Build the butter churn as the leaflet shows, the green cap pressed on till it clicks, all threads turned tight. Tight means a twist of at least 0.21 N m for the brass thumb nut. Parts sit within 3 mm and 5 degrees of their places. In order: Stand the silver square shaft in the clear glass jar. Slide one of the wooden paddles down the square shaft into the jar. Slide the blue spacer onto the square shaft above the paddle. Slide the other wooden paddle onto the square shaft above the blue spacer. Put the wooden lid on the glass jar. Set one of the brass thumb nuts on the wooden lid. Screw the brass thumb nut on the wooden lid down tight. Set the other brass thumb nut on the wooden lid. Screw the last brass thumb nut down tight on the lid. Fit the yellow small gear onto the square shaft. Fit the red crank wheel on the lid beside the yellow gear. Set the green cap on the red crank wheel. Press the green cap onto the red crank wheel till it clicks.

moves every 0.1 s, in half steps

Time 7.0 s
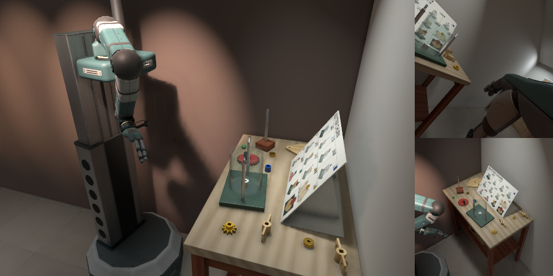C526 R433643498523588458533453418096t515488623i521606624m504606625e434547485

hold
R500504500
R500516500e500516500
R500532500e500532500
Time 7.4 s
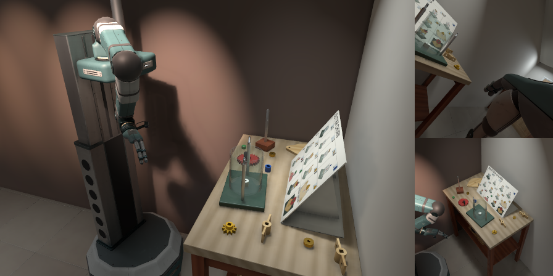C526 R433646498523588458533453418096t515488623i521606624m504606625e434548485

R500546500e500546500
R500556500e499554502
R500552500e499550502
R500540500e500540500
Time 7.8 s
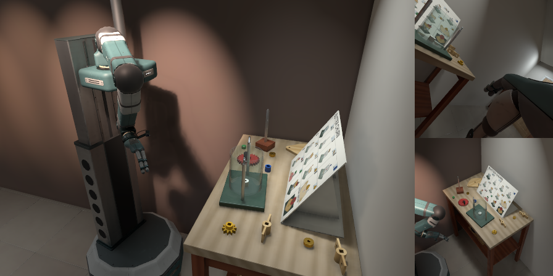C526 R433656498523588458533453418096t515488623i521606624m504606625e434559486

R500538500e500538500
R500538500e500538500
R500536500e500536500
R500532500e500534500
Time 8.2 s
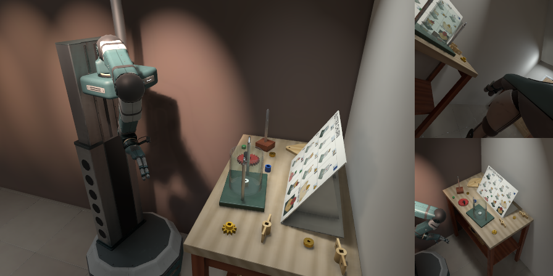C526 R433664498523588458533453418096t515488623i521606624m504606625e434567486

R500534500e501536498
R500528500e501532498
R500516500
hold
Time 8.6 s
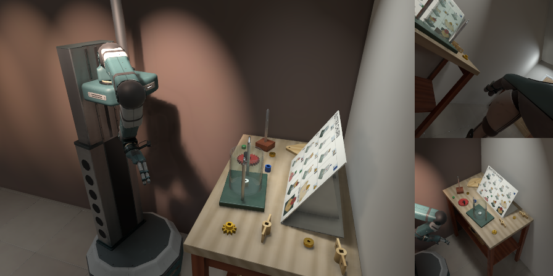C526 R433668498523588458533453418096t515488623i521606624m504606625e434572485

hold
hold
R500500500
hold
B503500493
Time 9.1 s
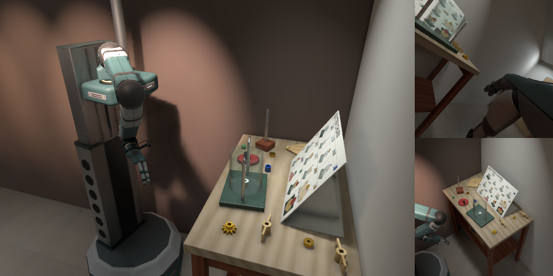C526 R433668498523588458533453418096t515488623i521606624m504606625e434572485

B508500481
B514500465
B519499451
B523499439
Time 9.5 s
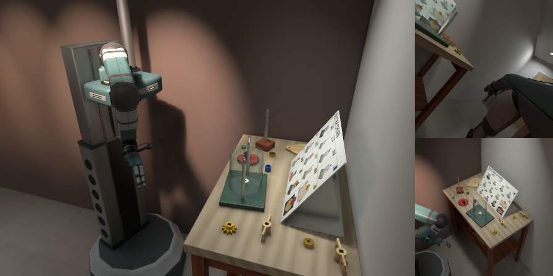C526 R430668490518588456524453415096t515488623i521606624m504606625e431572479

R498500499 B527498431
B529498426
B530498423
B530498425
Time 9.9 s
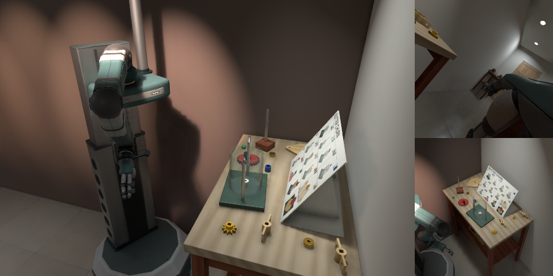C526 R422668475508588453506453412096t515488623i521606624m504606625e420572464

B529498429
B525498436
B521499447
R499500502 B516499460
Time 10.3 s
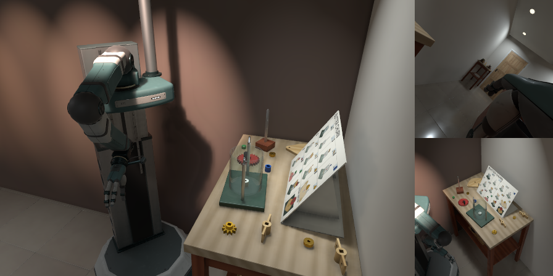C526 R412669464500588453490453412096t515488623i521606624m504606625e408572453

B510499474
B505500488
B509500498
B521500500
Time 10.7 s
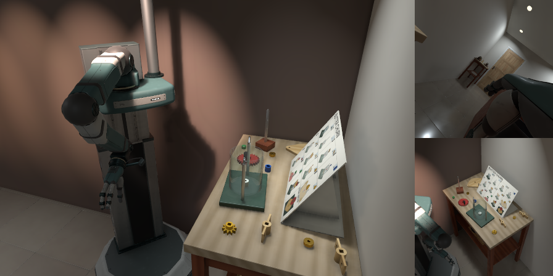C526 R411668461499588452487453413096t515488623i521606624m504606625e406572450

R502502497 B536500499
B549500498
B558500498
B561499497
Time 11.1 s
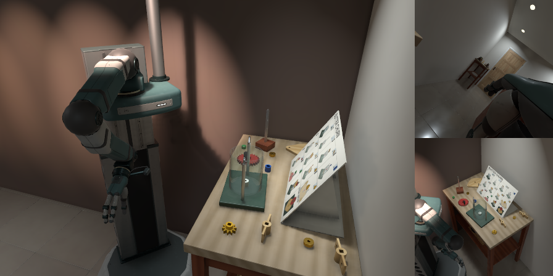C526 R420669442498588453487453413096t515488623i521606624m504606625e413572433

B559499497
B553500498
B543500500
B529500499
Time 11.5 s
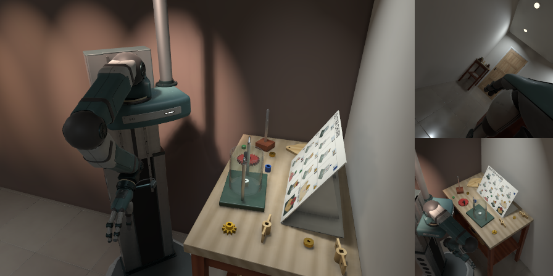C526 R429669423498588453486453413096t515488623i521606624m504606625e422572413

B513500499
hold
hold
hold
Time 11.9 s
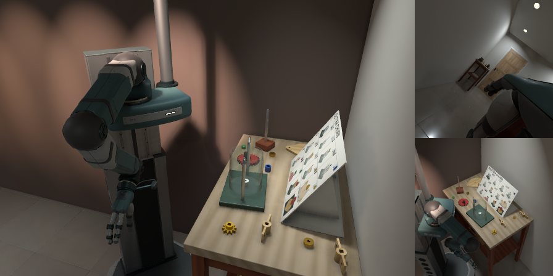C526 R429669422498588453486453413096t515488623i521606624m504606625e424572410

hold
B500500500
hold
Ri501500500m501500500
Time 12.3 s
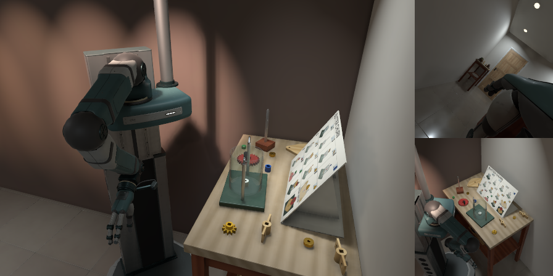C526 R429669422498588453486453413096t515488623i521606624m504606625e424572411

Ri502500500
Ri502500500m502500500
hold
hold
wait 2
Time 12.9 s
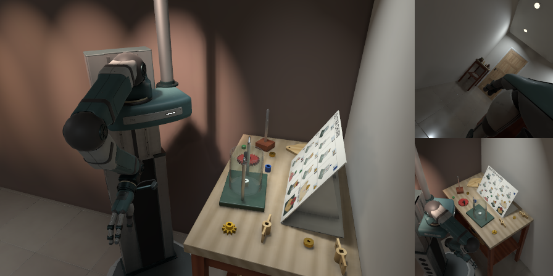C526 R429669422498588453486453413096t515488623i523605624m506606625e424572411

R502480501t500504501i500494501m500495500
R506458502503498499500t500511501i500485501m500488500
R513434495506494499500t500513501i501486501m500488500
R521420480507490500500t500513500i501489500m500488500
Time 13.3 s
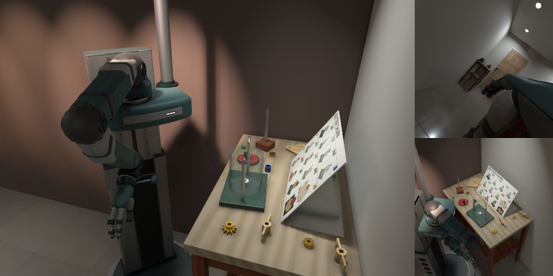C526 R431661422499589454488455412081t515498625i524592626m506596625e425564409

R531420455504486501500t500512500i500489500m500488500
R539428432504484501500t500512500i500489500m500488500
R551436419504482501500t500512500i500489500m500488500
R561440418504480501500t500511500i500488500m500488500
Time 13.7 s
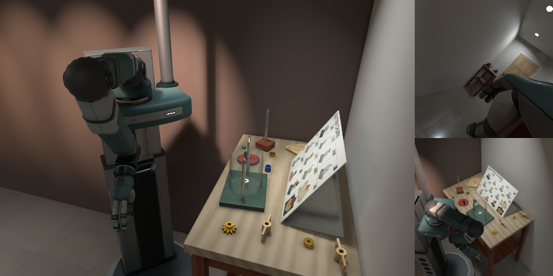C526 R439646410503591458498458409052t515513625i524578626m506581625e434536410

R578444432504476501500t500510500i500488500m500488500
R594448451504472501500t500509500i500494500m500490500
R607452471504470501500t500508500i500496500m500495500
R613456488506468502500t500503500m500497500
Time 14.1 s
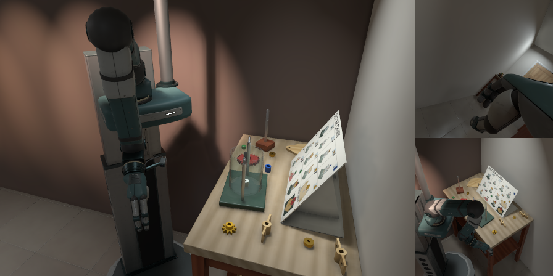C526 R457635399510592462516461409028t515525625i524568626m506568625e448513419

R614460503506466502500i500497499
R615464516503466502500t500506499i499496499m500495499
R615468530503466499500t500502500i500500499m500499500
R614470542504466501500i500501500
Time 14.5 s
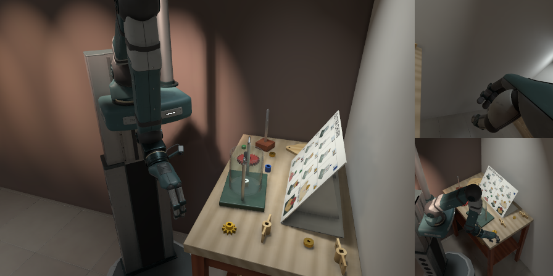C526 R480628402517593469537464414021t515529624i523564625m506565625e462501432

R610474551504466501500
R606476561503466502500
R603478568503466502500
R599478575503466502500
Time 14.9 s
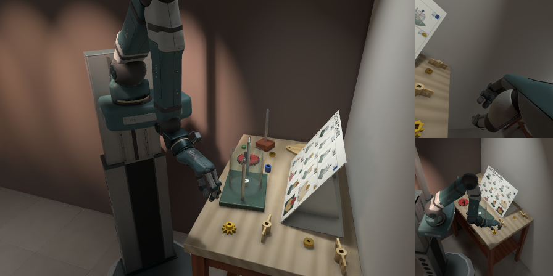C526 R502622414521595476558468425023t515528625i524566625m506566625e471494445

R593480583503466499500
R587480589503468499500
R581482594503468502500
R575482600503466502500
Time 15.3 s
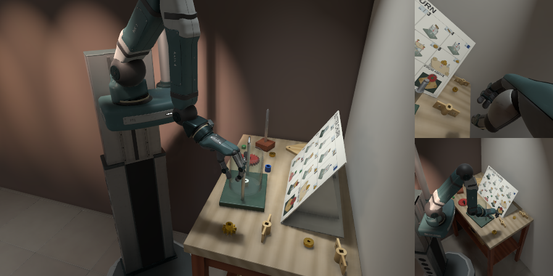C526 R520618431525595483574470440023t515528625i524566625m506566625e477489459

R569482605503466502500
R562482611503466502500
R556484613502466504500
R546484617502466504500
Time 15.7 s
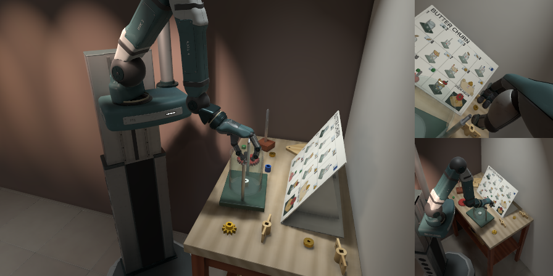C526 R532615453525596490587473459023t513528624i524566625m506566625e480485472

R540482619502468504500
R533482622502468504500
R523482625504466505500
R513482626503466507500
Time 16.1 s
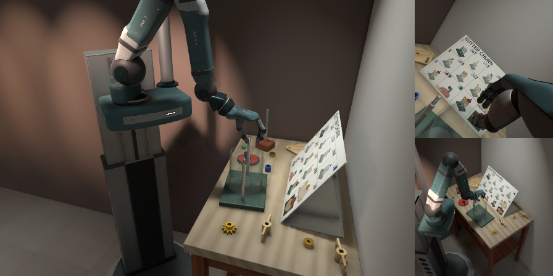C526 R538611477524597497595476481024t515527625i524566625m506566625e478481485

R506480625503466507500
R499478625501466506500
R489478626502466508500
R483478624500466510500
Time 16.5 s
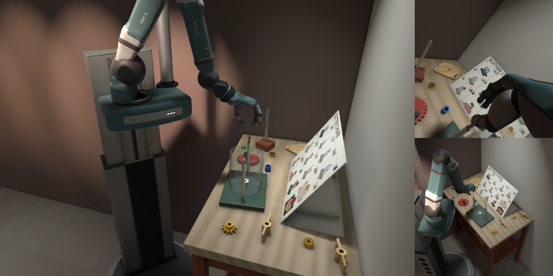C526 R538606502518598501598481504024t515527625i524566625m506566625e471477495

R493480619500468510500
R510482613500472510500
R540484605499476509500
R565488600499480509500
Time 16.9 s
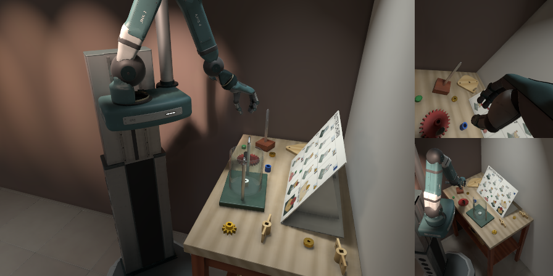C526 R540603525511599503596489524024t515527625i524566625m506566625e467476502

R581492594499484509500
R589494590497486508500
R590496588498488506500
R588500587498490506500
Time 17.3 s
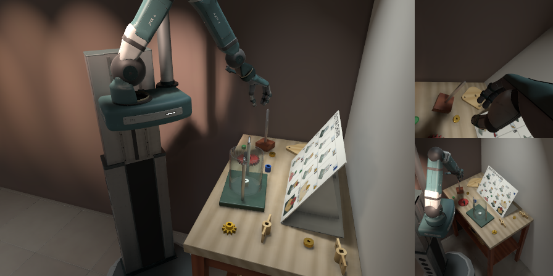C526 R557601543504600502594495535024t515527625i524566625m506566625e477482509

R584504582498492506500
R578508573498492503500
R559512555499494502500
R540514537499496502500
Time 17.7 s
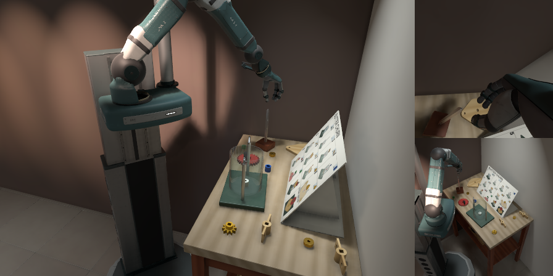C526 R572603558500600500592500540024t515527625i524566625m506566625e487491517

R519510518
hold
R500500500
hold
R497500501
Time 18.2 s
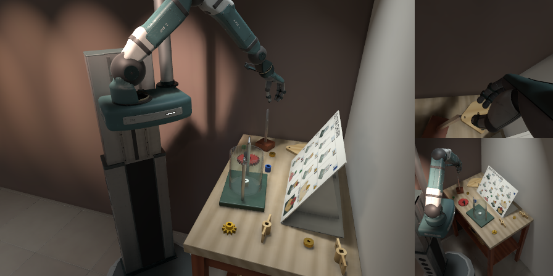C526 R575604560500600500591500541024t515527625i524566625m506566625e489494518

R489502505
R482502509500498500500
R475504512500496500500
R475504512500496500500
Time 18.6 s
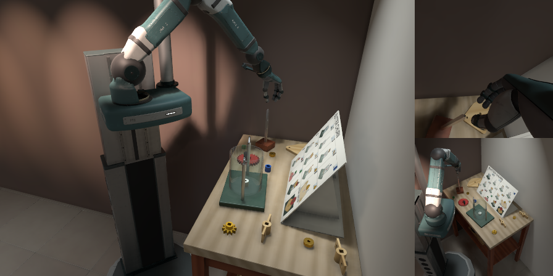C526 R572604562500600500591500542024t515527625i524566625m506566625e488493519

hold
R495500504
hold
hold
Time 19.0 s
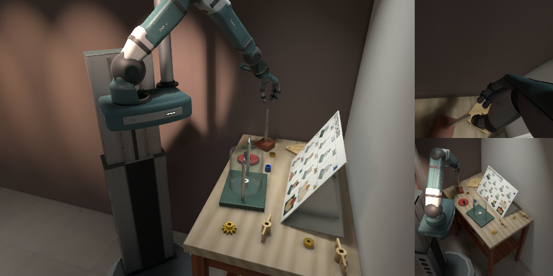C526 R570605563500600500590500543024t515527625i524566625m506566625e487492519

R500514500
R500530500
R500544500
R500546500
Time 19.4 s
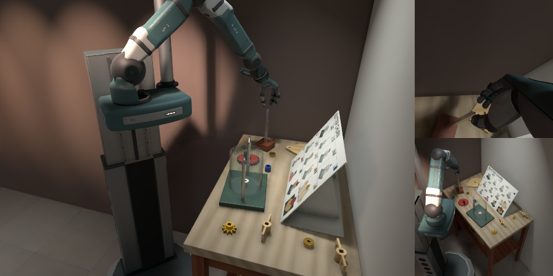C526 R570611563500600500590500543024t515527625i524566625m506566625e489495520

R500548500
R501546498
R501544498
R500538500
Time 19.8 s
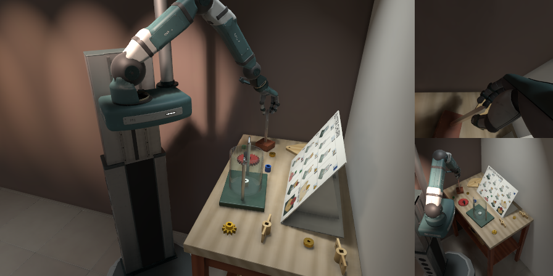C526 R570621563500600500590500543024t515527625i524566625m506566625e494500522

R498522499
R498508499
hold
Rt500506500i500496500m500495500
hold
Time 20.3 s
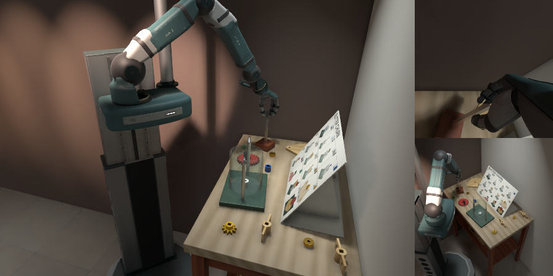C526 R570623563500600500590500543021t515529625i524565625m506565626e495502523

Rt500506500i500496501m500495500
Rt500505500i500496501m500495500
Rt500505500i500495500m500495500
Rt500505500i500493500m500494500
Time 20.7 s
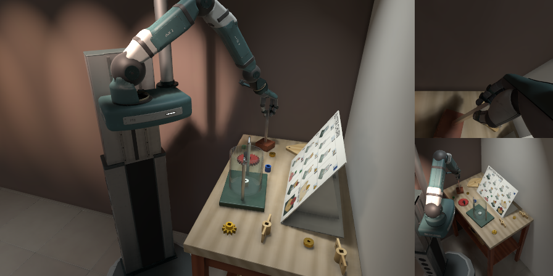C526 R570623563500600500590500543008t515536625i524559626m506558626e495502523

Rt500505500i500493500m500494500
Rt500500499i500499499m500494499
Rt500505498i499497498m500499499
Rt501510497i499495498m500500499
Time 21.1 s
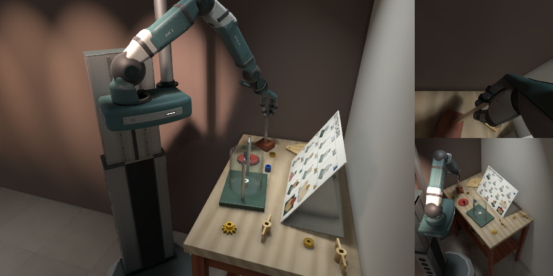C526 R570623563500600500590500543003t515537625i524557626m506552625e495502523

Rt501510497
Ri499494498m500499499
Rm500498499
Rt502507498
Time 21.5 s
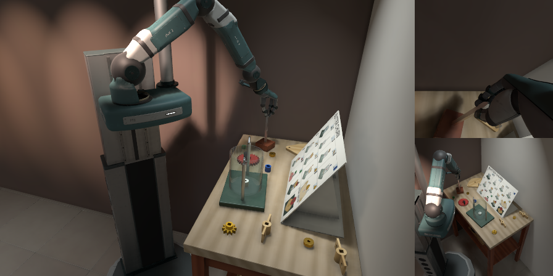C526 R570623563500600500590500543001t514539624i525557626m506554625e495502523

hold
Rt502505498i499495498
Rt500502500i500498500m500499500
Rt500499500i500501500m500501500
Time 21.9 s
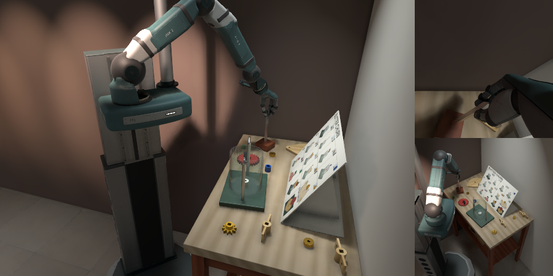C526 R570623563500600500590500543002t514538625i525557626m506553625e495502523

Rt500497500i500503500m500504500
Rt500495500i500505500m500506500
Rt500489499i499510499m500512500
Rt500492500i499507499
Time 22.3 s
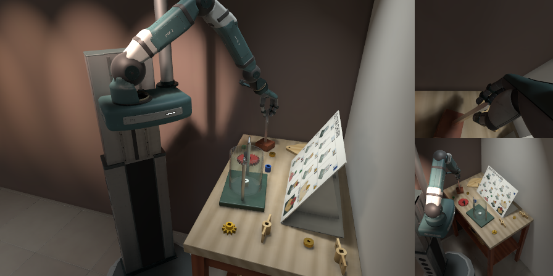C526 R570623563500600500590500543018t514530624i525565625m506563625e495502523

Rt501495500
hold
hold
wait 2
R500488500
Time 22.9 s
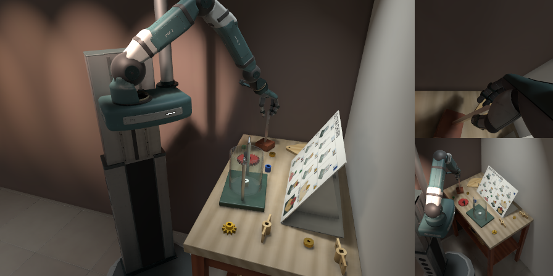C526 R570623563500600500590500543024t515527624i524567625m506566625e495502523

R500476500
R500462500
R498452499
R498446499
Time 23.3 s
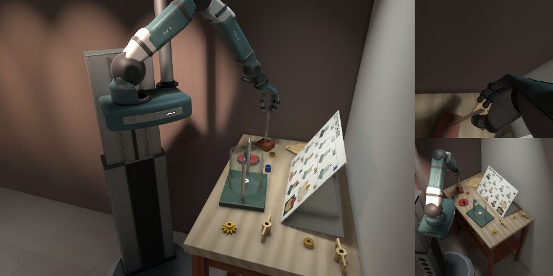C526 R570616563500600500590500543024t515527624i524567625m506567625e492498521

R500446500
R500454500
R500466500
R500484500
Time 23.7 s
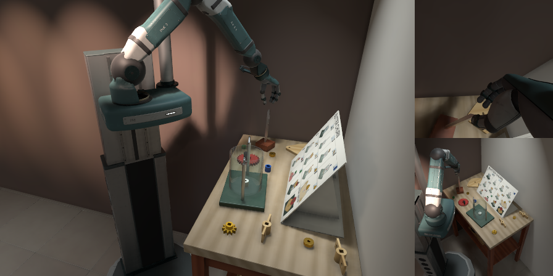C526 R570606563500600500590500543024t515527624i524567625m506567625e488493519

R500494500
hold
hold
R502512497
R505524493
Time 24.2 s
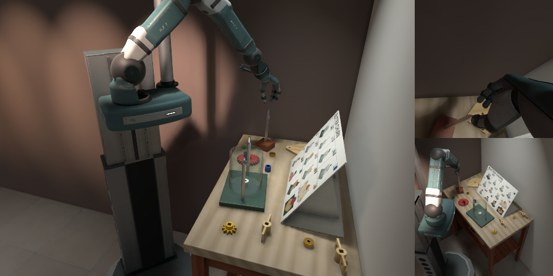C526 R570606563500600500590500543024t515527624i524567625m506567625e488493519

R506532495500502500500
R506532495
R503532495
R502532497
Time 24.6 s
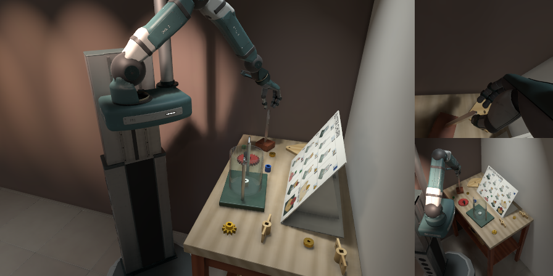C526 R571613562500600500591500542024t515527624i524567625m506567625e491497520

R501536498
R500538500
R498536499
R498530499
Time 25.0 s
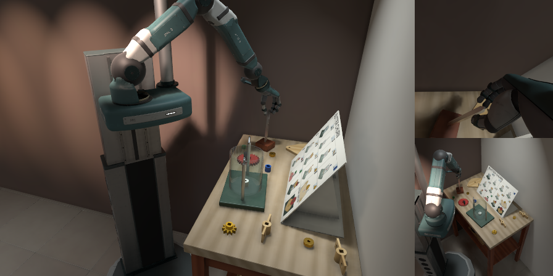C526 R571621562500600500591500542024t515527624i524567625m506567625e494501522

R498518499
R500506500
hold
Rt500505500i500496500m500496500
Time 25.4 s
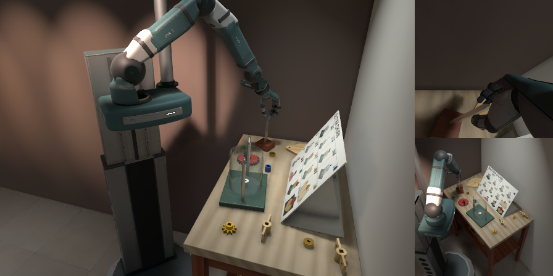C526 R571623562500600500591500542024t515527624i524567625m506566625e495503522

hold
Rt500505500i500496500m500496500
Rt500504500i500496500m500496500
Rt500504500i500496500m500496500
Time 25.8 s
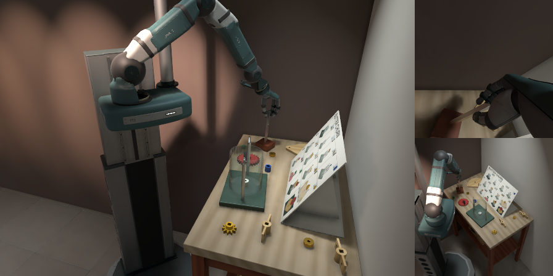C526 R571623562500600500591500542012t515534624i524561625m506561625e495503522

Rt500504500i500496500m500496500
Rt500504500i500496500m500496500
Rt500504500i500496500m500496500
Rt500501500i500499500m500495500
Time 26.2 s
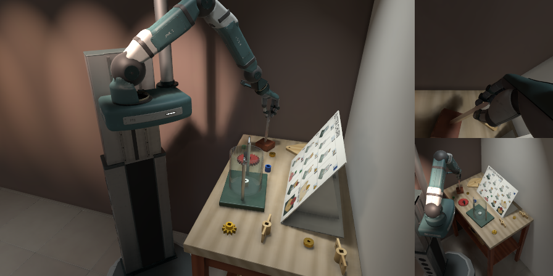C526 R571623562500600500591500542005t515537625i525558626m506556625e495503522

Rt500499500i499501500m500495500
Rm500495500
Rt500506498i499497499m500500499
Rt501510497i499494498m500500498
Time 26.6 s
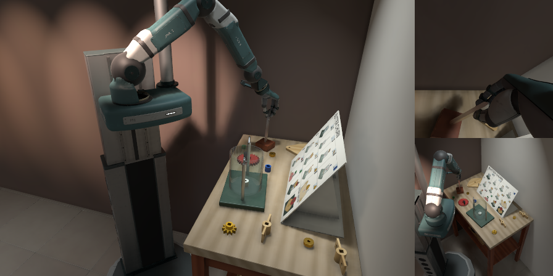C526 R571623562500600500591500542002t515538624i524558625m506552625e495503522

Rt500506498i500496499m500501499
hold
Rt501505499i499495499
Rt501506499m500499500
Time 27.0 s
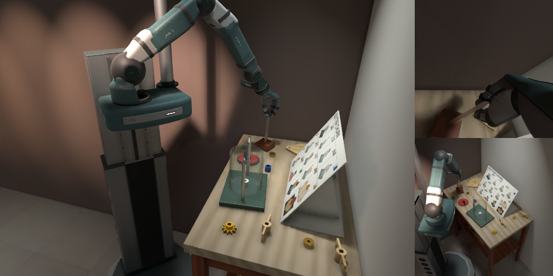C526 R571623562500600500591500542002t515539624i524558626m506553624e495503522

hold
Rt502507498i499494498
Rt501505498i499496498
Rt500501500i500499500
Rt500499500i500501500m500501500
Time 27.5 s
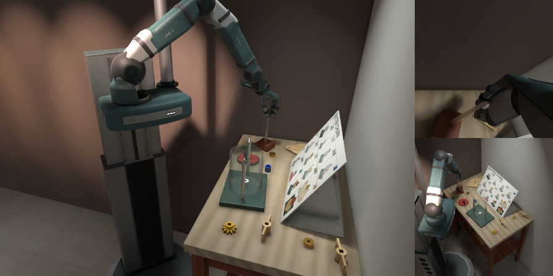C526 R571623562500600500591500542002t515538624i524558626m506552624e495503522

Rt500497500i500503500m500504500
Rt500495500i500505500m500506500
Rt500489500i500510500m500512501
Rt501491500i500506500
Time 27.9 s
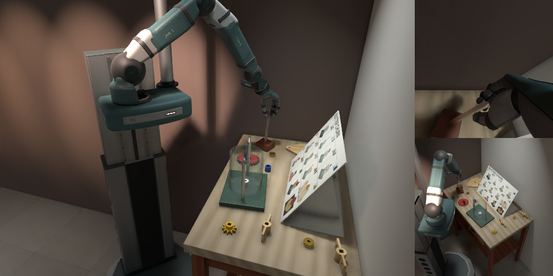C526 R571623562500600500591500542018t514530624i524566626m506562625e495503522

hold
Ri500499500
Rm500501500
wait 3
R500488500
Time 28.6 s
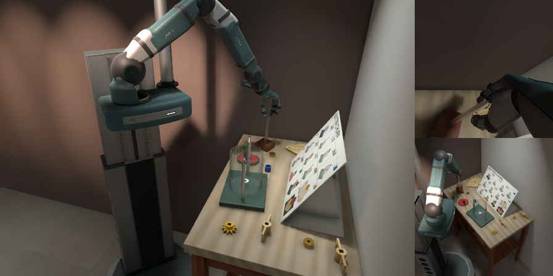C526 R571623562500600500591500542024t515527624i524566626m506566625e495503522

R500476500
R498462499
R498452499
R498446499
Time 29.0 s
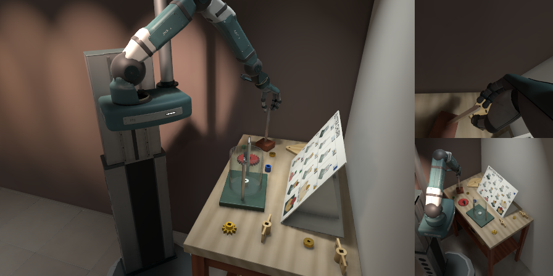C526 R571614562500600500591500542024t515527624i524566626m506566625e492498521

R500446500
R500454500
R500466500
R500484500
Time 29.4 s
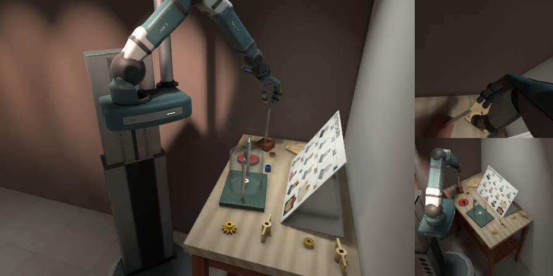C526 R571606562500600500591500542024t515527624i524566626m506566625e488494519

R500494500
hold
hold
R501512503
R504524505
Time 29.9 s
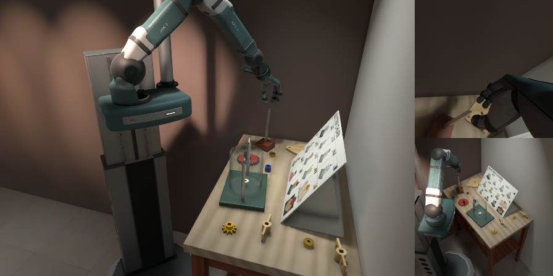C526 R571607562500600500591500542024t515527624i524566626m506566625e489494519

R505530506
R504532505
R501530503
R499530502
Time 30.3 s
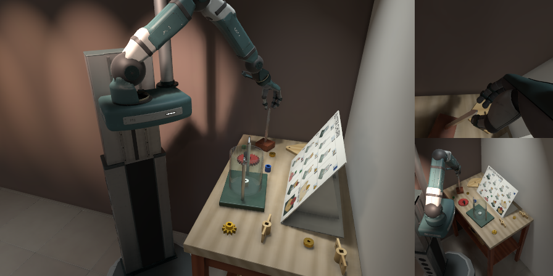C526 R572614563500600500591500542024t515527624i524566626m506566625e492498521

R499534502
R500538500
R500536500
R500530500
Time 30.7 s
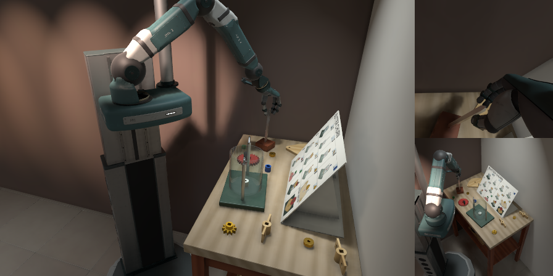C526 R572621563500600500591500542024t515527624i524566626m506566625e495502522

R500518500
hold
hold
Rt500505500i500493500m500495500
hold
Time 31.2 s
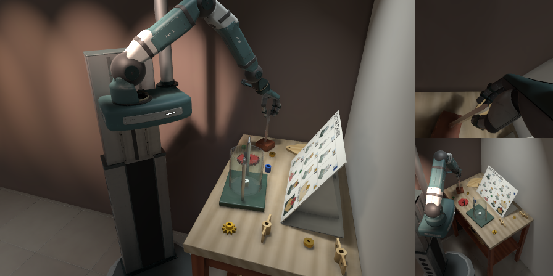C526 R572623563500600500591500542022t515528624i524564626m506565625e496503523

Rt500505500i499493499m500495500
Rt500504500i499493499m500495500
Rt500504500i500494500m500495500
Rt500504500i500495500m500495500
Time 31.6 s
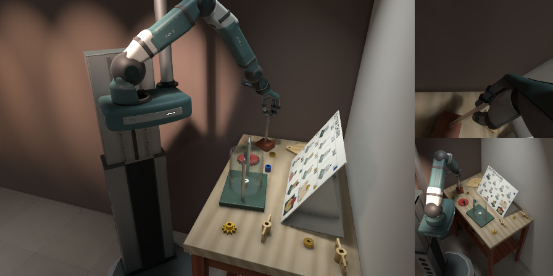C526 R572623563500600500591500542008t515533625i524556626m506558625e496503523

Rt499500500i500498500m500495500
Rt500499500i500500499m500495500
Rt500504499i499497499m500499499
Rt501509498i499496499m500499499
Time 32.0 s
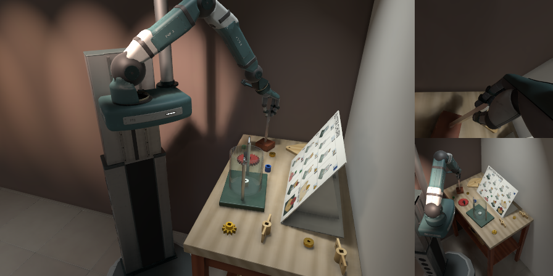C526 R572623563500600500591500542005t515534625i524554626m506553625e496503523

Rt501512497i499494499m500498498
Rt502511496i499493497
Rt502511497i498491497m500497499
hold
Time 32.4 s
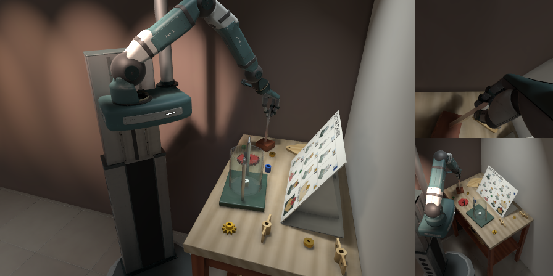C526 R572623563500600500591500542001t515536624i525554626m507551624e496503523

hold
Rt502509497i498493497m499499499
Rt502508498i498493498
Rt501506498i498495498m499500500
Rt500502499i499498499m501500500
Rt500499500i500501500m501501501
Rt500497500i500503500m501504500
Rt500495500i500505500m500506500
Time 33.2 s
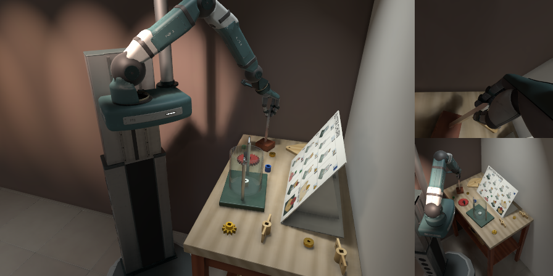C526 R572623563500600500591500542005t514534624i524556626m507553624e496503523

Rt501489500i500513499m500514501
Rt501493500i500510499
Rt501498500
hold
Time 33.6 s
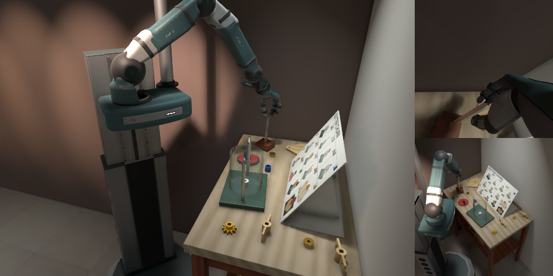C526 R572623563500600500591500542025t515527624i524567625m507566625e496503523

hold
hold
Ri499499500
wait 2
R500488500
R500476500
R498462499
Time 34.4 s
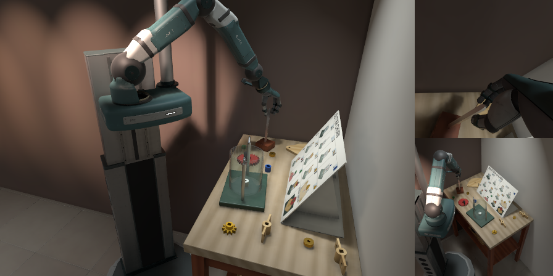C526 R572621563500600500591500542024t515527624i523566625m507566625e495502522

R498452499
R500446500
R500446500
R500454500
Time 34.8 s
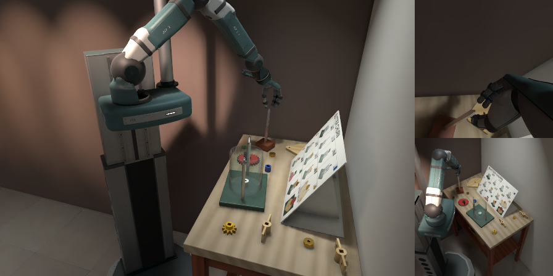C526 R572610563500600500591500542024t515527624i523566625m507566625e491496520

R500468500
R500482500
hold
hold
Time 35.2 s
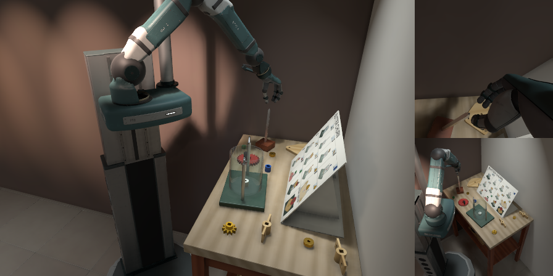C526 R572606563500600500591500542024t515527624i523566625m507566625e489494519

hold
R499514502
R499530502
R499542502
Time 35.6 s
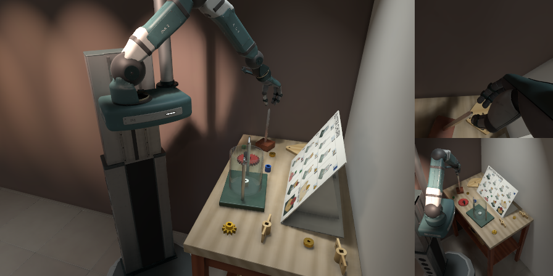C526 R572610563500600500591500542024t515527624i523566625m507566625e490495520

R500544500
R499546502
R499544502
R499542502
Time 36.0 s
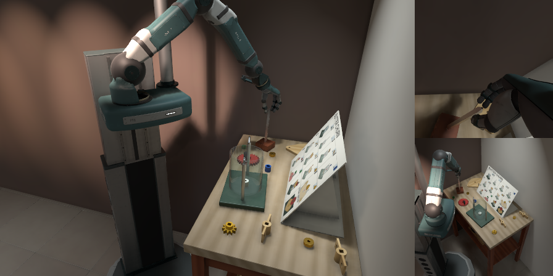C526 R572619563500600500591500542024t515527624i523566625m507566625e494501522

R499536502
R500522500
hold
hold
Rt500505500i500496500m500495500
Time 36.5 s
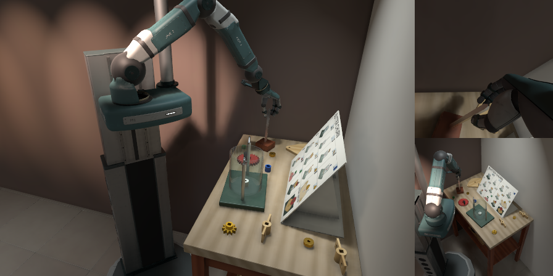C526 R572623563500600500591500542024t515527624i523566625m507566625e496504523

hold
Rt500505500i500496500m500495500
Rt500505500i500496500m500495500
Rt500505500i500496500m500495500
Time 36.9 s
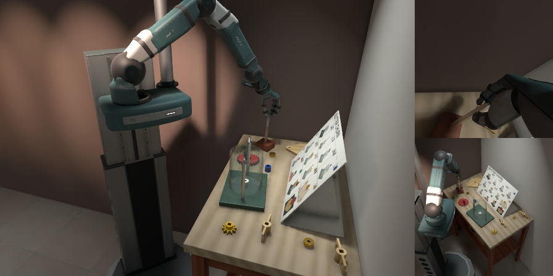C526 R572623563500600500591500542013t515533625i523561625m507560625e496504523

Rt500505500i500496500m500495500
Rt500505500i500496500m500495500
Rt500500499i500496500m500495500
Rt500502499i500499500m500499500
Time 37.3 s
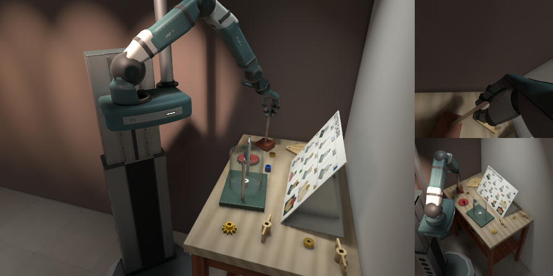C526 R572623563500600500591500542005t515536625i524557626m507554626e496504523

Rt500507498i500499499m500499499
Rt501512497i499498499m499498498
Rt501512496i499495498m499496497
Rt501509497i499494498m500497498
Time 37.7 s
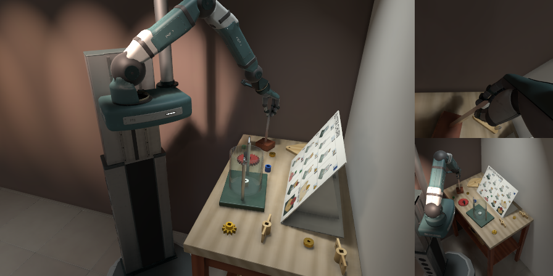C526 R572623563500600500591500542001t515540624i524558626m506553624e496504523

Ri499493497
hold
hold
R500482500
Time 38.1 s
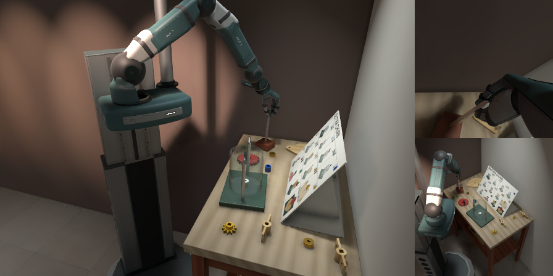C526 R572623563500600500591500542000t515540624i524558625m507552624e496504523

R498462499
R495442494
R491430484t503508498i498493498
R484420463500504500500
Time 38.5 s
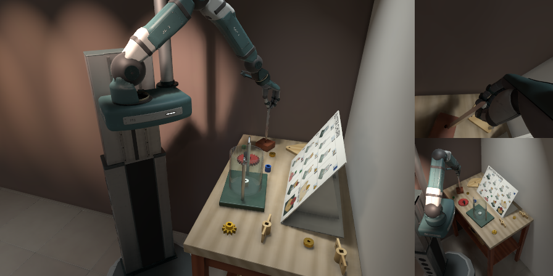C526 R571610561500600500591500542000t514540624i524558625m506551623e491497520

R476418440500508500500
R465422423500512500500
R463428416500512500500
R461434412499514502500
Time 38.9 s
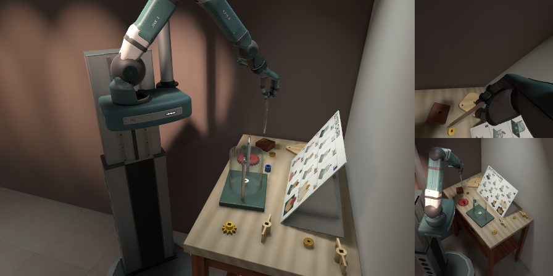C526 R564595546501600501594499535000t514540624i524558625m506551623e479484511

R461440408499516502500t504508498i498492498m499498500
R461444405499516502500
R460446402499518502500
R459448401499518502500t504509497i499491497m500498499
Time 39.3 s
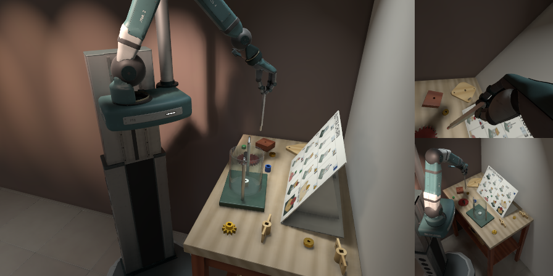C526 R556583527500600501597500523000t514540624i523558626m506550624e465475502

R458452399499520502500
R458456399499522502500
R458458396499524502500
R457464393500524500500
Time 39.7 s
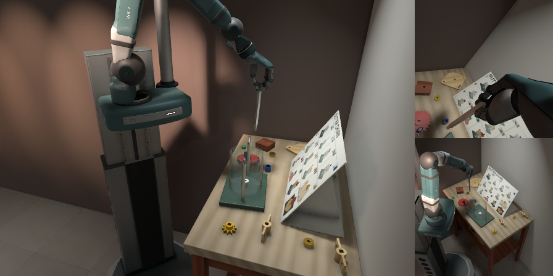C526 R547574507500600501600500508000t514540624i524558626m506550624e450470495

R455470392500526500500
R455478389499528502500
R455486389499528502500
R457506393499528502500
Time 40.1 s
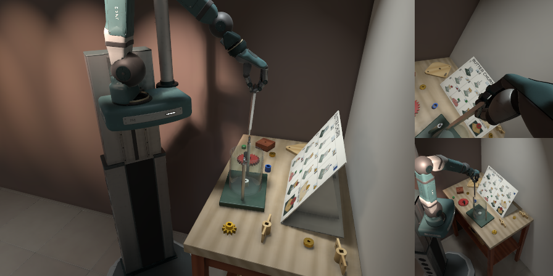C526 R538570486500600501599500488000t515540624i524558626m506550624e438468493

R460526402499526502500t505508497i498490496
R472550428499518502500
R484564455499512502500
R494568477
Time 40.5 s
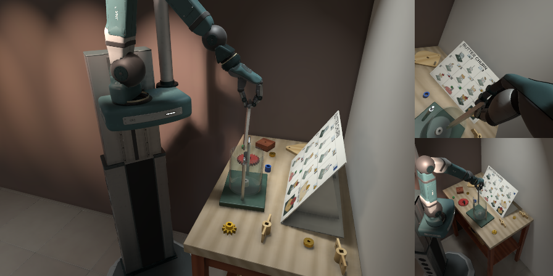C526 R534581474499600501597501477000t515539624i525557625m506550623e440468492

R498564489498502499500
R499560494
R498558496
R498560499
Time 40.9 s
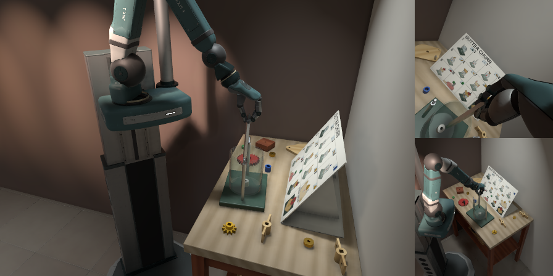C526 R533594473500600501597500476000t515539624i525557625m506550623e452470489

R500560500
R500560500
R500558500
R500552500
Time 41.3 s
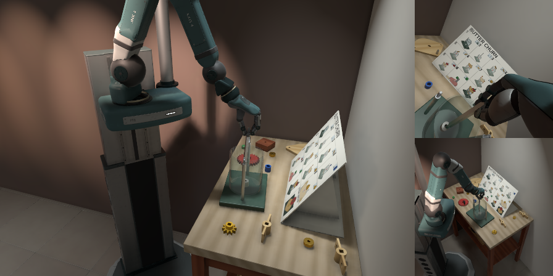C526 R533606473500600501597500476000t515539624i525557625m506550623e464474486

R500542500
R497524501
R497508501
hold
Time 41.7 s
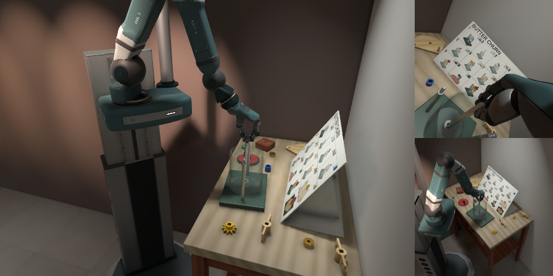C526 R533610473500600500597500476000t515539624i525557625m506550623e470477484

hold
R509500497
R516502494
R512502496
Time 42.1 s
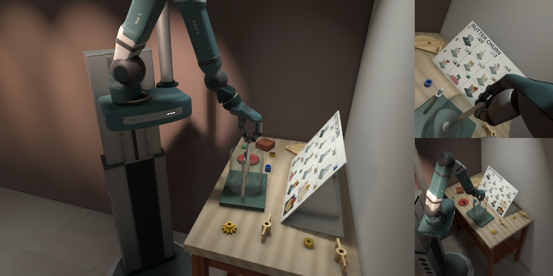C526 R535611473500600500597500476000t515539624i525557625m506550623e471477484

R506500499
hold
hold
R499502502
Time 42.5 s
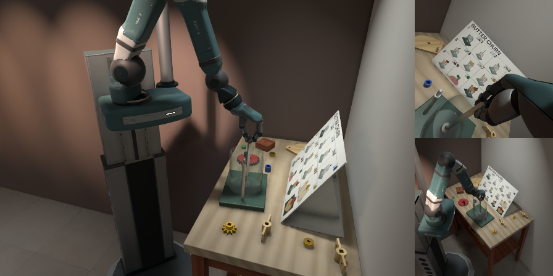C526 R536611473500600500597500476000t515539624i525557625m506550623e472478484

R498504503
R496508502
R497510501
R500514500
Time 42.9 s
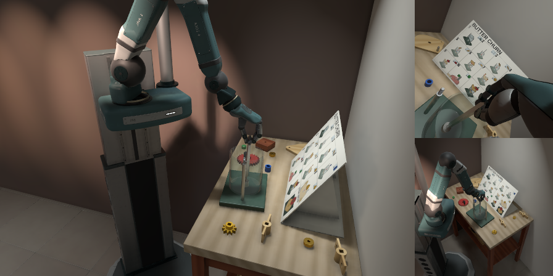C526 R535612473500600501597500476000t515539624i525557625m506549623e473478484

R500514500
hold
hold
hold
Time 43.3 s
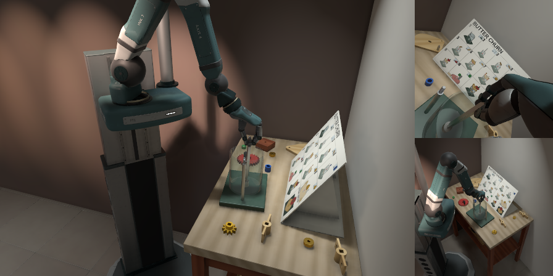C526 R535614473500600501597500476000t515539624i525557625m506549623e475479483

R495506504
R491514506500498500500
R488518507
R489516505t504507498i498494498
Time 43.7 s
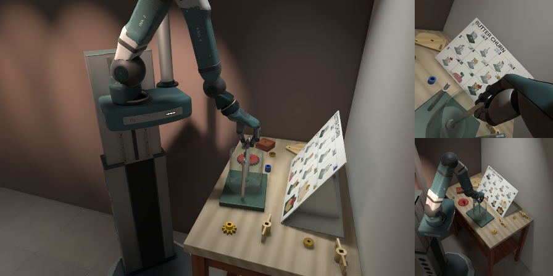C526 R533617474500600500597500477000t515539624i525557625m506549623e477480483

R493510503t501502499i499498499
Rt500499500i500501500m500501500
Rt500497500i500503500m500504500
R500502500t500495500i500505500m500506500
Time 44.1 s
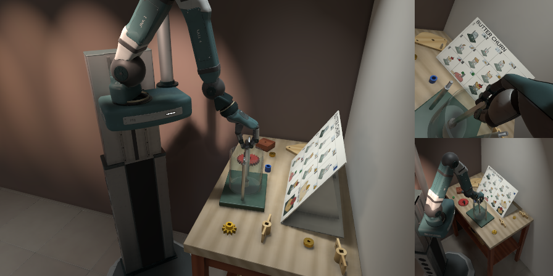C526 R533618474500600500597500477004t515537624i524560626m506552623e478481483

Rt500489500i500511500m500513502
Rt500491500i500507500m500512502
Ri499503500m500509501
hold
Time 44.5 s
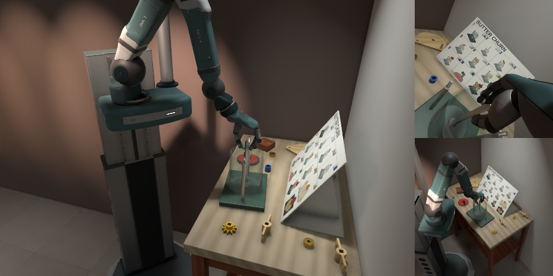C526 R533618474500600501597500477023t515528624i524567625m506565625e478481483

hold
Ri500499500
Rm501501501
hold
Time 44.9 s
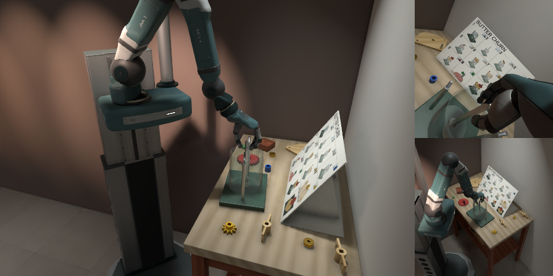C526 R533617474500600500597500477024t515527624i524566625m506566625e478481483

hold
R500484500
R500464500
R498442499
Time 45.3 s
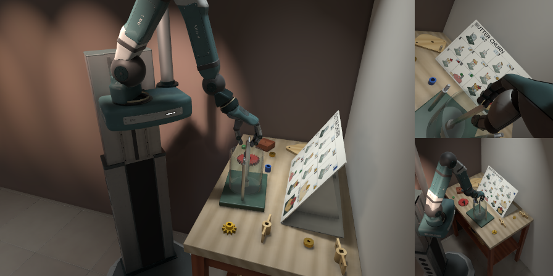C526 R533613474500600500597500477024t515527624i524566625m507567626e474479484

R497430501
R499436502
R500452500
R501474498
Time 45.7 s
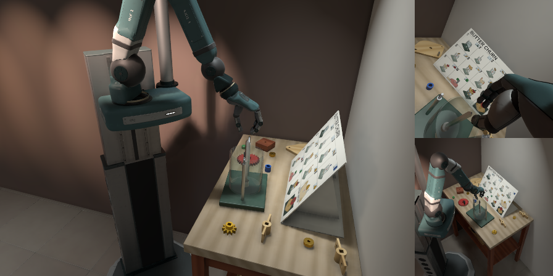C526 R533601474500600500597500477024t515527624i524566625m507567626e461473487

hold
hold
hold
R502496489497498498500t500493500i500507500m500507500
R504494476492498497500
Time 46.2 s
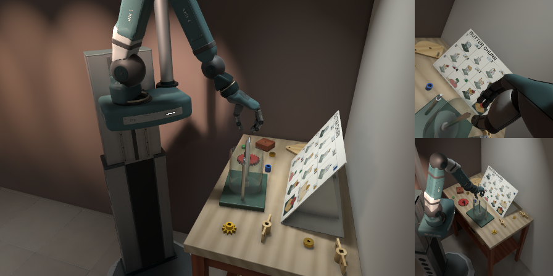C526 R533600474500600500597499478027t515526624i524568626m507568626e460472487

R508504457488496497500
R511522442483496496500
R515538428479494495500
R517550419476492493500
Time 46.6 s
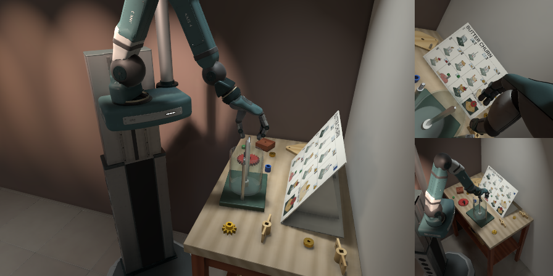C526 R536604462504599489598494481038t515520624i524573625m507573626e466475483

R515556418473492494500
R512560419472490495500
R513564421471490497500
R514568423471490497500
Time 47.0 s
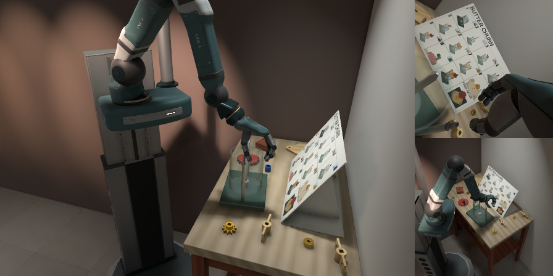C526 R539616446508595470599488490038t515520624i524573625m507574626e480485472

R513570424472492498500
R511572427474492499500
R510576432483498500500
R511578437491504499500
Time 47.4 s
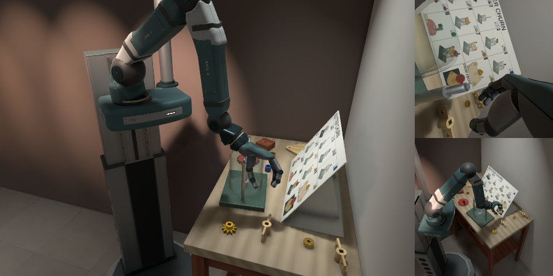C526 R542631430510589455599487496038t515520624i524573625m507574626e491500461

R509574448498508499500
R506568463500506500500
R504554476500504500500
R501540488
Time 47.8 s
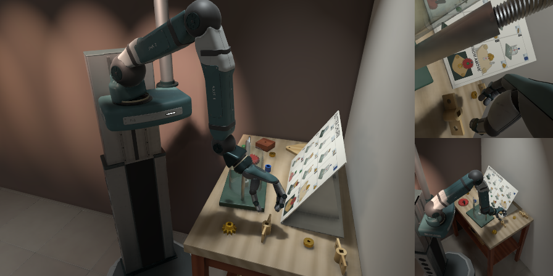C526 R544645422508588454599486492038t515520624i524573625m507574626e497514453

R501520496
hold
hold
hold
hold
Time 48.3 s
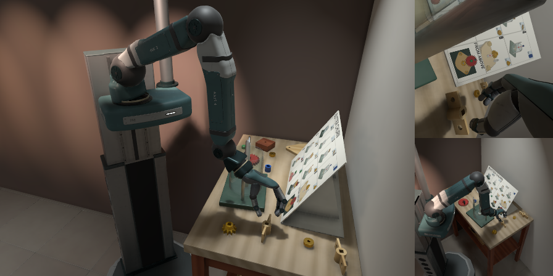C526 R544648421508588454599486492038t515520624i524573625m507574626e498516452

R499514502
R497530501
R497542501
R497544501
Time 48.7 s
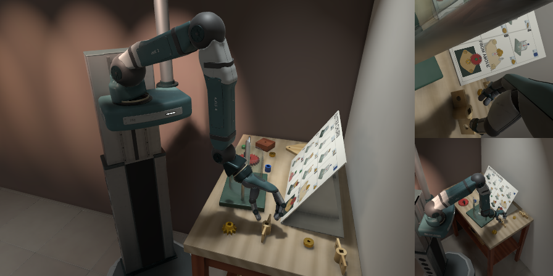C526 R544653421508588454599486492038t515520624i524573625m507574626e500521451

R497540501
R497534501
R500522500
hold
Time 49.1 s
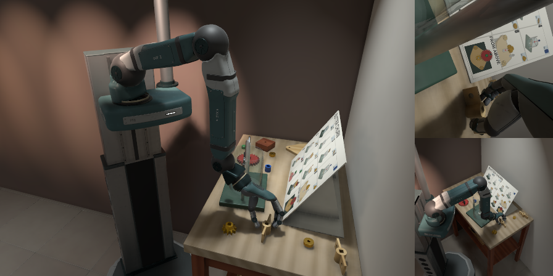C526 R543660421508588454599486492038t515520624i524573625m507574626e502528450

hold
Rt500505500i500495500m500494500
hold
Rt500505500i500495500m500494500
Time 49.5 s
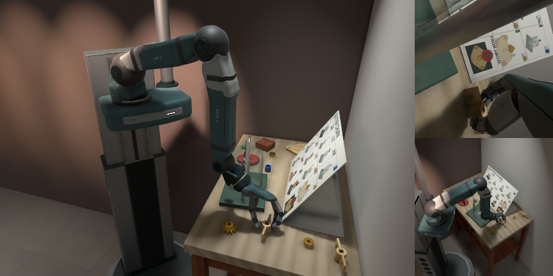C526 R543660422508588454599486492031t515524624i524569626m507569626e502528450

Rt500504500i500494500m500494500
Rt500503500i500495500m500494500
Rt500501500i500494500m500497499
Ri500499500
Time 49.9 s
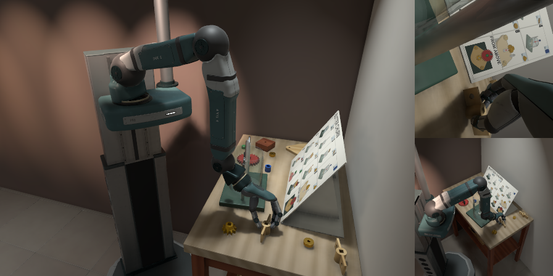C526 R544660422508588454599486492024t515526624i524564626m507564626e502528450

Rt501506499i500498499m499496498
Rt501512497i499496498m499494498
Rt501514496i499494498m499493498
Rm500494498
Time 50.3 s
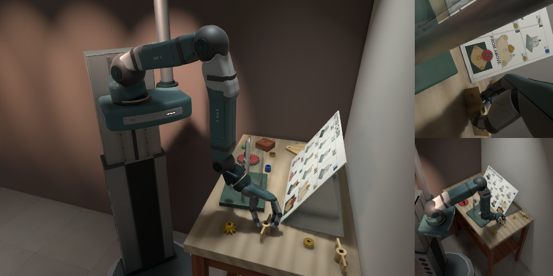C526 R543660422508588454599486492021t515527624i524563625m506563625e502528450

Rm500493498
Ri499494498
hold
hold
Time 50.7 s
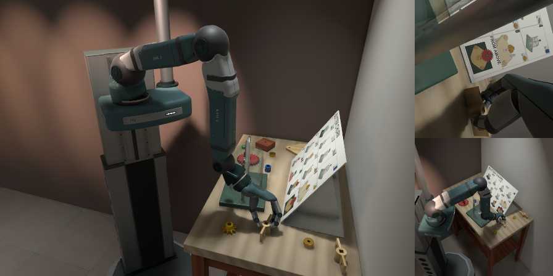C526 R543660422508588454599486492021t515527624i524563625m506563626e502528450

R500484500
R499466502
R498444503
R498428506
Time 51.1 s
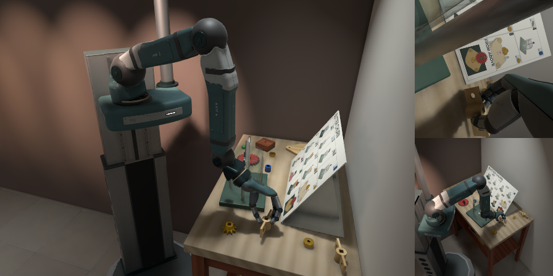C526 R543654422509588454599486492021t515527624i524563625m506563626e500522451

R497412512500498500500
R495404521500496500500
R493402532500494500500
R491404542500492500500
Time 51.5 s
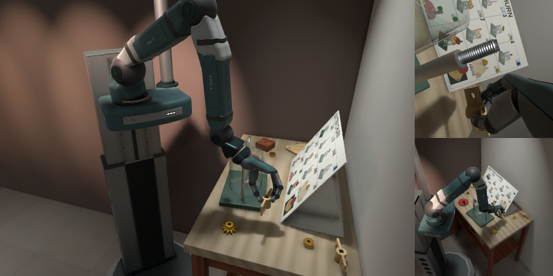C526 R543635426510588454599486495021t515527624i524563625m506563626e493504458

R490410554500490500500
R490416561500490500500
R487424569502488501500
R485428575502486501500
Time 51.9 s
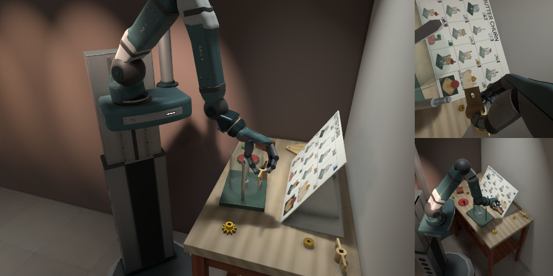C526 R540617438513588455599486502021t515527624i524563625m506563626e482488469

R485436582500484500500
R484442586500482500500
R489448590500480500500
R494452590502478501500
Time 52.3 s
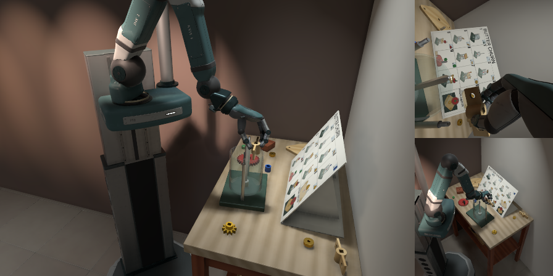C526 R537604456519588457598486515021t515527624i524563625m506563626e470477480

R504460585502478501500t499513497
R515468578500480500500
R516478562500484500500
R511486544500488500500
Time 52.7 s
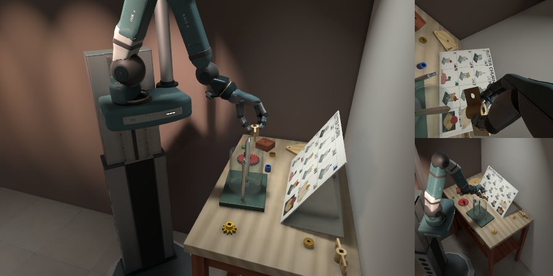C526 R539597471525588460595486528021t514527624i524563625m506563626e463473487

R505494525
R502498511
R501500503502500501500
R502500501
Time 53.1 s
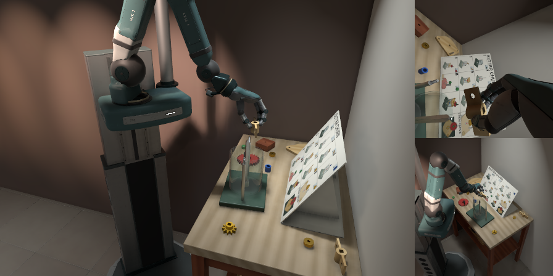C526 R539596474525588461594487531021t514527624i524563625m506563626e462473488

hold
hold
hold
R496506502496496502500
R492512504491490506500
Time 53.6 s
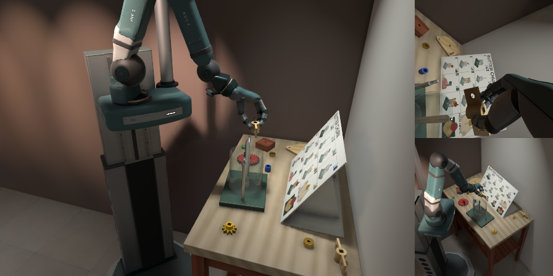C526 R539597474525588461594487532021t514527624i524563625m506563626e462473489

R490516508486484510500
R490520508483482510500
R494522508483482508500
R498524506485482504500
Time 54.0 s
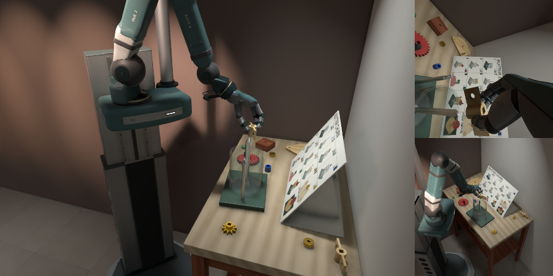C526 R537601475525585454590497544021t514527624i524563625m506563626e465474489

R501524503
R499524502497496501500
R497520501
R497516501
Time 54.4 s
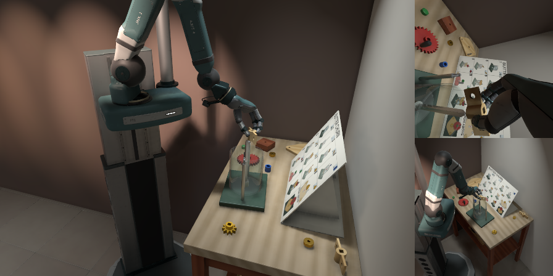C526 R538605476527583452588500548021t513527624i524563625m506564626e470476488

R497512498506506499500t503512497i499495499m500492497
R498510496511512498500
R498510496518518498500
R499506494521522497500
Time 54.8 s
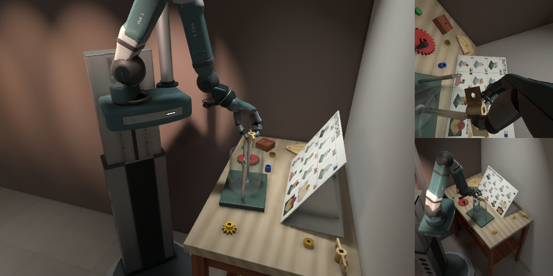C526 R537608475524586456591496541021t515527624i524563625m506563626e472478488

R497504493518520498500
R496502495514514497500t500509498i499496499m500495497
R498500496507508497500
R498500499m500495498
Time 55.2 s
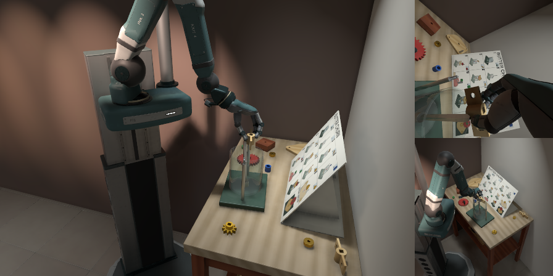C526 R537608475521590462595491530021t515527624i524563625m507563625e473478487

hold
hold
R498516499
R496530499502502501500
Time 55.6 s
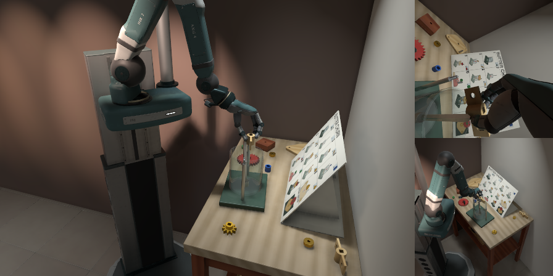C526 R536609475521590462595491530021t515527624i524563625m507564626e474479486

R496532499508508498500
R496526499514514497500t502510498i499495499m500494498
R494522498521520502500t503511497i499494498
R495522497524524507500t504512497i499493498m500492497
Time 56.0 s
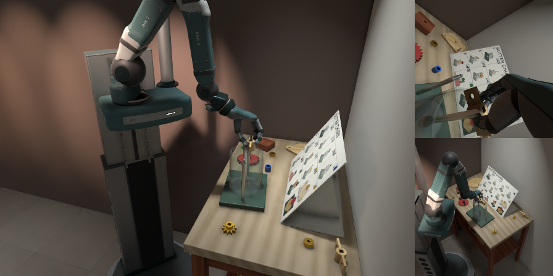C526 R536615475518593468597488521021t512528624i524564626m507565626e480482485

R495522497526528508500
R494520498526528508500t505511498
R493522500527528506500t506511498
R491522499525530505500
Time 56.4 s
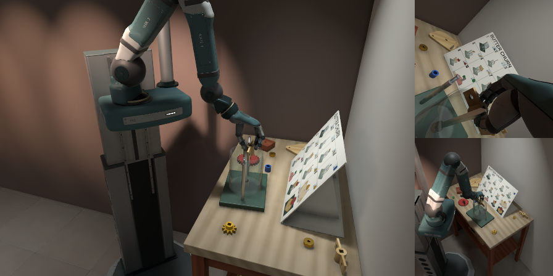C526 R536619474509598484600490500020t510530623i524564625m507566626e482484484

R489524498525530505500t509510498
R488526499524530504500
R490528500525530503500t506509498m499490497
R487530501524532500500
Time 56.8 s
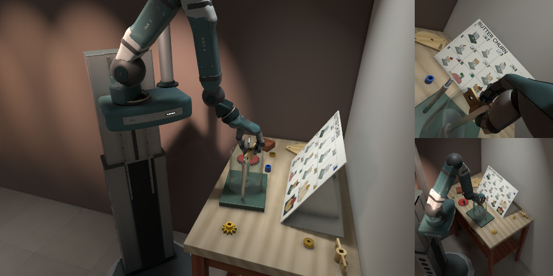C526 R536623474506600499597494478019t508531623i524564626m507567626e484486482

R486530503524532500500
R486530503524532500500
R486528503523530499500
R485526504518526498500
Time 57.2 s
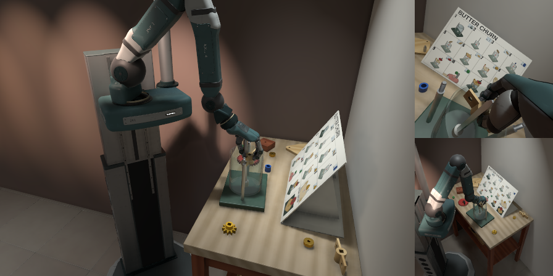C526 R536627473510599514590497456019t506533622i524565626m506569627e488489479

R487522505516520499500
R487518508512514501500t507505499i499494498m500490497
R487516508508508503500t500501500i499497500m499496499
Rt498498500i499500500m499500499
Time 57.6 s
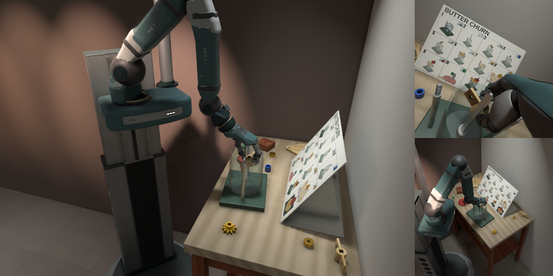C526 R535628473514597519585498448021t508534622i525568626m507572628e490491478

Rt498496500i499501499m499500499
R499510509t499494500i500502499m499501498
Rt503493501i499501498m499498497
Rt506494502i499500499m499496497
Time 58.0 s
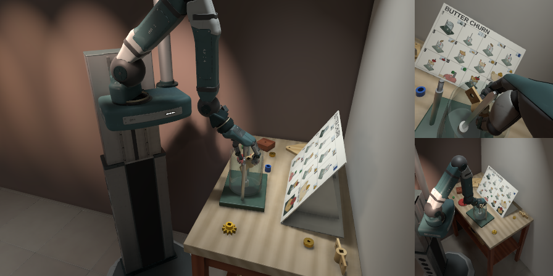C526 R533629473514597519585498448032t507528622i525573626m507576627e491492478

Rt506496502i499498499m499494497
Rt505497501m498493497
Ri499497500m498493497
Ri499497500m498492496
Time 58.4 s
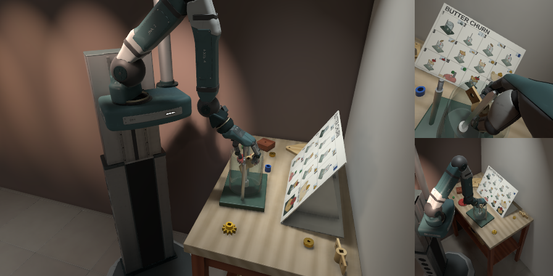C526 R533629473514597518585497448036t514523624i524573625m507575627e491492478

Ri499497500
Ri499496500m498492496
Rm498491496
R503506507502496508500i499496499
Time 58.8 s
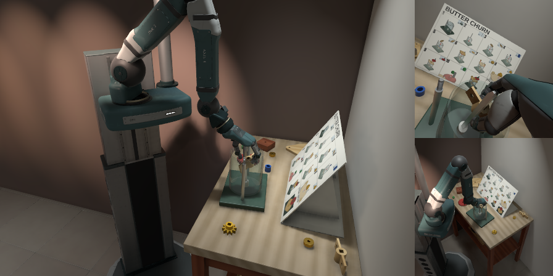C526 R533629473514597518585497448035t514523624i524572626m507574626e491492478

R503506507492484512500m497491495
R502506508485474514500t501504500i500498499m499497498
R502506508481468516500i500499500m500499500
R503506509485474514500t500504500i501500500m501501500
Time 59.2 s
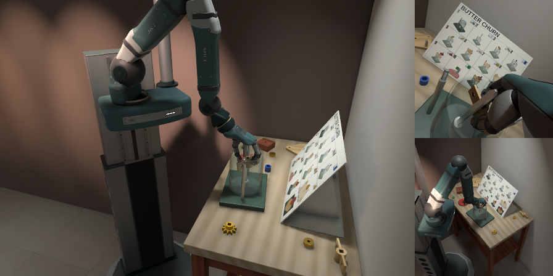C526 R533630472506600508593497463031t515526624i524573625m506572625e490491478

R505504511493486510500t500503500i500499500
Rt500503500i499500500
Rt500503500i499500500
Rt500503500m500499500
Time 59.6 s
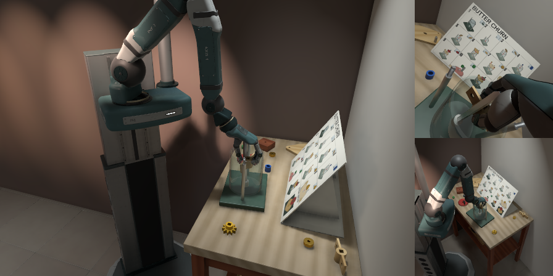C526 R533630472502600505595500469029t515529624i524573625m506574625e490491479

Rt500503500m500499500
Rm500499500
Rt500499500i500499500
Rt500503499i500497500m500496499
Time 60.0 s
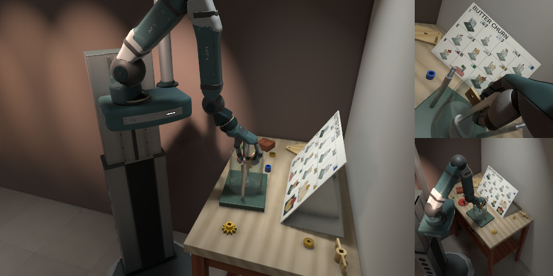C526 R533630473502600505595500469027t515531624i524573625m506575626e490491479

Rt501507497i500495499m500494498
Rt501510497i500494499m500492498
hold
Ri499495499
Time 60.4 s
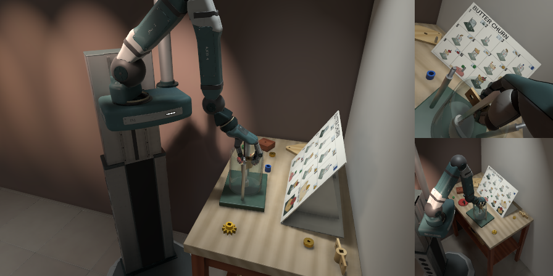C526 R533630473502600505595500469021t515536623i524570625m506574625e490491479

Rm500493498
R500498500
R501498498
R504496498
R504496498
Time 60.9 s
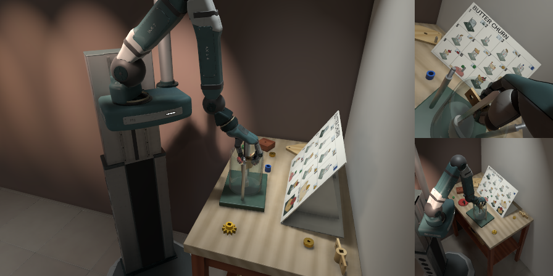C526 R534630473501600505595500469020t516536623i524569625m506573625e489491479

hold
hold
R501492498
R501486498
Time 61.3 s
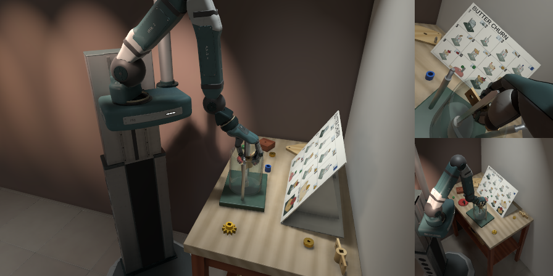C526 R534629473502600505595500469020t516535623i524569625m506572625e489490479

R501482498
R500484500t499503499i500499500m500497499
Rt499504499m500496499
Rt499503499m500497499
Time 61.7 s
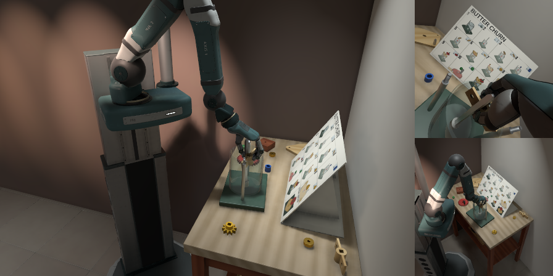C526 R534626473502600505595500469021t516534623i524569625m506572625e487488480

R500498500t499505499i500498500m500496499
hold
hold
R498490499t499506498i499498499m500495499
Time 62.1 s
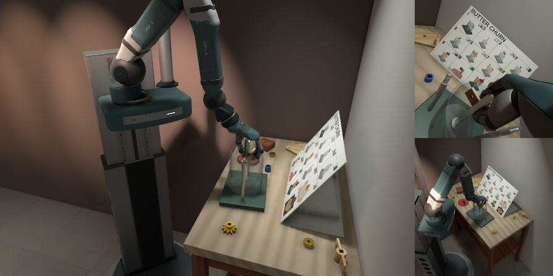C526 R534626473501600505595500469021t516534624i524569625m506572625e486488480

R500478500
R500470500
R498466499
R498458499
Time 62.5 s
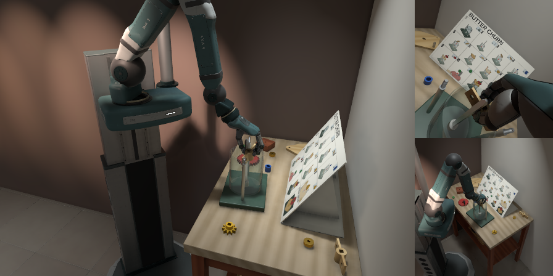C526 R534621473502600505595500469021t515535623i523568625m506572625e481484481

R500450500t501507498i500497500
R500444500t501509498m500494499
R499440502t501507498
R500438500t500506499i500498500m500495499
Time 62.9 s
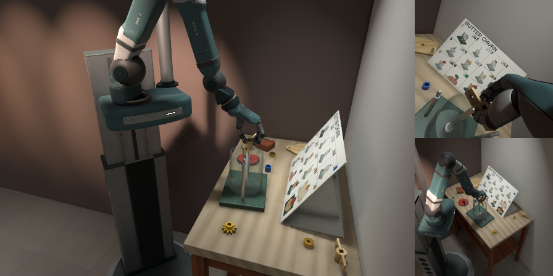C526 R534610473502600505595500469020t515535623i524568625m506572626e470477484

R500440500
R500450500t500506498
R500462500t500507498i499497499m500494498
R500478500
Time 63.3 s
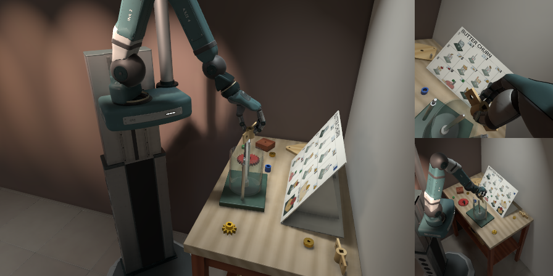C526 R534599473502600505595500469020t515535624i524568625m506572626e459472487

hold
hold
hold
R498502503505504503500
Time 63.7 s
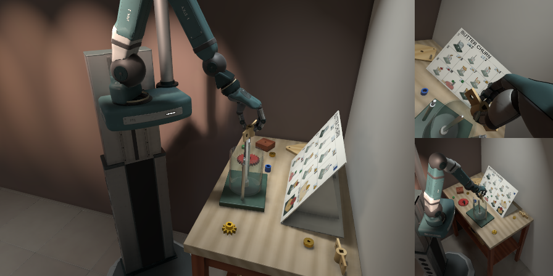C526 R534598473501600505595501469020t515534624i524568625m506572625e458472487

R496504509509506508500
R494506515513510513500
R493506517514514515500
R494508513515518510500
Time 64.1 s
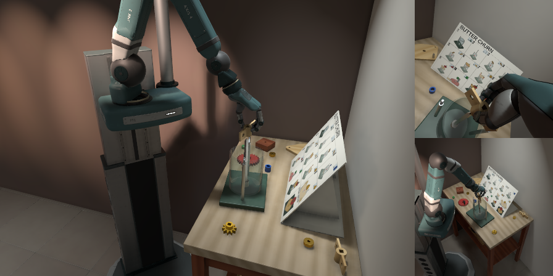C526 R533599476493599515591512461020t515534624i524568625m506572625e459472487

R497510505512520503500
R497514501510518500500
R498516499506514499500
R498510499503506499500
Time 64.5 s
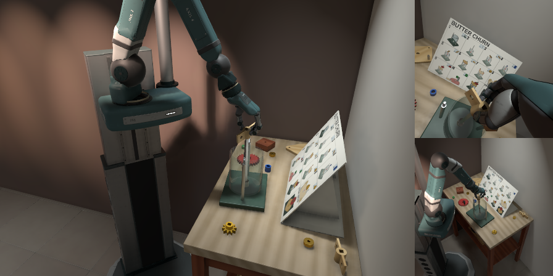C526 R532602477495597522587515452020t515534624i524568625m506572625e461473487

hold
hold
R498506499
R500512500
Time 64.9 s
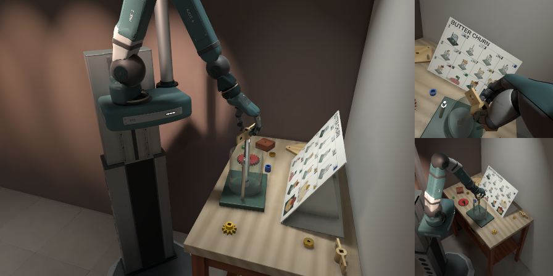C526 R532603476495597522587515452020t515534624i524568625m506572625e462473486

R500516500
R500514500
R500510500497496501500
R501506503494490501500
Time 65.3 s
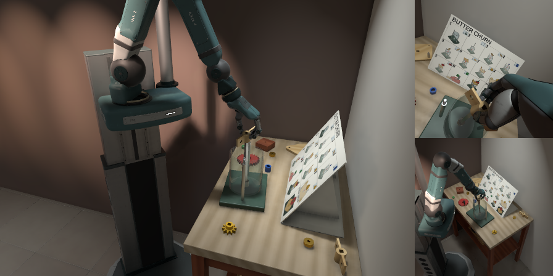C526 R532606476494598521587515454020t515534624i524568625m506572625e465474486

R502504504491480503500
R501504506486474503500
R501506506485470504500
R500506507483468503500t501510497m500494498
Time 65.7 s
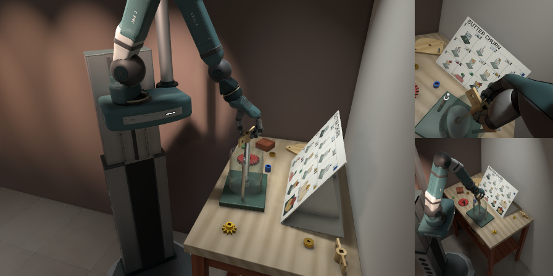C526 R532606477490599510594513470020t515534624i523567625m506571625e466475486

R500508507483466503500t500511496m500493498
R497508508485468504500t500512496i500496499
R498508506488476504500
R498510506493484503500
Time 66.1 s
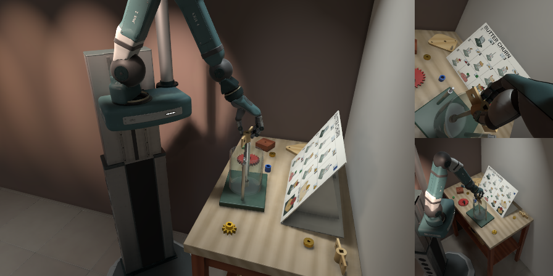C526 R532607477488599497598512488019t516535624i524567625m506571625e466475487

R498508503496490502500
R498508503
hold
hold
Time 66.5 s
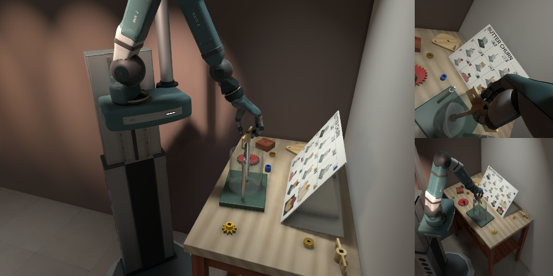C526 R532607477487599496599512490019t516535624i524567625m506571625e467475487

R497506501503504499500
R497506501504506498500
R496506499504508498500
R496506499505510496500
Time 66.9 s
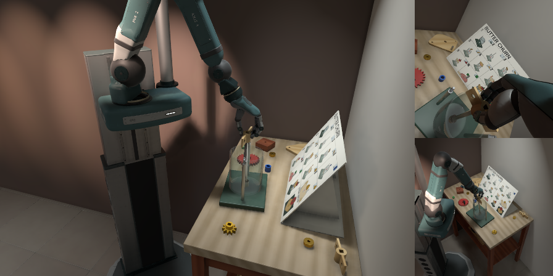C526 R532607477489599498598511486019t516535624i524567625m506571625e466475487

R497506498505510496500
R498504499503510495500t499510497i499498500m501494499
R497500498503510495500t499508498
R497500498503510495500
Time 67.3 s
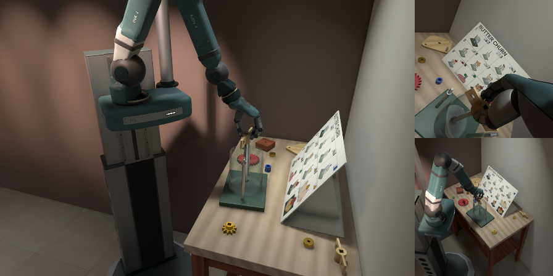C526 R532608477493600502598508479019t515535624i524568625m506572626e467475486

R499502497505510496500t500507498
R499502497506510499500
R499502497506510499500
R499502497507510497500
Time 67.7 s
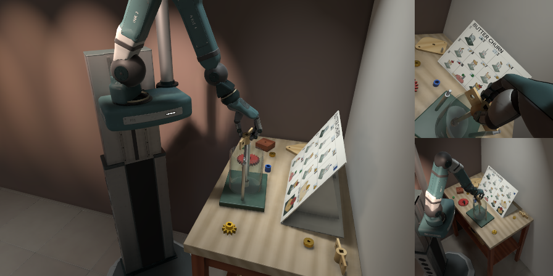C526 R532608477494600506596507473019t515535624i524567625m507572626e467475486

R500504500504510498500
R501508498504508498500
R501518498504508498500
R503526499503506499500
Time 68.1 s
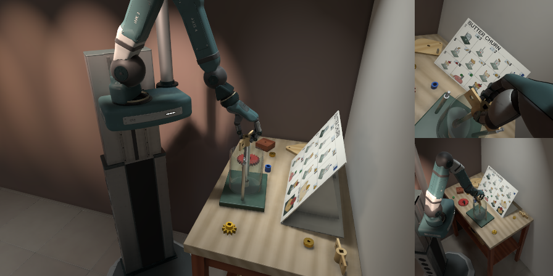C526 R532611477496599510594507467020t515535624i524567625m507572626e469476485

R502528501503504499500
R502526501503504499500
R502516501
hold
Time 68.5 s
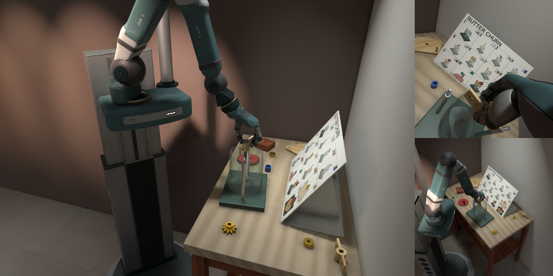C526 R533615477497599511594507465020t515535624i523567625m507572626e474479484

hold
hold
R500508500503504499500
R500514500505508496500
R501520498508512496500
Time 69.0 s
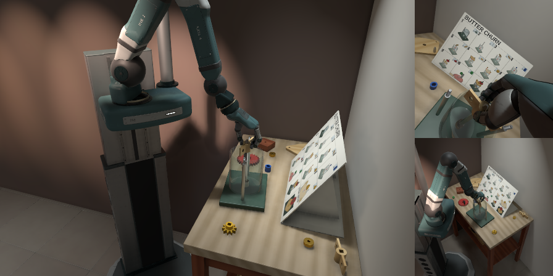C526 R533617477499599513592506462020t515535624i523567625m507572626e476480484

R501522498508514496500t501509497i500499500
R501524498508514496500
R498524499509514494500
R498524499509514494500
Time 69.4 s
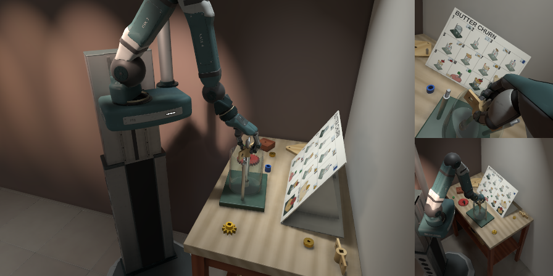C526 R533621477504598519588506453020t515535624i524568625m507572626e481483482

R499524497507514493500
R499524497507514493500
R498522499509514494500
R498522499509514494500
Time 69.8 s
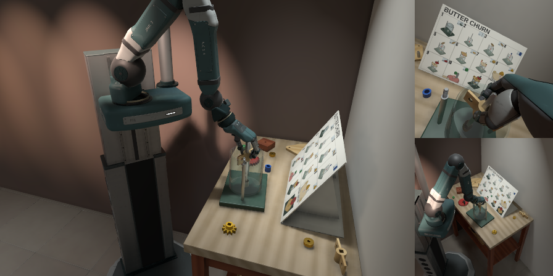C526 R533626476510597524583505445020t515535624i524568625m507572626e486488480

R498522499507514493500
R498520499507512493500
R500516500506508495500t501506498m500495498
R500510500502504497500t500502500i500499500m500498500
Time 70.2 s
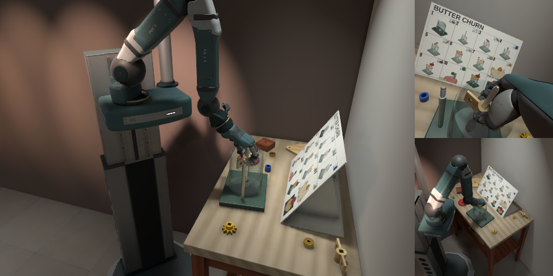C526 R533630476516595527579504439020t516535624i524568625m507572625e491492479

R500504500501502498500t500499500i500501500m500501500
Rt500497500i500504500m500503500
Rt500495500i500506500m500505500
Rt500486500i500507500m500508500
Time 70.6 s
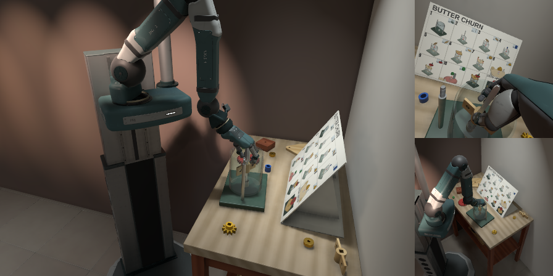C526 R533630476517595527579504438029t515530624i524573626m507576626e491493479

Rt500488500i500503500m500503500
Rt500492500m500497500
hold
hold
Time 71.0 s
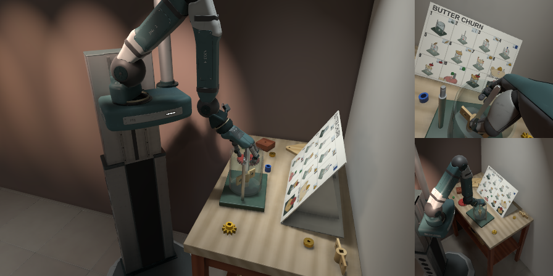C526 R533630476517595527579504438040t515520624i524575626m507575626e491493479

R500484500
R500466500
R500448500
R497438501
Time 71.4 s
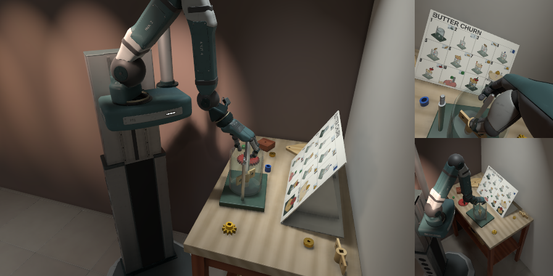C526 R533622476517595527579504438040t515520624i524575626m507575626e486487480

R500432500
R500432500t500501500i500499500m500499500
R501436503499498502500t500505500i500497500m500497499
R505444506499494502500t500500501i500499500m500499500
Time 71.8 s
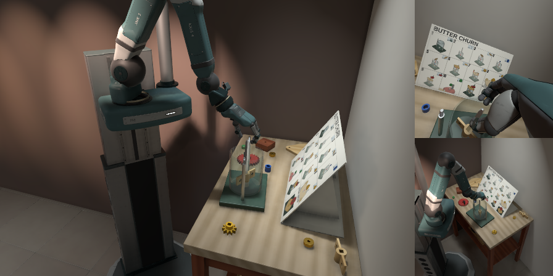C526 R533609476516595527579504439035t515522624i524573626m507573625e471477484

R520460521496488502500t500504499i500497499m500497499
R534476535495480504500t500499500i500499500m500499500
R548492550492472504500
R557506561491468506500i500501500
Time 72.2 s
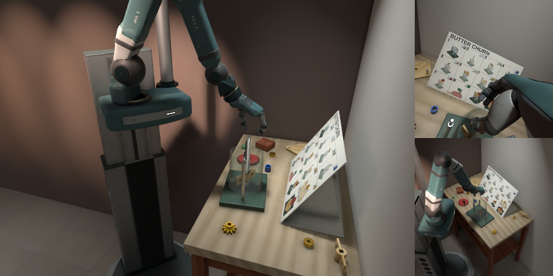C526 R541605484510596524588503452035t515522624i524572625m507572625e468475487

R562522569490466508500
R563536570488464507500
R561552571489464505500
R557564568489466505500
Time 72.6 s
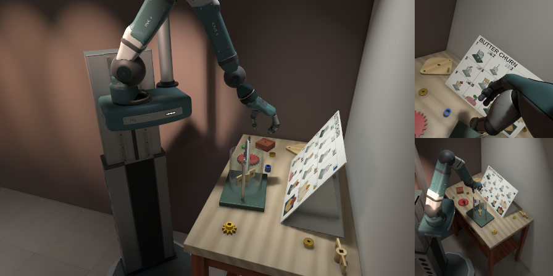C526 R553613497499598517597505475035t515522624i524572625m507572625e480482492

R550578561488468507500
R544588552488470504500
R537596542488472504500
R528600534488474504500
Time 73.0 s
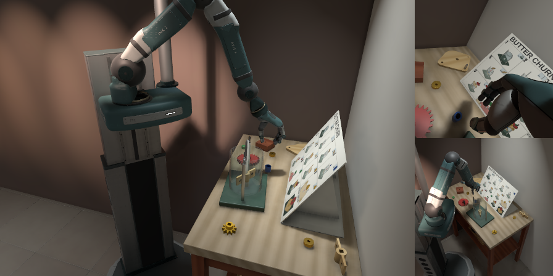C526 R561632507492599508600508496035t515522624i524572625m507572625e496496497

R516598523488476504500
R509588516491480503500
R504568508494486501500
R502546504496492499500
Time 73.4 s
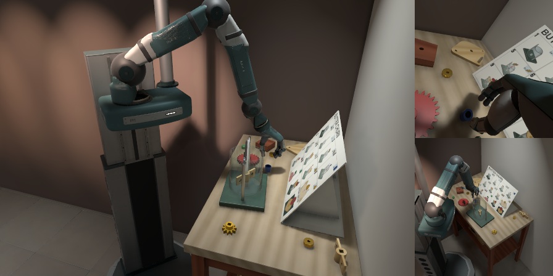C526 R563648509489599500599511508035t515522624i524572625m507572625e507510500

R499524502497496501500
R500508500
hold
hold
R498512499
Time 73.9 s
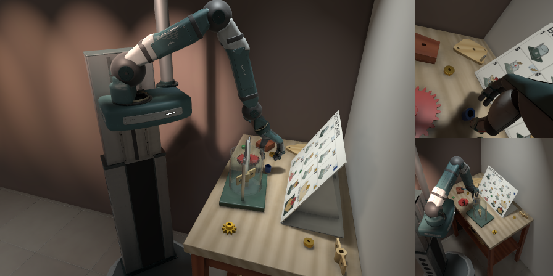C526 R563650510489599499599511509035t515522624i524572625m507572625e508513500

R498526499
R498538499
R500542500
R499540502
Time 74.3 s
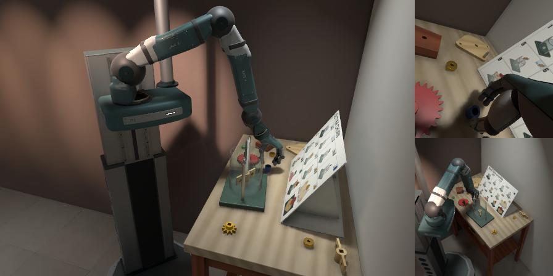C526 R563657509489599499599511509035t515522624i524572625m507572625e511519501

R497532501
R500518500
hold
hold
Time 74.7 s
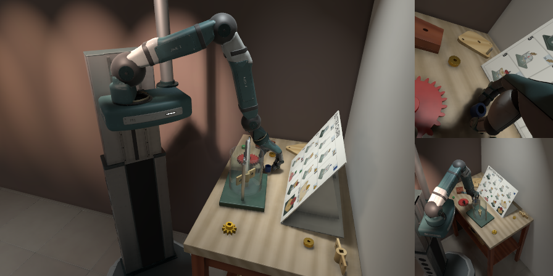C526 R563662510489599499599511509035t515522624i524572625m507572625e512523501

Rt500505500i500496500m500495500
hold
Rt500505500i500496500m500495500
Rt500504500i500496500m500495500
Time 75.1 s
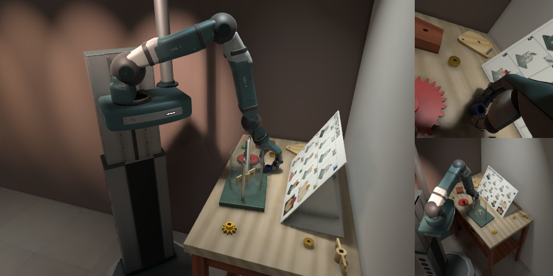C526 R563662510489599499599511509025t515527624i524568625m507566625e512523501

Rt500504500i500496500m500495500
Rt500504500i500496500m500495500
Rt500499500i500496500m499500500
Ri500498501m500501500
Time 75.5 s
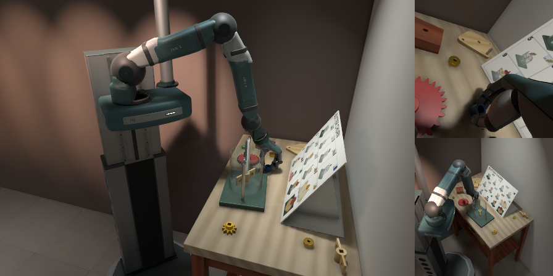C526 R563661510489599499599511509022t515527625i524564625m506564626e512523501

Rt500506499i500499500m500497499
Rt501512497i499498499m500494498
Rt500508498i499499499m500496499
Rt500507498i499498499
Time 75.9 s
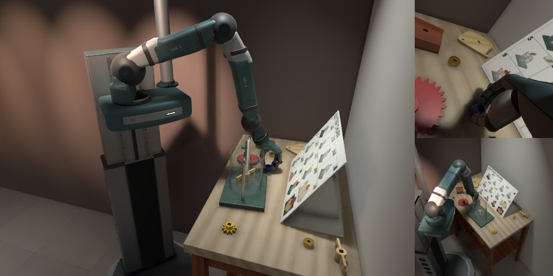C526 R563662510489599499599511509019t516530624i524565625m506563626e512523501

Rt500508498i500496499m500495498
hold
hold
R498484499
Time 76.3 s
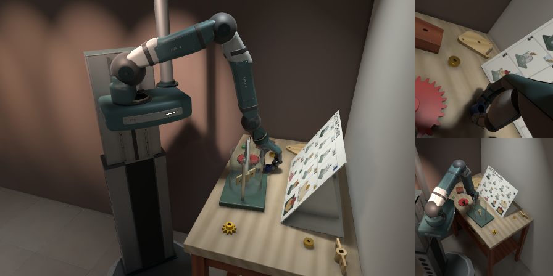C526 R563661510489599499599511509019t516530624i524564625m507563625e512523501

R498464499
R498440499
R496420495
R491404489500502500500
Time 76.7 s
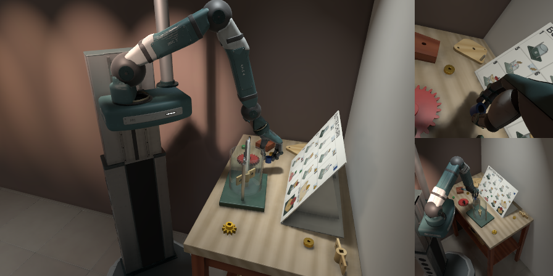C526 R562648509489599499599511509019t516530624i524564625m507563625e508513500

R485396483500504500500
R478396473500506500500t501511498i499496499m499494498
R470398465500508500500t501512497i499495499
R463404458501510503500i499494498m500493497
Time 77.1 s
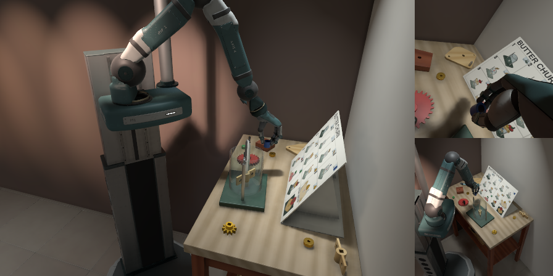C526 R557626503490600500599510504018t516530624i524564625m506563625e495495497

R459410450501512503500
R453416441499512502500
R448422435500514500500
R444430430500518500500
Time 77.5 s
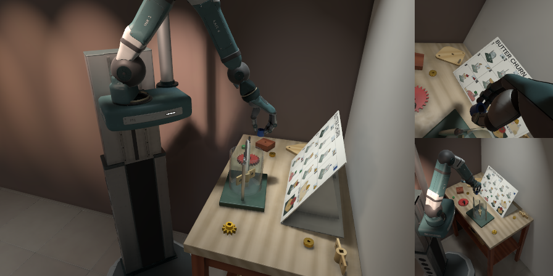C526 R548609491490600501599510495018t516530624i524564625m507563625e479481492

R442438429501520503500
R442450429501520503500
R447460432499518502500
R458472445499514502500
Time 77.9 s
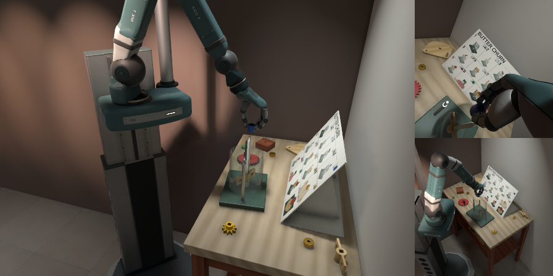C526 R536599478490599503598511481018t516530624i524564625m507563625e463473488

R471484461499510502500
R484494477500506500500t500510497i499496499m499494498
R495498489t499508498i499497499m500495498
hold
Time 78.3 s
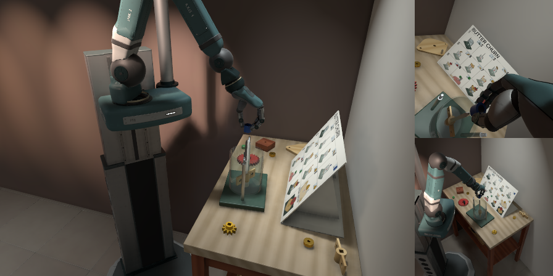C526 R534598474490599503597510477018t516530624i524564625m506563625e459472487

R499500497499500502500
Rt500508498
hold
R500502500
R500512500498496499500
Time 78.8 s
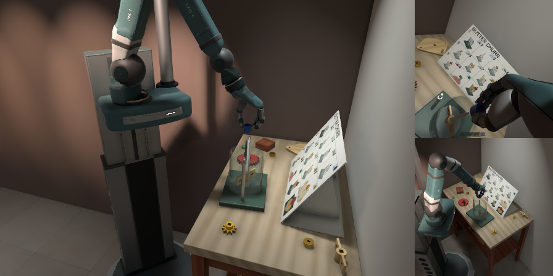C526 R534598474489599503597511478019t516530624i524564625m507563625e459472487

R500526500497494498500
R500534500497494498500
R500534500
R500528500
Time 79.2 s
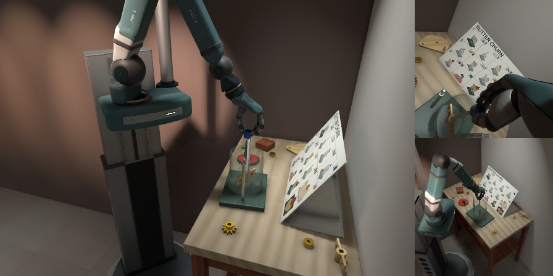C526 R534604474490600500598510481019t516530624i524564625m507563625e464474486

R500522500
R500520500
R500524500
R500526500
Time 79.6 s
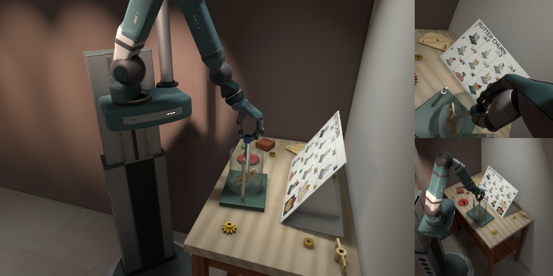C526 R534609474490600500598510481019t516530624i524564625m507563625e469476485

R500526500
R500516500
hold
hold
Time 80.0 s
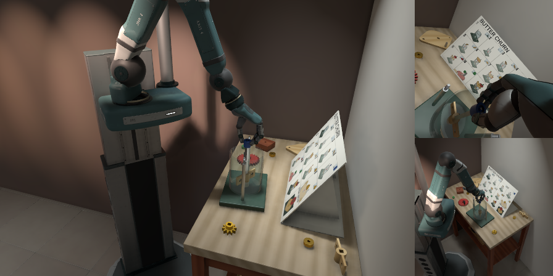C526 R534613474490600500598510481019t516530624i524564625m507563625e473478484

R498512499
R500526500
R500540500
R501548498
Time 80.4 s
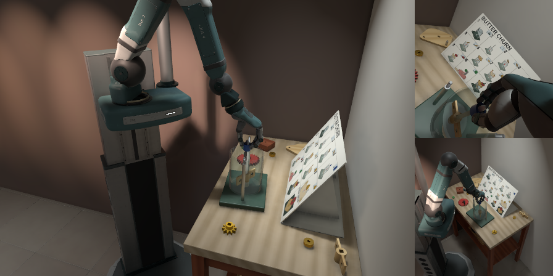C526 R534617474490600500598510481019t516530624i524564625m507563625e477481483

R500552500
R500550500
R500542500
R500534500t500506498i499497499m499497499
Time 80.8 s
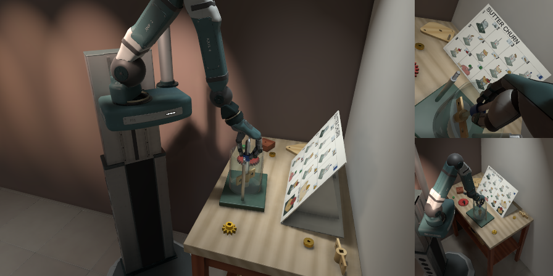C526 R534627474490600500598510481019t516530624i524564625m507563625e486488481

R500518500500500500500t500502500i500499500m500499500
R500506500t500499500i500501500m500501500
Rt500497500i500503500m501503500
Rt500495500i500505500m500505500
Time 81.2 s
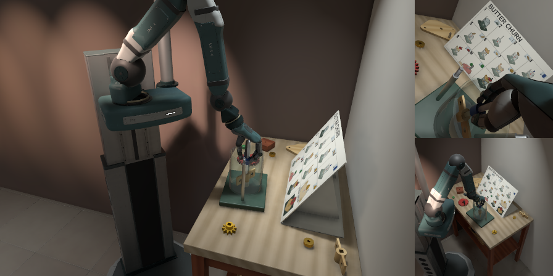C526 R534630474490600500598510481022t515528625i524566625m507564625e488489481

Rt500494500i500507500m500507500
Rt500496500i500503500
Ri500501500
Rm500503500
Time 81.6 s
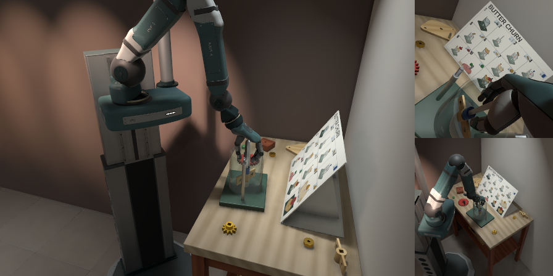C526 R534630474490600500598510481033t515523625i524571625m507570625e488489481

hold
hold
Rm499503500
R501500498
R501486498
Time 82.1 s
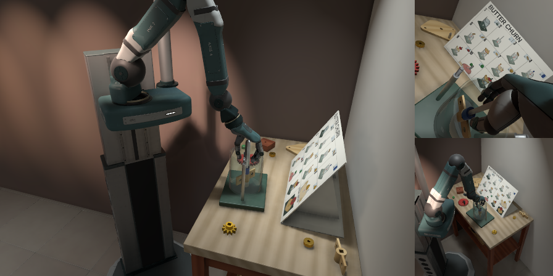C526 R534630474490600500598509481033t515522624i524571625m506571625e488489481

R501468498
R500450500m500501500
R499438502m500499500
R499432502m501498500
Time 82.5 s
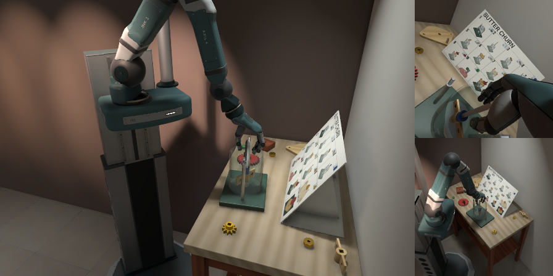C526 R534619474490600500598509481034t515522625i524571625m506572625e480483483

R501432498t500495500i500506500m501504500
R506438487t500489500i500512500m500511500
R516450472497502501500m500510500
R535464446496504499500
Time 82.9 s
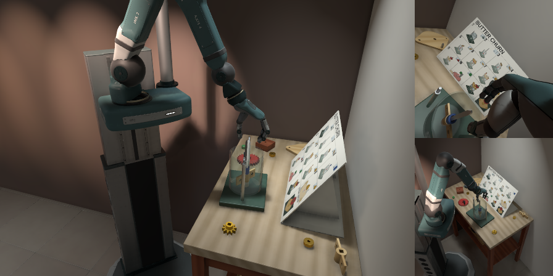C526 R536607470490600499597509480054t515513625i524581625m506582625e469476484

R549476425492504497500
R557484410491504496500
R560488405489502498500
R558492404489502498500
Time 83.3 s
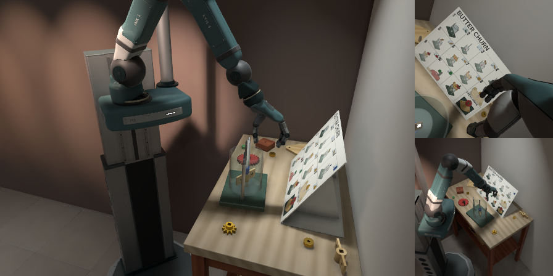C526 R549604452492599493597506477056t515512625i524582625m507582625e473479479

R558496404489502498500
R558500404489500498500
R558504404488498499500
R558510404488498499500
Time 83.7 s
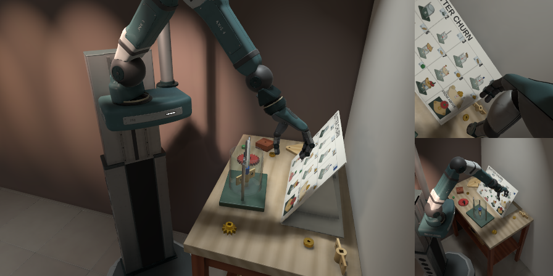C526 R561604433492599486597504477056t515512625i524582625m507582625e480485471

R557516406489498498500
R558524409488498497500
R557532410487496498500
R554542414488494499500
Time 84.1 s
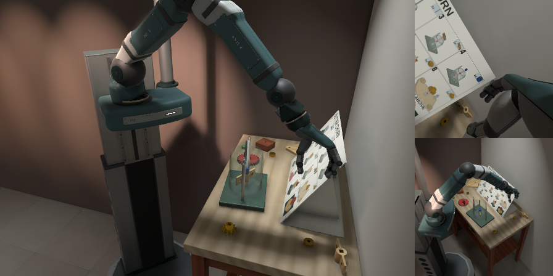C526 R573609414493597478598502479056t515512625i524582625m507582625e489497462

R551552419488494499500
R545566427488494499500
R542578435488494499500
R535590446487492498500
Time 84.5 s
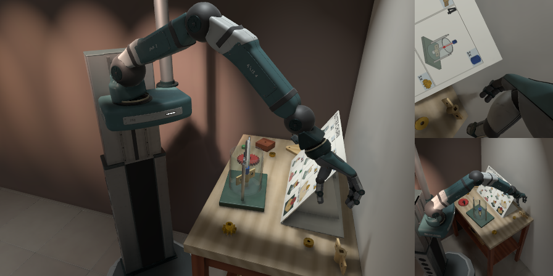C526 R583623399494595471598501483056t515512625i524582625m507582625e498514453

R527598460487490498500
R518598474488490499500
R510592485490490500500
R505574493491492499500
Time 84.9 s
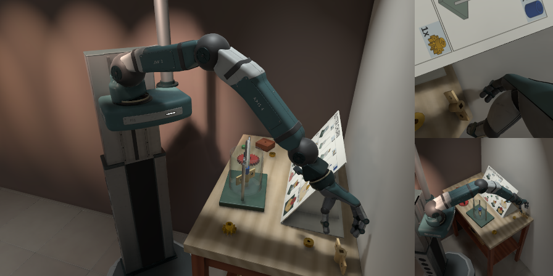C526 R586643393495593463599501489056t515512625i524582625m507582625e503533449

R504552498494494498500
R502528501
hold
hold
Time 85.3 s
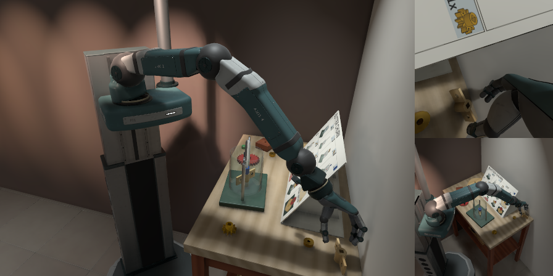C526 R587648393497592461600500491056t515512625i524582625m507582625e504539448

hold
R499510502497496501500
R499520502494494501500
R499526502493494500500
R499526502496494499500
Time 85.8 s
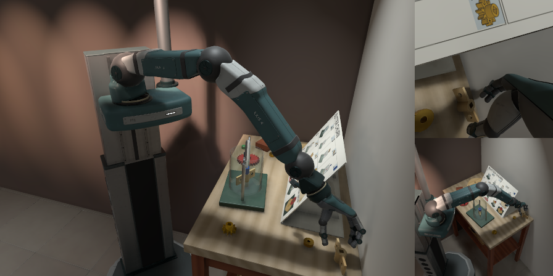C526 R587651393498591458600500494056t515512625i524582625m507582625e504541448

R499528502496496499500
R499532502
R502532501
R500532500
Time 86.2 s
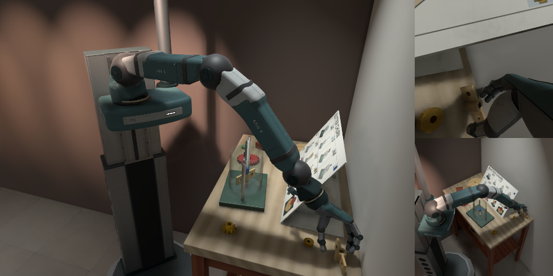C526 R587657393498590456600500496056t515512625i524582625m507582625e505547448

R500520500
hold
hold
Rt500507500i500495500m500495500
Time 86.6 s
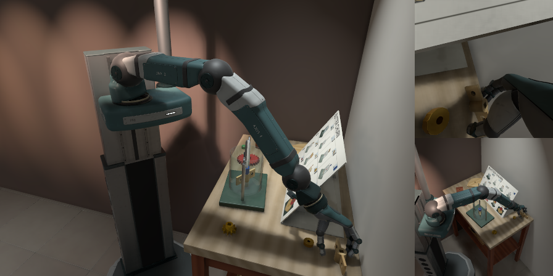C526 R587660393499590456600500496056t515512625i524582625m507582625e505549448

hold
Rt500506500i500495500m500495500
Rt500504500i500495500m500495500
Rt500504500m500495500
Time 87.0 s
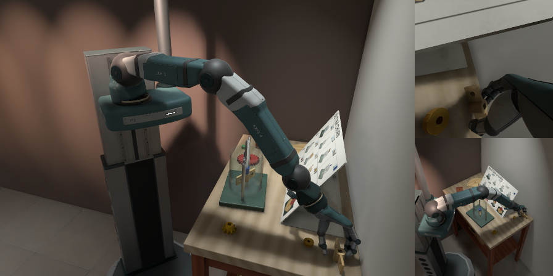C526 R587660393499590456600500496041t515519625i524575625m507575625e505549448

Rt500504500i500496500m500495500
Rt500504500i500496500m500495500
Rt500504500i500496500m500495500
Rt500505500i500496500m500495500
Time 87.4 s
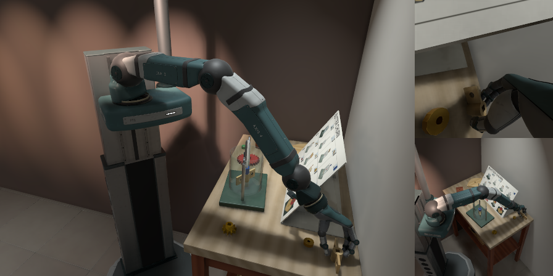C526 R587660393499590456600500496031t515524625i524570625m506569625e505549448

Rt500505500i500496500m500495500
Rt500505500i500496500m500495500
Rt500505500i500496500m500495500
Rt499500500i500496501m500500499
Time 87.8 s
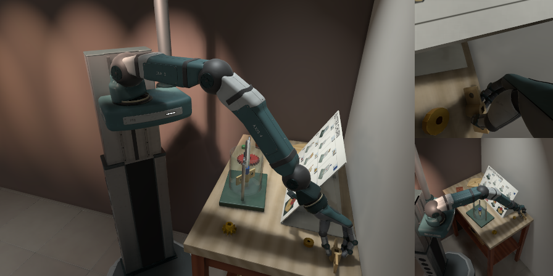C526 R587660393499590456600500496023t516527625i524566625m507565626e505549448

Rt500503499i499500500m500498499
Rt500509497i499498499m500496498
Rt501514496i499496498m500494498
Rt501514496i500494498m499493498
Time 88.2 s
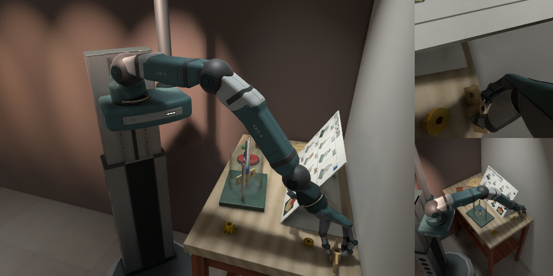C526 R587660393499590456600500496021t516529624i524566625m507565625e505549448

hold
hold
R500484500
R500466500
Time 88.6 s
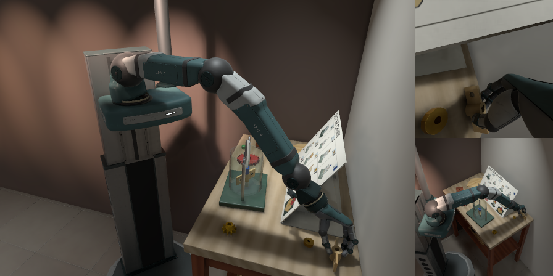C526 R587658393499590456600500496021t516529624i524566625m506564625e505548448

R499442502
R498424503
R497404505
R494396508
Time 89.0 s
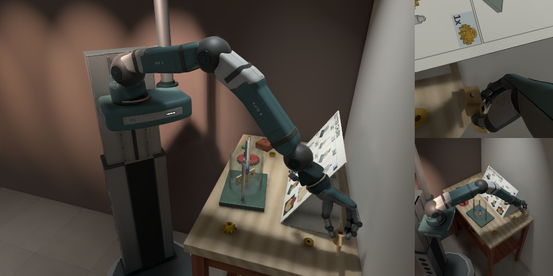C526 R586641394499590456600499496021t516529624i524566625m506564625e504535449

R490392510
R487394515502498501500
R485394521
R482396526
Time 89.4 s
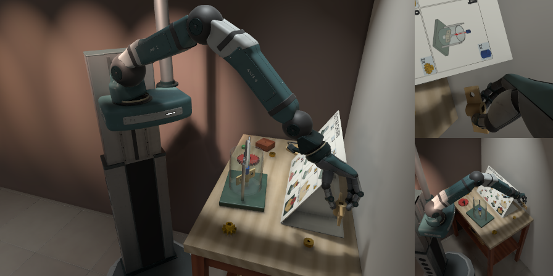C526 R584619398499590457600499497021t516529624i524566625m506564625e498516453

R477400533500496500500
R472404541
R466412549502496501500
R460418558502494501500
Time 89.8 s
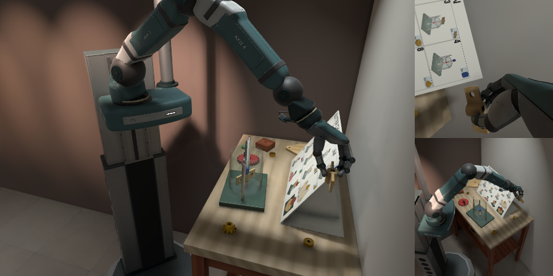C526 R578600407501590456600499500021t516529624i524566625m506564625e490498460

R456428567502494501500
R452440574502492501500
R447452580500492500500
R444464585500490500500
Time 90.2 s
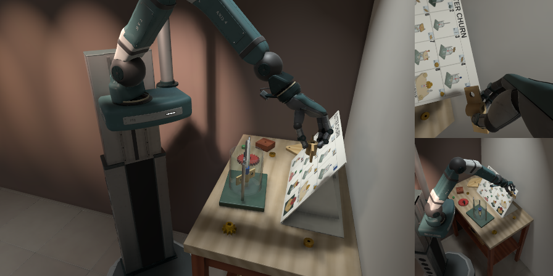C526 R567588423503590456600499506021t516529624i524566625m506564625e478484470

R442476589502490501500
R441488590501488503500
R441498590501488503500
R441506593502488501500
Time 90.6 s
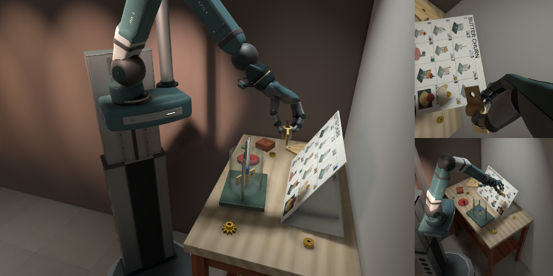C526 R555586441506590457599500514021t516529624i524566625m506564625e466476479

R441512593502486501500
R442518591502484501500
R443526590500484500500t500512497i498494498m500493497
R446530589502484501500
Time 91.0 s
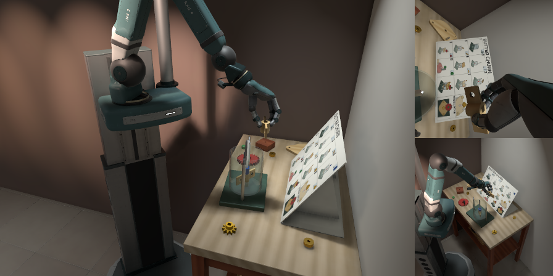C526 R543590460511590457597499525021t515529624i523566625m506564625e458472486

R449532581502484501500
R455530573502484501500
R466526557502488501500
R480518540502492501500
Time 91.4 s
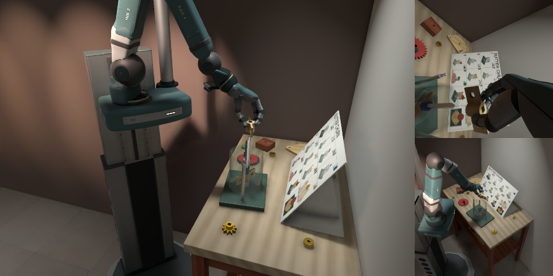C526 R534595473515590459594500534021t515529624i523566625m506564625e456471489

R491510520
R497504508500498500500
hold
hold
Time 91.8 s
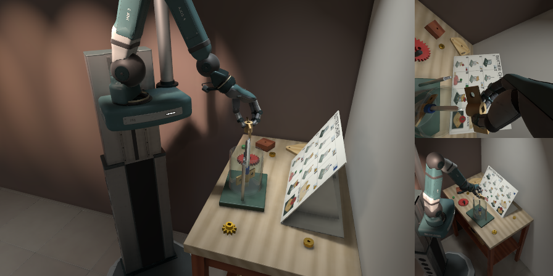C526 R534596474516590459594500535021t515529624i523566625m506564625e456471489

R501502503498494503500
R499504504494490505500
R501506506489484509500
R501506506486480510500
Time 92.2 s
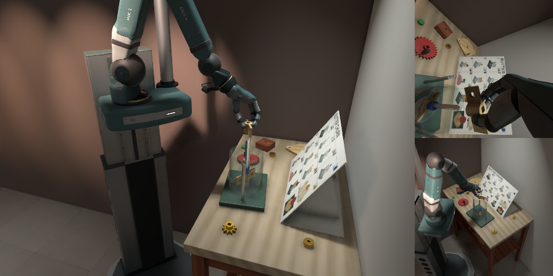C526 R534597475515588455590506543021t515529624i523566625m506564625e457471490

R500506507485476511500
R500508507485476511500
R500508507485476511500
R498510506486476510500
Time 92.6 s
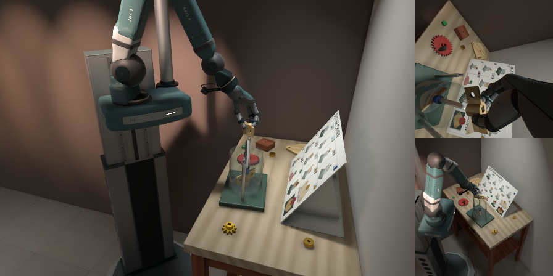C526 R534599476516584448581519556021t515529624i523566625m506564625e458472490

R501510506485476507500
R500512507485476507500
R498512506485476507500
R499512504485476507500
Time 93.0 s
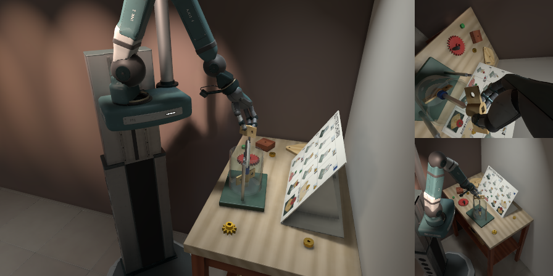C526 R534601477522579443569529566021t515529624i523566625m506564625e461473490

R499512504488480507500
R499512502492486504500t499512497i500494499m500494498
R499508502
R499504502499498502500
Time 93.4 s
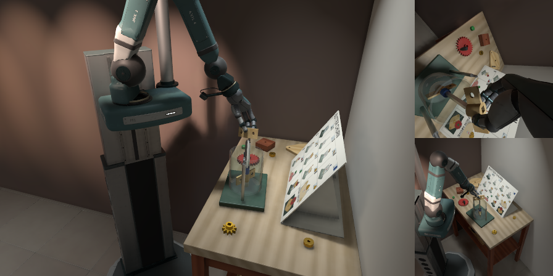C526 R534603477524577441562535570021t514529624i524565625m506564625e463473490

hold
hold
R500506500
R498512499
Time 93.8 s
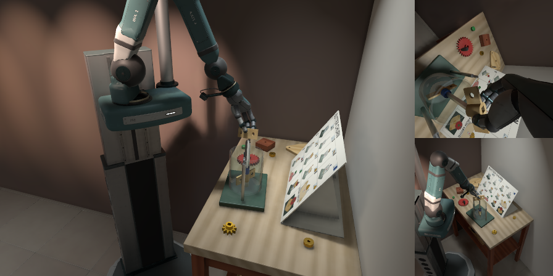C526 R534604477524577441562535570021t514529624i524565625m506564625e464474490

R498516499
R500514500
R500510500501502498500
R501506498504506498500
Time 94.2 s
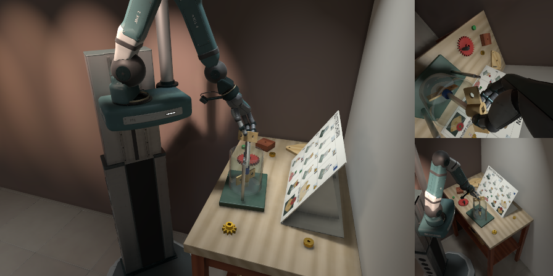C526 R534606477524577441563534570021t514529624i524565625m506564625e467475490

R499504497508514496500
R501500496512520493500
R499498494516526491500
R500498493518528491500t502513497
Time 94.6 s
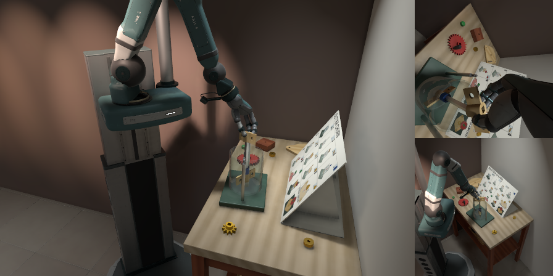C526 R534607477519581445574525562021t514529624i524565625m506564625e467475489

R500498493518530491500
R500500493518530491500
R500500493520530489500
R498500492521530490500
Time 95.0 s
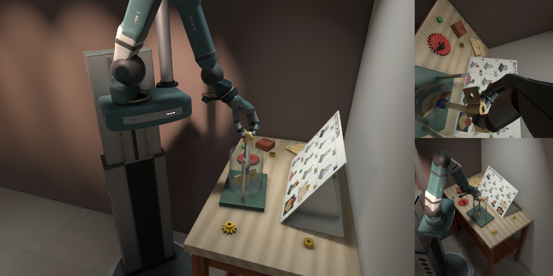C526 R534607476514587453588511547021t514529624i524565625m506564625e467475489

R498502492521530490500
R498502492522530493500
R498502492521530495500
R498500492522530496500
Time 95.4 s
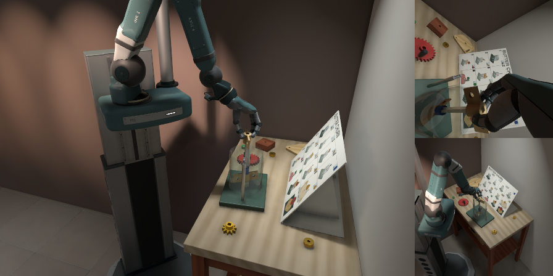C526 R533607474509593465596501528021t515529624i524565625m506564625e468475487

R498500492521530497500
R498500492519526496500
R499500494514520497500
R498500496510514500500
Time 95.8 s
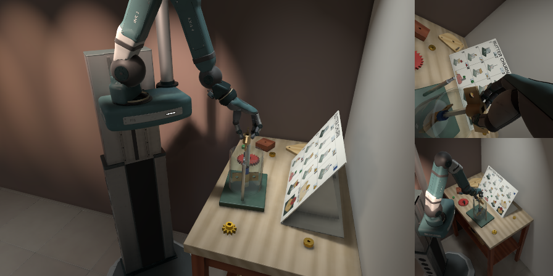C526 R533607474506597476599497511021t515529624i524565625m506564625e467475486

R499500497503504499500
R500500500496494499500
R501502503489486502500
R499502504486482503500
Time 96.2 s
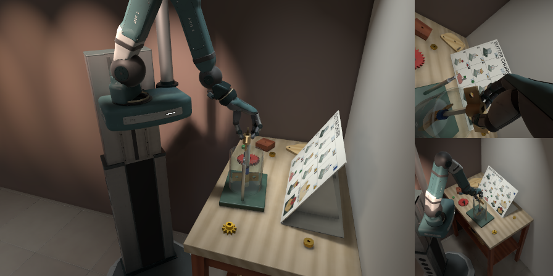C526 R533607474506596472599498516021t515529624i524565625m506564625e468475486

R499502504486480503500
R499504504486480503500
R501506506487484501500
R501506506490486500500
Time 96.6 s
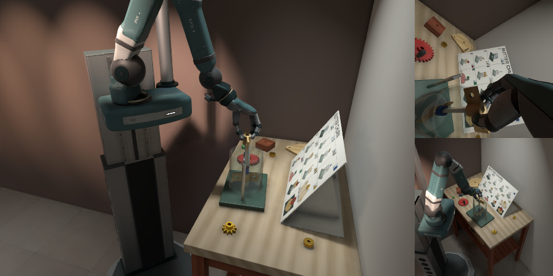C526 R533608474509593464596501529021t515529624i524565625m506564625e469476487

R499506504493490500500
R499506502494492501500
R499506502494492501500
R501506503496494499500
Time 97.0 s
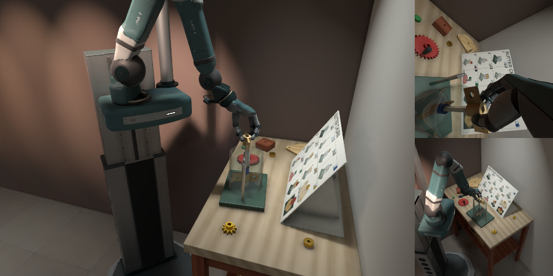C526 R533609475511591461594503534021t515529624i524565625m506564625e470477487

hold
hold
hold
R498514499503502499500
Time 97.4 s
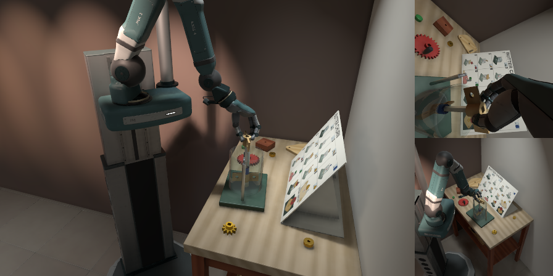C526 R533610475512591461594503535021t515529624i524565625m506564625e471477487

R501530498504506501500
R501546498507508500500
R501554498506508499500
R498558499504506498500
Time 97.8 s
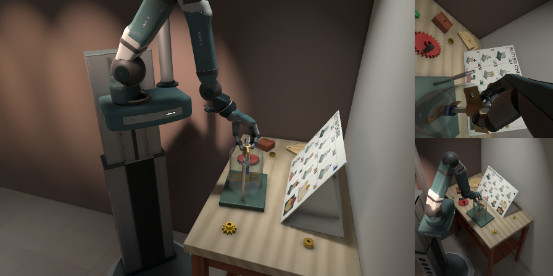C526 R533620475510593464595501530021t515529624i524565625m506564625e480482485

R498558499503504499500
R500550500503504499500
R500540500t502509498i499495499m500496499
R500522500t501503500i500498500m500499500
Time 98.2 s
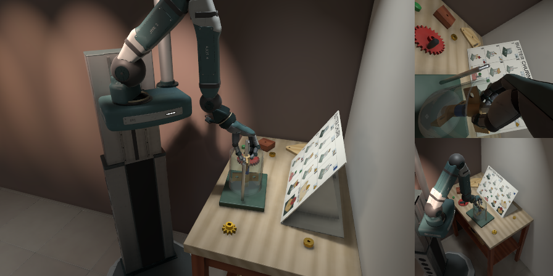C526 R533630475510593465596501528021t515529625i524566625m506564625e491491483

Rt500499500i500501500m500501500
Rt499497500i500503500m500503500
Rt499495500i500505500m500505500
Rt500494500i500506500m500506500
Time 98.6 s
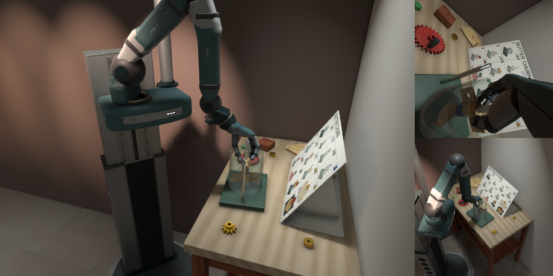C526 R533630475510593465596500528030t515524625i524570626m506569625e491492483

Rt500497500i500502500m500504500
hold
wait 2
R500484500
R500466500
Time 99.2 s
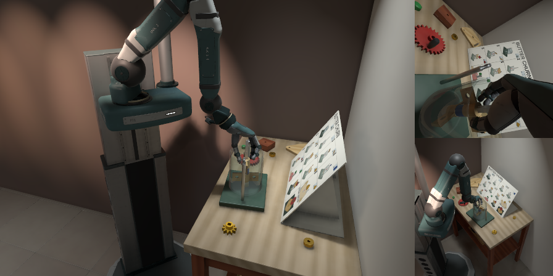C526 R533629475510593465596500528034t515522625i524571625m506571626e490491483

R497448501
R497438501
R498432499
R501432498
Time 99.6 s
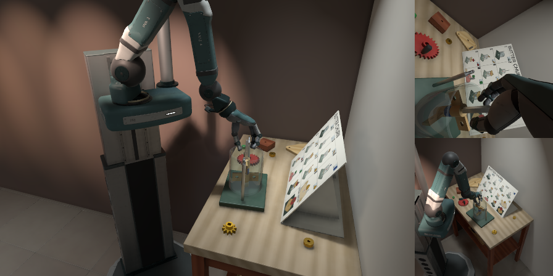C526 R533617475510593465596500528034t515522625i524571625m506571626e478481485

R500442500
R500456500
R500476500
hold
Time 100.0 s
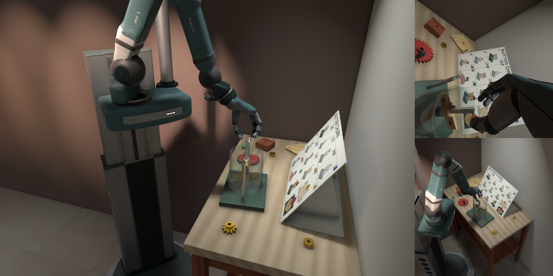C526 R533607475510593465596500528034t515522625i524571625m506571626e468475487

hold
hold
R494488491502504501500
R488478482504510501500
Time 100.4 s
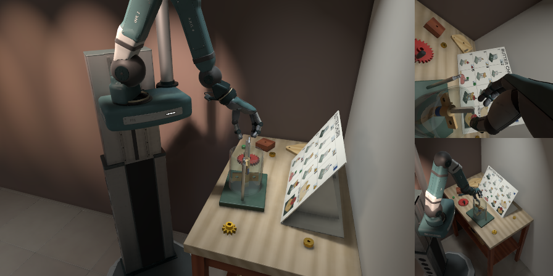C526 R533607474509593465596501527034t515522625i524571625m506571626e467475487

R481472468507518500500
R478472454507524500500
R475474437508530498500
R472474428510534500500
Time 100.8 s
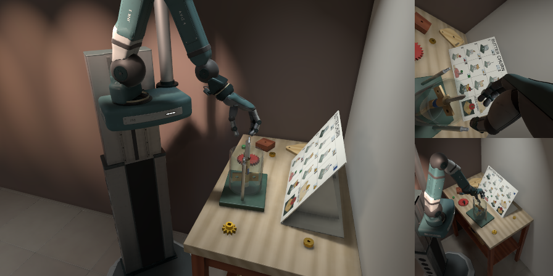C526 R529601466504595469599499511034t515522625i524571625m506571626e459472486

R469476425510536500500
R464478425508534498500
R460480424508534498500
R458480423508536498500
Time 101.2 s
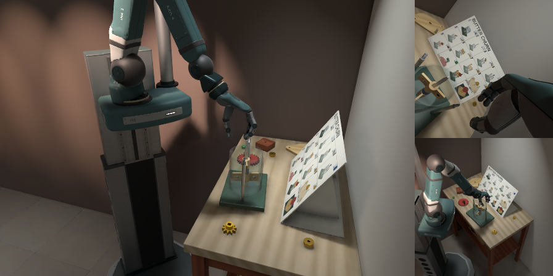C526 R522596451498597476599498486034t515522625i524571625m506571626e451470484

R454482425508536498500
R450482427507536497500
R448484431507536497500
R444484433507536497500
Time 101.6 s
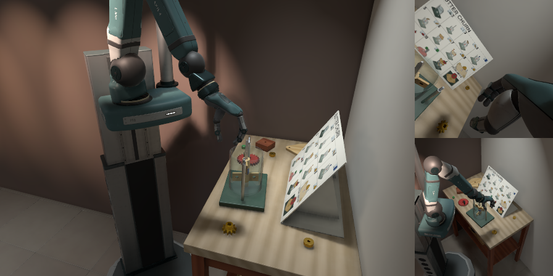C526 R513593438495598483592498461034t515522625i524571625m506571626e446469484

R441486433507536497500
R438486435507536497500
R437486440505536496500
R435486443505536496500
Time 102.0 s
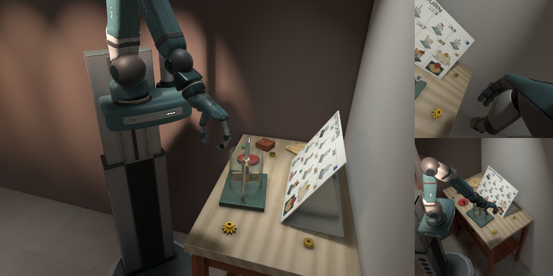C526 R501590426494599490579498439034t515522625i524571625m506571626e441469485

R431486445505536496500
R429486449505536496500
R428486453505536496500
R427486457505534496500
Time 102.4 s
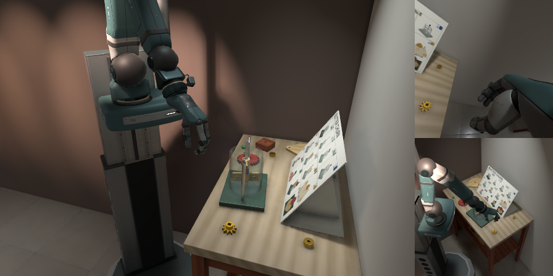C526 R488587416497600496561499421034t515522625i524571625m506571626e437468487

R433488464505532496500
R440490471503528495500
R455492474502522497500
R467494477501516498500
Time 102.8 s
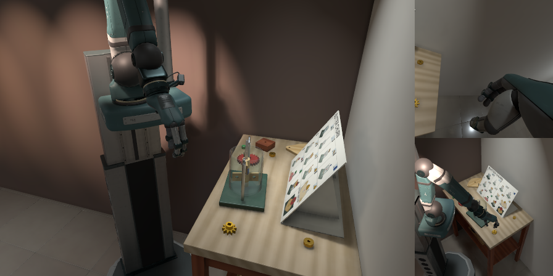C526 R477585410500600500544500410034t515522625i524571625m506571626e435468489

R481498485
hold
R498500499500500500500
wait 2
B500500501
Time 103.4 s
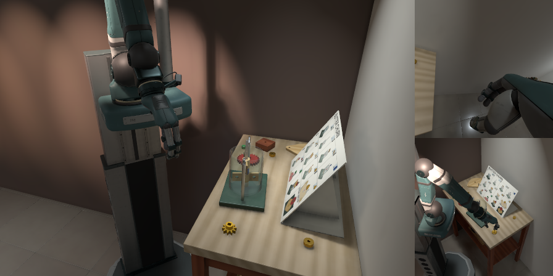C526 R475584408500600500540500408034t515522625i524571625m506571626e435468489

B497500506
B491500517
B484500531
B478499544
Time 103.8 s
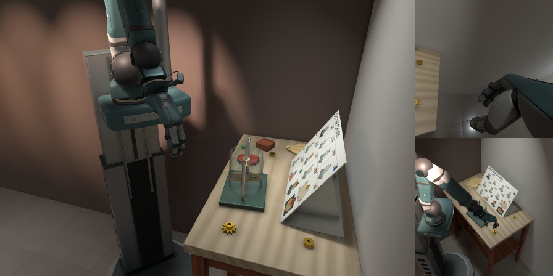C526 R478585413500600500544500410034t515522625i524571625m506571626e434468492

B473499555
B468498564
R500500500 B464498571
R501498503 B461497577
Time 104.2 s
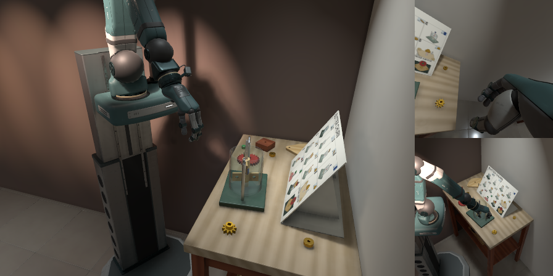C526 R487585434500600500559500420034t515522625i524571625m506571626e430468504

B460497579
B459497580
B460497578
B462497576
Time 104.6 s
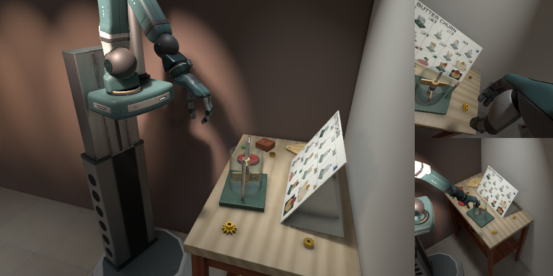C526 R493584465500600500576500435034t515522625i524571625m506571626e422468520

B465497570
B468498561
B473498551
B479499541
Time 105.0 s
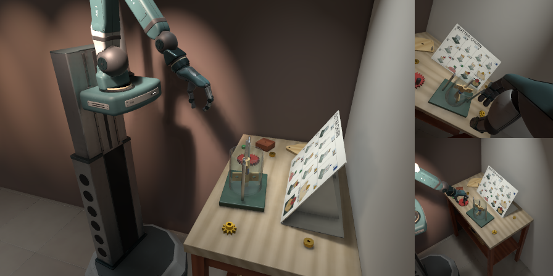C526 R492584489500600500587500451034t515522625i524571625m506571626e412468530

R501502498 B485499530
R502502497 B491499517
B498499508
B504499510
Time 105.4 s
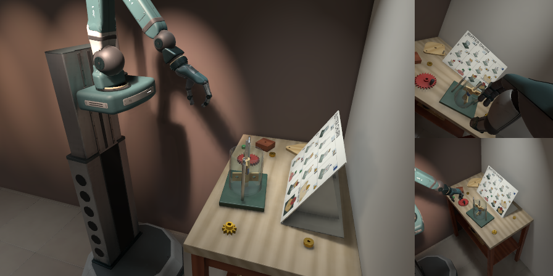C526 R491584497500600500590500456034t515522625i524571625m506571626e409468533

B508500521
B512500535
B517500545
B521500555
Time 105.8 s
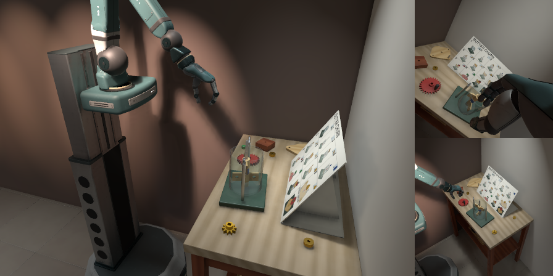C526 R498584503500600500593500463034t515522625i524571625m506571626e414468532

B524501565
R502500501 B526501574
B528502579
B530502584
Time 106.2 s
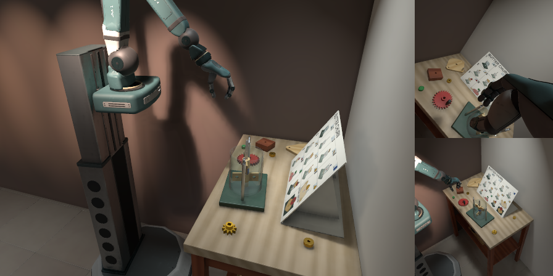C526 R514584521500600500598500481034t515522625i524571625m506571626e425468534

B531502586
B532503586
B531503586
R499500502 B530503583
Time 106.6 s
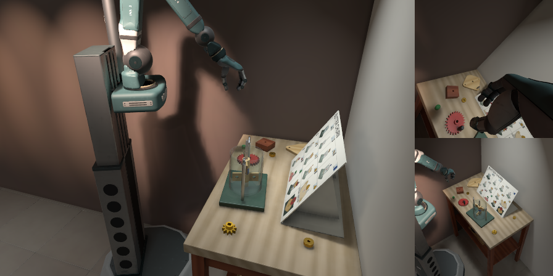C526 R528584547500600500600500505034t515522625i524571625m506571626e438468538

B528502576
B526502569
B523502561
B520502552
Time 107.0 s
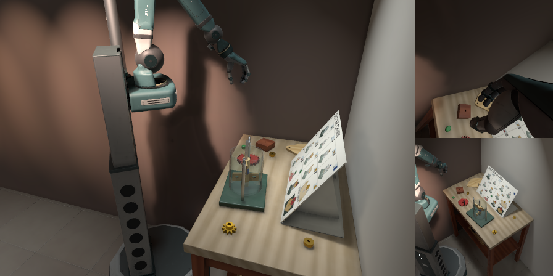C526 R534584571500600500597500525034t515522625i524571625m506571626e448468544

B516501541
B511501529
R499500497 B507501517
hold
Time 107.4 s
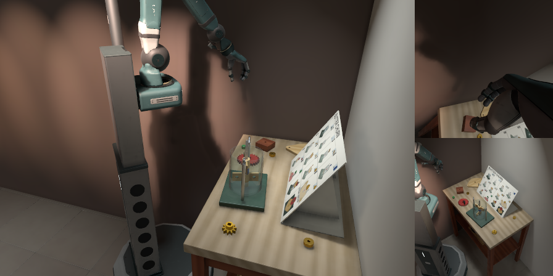C526 R535584582500600500594500534034t515522625i524571625m506571626e452468548

hold
hold
hold
hold
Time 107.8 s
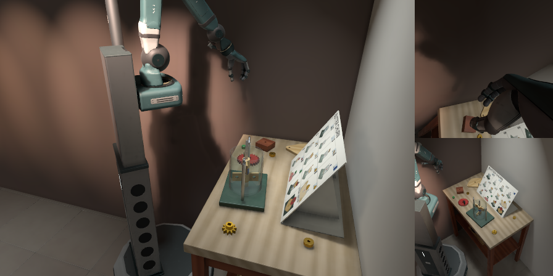C526 R535584582500600500594500534034t515522625i524571625m506571626e453468548

R512510493500504500500t500505500i500497500m500497500
R526522484500508500500t500506500i500495500m500495500
R544536472502514501500i500495500m500495500
R560548461502518501500t500506498i500498499m500498499
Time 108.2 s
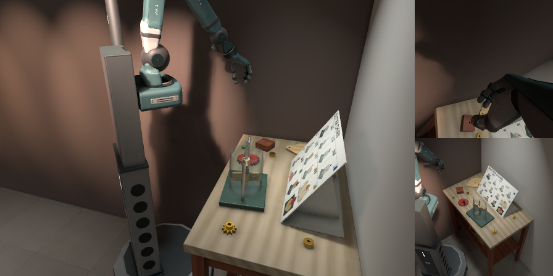C526 R540589579500600501596500529024t515527625i524567626m506567626e460469550

R569558453503520499500t500501500i500499500m500498500
R575564447503520499500
R579564445503520499500
R582566444503520499500
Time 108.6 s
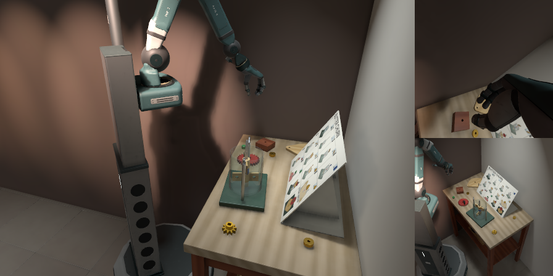C526 R555601570499600502599501515022t515528625i524566625m506565625e481474552

R580566443501520498500
R580566443501518498500
R579566445501518498500
R579566445501516498500
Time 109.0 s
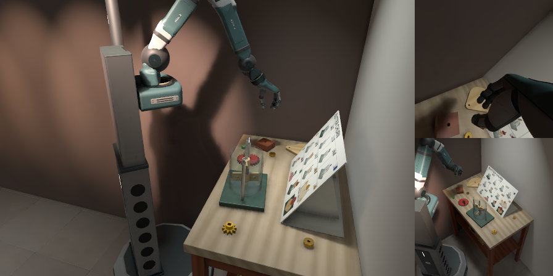C526 R572615560499600504600501502022t515528625i524566626m506565626e500486550

R579564445501516498500
R580564443501516498500
R579566445501514498500
R579566445501514498500
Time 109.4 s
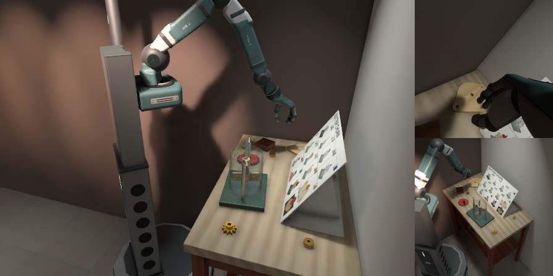C526 R588629549500600506600501491022t515528625i524566626m506565626e515500545

R579566445502514497500
R578564447502514497500
R573560450501512498500
R565552455501510498500
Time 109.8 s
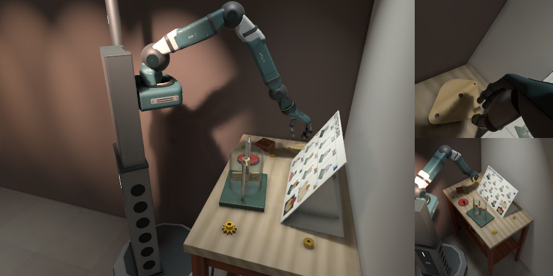C526 R604642539501600508598501482022t515528625i524566626m506565626e525517540

R551540465501508498500
R536528476
R519514486
hold
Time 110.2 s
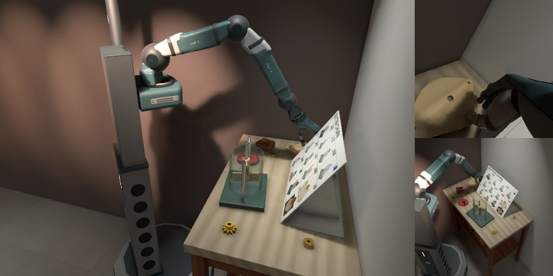C526 R612649534501600508598501479022t515528625i524566626m506565626e529527538

hold
hold
R499508497
R501518496
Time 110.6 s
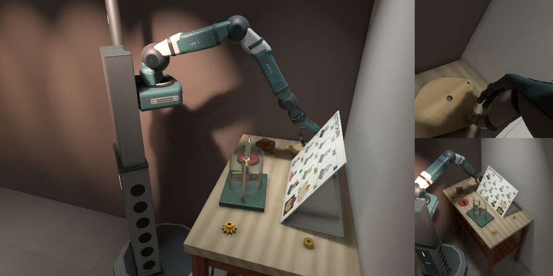C526 R612649533502600508598500479022t515528625i524566626m506565626e529527537

R501520496
R501518498
R500520500
R498524499
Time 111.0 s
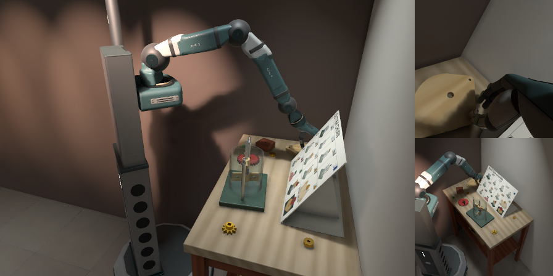C526 R612654533501600508598500479022t515528625i524566626m506565625e530531537

R500528500
R500530500
R500520500
hold
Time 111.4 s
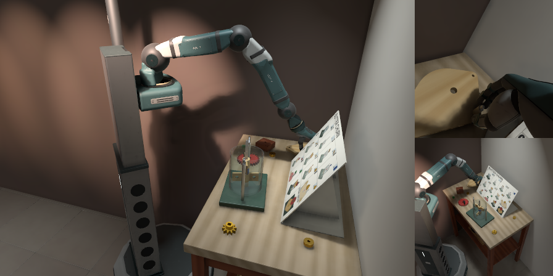C526 R612659533501600508598500479022t515528625i524566626m506565625e531535537

hold
Rt500506500i500495500m500495500
hold
Rt500506500i500494500m500494500
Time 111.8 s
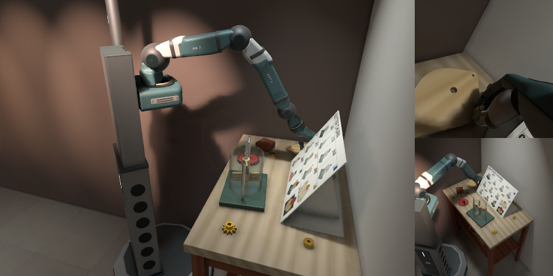C526 R612659533502600508598500479013t515533625i524561626m506561626e531535537

Rt500506500i500494500m500494500
Rt500506500i500494500m500494500
Rt500501500i500494500m500494500
Rt500500499i500499499m500494499
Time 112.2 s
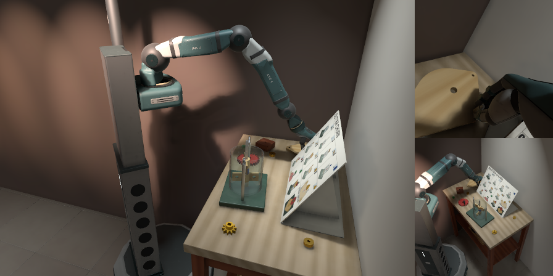C526 R612659533502600508598500479005t515535625i524556626m506554626e531535537

Rt501508497i499496498m500499498
Rt501514496i499496498m500499498
Rt501513497
Rt501510497i499494498m500497499
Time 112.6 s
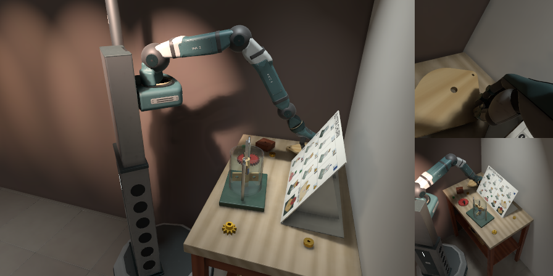C526 R612659533502600508598500479002t515539625i525557626m506555625e531535537

hold
hold
R502500501497494501500
R505500503492488502500
R507498505484480501500
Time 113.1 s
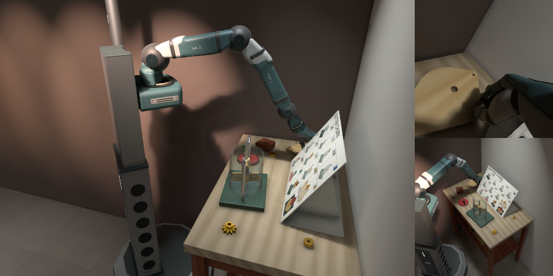C526 R612659533501600505598500483002t515538624i525557626m506554625e531536537

R507498507482472502500
R507500507479470503500
R510500507478468500500
R515500510478468500500
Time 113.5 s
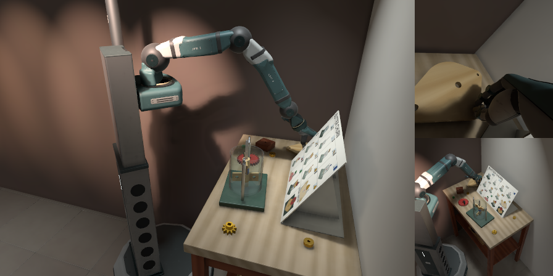C526 R614659533501600491600500503002t515539624i525557626m506554625e531536538

R520500514479468498500
R523500516478468497500
R521502515477470494500
R521500515477470494500
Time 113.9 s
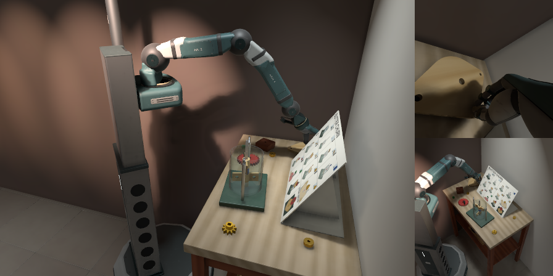C526 R618659536507597476597500526002t515539624i525557626m506554625e532539541

R521502515478470493500
R520502516477470491500
R519502515478472490500
R515500513482478490500
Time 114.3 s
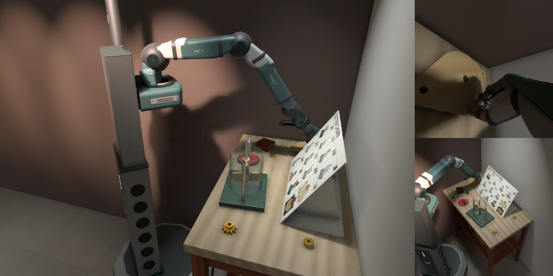C526 R623659539519591463589500545002t515539624i525557626m506554626e532542543

R512502508487484494500t501506498i498495498m500498498
R505502503492492497500t500502499i499498499m500499499
Rt500499500i500502500m500501500
Rt500498500i500504500m500503500
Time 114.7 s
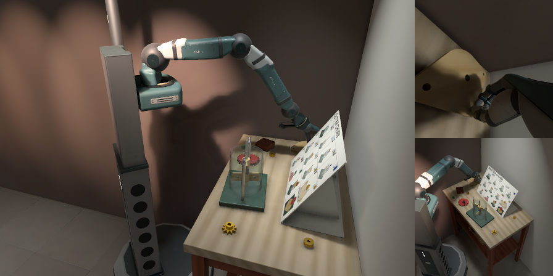C526 R625659540524588459586500552005t515537625i525558625m506556626e533543544

Rt500496500i500505500m500505500
Rt500491500i500509500m500511500
Rt500493500i499506500m500508500
Ri499502500
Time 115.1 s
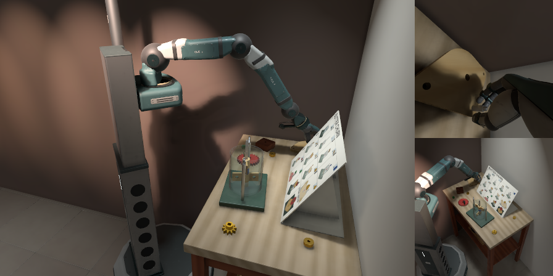C526 R625659540524588459586500552021t515530625i525566625m506565626e533543544

hold
hold
Rm500499500
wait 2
R501498498508508503500
R501498498517518507500
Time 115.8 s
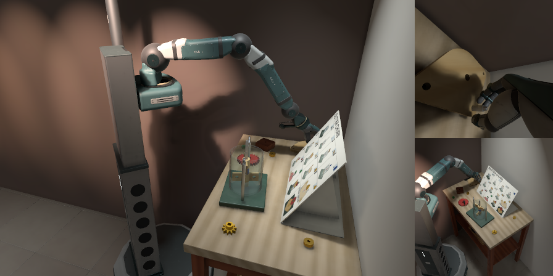C526 R625659539523589461587500550022t515528625i524565625m506565626e533543544

R503496495529532510500
R505498493537544513500
R505498493544554513500
R503498492548560508500
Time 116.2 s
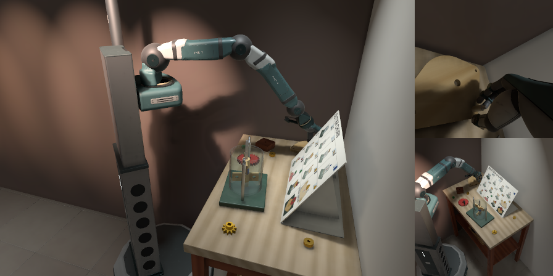C526 R625659539505598480597499522022t515528625i524565625m506565626e533544542

R503498492549564502500
R500500493548566497500
R497500493549566492500
R496502492548564487500
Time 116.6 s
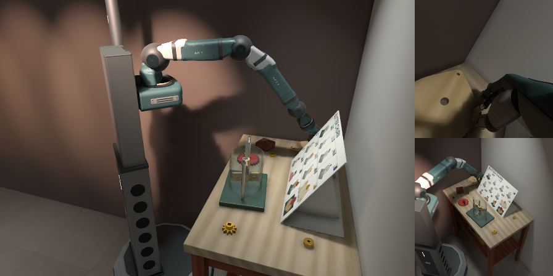C526 R625659539505599513597499475022t515528625i524565625m506565626e532544540

R495502494544558482500
R493502495541550479500
R495502497532538481500
R497502498522526486500t500506500i500495500m500494500
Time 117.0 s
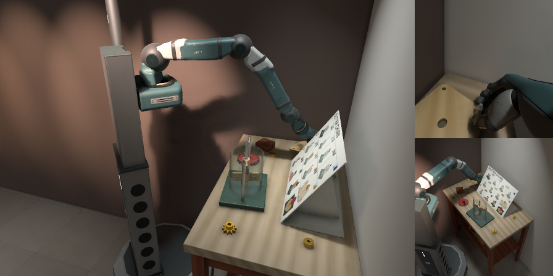C526 R625659539526590536582499442022t515528625i524565625m506565626e532544539

R498502499512512493500
R498500499504504498500t500506500i500494500m500494500
Rt500505500i500494500m500494500
R500500500t500505500i500494500m500494500
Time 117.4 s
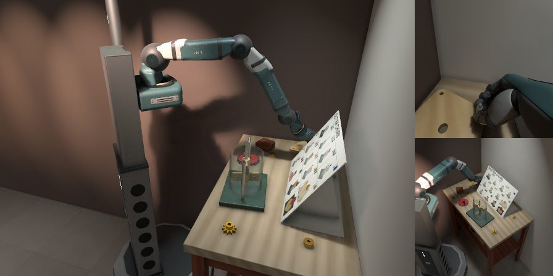C526 R624659539531587539578500438008t515535625i524559626m506558626e532544538

Rt500503500i499494500m500494499
Rt500504498i499498499m500498498
Rt501510496i498497498m500497497
Rt502516494i498495497m500495496
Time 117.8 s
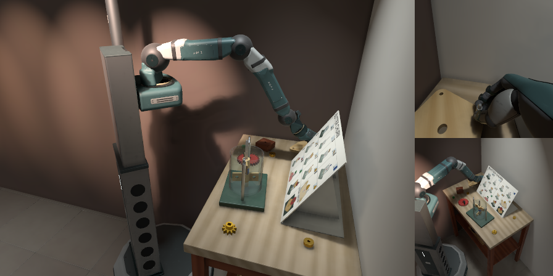C526 R625659539531587539578500438005t515536624i524557626m506556625e532544539

Rt501513496i499495498m499495498
Rt501509497i499496498m499495498
hold
hold
R502498501495494504500
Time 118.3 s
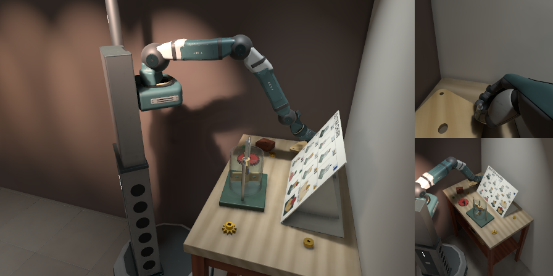C526 R625659539531587539578500438005t515537624i523557625m506556625e532544538

R504498501488488507500
R506498502483480508500
R508498503477474509500
R509498501475472512500
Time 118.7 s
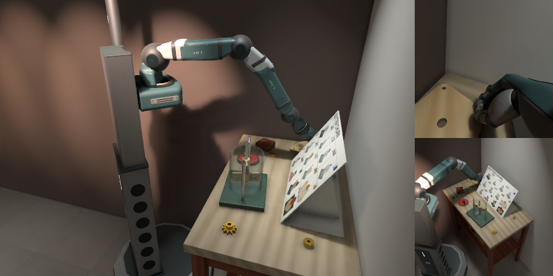C526 R625659539522592531586497449005t515537624i523557625m506556625e532544539

R509498501475470512500
R509498501475470512500
R508498503475470512500
R508498503478470511500
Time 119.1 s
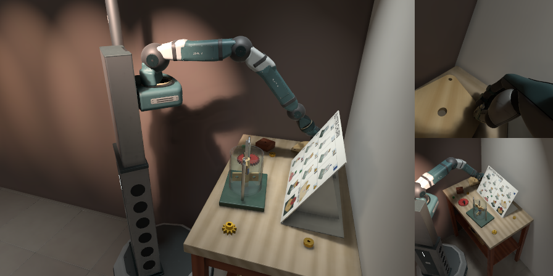C526 R627659539508598517595498469004t516537624i523557625m506556625e533546540

R509498501478468511500
R512498501477468509500t499508497
R517498500476468503500
R517500500477468501500
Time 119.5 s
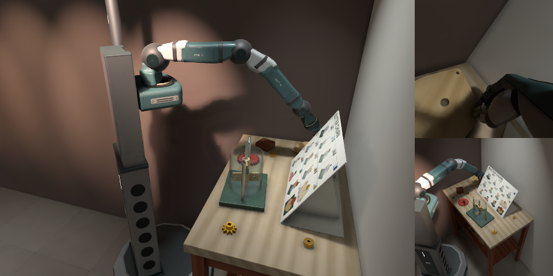C526 R629659538500600501600500492003t516537624i523557625m506555625e533549540

R518498502476466500500
R515500503477466499500
R515500503476468496500
R515500503476468496500
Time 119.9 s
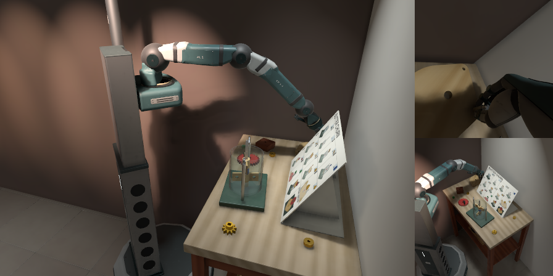C526 R632659538503599484599500515003t516538623i523557625m506555625e533553541

R512500503476468496500
R511500505476468493500t498507498i500495499
R509500504475470490500
R507502505475470490500
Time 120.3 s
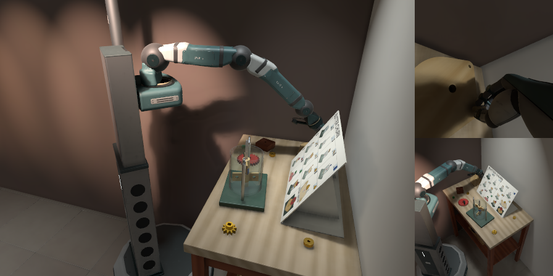C526 R635659538513594469593500537003t515538623i524557625m506555625e533554543

R507502505476472489500
R505502506481478489500
R502502504484484491500t499505499i499496499m500497499
R501500503491490496500t500502500i500499500m500499500
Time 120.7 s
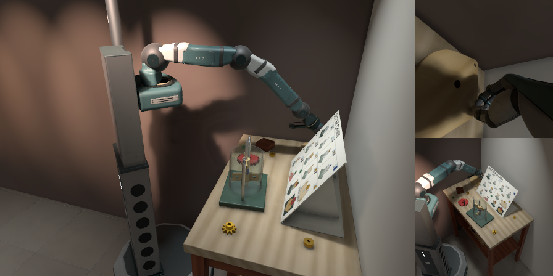C526 R637659539525588459585500552004t515538624i525557626m506555625e533554544

R500500500t500499500i500501500m500501500
Rt500497500i500503500m500503500
Rt500496499i500505499m500505499
Rt500492499i500508499m500510499
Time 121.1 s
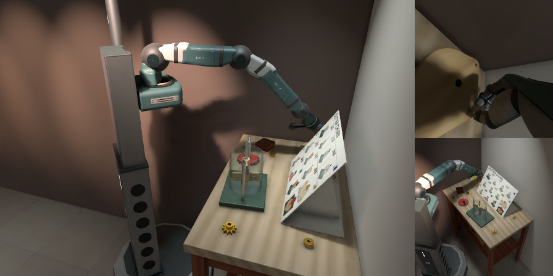C526 R637659539526587458584500553010t515535624i525560625m506558625e533554544

Rt500494500i499506500m500508500
Ri499503501
Ri499500500m501501500
hold
Ri500499500
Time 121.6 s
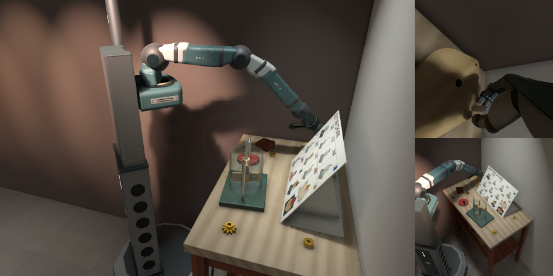C526 R637659539526587458585500553022t515528624i524565625m507565625e533554544

hold
hold
R501498498508508503500
R502498497517518507500
R503498495527530514500
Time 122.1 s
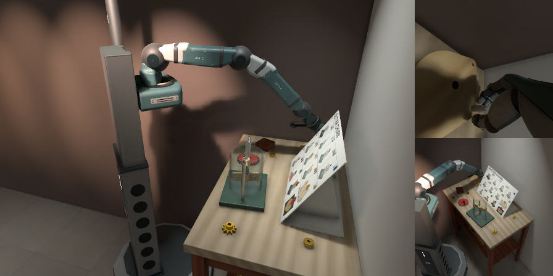C526 R637659538520591463589499546022t515528624i524565626m507565625e533555544

R503498495535540517500
R505496493541550514500
R503498492546558510500
R501500491547562506500
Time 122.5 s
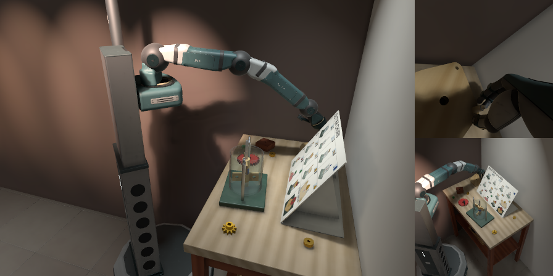C526 R637659538502599488599500510022t515528624i524565626m507566625e533559542

R500500493546562500500
R500500493542558495500
R497500493539552493500
R496500495529540493500
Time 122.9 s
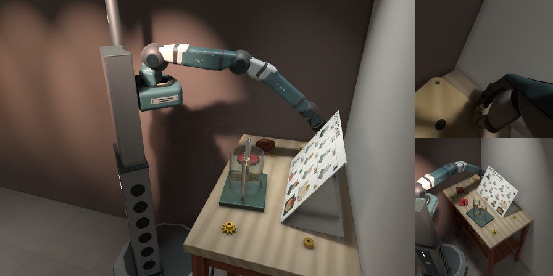C526 R637659538506598517596500470022t515528624i524565626m507566625e533558540

R498500496521528495500t500504500i500494500m500495500
R499500497509514497500
Ri500494499m500495500
R500500500500500500500t500503500i500494499m500495500
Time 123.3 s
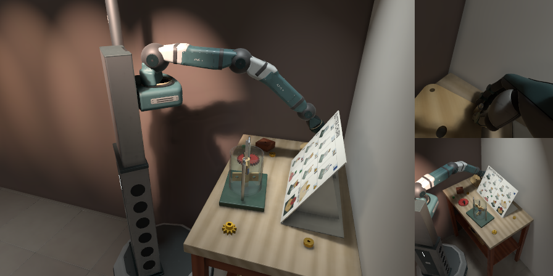C526 R637659538509597522593500462012t515532624i524559625m507560625e533557539

Rt500503500i500495500m500495500
Rt500503500i500501500m500495500
Rt500503500m500495500
Rt500499500m500495500
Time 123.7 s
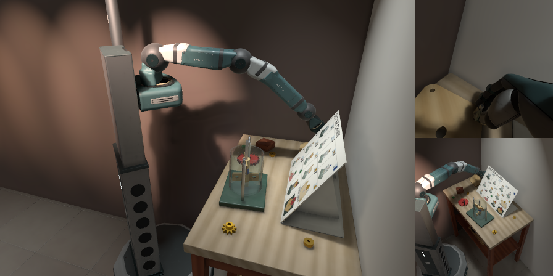C526 R637659538509597522593500462007t515535624i524558625m507555626e533557539

Rt500502499i499498500m499499499
Rt501507498i499495499m499498498
hold
Rt500505499
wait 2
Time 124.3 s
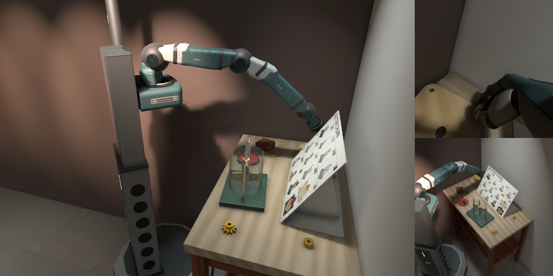C526 R637659538509597522593500462004t515536624i524557625m506553624e533557539

R497498498494494501500i499496499
R494498498491488503500
R491500499485480504500
R487500498481474506500t501505499i499495499m500499500
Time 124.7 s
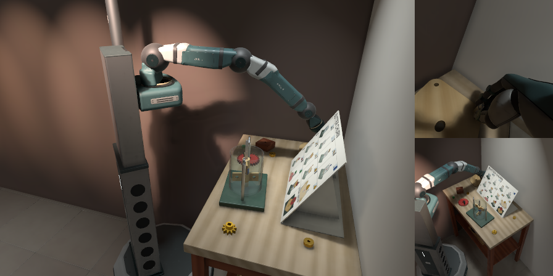C526 R635659537505599515596499472004t515536624i524557626m506552624e533556539

R481500496479474505500t501507498m500498499
R471500492482478505500t501507498i499493498
R454500486488488504500m500498499
R443500480493496503500t500507498
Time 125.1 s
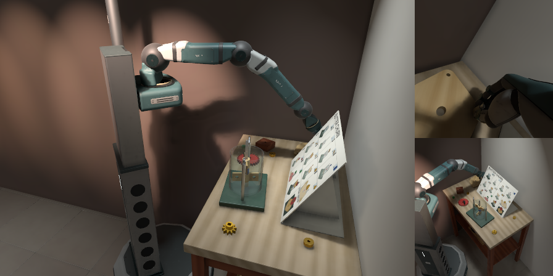C526 R628659534501600505599500485002t516537624i524557626m506551624e533550539

R460500485492492502500t500507498i498492497
R489500495487484501500t500508498
R518500505483476503500t500507498m500499500
R531500511480470501500
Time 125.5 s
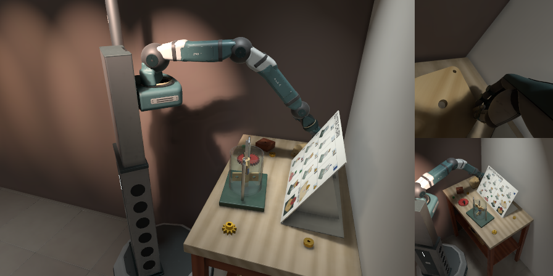C526 R627659533500600495600500497002t516537624i524557626m506550624e532546538

R533500515478468500500
R530500516478468500500
R530500516478468497500
R529502515479470495500
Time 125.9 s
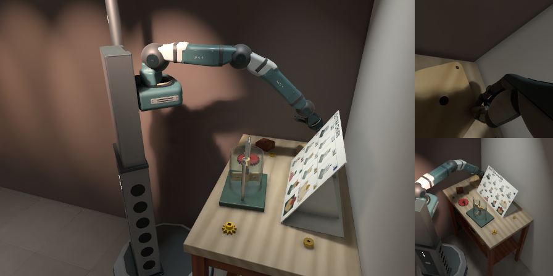C526 R633659536504598480598500520002t516537624i524556626m506550624e533553541

R526502515477470494500
R525502517477470494500
R523502516477470491500t500508497
R521502515478474490500
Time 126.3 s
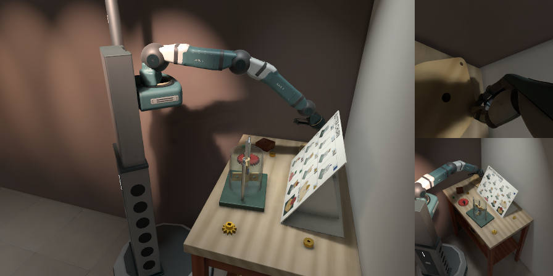C526 R639659539515593467591500541002t515536624i524556625m506550624e533559543

R516502511482478490500
R510502510487484494500t500507499i499495499
R507500505492492497500t500502500i500498500
R502500501t500499500i500501500m500501500
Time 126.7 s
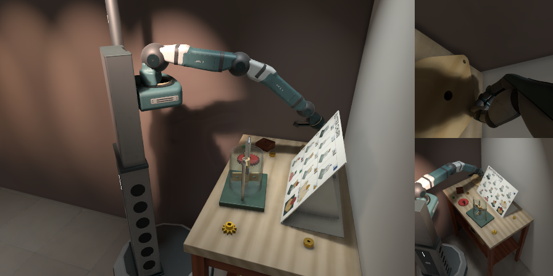C526 R641659540522590461587500549003t515536624i524557626m506551624e533561544

Rt500497500i499503500m500503500
Rt500495500i500504499m500505500
Rt500492500i500508499m500515500
Rt500495500i500506500m500513501
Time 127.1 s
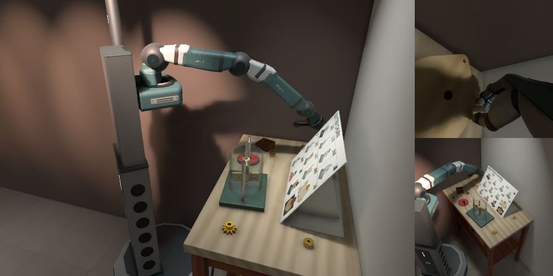C526 R641659540522590461587500549018t515529624i524564625m506561624e533561544

Ri500503500m500508501
hold
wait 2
R501500498506508502500
R502498497517518504500
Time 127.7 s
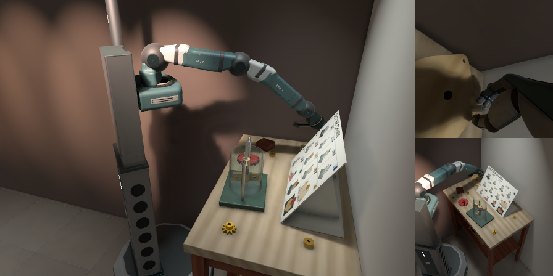C526 R641659540521590462588500548022t515528624i524565625m506566625e533561544

R501498496528532505500
R502496494538544504500
R502496494545554504500
R502498494549560502500
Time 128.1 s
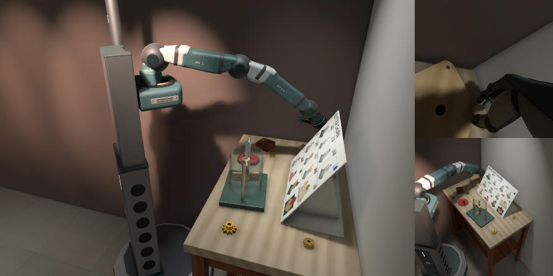C526 R641659540509598482598494519022t515528624i524565625m506566625e532563543

R500500493552562499500
R498502492551562496500
R497502493552560492500
R496502495551560489500
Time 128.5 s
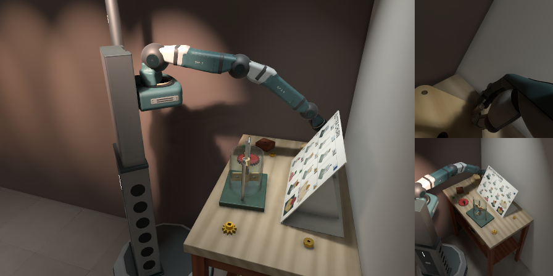C526 R641659540511598515596494473022t515528624i524565625m506566625e532562541

R495500494548554487500
R492502494542548485500
R495502497535536485500
R497504498524526490500t500505500i500495500m500495500
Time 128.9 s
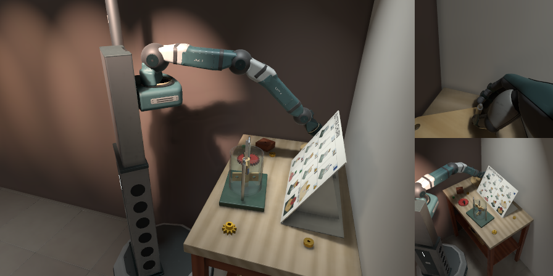C526 R640659540529588538581498441022t515528624i524565625m506566625e533558540

R498502499513512495500
R498500499504504498500t500505500i500495500m500495500
Rt500505500i500495500m500495500
Rt500504500i500495500m500495500
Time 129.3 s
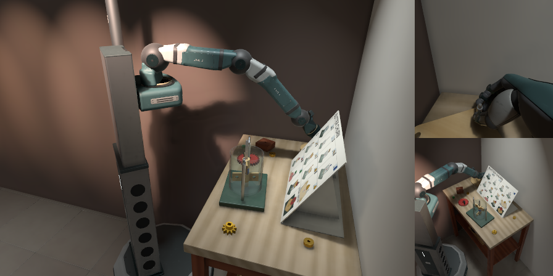C526 R640659540534585541577500437010t515534624i524559625m506560625e533558539

Rt500504500i500495500m500495500
Rt500499500i499499500m500495500
Rt500503499i499498499m500499499
Rt501509497i499496498m500498498
Rt501512496i499495498m500497498
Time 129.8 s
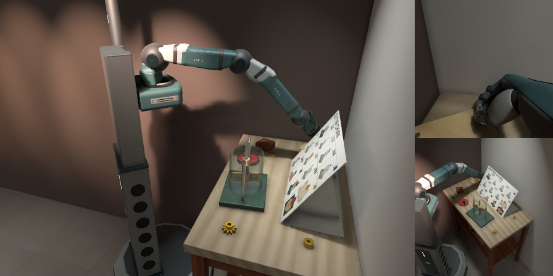C526 R640659540533585541577500437005t515536624i524556625m506556625e533558539

hold
Rt501510497i499495498m500496498
hold
Rt501510497
Rt501511497m500495498
hold
R501498503496496502500i499494498
R499498504491490506500
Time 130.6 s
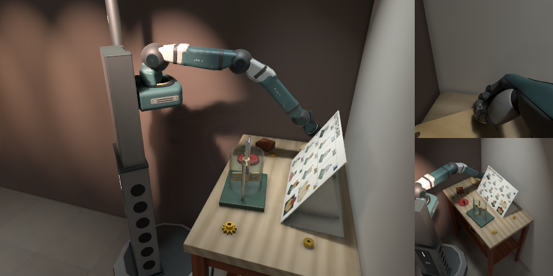C526 R640659540532586540579499438005t515537624i525556625m507556625e533558539

R499498509483482510500t502512496i498494498m499494497
R498498511479476512500
R497498512477474513500
R497498512477472513500
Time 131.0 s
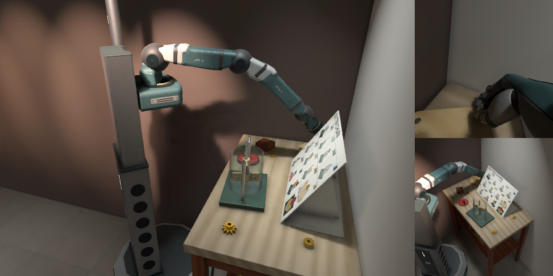C526 R639659541518594530588498452004t515537624i524556625m506556625e533558540

R497498512478472514500i499493498m500493497
R495498514479472512500t501512496
R491498520479470510500
R485498529478468507500
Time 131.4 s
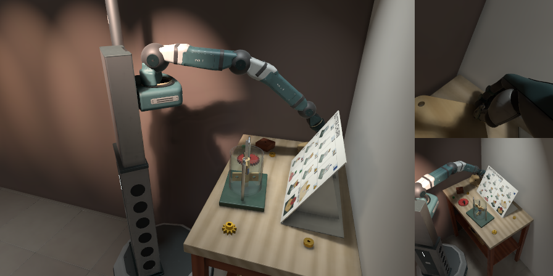C526 R637659543506598518596500472003t516538624i524555625m506557626e533558542

R479500534479468505500
R478500536481468504500
R478500536481468504500i499496499m500492496
R478500536481468504500
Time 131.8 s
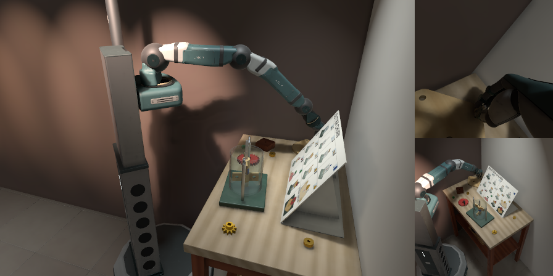C526 R633659549501600504600500495002t515538624i524554625m506557626e533554545

R476500532480468501500
R475500529480468501500
R475498529479468498500
R475500526479468498500t500509497
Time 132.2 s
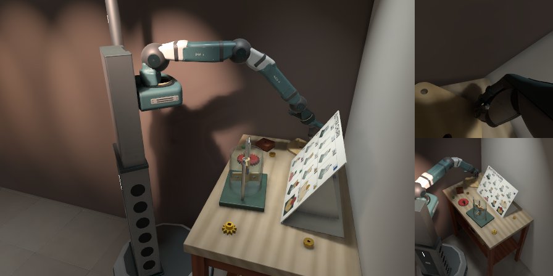C526 R628659554502599489598500518002t516539624i524554625m507557626e533549548

R476500525481468496500
R476500525479470495500t500510496m499491495
R475500522480470494500
R474500521478470493500
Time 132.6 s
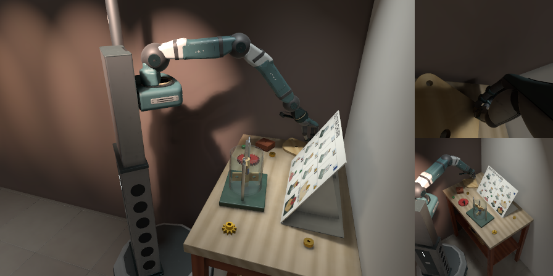C526 R623659558510597476592500539002t516539623i524554625m506557625e532544552

R475500519480470491500
R478502519481472489500
R481502514484478491500
R486500510487484494500t500508498i499497499m500494497
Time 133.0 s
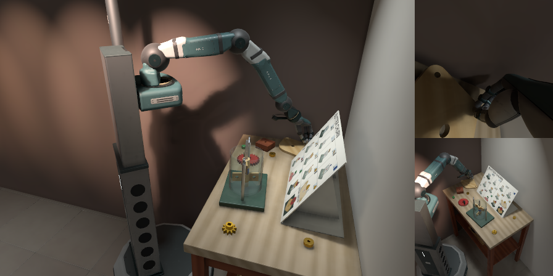C526 R619659561522592467583500555002t516538623i524554625m506557626e532540554

R492500504493490495500t500503499i500499499m500498499
Rt500499500i500501500m500501500
Rt500497500i500503500m500503500
Rt500495499i500505500m500504499
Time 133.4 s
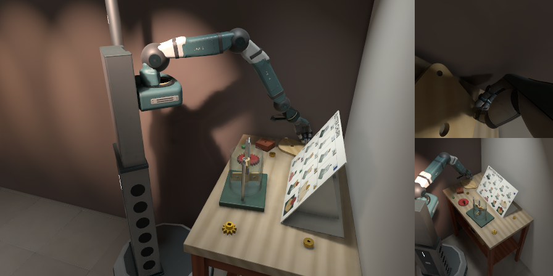C526 R619659562524591466582500557007t516536624i525556625m506560626e532539555

Rt499491500i500512500m500508499
Rt499494500i499509500
Rt499496501i499505500m500503500
hold
hold
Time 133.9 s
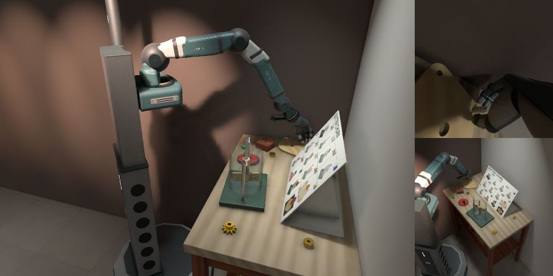C526 R619659562524591466582500557022t515528624i524566625m506566625e532539555

R501500498503506509500
R504498498511514520500
R509498497517526531500
R509498497521536541500
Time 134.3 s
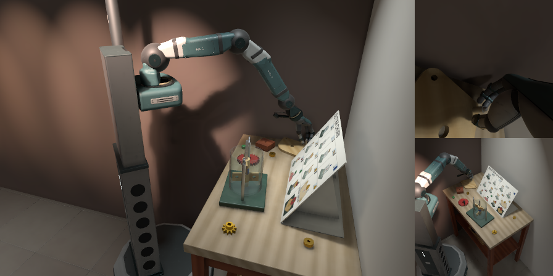C526 R619659562509595470587507549022t515528624i524566625m506566625e532541554

R512498496521544544500
R512500496519546542500
R508500496513538533500
R504500498509526523500t500505500i500496500m500495500
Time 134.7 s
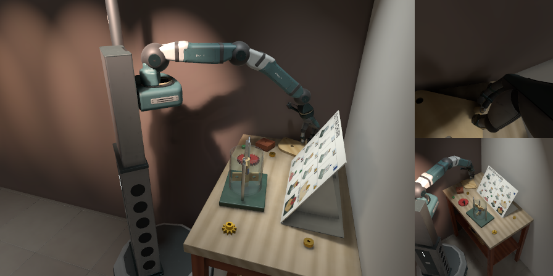C526 R620659561474596485593529524022t515528624i524566625m506566625e533553553

R501500498505514511500
R500500500t500505500i500496500m500495500
Rt500505500i500495500m500495500
Rt500504500m500495500
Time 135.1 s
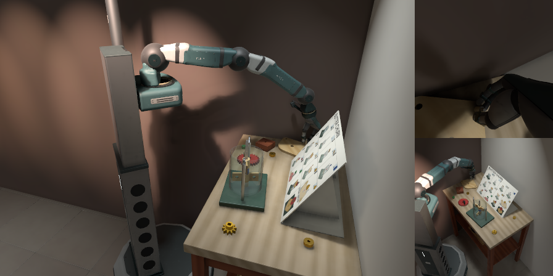C526 R620659562469594489593533519011t515534624i524561625m506559625e533557552

Rt500505500i500495500m500495500
R500500500500500500500t500499500i500495500m500500499
Ri500495500m500500499
Rt500504499i500499500m500498499
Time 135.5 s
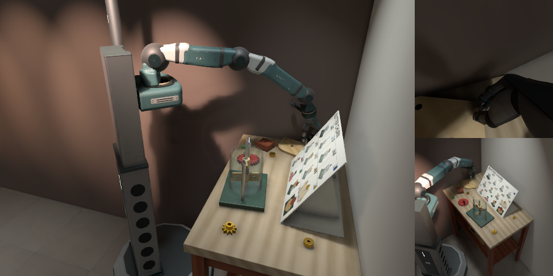C526 R620659562469594489593533519008t515534625i524555626m506558625e533557552

Rt501509498i499499499m500496499
Rt501512497i499498499m500495499
Ri499497499m500494498
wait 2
R499490497
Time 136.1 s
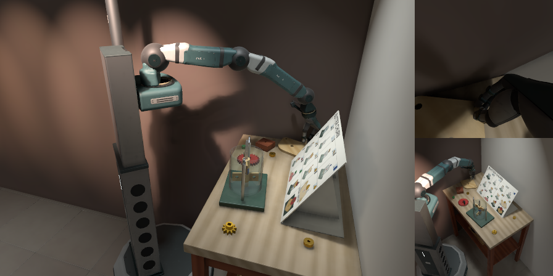C526 R620659562469594489593532519006t515536625i524555626m507558626e533557552

R498480496
R498472496
R498472496
R499480497t500511496i499496498m499493497
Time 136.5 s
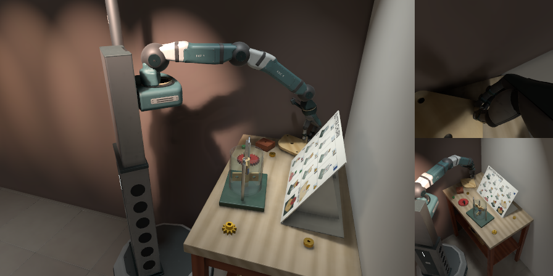C526 R620654561469595489593532519006t516536625i524556626m507558626e533552552

Rt500512496
Rt500513496i499495498m499492496
hold
R497496501
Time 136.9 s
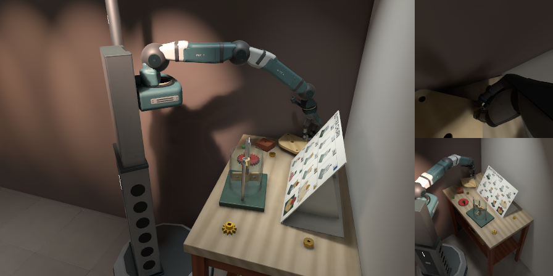C526 R620653561469594489593532519004t516537625i524556625m506557625e533551552

R497484498
R496466495499498502500
R489446485
R479432474499498502500
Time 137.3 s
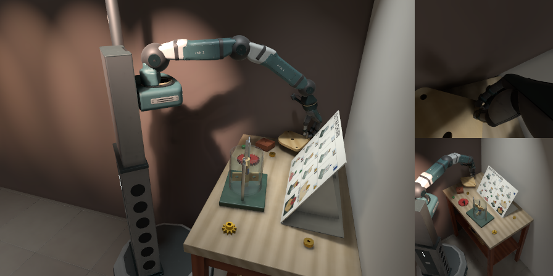C526 R618647559469594488592533519004t516537625i524556625m505557625e532544551

R468426461497498501500
R462426452496498502500
R458432445
R456436441498500503500
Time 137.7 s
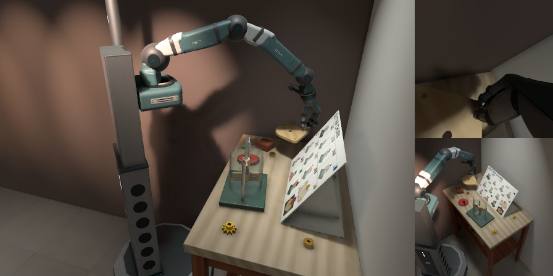C526 R611633550469594486592533520004t516537625i524556625m505556625e528524547

R453442438498502503500
R451444437498502503500
R450448434498502503500
R450450432498502503500
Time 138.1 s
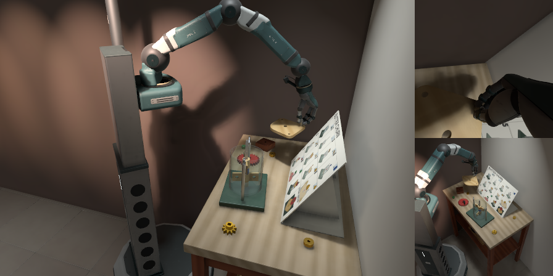C526 R601621537468593484592535518004t516537625i524556625m505556625e521510541

R450454432498504503500t498511496
R448454431498506503500
R447456429498506503500
R445458428498506503500
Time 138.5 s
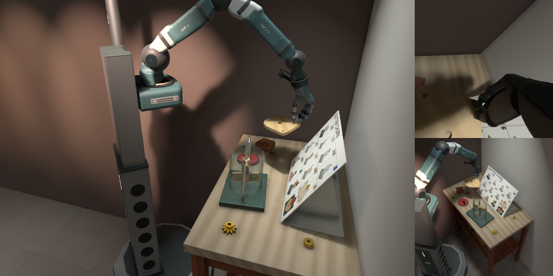C526 R591612523466593484592536514004t515537624i524556625m505556625e513499535

R446462427498506503500
R446464427498506503500
R446464427498506503500
R444466426498508503500
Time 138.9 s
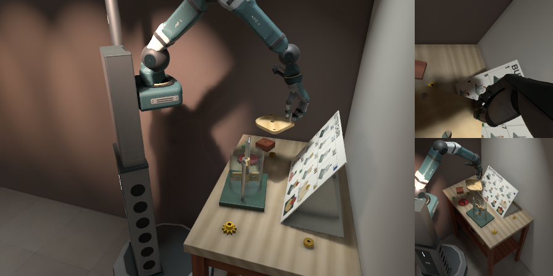C526 R579604508464592484592537509004t515537624i524556625m505556625e504491530

R444468426498508503500
R443472424498510503500
R444474423498510503500
R442476422498510503500
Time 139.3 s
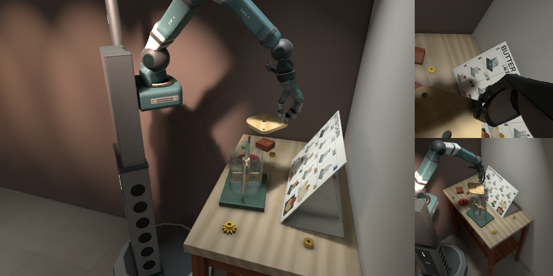C526 R568599493462591485592538502004t515537624i524556625m505556625e496486525

R442480422498510503500
R441488423498510503500
R444498426498510503500
R447508432498510503500
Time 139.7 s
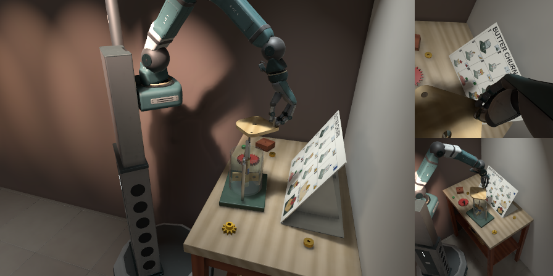C526 R556596478460591486592540495004t515537624i524556625m505556625e490484520

R462518450
R479524471
R492518487
R496506495
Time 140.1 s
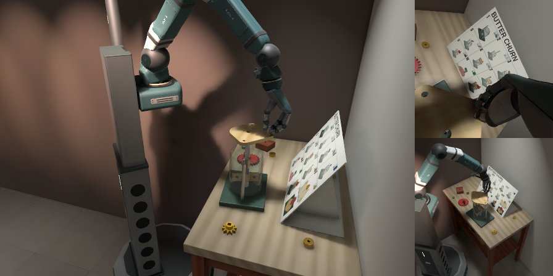C526 R551600471459590487591541492004t515537624i524556625m505556625e490485516

hold
hold
R500502500501498503500
R500504500501494503500
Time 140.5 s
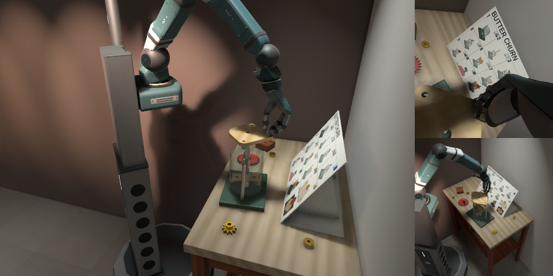C526 R551600471458590487591541492004t515537624i524556625m505556625e490485516

R500506500499492504500
R499506502499492504500t497510496m500492496
R499508502501494503500
R499510502501494503500
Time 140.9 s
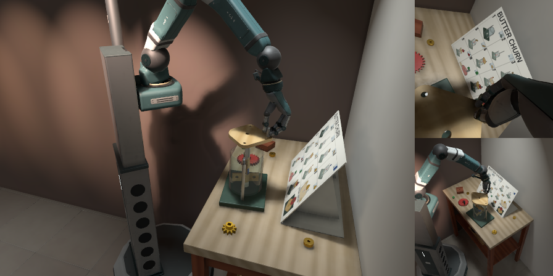C526 R551602471457589484590543497004t515537624i524555625m505556625e491486515

R500516500
R500522500
R498526499
R498524499
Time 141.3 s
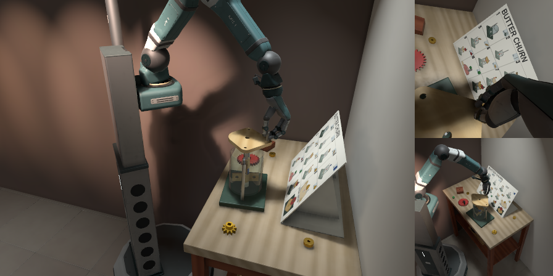C526 R551606471457589484590544499004t514537624i524555625m505556625e493488514

R498514499
R500504500
hold
R500500500
hold
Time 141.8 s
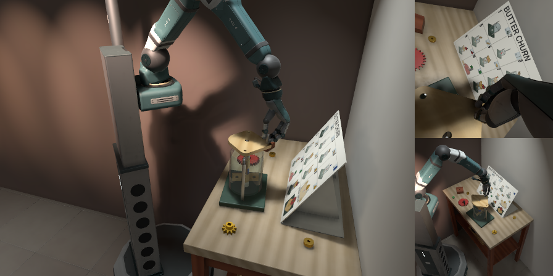C526 R551608471457589484590543499004t514537624i524555625m505556625e494489514

R500502500500502500500
R502504501
R503504499500504500500
R503504499
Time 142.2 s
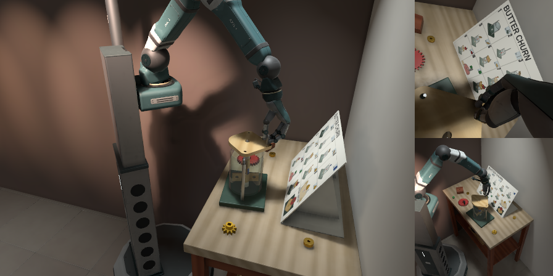C526 R551609471457589484590543497004t514537624i524555625m505556625e494489513

hold
hold
hold
R498500499502502501500t499511497
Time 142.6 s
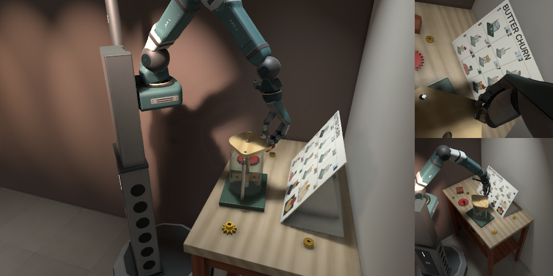C526 R551609471457589485590543497004t514537624i524555625m505556625e495490513

hold
R498500499500502500500
R498502499500502500500
R498504499
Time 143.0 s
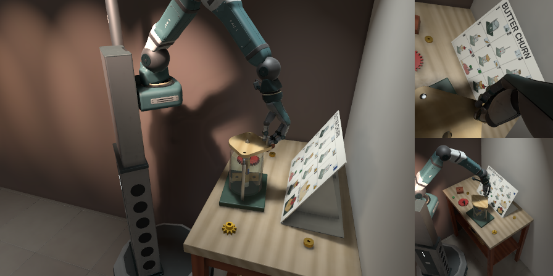C526 R551610471457589486590543495004t514537625i524555625m505556625e495490513

R500506500
R500508500
R500510500
R500510500
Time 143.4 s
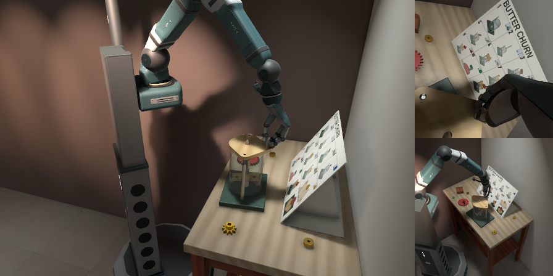C526 R551612471457589486590543495004t514537625i524555625m505556625e495491512

R500508500
hold
hold
hold
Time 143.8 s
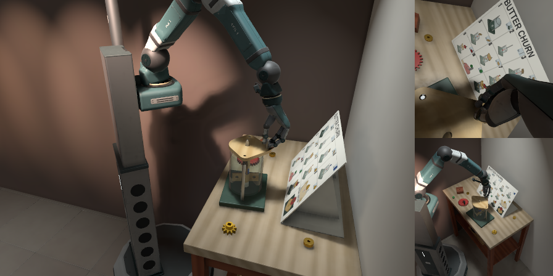C526 R551613471457589486590543495004t514537625i524555625m505556625e496491512

R500506500
R500512500
R500516500
R498514499t499508497i499496498m500494497
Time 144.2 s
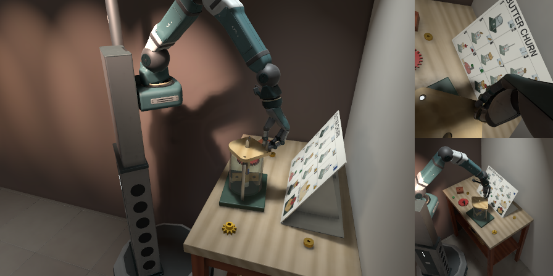C526 R551615471457589486590543495004t514537625i524555625m505556625e497492512

R498510499t500503499i500499499m500498499
R500504500t500499500i500501500m500501500
Rt500498500i500504501m500504501
Rt500496500i500506501m500506501
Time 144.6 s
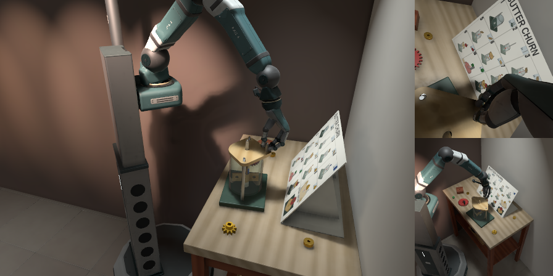C526 R551616471457589486590543495010t514533625i524557625m505558625e497493511

Rt500491499i501512500m500512500
Rt501491499i500510500m501508500
Rt501495500i500506500
Rt501499500
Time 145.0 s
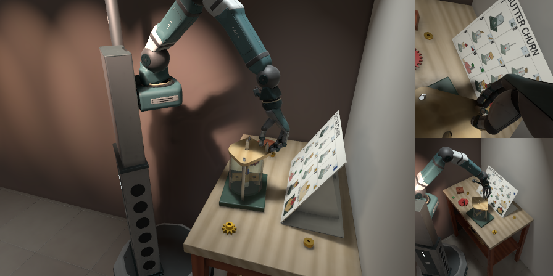C526 R551616471457589486590543496026t515526624i524566625m506567626e497493511

Rt500501500
Ri500502501
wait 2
R500484500
R500466500
R500448500
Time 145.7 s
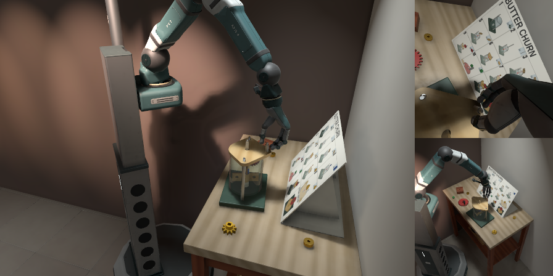C526 R551613471457589486590543496027t515526624i524568626m506567626e496491512

R499444504t500494500i500505500m500506500
R505462521499502497500t500493500i500506499m500507499
R513490541497502493500
R520520562498502489500m500502500
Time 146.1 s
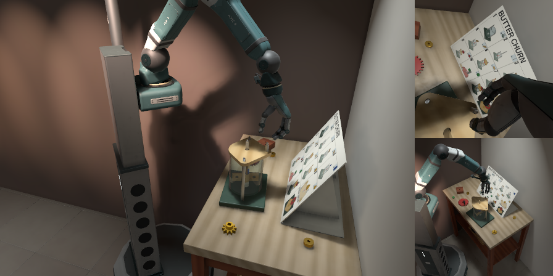C526 R552605475459590486591541495038t515520624i524573625m506574625e493487516

R525540580499502487500i500501500
R528552587499502484500
R530558591500502483500
R529562592501502484500
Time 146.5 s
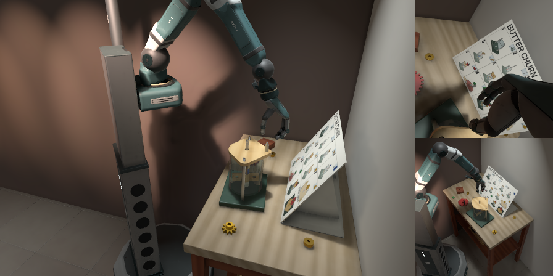C526 R558615492468594486595531493040t515519624i524574625m506574625e497488522

R530562591502502482500
R530564591504502483500
R528564590505500482500
R528564590505500482500
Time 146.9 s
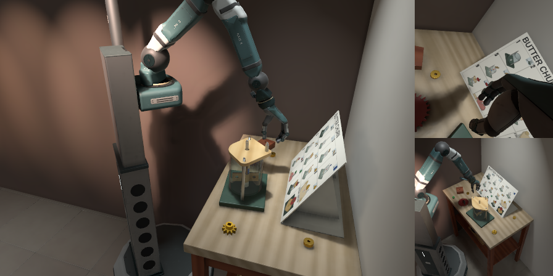C526 R564629510480597488598520493040t515519624i524574625m506574625e506494527

R528564590507500483500
R528566590510502482500
R527564589510502482500
R524560582509500484500
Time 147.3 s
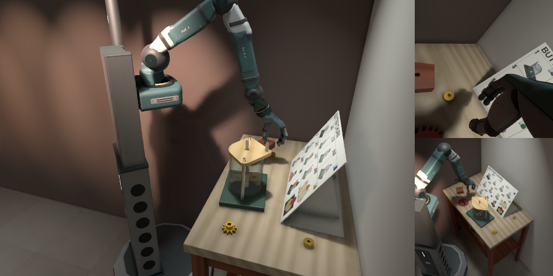C526 R570642528491599494599508493040t515519624i524574625m506574625e517504534

R522554574509500487500
R518542556508500488500
R512530540506500492500
R505516521503500495500
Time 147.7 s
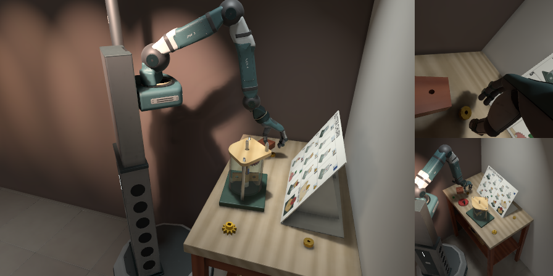C526 R574651539499600499600501493040t515519624i524574625m506574625e523513540

hold
hold
hold
R502512501
R502526501
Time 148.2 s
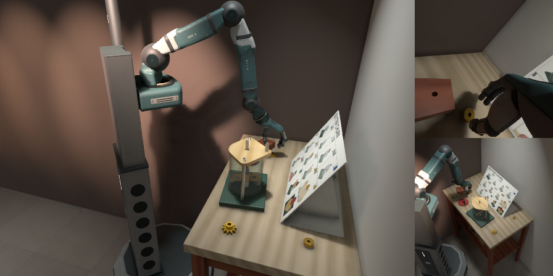C526 R574653541500600500600500493040t515519624i524574625m506574625e524515540

R502538501
R500540500
R500538500
R500532500
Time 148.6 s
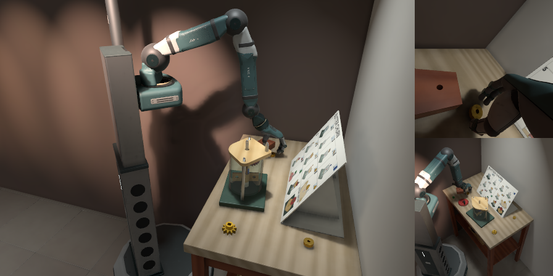C526 R574661541500600500600500493040t515519624i524574625m506574625e527522540

R500520500
hold
hold
Rt500505500i500496500m500495500
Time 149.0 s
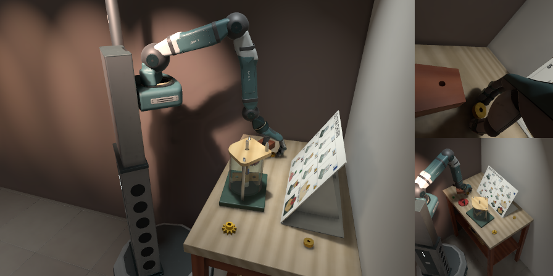C526 R574663541500600500600500493040t515519624i524574625m506574625e528524540

R500500500
Rt500505500i500496500m500495500
Rt500504500i500496500m500495500
Rt500504500i500496500m500495500
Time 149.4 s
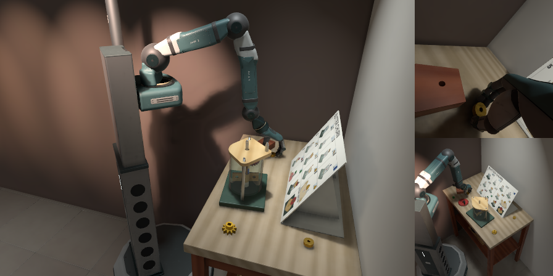C526 R574663541500600500600500493027t515525624i524568625m506567625e528524540

Rt500504500i500496500m500495500
Rt500499500i500496500m500500499
Ri500496500m500501499
Ri500498500
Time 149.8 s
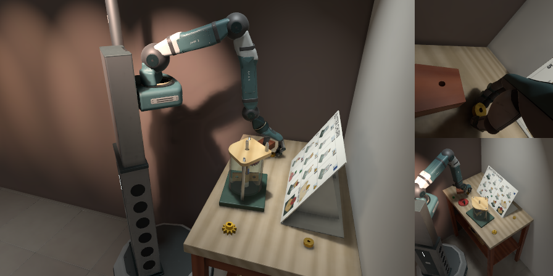C526 R574663541500600500600500493026t515524625i524564625m506567625e528524540

Rt500507499i499500500m500496500
Rt501512498i499498499m500494499
Rt501508498i499499499m500496499
Rt501507498i500498499
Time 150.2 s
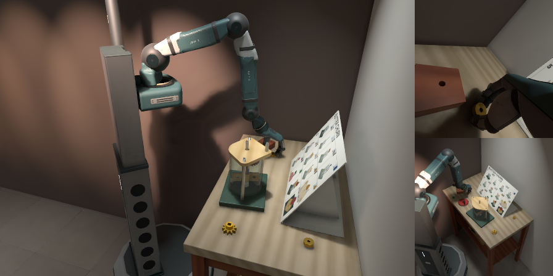C526 R574663541500600500600500493024t515527624i523565625m507566625e528524540

Rt500508498i500497499m500495498
Rt500509498i500496499
hold
hold
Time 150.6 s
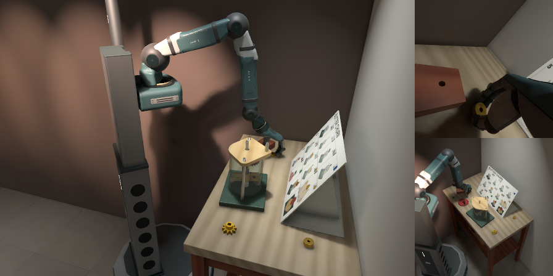C526 R574663541500600500600500493023t515527624i524565625m507566625e528524540

R500484500t500510498
R498466499m499494498
R492442490500502500500
R483424479500506500500t501511498i499496499
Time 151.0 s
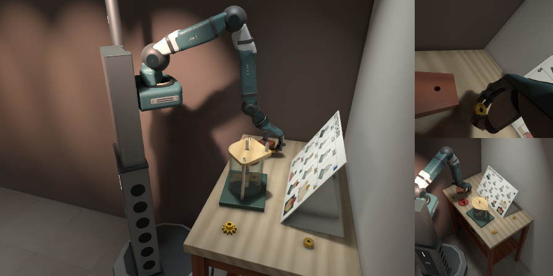C526 R573655539500600500600500492023t515527624i524565625m506566625e526518540

R472414464500510500500t501512497i499495499m500493498
R462412452500512500500
R455416442500514500500
R453420438499516502500
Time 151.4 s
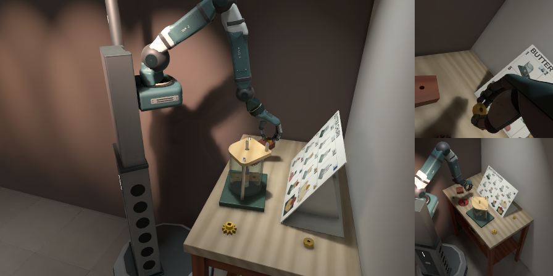C526 R565637530501600500599499483023t515527624i524565625m507566625e515502535

R450424434501518503500
R448426431499520502500
R446430427500520500500
R444432426500522500500
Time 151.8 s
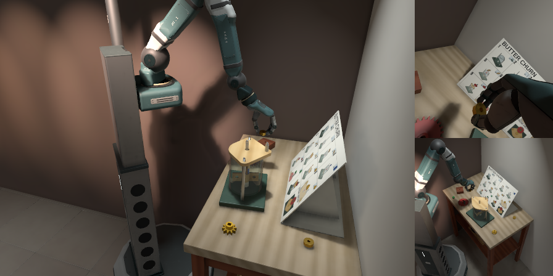C526 R555622516500600500595500469023t515527624i524565625m507566625e500488530

R443436424500522500500
R444440423499524502500
R445448424499522502500
R448460431499522502500
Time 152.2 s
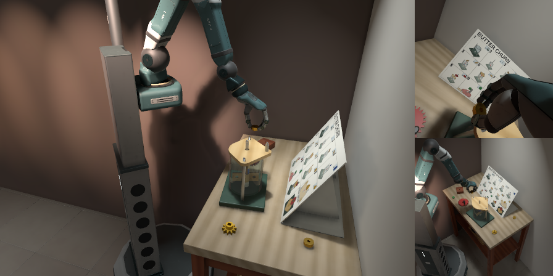C526 R544610501500600500589500454023t515527624i524565625m507566625e485479528

R460480446499518502500
R474498460500512500500
R486506478
R494504491499502502500
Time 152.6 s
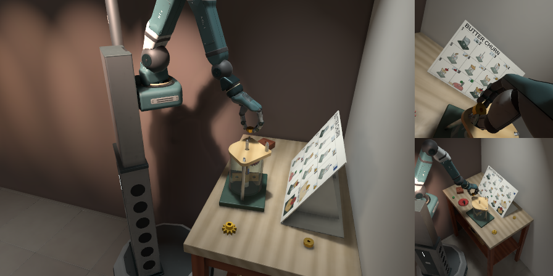C526 R539610495500600500585500448023t515527624i524565625m507566625e481477526

R498500496t500512497m499492497
hold
hold
R498508499
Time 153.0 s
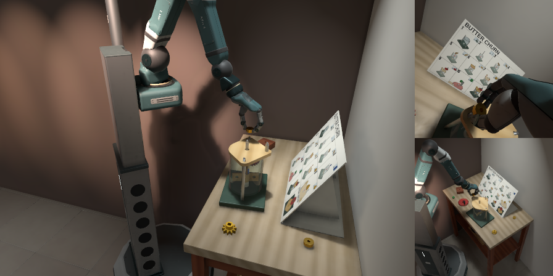C526 R539610494500600500585500448023t515527624i524565625m506565625e481477526

R498516499
R499518497
R501516498
R500516500
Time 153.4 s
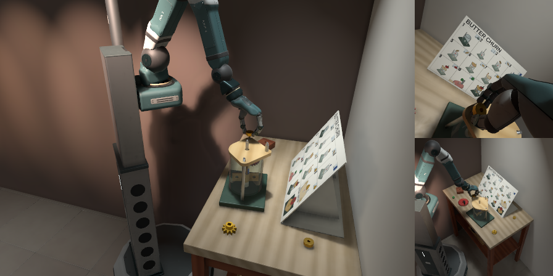C526 R539613494500600500585500448023t515527624i524565625m506565625e484479524

R500516500
R500514500
R500512500
hold
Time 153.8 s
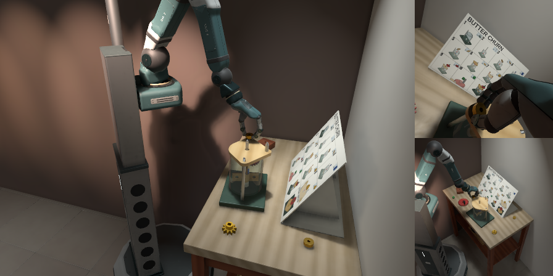C526 R539616494500600500585500448023t516527624i524565625m506565625e486481522

R499502497
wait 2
Rt499509498i499496499m500495498
Rt500503499i500499499m500498499
Rt500499500i500501500m500501500
Rt500497500i500503500m500503500
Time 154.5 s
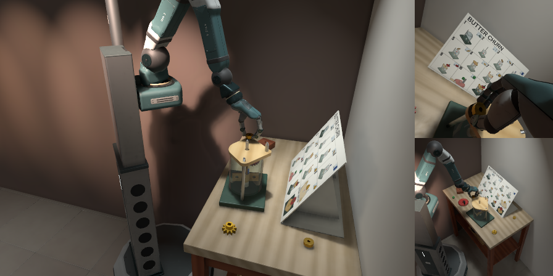C526 R539616494500600500585500448025t516525624i524566625m506566625e486481522

Rt500495500i500505500m500505500
Rt499487500i500514500m500513500
Rt499490500i500511500
Rt499494500
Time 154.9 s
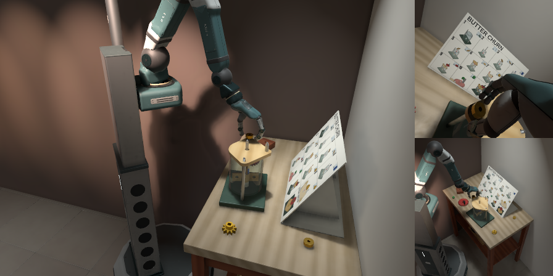C526 R539616494500600500585500448049t515514624i524578625m506578625e486481522

hold
Rm501501500
R503500499
R510500492
R520498489
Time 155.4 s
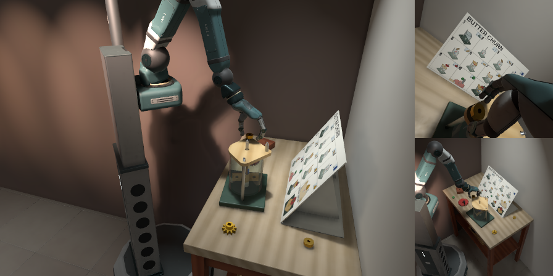C526 R540616493500600500585500448050t515514624i524579625m507579625e487481522

R530498499500496500500
R536498510500494500500
R539498507500494500500t501503500
R541500494t501506500
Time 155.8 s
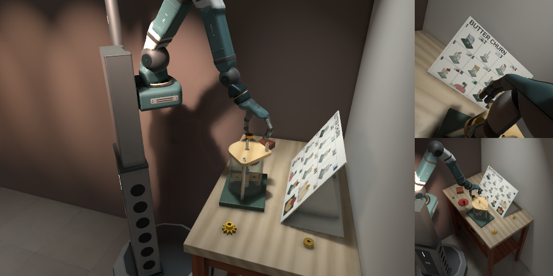C526 R547616494499600500587501451057t516507625i524579625m507579625e489482522

R532500478t500509499
R521500466498504499500t498510499
R503500461499508497500t494510499
R486500464500508500500t491506500
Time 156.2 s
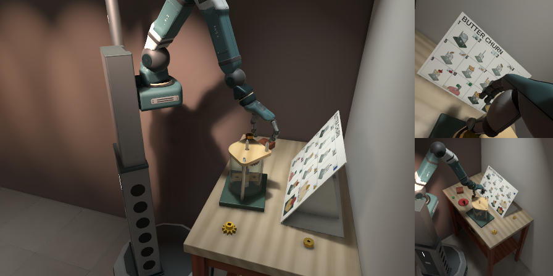C526 R550616487500600500585500447045t519519624i524579625m507579625e491484520

R471500475500508500500t491502500
R464500490500506500500t495498500
R465500505t499496500
R470500518t501494500
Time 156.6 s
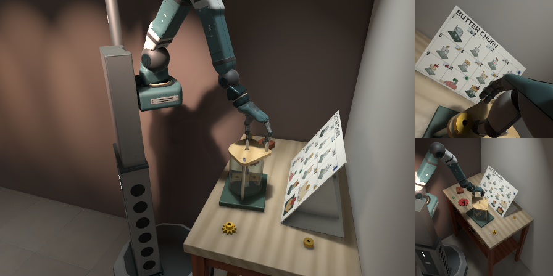C526 R543616486500600500583500444044t512520623i524579625m507579625e488483519

R483500532500496500500t502494501
R496502538500492500500t503493501
R514502536500490500500t507494501
R530500528500490500500t508498501
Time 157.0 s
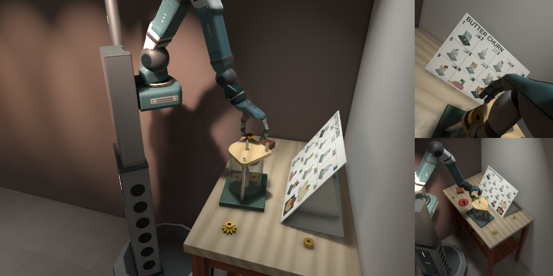C526 R543616493500600500586500449055t512509624i524579625m507579625e488482521

R538500512t508502500
R539500496t506505500
R532500478t502507500
R521498466500504500500t499508500
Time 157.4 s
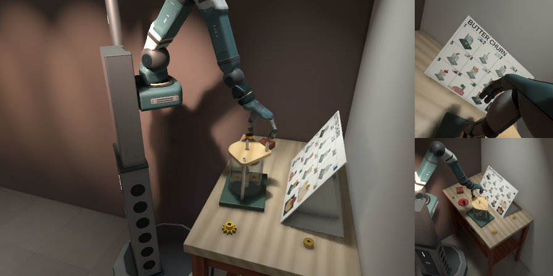C526 R550616491499600500587501450054t523510624i524579625m507579625e491484521

R502498462500508500500t496507500
R486500464498508499500t493506500
R472500474498508499500t491502500
R464502490500506500500t491498500
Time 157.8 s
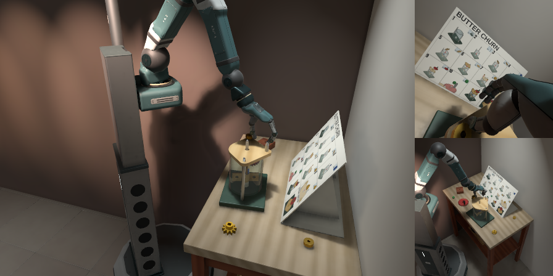C526 R547616485500600500583500445043t518521624i524579625m507579625e490484519

R464502507t492495500
R468502522t494493500
R482500534500496500500t498492500
R497500539500492500500t501492500
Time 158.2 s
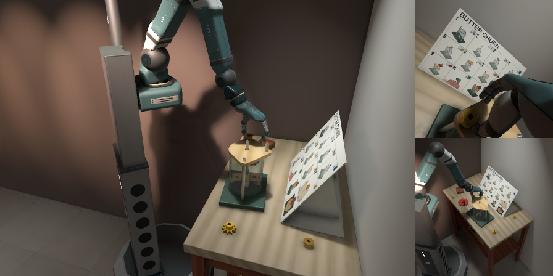C526 R542616489500600500584500446048t508516623i524579625m507579625e488482520

R514500536500490500500t505494501
R528500526500490500500t507497501
R536500510t509501501
R541500494500496500500t508505501
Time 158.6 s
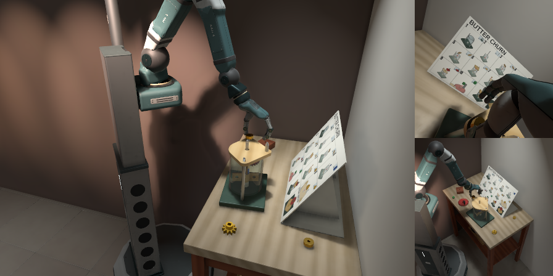C526 R547616494500600500587500451059t515505624i524579625m507579625e489483522

R534500479500500500500t505509500
R523500467500504500500t501511500
R503500461500508500500t497512500
R487500462498510499500t494509500
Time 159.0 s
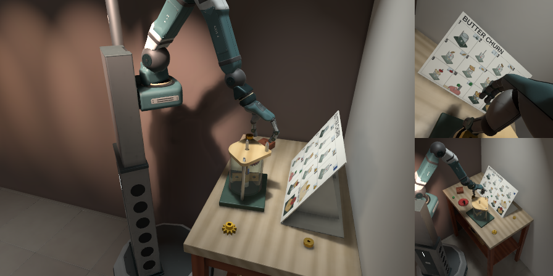C526 R550616488499600500585501447047t524517624i524579625m507579625e491484520

R472502474498508499500t492505500
R465502488500506500500t490500500
R464500507t492497500
R468500522t493494500
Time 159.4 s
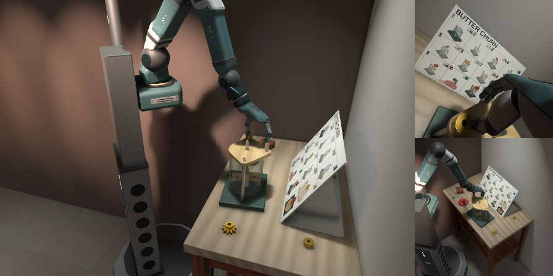C526 R543616486500600500583500444041t512523624i524579625m507579625e488483518

R483500532500496500500t498492500
R497502537500492500500t501492500
R502502526t504493500
Rt507496501
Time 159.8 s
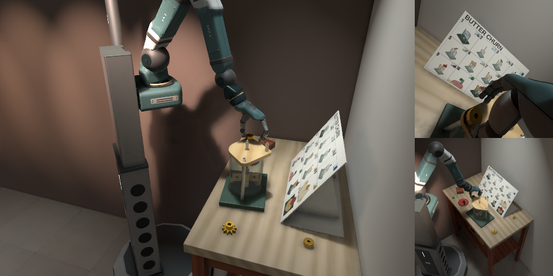C526 R542617492500600500585500447052t509512624i524579625m507579625e488482521

Rt508499501
Rt507501501
hold
Rt504504500
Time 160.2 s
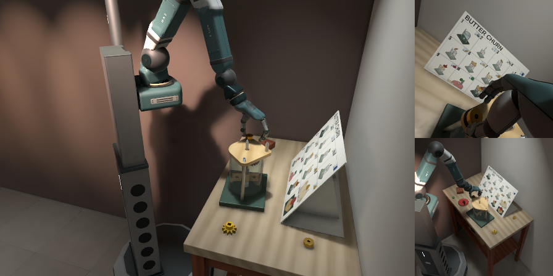C526 R542617492500600500585500447054t516510625i524579625m507579625e488482521

R508500506500498500500
R521500515500494500500t502505500
R534500514500492500500t502506500
R539500503t502507500
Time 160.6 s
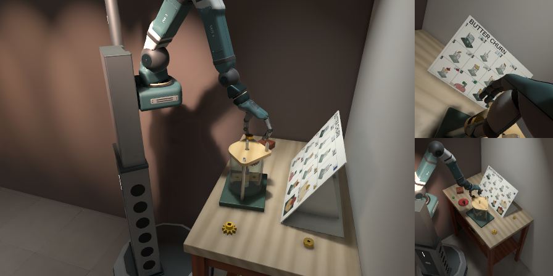C526 R546617494499600500587501451055t518509625i524579625m507579625e489483522

R536500486t500509500
R525500471498502499500t498509499
R509500462498506499500t496508499
R492500463500508500500t494504499
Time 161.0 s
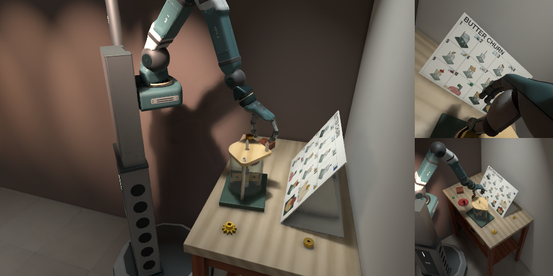C526 R550617488500600500586500448045t518519624i524579625m507579625e491484520

R479500471500510500500t494500500
R469500481500508500500
R463500497t498496500
R465500512t500495500
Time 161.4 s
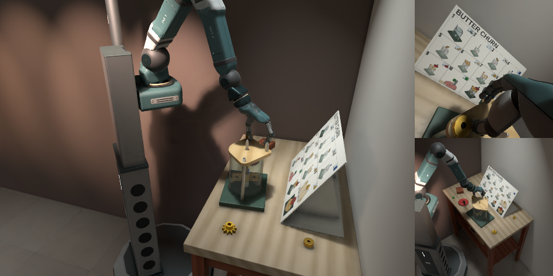C526 R544617486500600500583500444044t513520623i524579625m507579625e489484518

R475502526500498500500t501493501
R490502536500494500500t502492501
R507502539500492500500t505492501
R523500533500490500500t507496501
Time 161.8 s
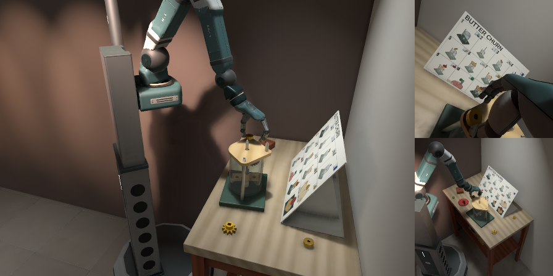C526 R543617492500600500586500448055t511509624i524579625m507579625e488482521

R535500519500492500500t508500501
R539500503t506504500
R536500486t503506500
R526500472500502500500t501509500
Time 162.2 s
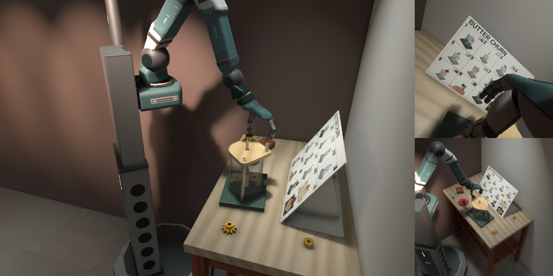C526 R549617492500600500587500451057t522507625i524579625m507579625e491484521

R512500465500506500500t497510500
R494500462500508500500t494509500
R479500466500508500500t492505500
R468500480500508500500t491501499
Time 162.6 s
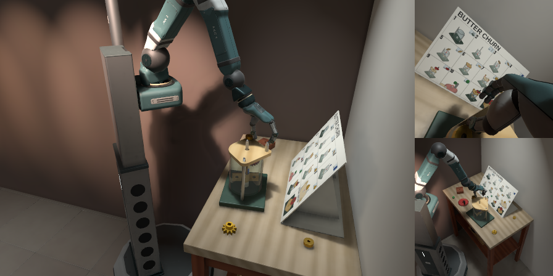C526 R548617485499600500584501445044t519520624i524579625m507579625e490484519

R464500500t492498499
R465502515t493495500
R476502527500496500500t497494500
R490502536500494500500t500491501
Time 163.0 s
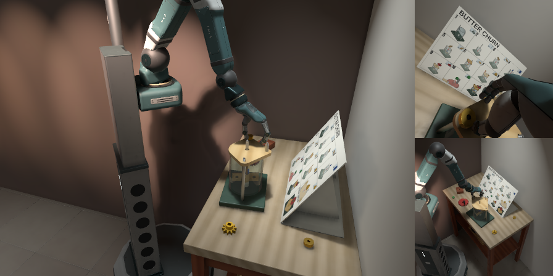C526 R542617488500600500584500445046t508518623i524579625m507579625e488483519

R507500536500492500500t503493501
R522500532500490500500t507495501
R535500519500492500500t509499501
R541500504500494500500t509503501
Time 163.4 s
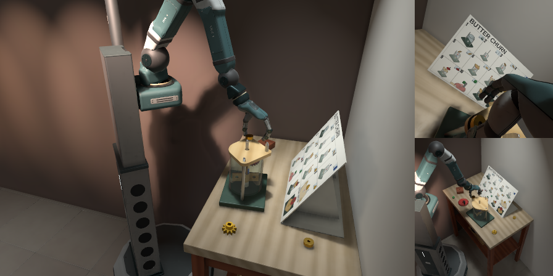C526 R546617494499600500587501451059t514505624i524579625m507579625e490483522

R536500486500498500500t506507500
R528498470499504497500t503510500
R514498461499508497500t499512500
R498500457500508500500t495510500
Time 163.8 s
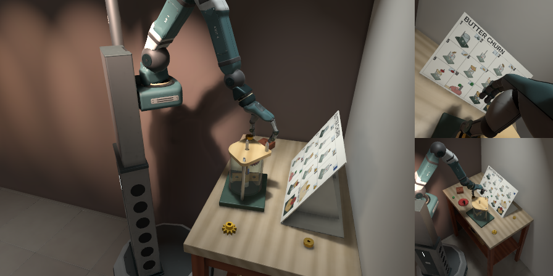C526 R550617489500600500585500448056t529508624i524579625m507579625e491484520

R484500460500508500500t489512500
R470498465498508499500t481513500
R458500483498506499500t476509500
R457500514t484501499
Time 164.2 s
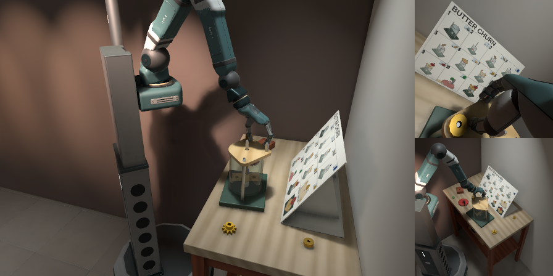C526 R543617483500600500582500442043t514521624i524579625m507579625e489484517

R471500538499496502500t497495500
R491500552499490502500t502493501
R501500542500490500500
R503500521500494500500t504497500
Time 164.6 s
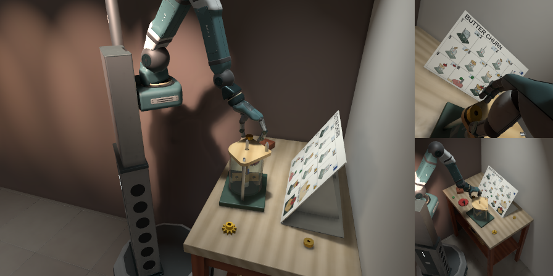C526 R540617492500600500585500447049t514515624i524579625m507579625e488482521

Rt503499500
Rt501500500
hold
hold
R497500505492488504500t500505500i500495500m500495500
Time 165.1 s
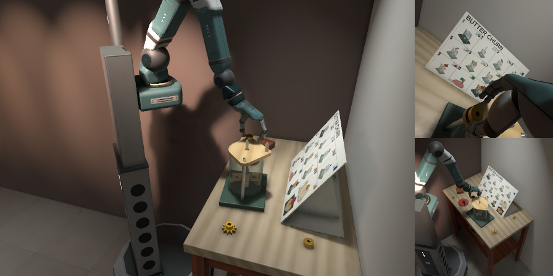C526 R541617492500600500585500448050t515514624i524579625m507579625e488482521

R493500510484474509500
R492502512480468511500t500505500m500495500
R492502512482470509500t500504500i500496500m500495500
R494502508487480505500t499504500i500496500m500495500
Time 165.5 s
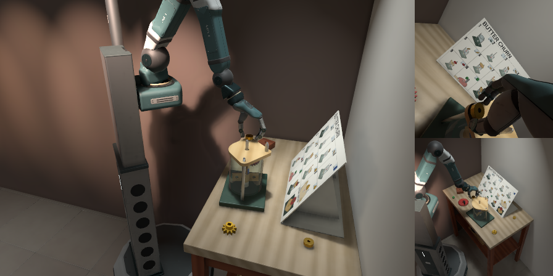C526 R539617494495599487594500465038t516520624i524573625m507573625e488482522

R498500503t499504500i500496500m500495500
Rt500504500i500496500m500495500
Rt500504500i500496500m500495500
Rt500504500i500496500m500495500
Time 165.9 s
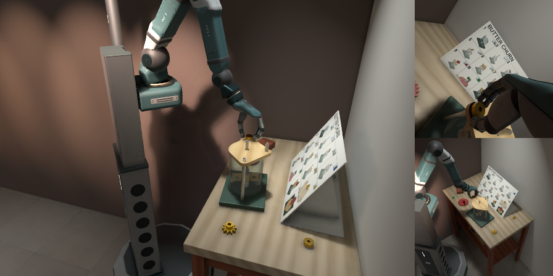C526 R539617494495599484595500469028t515524624i524568625m507567625e488481522

Rt500504500i500496500m500495500
Rt500502500i500499500m500501500
Rt501510497i499496499m499496498
Rt502521493i498491497m499490495
Rt503529489i498486496m499486494
Rt502521493i498490497m500489496
R501498498500502500500
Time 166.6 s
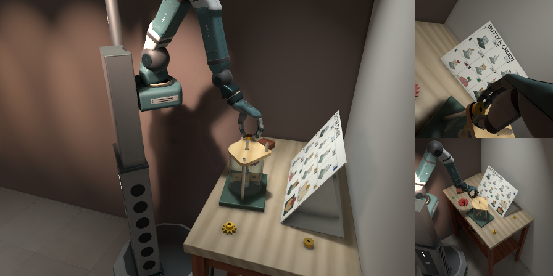C526 R539617494495599484595500469021t515528624i524565625m506564625e488482522

R501498498506506499500
R499498497509514497500t503523492i498489496m499489495
R498498496515524493500t503526491i498488497m499487495
R498498496518532491500t504527490i498488496m499487494
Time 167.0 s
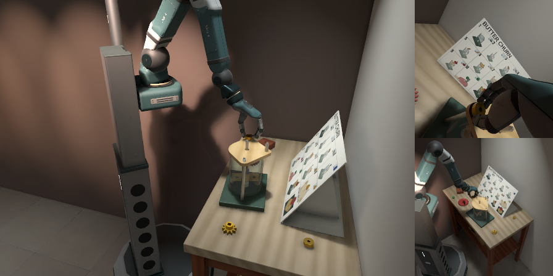C526 R539617494496600491592500460021t513528624i523565625m506564625e487481522

R497500493521536488500
R496500492521538488500t507527490
R495500494519536486500
R496500495516532487500
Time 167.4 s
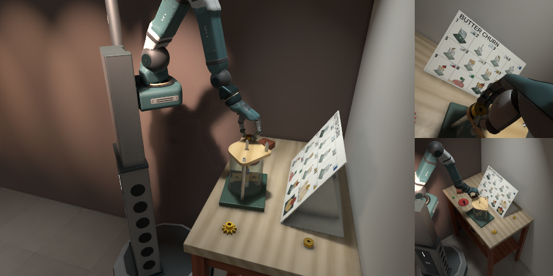C526 R538617494505600506579500438020t510529623i523565625m505564624e487482521

R495500497512524489500
R495500497509516494500t508520493i499491497m500490496
R498500496505510496500t503507499i500497499m500497499
Rt501498500i500501500m500501500
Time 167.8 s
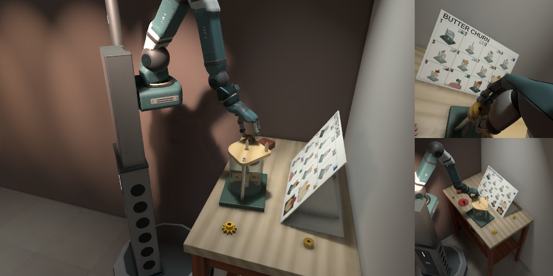C526 R538617494511599512570500429021t509529623i524565625m506564624e487482520

Rt501496500i499503500m500503500
Rt501495500i499504500m500505500
hold
Rt501497500i500501500m500502500
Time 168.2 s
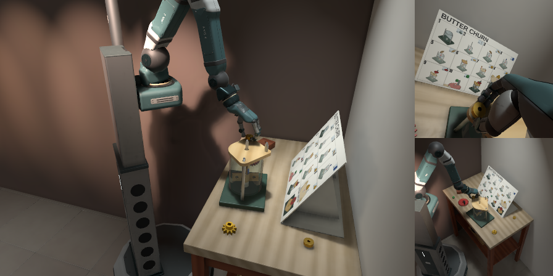C526 R538617494512599512570500428031t510524623i523569625m506569625e487482520

Rt503499500i500501500m500501500
Rt504499501
Rm501501501
Rt502500501
hold
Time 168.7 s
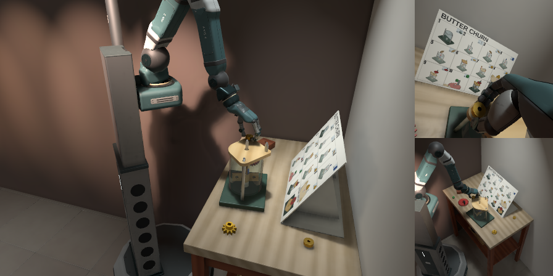C526 R538617494512599512570500428033t514522624i523570625m507570625e487482520

Ri500501501
R500500500497498501500t501500500
R501500503492488504500
R502500504483476508500
R504500505473460511500
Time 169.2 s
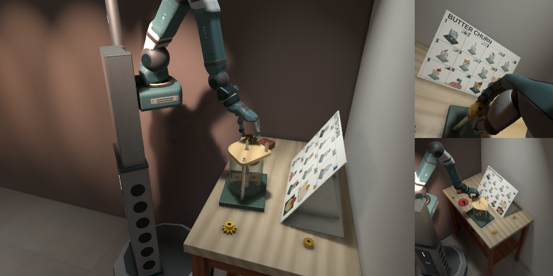C526 R538617494509599507576498435033t515523624i523571626m507570625e487482520

R503500507465450515500
R503500509462446517500
R503500509460444516500
R503502509460444516500
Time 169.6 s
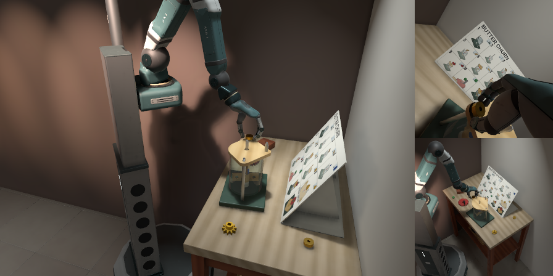C526 R538617494500598482595494469033t515523624i523571626m507570625e488482522

R502502508461448514500
R502502508467456513500
R500502507474468509500t500505500i500493500m500495500
R501502503485482504500
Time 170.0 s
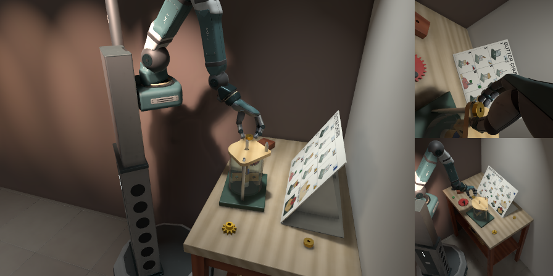C526 R539617495501591458600499501031t515524624i524569626m507569626e490483523

Rt500505500i500493500m500494500
Rt500500499i500498499m500494500
Rt500502500i500496499m500499500
Rt501515496i499491497m499494497
Rt502528491i498485495m499489494
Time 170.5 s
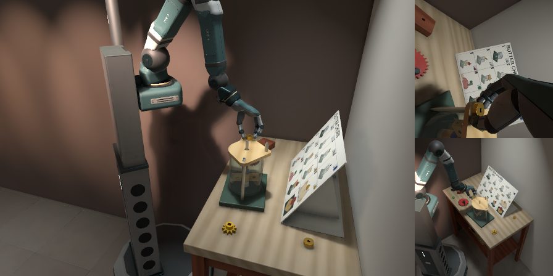C526 R539618495502590456600500504023t515526624i524565626m506564625e491483523

Rt504536485i497481493m499484492
Rt504534486
Rt504531488i497482494m500487494
R499498502502502501500t503524492i498486496m500490496
R500498500509508501500
R501498498516516501500t504528490i498484495m499488495
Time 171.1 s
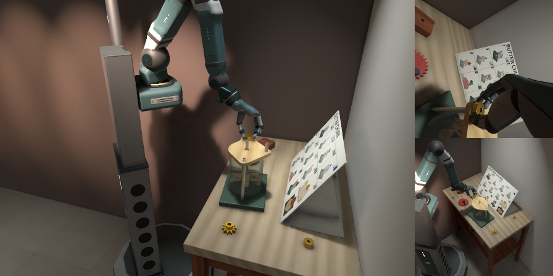C526 R539618495500591459600500501022t514527624i524564626m507564625e490483523

R501498496521524497500t504531488i497483494m499486494
R501498496524528497500t505534486i497481493m499485493
R501498496524530497500t507534486
R499498494524532497500
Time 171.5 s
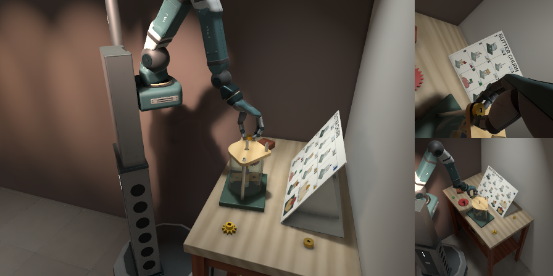C526 R539618494496596474599500483021t511527624i525563625m506563625e489482523

R499498494523532494500t510535486i496483494
R498498496522534493500
R498498496523534491500
R497498493521536490500t514534486
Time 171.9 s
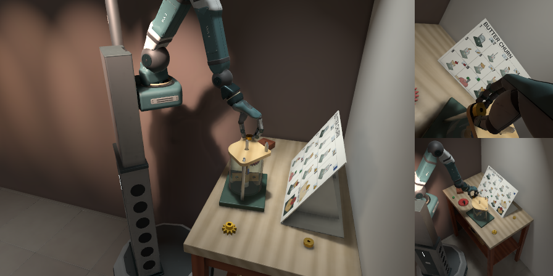C526 R539618495496600491592500461020t509528624i525562625m506564624e488482522

R496498492522538489500
R494498491522538486500
R494500491519536486500
R493500493516532487500t515534485i496483493m499484493
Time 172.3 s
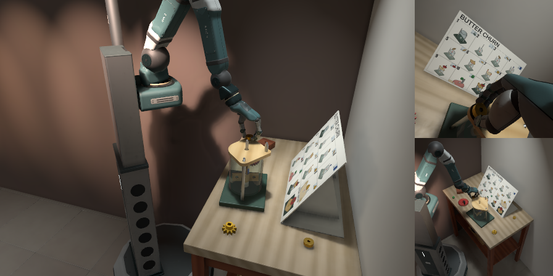C526 R539618494505600506579500439019t509529624i525562626m506564625e488482521

R493500493512526489500
R493500493508518491500
R495500494505510496500
Rt517533486i495482493
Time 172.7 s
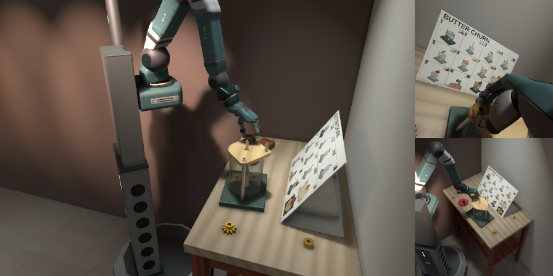C526 R539618494512599511571500429019t509529623i526562626m506565625e488482520

hold
hold
Rt517534485i495481492
Rt513526491i496485494m499487495
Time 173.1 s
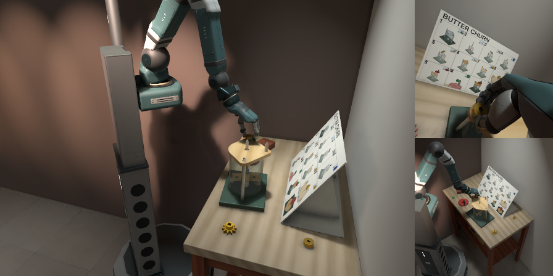C526 R538618494512599511570500429020t511529624i525563626m506564625e487482520

Rt504509498i499495499m500496499
Rt499499500i501501500m500501500
Rt499497500i500503500m500503500
Rt500496500i500505500m500505500
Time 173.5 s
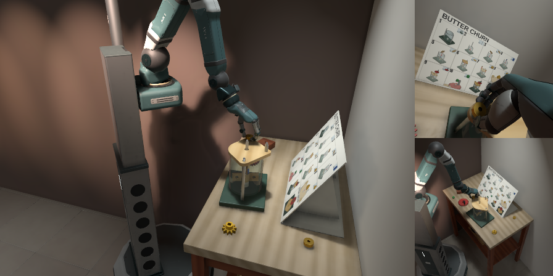C526 R538618494512599512570500429025t511526624i526566626m506566625e487482520

Rt502494500i499507499m500507500
R498500499t503496500i499506499m500503500
Rt503499500i499502499
Rt502501500i499500500
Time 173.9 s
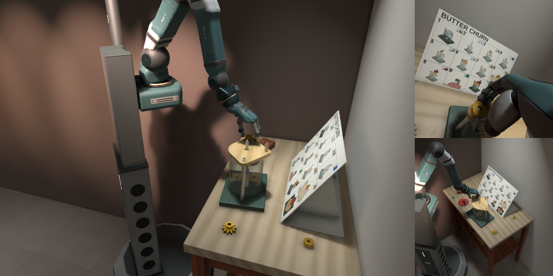C526 R538618493512599512570500428034t514522624i524571625m506571625e487482520

Rt502501500
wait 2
R502500501493488503500
R502500504483474508500
R503500507473460511500
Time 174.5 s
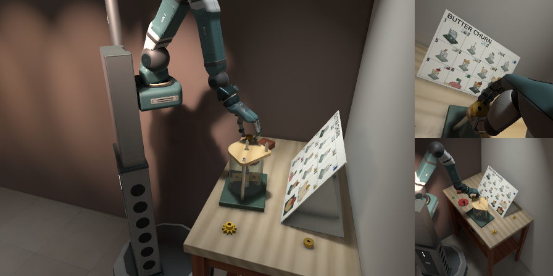C526 R538618493508599507576498435034t515522624i524571625m506571625e488482520

R504500508467450513500
R504500508463444516500
R503500509460444516500
R503500509460444516500
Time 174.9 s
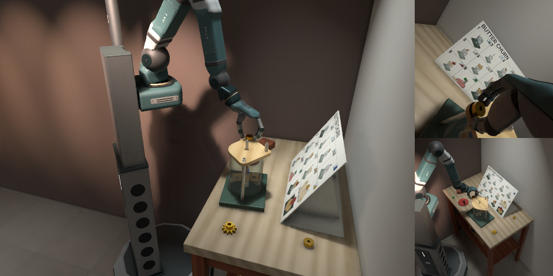C526 R538618494500598482595494468034t515522624i524571625m506571625e489482522

R502502511460446516500
R502502508467456513500
R501502506474468509500t500504500i500495500m500496500
R501500503487482505500
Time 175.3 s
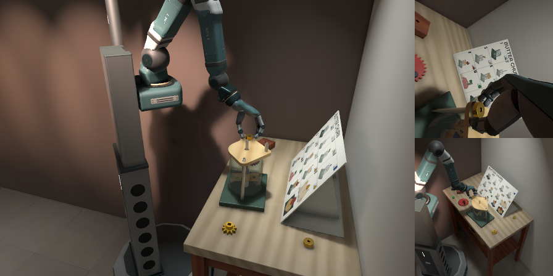C526 R539618495501591458600500501032t515523624i524570625m506570625e490483523

R501500503i500495500m500496500
Rt500503500i500495500m500496500
Rt500498500i500495500m500496500
Rt501505499i499497499m500498499
Rt502519495i498492497m500493497
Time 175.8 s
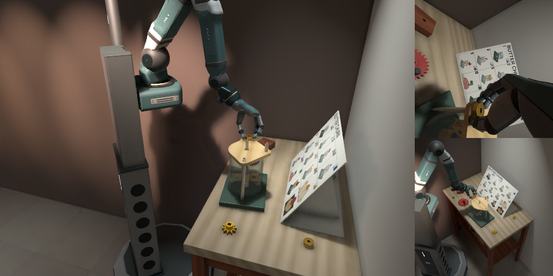C526 R539618495501590457600501504025t515525624i524565626m506565625e490483523

Rt503531489i498487495m499488495
Rt503533487i498485494m499486494
Rt503532487i498483494m499485494
R501498498501502498500
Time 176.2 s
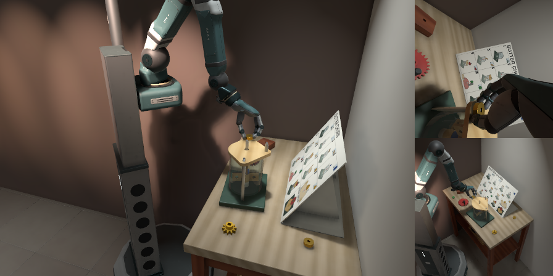C526 R539618495501590457600501503021t515528624i524564625m505564625e491483523

R501498498508508498500
R502498497516516499500t503532487
R503498495520524499500
R503498495524528497500
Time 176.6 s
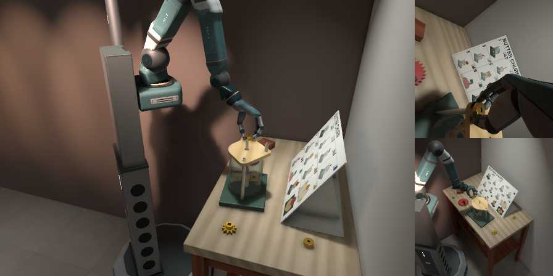C526 R539618495497594467600500491020t513528624i525563625m505564625e490482523

R502498494524530497500
R502498494522530496500
R500498493523532494500t508532487
R500498493523534491500
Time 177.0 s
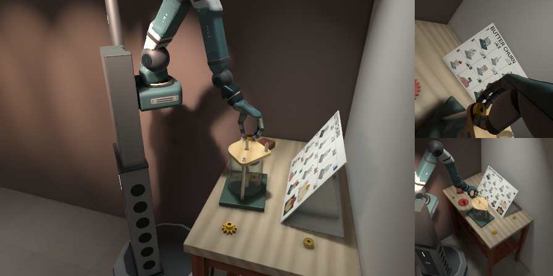C526 R539618495495599485595500469020t510528623i525562625m505564625e488482522

R498498492523536491500
R498498492521536490500t512533487i496486495
R497498491522538489500
R494498491522538486500t515532487m501485493
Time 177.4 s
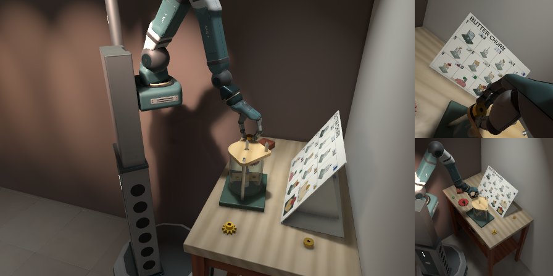C526 R539618494501600501584500446019t507529623i524563625m505563624e488482521

R493500493519536486500
R493500493516532487500t517532487i497484494m500486494
R493500495514526490500
R493500495510518492500
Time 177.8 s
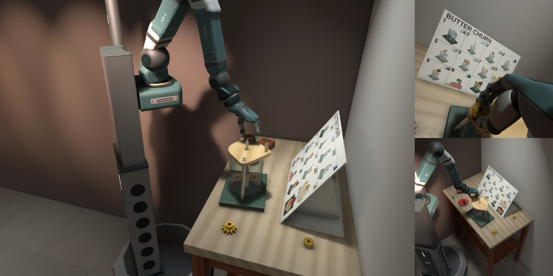C526 R538618494510599511572500430018t506530623i525563625m507563624e487482520

R495500497505510496500t519532487i496483494
hold
Rt521531487i495482493
hold
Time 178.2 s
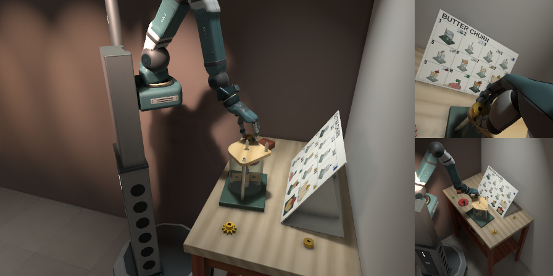C526 R538618494512599512570500429018t507530623i524564625m506563624e487482520

Rt522532486
Rt517524492i497486495m499489496
Rt506509499i500495499m500496499
Rt499499500i501500500m500501500
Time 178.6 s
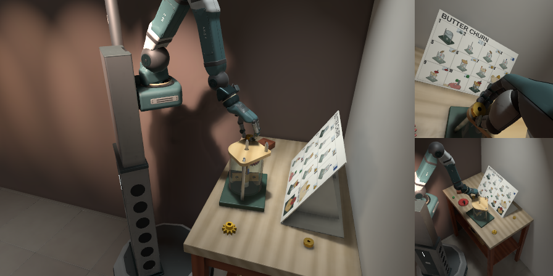C526 R538617494512599512570500429020t507529623i524565626m506563625e487482520

Rt499497500i501502500m500504500
Rt500496500i500505500m500505500
Rt505493500i499506499m500508500
Rt507495501m500504501
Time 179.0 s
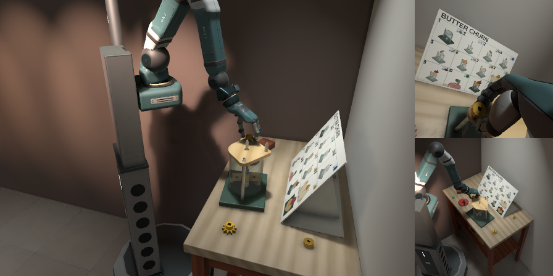C526 R538618494512599512570500428032t509523623i524570625m506571625e487482520

Rt507498501i500502500
hold
Ri500499500
Rt501500500
Rt501500500
hold
R500500500497498501500
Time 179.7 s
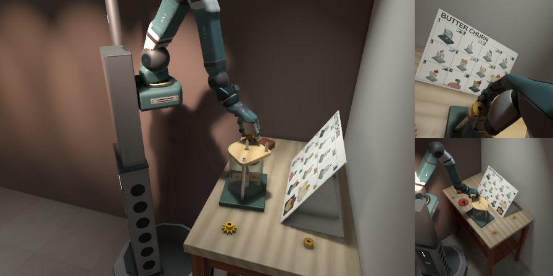C526 R538618494512599512570500428033t515523624i524571625m506571626e487482520

R502500501491488503500
R502500504483476508500
R503500507475462512500
R504500508465450515500
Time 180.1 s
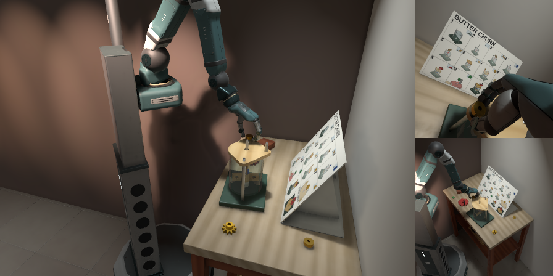C526 R538618494506600502580496441033t515523624i524571625m506571626e488482520

R504500508460444516500
R503500509460444516500
R503500509460446516500
R502502511460448516500
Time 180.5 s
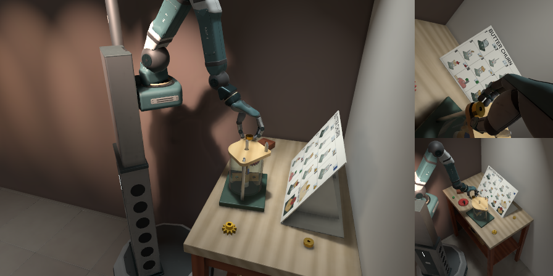C526 R538617494499597474597495478033t515523624i524571625m506571626e489482522

R502502508467456513500
R501502506474468509500t500504500i500496500m500494500
R501502503487482505500
R501500503t500504500i500496500m500494499
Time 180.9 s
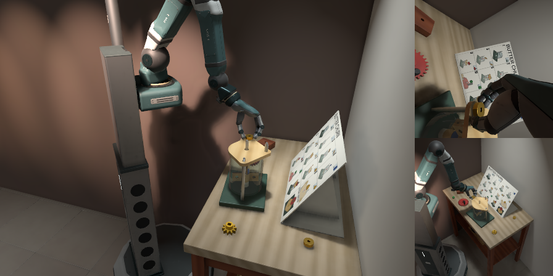C526 R539618495501590457600500503027t515525624i524568625m506567626e491483523

Rt500499500i500496500
Ri500496500m500499500
Rt500501500i499500500
Rt501514497i499495498m500493497
Rt503526492i498489496m499488495
Rm499488495
Ri499489497m500488495
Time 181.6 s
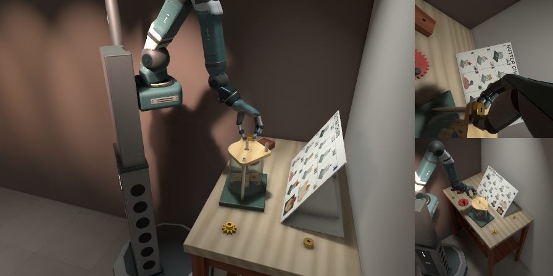C526 R539618495501590457600500503022t515527624i523565625m506564625e491483523

Rt502523493
R501498498507508500500t502524492i498488497m500488495
R501498498516518499500t502528490i498486496m499486494
R502498497521524497500t503531488i497485495m499485493
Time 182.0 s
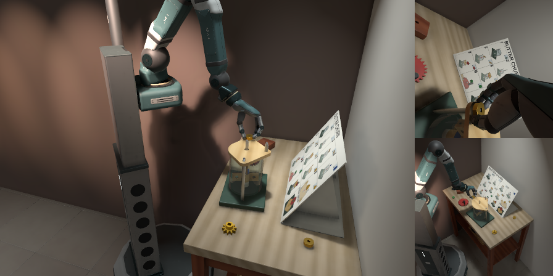C526 R539618495499593463600500495021t514527624i524564625m506564625e490483523

R501498496524528497500
R502498494524530497500
R500498493522530496500t506533487i498485495m499484493
R500498493523532494500
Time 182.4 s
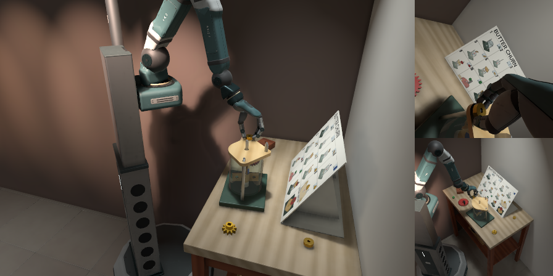C526 R539618495495598480597500475020t510528624i524562625m506564625e489482523

R497498493522532493500
R497498493523534491500t511533486i497487495
R496498492521536490500
R495498489522538489500
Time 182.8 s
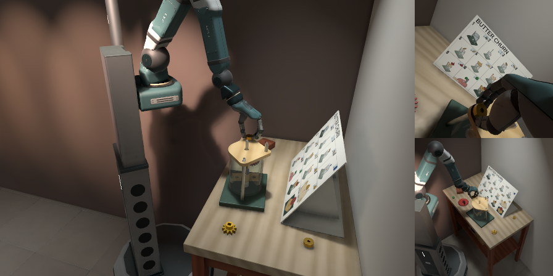C526 R539618495499600497588500452019t506529623i524562625m506565625e488482522

R493498488521538488500t515532487
R492498487519536486500
R491500492516532487500t518532487i497486494
R493500495512526489500
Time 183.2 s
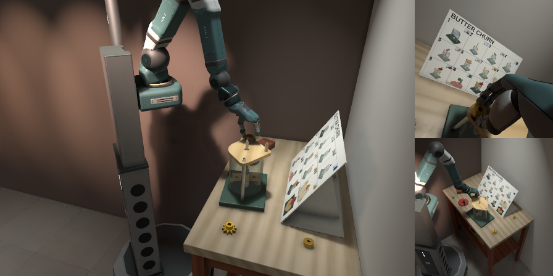C526 R539618494509599509574500433018t507530623i524563625m506562624e488482520

R495500497510518492500
R495500497505510496500t519531487i497484494
hold
hold
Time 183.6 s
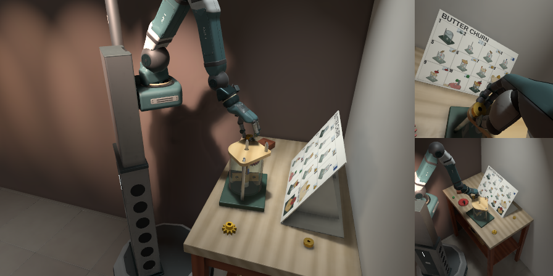C526 R538618494512599512570500429017t507530623i525563625m506562624e488482520

Rt520531487i496483493
hold
Rt514524492i497487495m500489495
Rt506508499i499495499m500496499
Rt500499500i500501500m500501500
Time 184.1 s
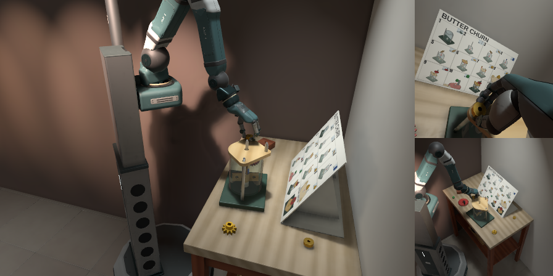C526 R538618494512599512570500429019t507530623i525564625m506563625e488482520

Rt500497500i500503500m500503500
Rt501496500i500505500m500505500
Rt505493501i499506500m500507500
Rt507495501i499505500m500505500
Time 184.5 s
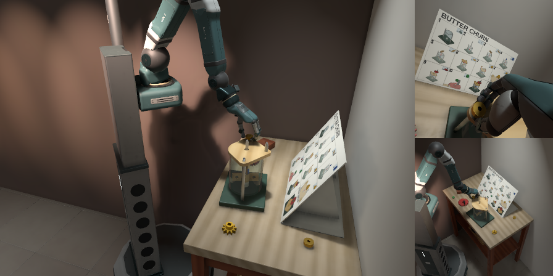C526 R538618494512599512570500428029t508525623i525569625m506568625e487482520

Rt506498501i499502500
Rt504500501
hold
hold
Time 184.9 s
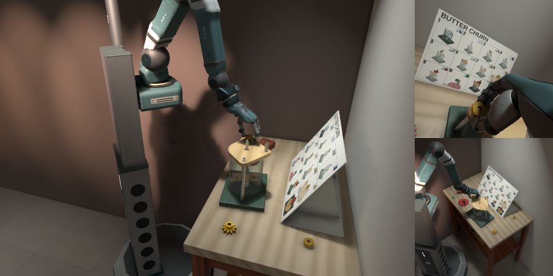C526 R538618493512599512570500428033t514523624i524571625m506571625e487482520

R502500501492488504500m500500501
R502500504483474508500
R503500507473460511500
R504500508467450513500
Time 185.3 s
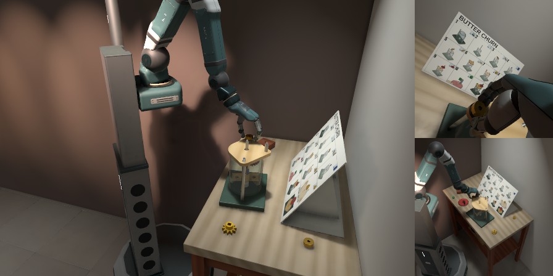C526 R538618494505600499583496445033t514523625i524571625m506571626e488482520

R504500508461444514500
R503500509460444516500
R503500509460444516500
R503500509460446516500
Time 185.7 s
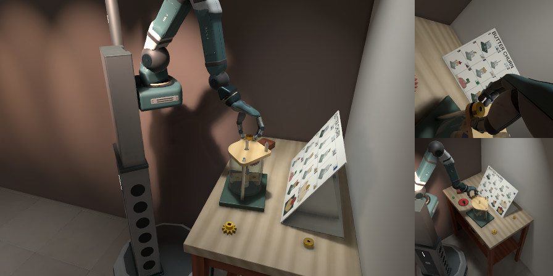C526 R539617494500596471599495483033t514523625i524571625m506571626e489482522

R502502508467456513500
R500502507474468509500t501506500i500496500m500494500
R499502504487482505500
Rt500505500i500495500m500494500
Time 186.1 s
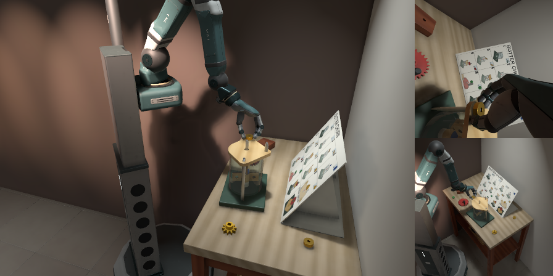C526 R539618495501590456600500504026t515526625i524568625m506566626e491483523

Rt500500499i500495500m500499499
Ri500495500
Rt501509498i499498499m500495498
Rt502523494i499493498m500489497
Rt504534488i498487495m500484494
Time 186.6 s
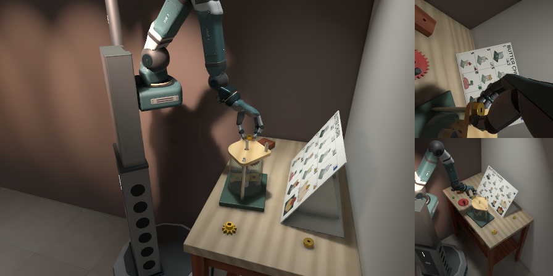C526 R539618495501590457600500504023t515527624i524565625m506565625e491483523

Rt504536486i498485495m499483493
Ri498484495m499482492
R503498499501502498500
R502498497508508498500
R502498497516516499500
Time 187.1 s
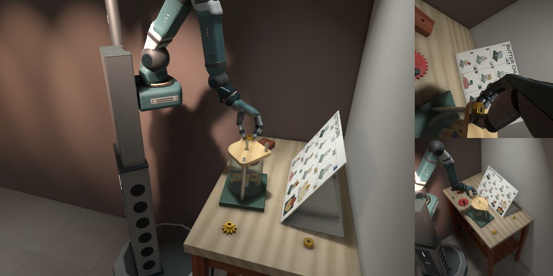C526 R539618495500591459600500501021t516528624i525565625m506564625e490483523

R502498497522524500500
R503498495524528497500
R503498495524530497500
R502498494522530496500
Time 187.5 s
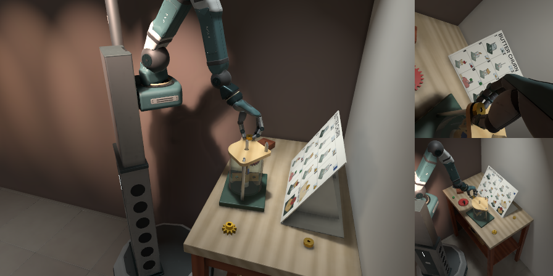C526 R539618495495596474598500482020t513528624i525563625m507564625e489482523

R502498494522532493500
R500498493523534491500t509535485
R500498493523534491500
R498498492521536490500
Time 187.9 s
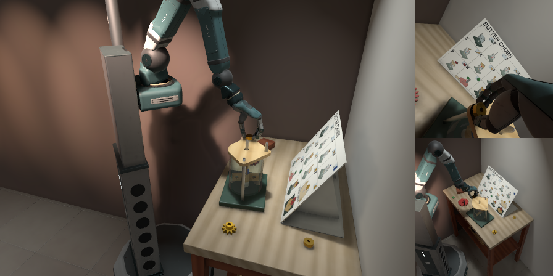C526 R539618495496600491592500460019t509529624i525562625m507564625e488482522

R496498492521538488500t513535485i496488495
R494498491522538486500
R492500490519536486500t517534485
R492500490516532487500
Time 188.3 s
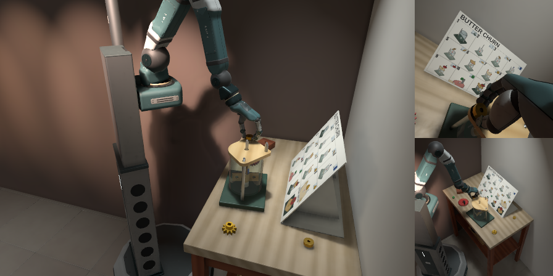C526 R539618494505600506579499439019t506530623i524563625m507564625e488482521

R493500493514526490500t519533485i497485494
R496500495510518492500
R498500496505510496500t519532486i497483494
hold
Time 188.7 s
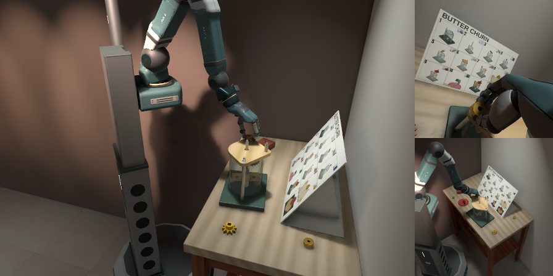C526 R538618494512599511570500429017t507531623i525564625m507563625e487482520

hold
Rt520533485i496482493
hold
Rt514525491i497486495m499488495
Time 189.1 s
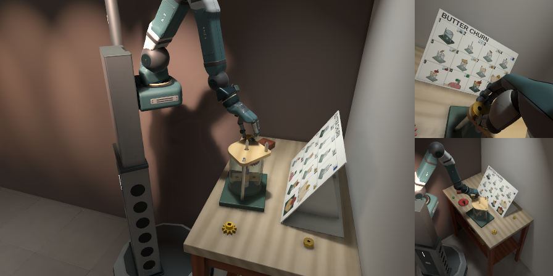C526 R538618494512599512570500429017t508531623i525564625m507563625e487482520

Rt506509498i499495499m499496499
Rt500499500i500501500m500501500
Rt500497500i500503500m500503500
Rt501496500i500505500m501505500
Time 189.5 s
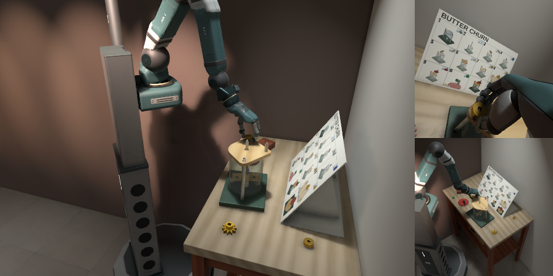C526 R538618493512599512570500428023t506528623i526567625m507565625e487482520

Rt505493501i499508500m500507500
Rt508493501i499504500m500505500
Rt506497501i499501500
Ri499499500
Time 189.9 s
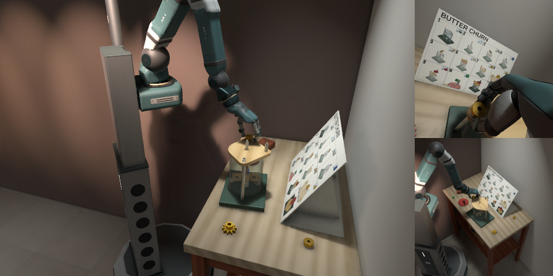C526 R538618493512599512570500428034t514522624i524571625m507571625e487482520

Rt501501500
Rt501501500
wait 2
R499484502
R500468500t500497500i500503500m500503500
R504452491
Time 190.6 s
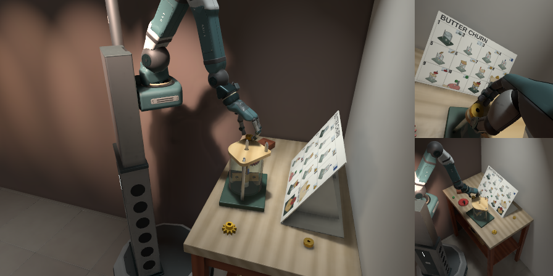C526 R538615493512599512570500428034t515522624i524572625m507572625e485480522

R509446477499502502500
R519452450497504501500
R528464424496506502500
R536480406498508503500
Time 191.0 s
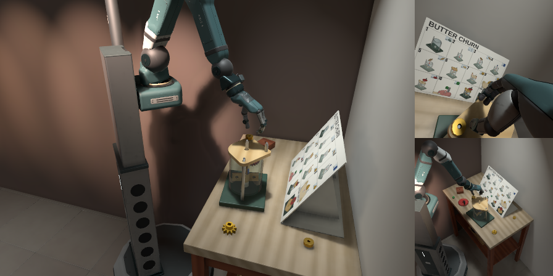C526 R542605484511599510568499427039t515520624i524574625m507574625e479477523

R537492400498508503500
R537502397496506502500
R535510396495506504500
R534516397
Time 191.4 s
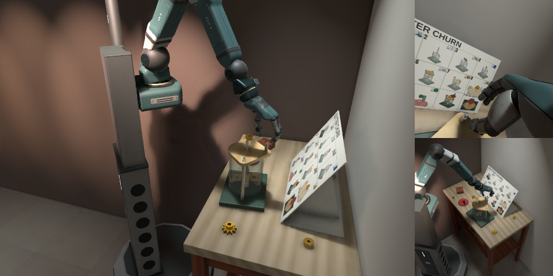C526 R550605463509599508564500423039t515520624i524574625m507574625e484483514

R536522398496504502500
R535528400496504502500
R533534402496502502500
R532538403496502502500
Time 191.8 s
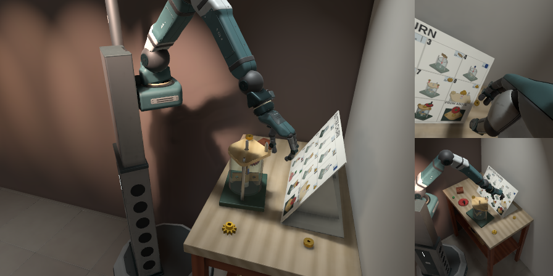C526 R557610443506600506562500422039t515520624i524574625m507574625e491493503

R534544404496500502500
R533552409496500502500
R532558415496500502500
R528566420496500502500
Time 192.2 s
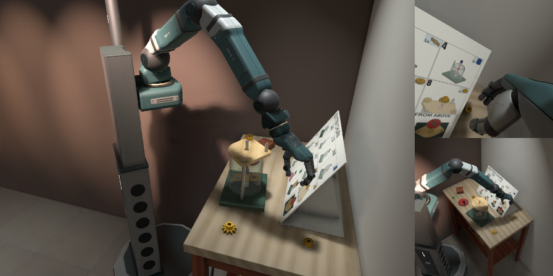C526 R565621424504600504562501421039t515520624i524574625m507574625e497510491

R528574424496498502500
R524582434496498502500
R521588444496496502500
R515590460496496502500
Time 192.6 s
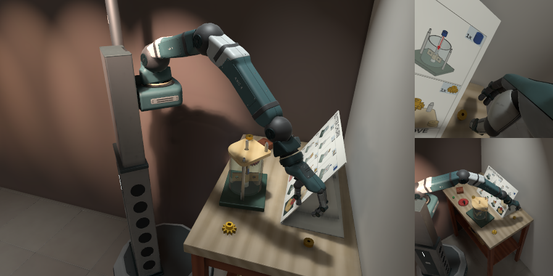C526 R570637410501600502563501422039t515520624i524574625m507574625e502532483

R510584475496496502500
R503566488
R503546495497498501500
R501524498
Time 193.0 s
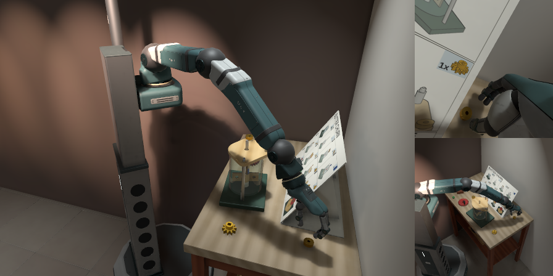C526 R571651406500600501565501424039t515520624i524574625m507574625e503548481

hold
R500500500
hold
R502502501
R503510502
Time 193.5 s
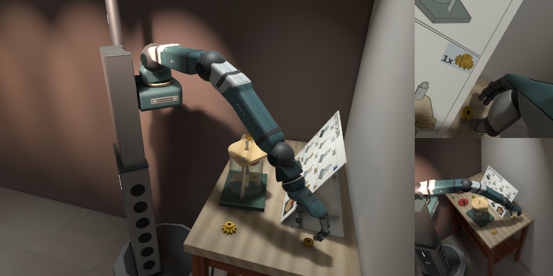C526 R571652406500600500565500424039t515520624i524574625m507574625e503549481

R508520503
R508524503
R505524503500498500500
R502524501
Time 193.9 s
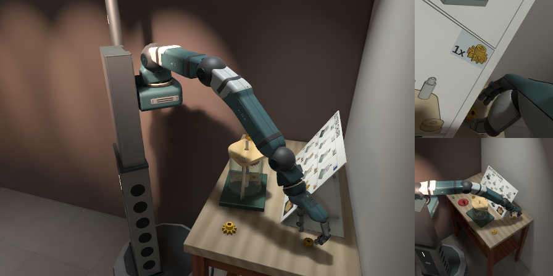C526 R573657407500600500565500424039t515520624i524574625m507574625e503554481

R500528500
R500530500
R500530500
R500520500
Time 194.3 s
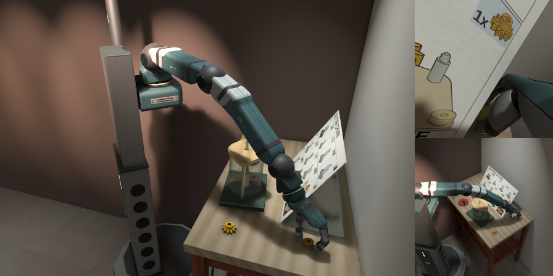C526 R573663407499600500565501424039t515520624i524574625m507574625e503561481

hold
hold
Rt501506500i500495500m500495500
hold
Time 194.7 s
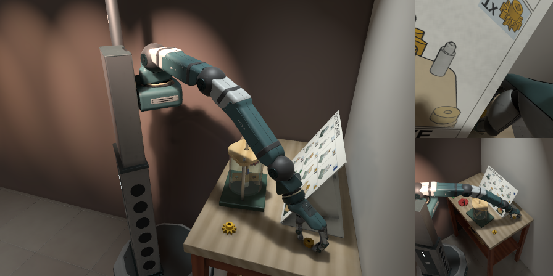C526 R573664407500600500565500424034t515523624i524571625m507571625e503562482

Ri500495500m500495500
Rt500504500i500495500m500495500
Rt500504500i500495500m500495500
Rt500501500i500495500m500495500
Rt500503499i500499499m500499499
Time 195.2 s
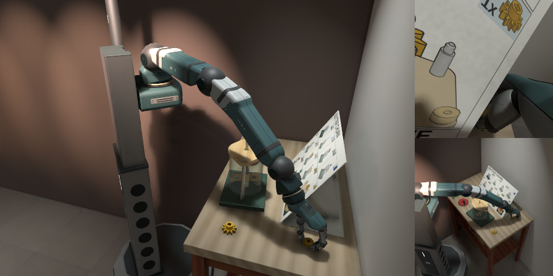C526 R573663407500600500565500424025t515526625i524566626m507566626e503562482

Rt501509498i499498499m499498499
Rt501514497i499496499m499496498
Rt501513497i499495499
Ri499493498m500493498
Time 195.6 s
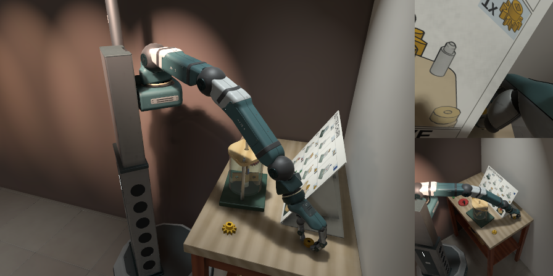C526 R573664407500600500565500424023t516528624i524567625m506566625e503562482

Rt500512497i499492498
hold
hold
R499484502
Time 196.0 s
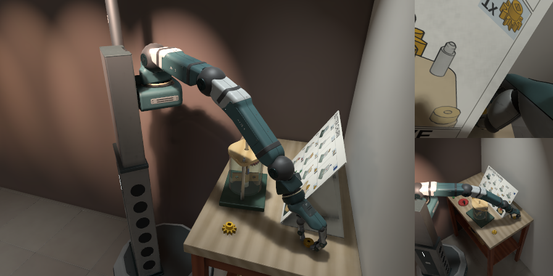C526 R573664407500600500565500424023t515528624i524566625m506565625e503562482

R497468505
R483452518
R469444535
R456432547
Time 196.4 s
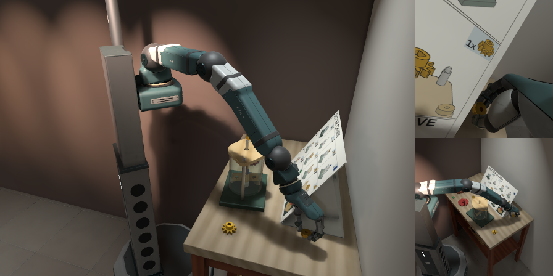C526 R569655410500600500565500424023t515528624i524566625m506565625e503546481

R450424555
R448422559
R448422559502500501500
R448424559
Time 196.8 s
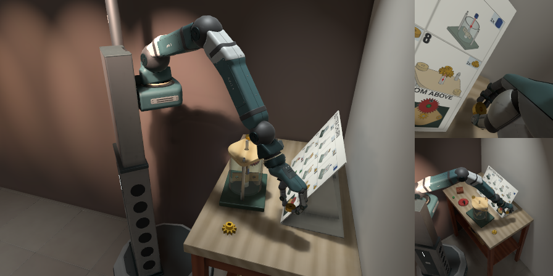C526 R559639422500600499565499424023t515528624i524566625m506565625e499521486

R448426559
R446426558502502501500
R446426558
R447428560
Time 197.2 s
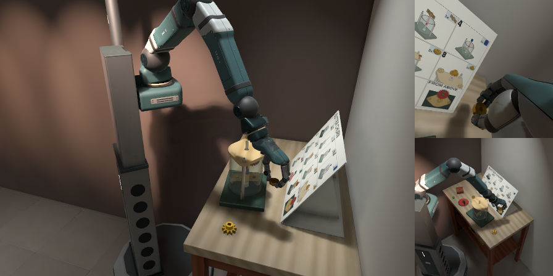C526 R548624434500600500565499424023t515528624i524566625m506565625e492501494

R445430562
R444434564
R443440563
R448456559
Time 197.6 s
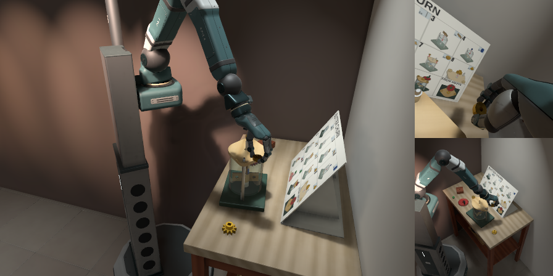C526 R536611446500600499565499424023t515528624i524566625m506565625e482486505

R456474550
R469498535
R482516519
R493516507
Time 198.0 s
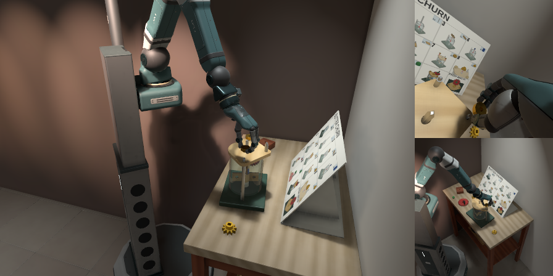C526 R529609454500600500564500424023t515528624i524566625m506565625e478482510

hold
R500500500
hold
R501502498
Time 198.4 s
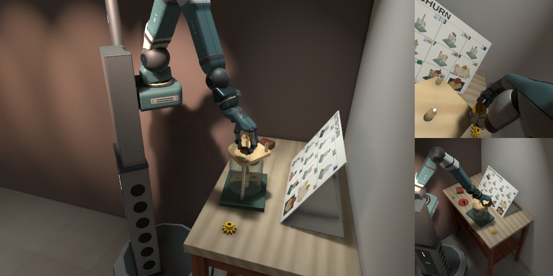C526 R529610455499600500564500424023t515528624i524566625m506565625e478482510

R501508498
R500514500
R500518500
R500518500
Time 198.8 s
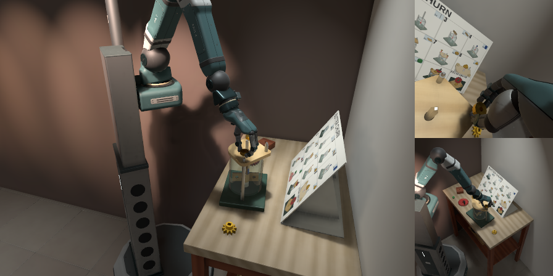C526 R529612454499600500564500424023t515528624i524566625m506565625e479483508

R500516500
R500514500
R500514500
R500512500
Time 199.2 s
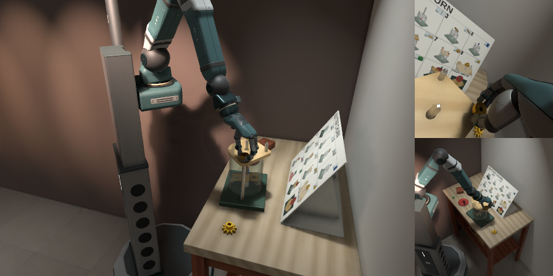C526 R529616454499600500564500424023t515528624i524565625m506565625e481485506

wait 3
Rt499510497i499496499m500496498
Rt500503500i500499500m500499500
Rt500499500i500501500m500501500
Rt500497500i500503500m500503500
R500502500t500496500i500505500m500505500
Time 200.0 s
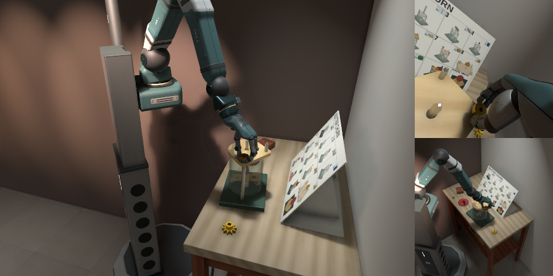C526 R529616454499600500564500424026t515525625i524567625m506566625e481486506

Rt500487500i500514500m500514500
Rt500490500i500511500m500511500
hold
hold
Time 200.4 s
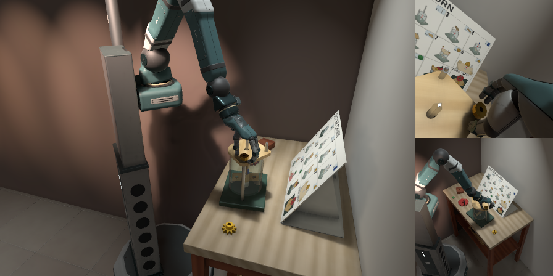C526 R529617454499600500564500424049t515514625i524579625m506579625e481486505

hold
R501500498
R507498490
R517496482
R529498486501498498500
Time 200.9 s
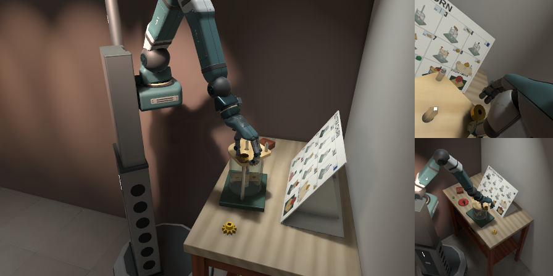C526 R530616453499600500564500424050t515514625i524579625m506579625e482486505

R539498496500496500500
R541498494498494499500t501503500
R534500482t501507500
R521500469500502500500t500509499
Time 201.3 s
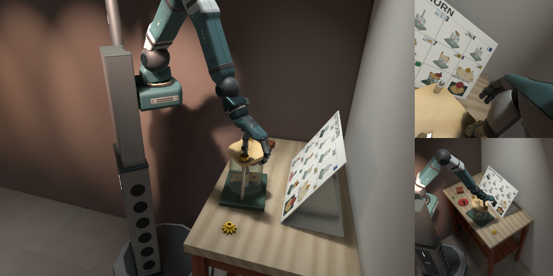C526 R537616451500600500567500425056t517508625i524579625m506579625e485488504

R507500461500504500500t498510499
R490500464500506500500t495508499
R476500471498506499500t491506499
R466500486498506499500t492502500
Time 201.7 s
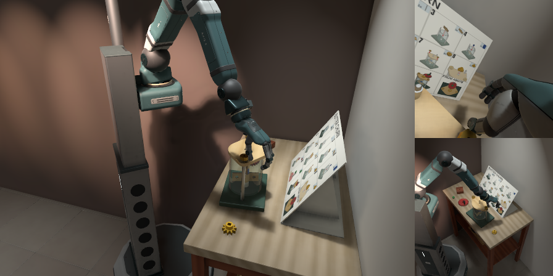C526 R537616444500600500563500423044t517520624i524579625m506579625e484490501

R463500501500506500500t495499500
R469500517t497497501
R478500529500500500500t499495501
R493502534500496500500t501493501
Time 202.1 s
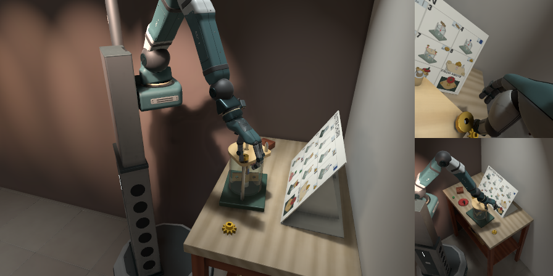C526 R530616446500600500561500421043t510521624i524579625m506579625e482488503

R508502537500492500500t503492501
R526502530500492500500t506493501
R536500518500492500500t510497501
R540500498500494500500t510501500
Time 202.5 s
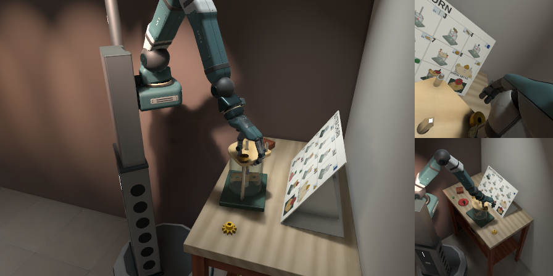C526 R534616452500600500566500425056t511508624i524579625m506579625e483487505

R534500482t508505500
R521500469t503507500
R509498462500504500500t500507500
R490500464500506500500t497507500
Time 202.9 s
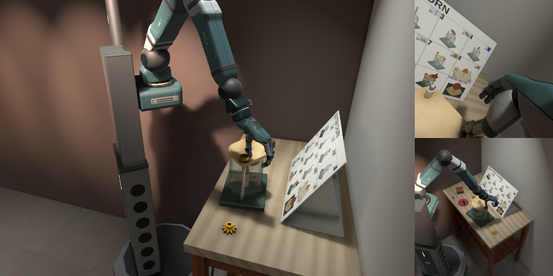C526 R539616447500600500566500425052t523512625i524579625m506579625e485490503

R476500471500508500500t494505500
R464500485500508500500t492502500
R460500502500506500500t492499500
R468502519t493495500
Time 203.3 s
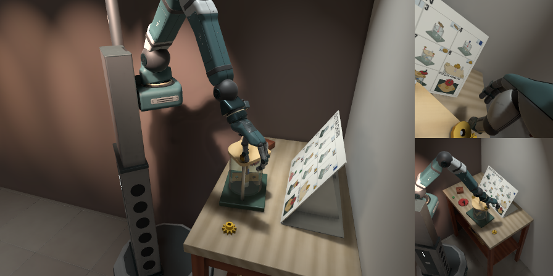C526 R533616443500600500561500421042t517522624i524579625m506579625e483489501

R479502531t495493500
R493502539500496500500t498491500
R507502539500492500500t502490500
R523502530500490500500t505492500
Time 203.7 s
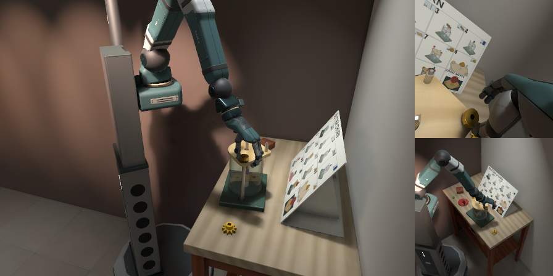C526 R531616450500600500563500423050t507514623i524579625m506579625e482487504

R535502517500492500500t508496501
R540500498500494500500t508501501
R536500483t507505501
R523500470500502500500t505509501
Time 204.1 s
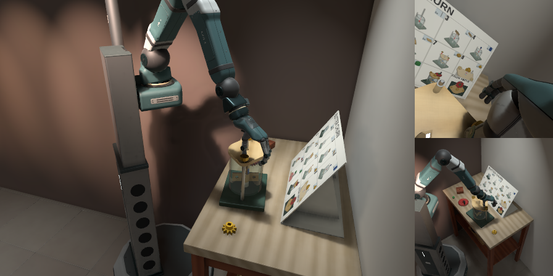C526 R537617451499600500567500426060t517504624i524579625m506579625e485489504

R509500462500504500500t501511500
R490500464498506499500t497511500
R474500470498508499500t494509500
R464500485500508500500t492504500
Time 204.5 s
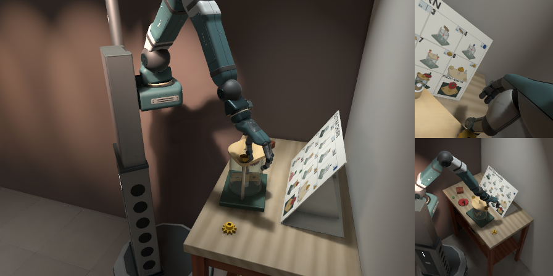C526 R537616444500600500563500423045t522519624i524579625m506579625e484490501

R463500501t491500500
R468500519t492496500
R477502530t495494500
R491502538500496500500t498492500
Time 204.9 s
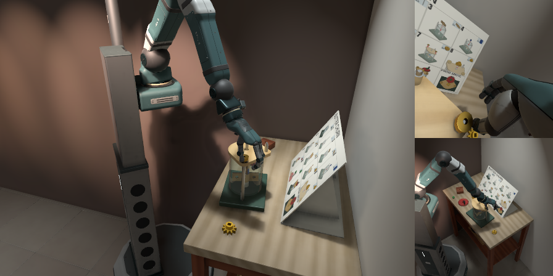C526 R530616446500600500562500421042t511522624i524579625m506579625e482488502

R507502536500494500500t502490501
R510502524t504492501
R507500512t508495501
Rt508499500
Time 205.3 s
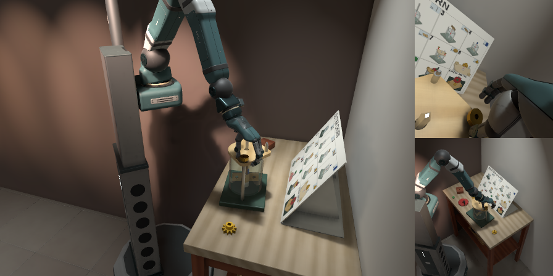C526 R531617451500600500564500423054t511510624i524579625m506579625e482487504

Rt506501500
R503500499500500500500t504503500
R518502505500496500500t503504500
R533502508500494500500t502505500
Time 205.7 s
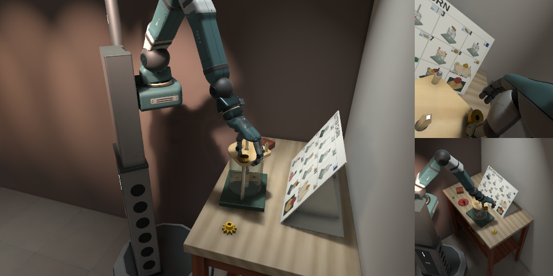C526 R532617452500600500565500424055t516509624i524579625m506579625e483487504

R539500500500494500500t502506500
R535500485t500507500
R519500472500500500500
R507500466500504500500t498504500
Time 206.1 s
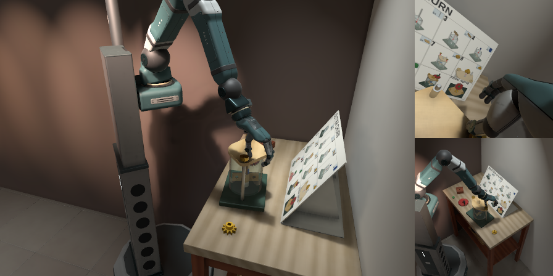C526 R539617449500600500567500425049t519515624i524579625m506579625e486490503

R488500468500506500500t497502500
R475502473500508500500t495501500
R464502485500508500500t496498500
R461502500t495496500
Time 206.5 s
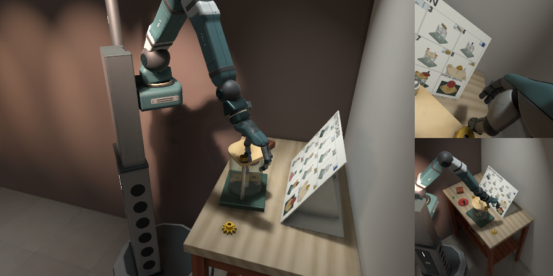C526 R535617444500600501563501422043t517521624i524579625m506579625e484490501

R466502518t496493500
R475502534t498491500
R492502540500496500500t501489501
R509502540500494500500t504489501
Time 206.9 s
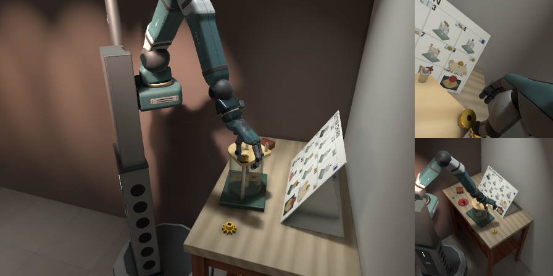C526 R530617448500600500563500422048t508516623i524579625m506579625e482488503

R525502531500492500500t508492501
R535502519500492500500t509498501
R537500499t506502500
R533500484t504504500
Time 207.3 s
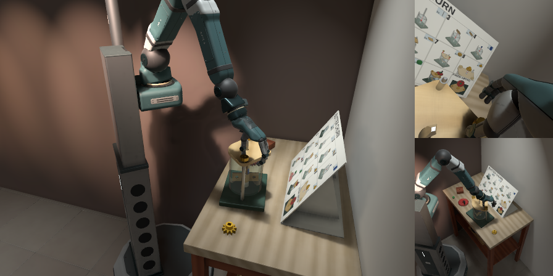C526 R536617452500600500567500425056t517508625i524579625m506579625e485489504

R521500473t501505500
R507500466500504500500t499506500
R489500466500506500500t497506500
R473500472500508500500t494505500
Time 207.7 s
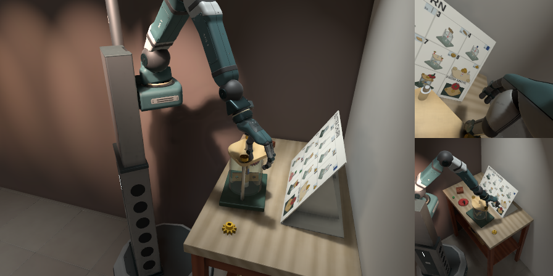C526 R539617446500600500565500424050t522514625i524579625m506579625e486491502

R463500487500506500500t492502500
R460502502500506500500t492498500
R465502520t493495500
R475502534500498500500t496492500
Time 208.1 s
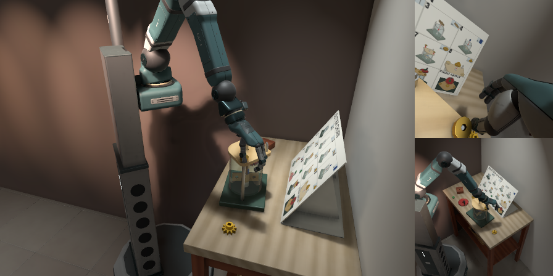C526 R532617444500600500561500421042t512522624i524579625m506579625e483489501

R491502542500494500500t499490500
R505502542500494500500t503489501
R508500527500496500500t507492501
R505500511t509497501
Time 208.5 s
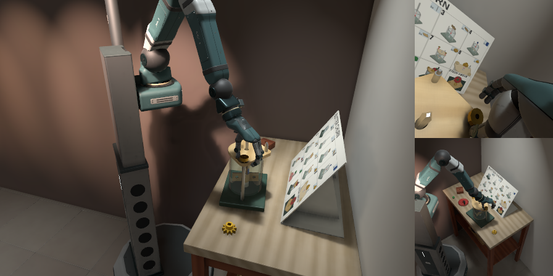C526 R531617452500600500564500423054t511510624i524579625m506579625e483487504

Rt506500500
Rt504501500
R502500501t502503500
R517500504500496500500t501503500
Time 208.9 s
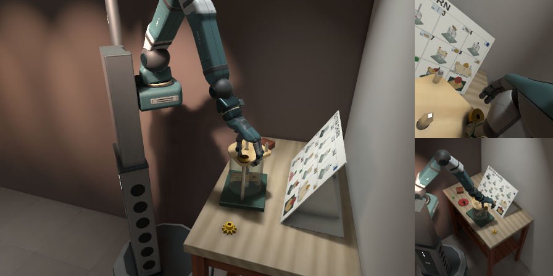C526 R531617452500600500564500423054t517510624i524579625m506579625e483487504

R531500504500494500500t499504500
R536500493500494500500t499504500
R532500481t499506500
R520500470500500500500t498507500
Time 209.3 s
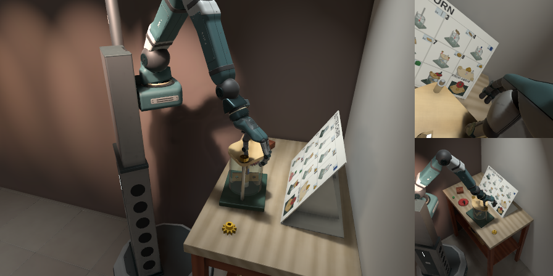C526 R538617451500600500567500425055t518510625i524579625m506579625e485489504

R509500462500504500500t496508500
R491500460500508500500
R476500461498508499500t492504499
R461500478498508499500t495501499
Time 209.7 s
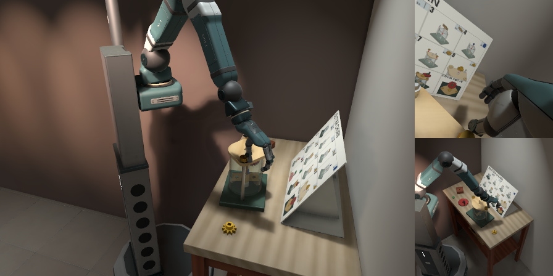C526 R537617443500600500563500423046t515518624i524579625m506579625e485491501

R454500500500508500500t499498500
R459500521t502496500
R471500536500500500500
R491500545500494500500
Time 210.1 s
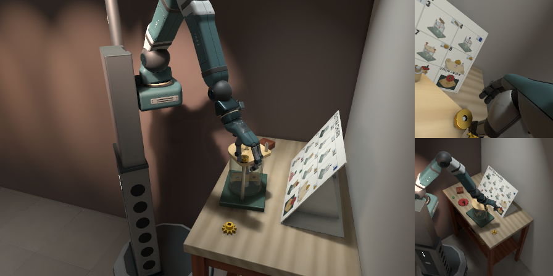C526 R529617446500600500561500420049t514515624i524579625m506579625e482488502

R509500547500492500500
R513500531500494500500t502499501
R507500512
hold
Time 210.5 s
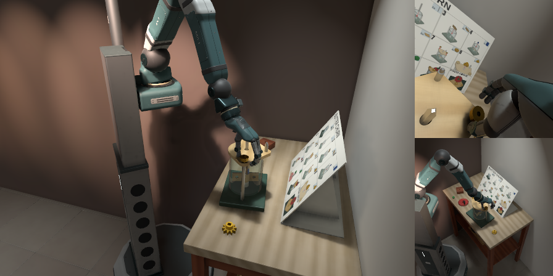C526 R530617452500600500564500423051t516514625i524579625m506579625e482487504

Rt500501500
R501500503499498502500t499505500i500495500m500495500
R498500506493486507500
R496500509488476514500t500505500i500495500m500495500
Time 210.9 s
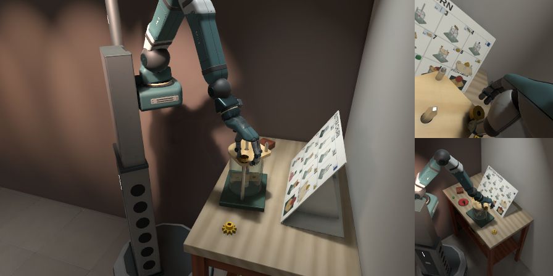C526 R530617453498600498567500425044t515517625i524576625m506575625e482487505

R495500511485470514500t500505500i500495500m500496500
R497502512485470514500t500505500i500495500m500495500
R497502508490480510500t500505500i500495500m500495500
Rt500506499i500495500m500495500
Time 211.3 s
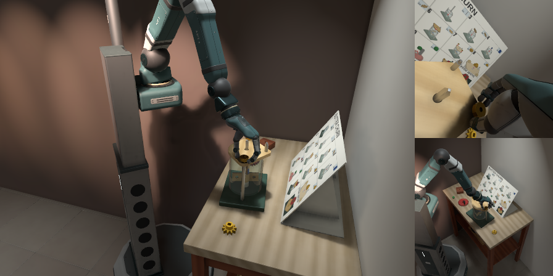C526 R529618454490599488580500440032t515522625i524570625m506570625e483486506

Rt500506499i500495500m500495500
Rt500505500i500495500m500495500
Rt500499500i499500500m500495500
Rt500504499i499497499m500498499
Rt501516496i499491498m500494497
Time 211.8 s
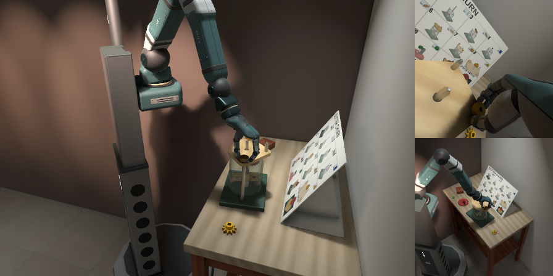C526 R529618454490599488580501440024t515526624i524566625m506565625e483486506

Rt502522493i499489497m500491496
hold
Rt502521493i498488496m500490496
Rt502520494
Ri498488497m499490496
R500498500502506497500
R498498499507514493500
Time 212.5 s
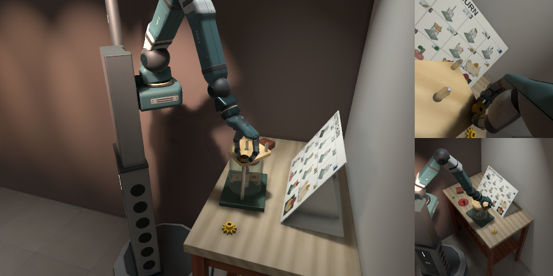C526 R529618454491599488579500439022t515528624i524565626m506564625e483486506

R498498499512524489500
R497498498515530486500
R495500497517534482500t504522493i498488496
R495500497515536481500t504521493i498489496
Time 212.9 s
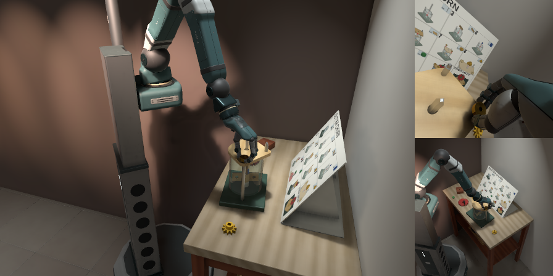C526 R529618454499600499565500424022t514528624i524565626m506564625e482486505

R495500497514534480500
R496500499512530482500t503521494m500491497
R496500499509524487500
R497500501505516489500t502516496i499491498m500493498
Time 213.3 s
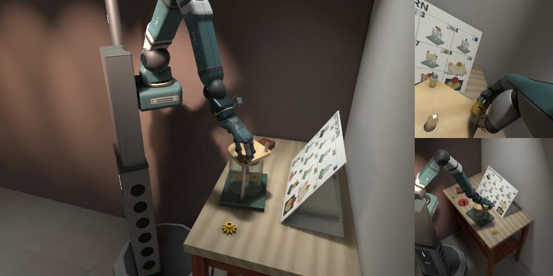C526 R528618454512599507547500412022t515528624i524565625m506563624e481487504

R500500500502508494500t501505498i500497499m500498499
R500500500t500499500i500501500m500501500
Rt500497500i499503500m500503500
Rt500496500i499505500m500505500
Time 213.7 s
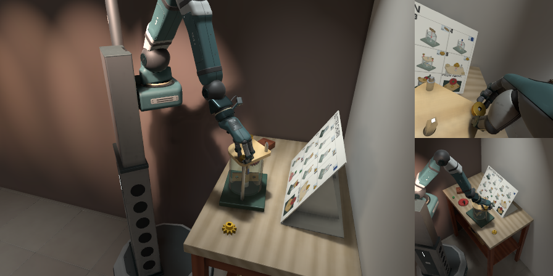C526 R528618454515599507544500410026t514525624i524567626m506565625e481487504

Ri500504500
hold
Rt501500500m500502501
hold
hold
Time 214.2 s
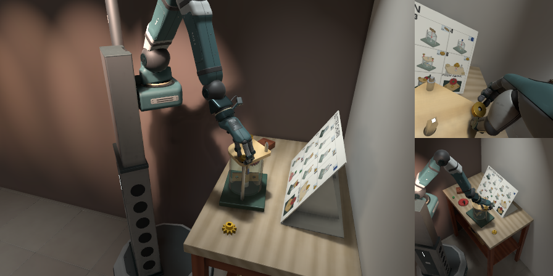C526 R528618454515599507544500410033t515523624i524571626m506570625e481487504

R502500501493486507500
R502498504484470516500
R504498505476454525500
R505500506470444530500
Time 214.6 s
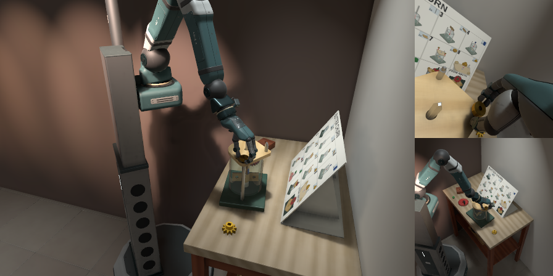C526 R528618454502600496565496424033t515523624i524571626m506570625e482486505

R507500507466438532500m500501500
R506500509466440532500
R504500508472450527500
R503502507478462521500t500504500i500494500m500495500
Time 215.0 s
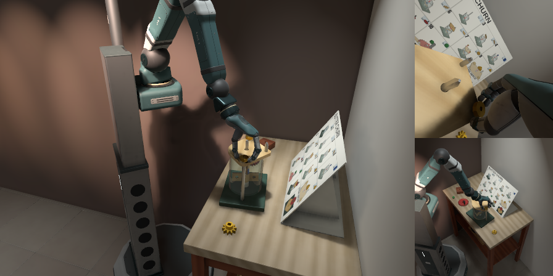C526 R528617455487595472589499455033t515523624i524571626m506571626e483486506

R502502504488478511500
R502500501495492504500t500504500i500498499m500495499
Rt500504500m500494500
Rt500499500
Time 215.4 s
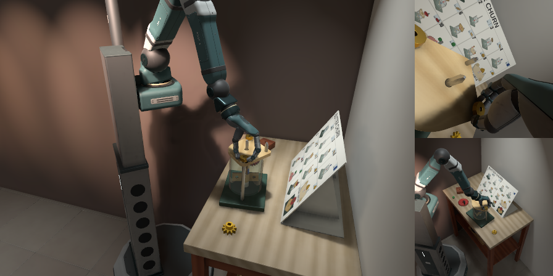C526 R529617455486594467592500461026t515527624i524570625m506565626e484487506

Rt500504499i499495499m500498499
Rt501516496i499489498m500494496
Rt502526491i498485496m500489494
R499500502503502499500t503528489i498483495m499488494
R499500502507510497500t503528490i498482495m499487495
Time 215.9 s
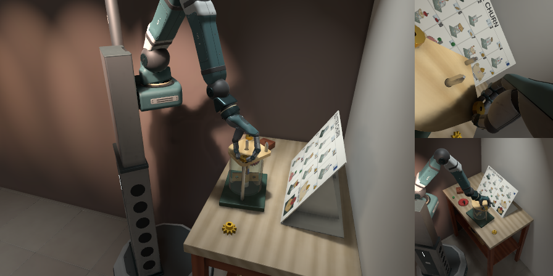C526 R529618455486594469592500460022t515529624i523569626m506564625e484487506

R500498500515518493500
R501498498518526491500
R499498497520528489500
R498498499521530488500
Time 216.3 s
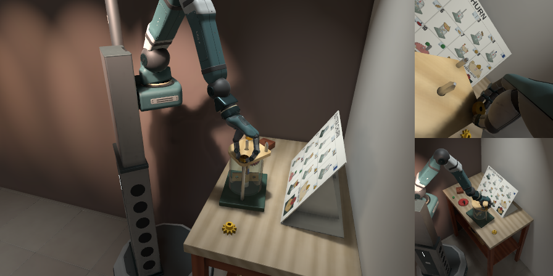C526 R529618455489598483583500445021t513529624i523566625m506564625e483486506

R498498499519532486500
R497500498520534485500i499486495m500486494
R497500498519536484500
R497500498518536481500
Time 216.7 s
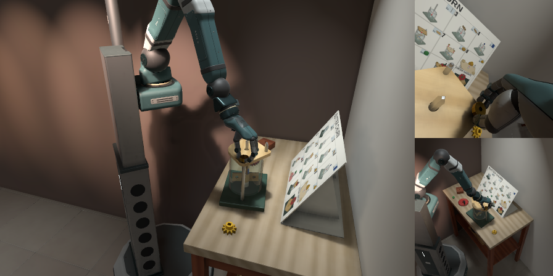C526 R529617454497600498568500426021t513529624i525565625m506564624e482486505

R496500499516538480500
R496500499514536480500t507528489i497488496m499487495
R496500499512532482500
R497500501509524487500
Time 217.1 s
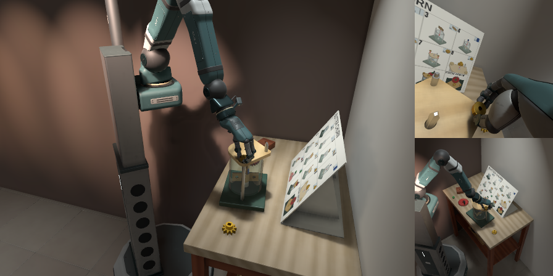C526 R528618454511599506549500413020t512530623i524566625m506564624e481486504

R497500501507516490500
R497500501502510494500t509527490i498486496
R500500500t507520493i498489497m500490496
R500500500501502498500t502507498i499496499m500497499
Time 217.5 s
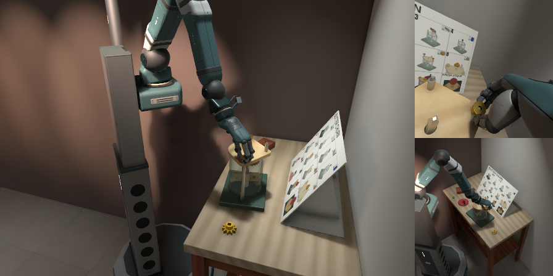C526 R528618454515599507544500410020t513530623i524566626m506564624e481486504

Rt499499500i500501500m500501500
Rt499497500i500503500m500503500
Rt500496500i500504500m500504500
hold
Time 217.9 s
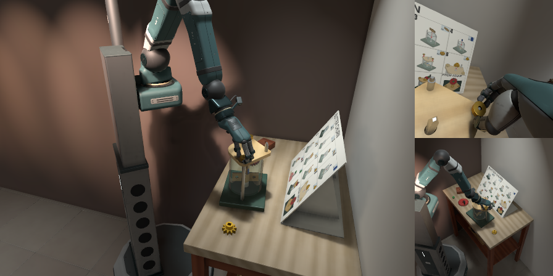C526 R528618454515599507544500410028t512526624i524570626m506568624e481486504

Ri500501500m500502500
Rt501498501
Rt502498501m500502501
Rt503499501i499500500
hold
Rt501500500
hold
R500500500499498502500
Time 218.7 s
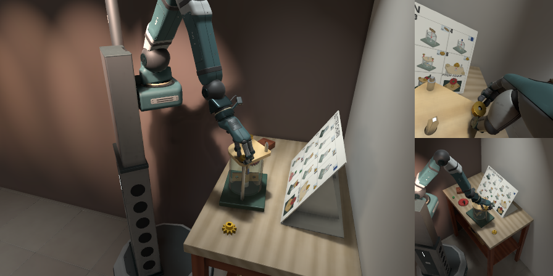C526 R528618454515599507544500410032t515523625i523571626m506570625e481487504

R502500501494488505500
R503500502487476513500
R505500503478462519500
R507498505471450524500
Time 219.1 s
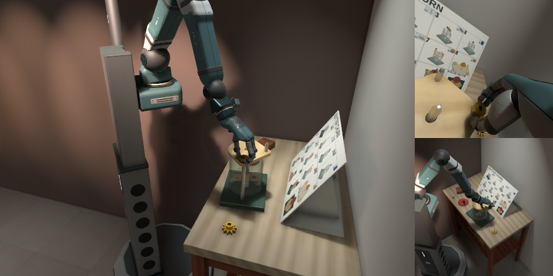C526 R528618454504600498561495421032t515523624i523571626m506570625e482487504

R505500506469446527500
R507500507468444529500
R506502509466446528500
R505500506466448528500
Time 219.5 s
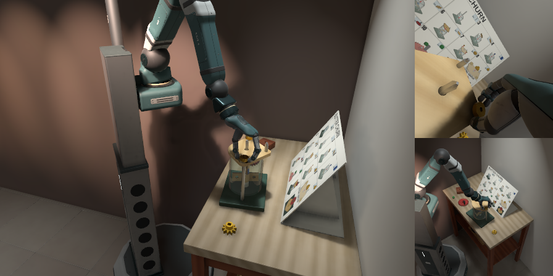C526 R529618455490596473588495452032t515523624i523571626m506570625e483487506

R504502505473458522500
R502502504480468518500t500506500i500494500m500495500
R501502503489482509500
Ri500499500m500495500
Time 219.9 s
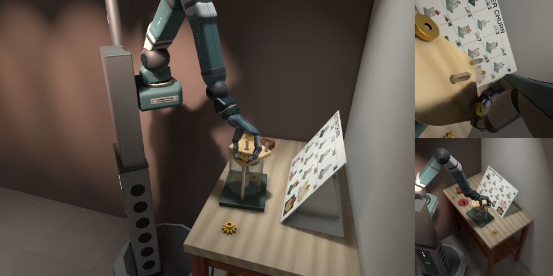C526 R529617455487590458596500471027t515525625i524569626m506566625e484487506

Rt500500499m500495500
Rm501495500
Rt501508499i500494499m500498499
Rt502522494i499488497m500493496
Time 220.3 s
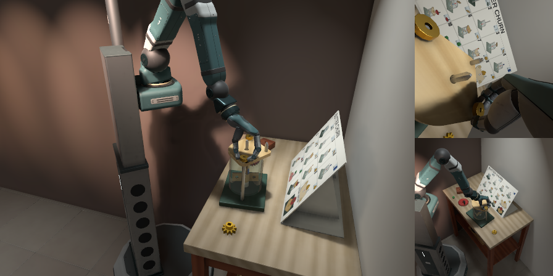C526 R529618455487590458596500470025t515526625i524569626m506564625e484487506

Rt503533488i498482494m499487493
Rt504536485i498479493m499485493
hold
R502498504502500501500t503534486
R502498501508508498500
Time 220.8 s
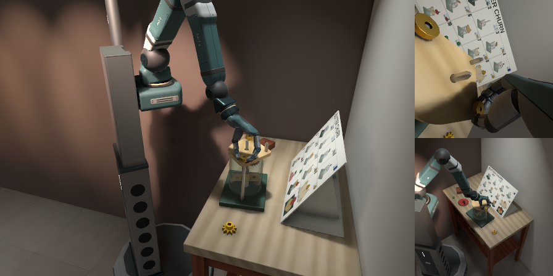C526 R529618454487590459595500470023t515528624i523569626m506563625e484487506

R503498499515516496500
R503498499520524492500
R501498498521528490500
R501496498522528489500
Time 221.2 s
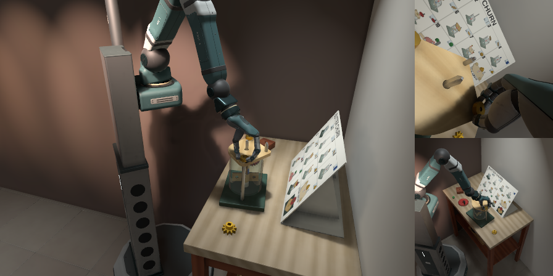C526 R529618454487595472590500456022t513529624i524568626m506563624e483487506

R501496498522530489500
R503498499521530488500
R503498499519532486500t508533486
R501496498517532485500
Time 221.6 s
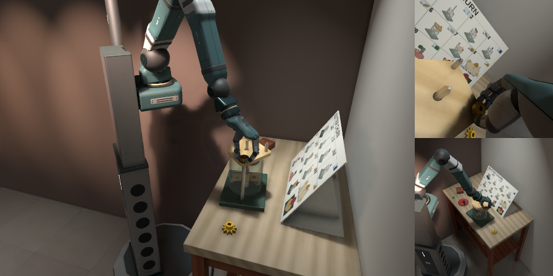C526 R529618454491599489578500437019t510530624i524565625m505562624e483487505

R499496497517534482500
R497498498518536481500t512533486i497485495
R495498497516538480500
R495498497514536480500
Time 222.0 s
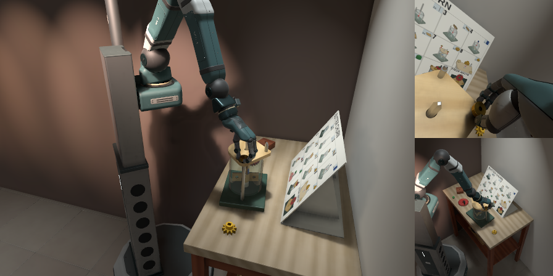C526 R528618454502600502560500420018t509530623i525565625m505562624e482487505

R495498497512532482500t514532486i497484494
R497500498510526485500
R497500498505518489500
R498498499503510492500t515532486
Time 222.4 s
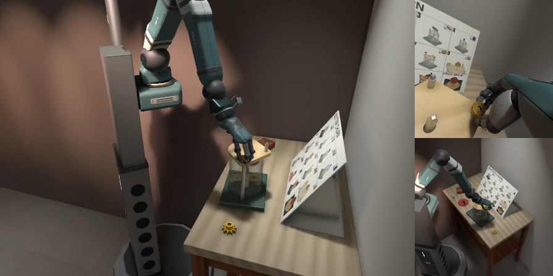C526 R528618454513599507545500411018t510531623i525565625m506562624e481487504

hold
Rt515532486i496482493
Rt512525491i497487495m500490496
Rt504509498i499495499m500496499
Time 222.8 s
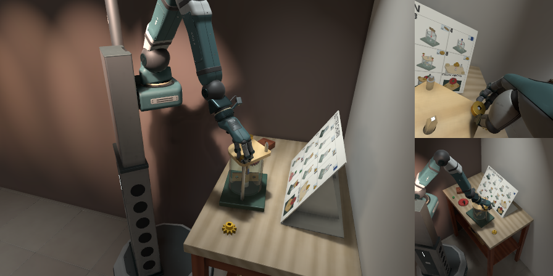C526 R528618454515599507544500410018t511530623i525566625m506562624e481487504

Rt499499500i500501500m500501500
Rt500497500i500503500m500503500
Rt500496500i500505500m500505500
Rt504493500i499506500m500508501
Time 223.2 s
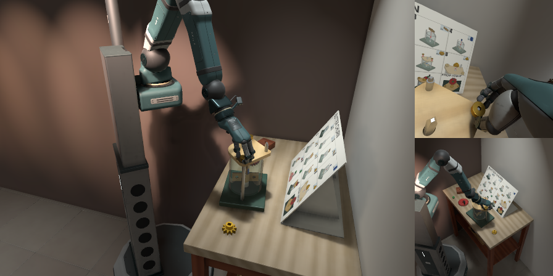C526 R528617454515599507544500410027t510526623i526570626m506567624e481487504

R500500500500500500500t505494501i499502500m500505501
Rt504497501i499500500
Ri499499500
Rt501501500m501500500
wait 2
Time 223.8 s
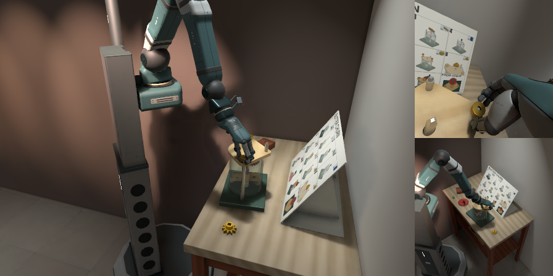C526 R528618454515599507544500410033t514522624i524571625m507570625e481487504

R502500501494488505500
R503500502487474513500
R507500505478460519500
R507500505471450524500
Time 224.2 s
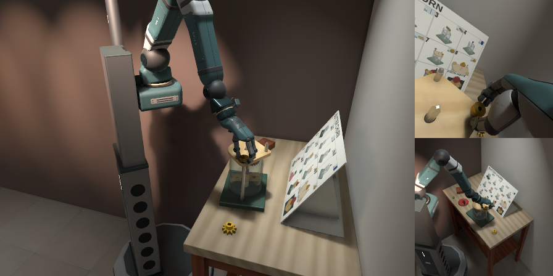C526 R528618454504600497562495421033t515522624i524571625m507570625e482487504

R505500506469446527500
R507500507468446529500
R506502509466446528500
R504502508466448528500
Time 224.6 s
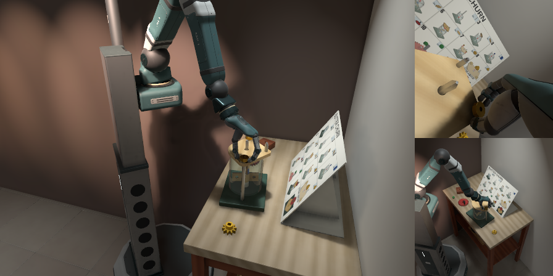C526 R529618454490596473588495452033t515522624i524571625m507570625e483487506

R504502508473456522500
R503502507480468518500t501505500i500495500m500495500
R502500504489482509500
Ri500499500m500495500
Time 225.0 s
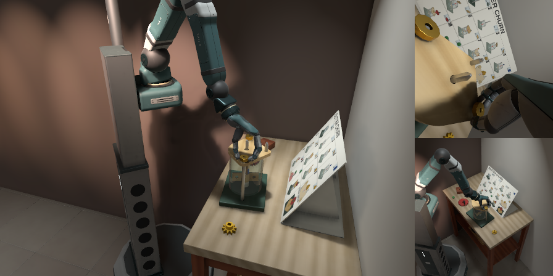C526 R529618455487590458596500471028t515525625i524570626m507566625e484487506

Rt500499500m500495500
Rm500495500
Rt500508499i499494499m500498499
Rt502522494i499488497m499493496
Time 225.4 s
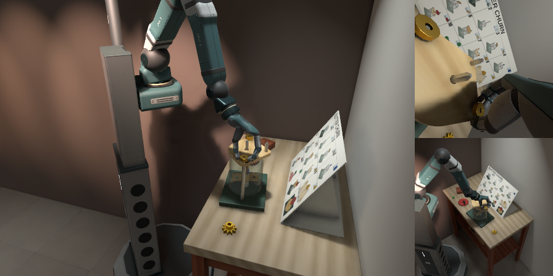C526 R529618455487590458596500471026t515525625i524569626m507564625e484487506

Rt504533488i498482495m499487494
Rt504535486i498480494m499486493
Ri498479493m499485493
R501500503502502501500
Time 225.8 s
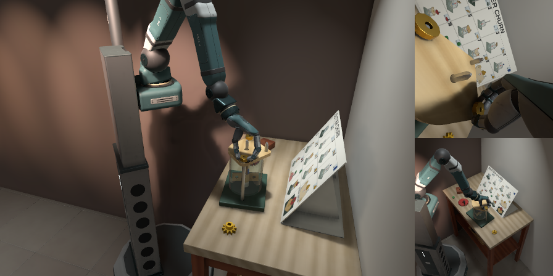C526 R529618454487590458596500470023t515528624i524569626m506563624e484487506

R500500500508508498500
R500498500515516496500
R501498498520524492500
R503498499523528491500
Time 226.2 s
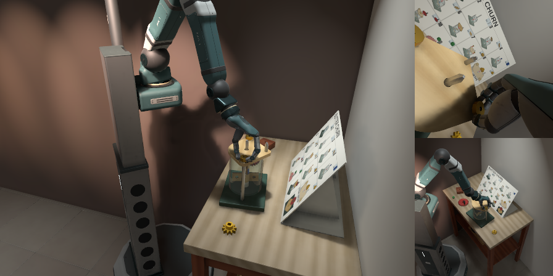C526 R529618454487595470591500458021t514528624i524568626m506562624e484487506

R503498499522530489500
R503498499521530488500
R501498498521530488500
R501498498519532486500t509532487i497482494m500487495
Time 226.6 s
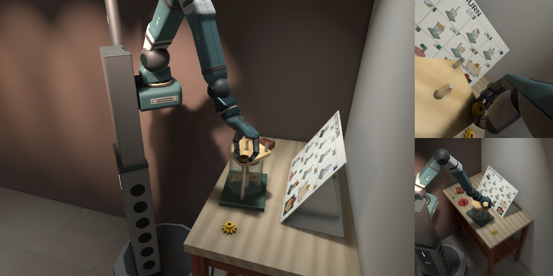C526 R529618454490599487580500440020t510529623i524566625m506562624e483487505

R500498500517534485500
R498498499519534484500t512533487i497485495
R497498498517536482500
R494498498516538480500t515533486m499486494
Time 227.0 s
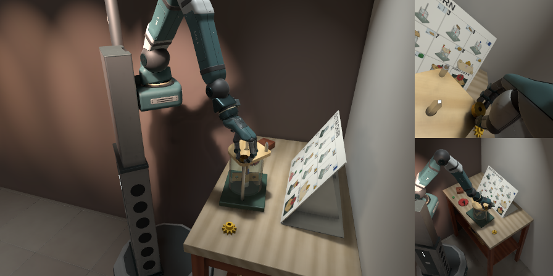C526 R528618454501600500563500422018t508530623i524564625m507562624e482487505

R494500498515536481500
R497500498512532482500t516532487
R497500498509526484500
R497500498505518489500
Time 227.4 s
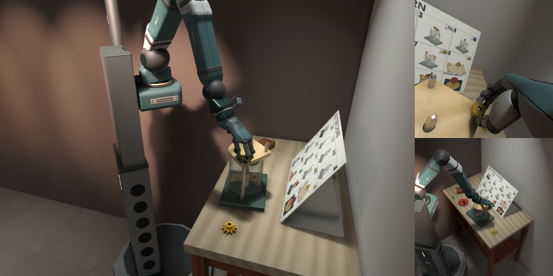C526 R528618454513599507546500411017t508531623i524565625m507562624e481487504

R498500499503510495500t517531487i497484494
hold
Rt518531487i497483494
hold
Rt519531486
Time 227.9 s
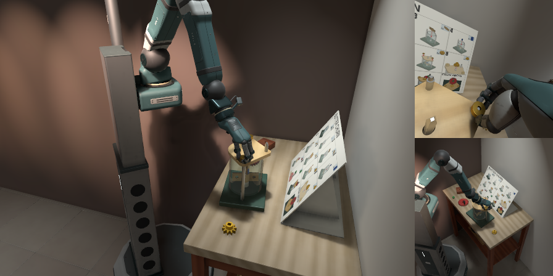C526 R528618454514599507544500410017t509531623i524565625m507562624e481487504

Rt514524491i497487495m499490495
Rt505508498i499495499m500496499
Rt499499500i500501500m500501500
Rt500497500i500503500m500503500
Rt501495500i500505500m500505500
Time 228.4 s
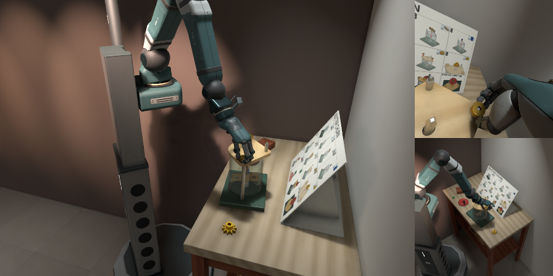C526 R528618454514599507544500410022t507529623i525567625m506563624e481487504

Rt505493501i499507500m500508501
R500500500t506494501i500503500m500506501
Rt505497501
Rt503500501i500499500
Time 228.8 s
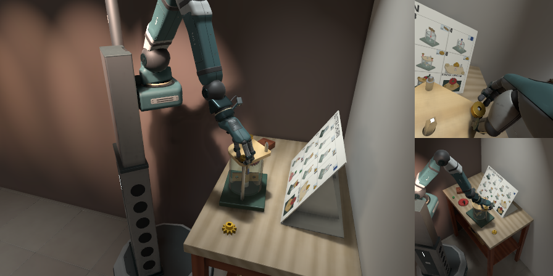C526 R528618454515599507544500410034t513522624i524572625m506571625e481487504

hold
Rt501501500
hold
Rt501500500
R500500500500498500500
R502500501494488505500
R503500502487476513500
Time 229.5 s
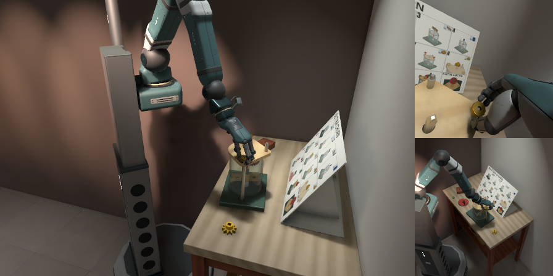C526 R528618454512599505549499413033t515523625i524571625m506571625e481487504

R504498505478462519500
R505498506471452524500
R507500507469446527500
R507500507468444529500
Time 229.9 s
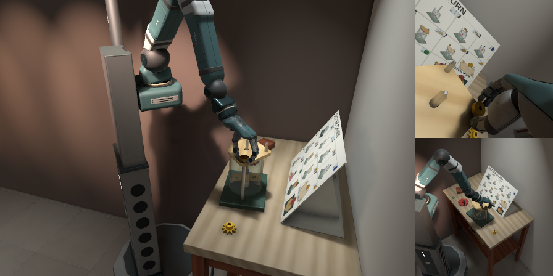C526 R528618454496599486576494435033t515523625i524571625m506571625e482487505

R506500509466444528500
R504500508467448526500
R504502508473458522500
R504502505479468517500t500505500i500495500m500496500
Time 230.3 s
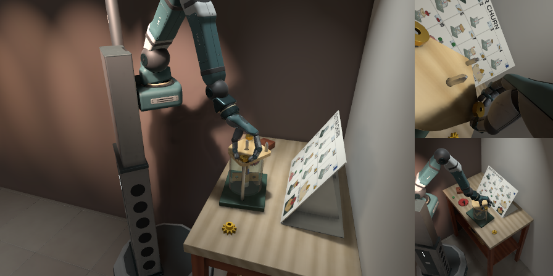C526 R529618455488592462594499466033t515523625i524571625m506571625e484487506

R502502504489482509500
Rt500505500i500499500m500495500
R499500502t500500499m500495500
R500500500500500500500m500496500
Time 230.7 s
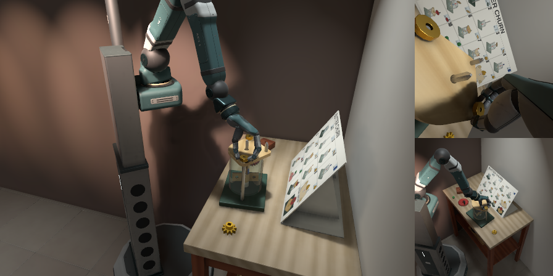C526 R529617455487590459596500470028t515525624i524571626m506565625e484487506

Rt500507499i499495499m500498499
Rt502521495i499489498m499493497
Rt503532488i498483495m499488494
Rt504535486i498481494m499485494
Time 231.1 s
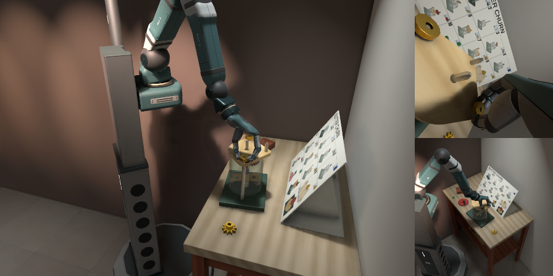C526 R529618455487590458596500470024t515528624i524570626m506564624e484487506

Ri498480494m500485494
R503500502502500501500
R502498501508508498500
R502498501516516494500
R501498498520524492500
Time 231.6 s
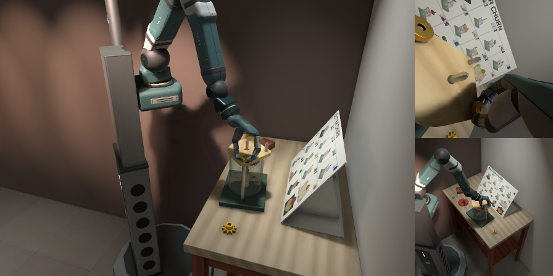C526 R529618454487592464594500465022t515528624i524568626m507564625e484487506

R503498499523528491500
R503498499522530489500
R503498499521530488500
R503498499521530488500
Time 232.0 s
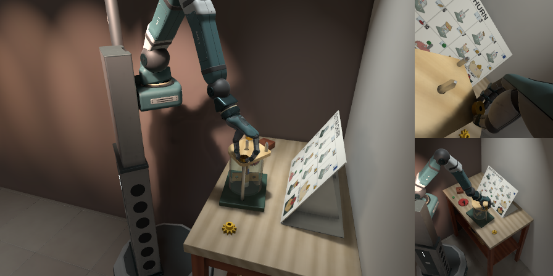C526 R528618454488597481585500447020t512529624i524567626m507563625e483487506

R501498498519532486500
R501498498517534485500t510533486i498485494
R498498499519534484500
R497498498517536482500t514533486i497487495m498486493
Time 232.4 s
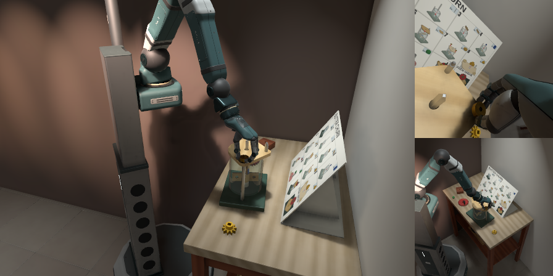C526 R529618454496600496570500429019t508530623i525564625m507563625e482487505

R495498497516538480500
R495498497514536480500
R497498498512532482500t517531487i497485495
R498498499509526484500
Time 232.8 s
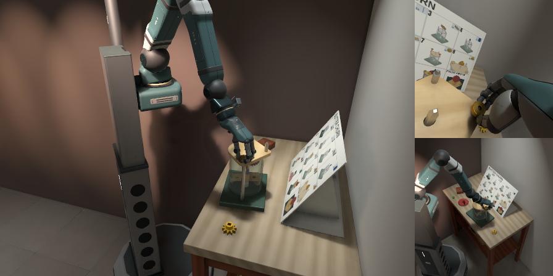C526 R528618454509599506551500414016t506533622i524565625m505561623e481487504

R498498499505518489500
R498500499502510494500t519530487m500488495
hold
R501498498501502498500
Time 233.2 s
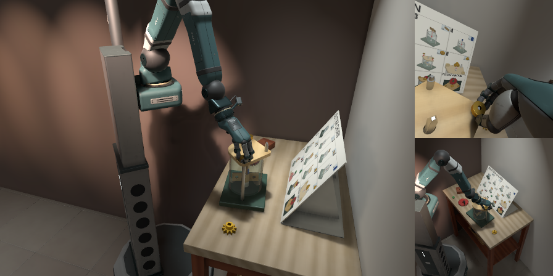C526 R528618454515599507544500410017t508532623i524566625m505562623e481487504

Rt519531486i497483494
hold
Rt514524491i498487496m500491496
Rt505508498i499495499m500497499
Rt500499500i500501500m500501500
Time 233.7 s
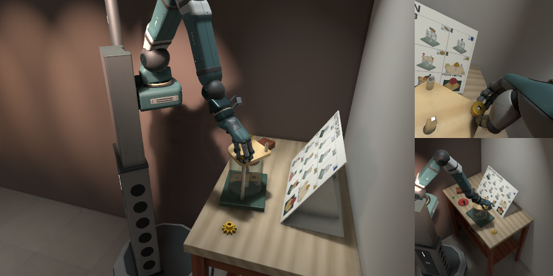C526 R528618454515599507544500410018t508531623i524566625m505562624e481487504

R501500498t500497500i500503500m500503500
Rt501496500i500505500m500505500
Rt505493501i500506500m501508501
Rt507493501i500502500m501505501
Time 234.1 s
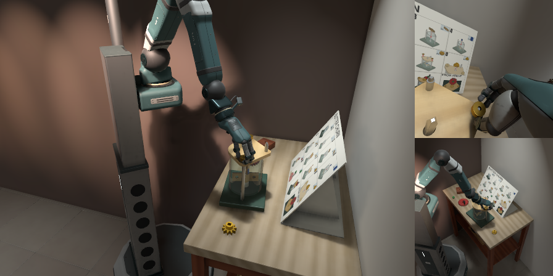C526 R528618454515599507544500410031t510525623i524572625m506569624e481487504

Rt506496501i500499500m501503501
Rt503499501
hold
Rt501501500
R500500500500500500500
hold
R500496500
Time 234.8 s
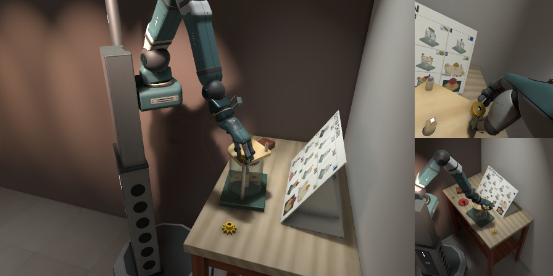C526 R528618454515599507544500410032t515523624i524570625m506570625e481487504

R500484500
R498468499t500499500i500501500m500501500
R495446489498498503500
R490430476497496505500
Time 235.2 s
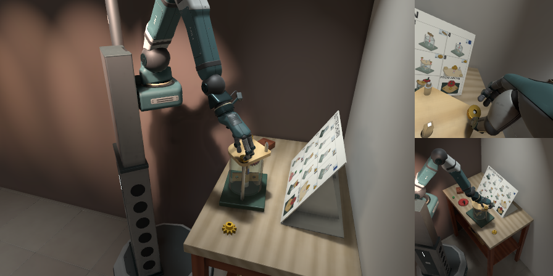C526 R527611453514599507544500410034t515523624i524571625m506571625e478483507

R484418460493496507500
R477414448492496509500
R474422439492498509500
R470438434493498510500
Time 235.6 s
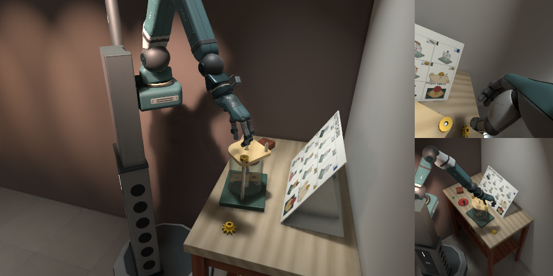C526 R523595443509600502546497412034t515522624i524571625m506571625e469477514

R470472434494500508500
R473510438494500508500
R477552448494496508500
R482580459493492510500
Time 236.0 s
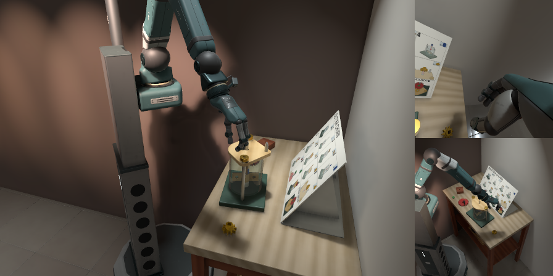C526 R518595431503600498548497412034t515522624i524571625m506571625e469480508

R485598468492490509500
R489606478490488510500
R493610485490486510500
R495610489492486512500
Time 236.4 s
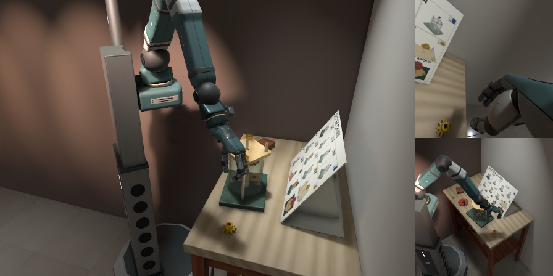C526 R516617425496600492556496417034t515522624i524571625m506571625e476492494

R497610493493484510500
R498608496493484510500
R500600500492486509500
R500588500493486507500
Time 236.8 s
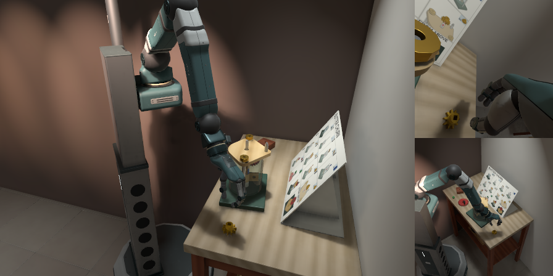C526 R515639424489599487564497424034t515522624i524571625m506571625e482507483

R500568500494490505500
R500546500497492505500
R501522503
R501508503
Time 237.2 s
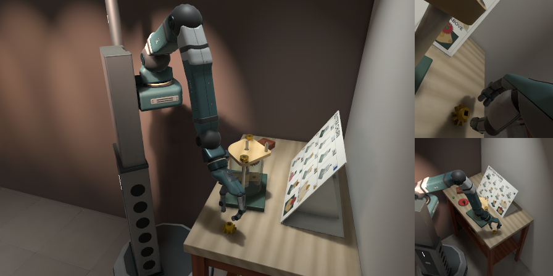C526 R515649424487598483569497428034t515522624i524571625m506571625e484516478

hold
hold
R500512500
R500526500
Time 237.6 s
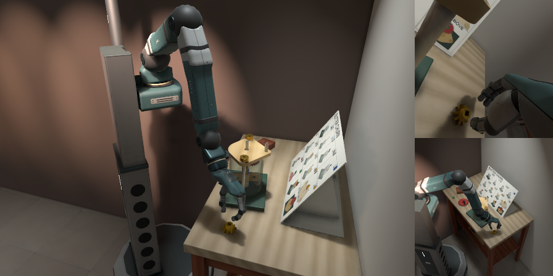C526 R515650424487598483569497428034t515522624i524571625m506571625e485516478

R500538500
R500540500
R500538500
R499532502
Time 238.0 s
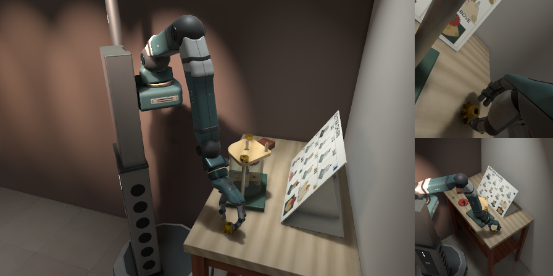C526 R515658424487598483569497428034t515522624i524571625m506571625e486523476

R500520500
hold
hold
Rt500505500i500495500m500496500
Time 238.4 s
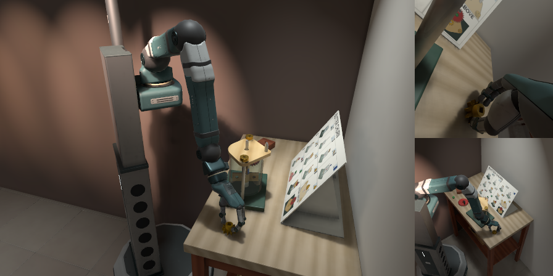C526 R515661424487598483569497428034t515522624i524571625m506571625e486526475

hold
Ri500495500m500496500
Rt500504500i500495500m500496500
Ri500495500m500496500
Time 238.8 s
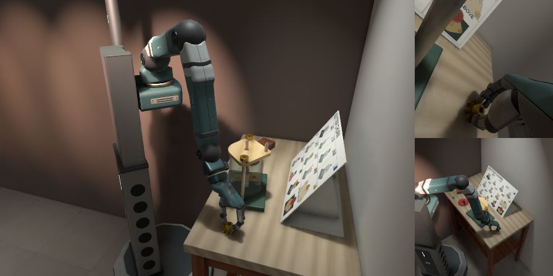C526 R515661424487598483569497428022t515528624i524564625m506566625e486526475

Rt500504500i500495500m500496500
Rt500504500i500495500m500496500
Rt500499500i499500500m500496500
Rt501503499i499498499m500500499
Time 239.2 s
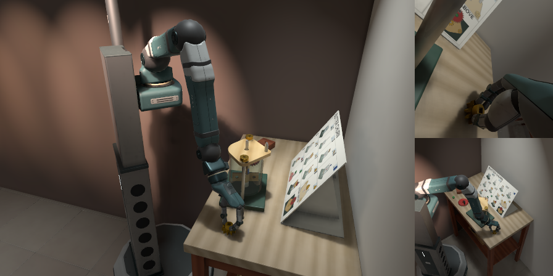C526 R515661424487598483569497428019t515528625i524562626m506562625e486526475

Rt501509498i499496499m500498499
Rt501514496i499494498m500496498
Ri499493498m500495498
Rt501513497i499492498m500494498
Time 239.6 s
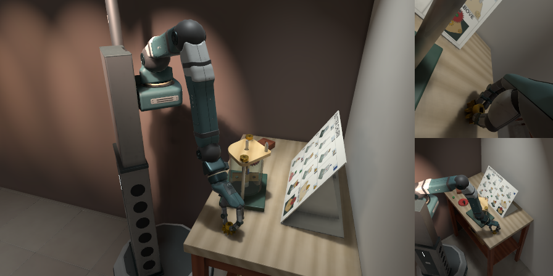C526 R515661424487598483569497428016t515531624i524562626m506563625e486526475

hold
hold
Rt502513496
hold
R500498500
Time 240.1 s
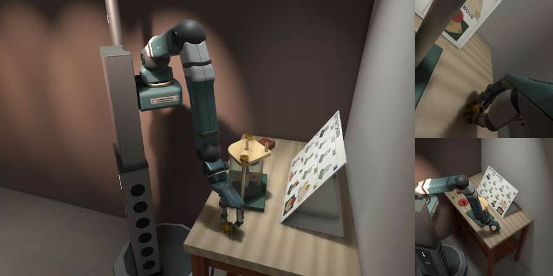C526 R515661424487598483569497428016t514531624i524561626m507562625e486526475

R500486500
R500468500
R499442502
R501422503
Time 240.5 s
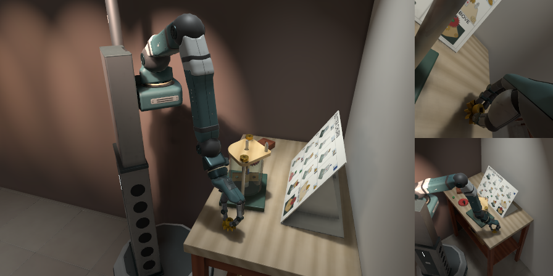C526 R515654424487598483569497428016t515531624i524561626m507562625e485520477

R501406503
R502398504
R502394508500498500500
R504392512
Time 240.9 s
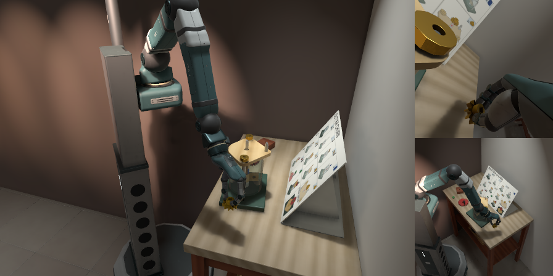C526 R515634425487598483569496428016t515531624i524561626m507562625e481503485

R505392513502498501500
R508394517502496501500
R509396523
R511398530500494500500
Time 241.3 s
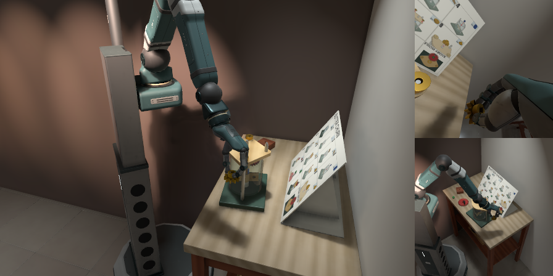C526 R517612428487598483571497430016t515531624i524561626m507562625e475488498

R514402539500492500500
R519406550500492500500
R525418563502488501500
R528434575502486501500
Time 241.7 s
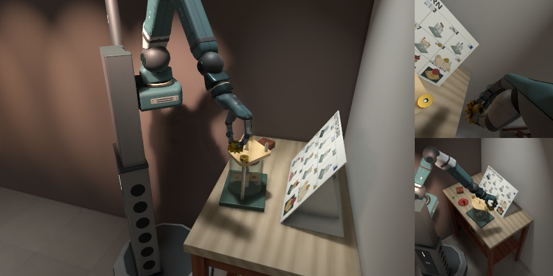C526 R520592438488598482575497434016t515531624i524561626m507562625e469477514

R535458587502482501500
R539482595500480500500
R540508598500478500500
R540526598502478501500
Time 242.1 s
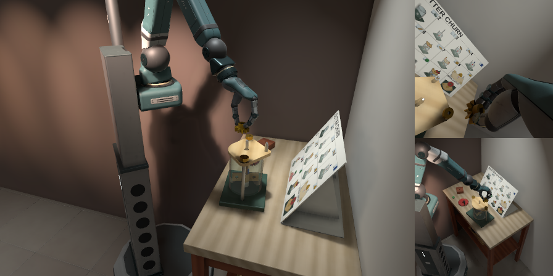C526 R527587457491598480584497445016t515531624i524561626m507562625e466472525

R537538588502480501500
R531542575501482498500
R524538557501488498500
R517528538501492498500
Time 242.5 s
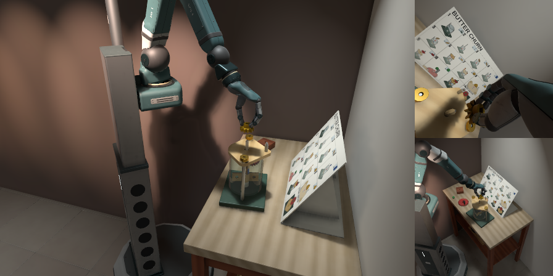C526 R533595472493598479590497456016t515531624i524561626m507562625e469473527

R510514521t503512497
R503504509502498501500
R501500503
R502500501
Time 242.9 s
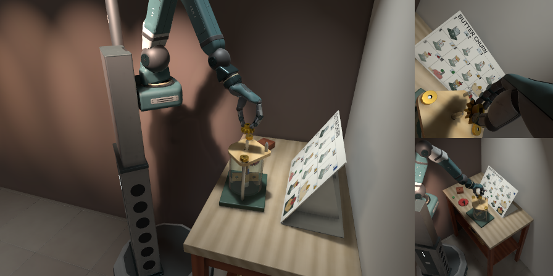C526 R534597475493598480591497458016t515530624i524561626m507562625e471473526

hold
hold
hold
hold
hold
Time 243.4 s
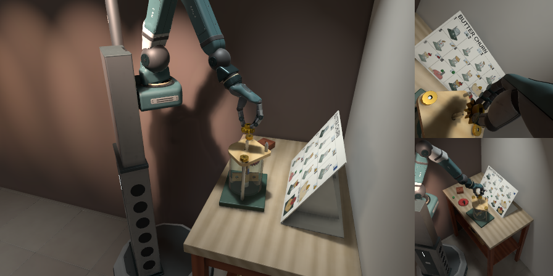C526 R534597475493598480591497458016t515530624i524561626m507562625e471473526

R500510500501504496500
R498522499501510491500
R497534498502512489500
R497540498505510493500
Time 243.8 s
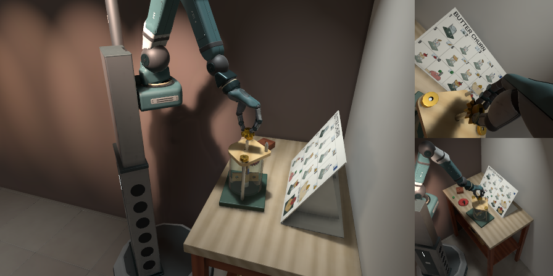C526 R534602475498598482588493452016t515530624i524561626m507562625e474475524

R498534499
R500522500
R500514500
R500514500497498501500
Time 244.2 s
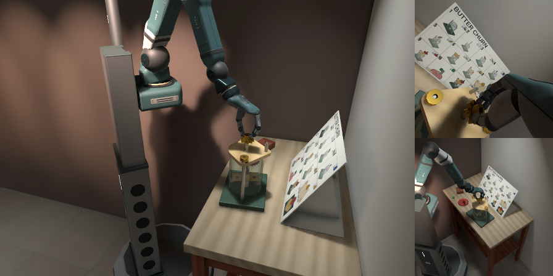C526 R534607475498598483587493451016t515530624i524561626m507562625e478477520

R500512500497496501500
R502508501496494502500
R502506501498494503500
R502504501498494503500
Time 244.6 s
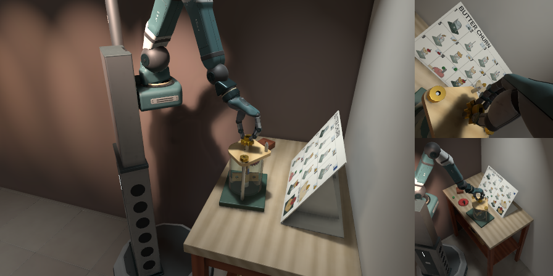C526 R534609475497598480589494455016t515530624i524561626m507562625e479478519

hold
hold
hold
R500512500
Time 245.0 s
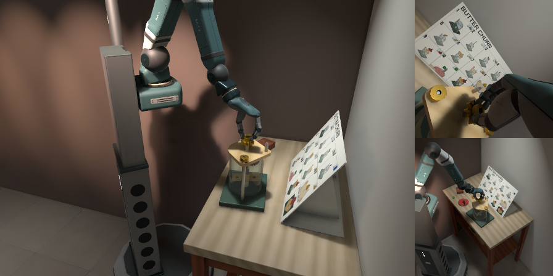C526 R534609475496598480589494456016t515530624i524561626m507562625e480479519

R500522500
R500528500
R500526500t501510497i499494498m499496498
R500516500t500503499i500498499m500499499
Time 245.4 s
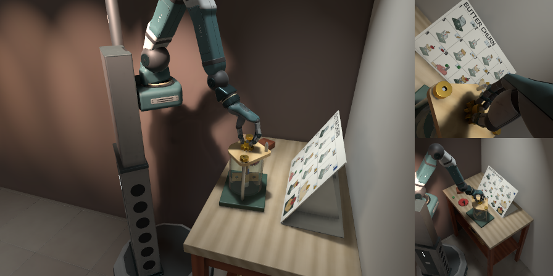C526 R534614475496598480589494456016t515530624i524561626m506562625e483481516

Rt500499500i500501500m500501500
Rt500497500i500503500m500503500
Rt500495500i500505500m500505500
Rt500493500i499510500m500508500
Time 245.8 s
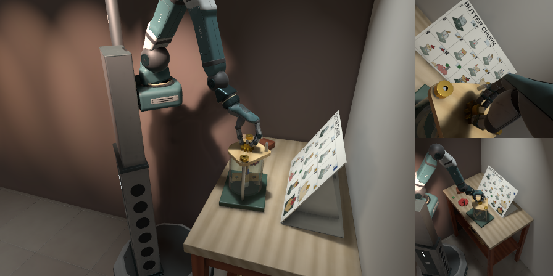C526 R534614475496598480589494456025t515526624i524565626m506566625e484482516

Rt500496500i499507500m500505500
hold
hold
Ri500499500
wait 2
Rt500505500i500494500m500496501
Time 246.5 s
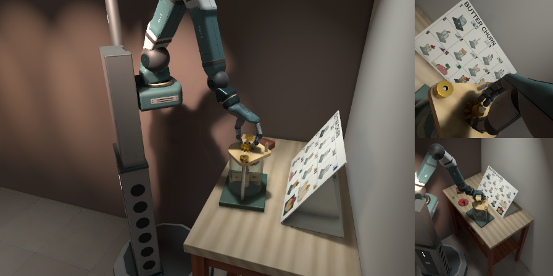C526 R534614475496598480589494456032t515523624i523570626m506570625e484482516

hold
Rt500505500i500494500m500495500
Rt500504500i500494500m500494500
Rt500504500i500494500m500494500
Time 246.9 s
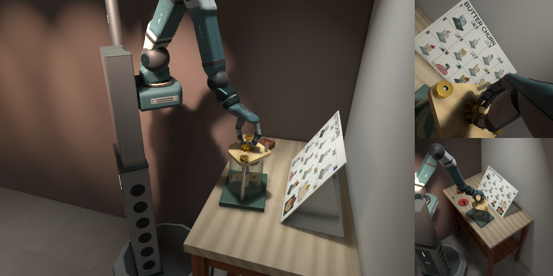C526 R534614475496598480589494456019t515528625i524562626m506563626e484482516

Rt500502500m500494500
Ri500497499m500498499
Rt501508498i500496498m500497498
Rt501514496i499494498m500496497
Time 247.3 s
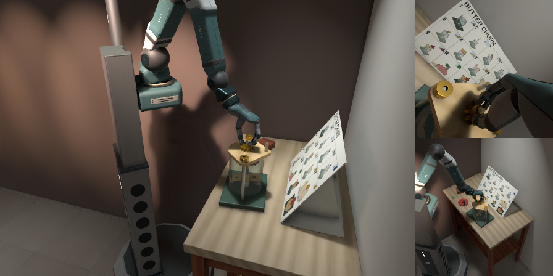C526 R534614475496598480589494456017t515529625i524560626m506561625e484482516

Rt502515496m500495498
R500500500501502498500i498492498m500494498
R498500499505508496500
R498500499509514494500m499493497
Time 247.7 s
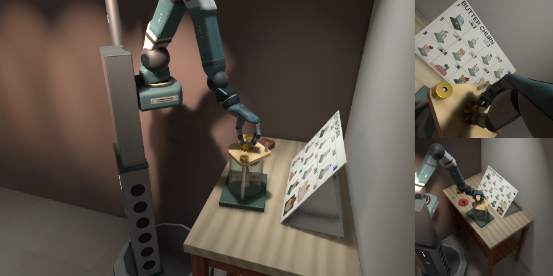C526 R534614475497598482588494452016t515530624i524560626m507561625e484482515

R499500497510516492500
R499500497509512494500
hold
R500500500501502498500t501507498i500496499m500497499
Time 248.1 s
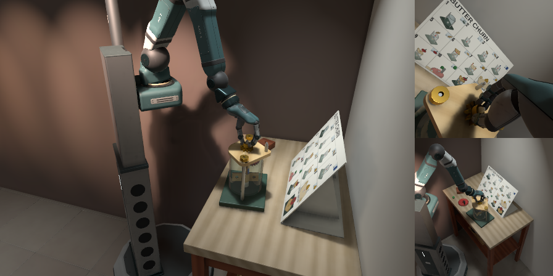C526 R534614474499599487584493446016t515530624i524560626m506561625e483482515

Rt500501500i501500500m501500500
R499500502500500500500t500498500i500502500m500502500
Rt500496500i499504500m500504500
R500500500t500492500i500511500m499508500
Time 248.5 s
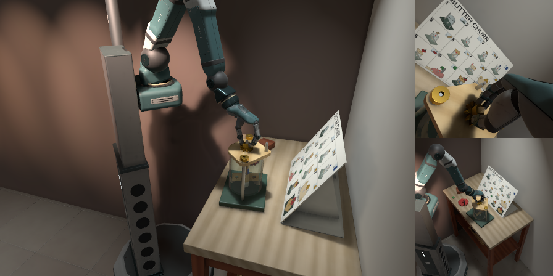C526 R534614475500599487584493446023t515526625i524564626m506564625e483482515

Rt500494500i500509499m500508500
Rt500498500i500505499m500505500
Rm500501500
Rt500501500
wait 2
R500484500
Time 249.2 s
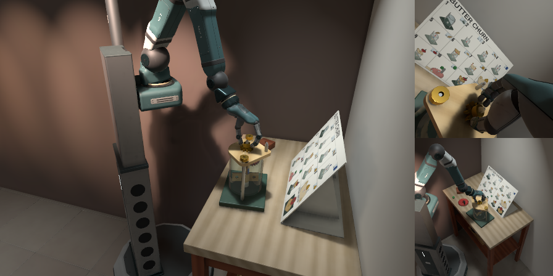C526 R534614475500599487584493446033t515523625i524571625m506570625e483482515

R502466501
R501448506
R501442516502498501500
R507454536503494499500
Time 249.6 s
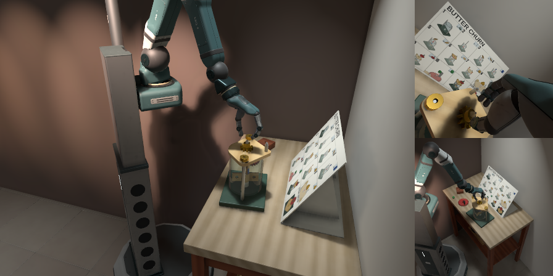C526 R534605476500599487584493446033t515523625i524571625m506570625e477477521

R513474562503488499500
R519500586504484501500
R521520600504480501500
R522536602507478500500
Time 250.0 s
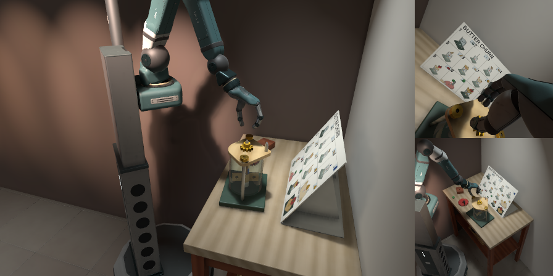C526 R537604492501599490589495455033t515523625i524571625m506570625e475474528

R522548602507478500500
R523558598507480500500
R522564595507480500500
R520572591506480502500
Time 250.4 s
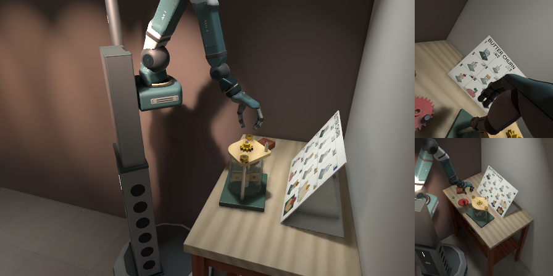C526 R541615511501600494595497468033t515523625i524571625m506570625e487479530

R519578586504480501500
R517586577504484501500
R514590568506488502500
R511592551506492502500
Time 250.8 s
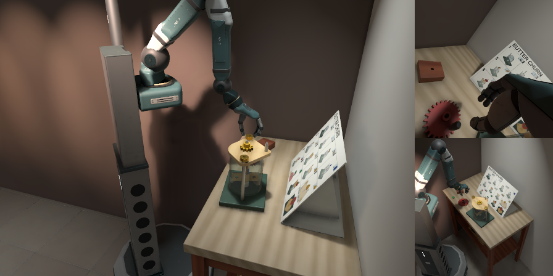C526 R544632526500600497598499480033t515523625i524571625m506570625e506492532

R508584537504494501500
R504568522
R502548511503500499500
R499524504
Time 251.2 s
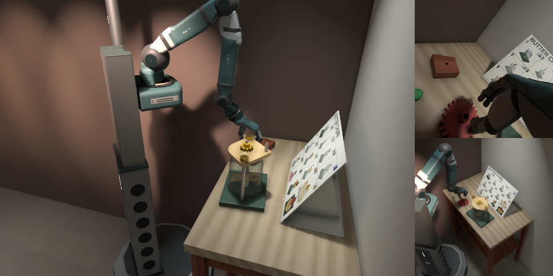C526 R545647531500600500598500482033t515523625i524571625m506570625e518506533

hold
hold
hold
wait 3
R500510500
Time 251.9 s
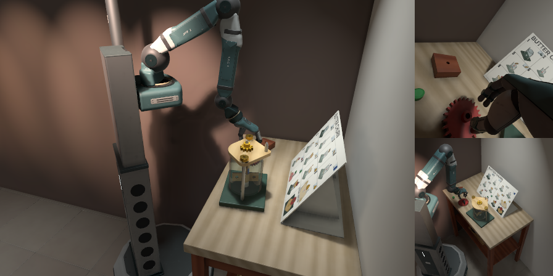C526 R545648532500600500598500482033t515523625i524571625m506570625e518507533

R500522500
R502532501
R502536501
R500538500
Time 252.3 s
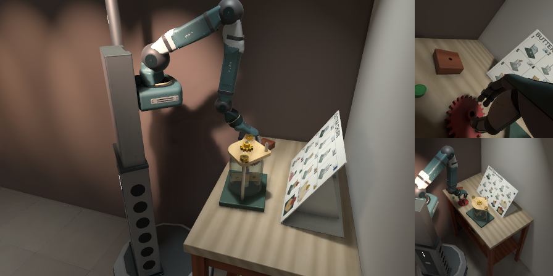C526 R545653532500600500598500482033t515523625i524571625m506570625e522513532

R498536499
R498534499
R500528500
R500516500
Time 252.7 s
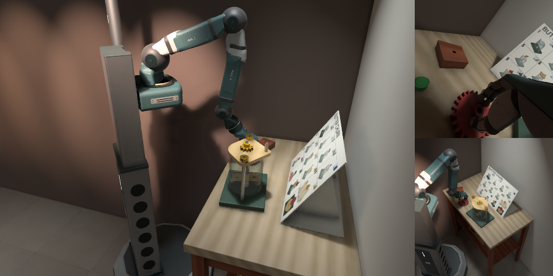C526 R545660532500600500598500482033t515523625i524571625m506570625e525520532

hold
hold
R500500500t500506500i500495500m500495500
hold
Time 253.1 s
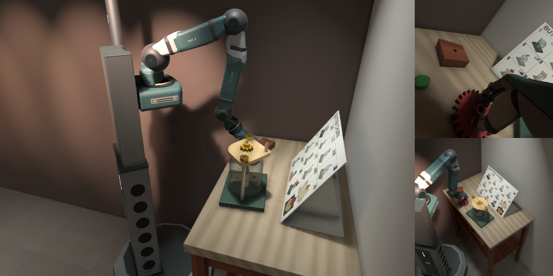C526 R545661532500600500598500482027t515525625i524568625m506568625e525521532

Rt500506500i500495500m500495500
Rt500505500i500495500m500495500
Rt500505500i500495500m500495500
Rt500502500i500495500m500495500
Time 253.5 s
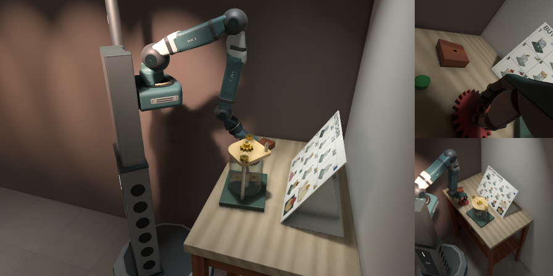C526 R545661532500600500598500482018t515530625i524562626m506562626e525521532

Rt500502499i500499500m500499499
Rt501507498i499498499m500497498
Rt501513496i499496498m500495497
Rt501515496i499494498m500494498
Rm500494498
hold
Rt501513496
Rm500493497
hold
R500496500
R500484500
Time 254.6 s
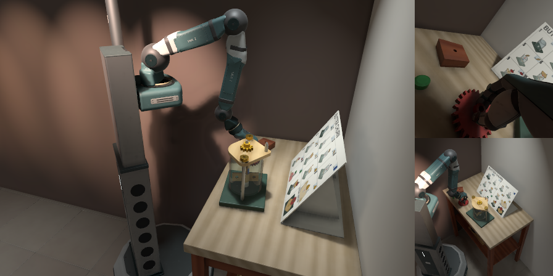C526 R545661532500600500598500482015t515532624i524562625m506562625e525521532

R500464500
R501438498
R501418496
R500402490500504500500
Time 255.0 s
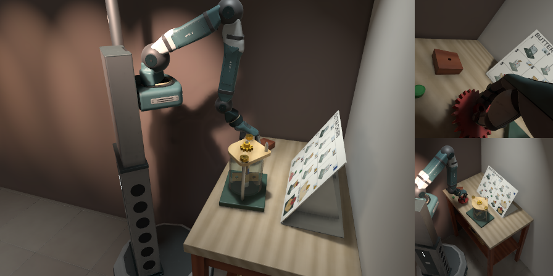C526 R545650531500600500598500482015t515532624i524562625m506562625e519509532

R500394483500506500500
R502390472500508500500
R503392463499510502500
R503396453499512502500
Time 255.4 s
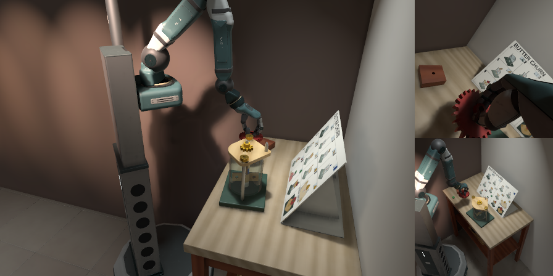C526 R545627526500600500597500477015t515532624i524562625m506562625e501488533

R504402445500514500500
R505410433500518500500
R506416424500520500500
R506424414499520502500
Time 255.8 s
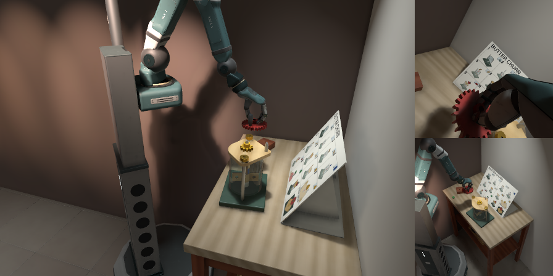C526 R547608514500600500594500465015t515532624i524562625m506562625e483476533

R506434407499520502500
R507446398500522500500
R507460391500524500500
R508476386500522500500
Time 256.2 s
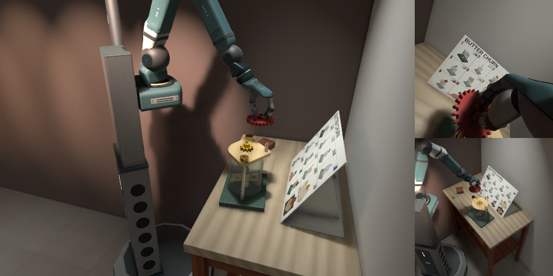C526 R548597494500600501587501451015t515532624i524562625m506562625e475474531

R506492388498520499500
R504516399498518499500
R503534415498514499500
R502542443500510500500
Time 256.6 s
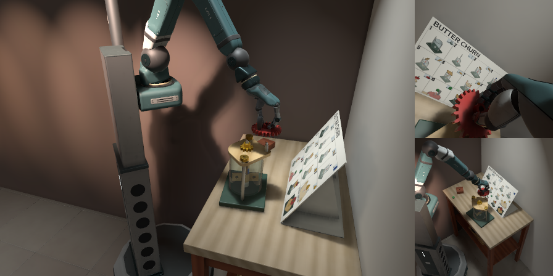C526 R550599474500600500580500440015t515532624i524562625m506562625e480478522

R499538470
R498524489
hold
R498502499498500499500
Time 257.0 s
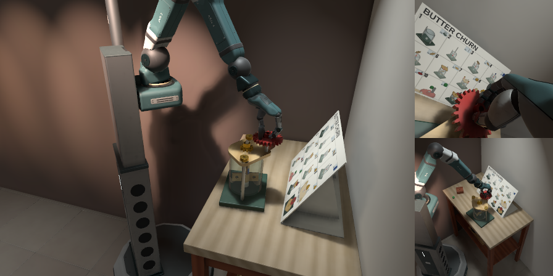C526 R550604470500600500578500438015t515532624i524562625m506562625e484481518

hold
hold
R499504502499498502500
R499510502497498501500
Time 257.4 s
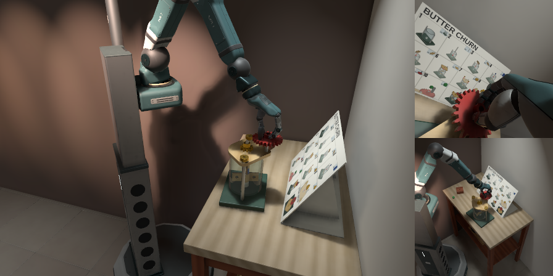C526 R550604470500600500579500438015t515532624i524562625m506562625e484481518

R500514500
R500514500
R500512500
R500512500
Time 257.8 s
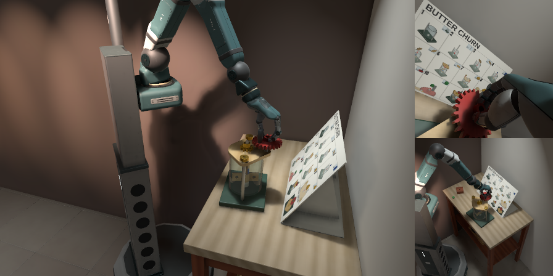C526 R550607470500600499579499439015t515532624i524562625m506562625e485482516

R500512500
R500512500
hold
hold
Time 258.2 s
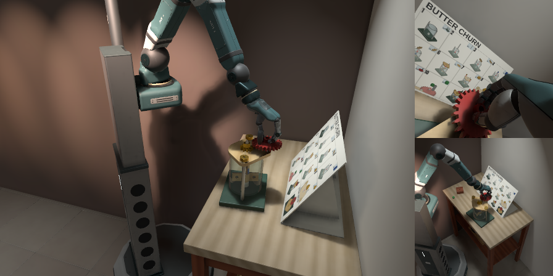C526 R550609470500600499579499439015t515532624i524562625m506562625e486483516

R500504500
R500500500
hold
hold
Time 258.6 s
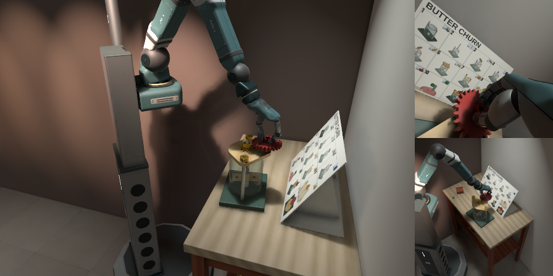C526 R550609470500600499579499439015t515531624i524562625m506562625e486483516

hold
R503502499
R503504499
R500506500
R500508500
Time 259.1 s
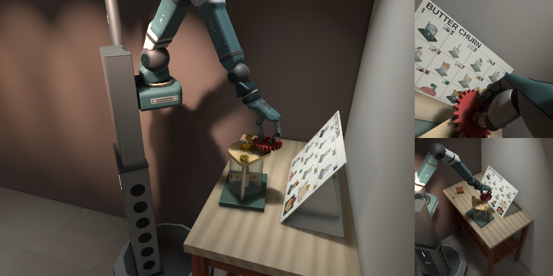C526 R550609470500600499579499439015t515531624i524562625m506562625e486483516

hold
hold
R500504500
R498500499
hold
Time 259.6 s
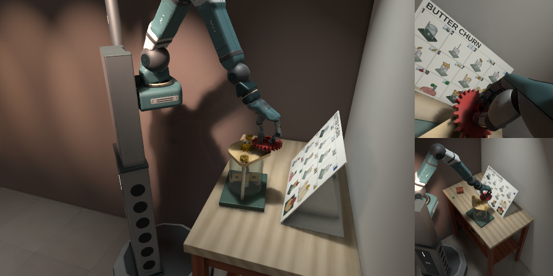C526 R550609470500600499579499439015t515531624i524562625m506562625e486483516

hold
R498500499
R498500499
hold
R497502501
hold
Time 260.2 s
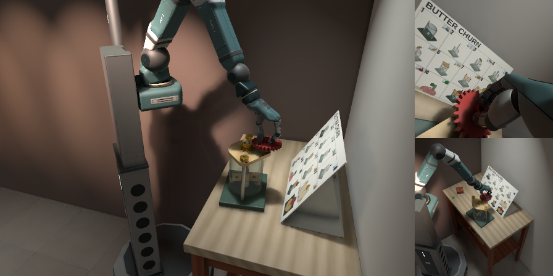C526 R550609470500600499579499439015t515531624i524562625m506562625e486483516

R500504500
R502506501
R500508500
hold
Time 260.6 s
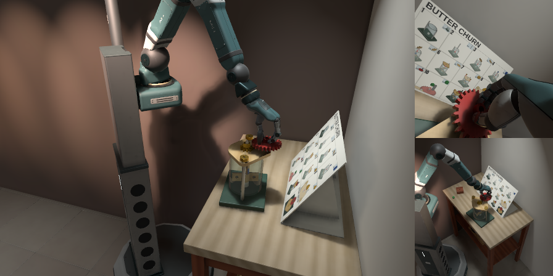C526 R550609470500600499579499439015t515531624i524562625m506562625e486483516

hold
R500506500
R500502500
hold
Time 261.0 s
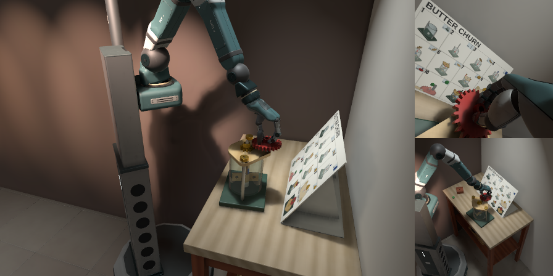C526 R550609470500600499579499439015t515531624i524562625m506562625e486483516

hold
hold
R502502501
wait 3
R502502501500498500500
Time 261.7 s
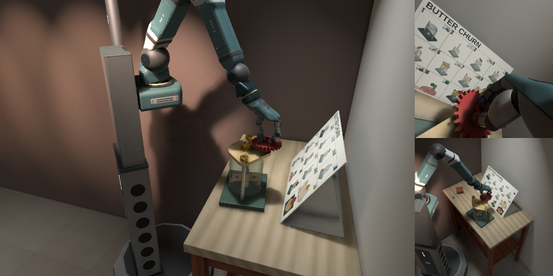C526 R550609470500600499579499439015t515531624i524562625m506562625e486483516

hold
R502502501
R502502501500500500500
hold
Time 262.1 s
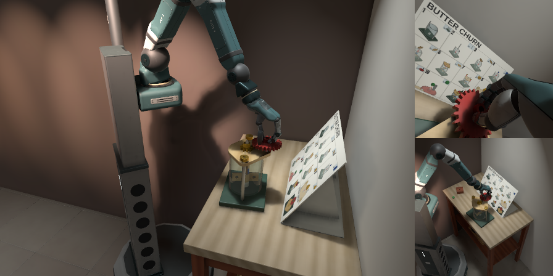C526 R550609470500600499579499439015t515531624i524562625m506562625e486483516

hold
hold
hold
hold
R500502500t501511497m499495498
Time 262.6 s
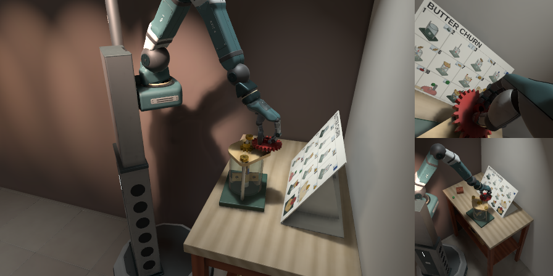C526 R550609470500600499579499439015t515531624i524562625m506562625e486483516

R500508500499498502500t501510497
R500508500499496502500i499495498
R502504501496496502500m500496499
R501502503496494502500t501509498
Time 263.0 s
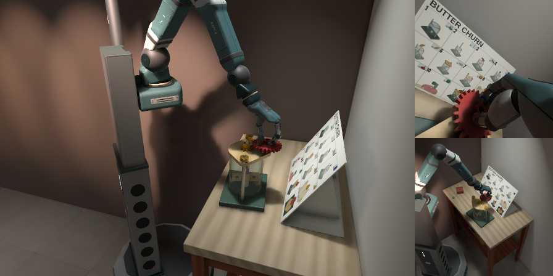C526 R550610470499600498581500441016t515531624i524562625m506562625e487484515

R501502503496494502500
R502502501498494503500
R502502501498494503500
R500502500496494502500
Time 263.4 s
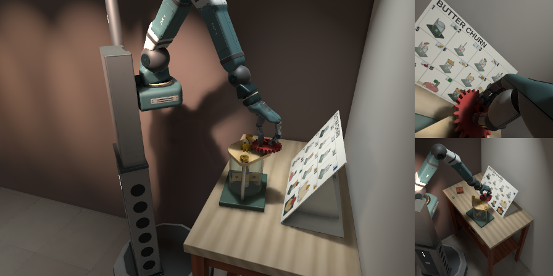C526 R550611471497600496583500445016t515531624i524562625m506562625e488484515

R499502502496494502500
R501504503496494502500
R502506501
R500510500499498502500
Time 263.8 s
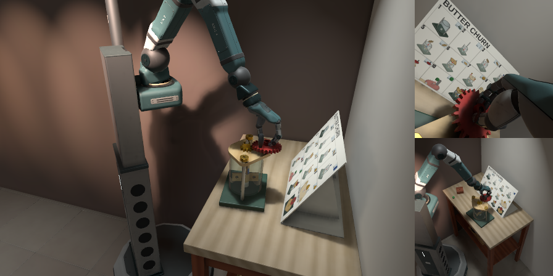C526 R550612471496600493585500448016t515531624i524562625m506562625e488485515

R500510500i499496499
hold
hold
hold
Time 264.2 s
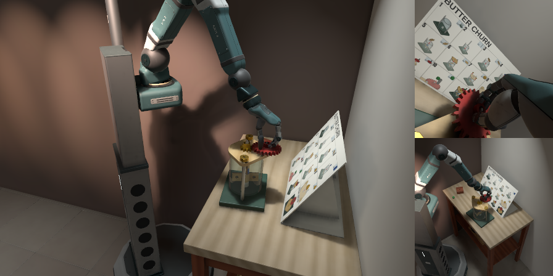C526 R550613471496600493586500448016t515531624i524562625m506562626e489486514

R500506500
R500512500t501507498i500497499m500497499
R500510500t500502500i500499500m500499500
Rt500499500i500501500m500501500
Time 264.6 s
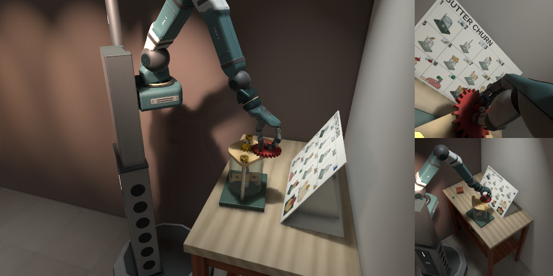C526 R550615471496600493586500448017t515530625i524562625m506563626e490487513

Rt500497500i500503500m500503500
Rt500495500i500505500m500505500
Rt500494499i500507500m500507499
Ri500505500m500505499
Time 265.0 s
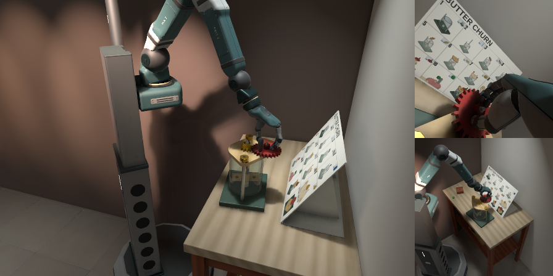C526 R550615471496600493586500448029t515525624i524569625m506569625e490486513

Rt500498500
Rm501500500
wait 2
R500484500
R500466500
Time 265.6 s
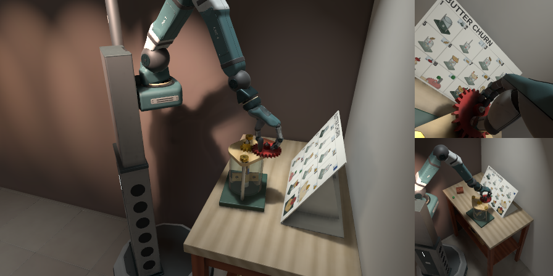C526 R550614471496600493586500448031t515524624i524570625m507570625e489486514

R499446502
R499438504t500499500i500501500m500502500
R499446512500498500500
R499462526500496500500m500501500
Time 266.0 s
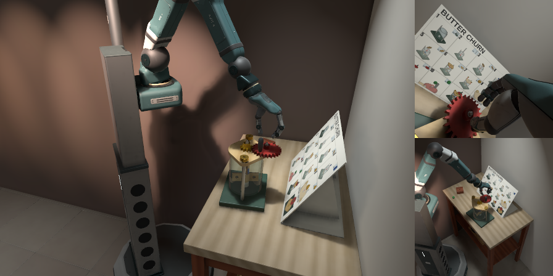C526 R550603472496600493586500449033t515523624i524571625m507571625e483480519

R498488552501492498500
R496510577503488499500
R495528596503486499500
R494536605503484499500
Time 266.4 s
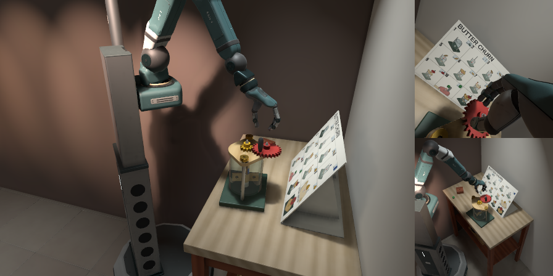C526 R549603486497600493589500455033t515523624i524571625m507571625e481478525

R494540608503482499500
R494542608503480499500
R495546606503480499500
R495548606503478499500
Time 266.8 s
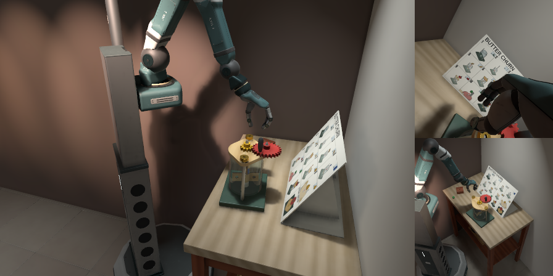C526 R547612507498600494595500468033t515523624i524571625m507571625e487479529

R495550606503478499500
R495552606503478499500
R496554604504478501500
R496554604503476499500
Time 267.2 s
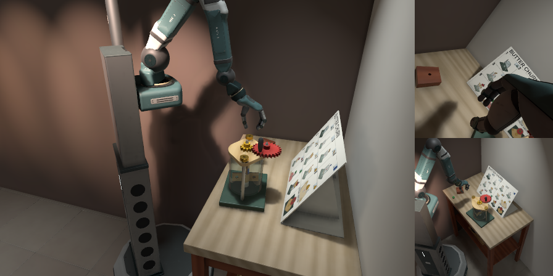C526 R546623528499600496599500484033t515523624i524571625m507571625e497484535

R493558602503476499500
R494562600503476499500
R497566597504478501500
R494568593504478501500
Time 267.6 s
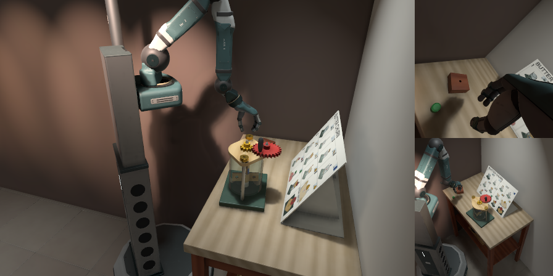C526 R545635547500600498600500501033t515523624i524571625m507571625e510495545

R495568581503482499500
R495568567503484499500
R497558544503490499500
R499542523
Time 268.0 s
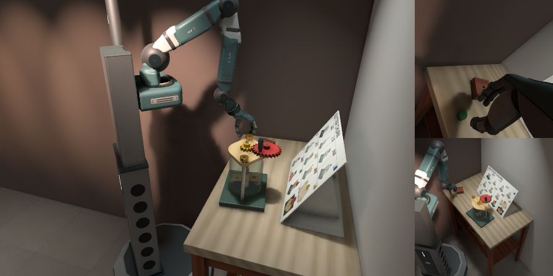C526 R544649560500600499599500512033t515523624i524571625m507571625e520508554

R498522511
R499508504
hold
hold
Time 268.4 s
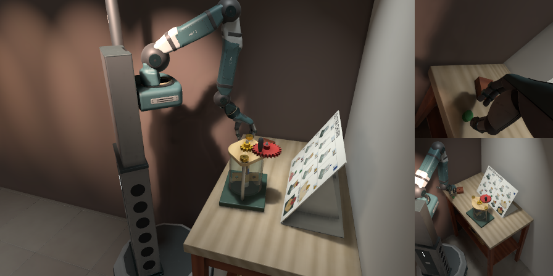C526 R544652562500600500599500513033t515523624i524571625m507571625e522511555

R500512500
R500528500
R500540500
R502542501
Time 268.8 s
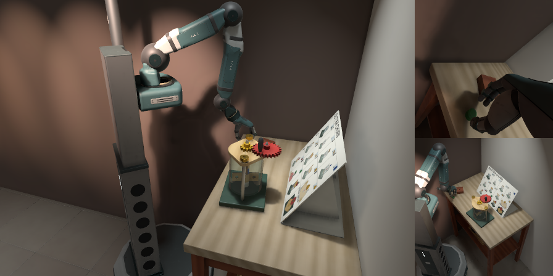C526 R544657562500600500599500513033t515523624i524571625m507571625e524516556

R500540500
R500534500
R500520500
hold
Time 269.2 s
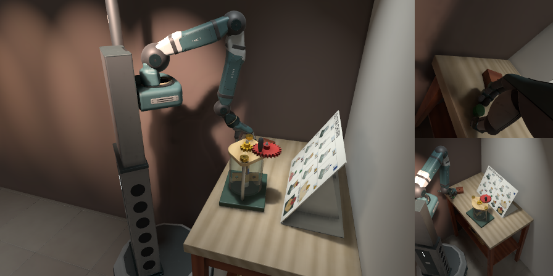C526 R544664562500600500599500513033t515523624i524571625m507571625e527524556

hold
Rt500506500i500496500m500496500
hold
Ri500496500m500495500
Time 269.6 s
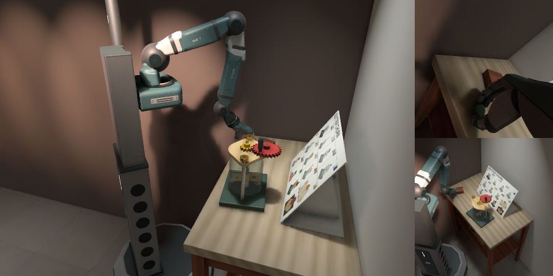C526 R544664562500600500599500513025t515528624i524568625m507568625e527524556

Rt500505500i500496500m500495500
Ri500496500m500495500
Rt500504500i500496500m500495500
Rt500499500i500496500m499500500
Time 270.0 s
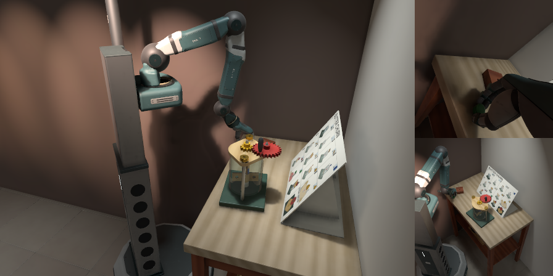C526 R544664562500600500599500513018t515530625i524563625m507563626e527524556

Ri500495500m500501500
Rt501506499i499499500m500497499
Rt502514496i499497499m500494498
hold
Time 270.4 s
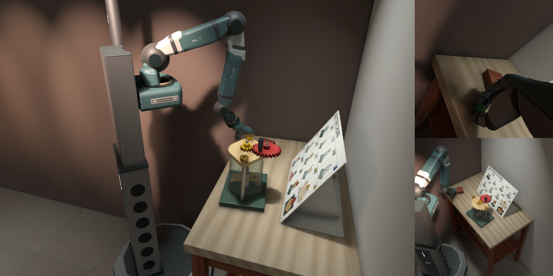C526 R544664562500600500599500513016t515532624i524562626m506563625e527524556

Rt501514496i499495498m500494498
Ri499493497m500493497
Rt500514496
Rm499492497
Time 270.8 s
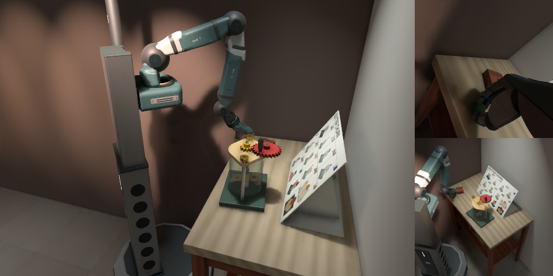C526 R544664562500600500599500513015t515532624i524562625m507563625e527524556

R500498500t501515495
R500484500
R501466496t501516495
R501448477500506500500i498493498m500492497
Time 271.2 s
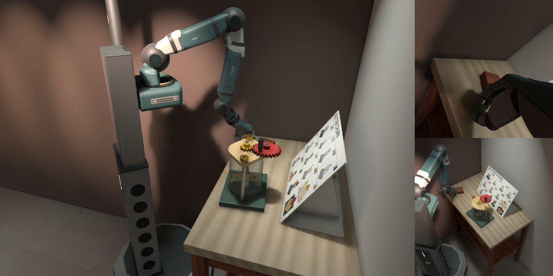C526 R544659561500600500599500512015t515533624i524562625m506563625e526520556

R502438455500514500500m500491497
R504430435500520500500t501516495
R505428421500522500500
R507428412500524500500t501519494i499491498m500490496
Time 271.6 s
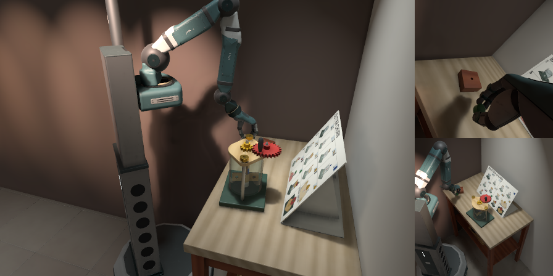C526 R545645548500600500600500498015t515533624i524562625m506563625e519506546

R506430410500526500500
R506432407499526502500
R506434407499526502500i498492497
R504434406500526500500
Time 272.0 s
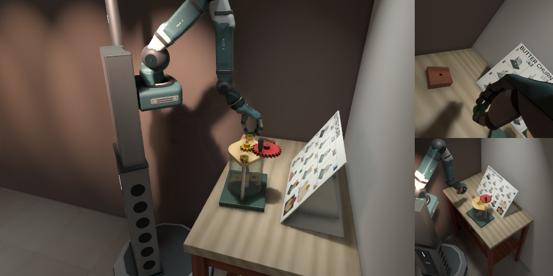C526 R546631530500600501598500479015t515533624i524562625m507563625e506492535

R504436406500524500500
R505436404499524502500
R506436402499524502500
R505438401498522499500
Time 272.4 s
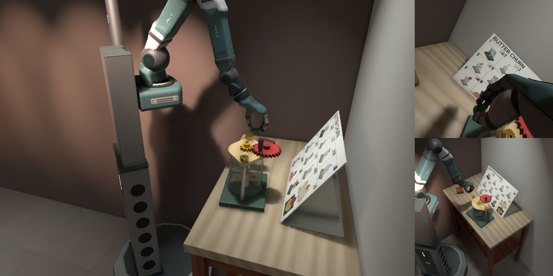C526 R548617510500600501593501463015t515533624i524562625m507563625e493483529

R503438403498522499500
R505440401500522500500
R505440401500520500500
R503442400500520500500
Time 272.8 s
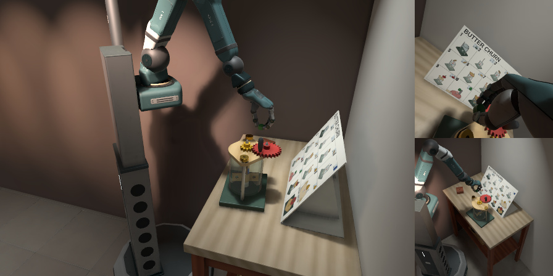C526 R549605491500600501586500449015t515533624i524562625m507563625e483478526

R503446400500518500500
R504454406498516499500
R503468417498514499500
R501498442500510500500
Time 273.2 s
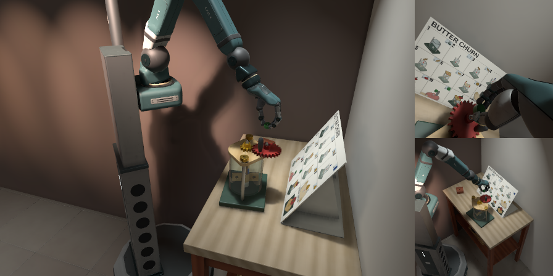C526 R550596473500600500579500439015t515533624i524562625m507563625e479477523

R498524467
R499538484
R499536494
R498524499
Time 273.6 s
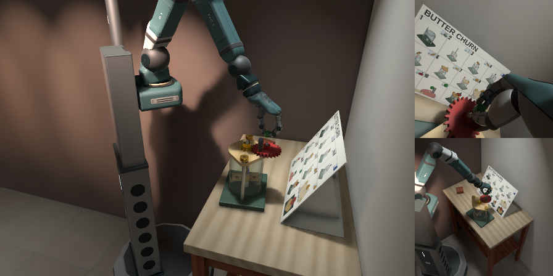C526 R550604471500600500579501438015t515533624i524562625m507563625e483480518

R500510500498500499500
hold
R499500502500500500500
hold
R500508500t500518493m499489495
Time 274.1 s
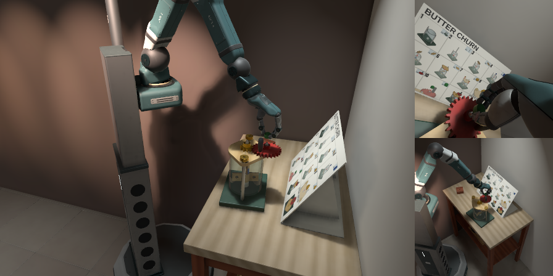C526 R550604471500600500579500438015t515533624i524562625m507563625e484481518

R500518500
R500520500
R500516500
R499514502
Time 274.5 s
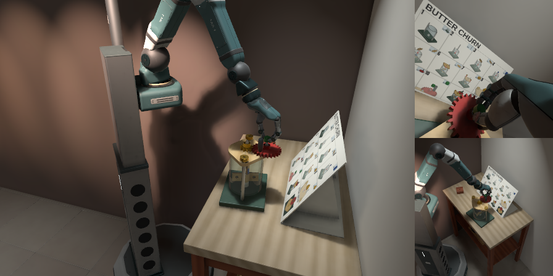C526 R550608471500600500579500438014t515533624i524562625m506562625e486483516

R500514500
R500512500
R500512500
hold
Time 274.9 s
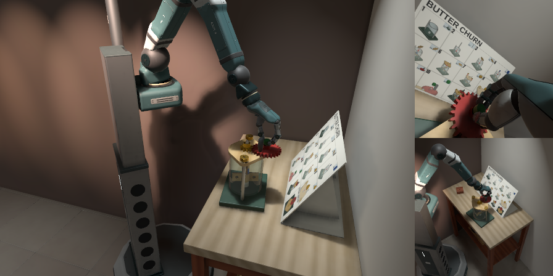C526 R550611471500600500579500438014t515533624i524562625m506562625e487484515

hold
hold
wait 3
R497500501
hold
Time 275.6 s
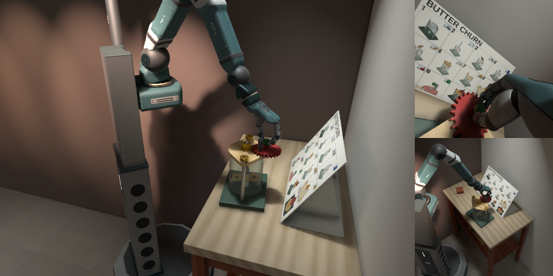C526 R550611471500600500579500438014t515533624i524562625m506563625e487484515

hold
Rt500513496i499494498m500492497
Rt500505499i500498499m500497499
Rt500499500i500501500m500501500
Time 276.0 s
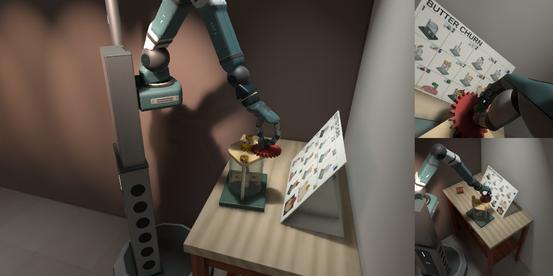C526 R550611471500600500579500438016t515532624i524562625m506563625e487484515

Rt500497500i500503500m500503500
Rt500496500i500504500m500503500
hold
hold
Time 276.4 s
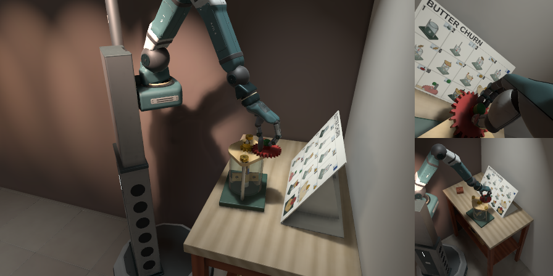C526 R550611471500600500579500438024t514528624i524567625m506567626e487484515

Rt500499500
R501498498t501499500
R501490498
R501482498
R501476498t500499500
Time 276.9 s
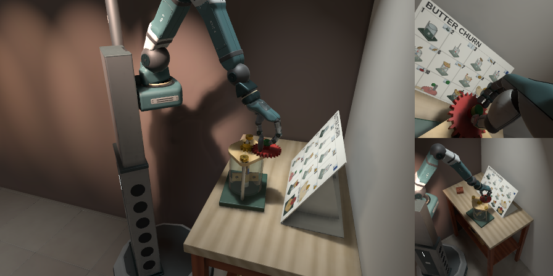C526 R550608471500600500579500438025t515527624i524567625m506567626e486483516

R501478498
R500486500
R500494500
hold
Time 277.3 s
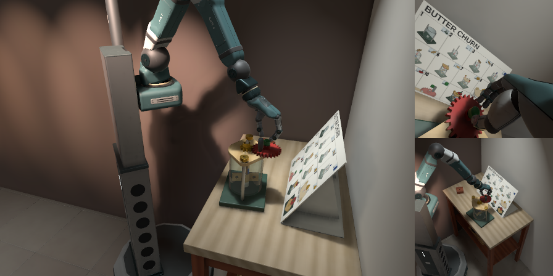C526 R550606470500600500579500438025t515527624i524567625m506567626e485482517

Rt500504500i500496500m500494499
hold
Rt500504500i500496500m500495500
Rt500504500i499496500m500496500
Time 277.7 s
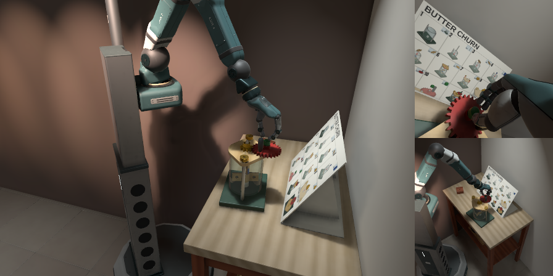C526 R550606470500600500579500438016t515531624i524563625m506561625e485482517

Ri500496500m500496500
Rt500504500i500496500m500495500
Rt500504500i500496500m500496500
Rt500504500i500496500m500495500
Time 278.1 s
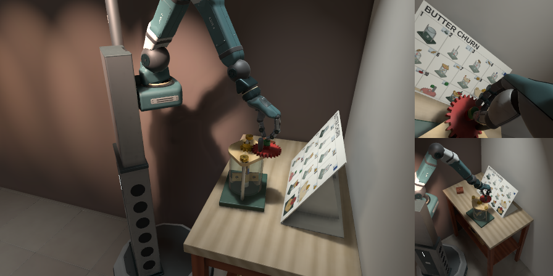C526 R550606470500600500579500438006t515535624i524558625m506555625e485482517

Rt500504500i500495500m500495500
Rt500504500i500495500m500496500
Rt500504500i500495500
Rt500504500
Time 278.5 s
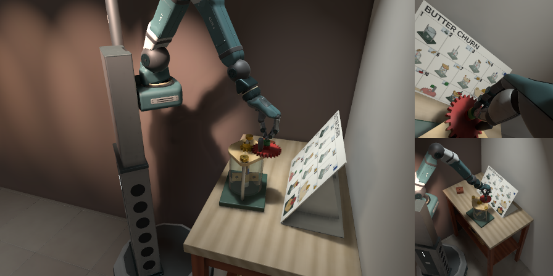C526 R550606470500600500579500438000t516540624i524552626m506551625e485482517

Rt500502499i499498499m500498499
R500504500t501513495i498493497m499493497
R500508500t503525488i496488494m499488493
R500510500t502518493i497491497m499491496
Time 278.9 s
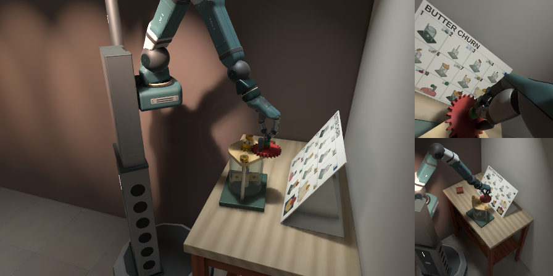C526 R550607470500600500579500438000t515545622i523550625m504547623e485482517

R500510500t501508497i499495498m501497498
Rt500498500i501499500m502502501
Rm501502501
Rt501512495i498494497m500495497
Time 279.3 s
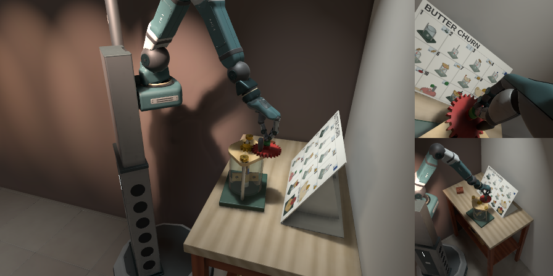C526 R550607470500600500579500438000t515542623i524550625m506548624e485482516

Rt503525488i496488494m499489494
R499508502t503527487i496486494m499488493
R500510500m499490494
R500514500m499489493
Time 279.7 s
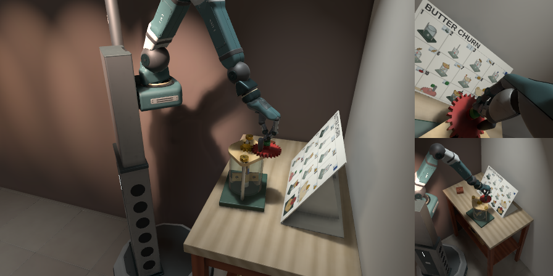C526 R550608470500600500579500438000t516551620i526547624m505544622e486483516

R500516500t503522488
R497518501m500494496
R496516499
R496518499t503516491i494490495
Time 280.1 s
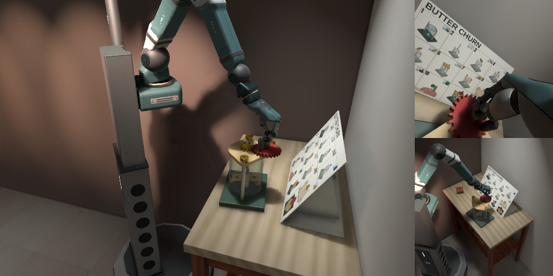C526 R551609471501600500579499438000t516557618i525546624m505540619e487484515

R496520499t503516490i494490494m500496498
hold
Ri494489494
hold
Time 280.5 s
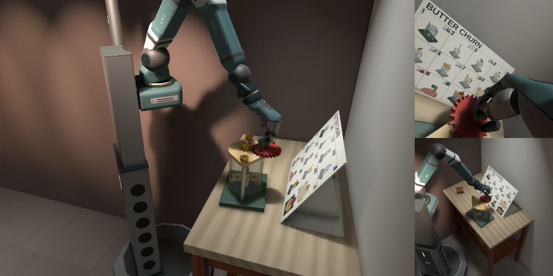C526 R551610471501600500579499438000t516557618i524546623m505538618e487484515

R491514496t503513492i496489495m500498500
R492504497t503510494i496492496m500500501
R490494493t503507496i497491496m500501501
R488482489t504505498i499490496m500502502
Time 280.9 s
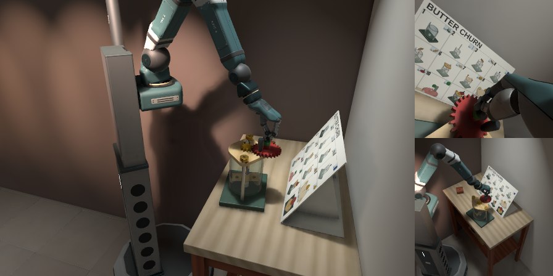C526 R551609471500600500579500438000t515557618i524549625m505540619e487483516

R492474494t502504498i497492496
R493478495t501495501i498497498m501507503
Rt500480504i502511502m500519505
R501500498t499471505i504519503m500524505
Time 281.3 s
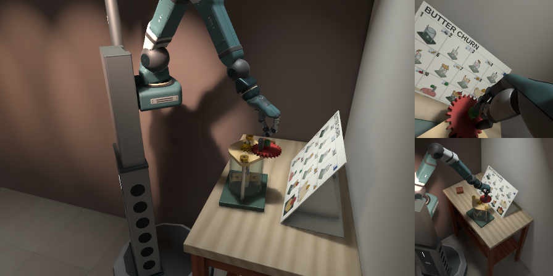C526 R550606470500600500579500438000t515556616i523549624m505541617e484482517

Rt498468506i503517503m500530507
Rt498468507i503516504
Ri500510501
Rt500494501
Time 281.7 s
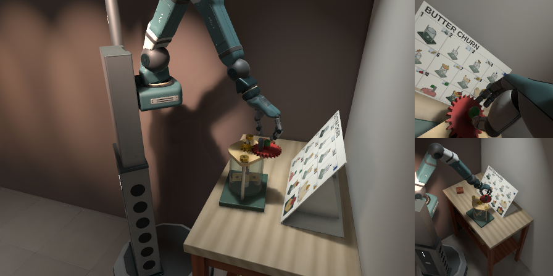C526 R550606471500600500579500438029t513525623i526568627m505570624e484482517

Rm501501501
hold
R500502500i499500499
R500510500t501500501m500499500
R500520500i499500499m500499500
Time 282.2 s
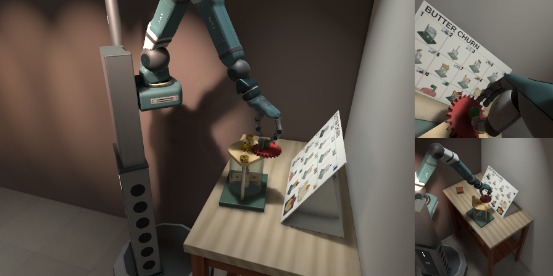C526 R550606471500600500579500438031t514524623i525569626m506570625e485482517

R500526500
R500524500
R500514500
hold
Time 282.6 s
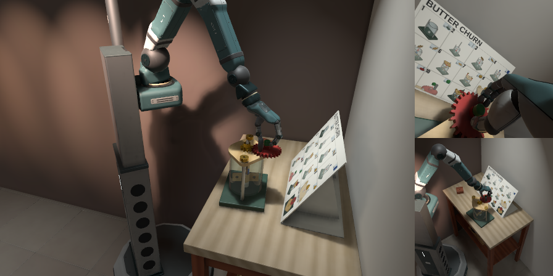C526 R550611471500600500579500438030t514524624i524569626m506570625e487484515

hold
Rt501504500i500494500m501495500
hold
Rt500504500i500494500m500495500
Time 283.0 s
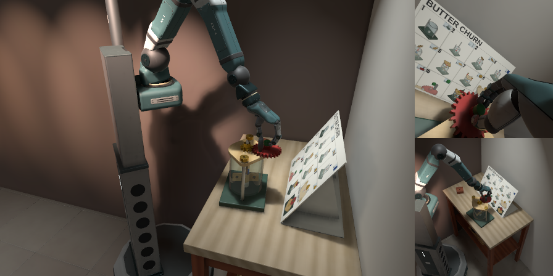C526 R550611471500600500579500438023t515527624i524565626m507566625e487484515

Rt500503500i500494500m500495500
Rt500503501i500499500m499500500
Rt500504500m500501499
Rt500504500
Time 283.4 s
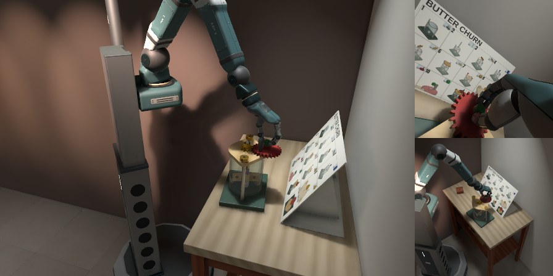C526 R550611470500600500579500438019t515531625i524564626m506566625e487484515

Rt500506500
Rt500503499i499495499m500498500
Rt501508497i499492498m500495499
Rt501514495i498490497m499492497
Rt501515495i498490497m499492497
Rt502516495
hold
Ri498490497
Rt502517494m500492497
hold
hold
R498498499
R498496499
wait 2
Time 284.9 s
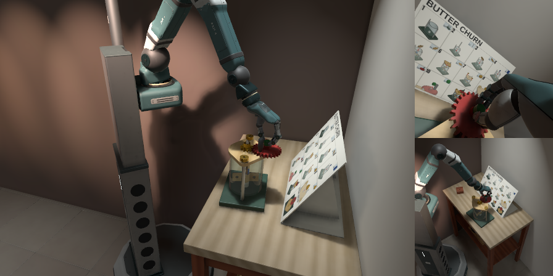C526 R550611471500600500579500438016t515533624i524562626m506564625e487484515

Rt501509498i499495499m500496499
Rt499500500i500499500m500499500
Rt500498500i500502500m500502500
Rt500496500i500504500m500504500
Rt500493499i500508499m500507499
R500498500t500494500m500505500
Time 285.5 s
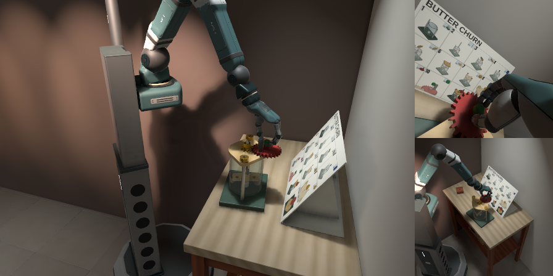C526 R550610470500600500579500438027t515527624i524568626m506570625e487484515

Ri500503499m500501500
hold
R500492500
R500478500i500499500
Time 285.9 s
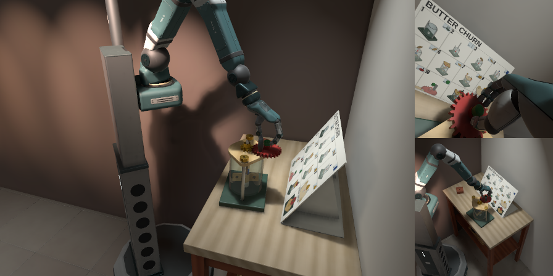C526 R550609470500600500579500438030t515524624i524570625m506570625e487484515

R500462500
R500448500
R490442508t501488500i500512500m501512500
R475446519t501480500i500520500m501520500
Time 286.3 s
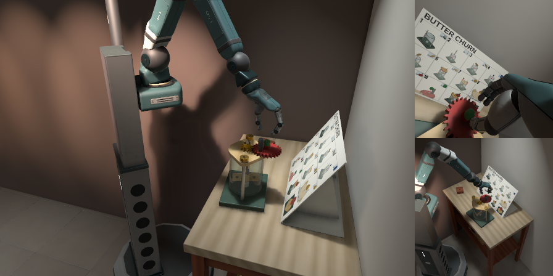C526 R549599471500600500579500438043t515518625i524576625m506577625e481479520

R457450531
R443452541
R436452548
R433454551
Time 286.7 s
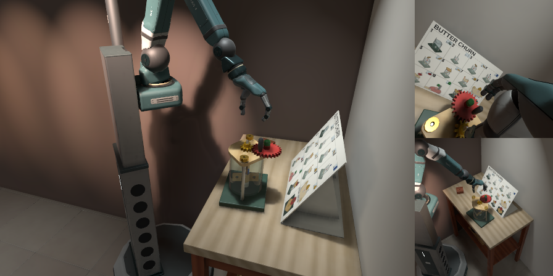C526 R537589480500600500579500438070t515505624i524589625m507590625e468472530

R436456548
R441458544502502501500
R451466537
R464474528
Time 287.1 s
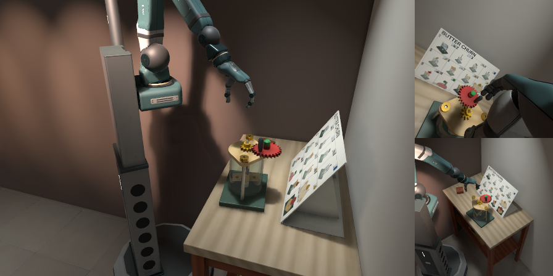C526 R525581489500600500578500437070t515504624i524589625m507590625e452468543

R479484517
hold
hold
hold
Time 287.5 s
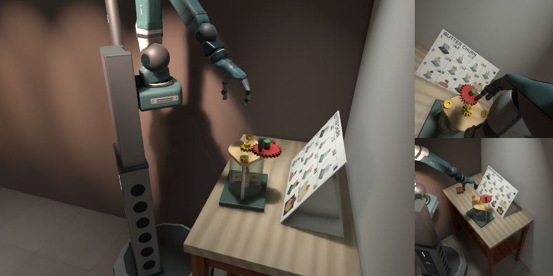C526 R524579490500600500578500437070t515504624i524589625m507590625e448468546

R500500500
hold
hold
hold
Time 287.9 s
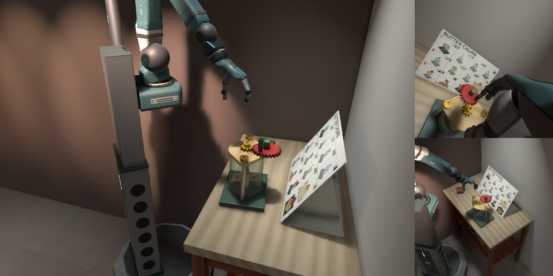C526 R524579490500600500578500437070t515504624i524589625m507590625e448468546

hold
hold
hold
hold
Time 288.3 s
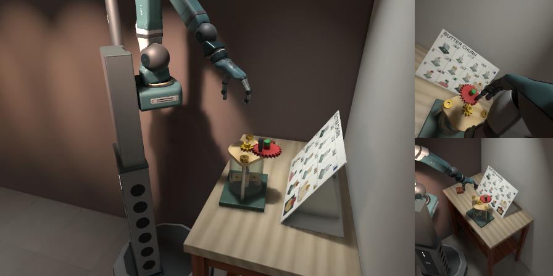C526 R524579490500600500578500437070t515504624i524589625m507590625e448468546

hold
hold
hold
hold
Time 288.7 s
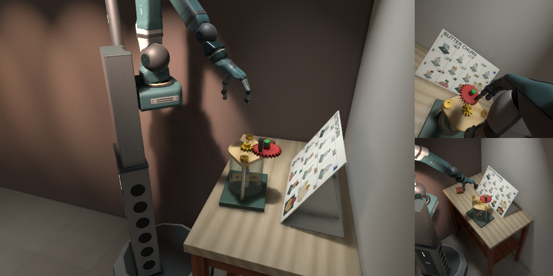C526 R524579490500600500578500437070t515504624i524589625m507590625e448468546

done
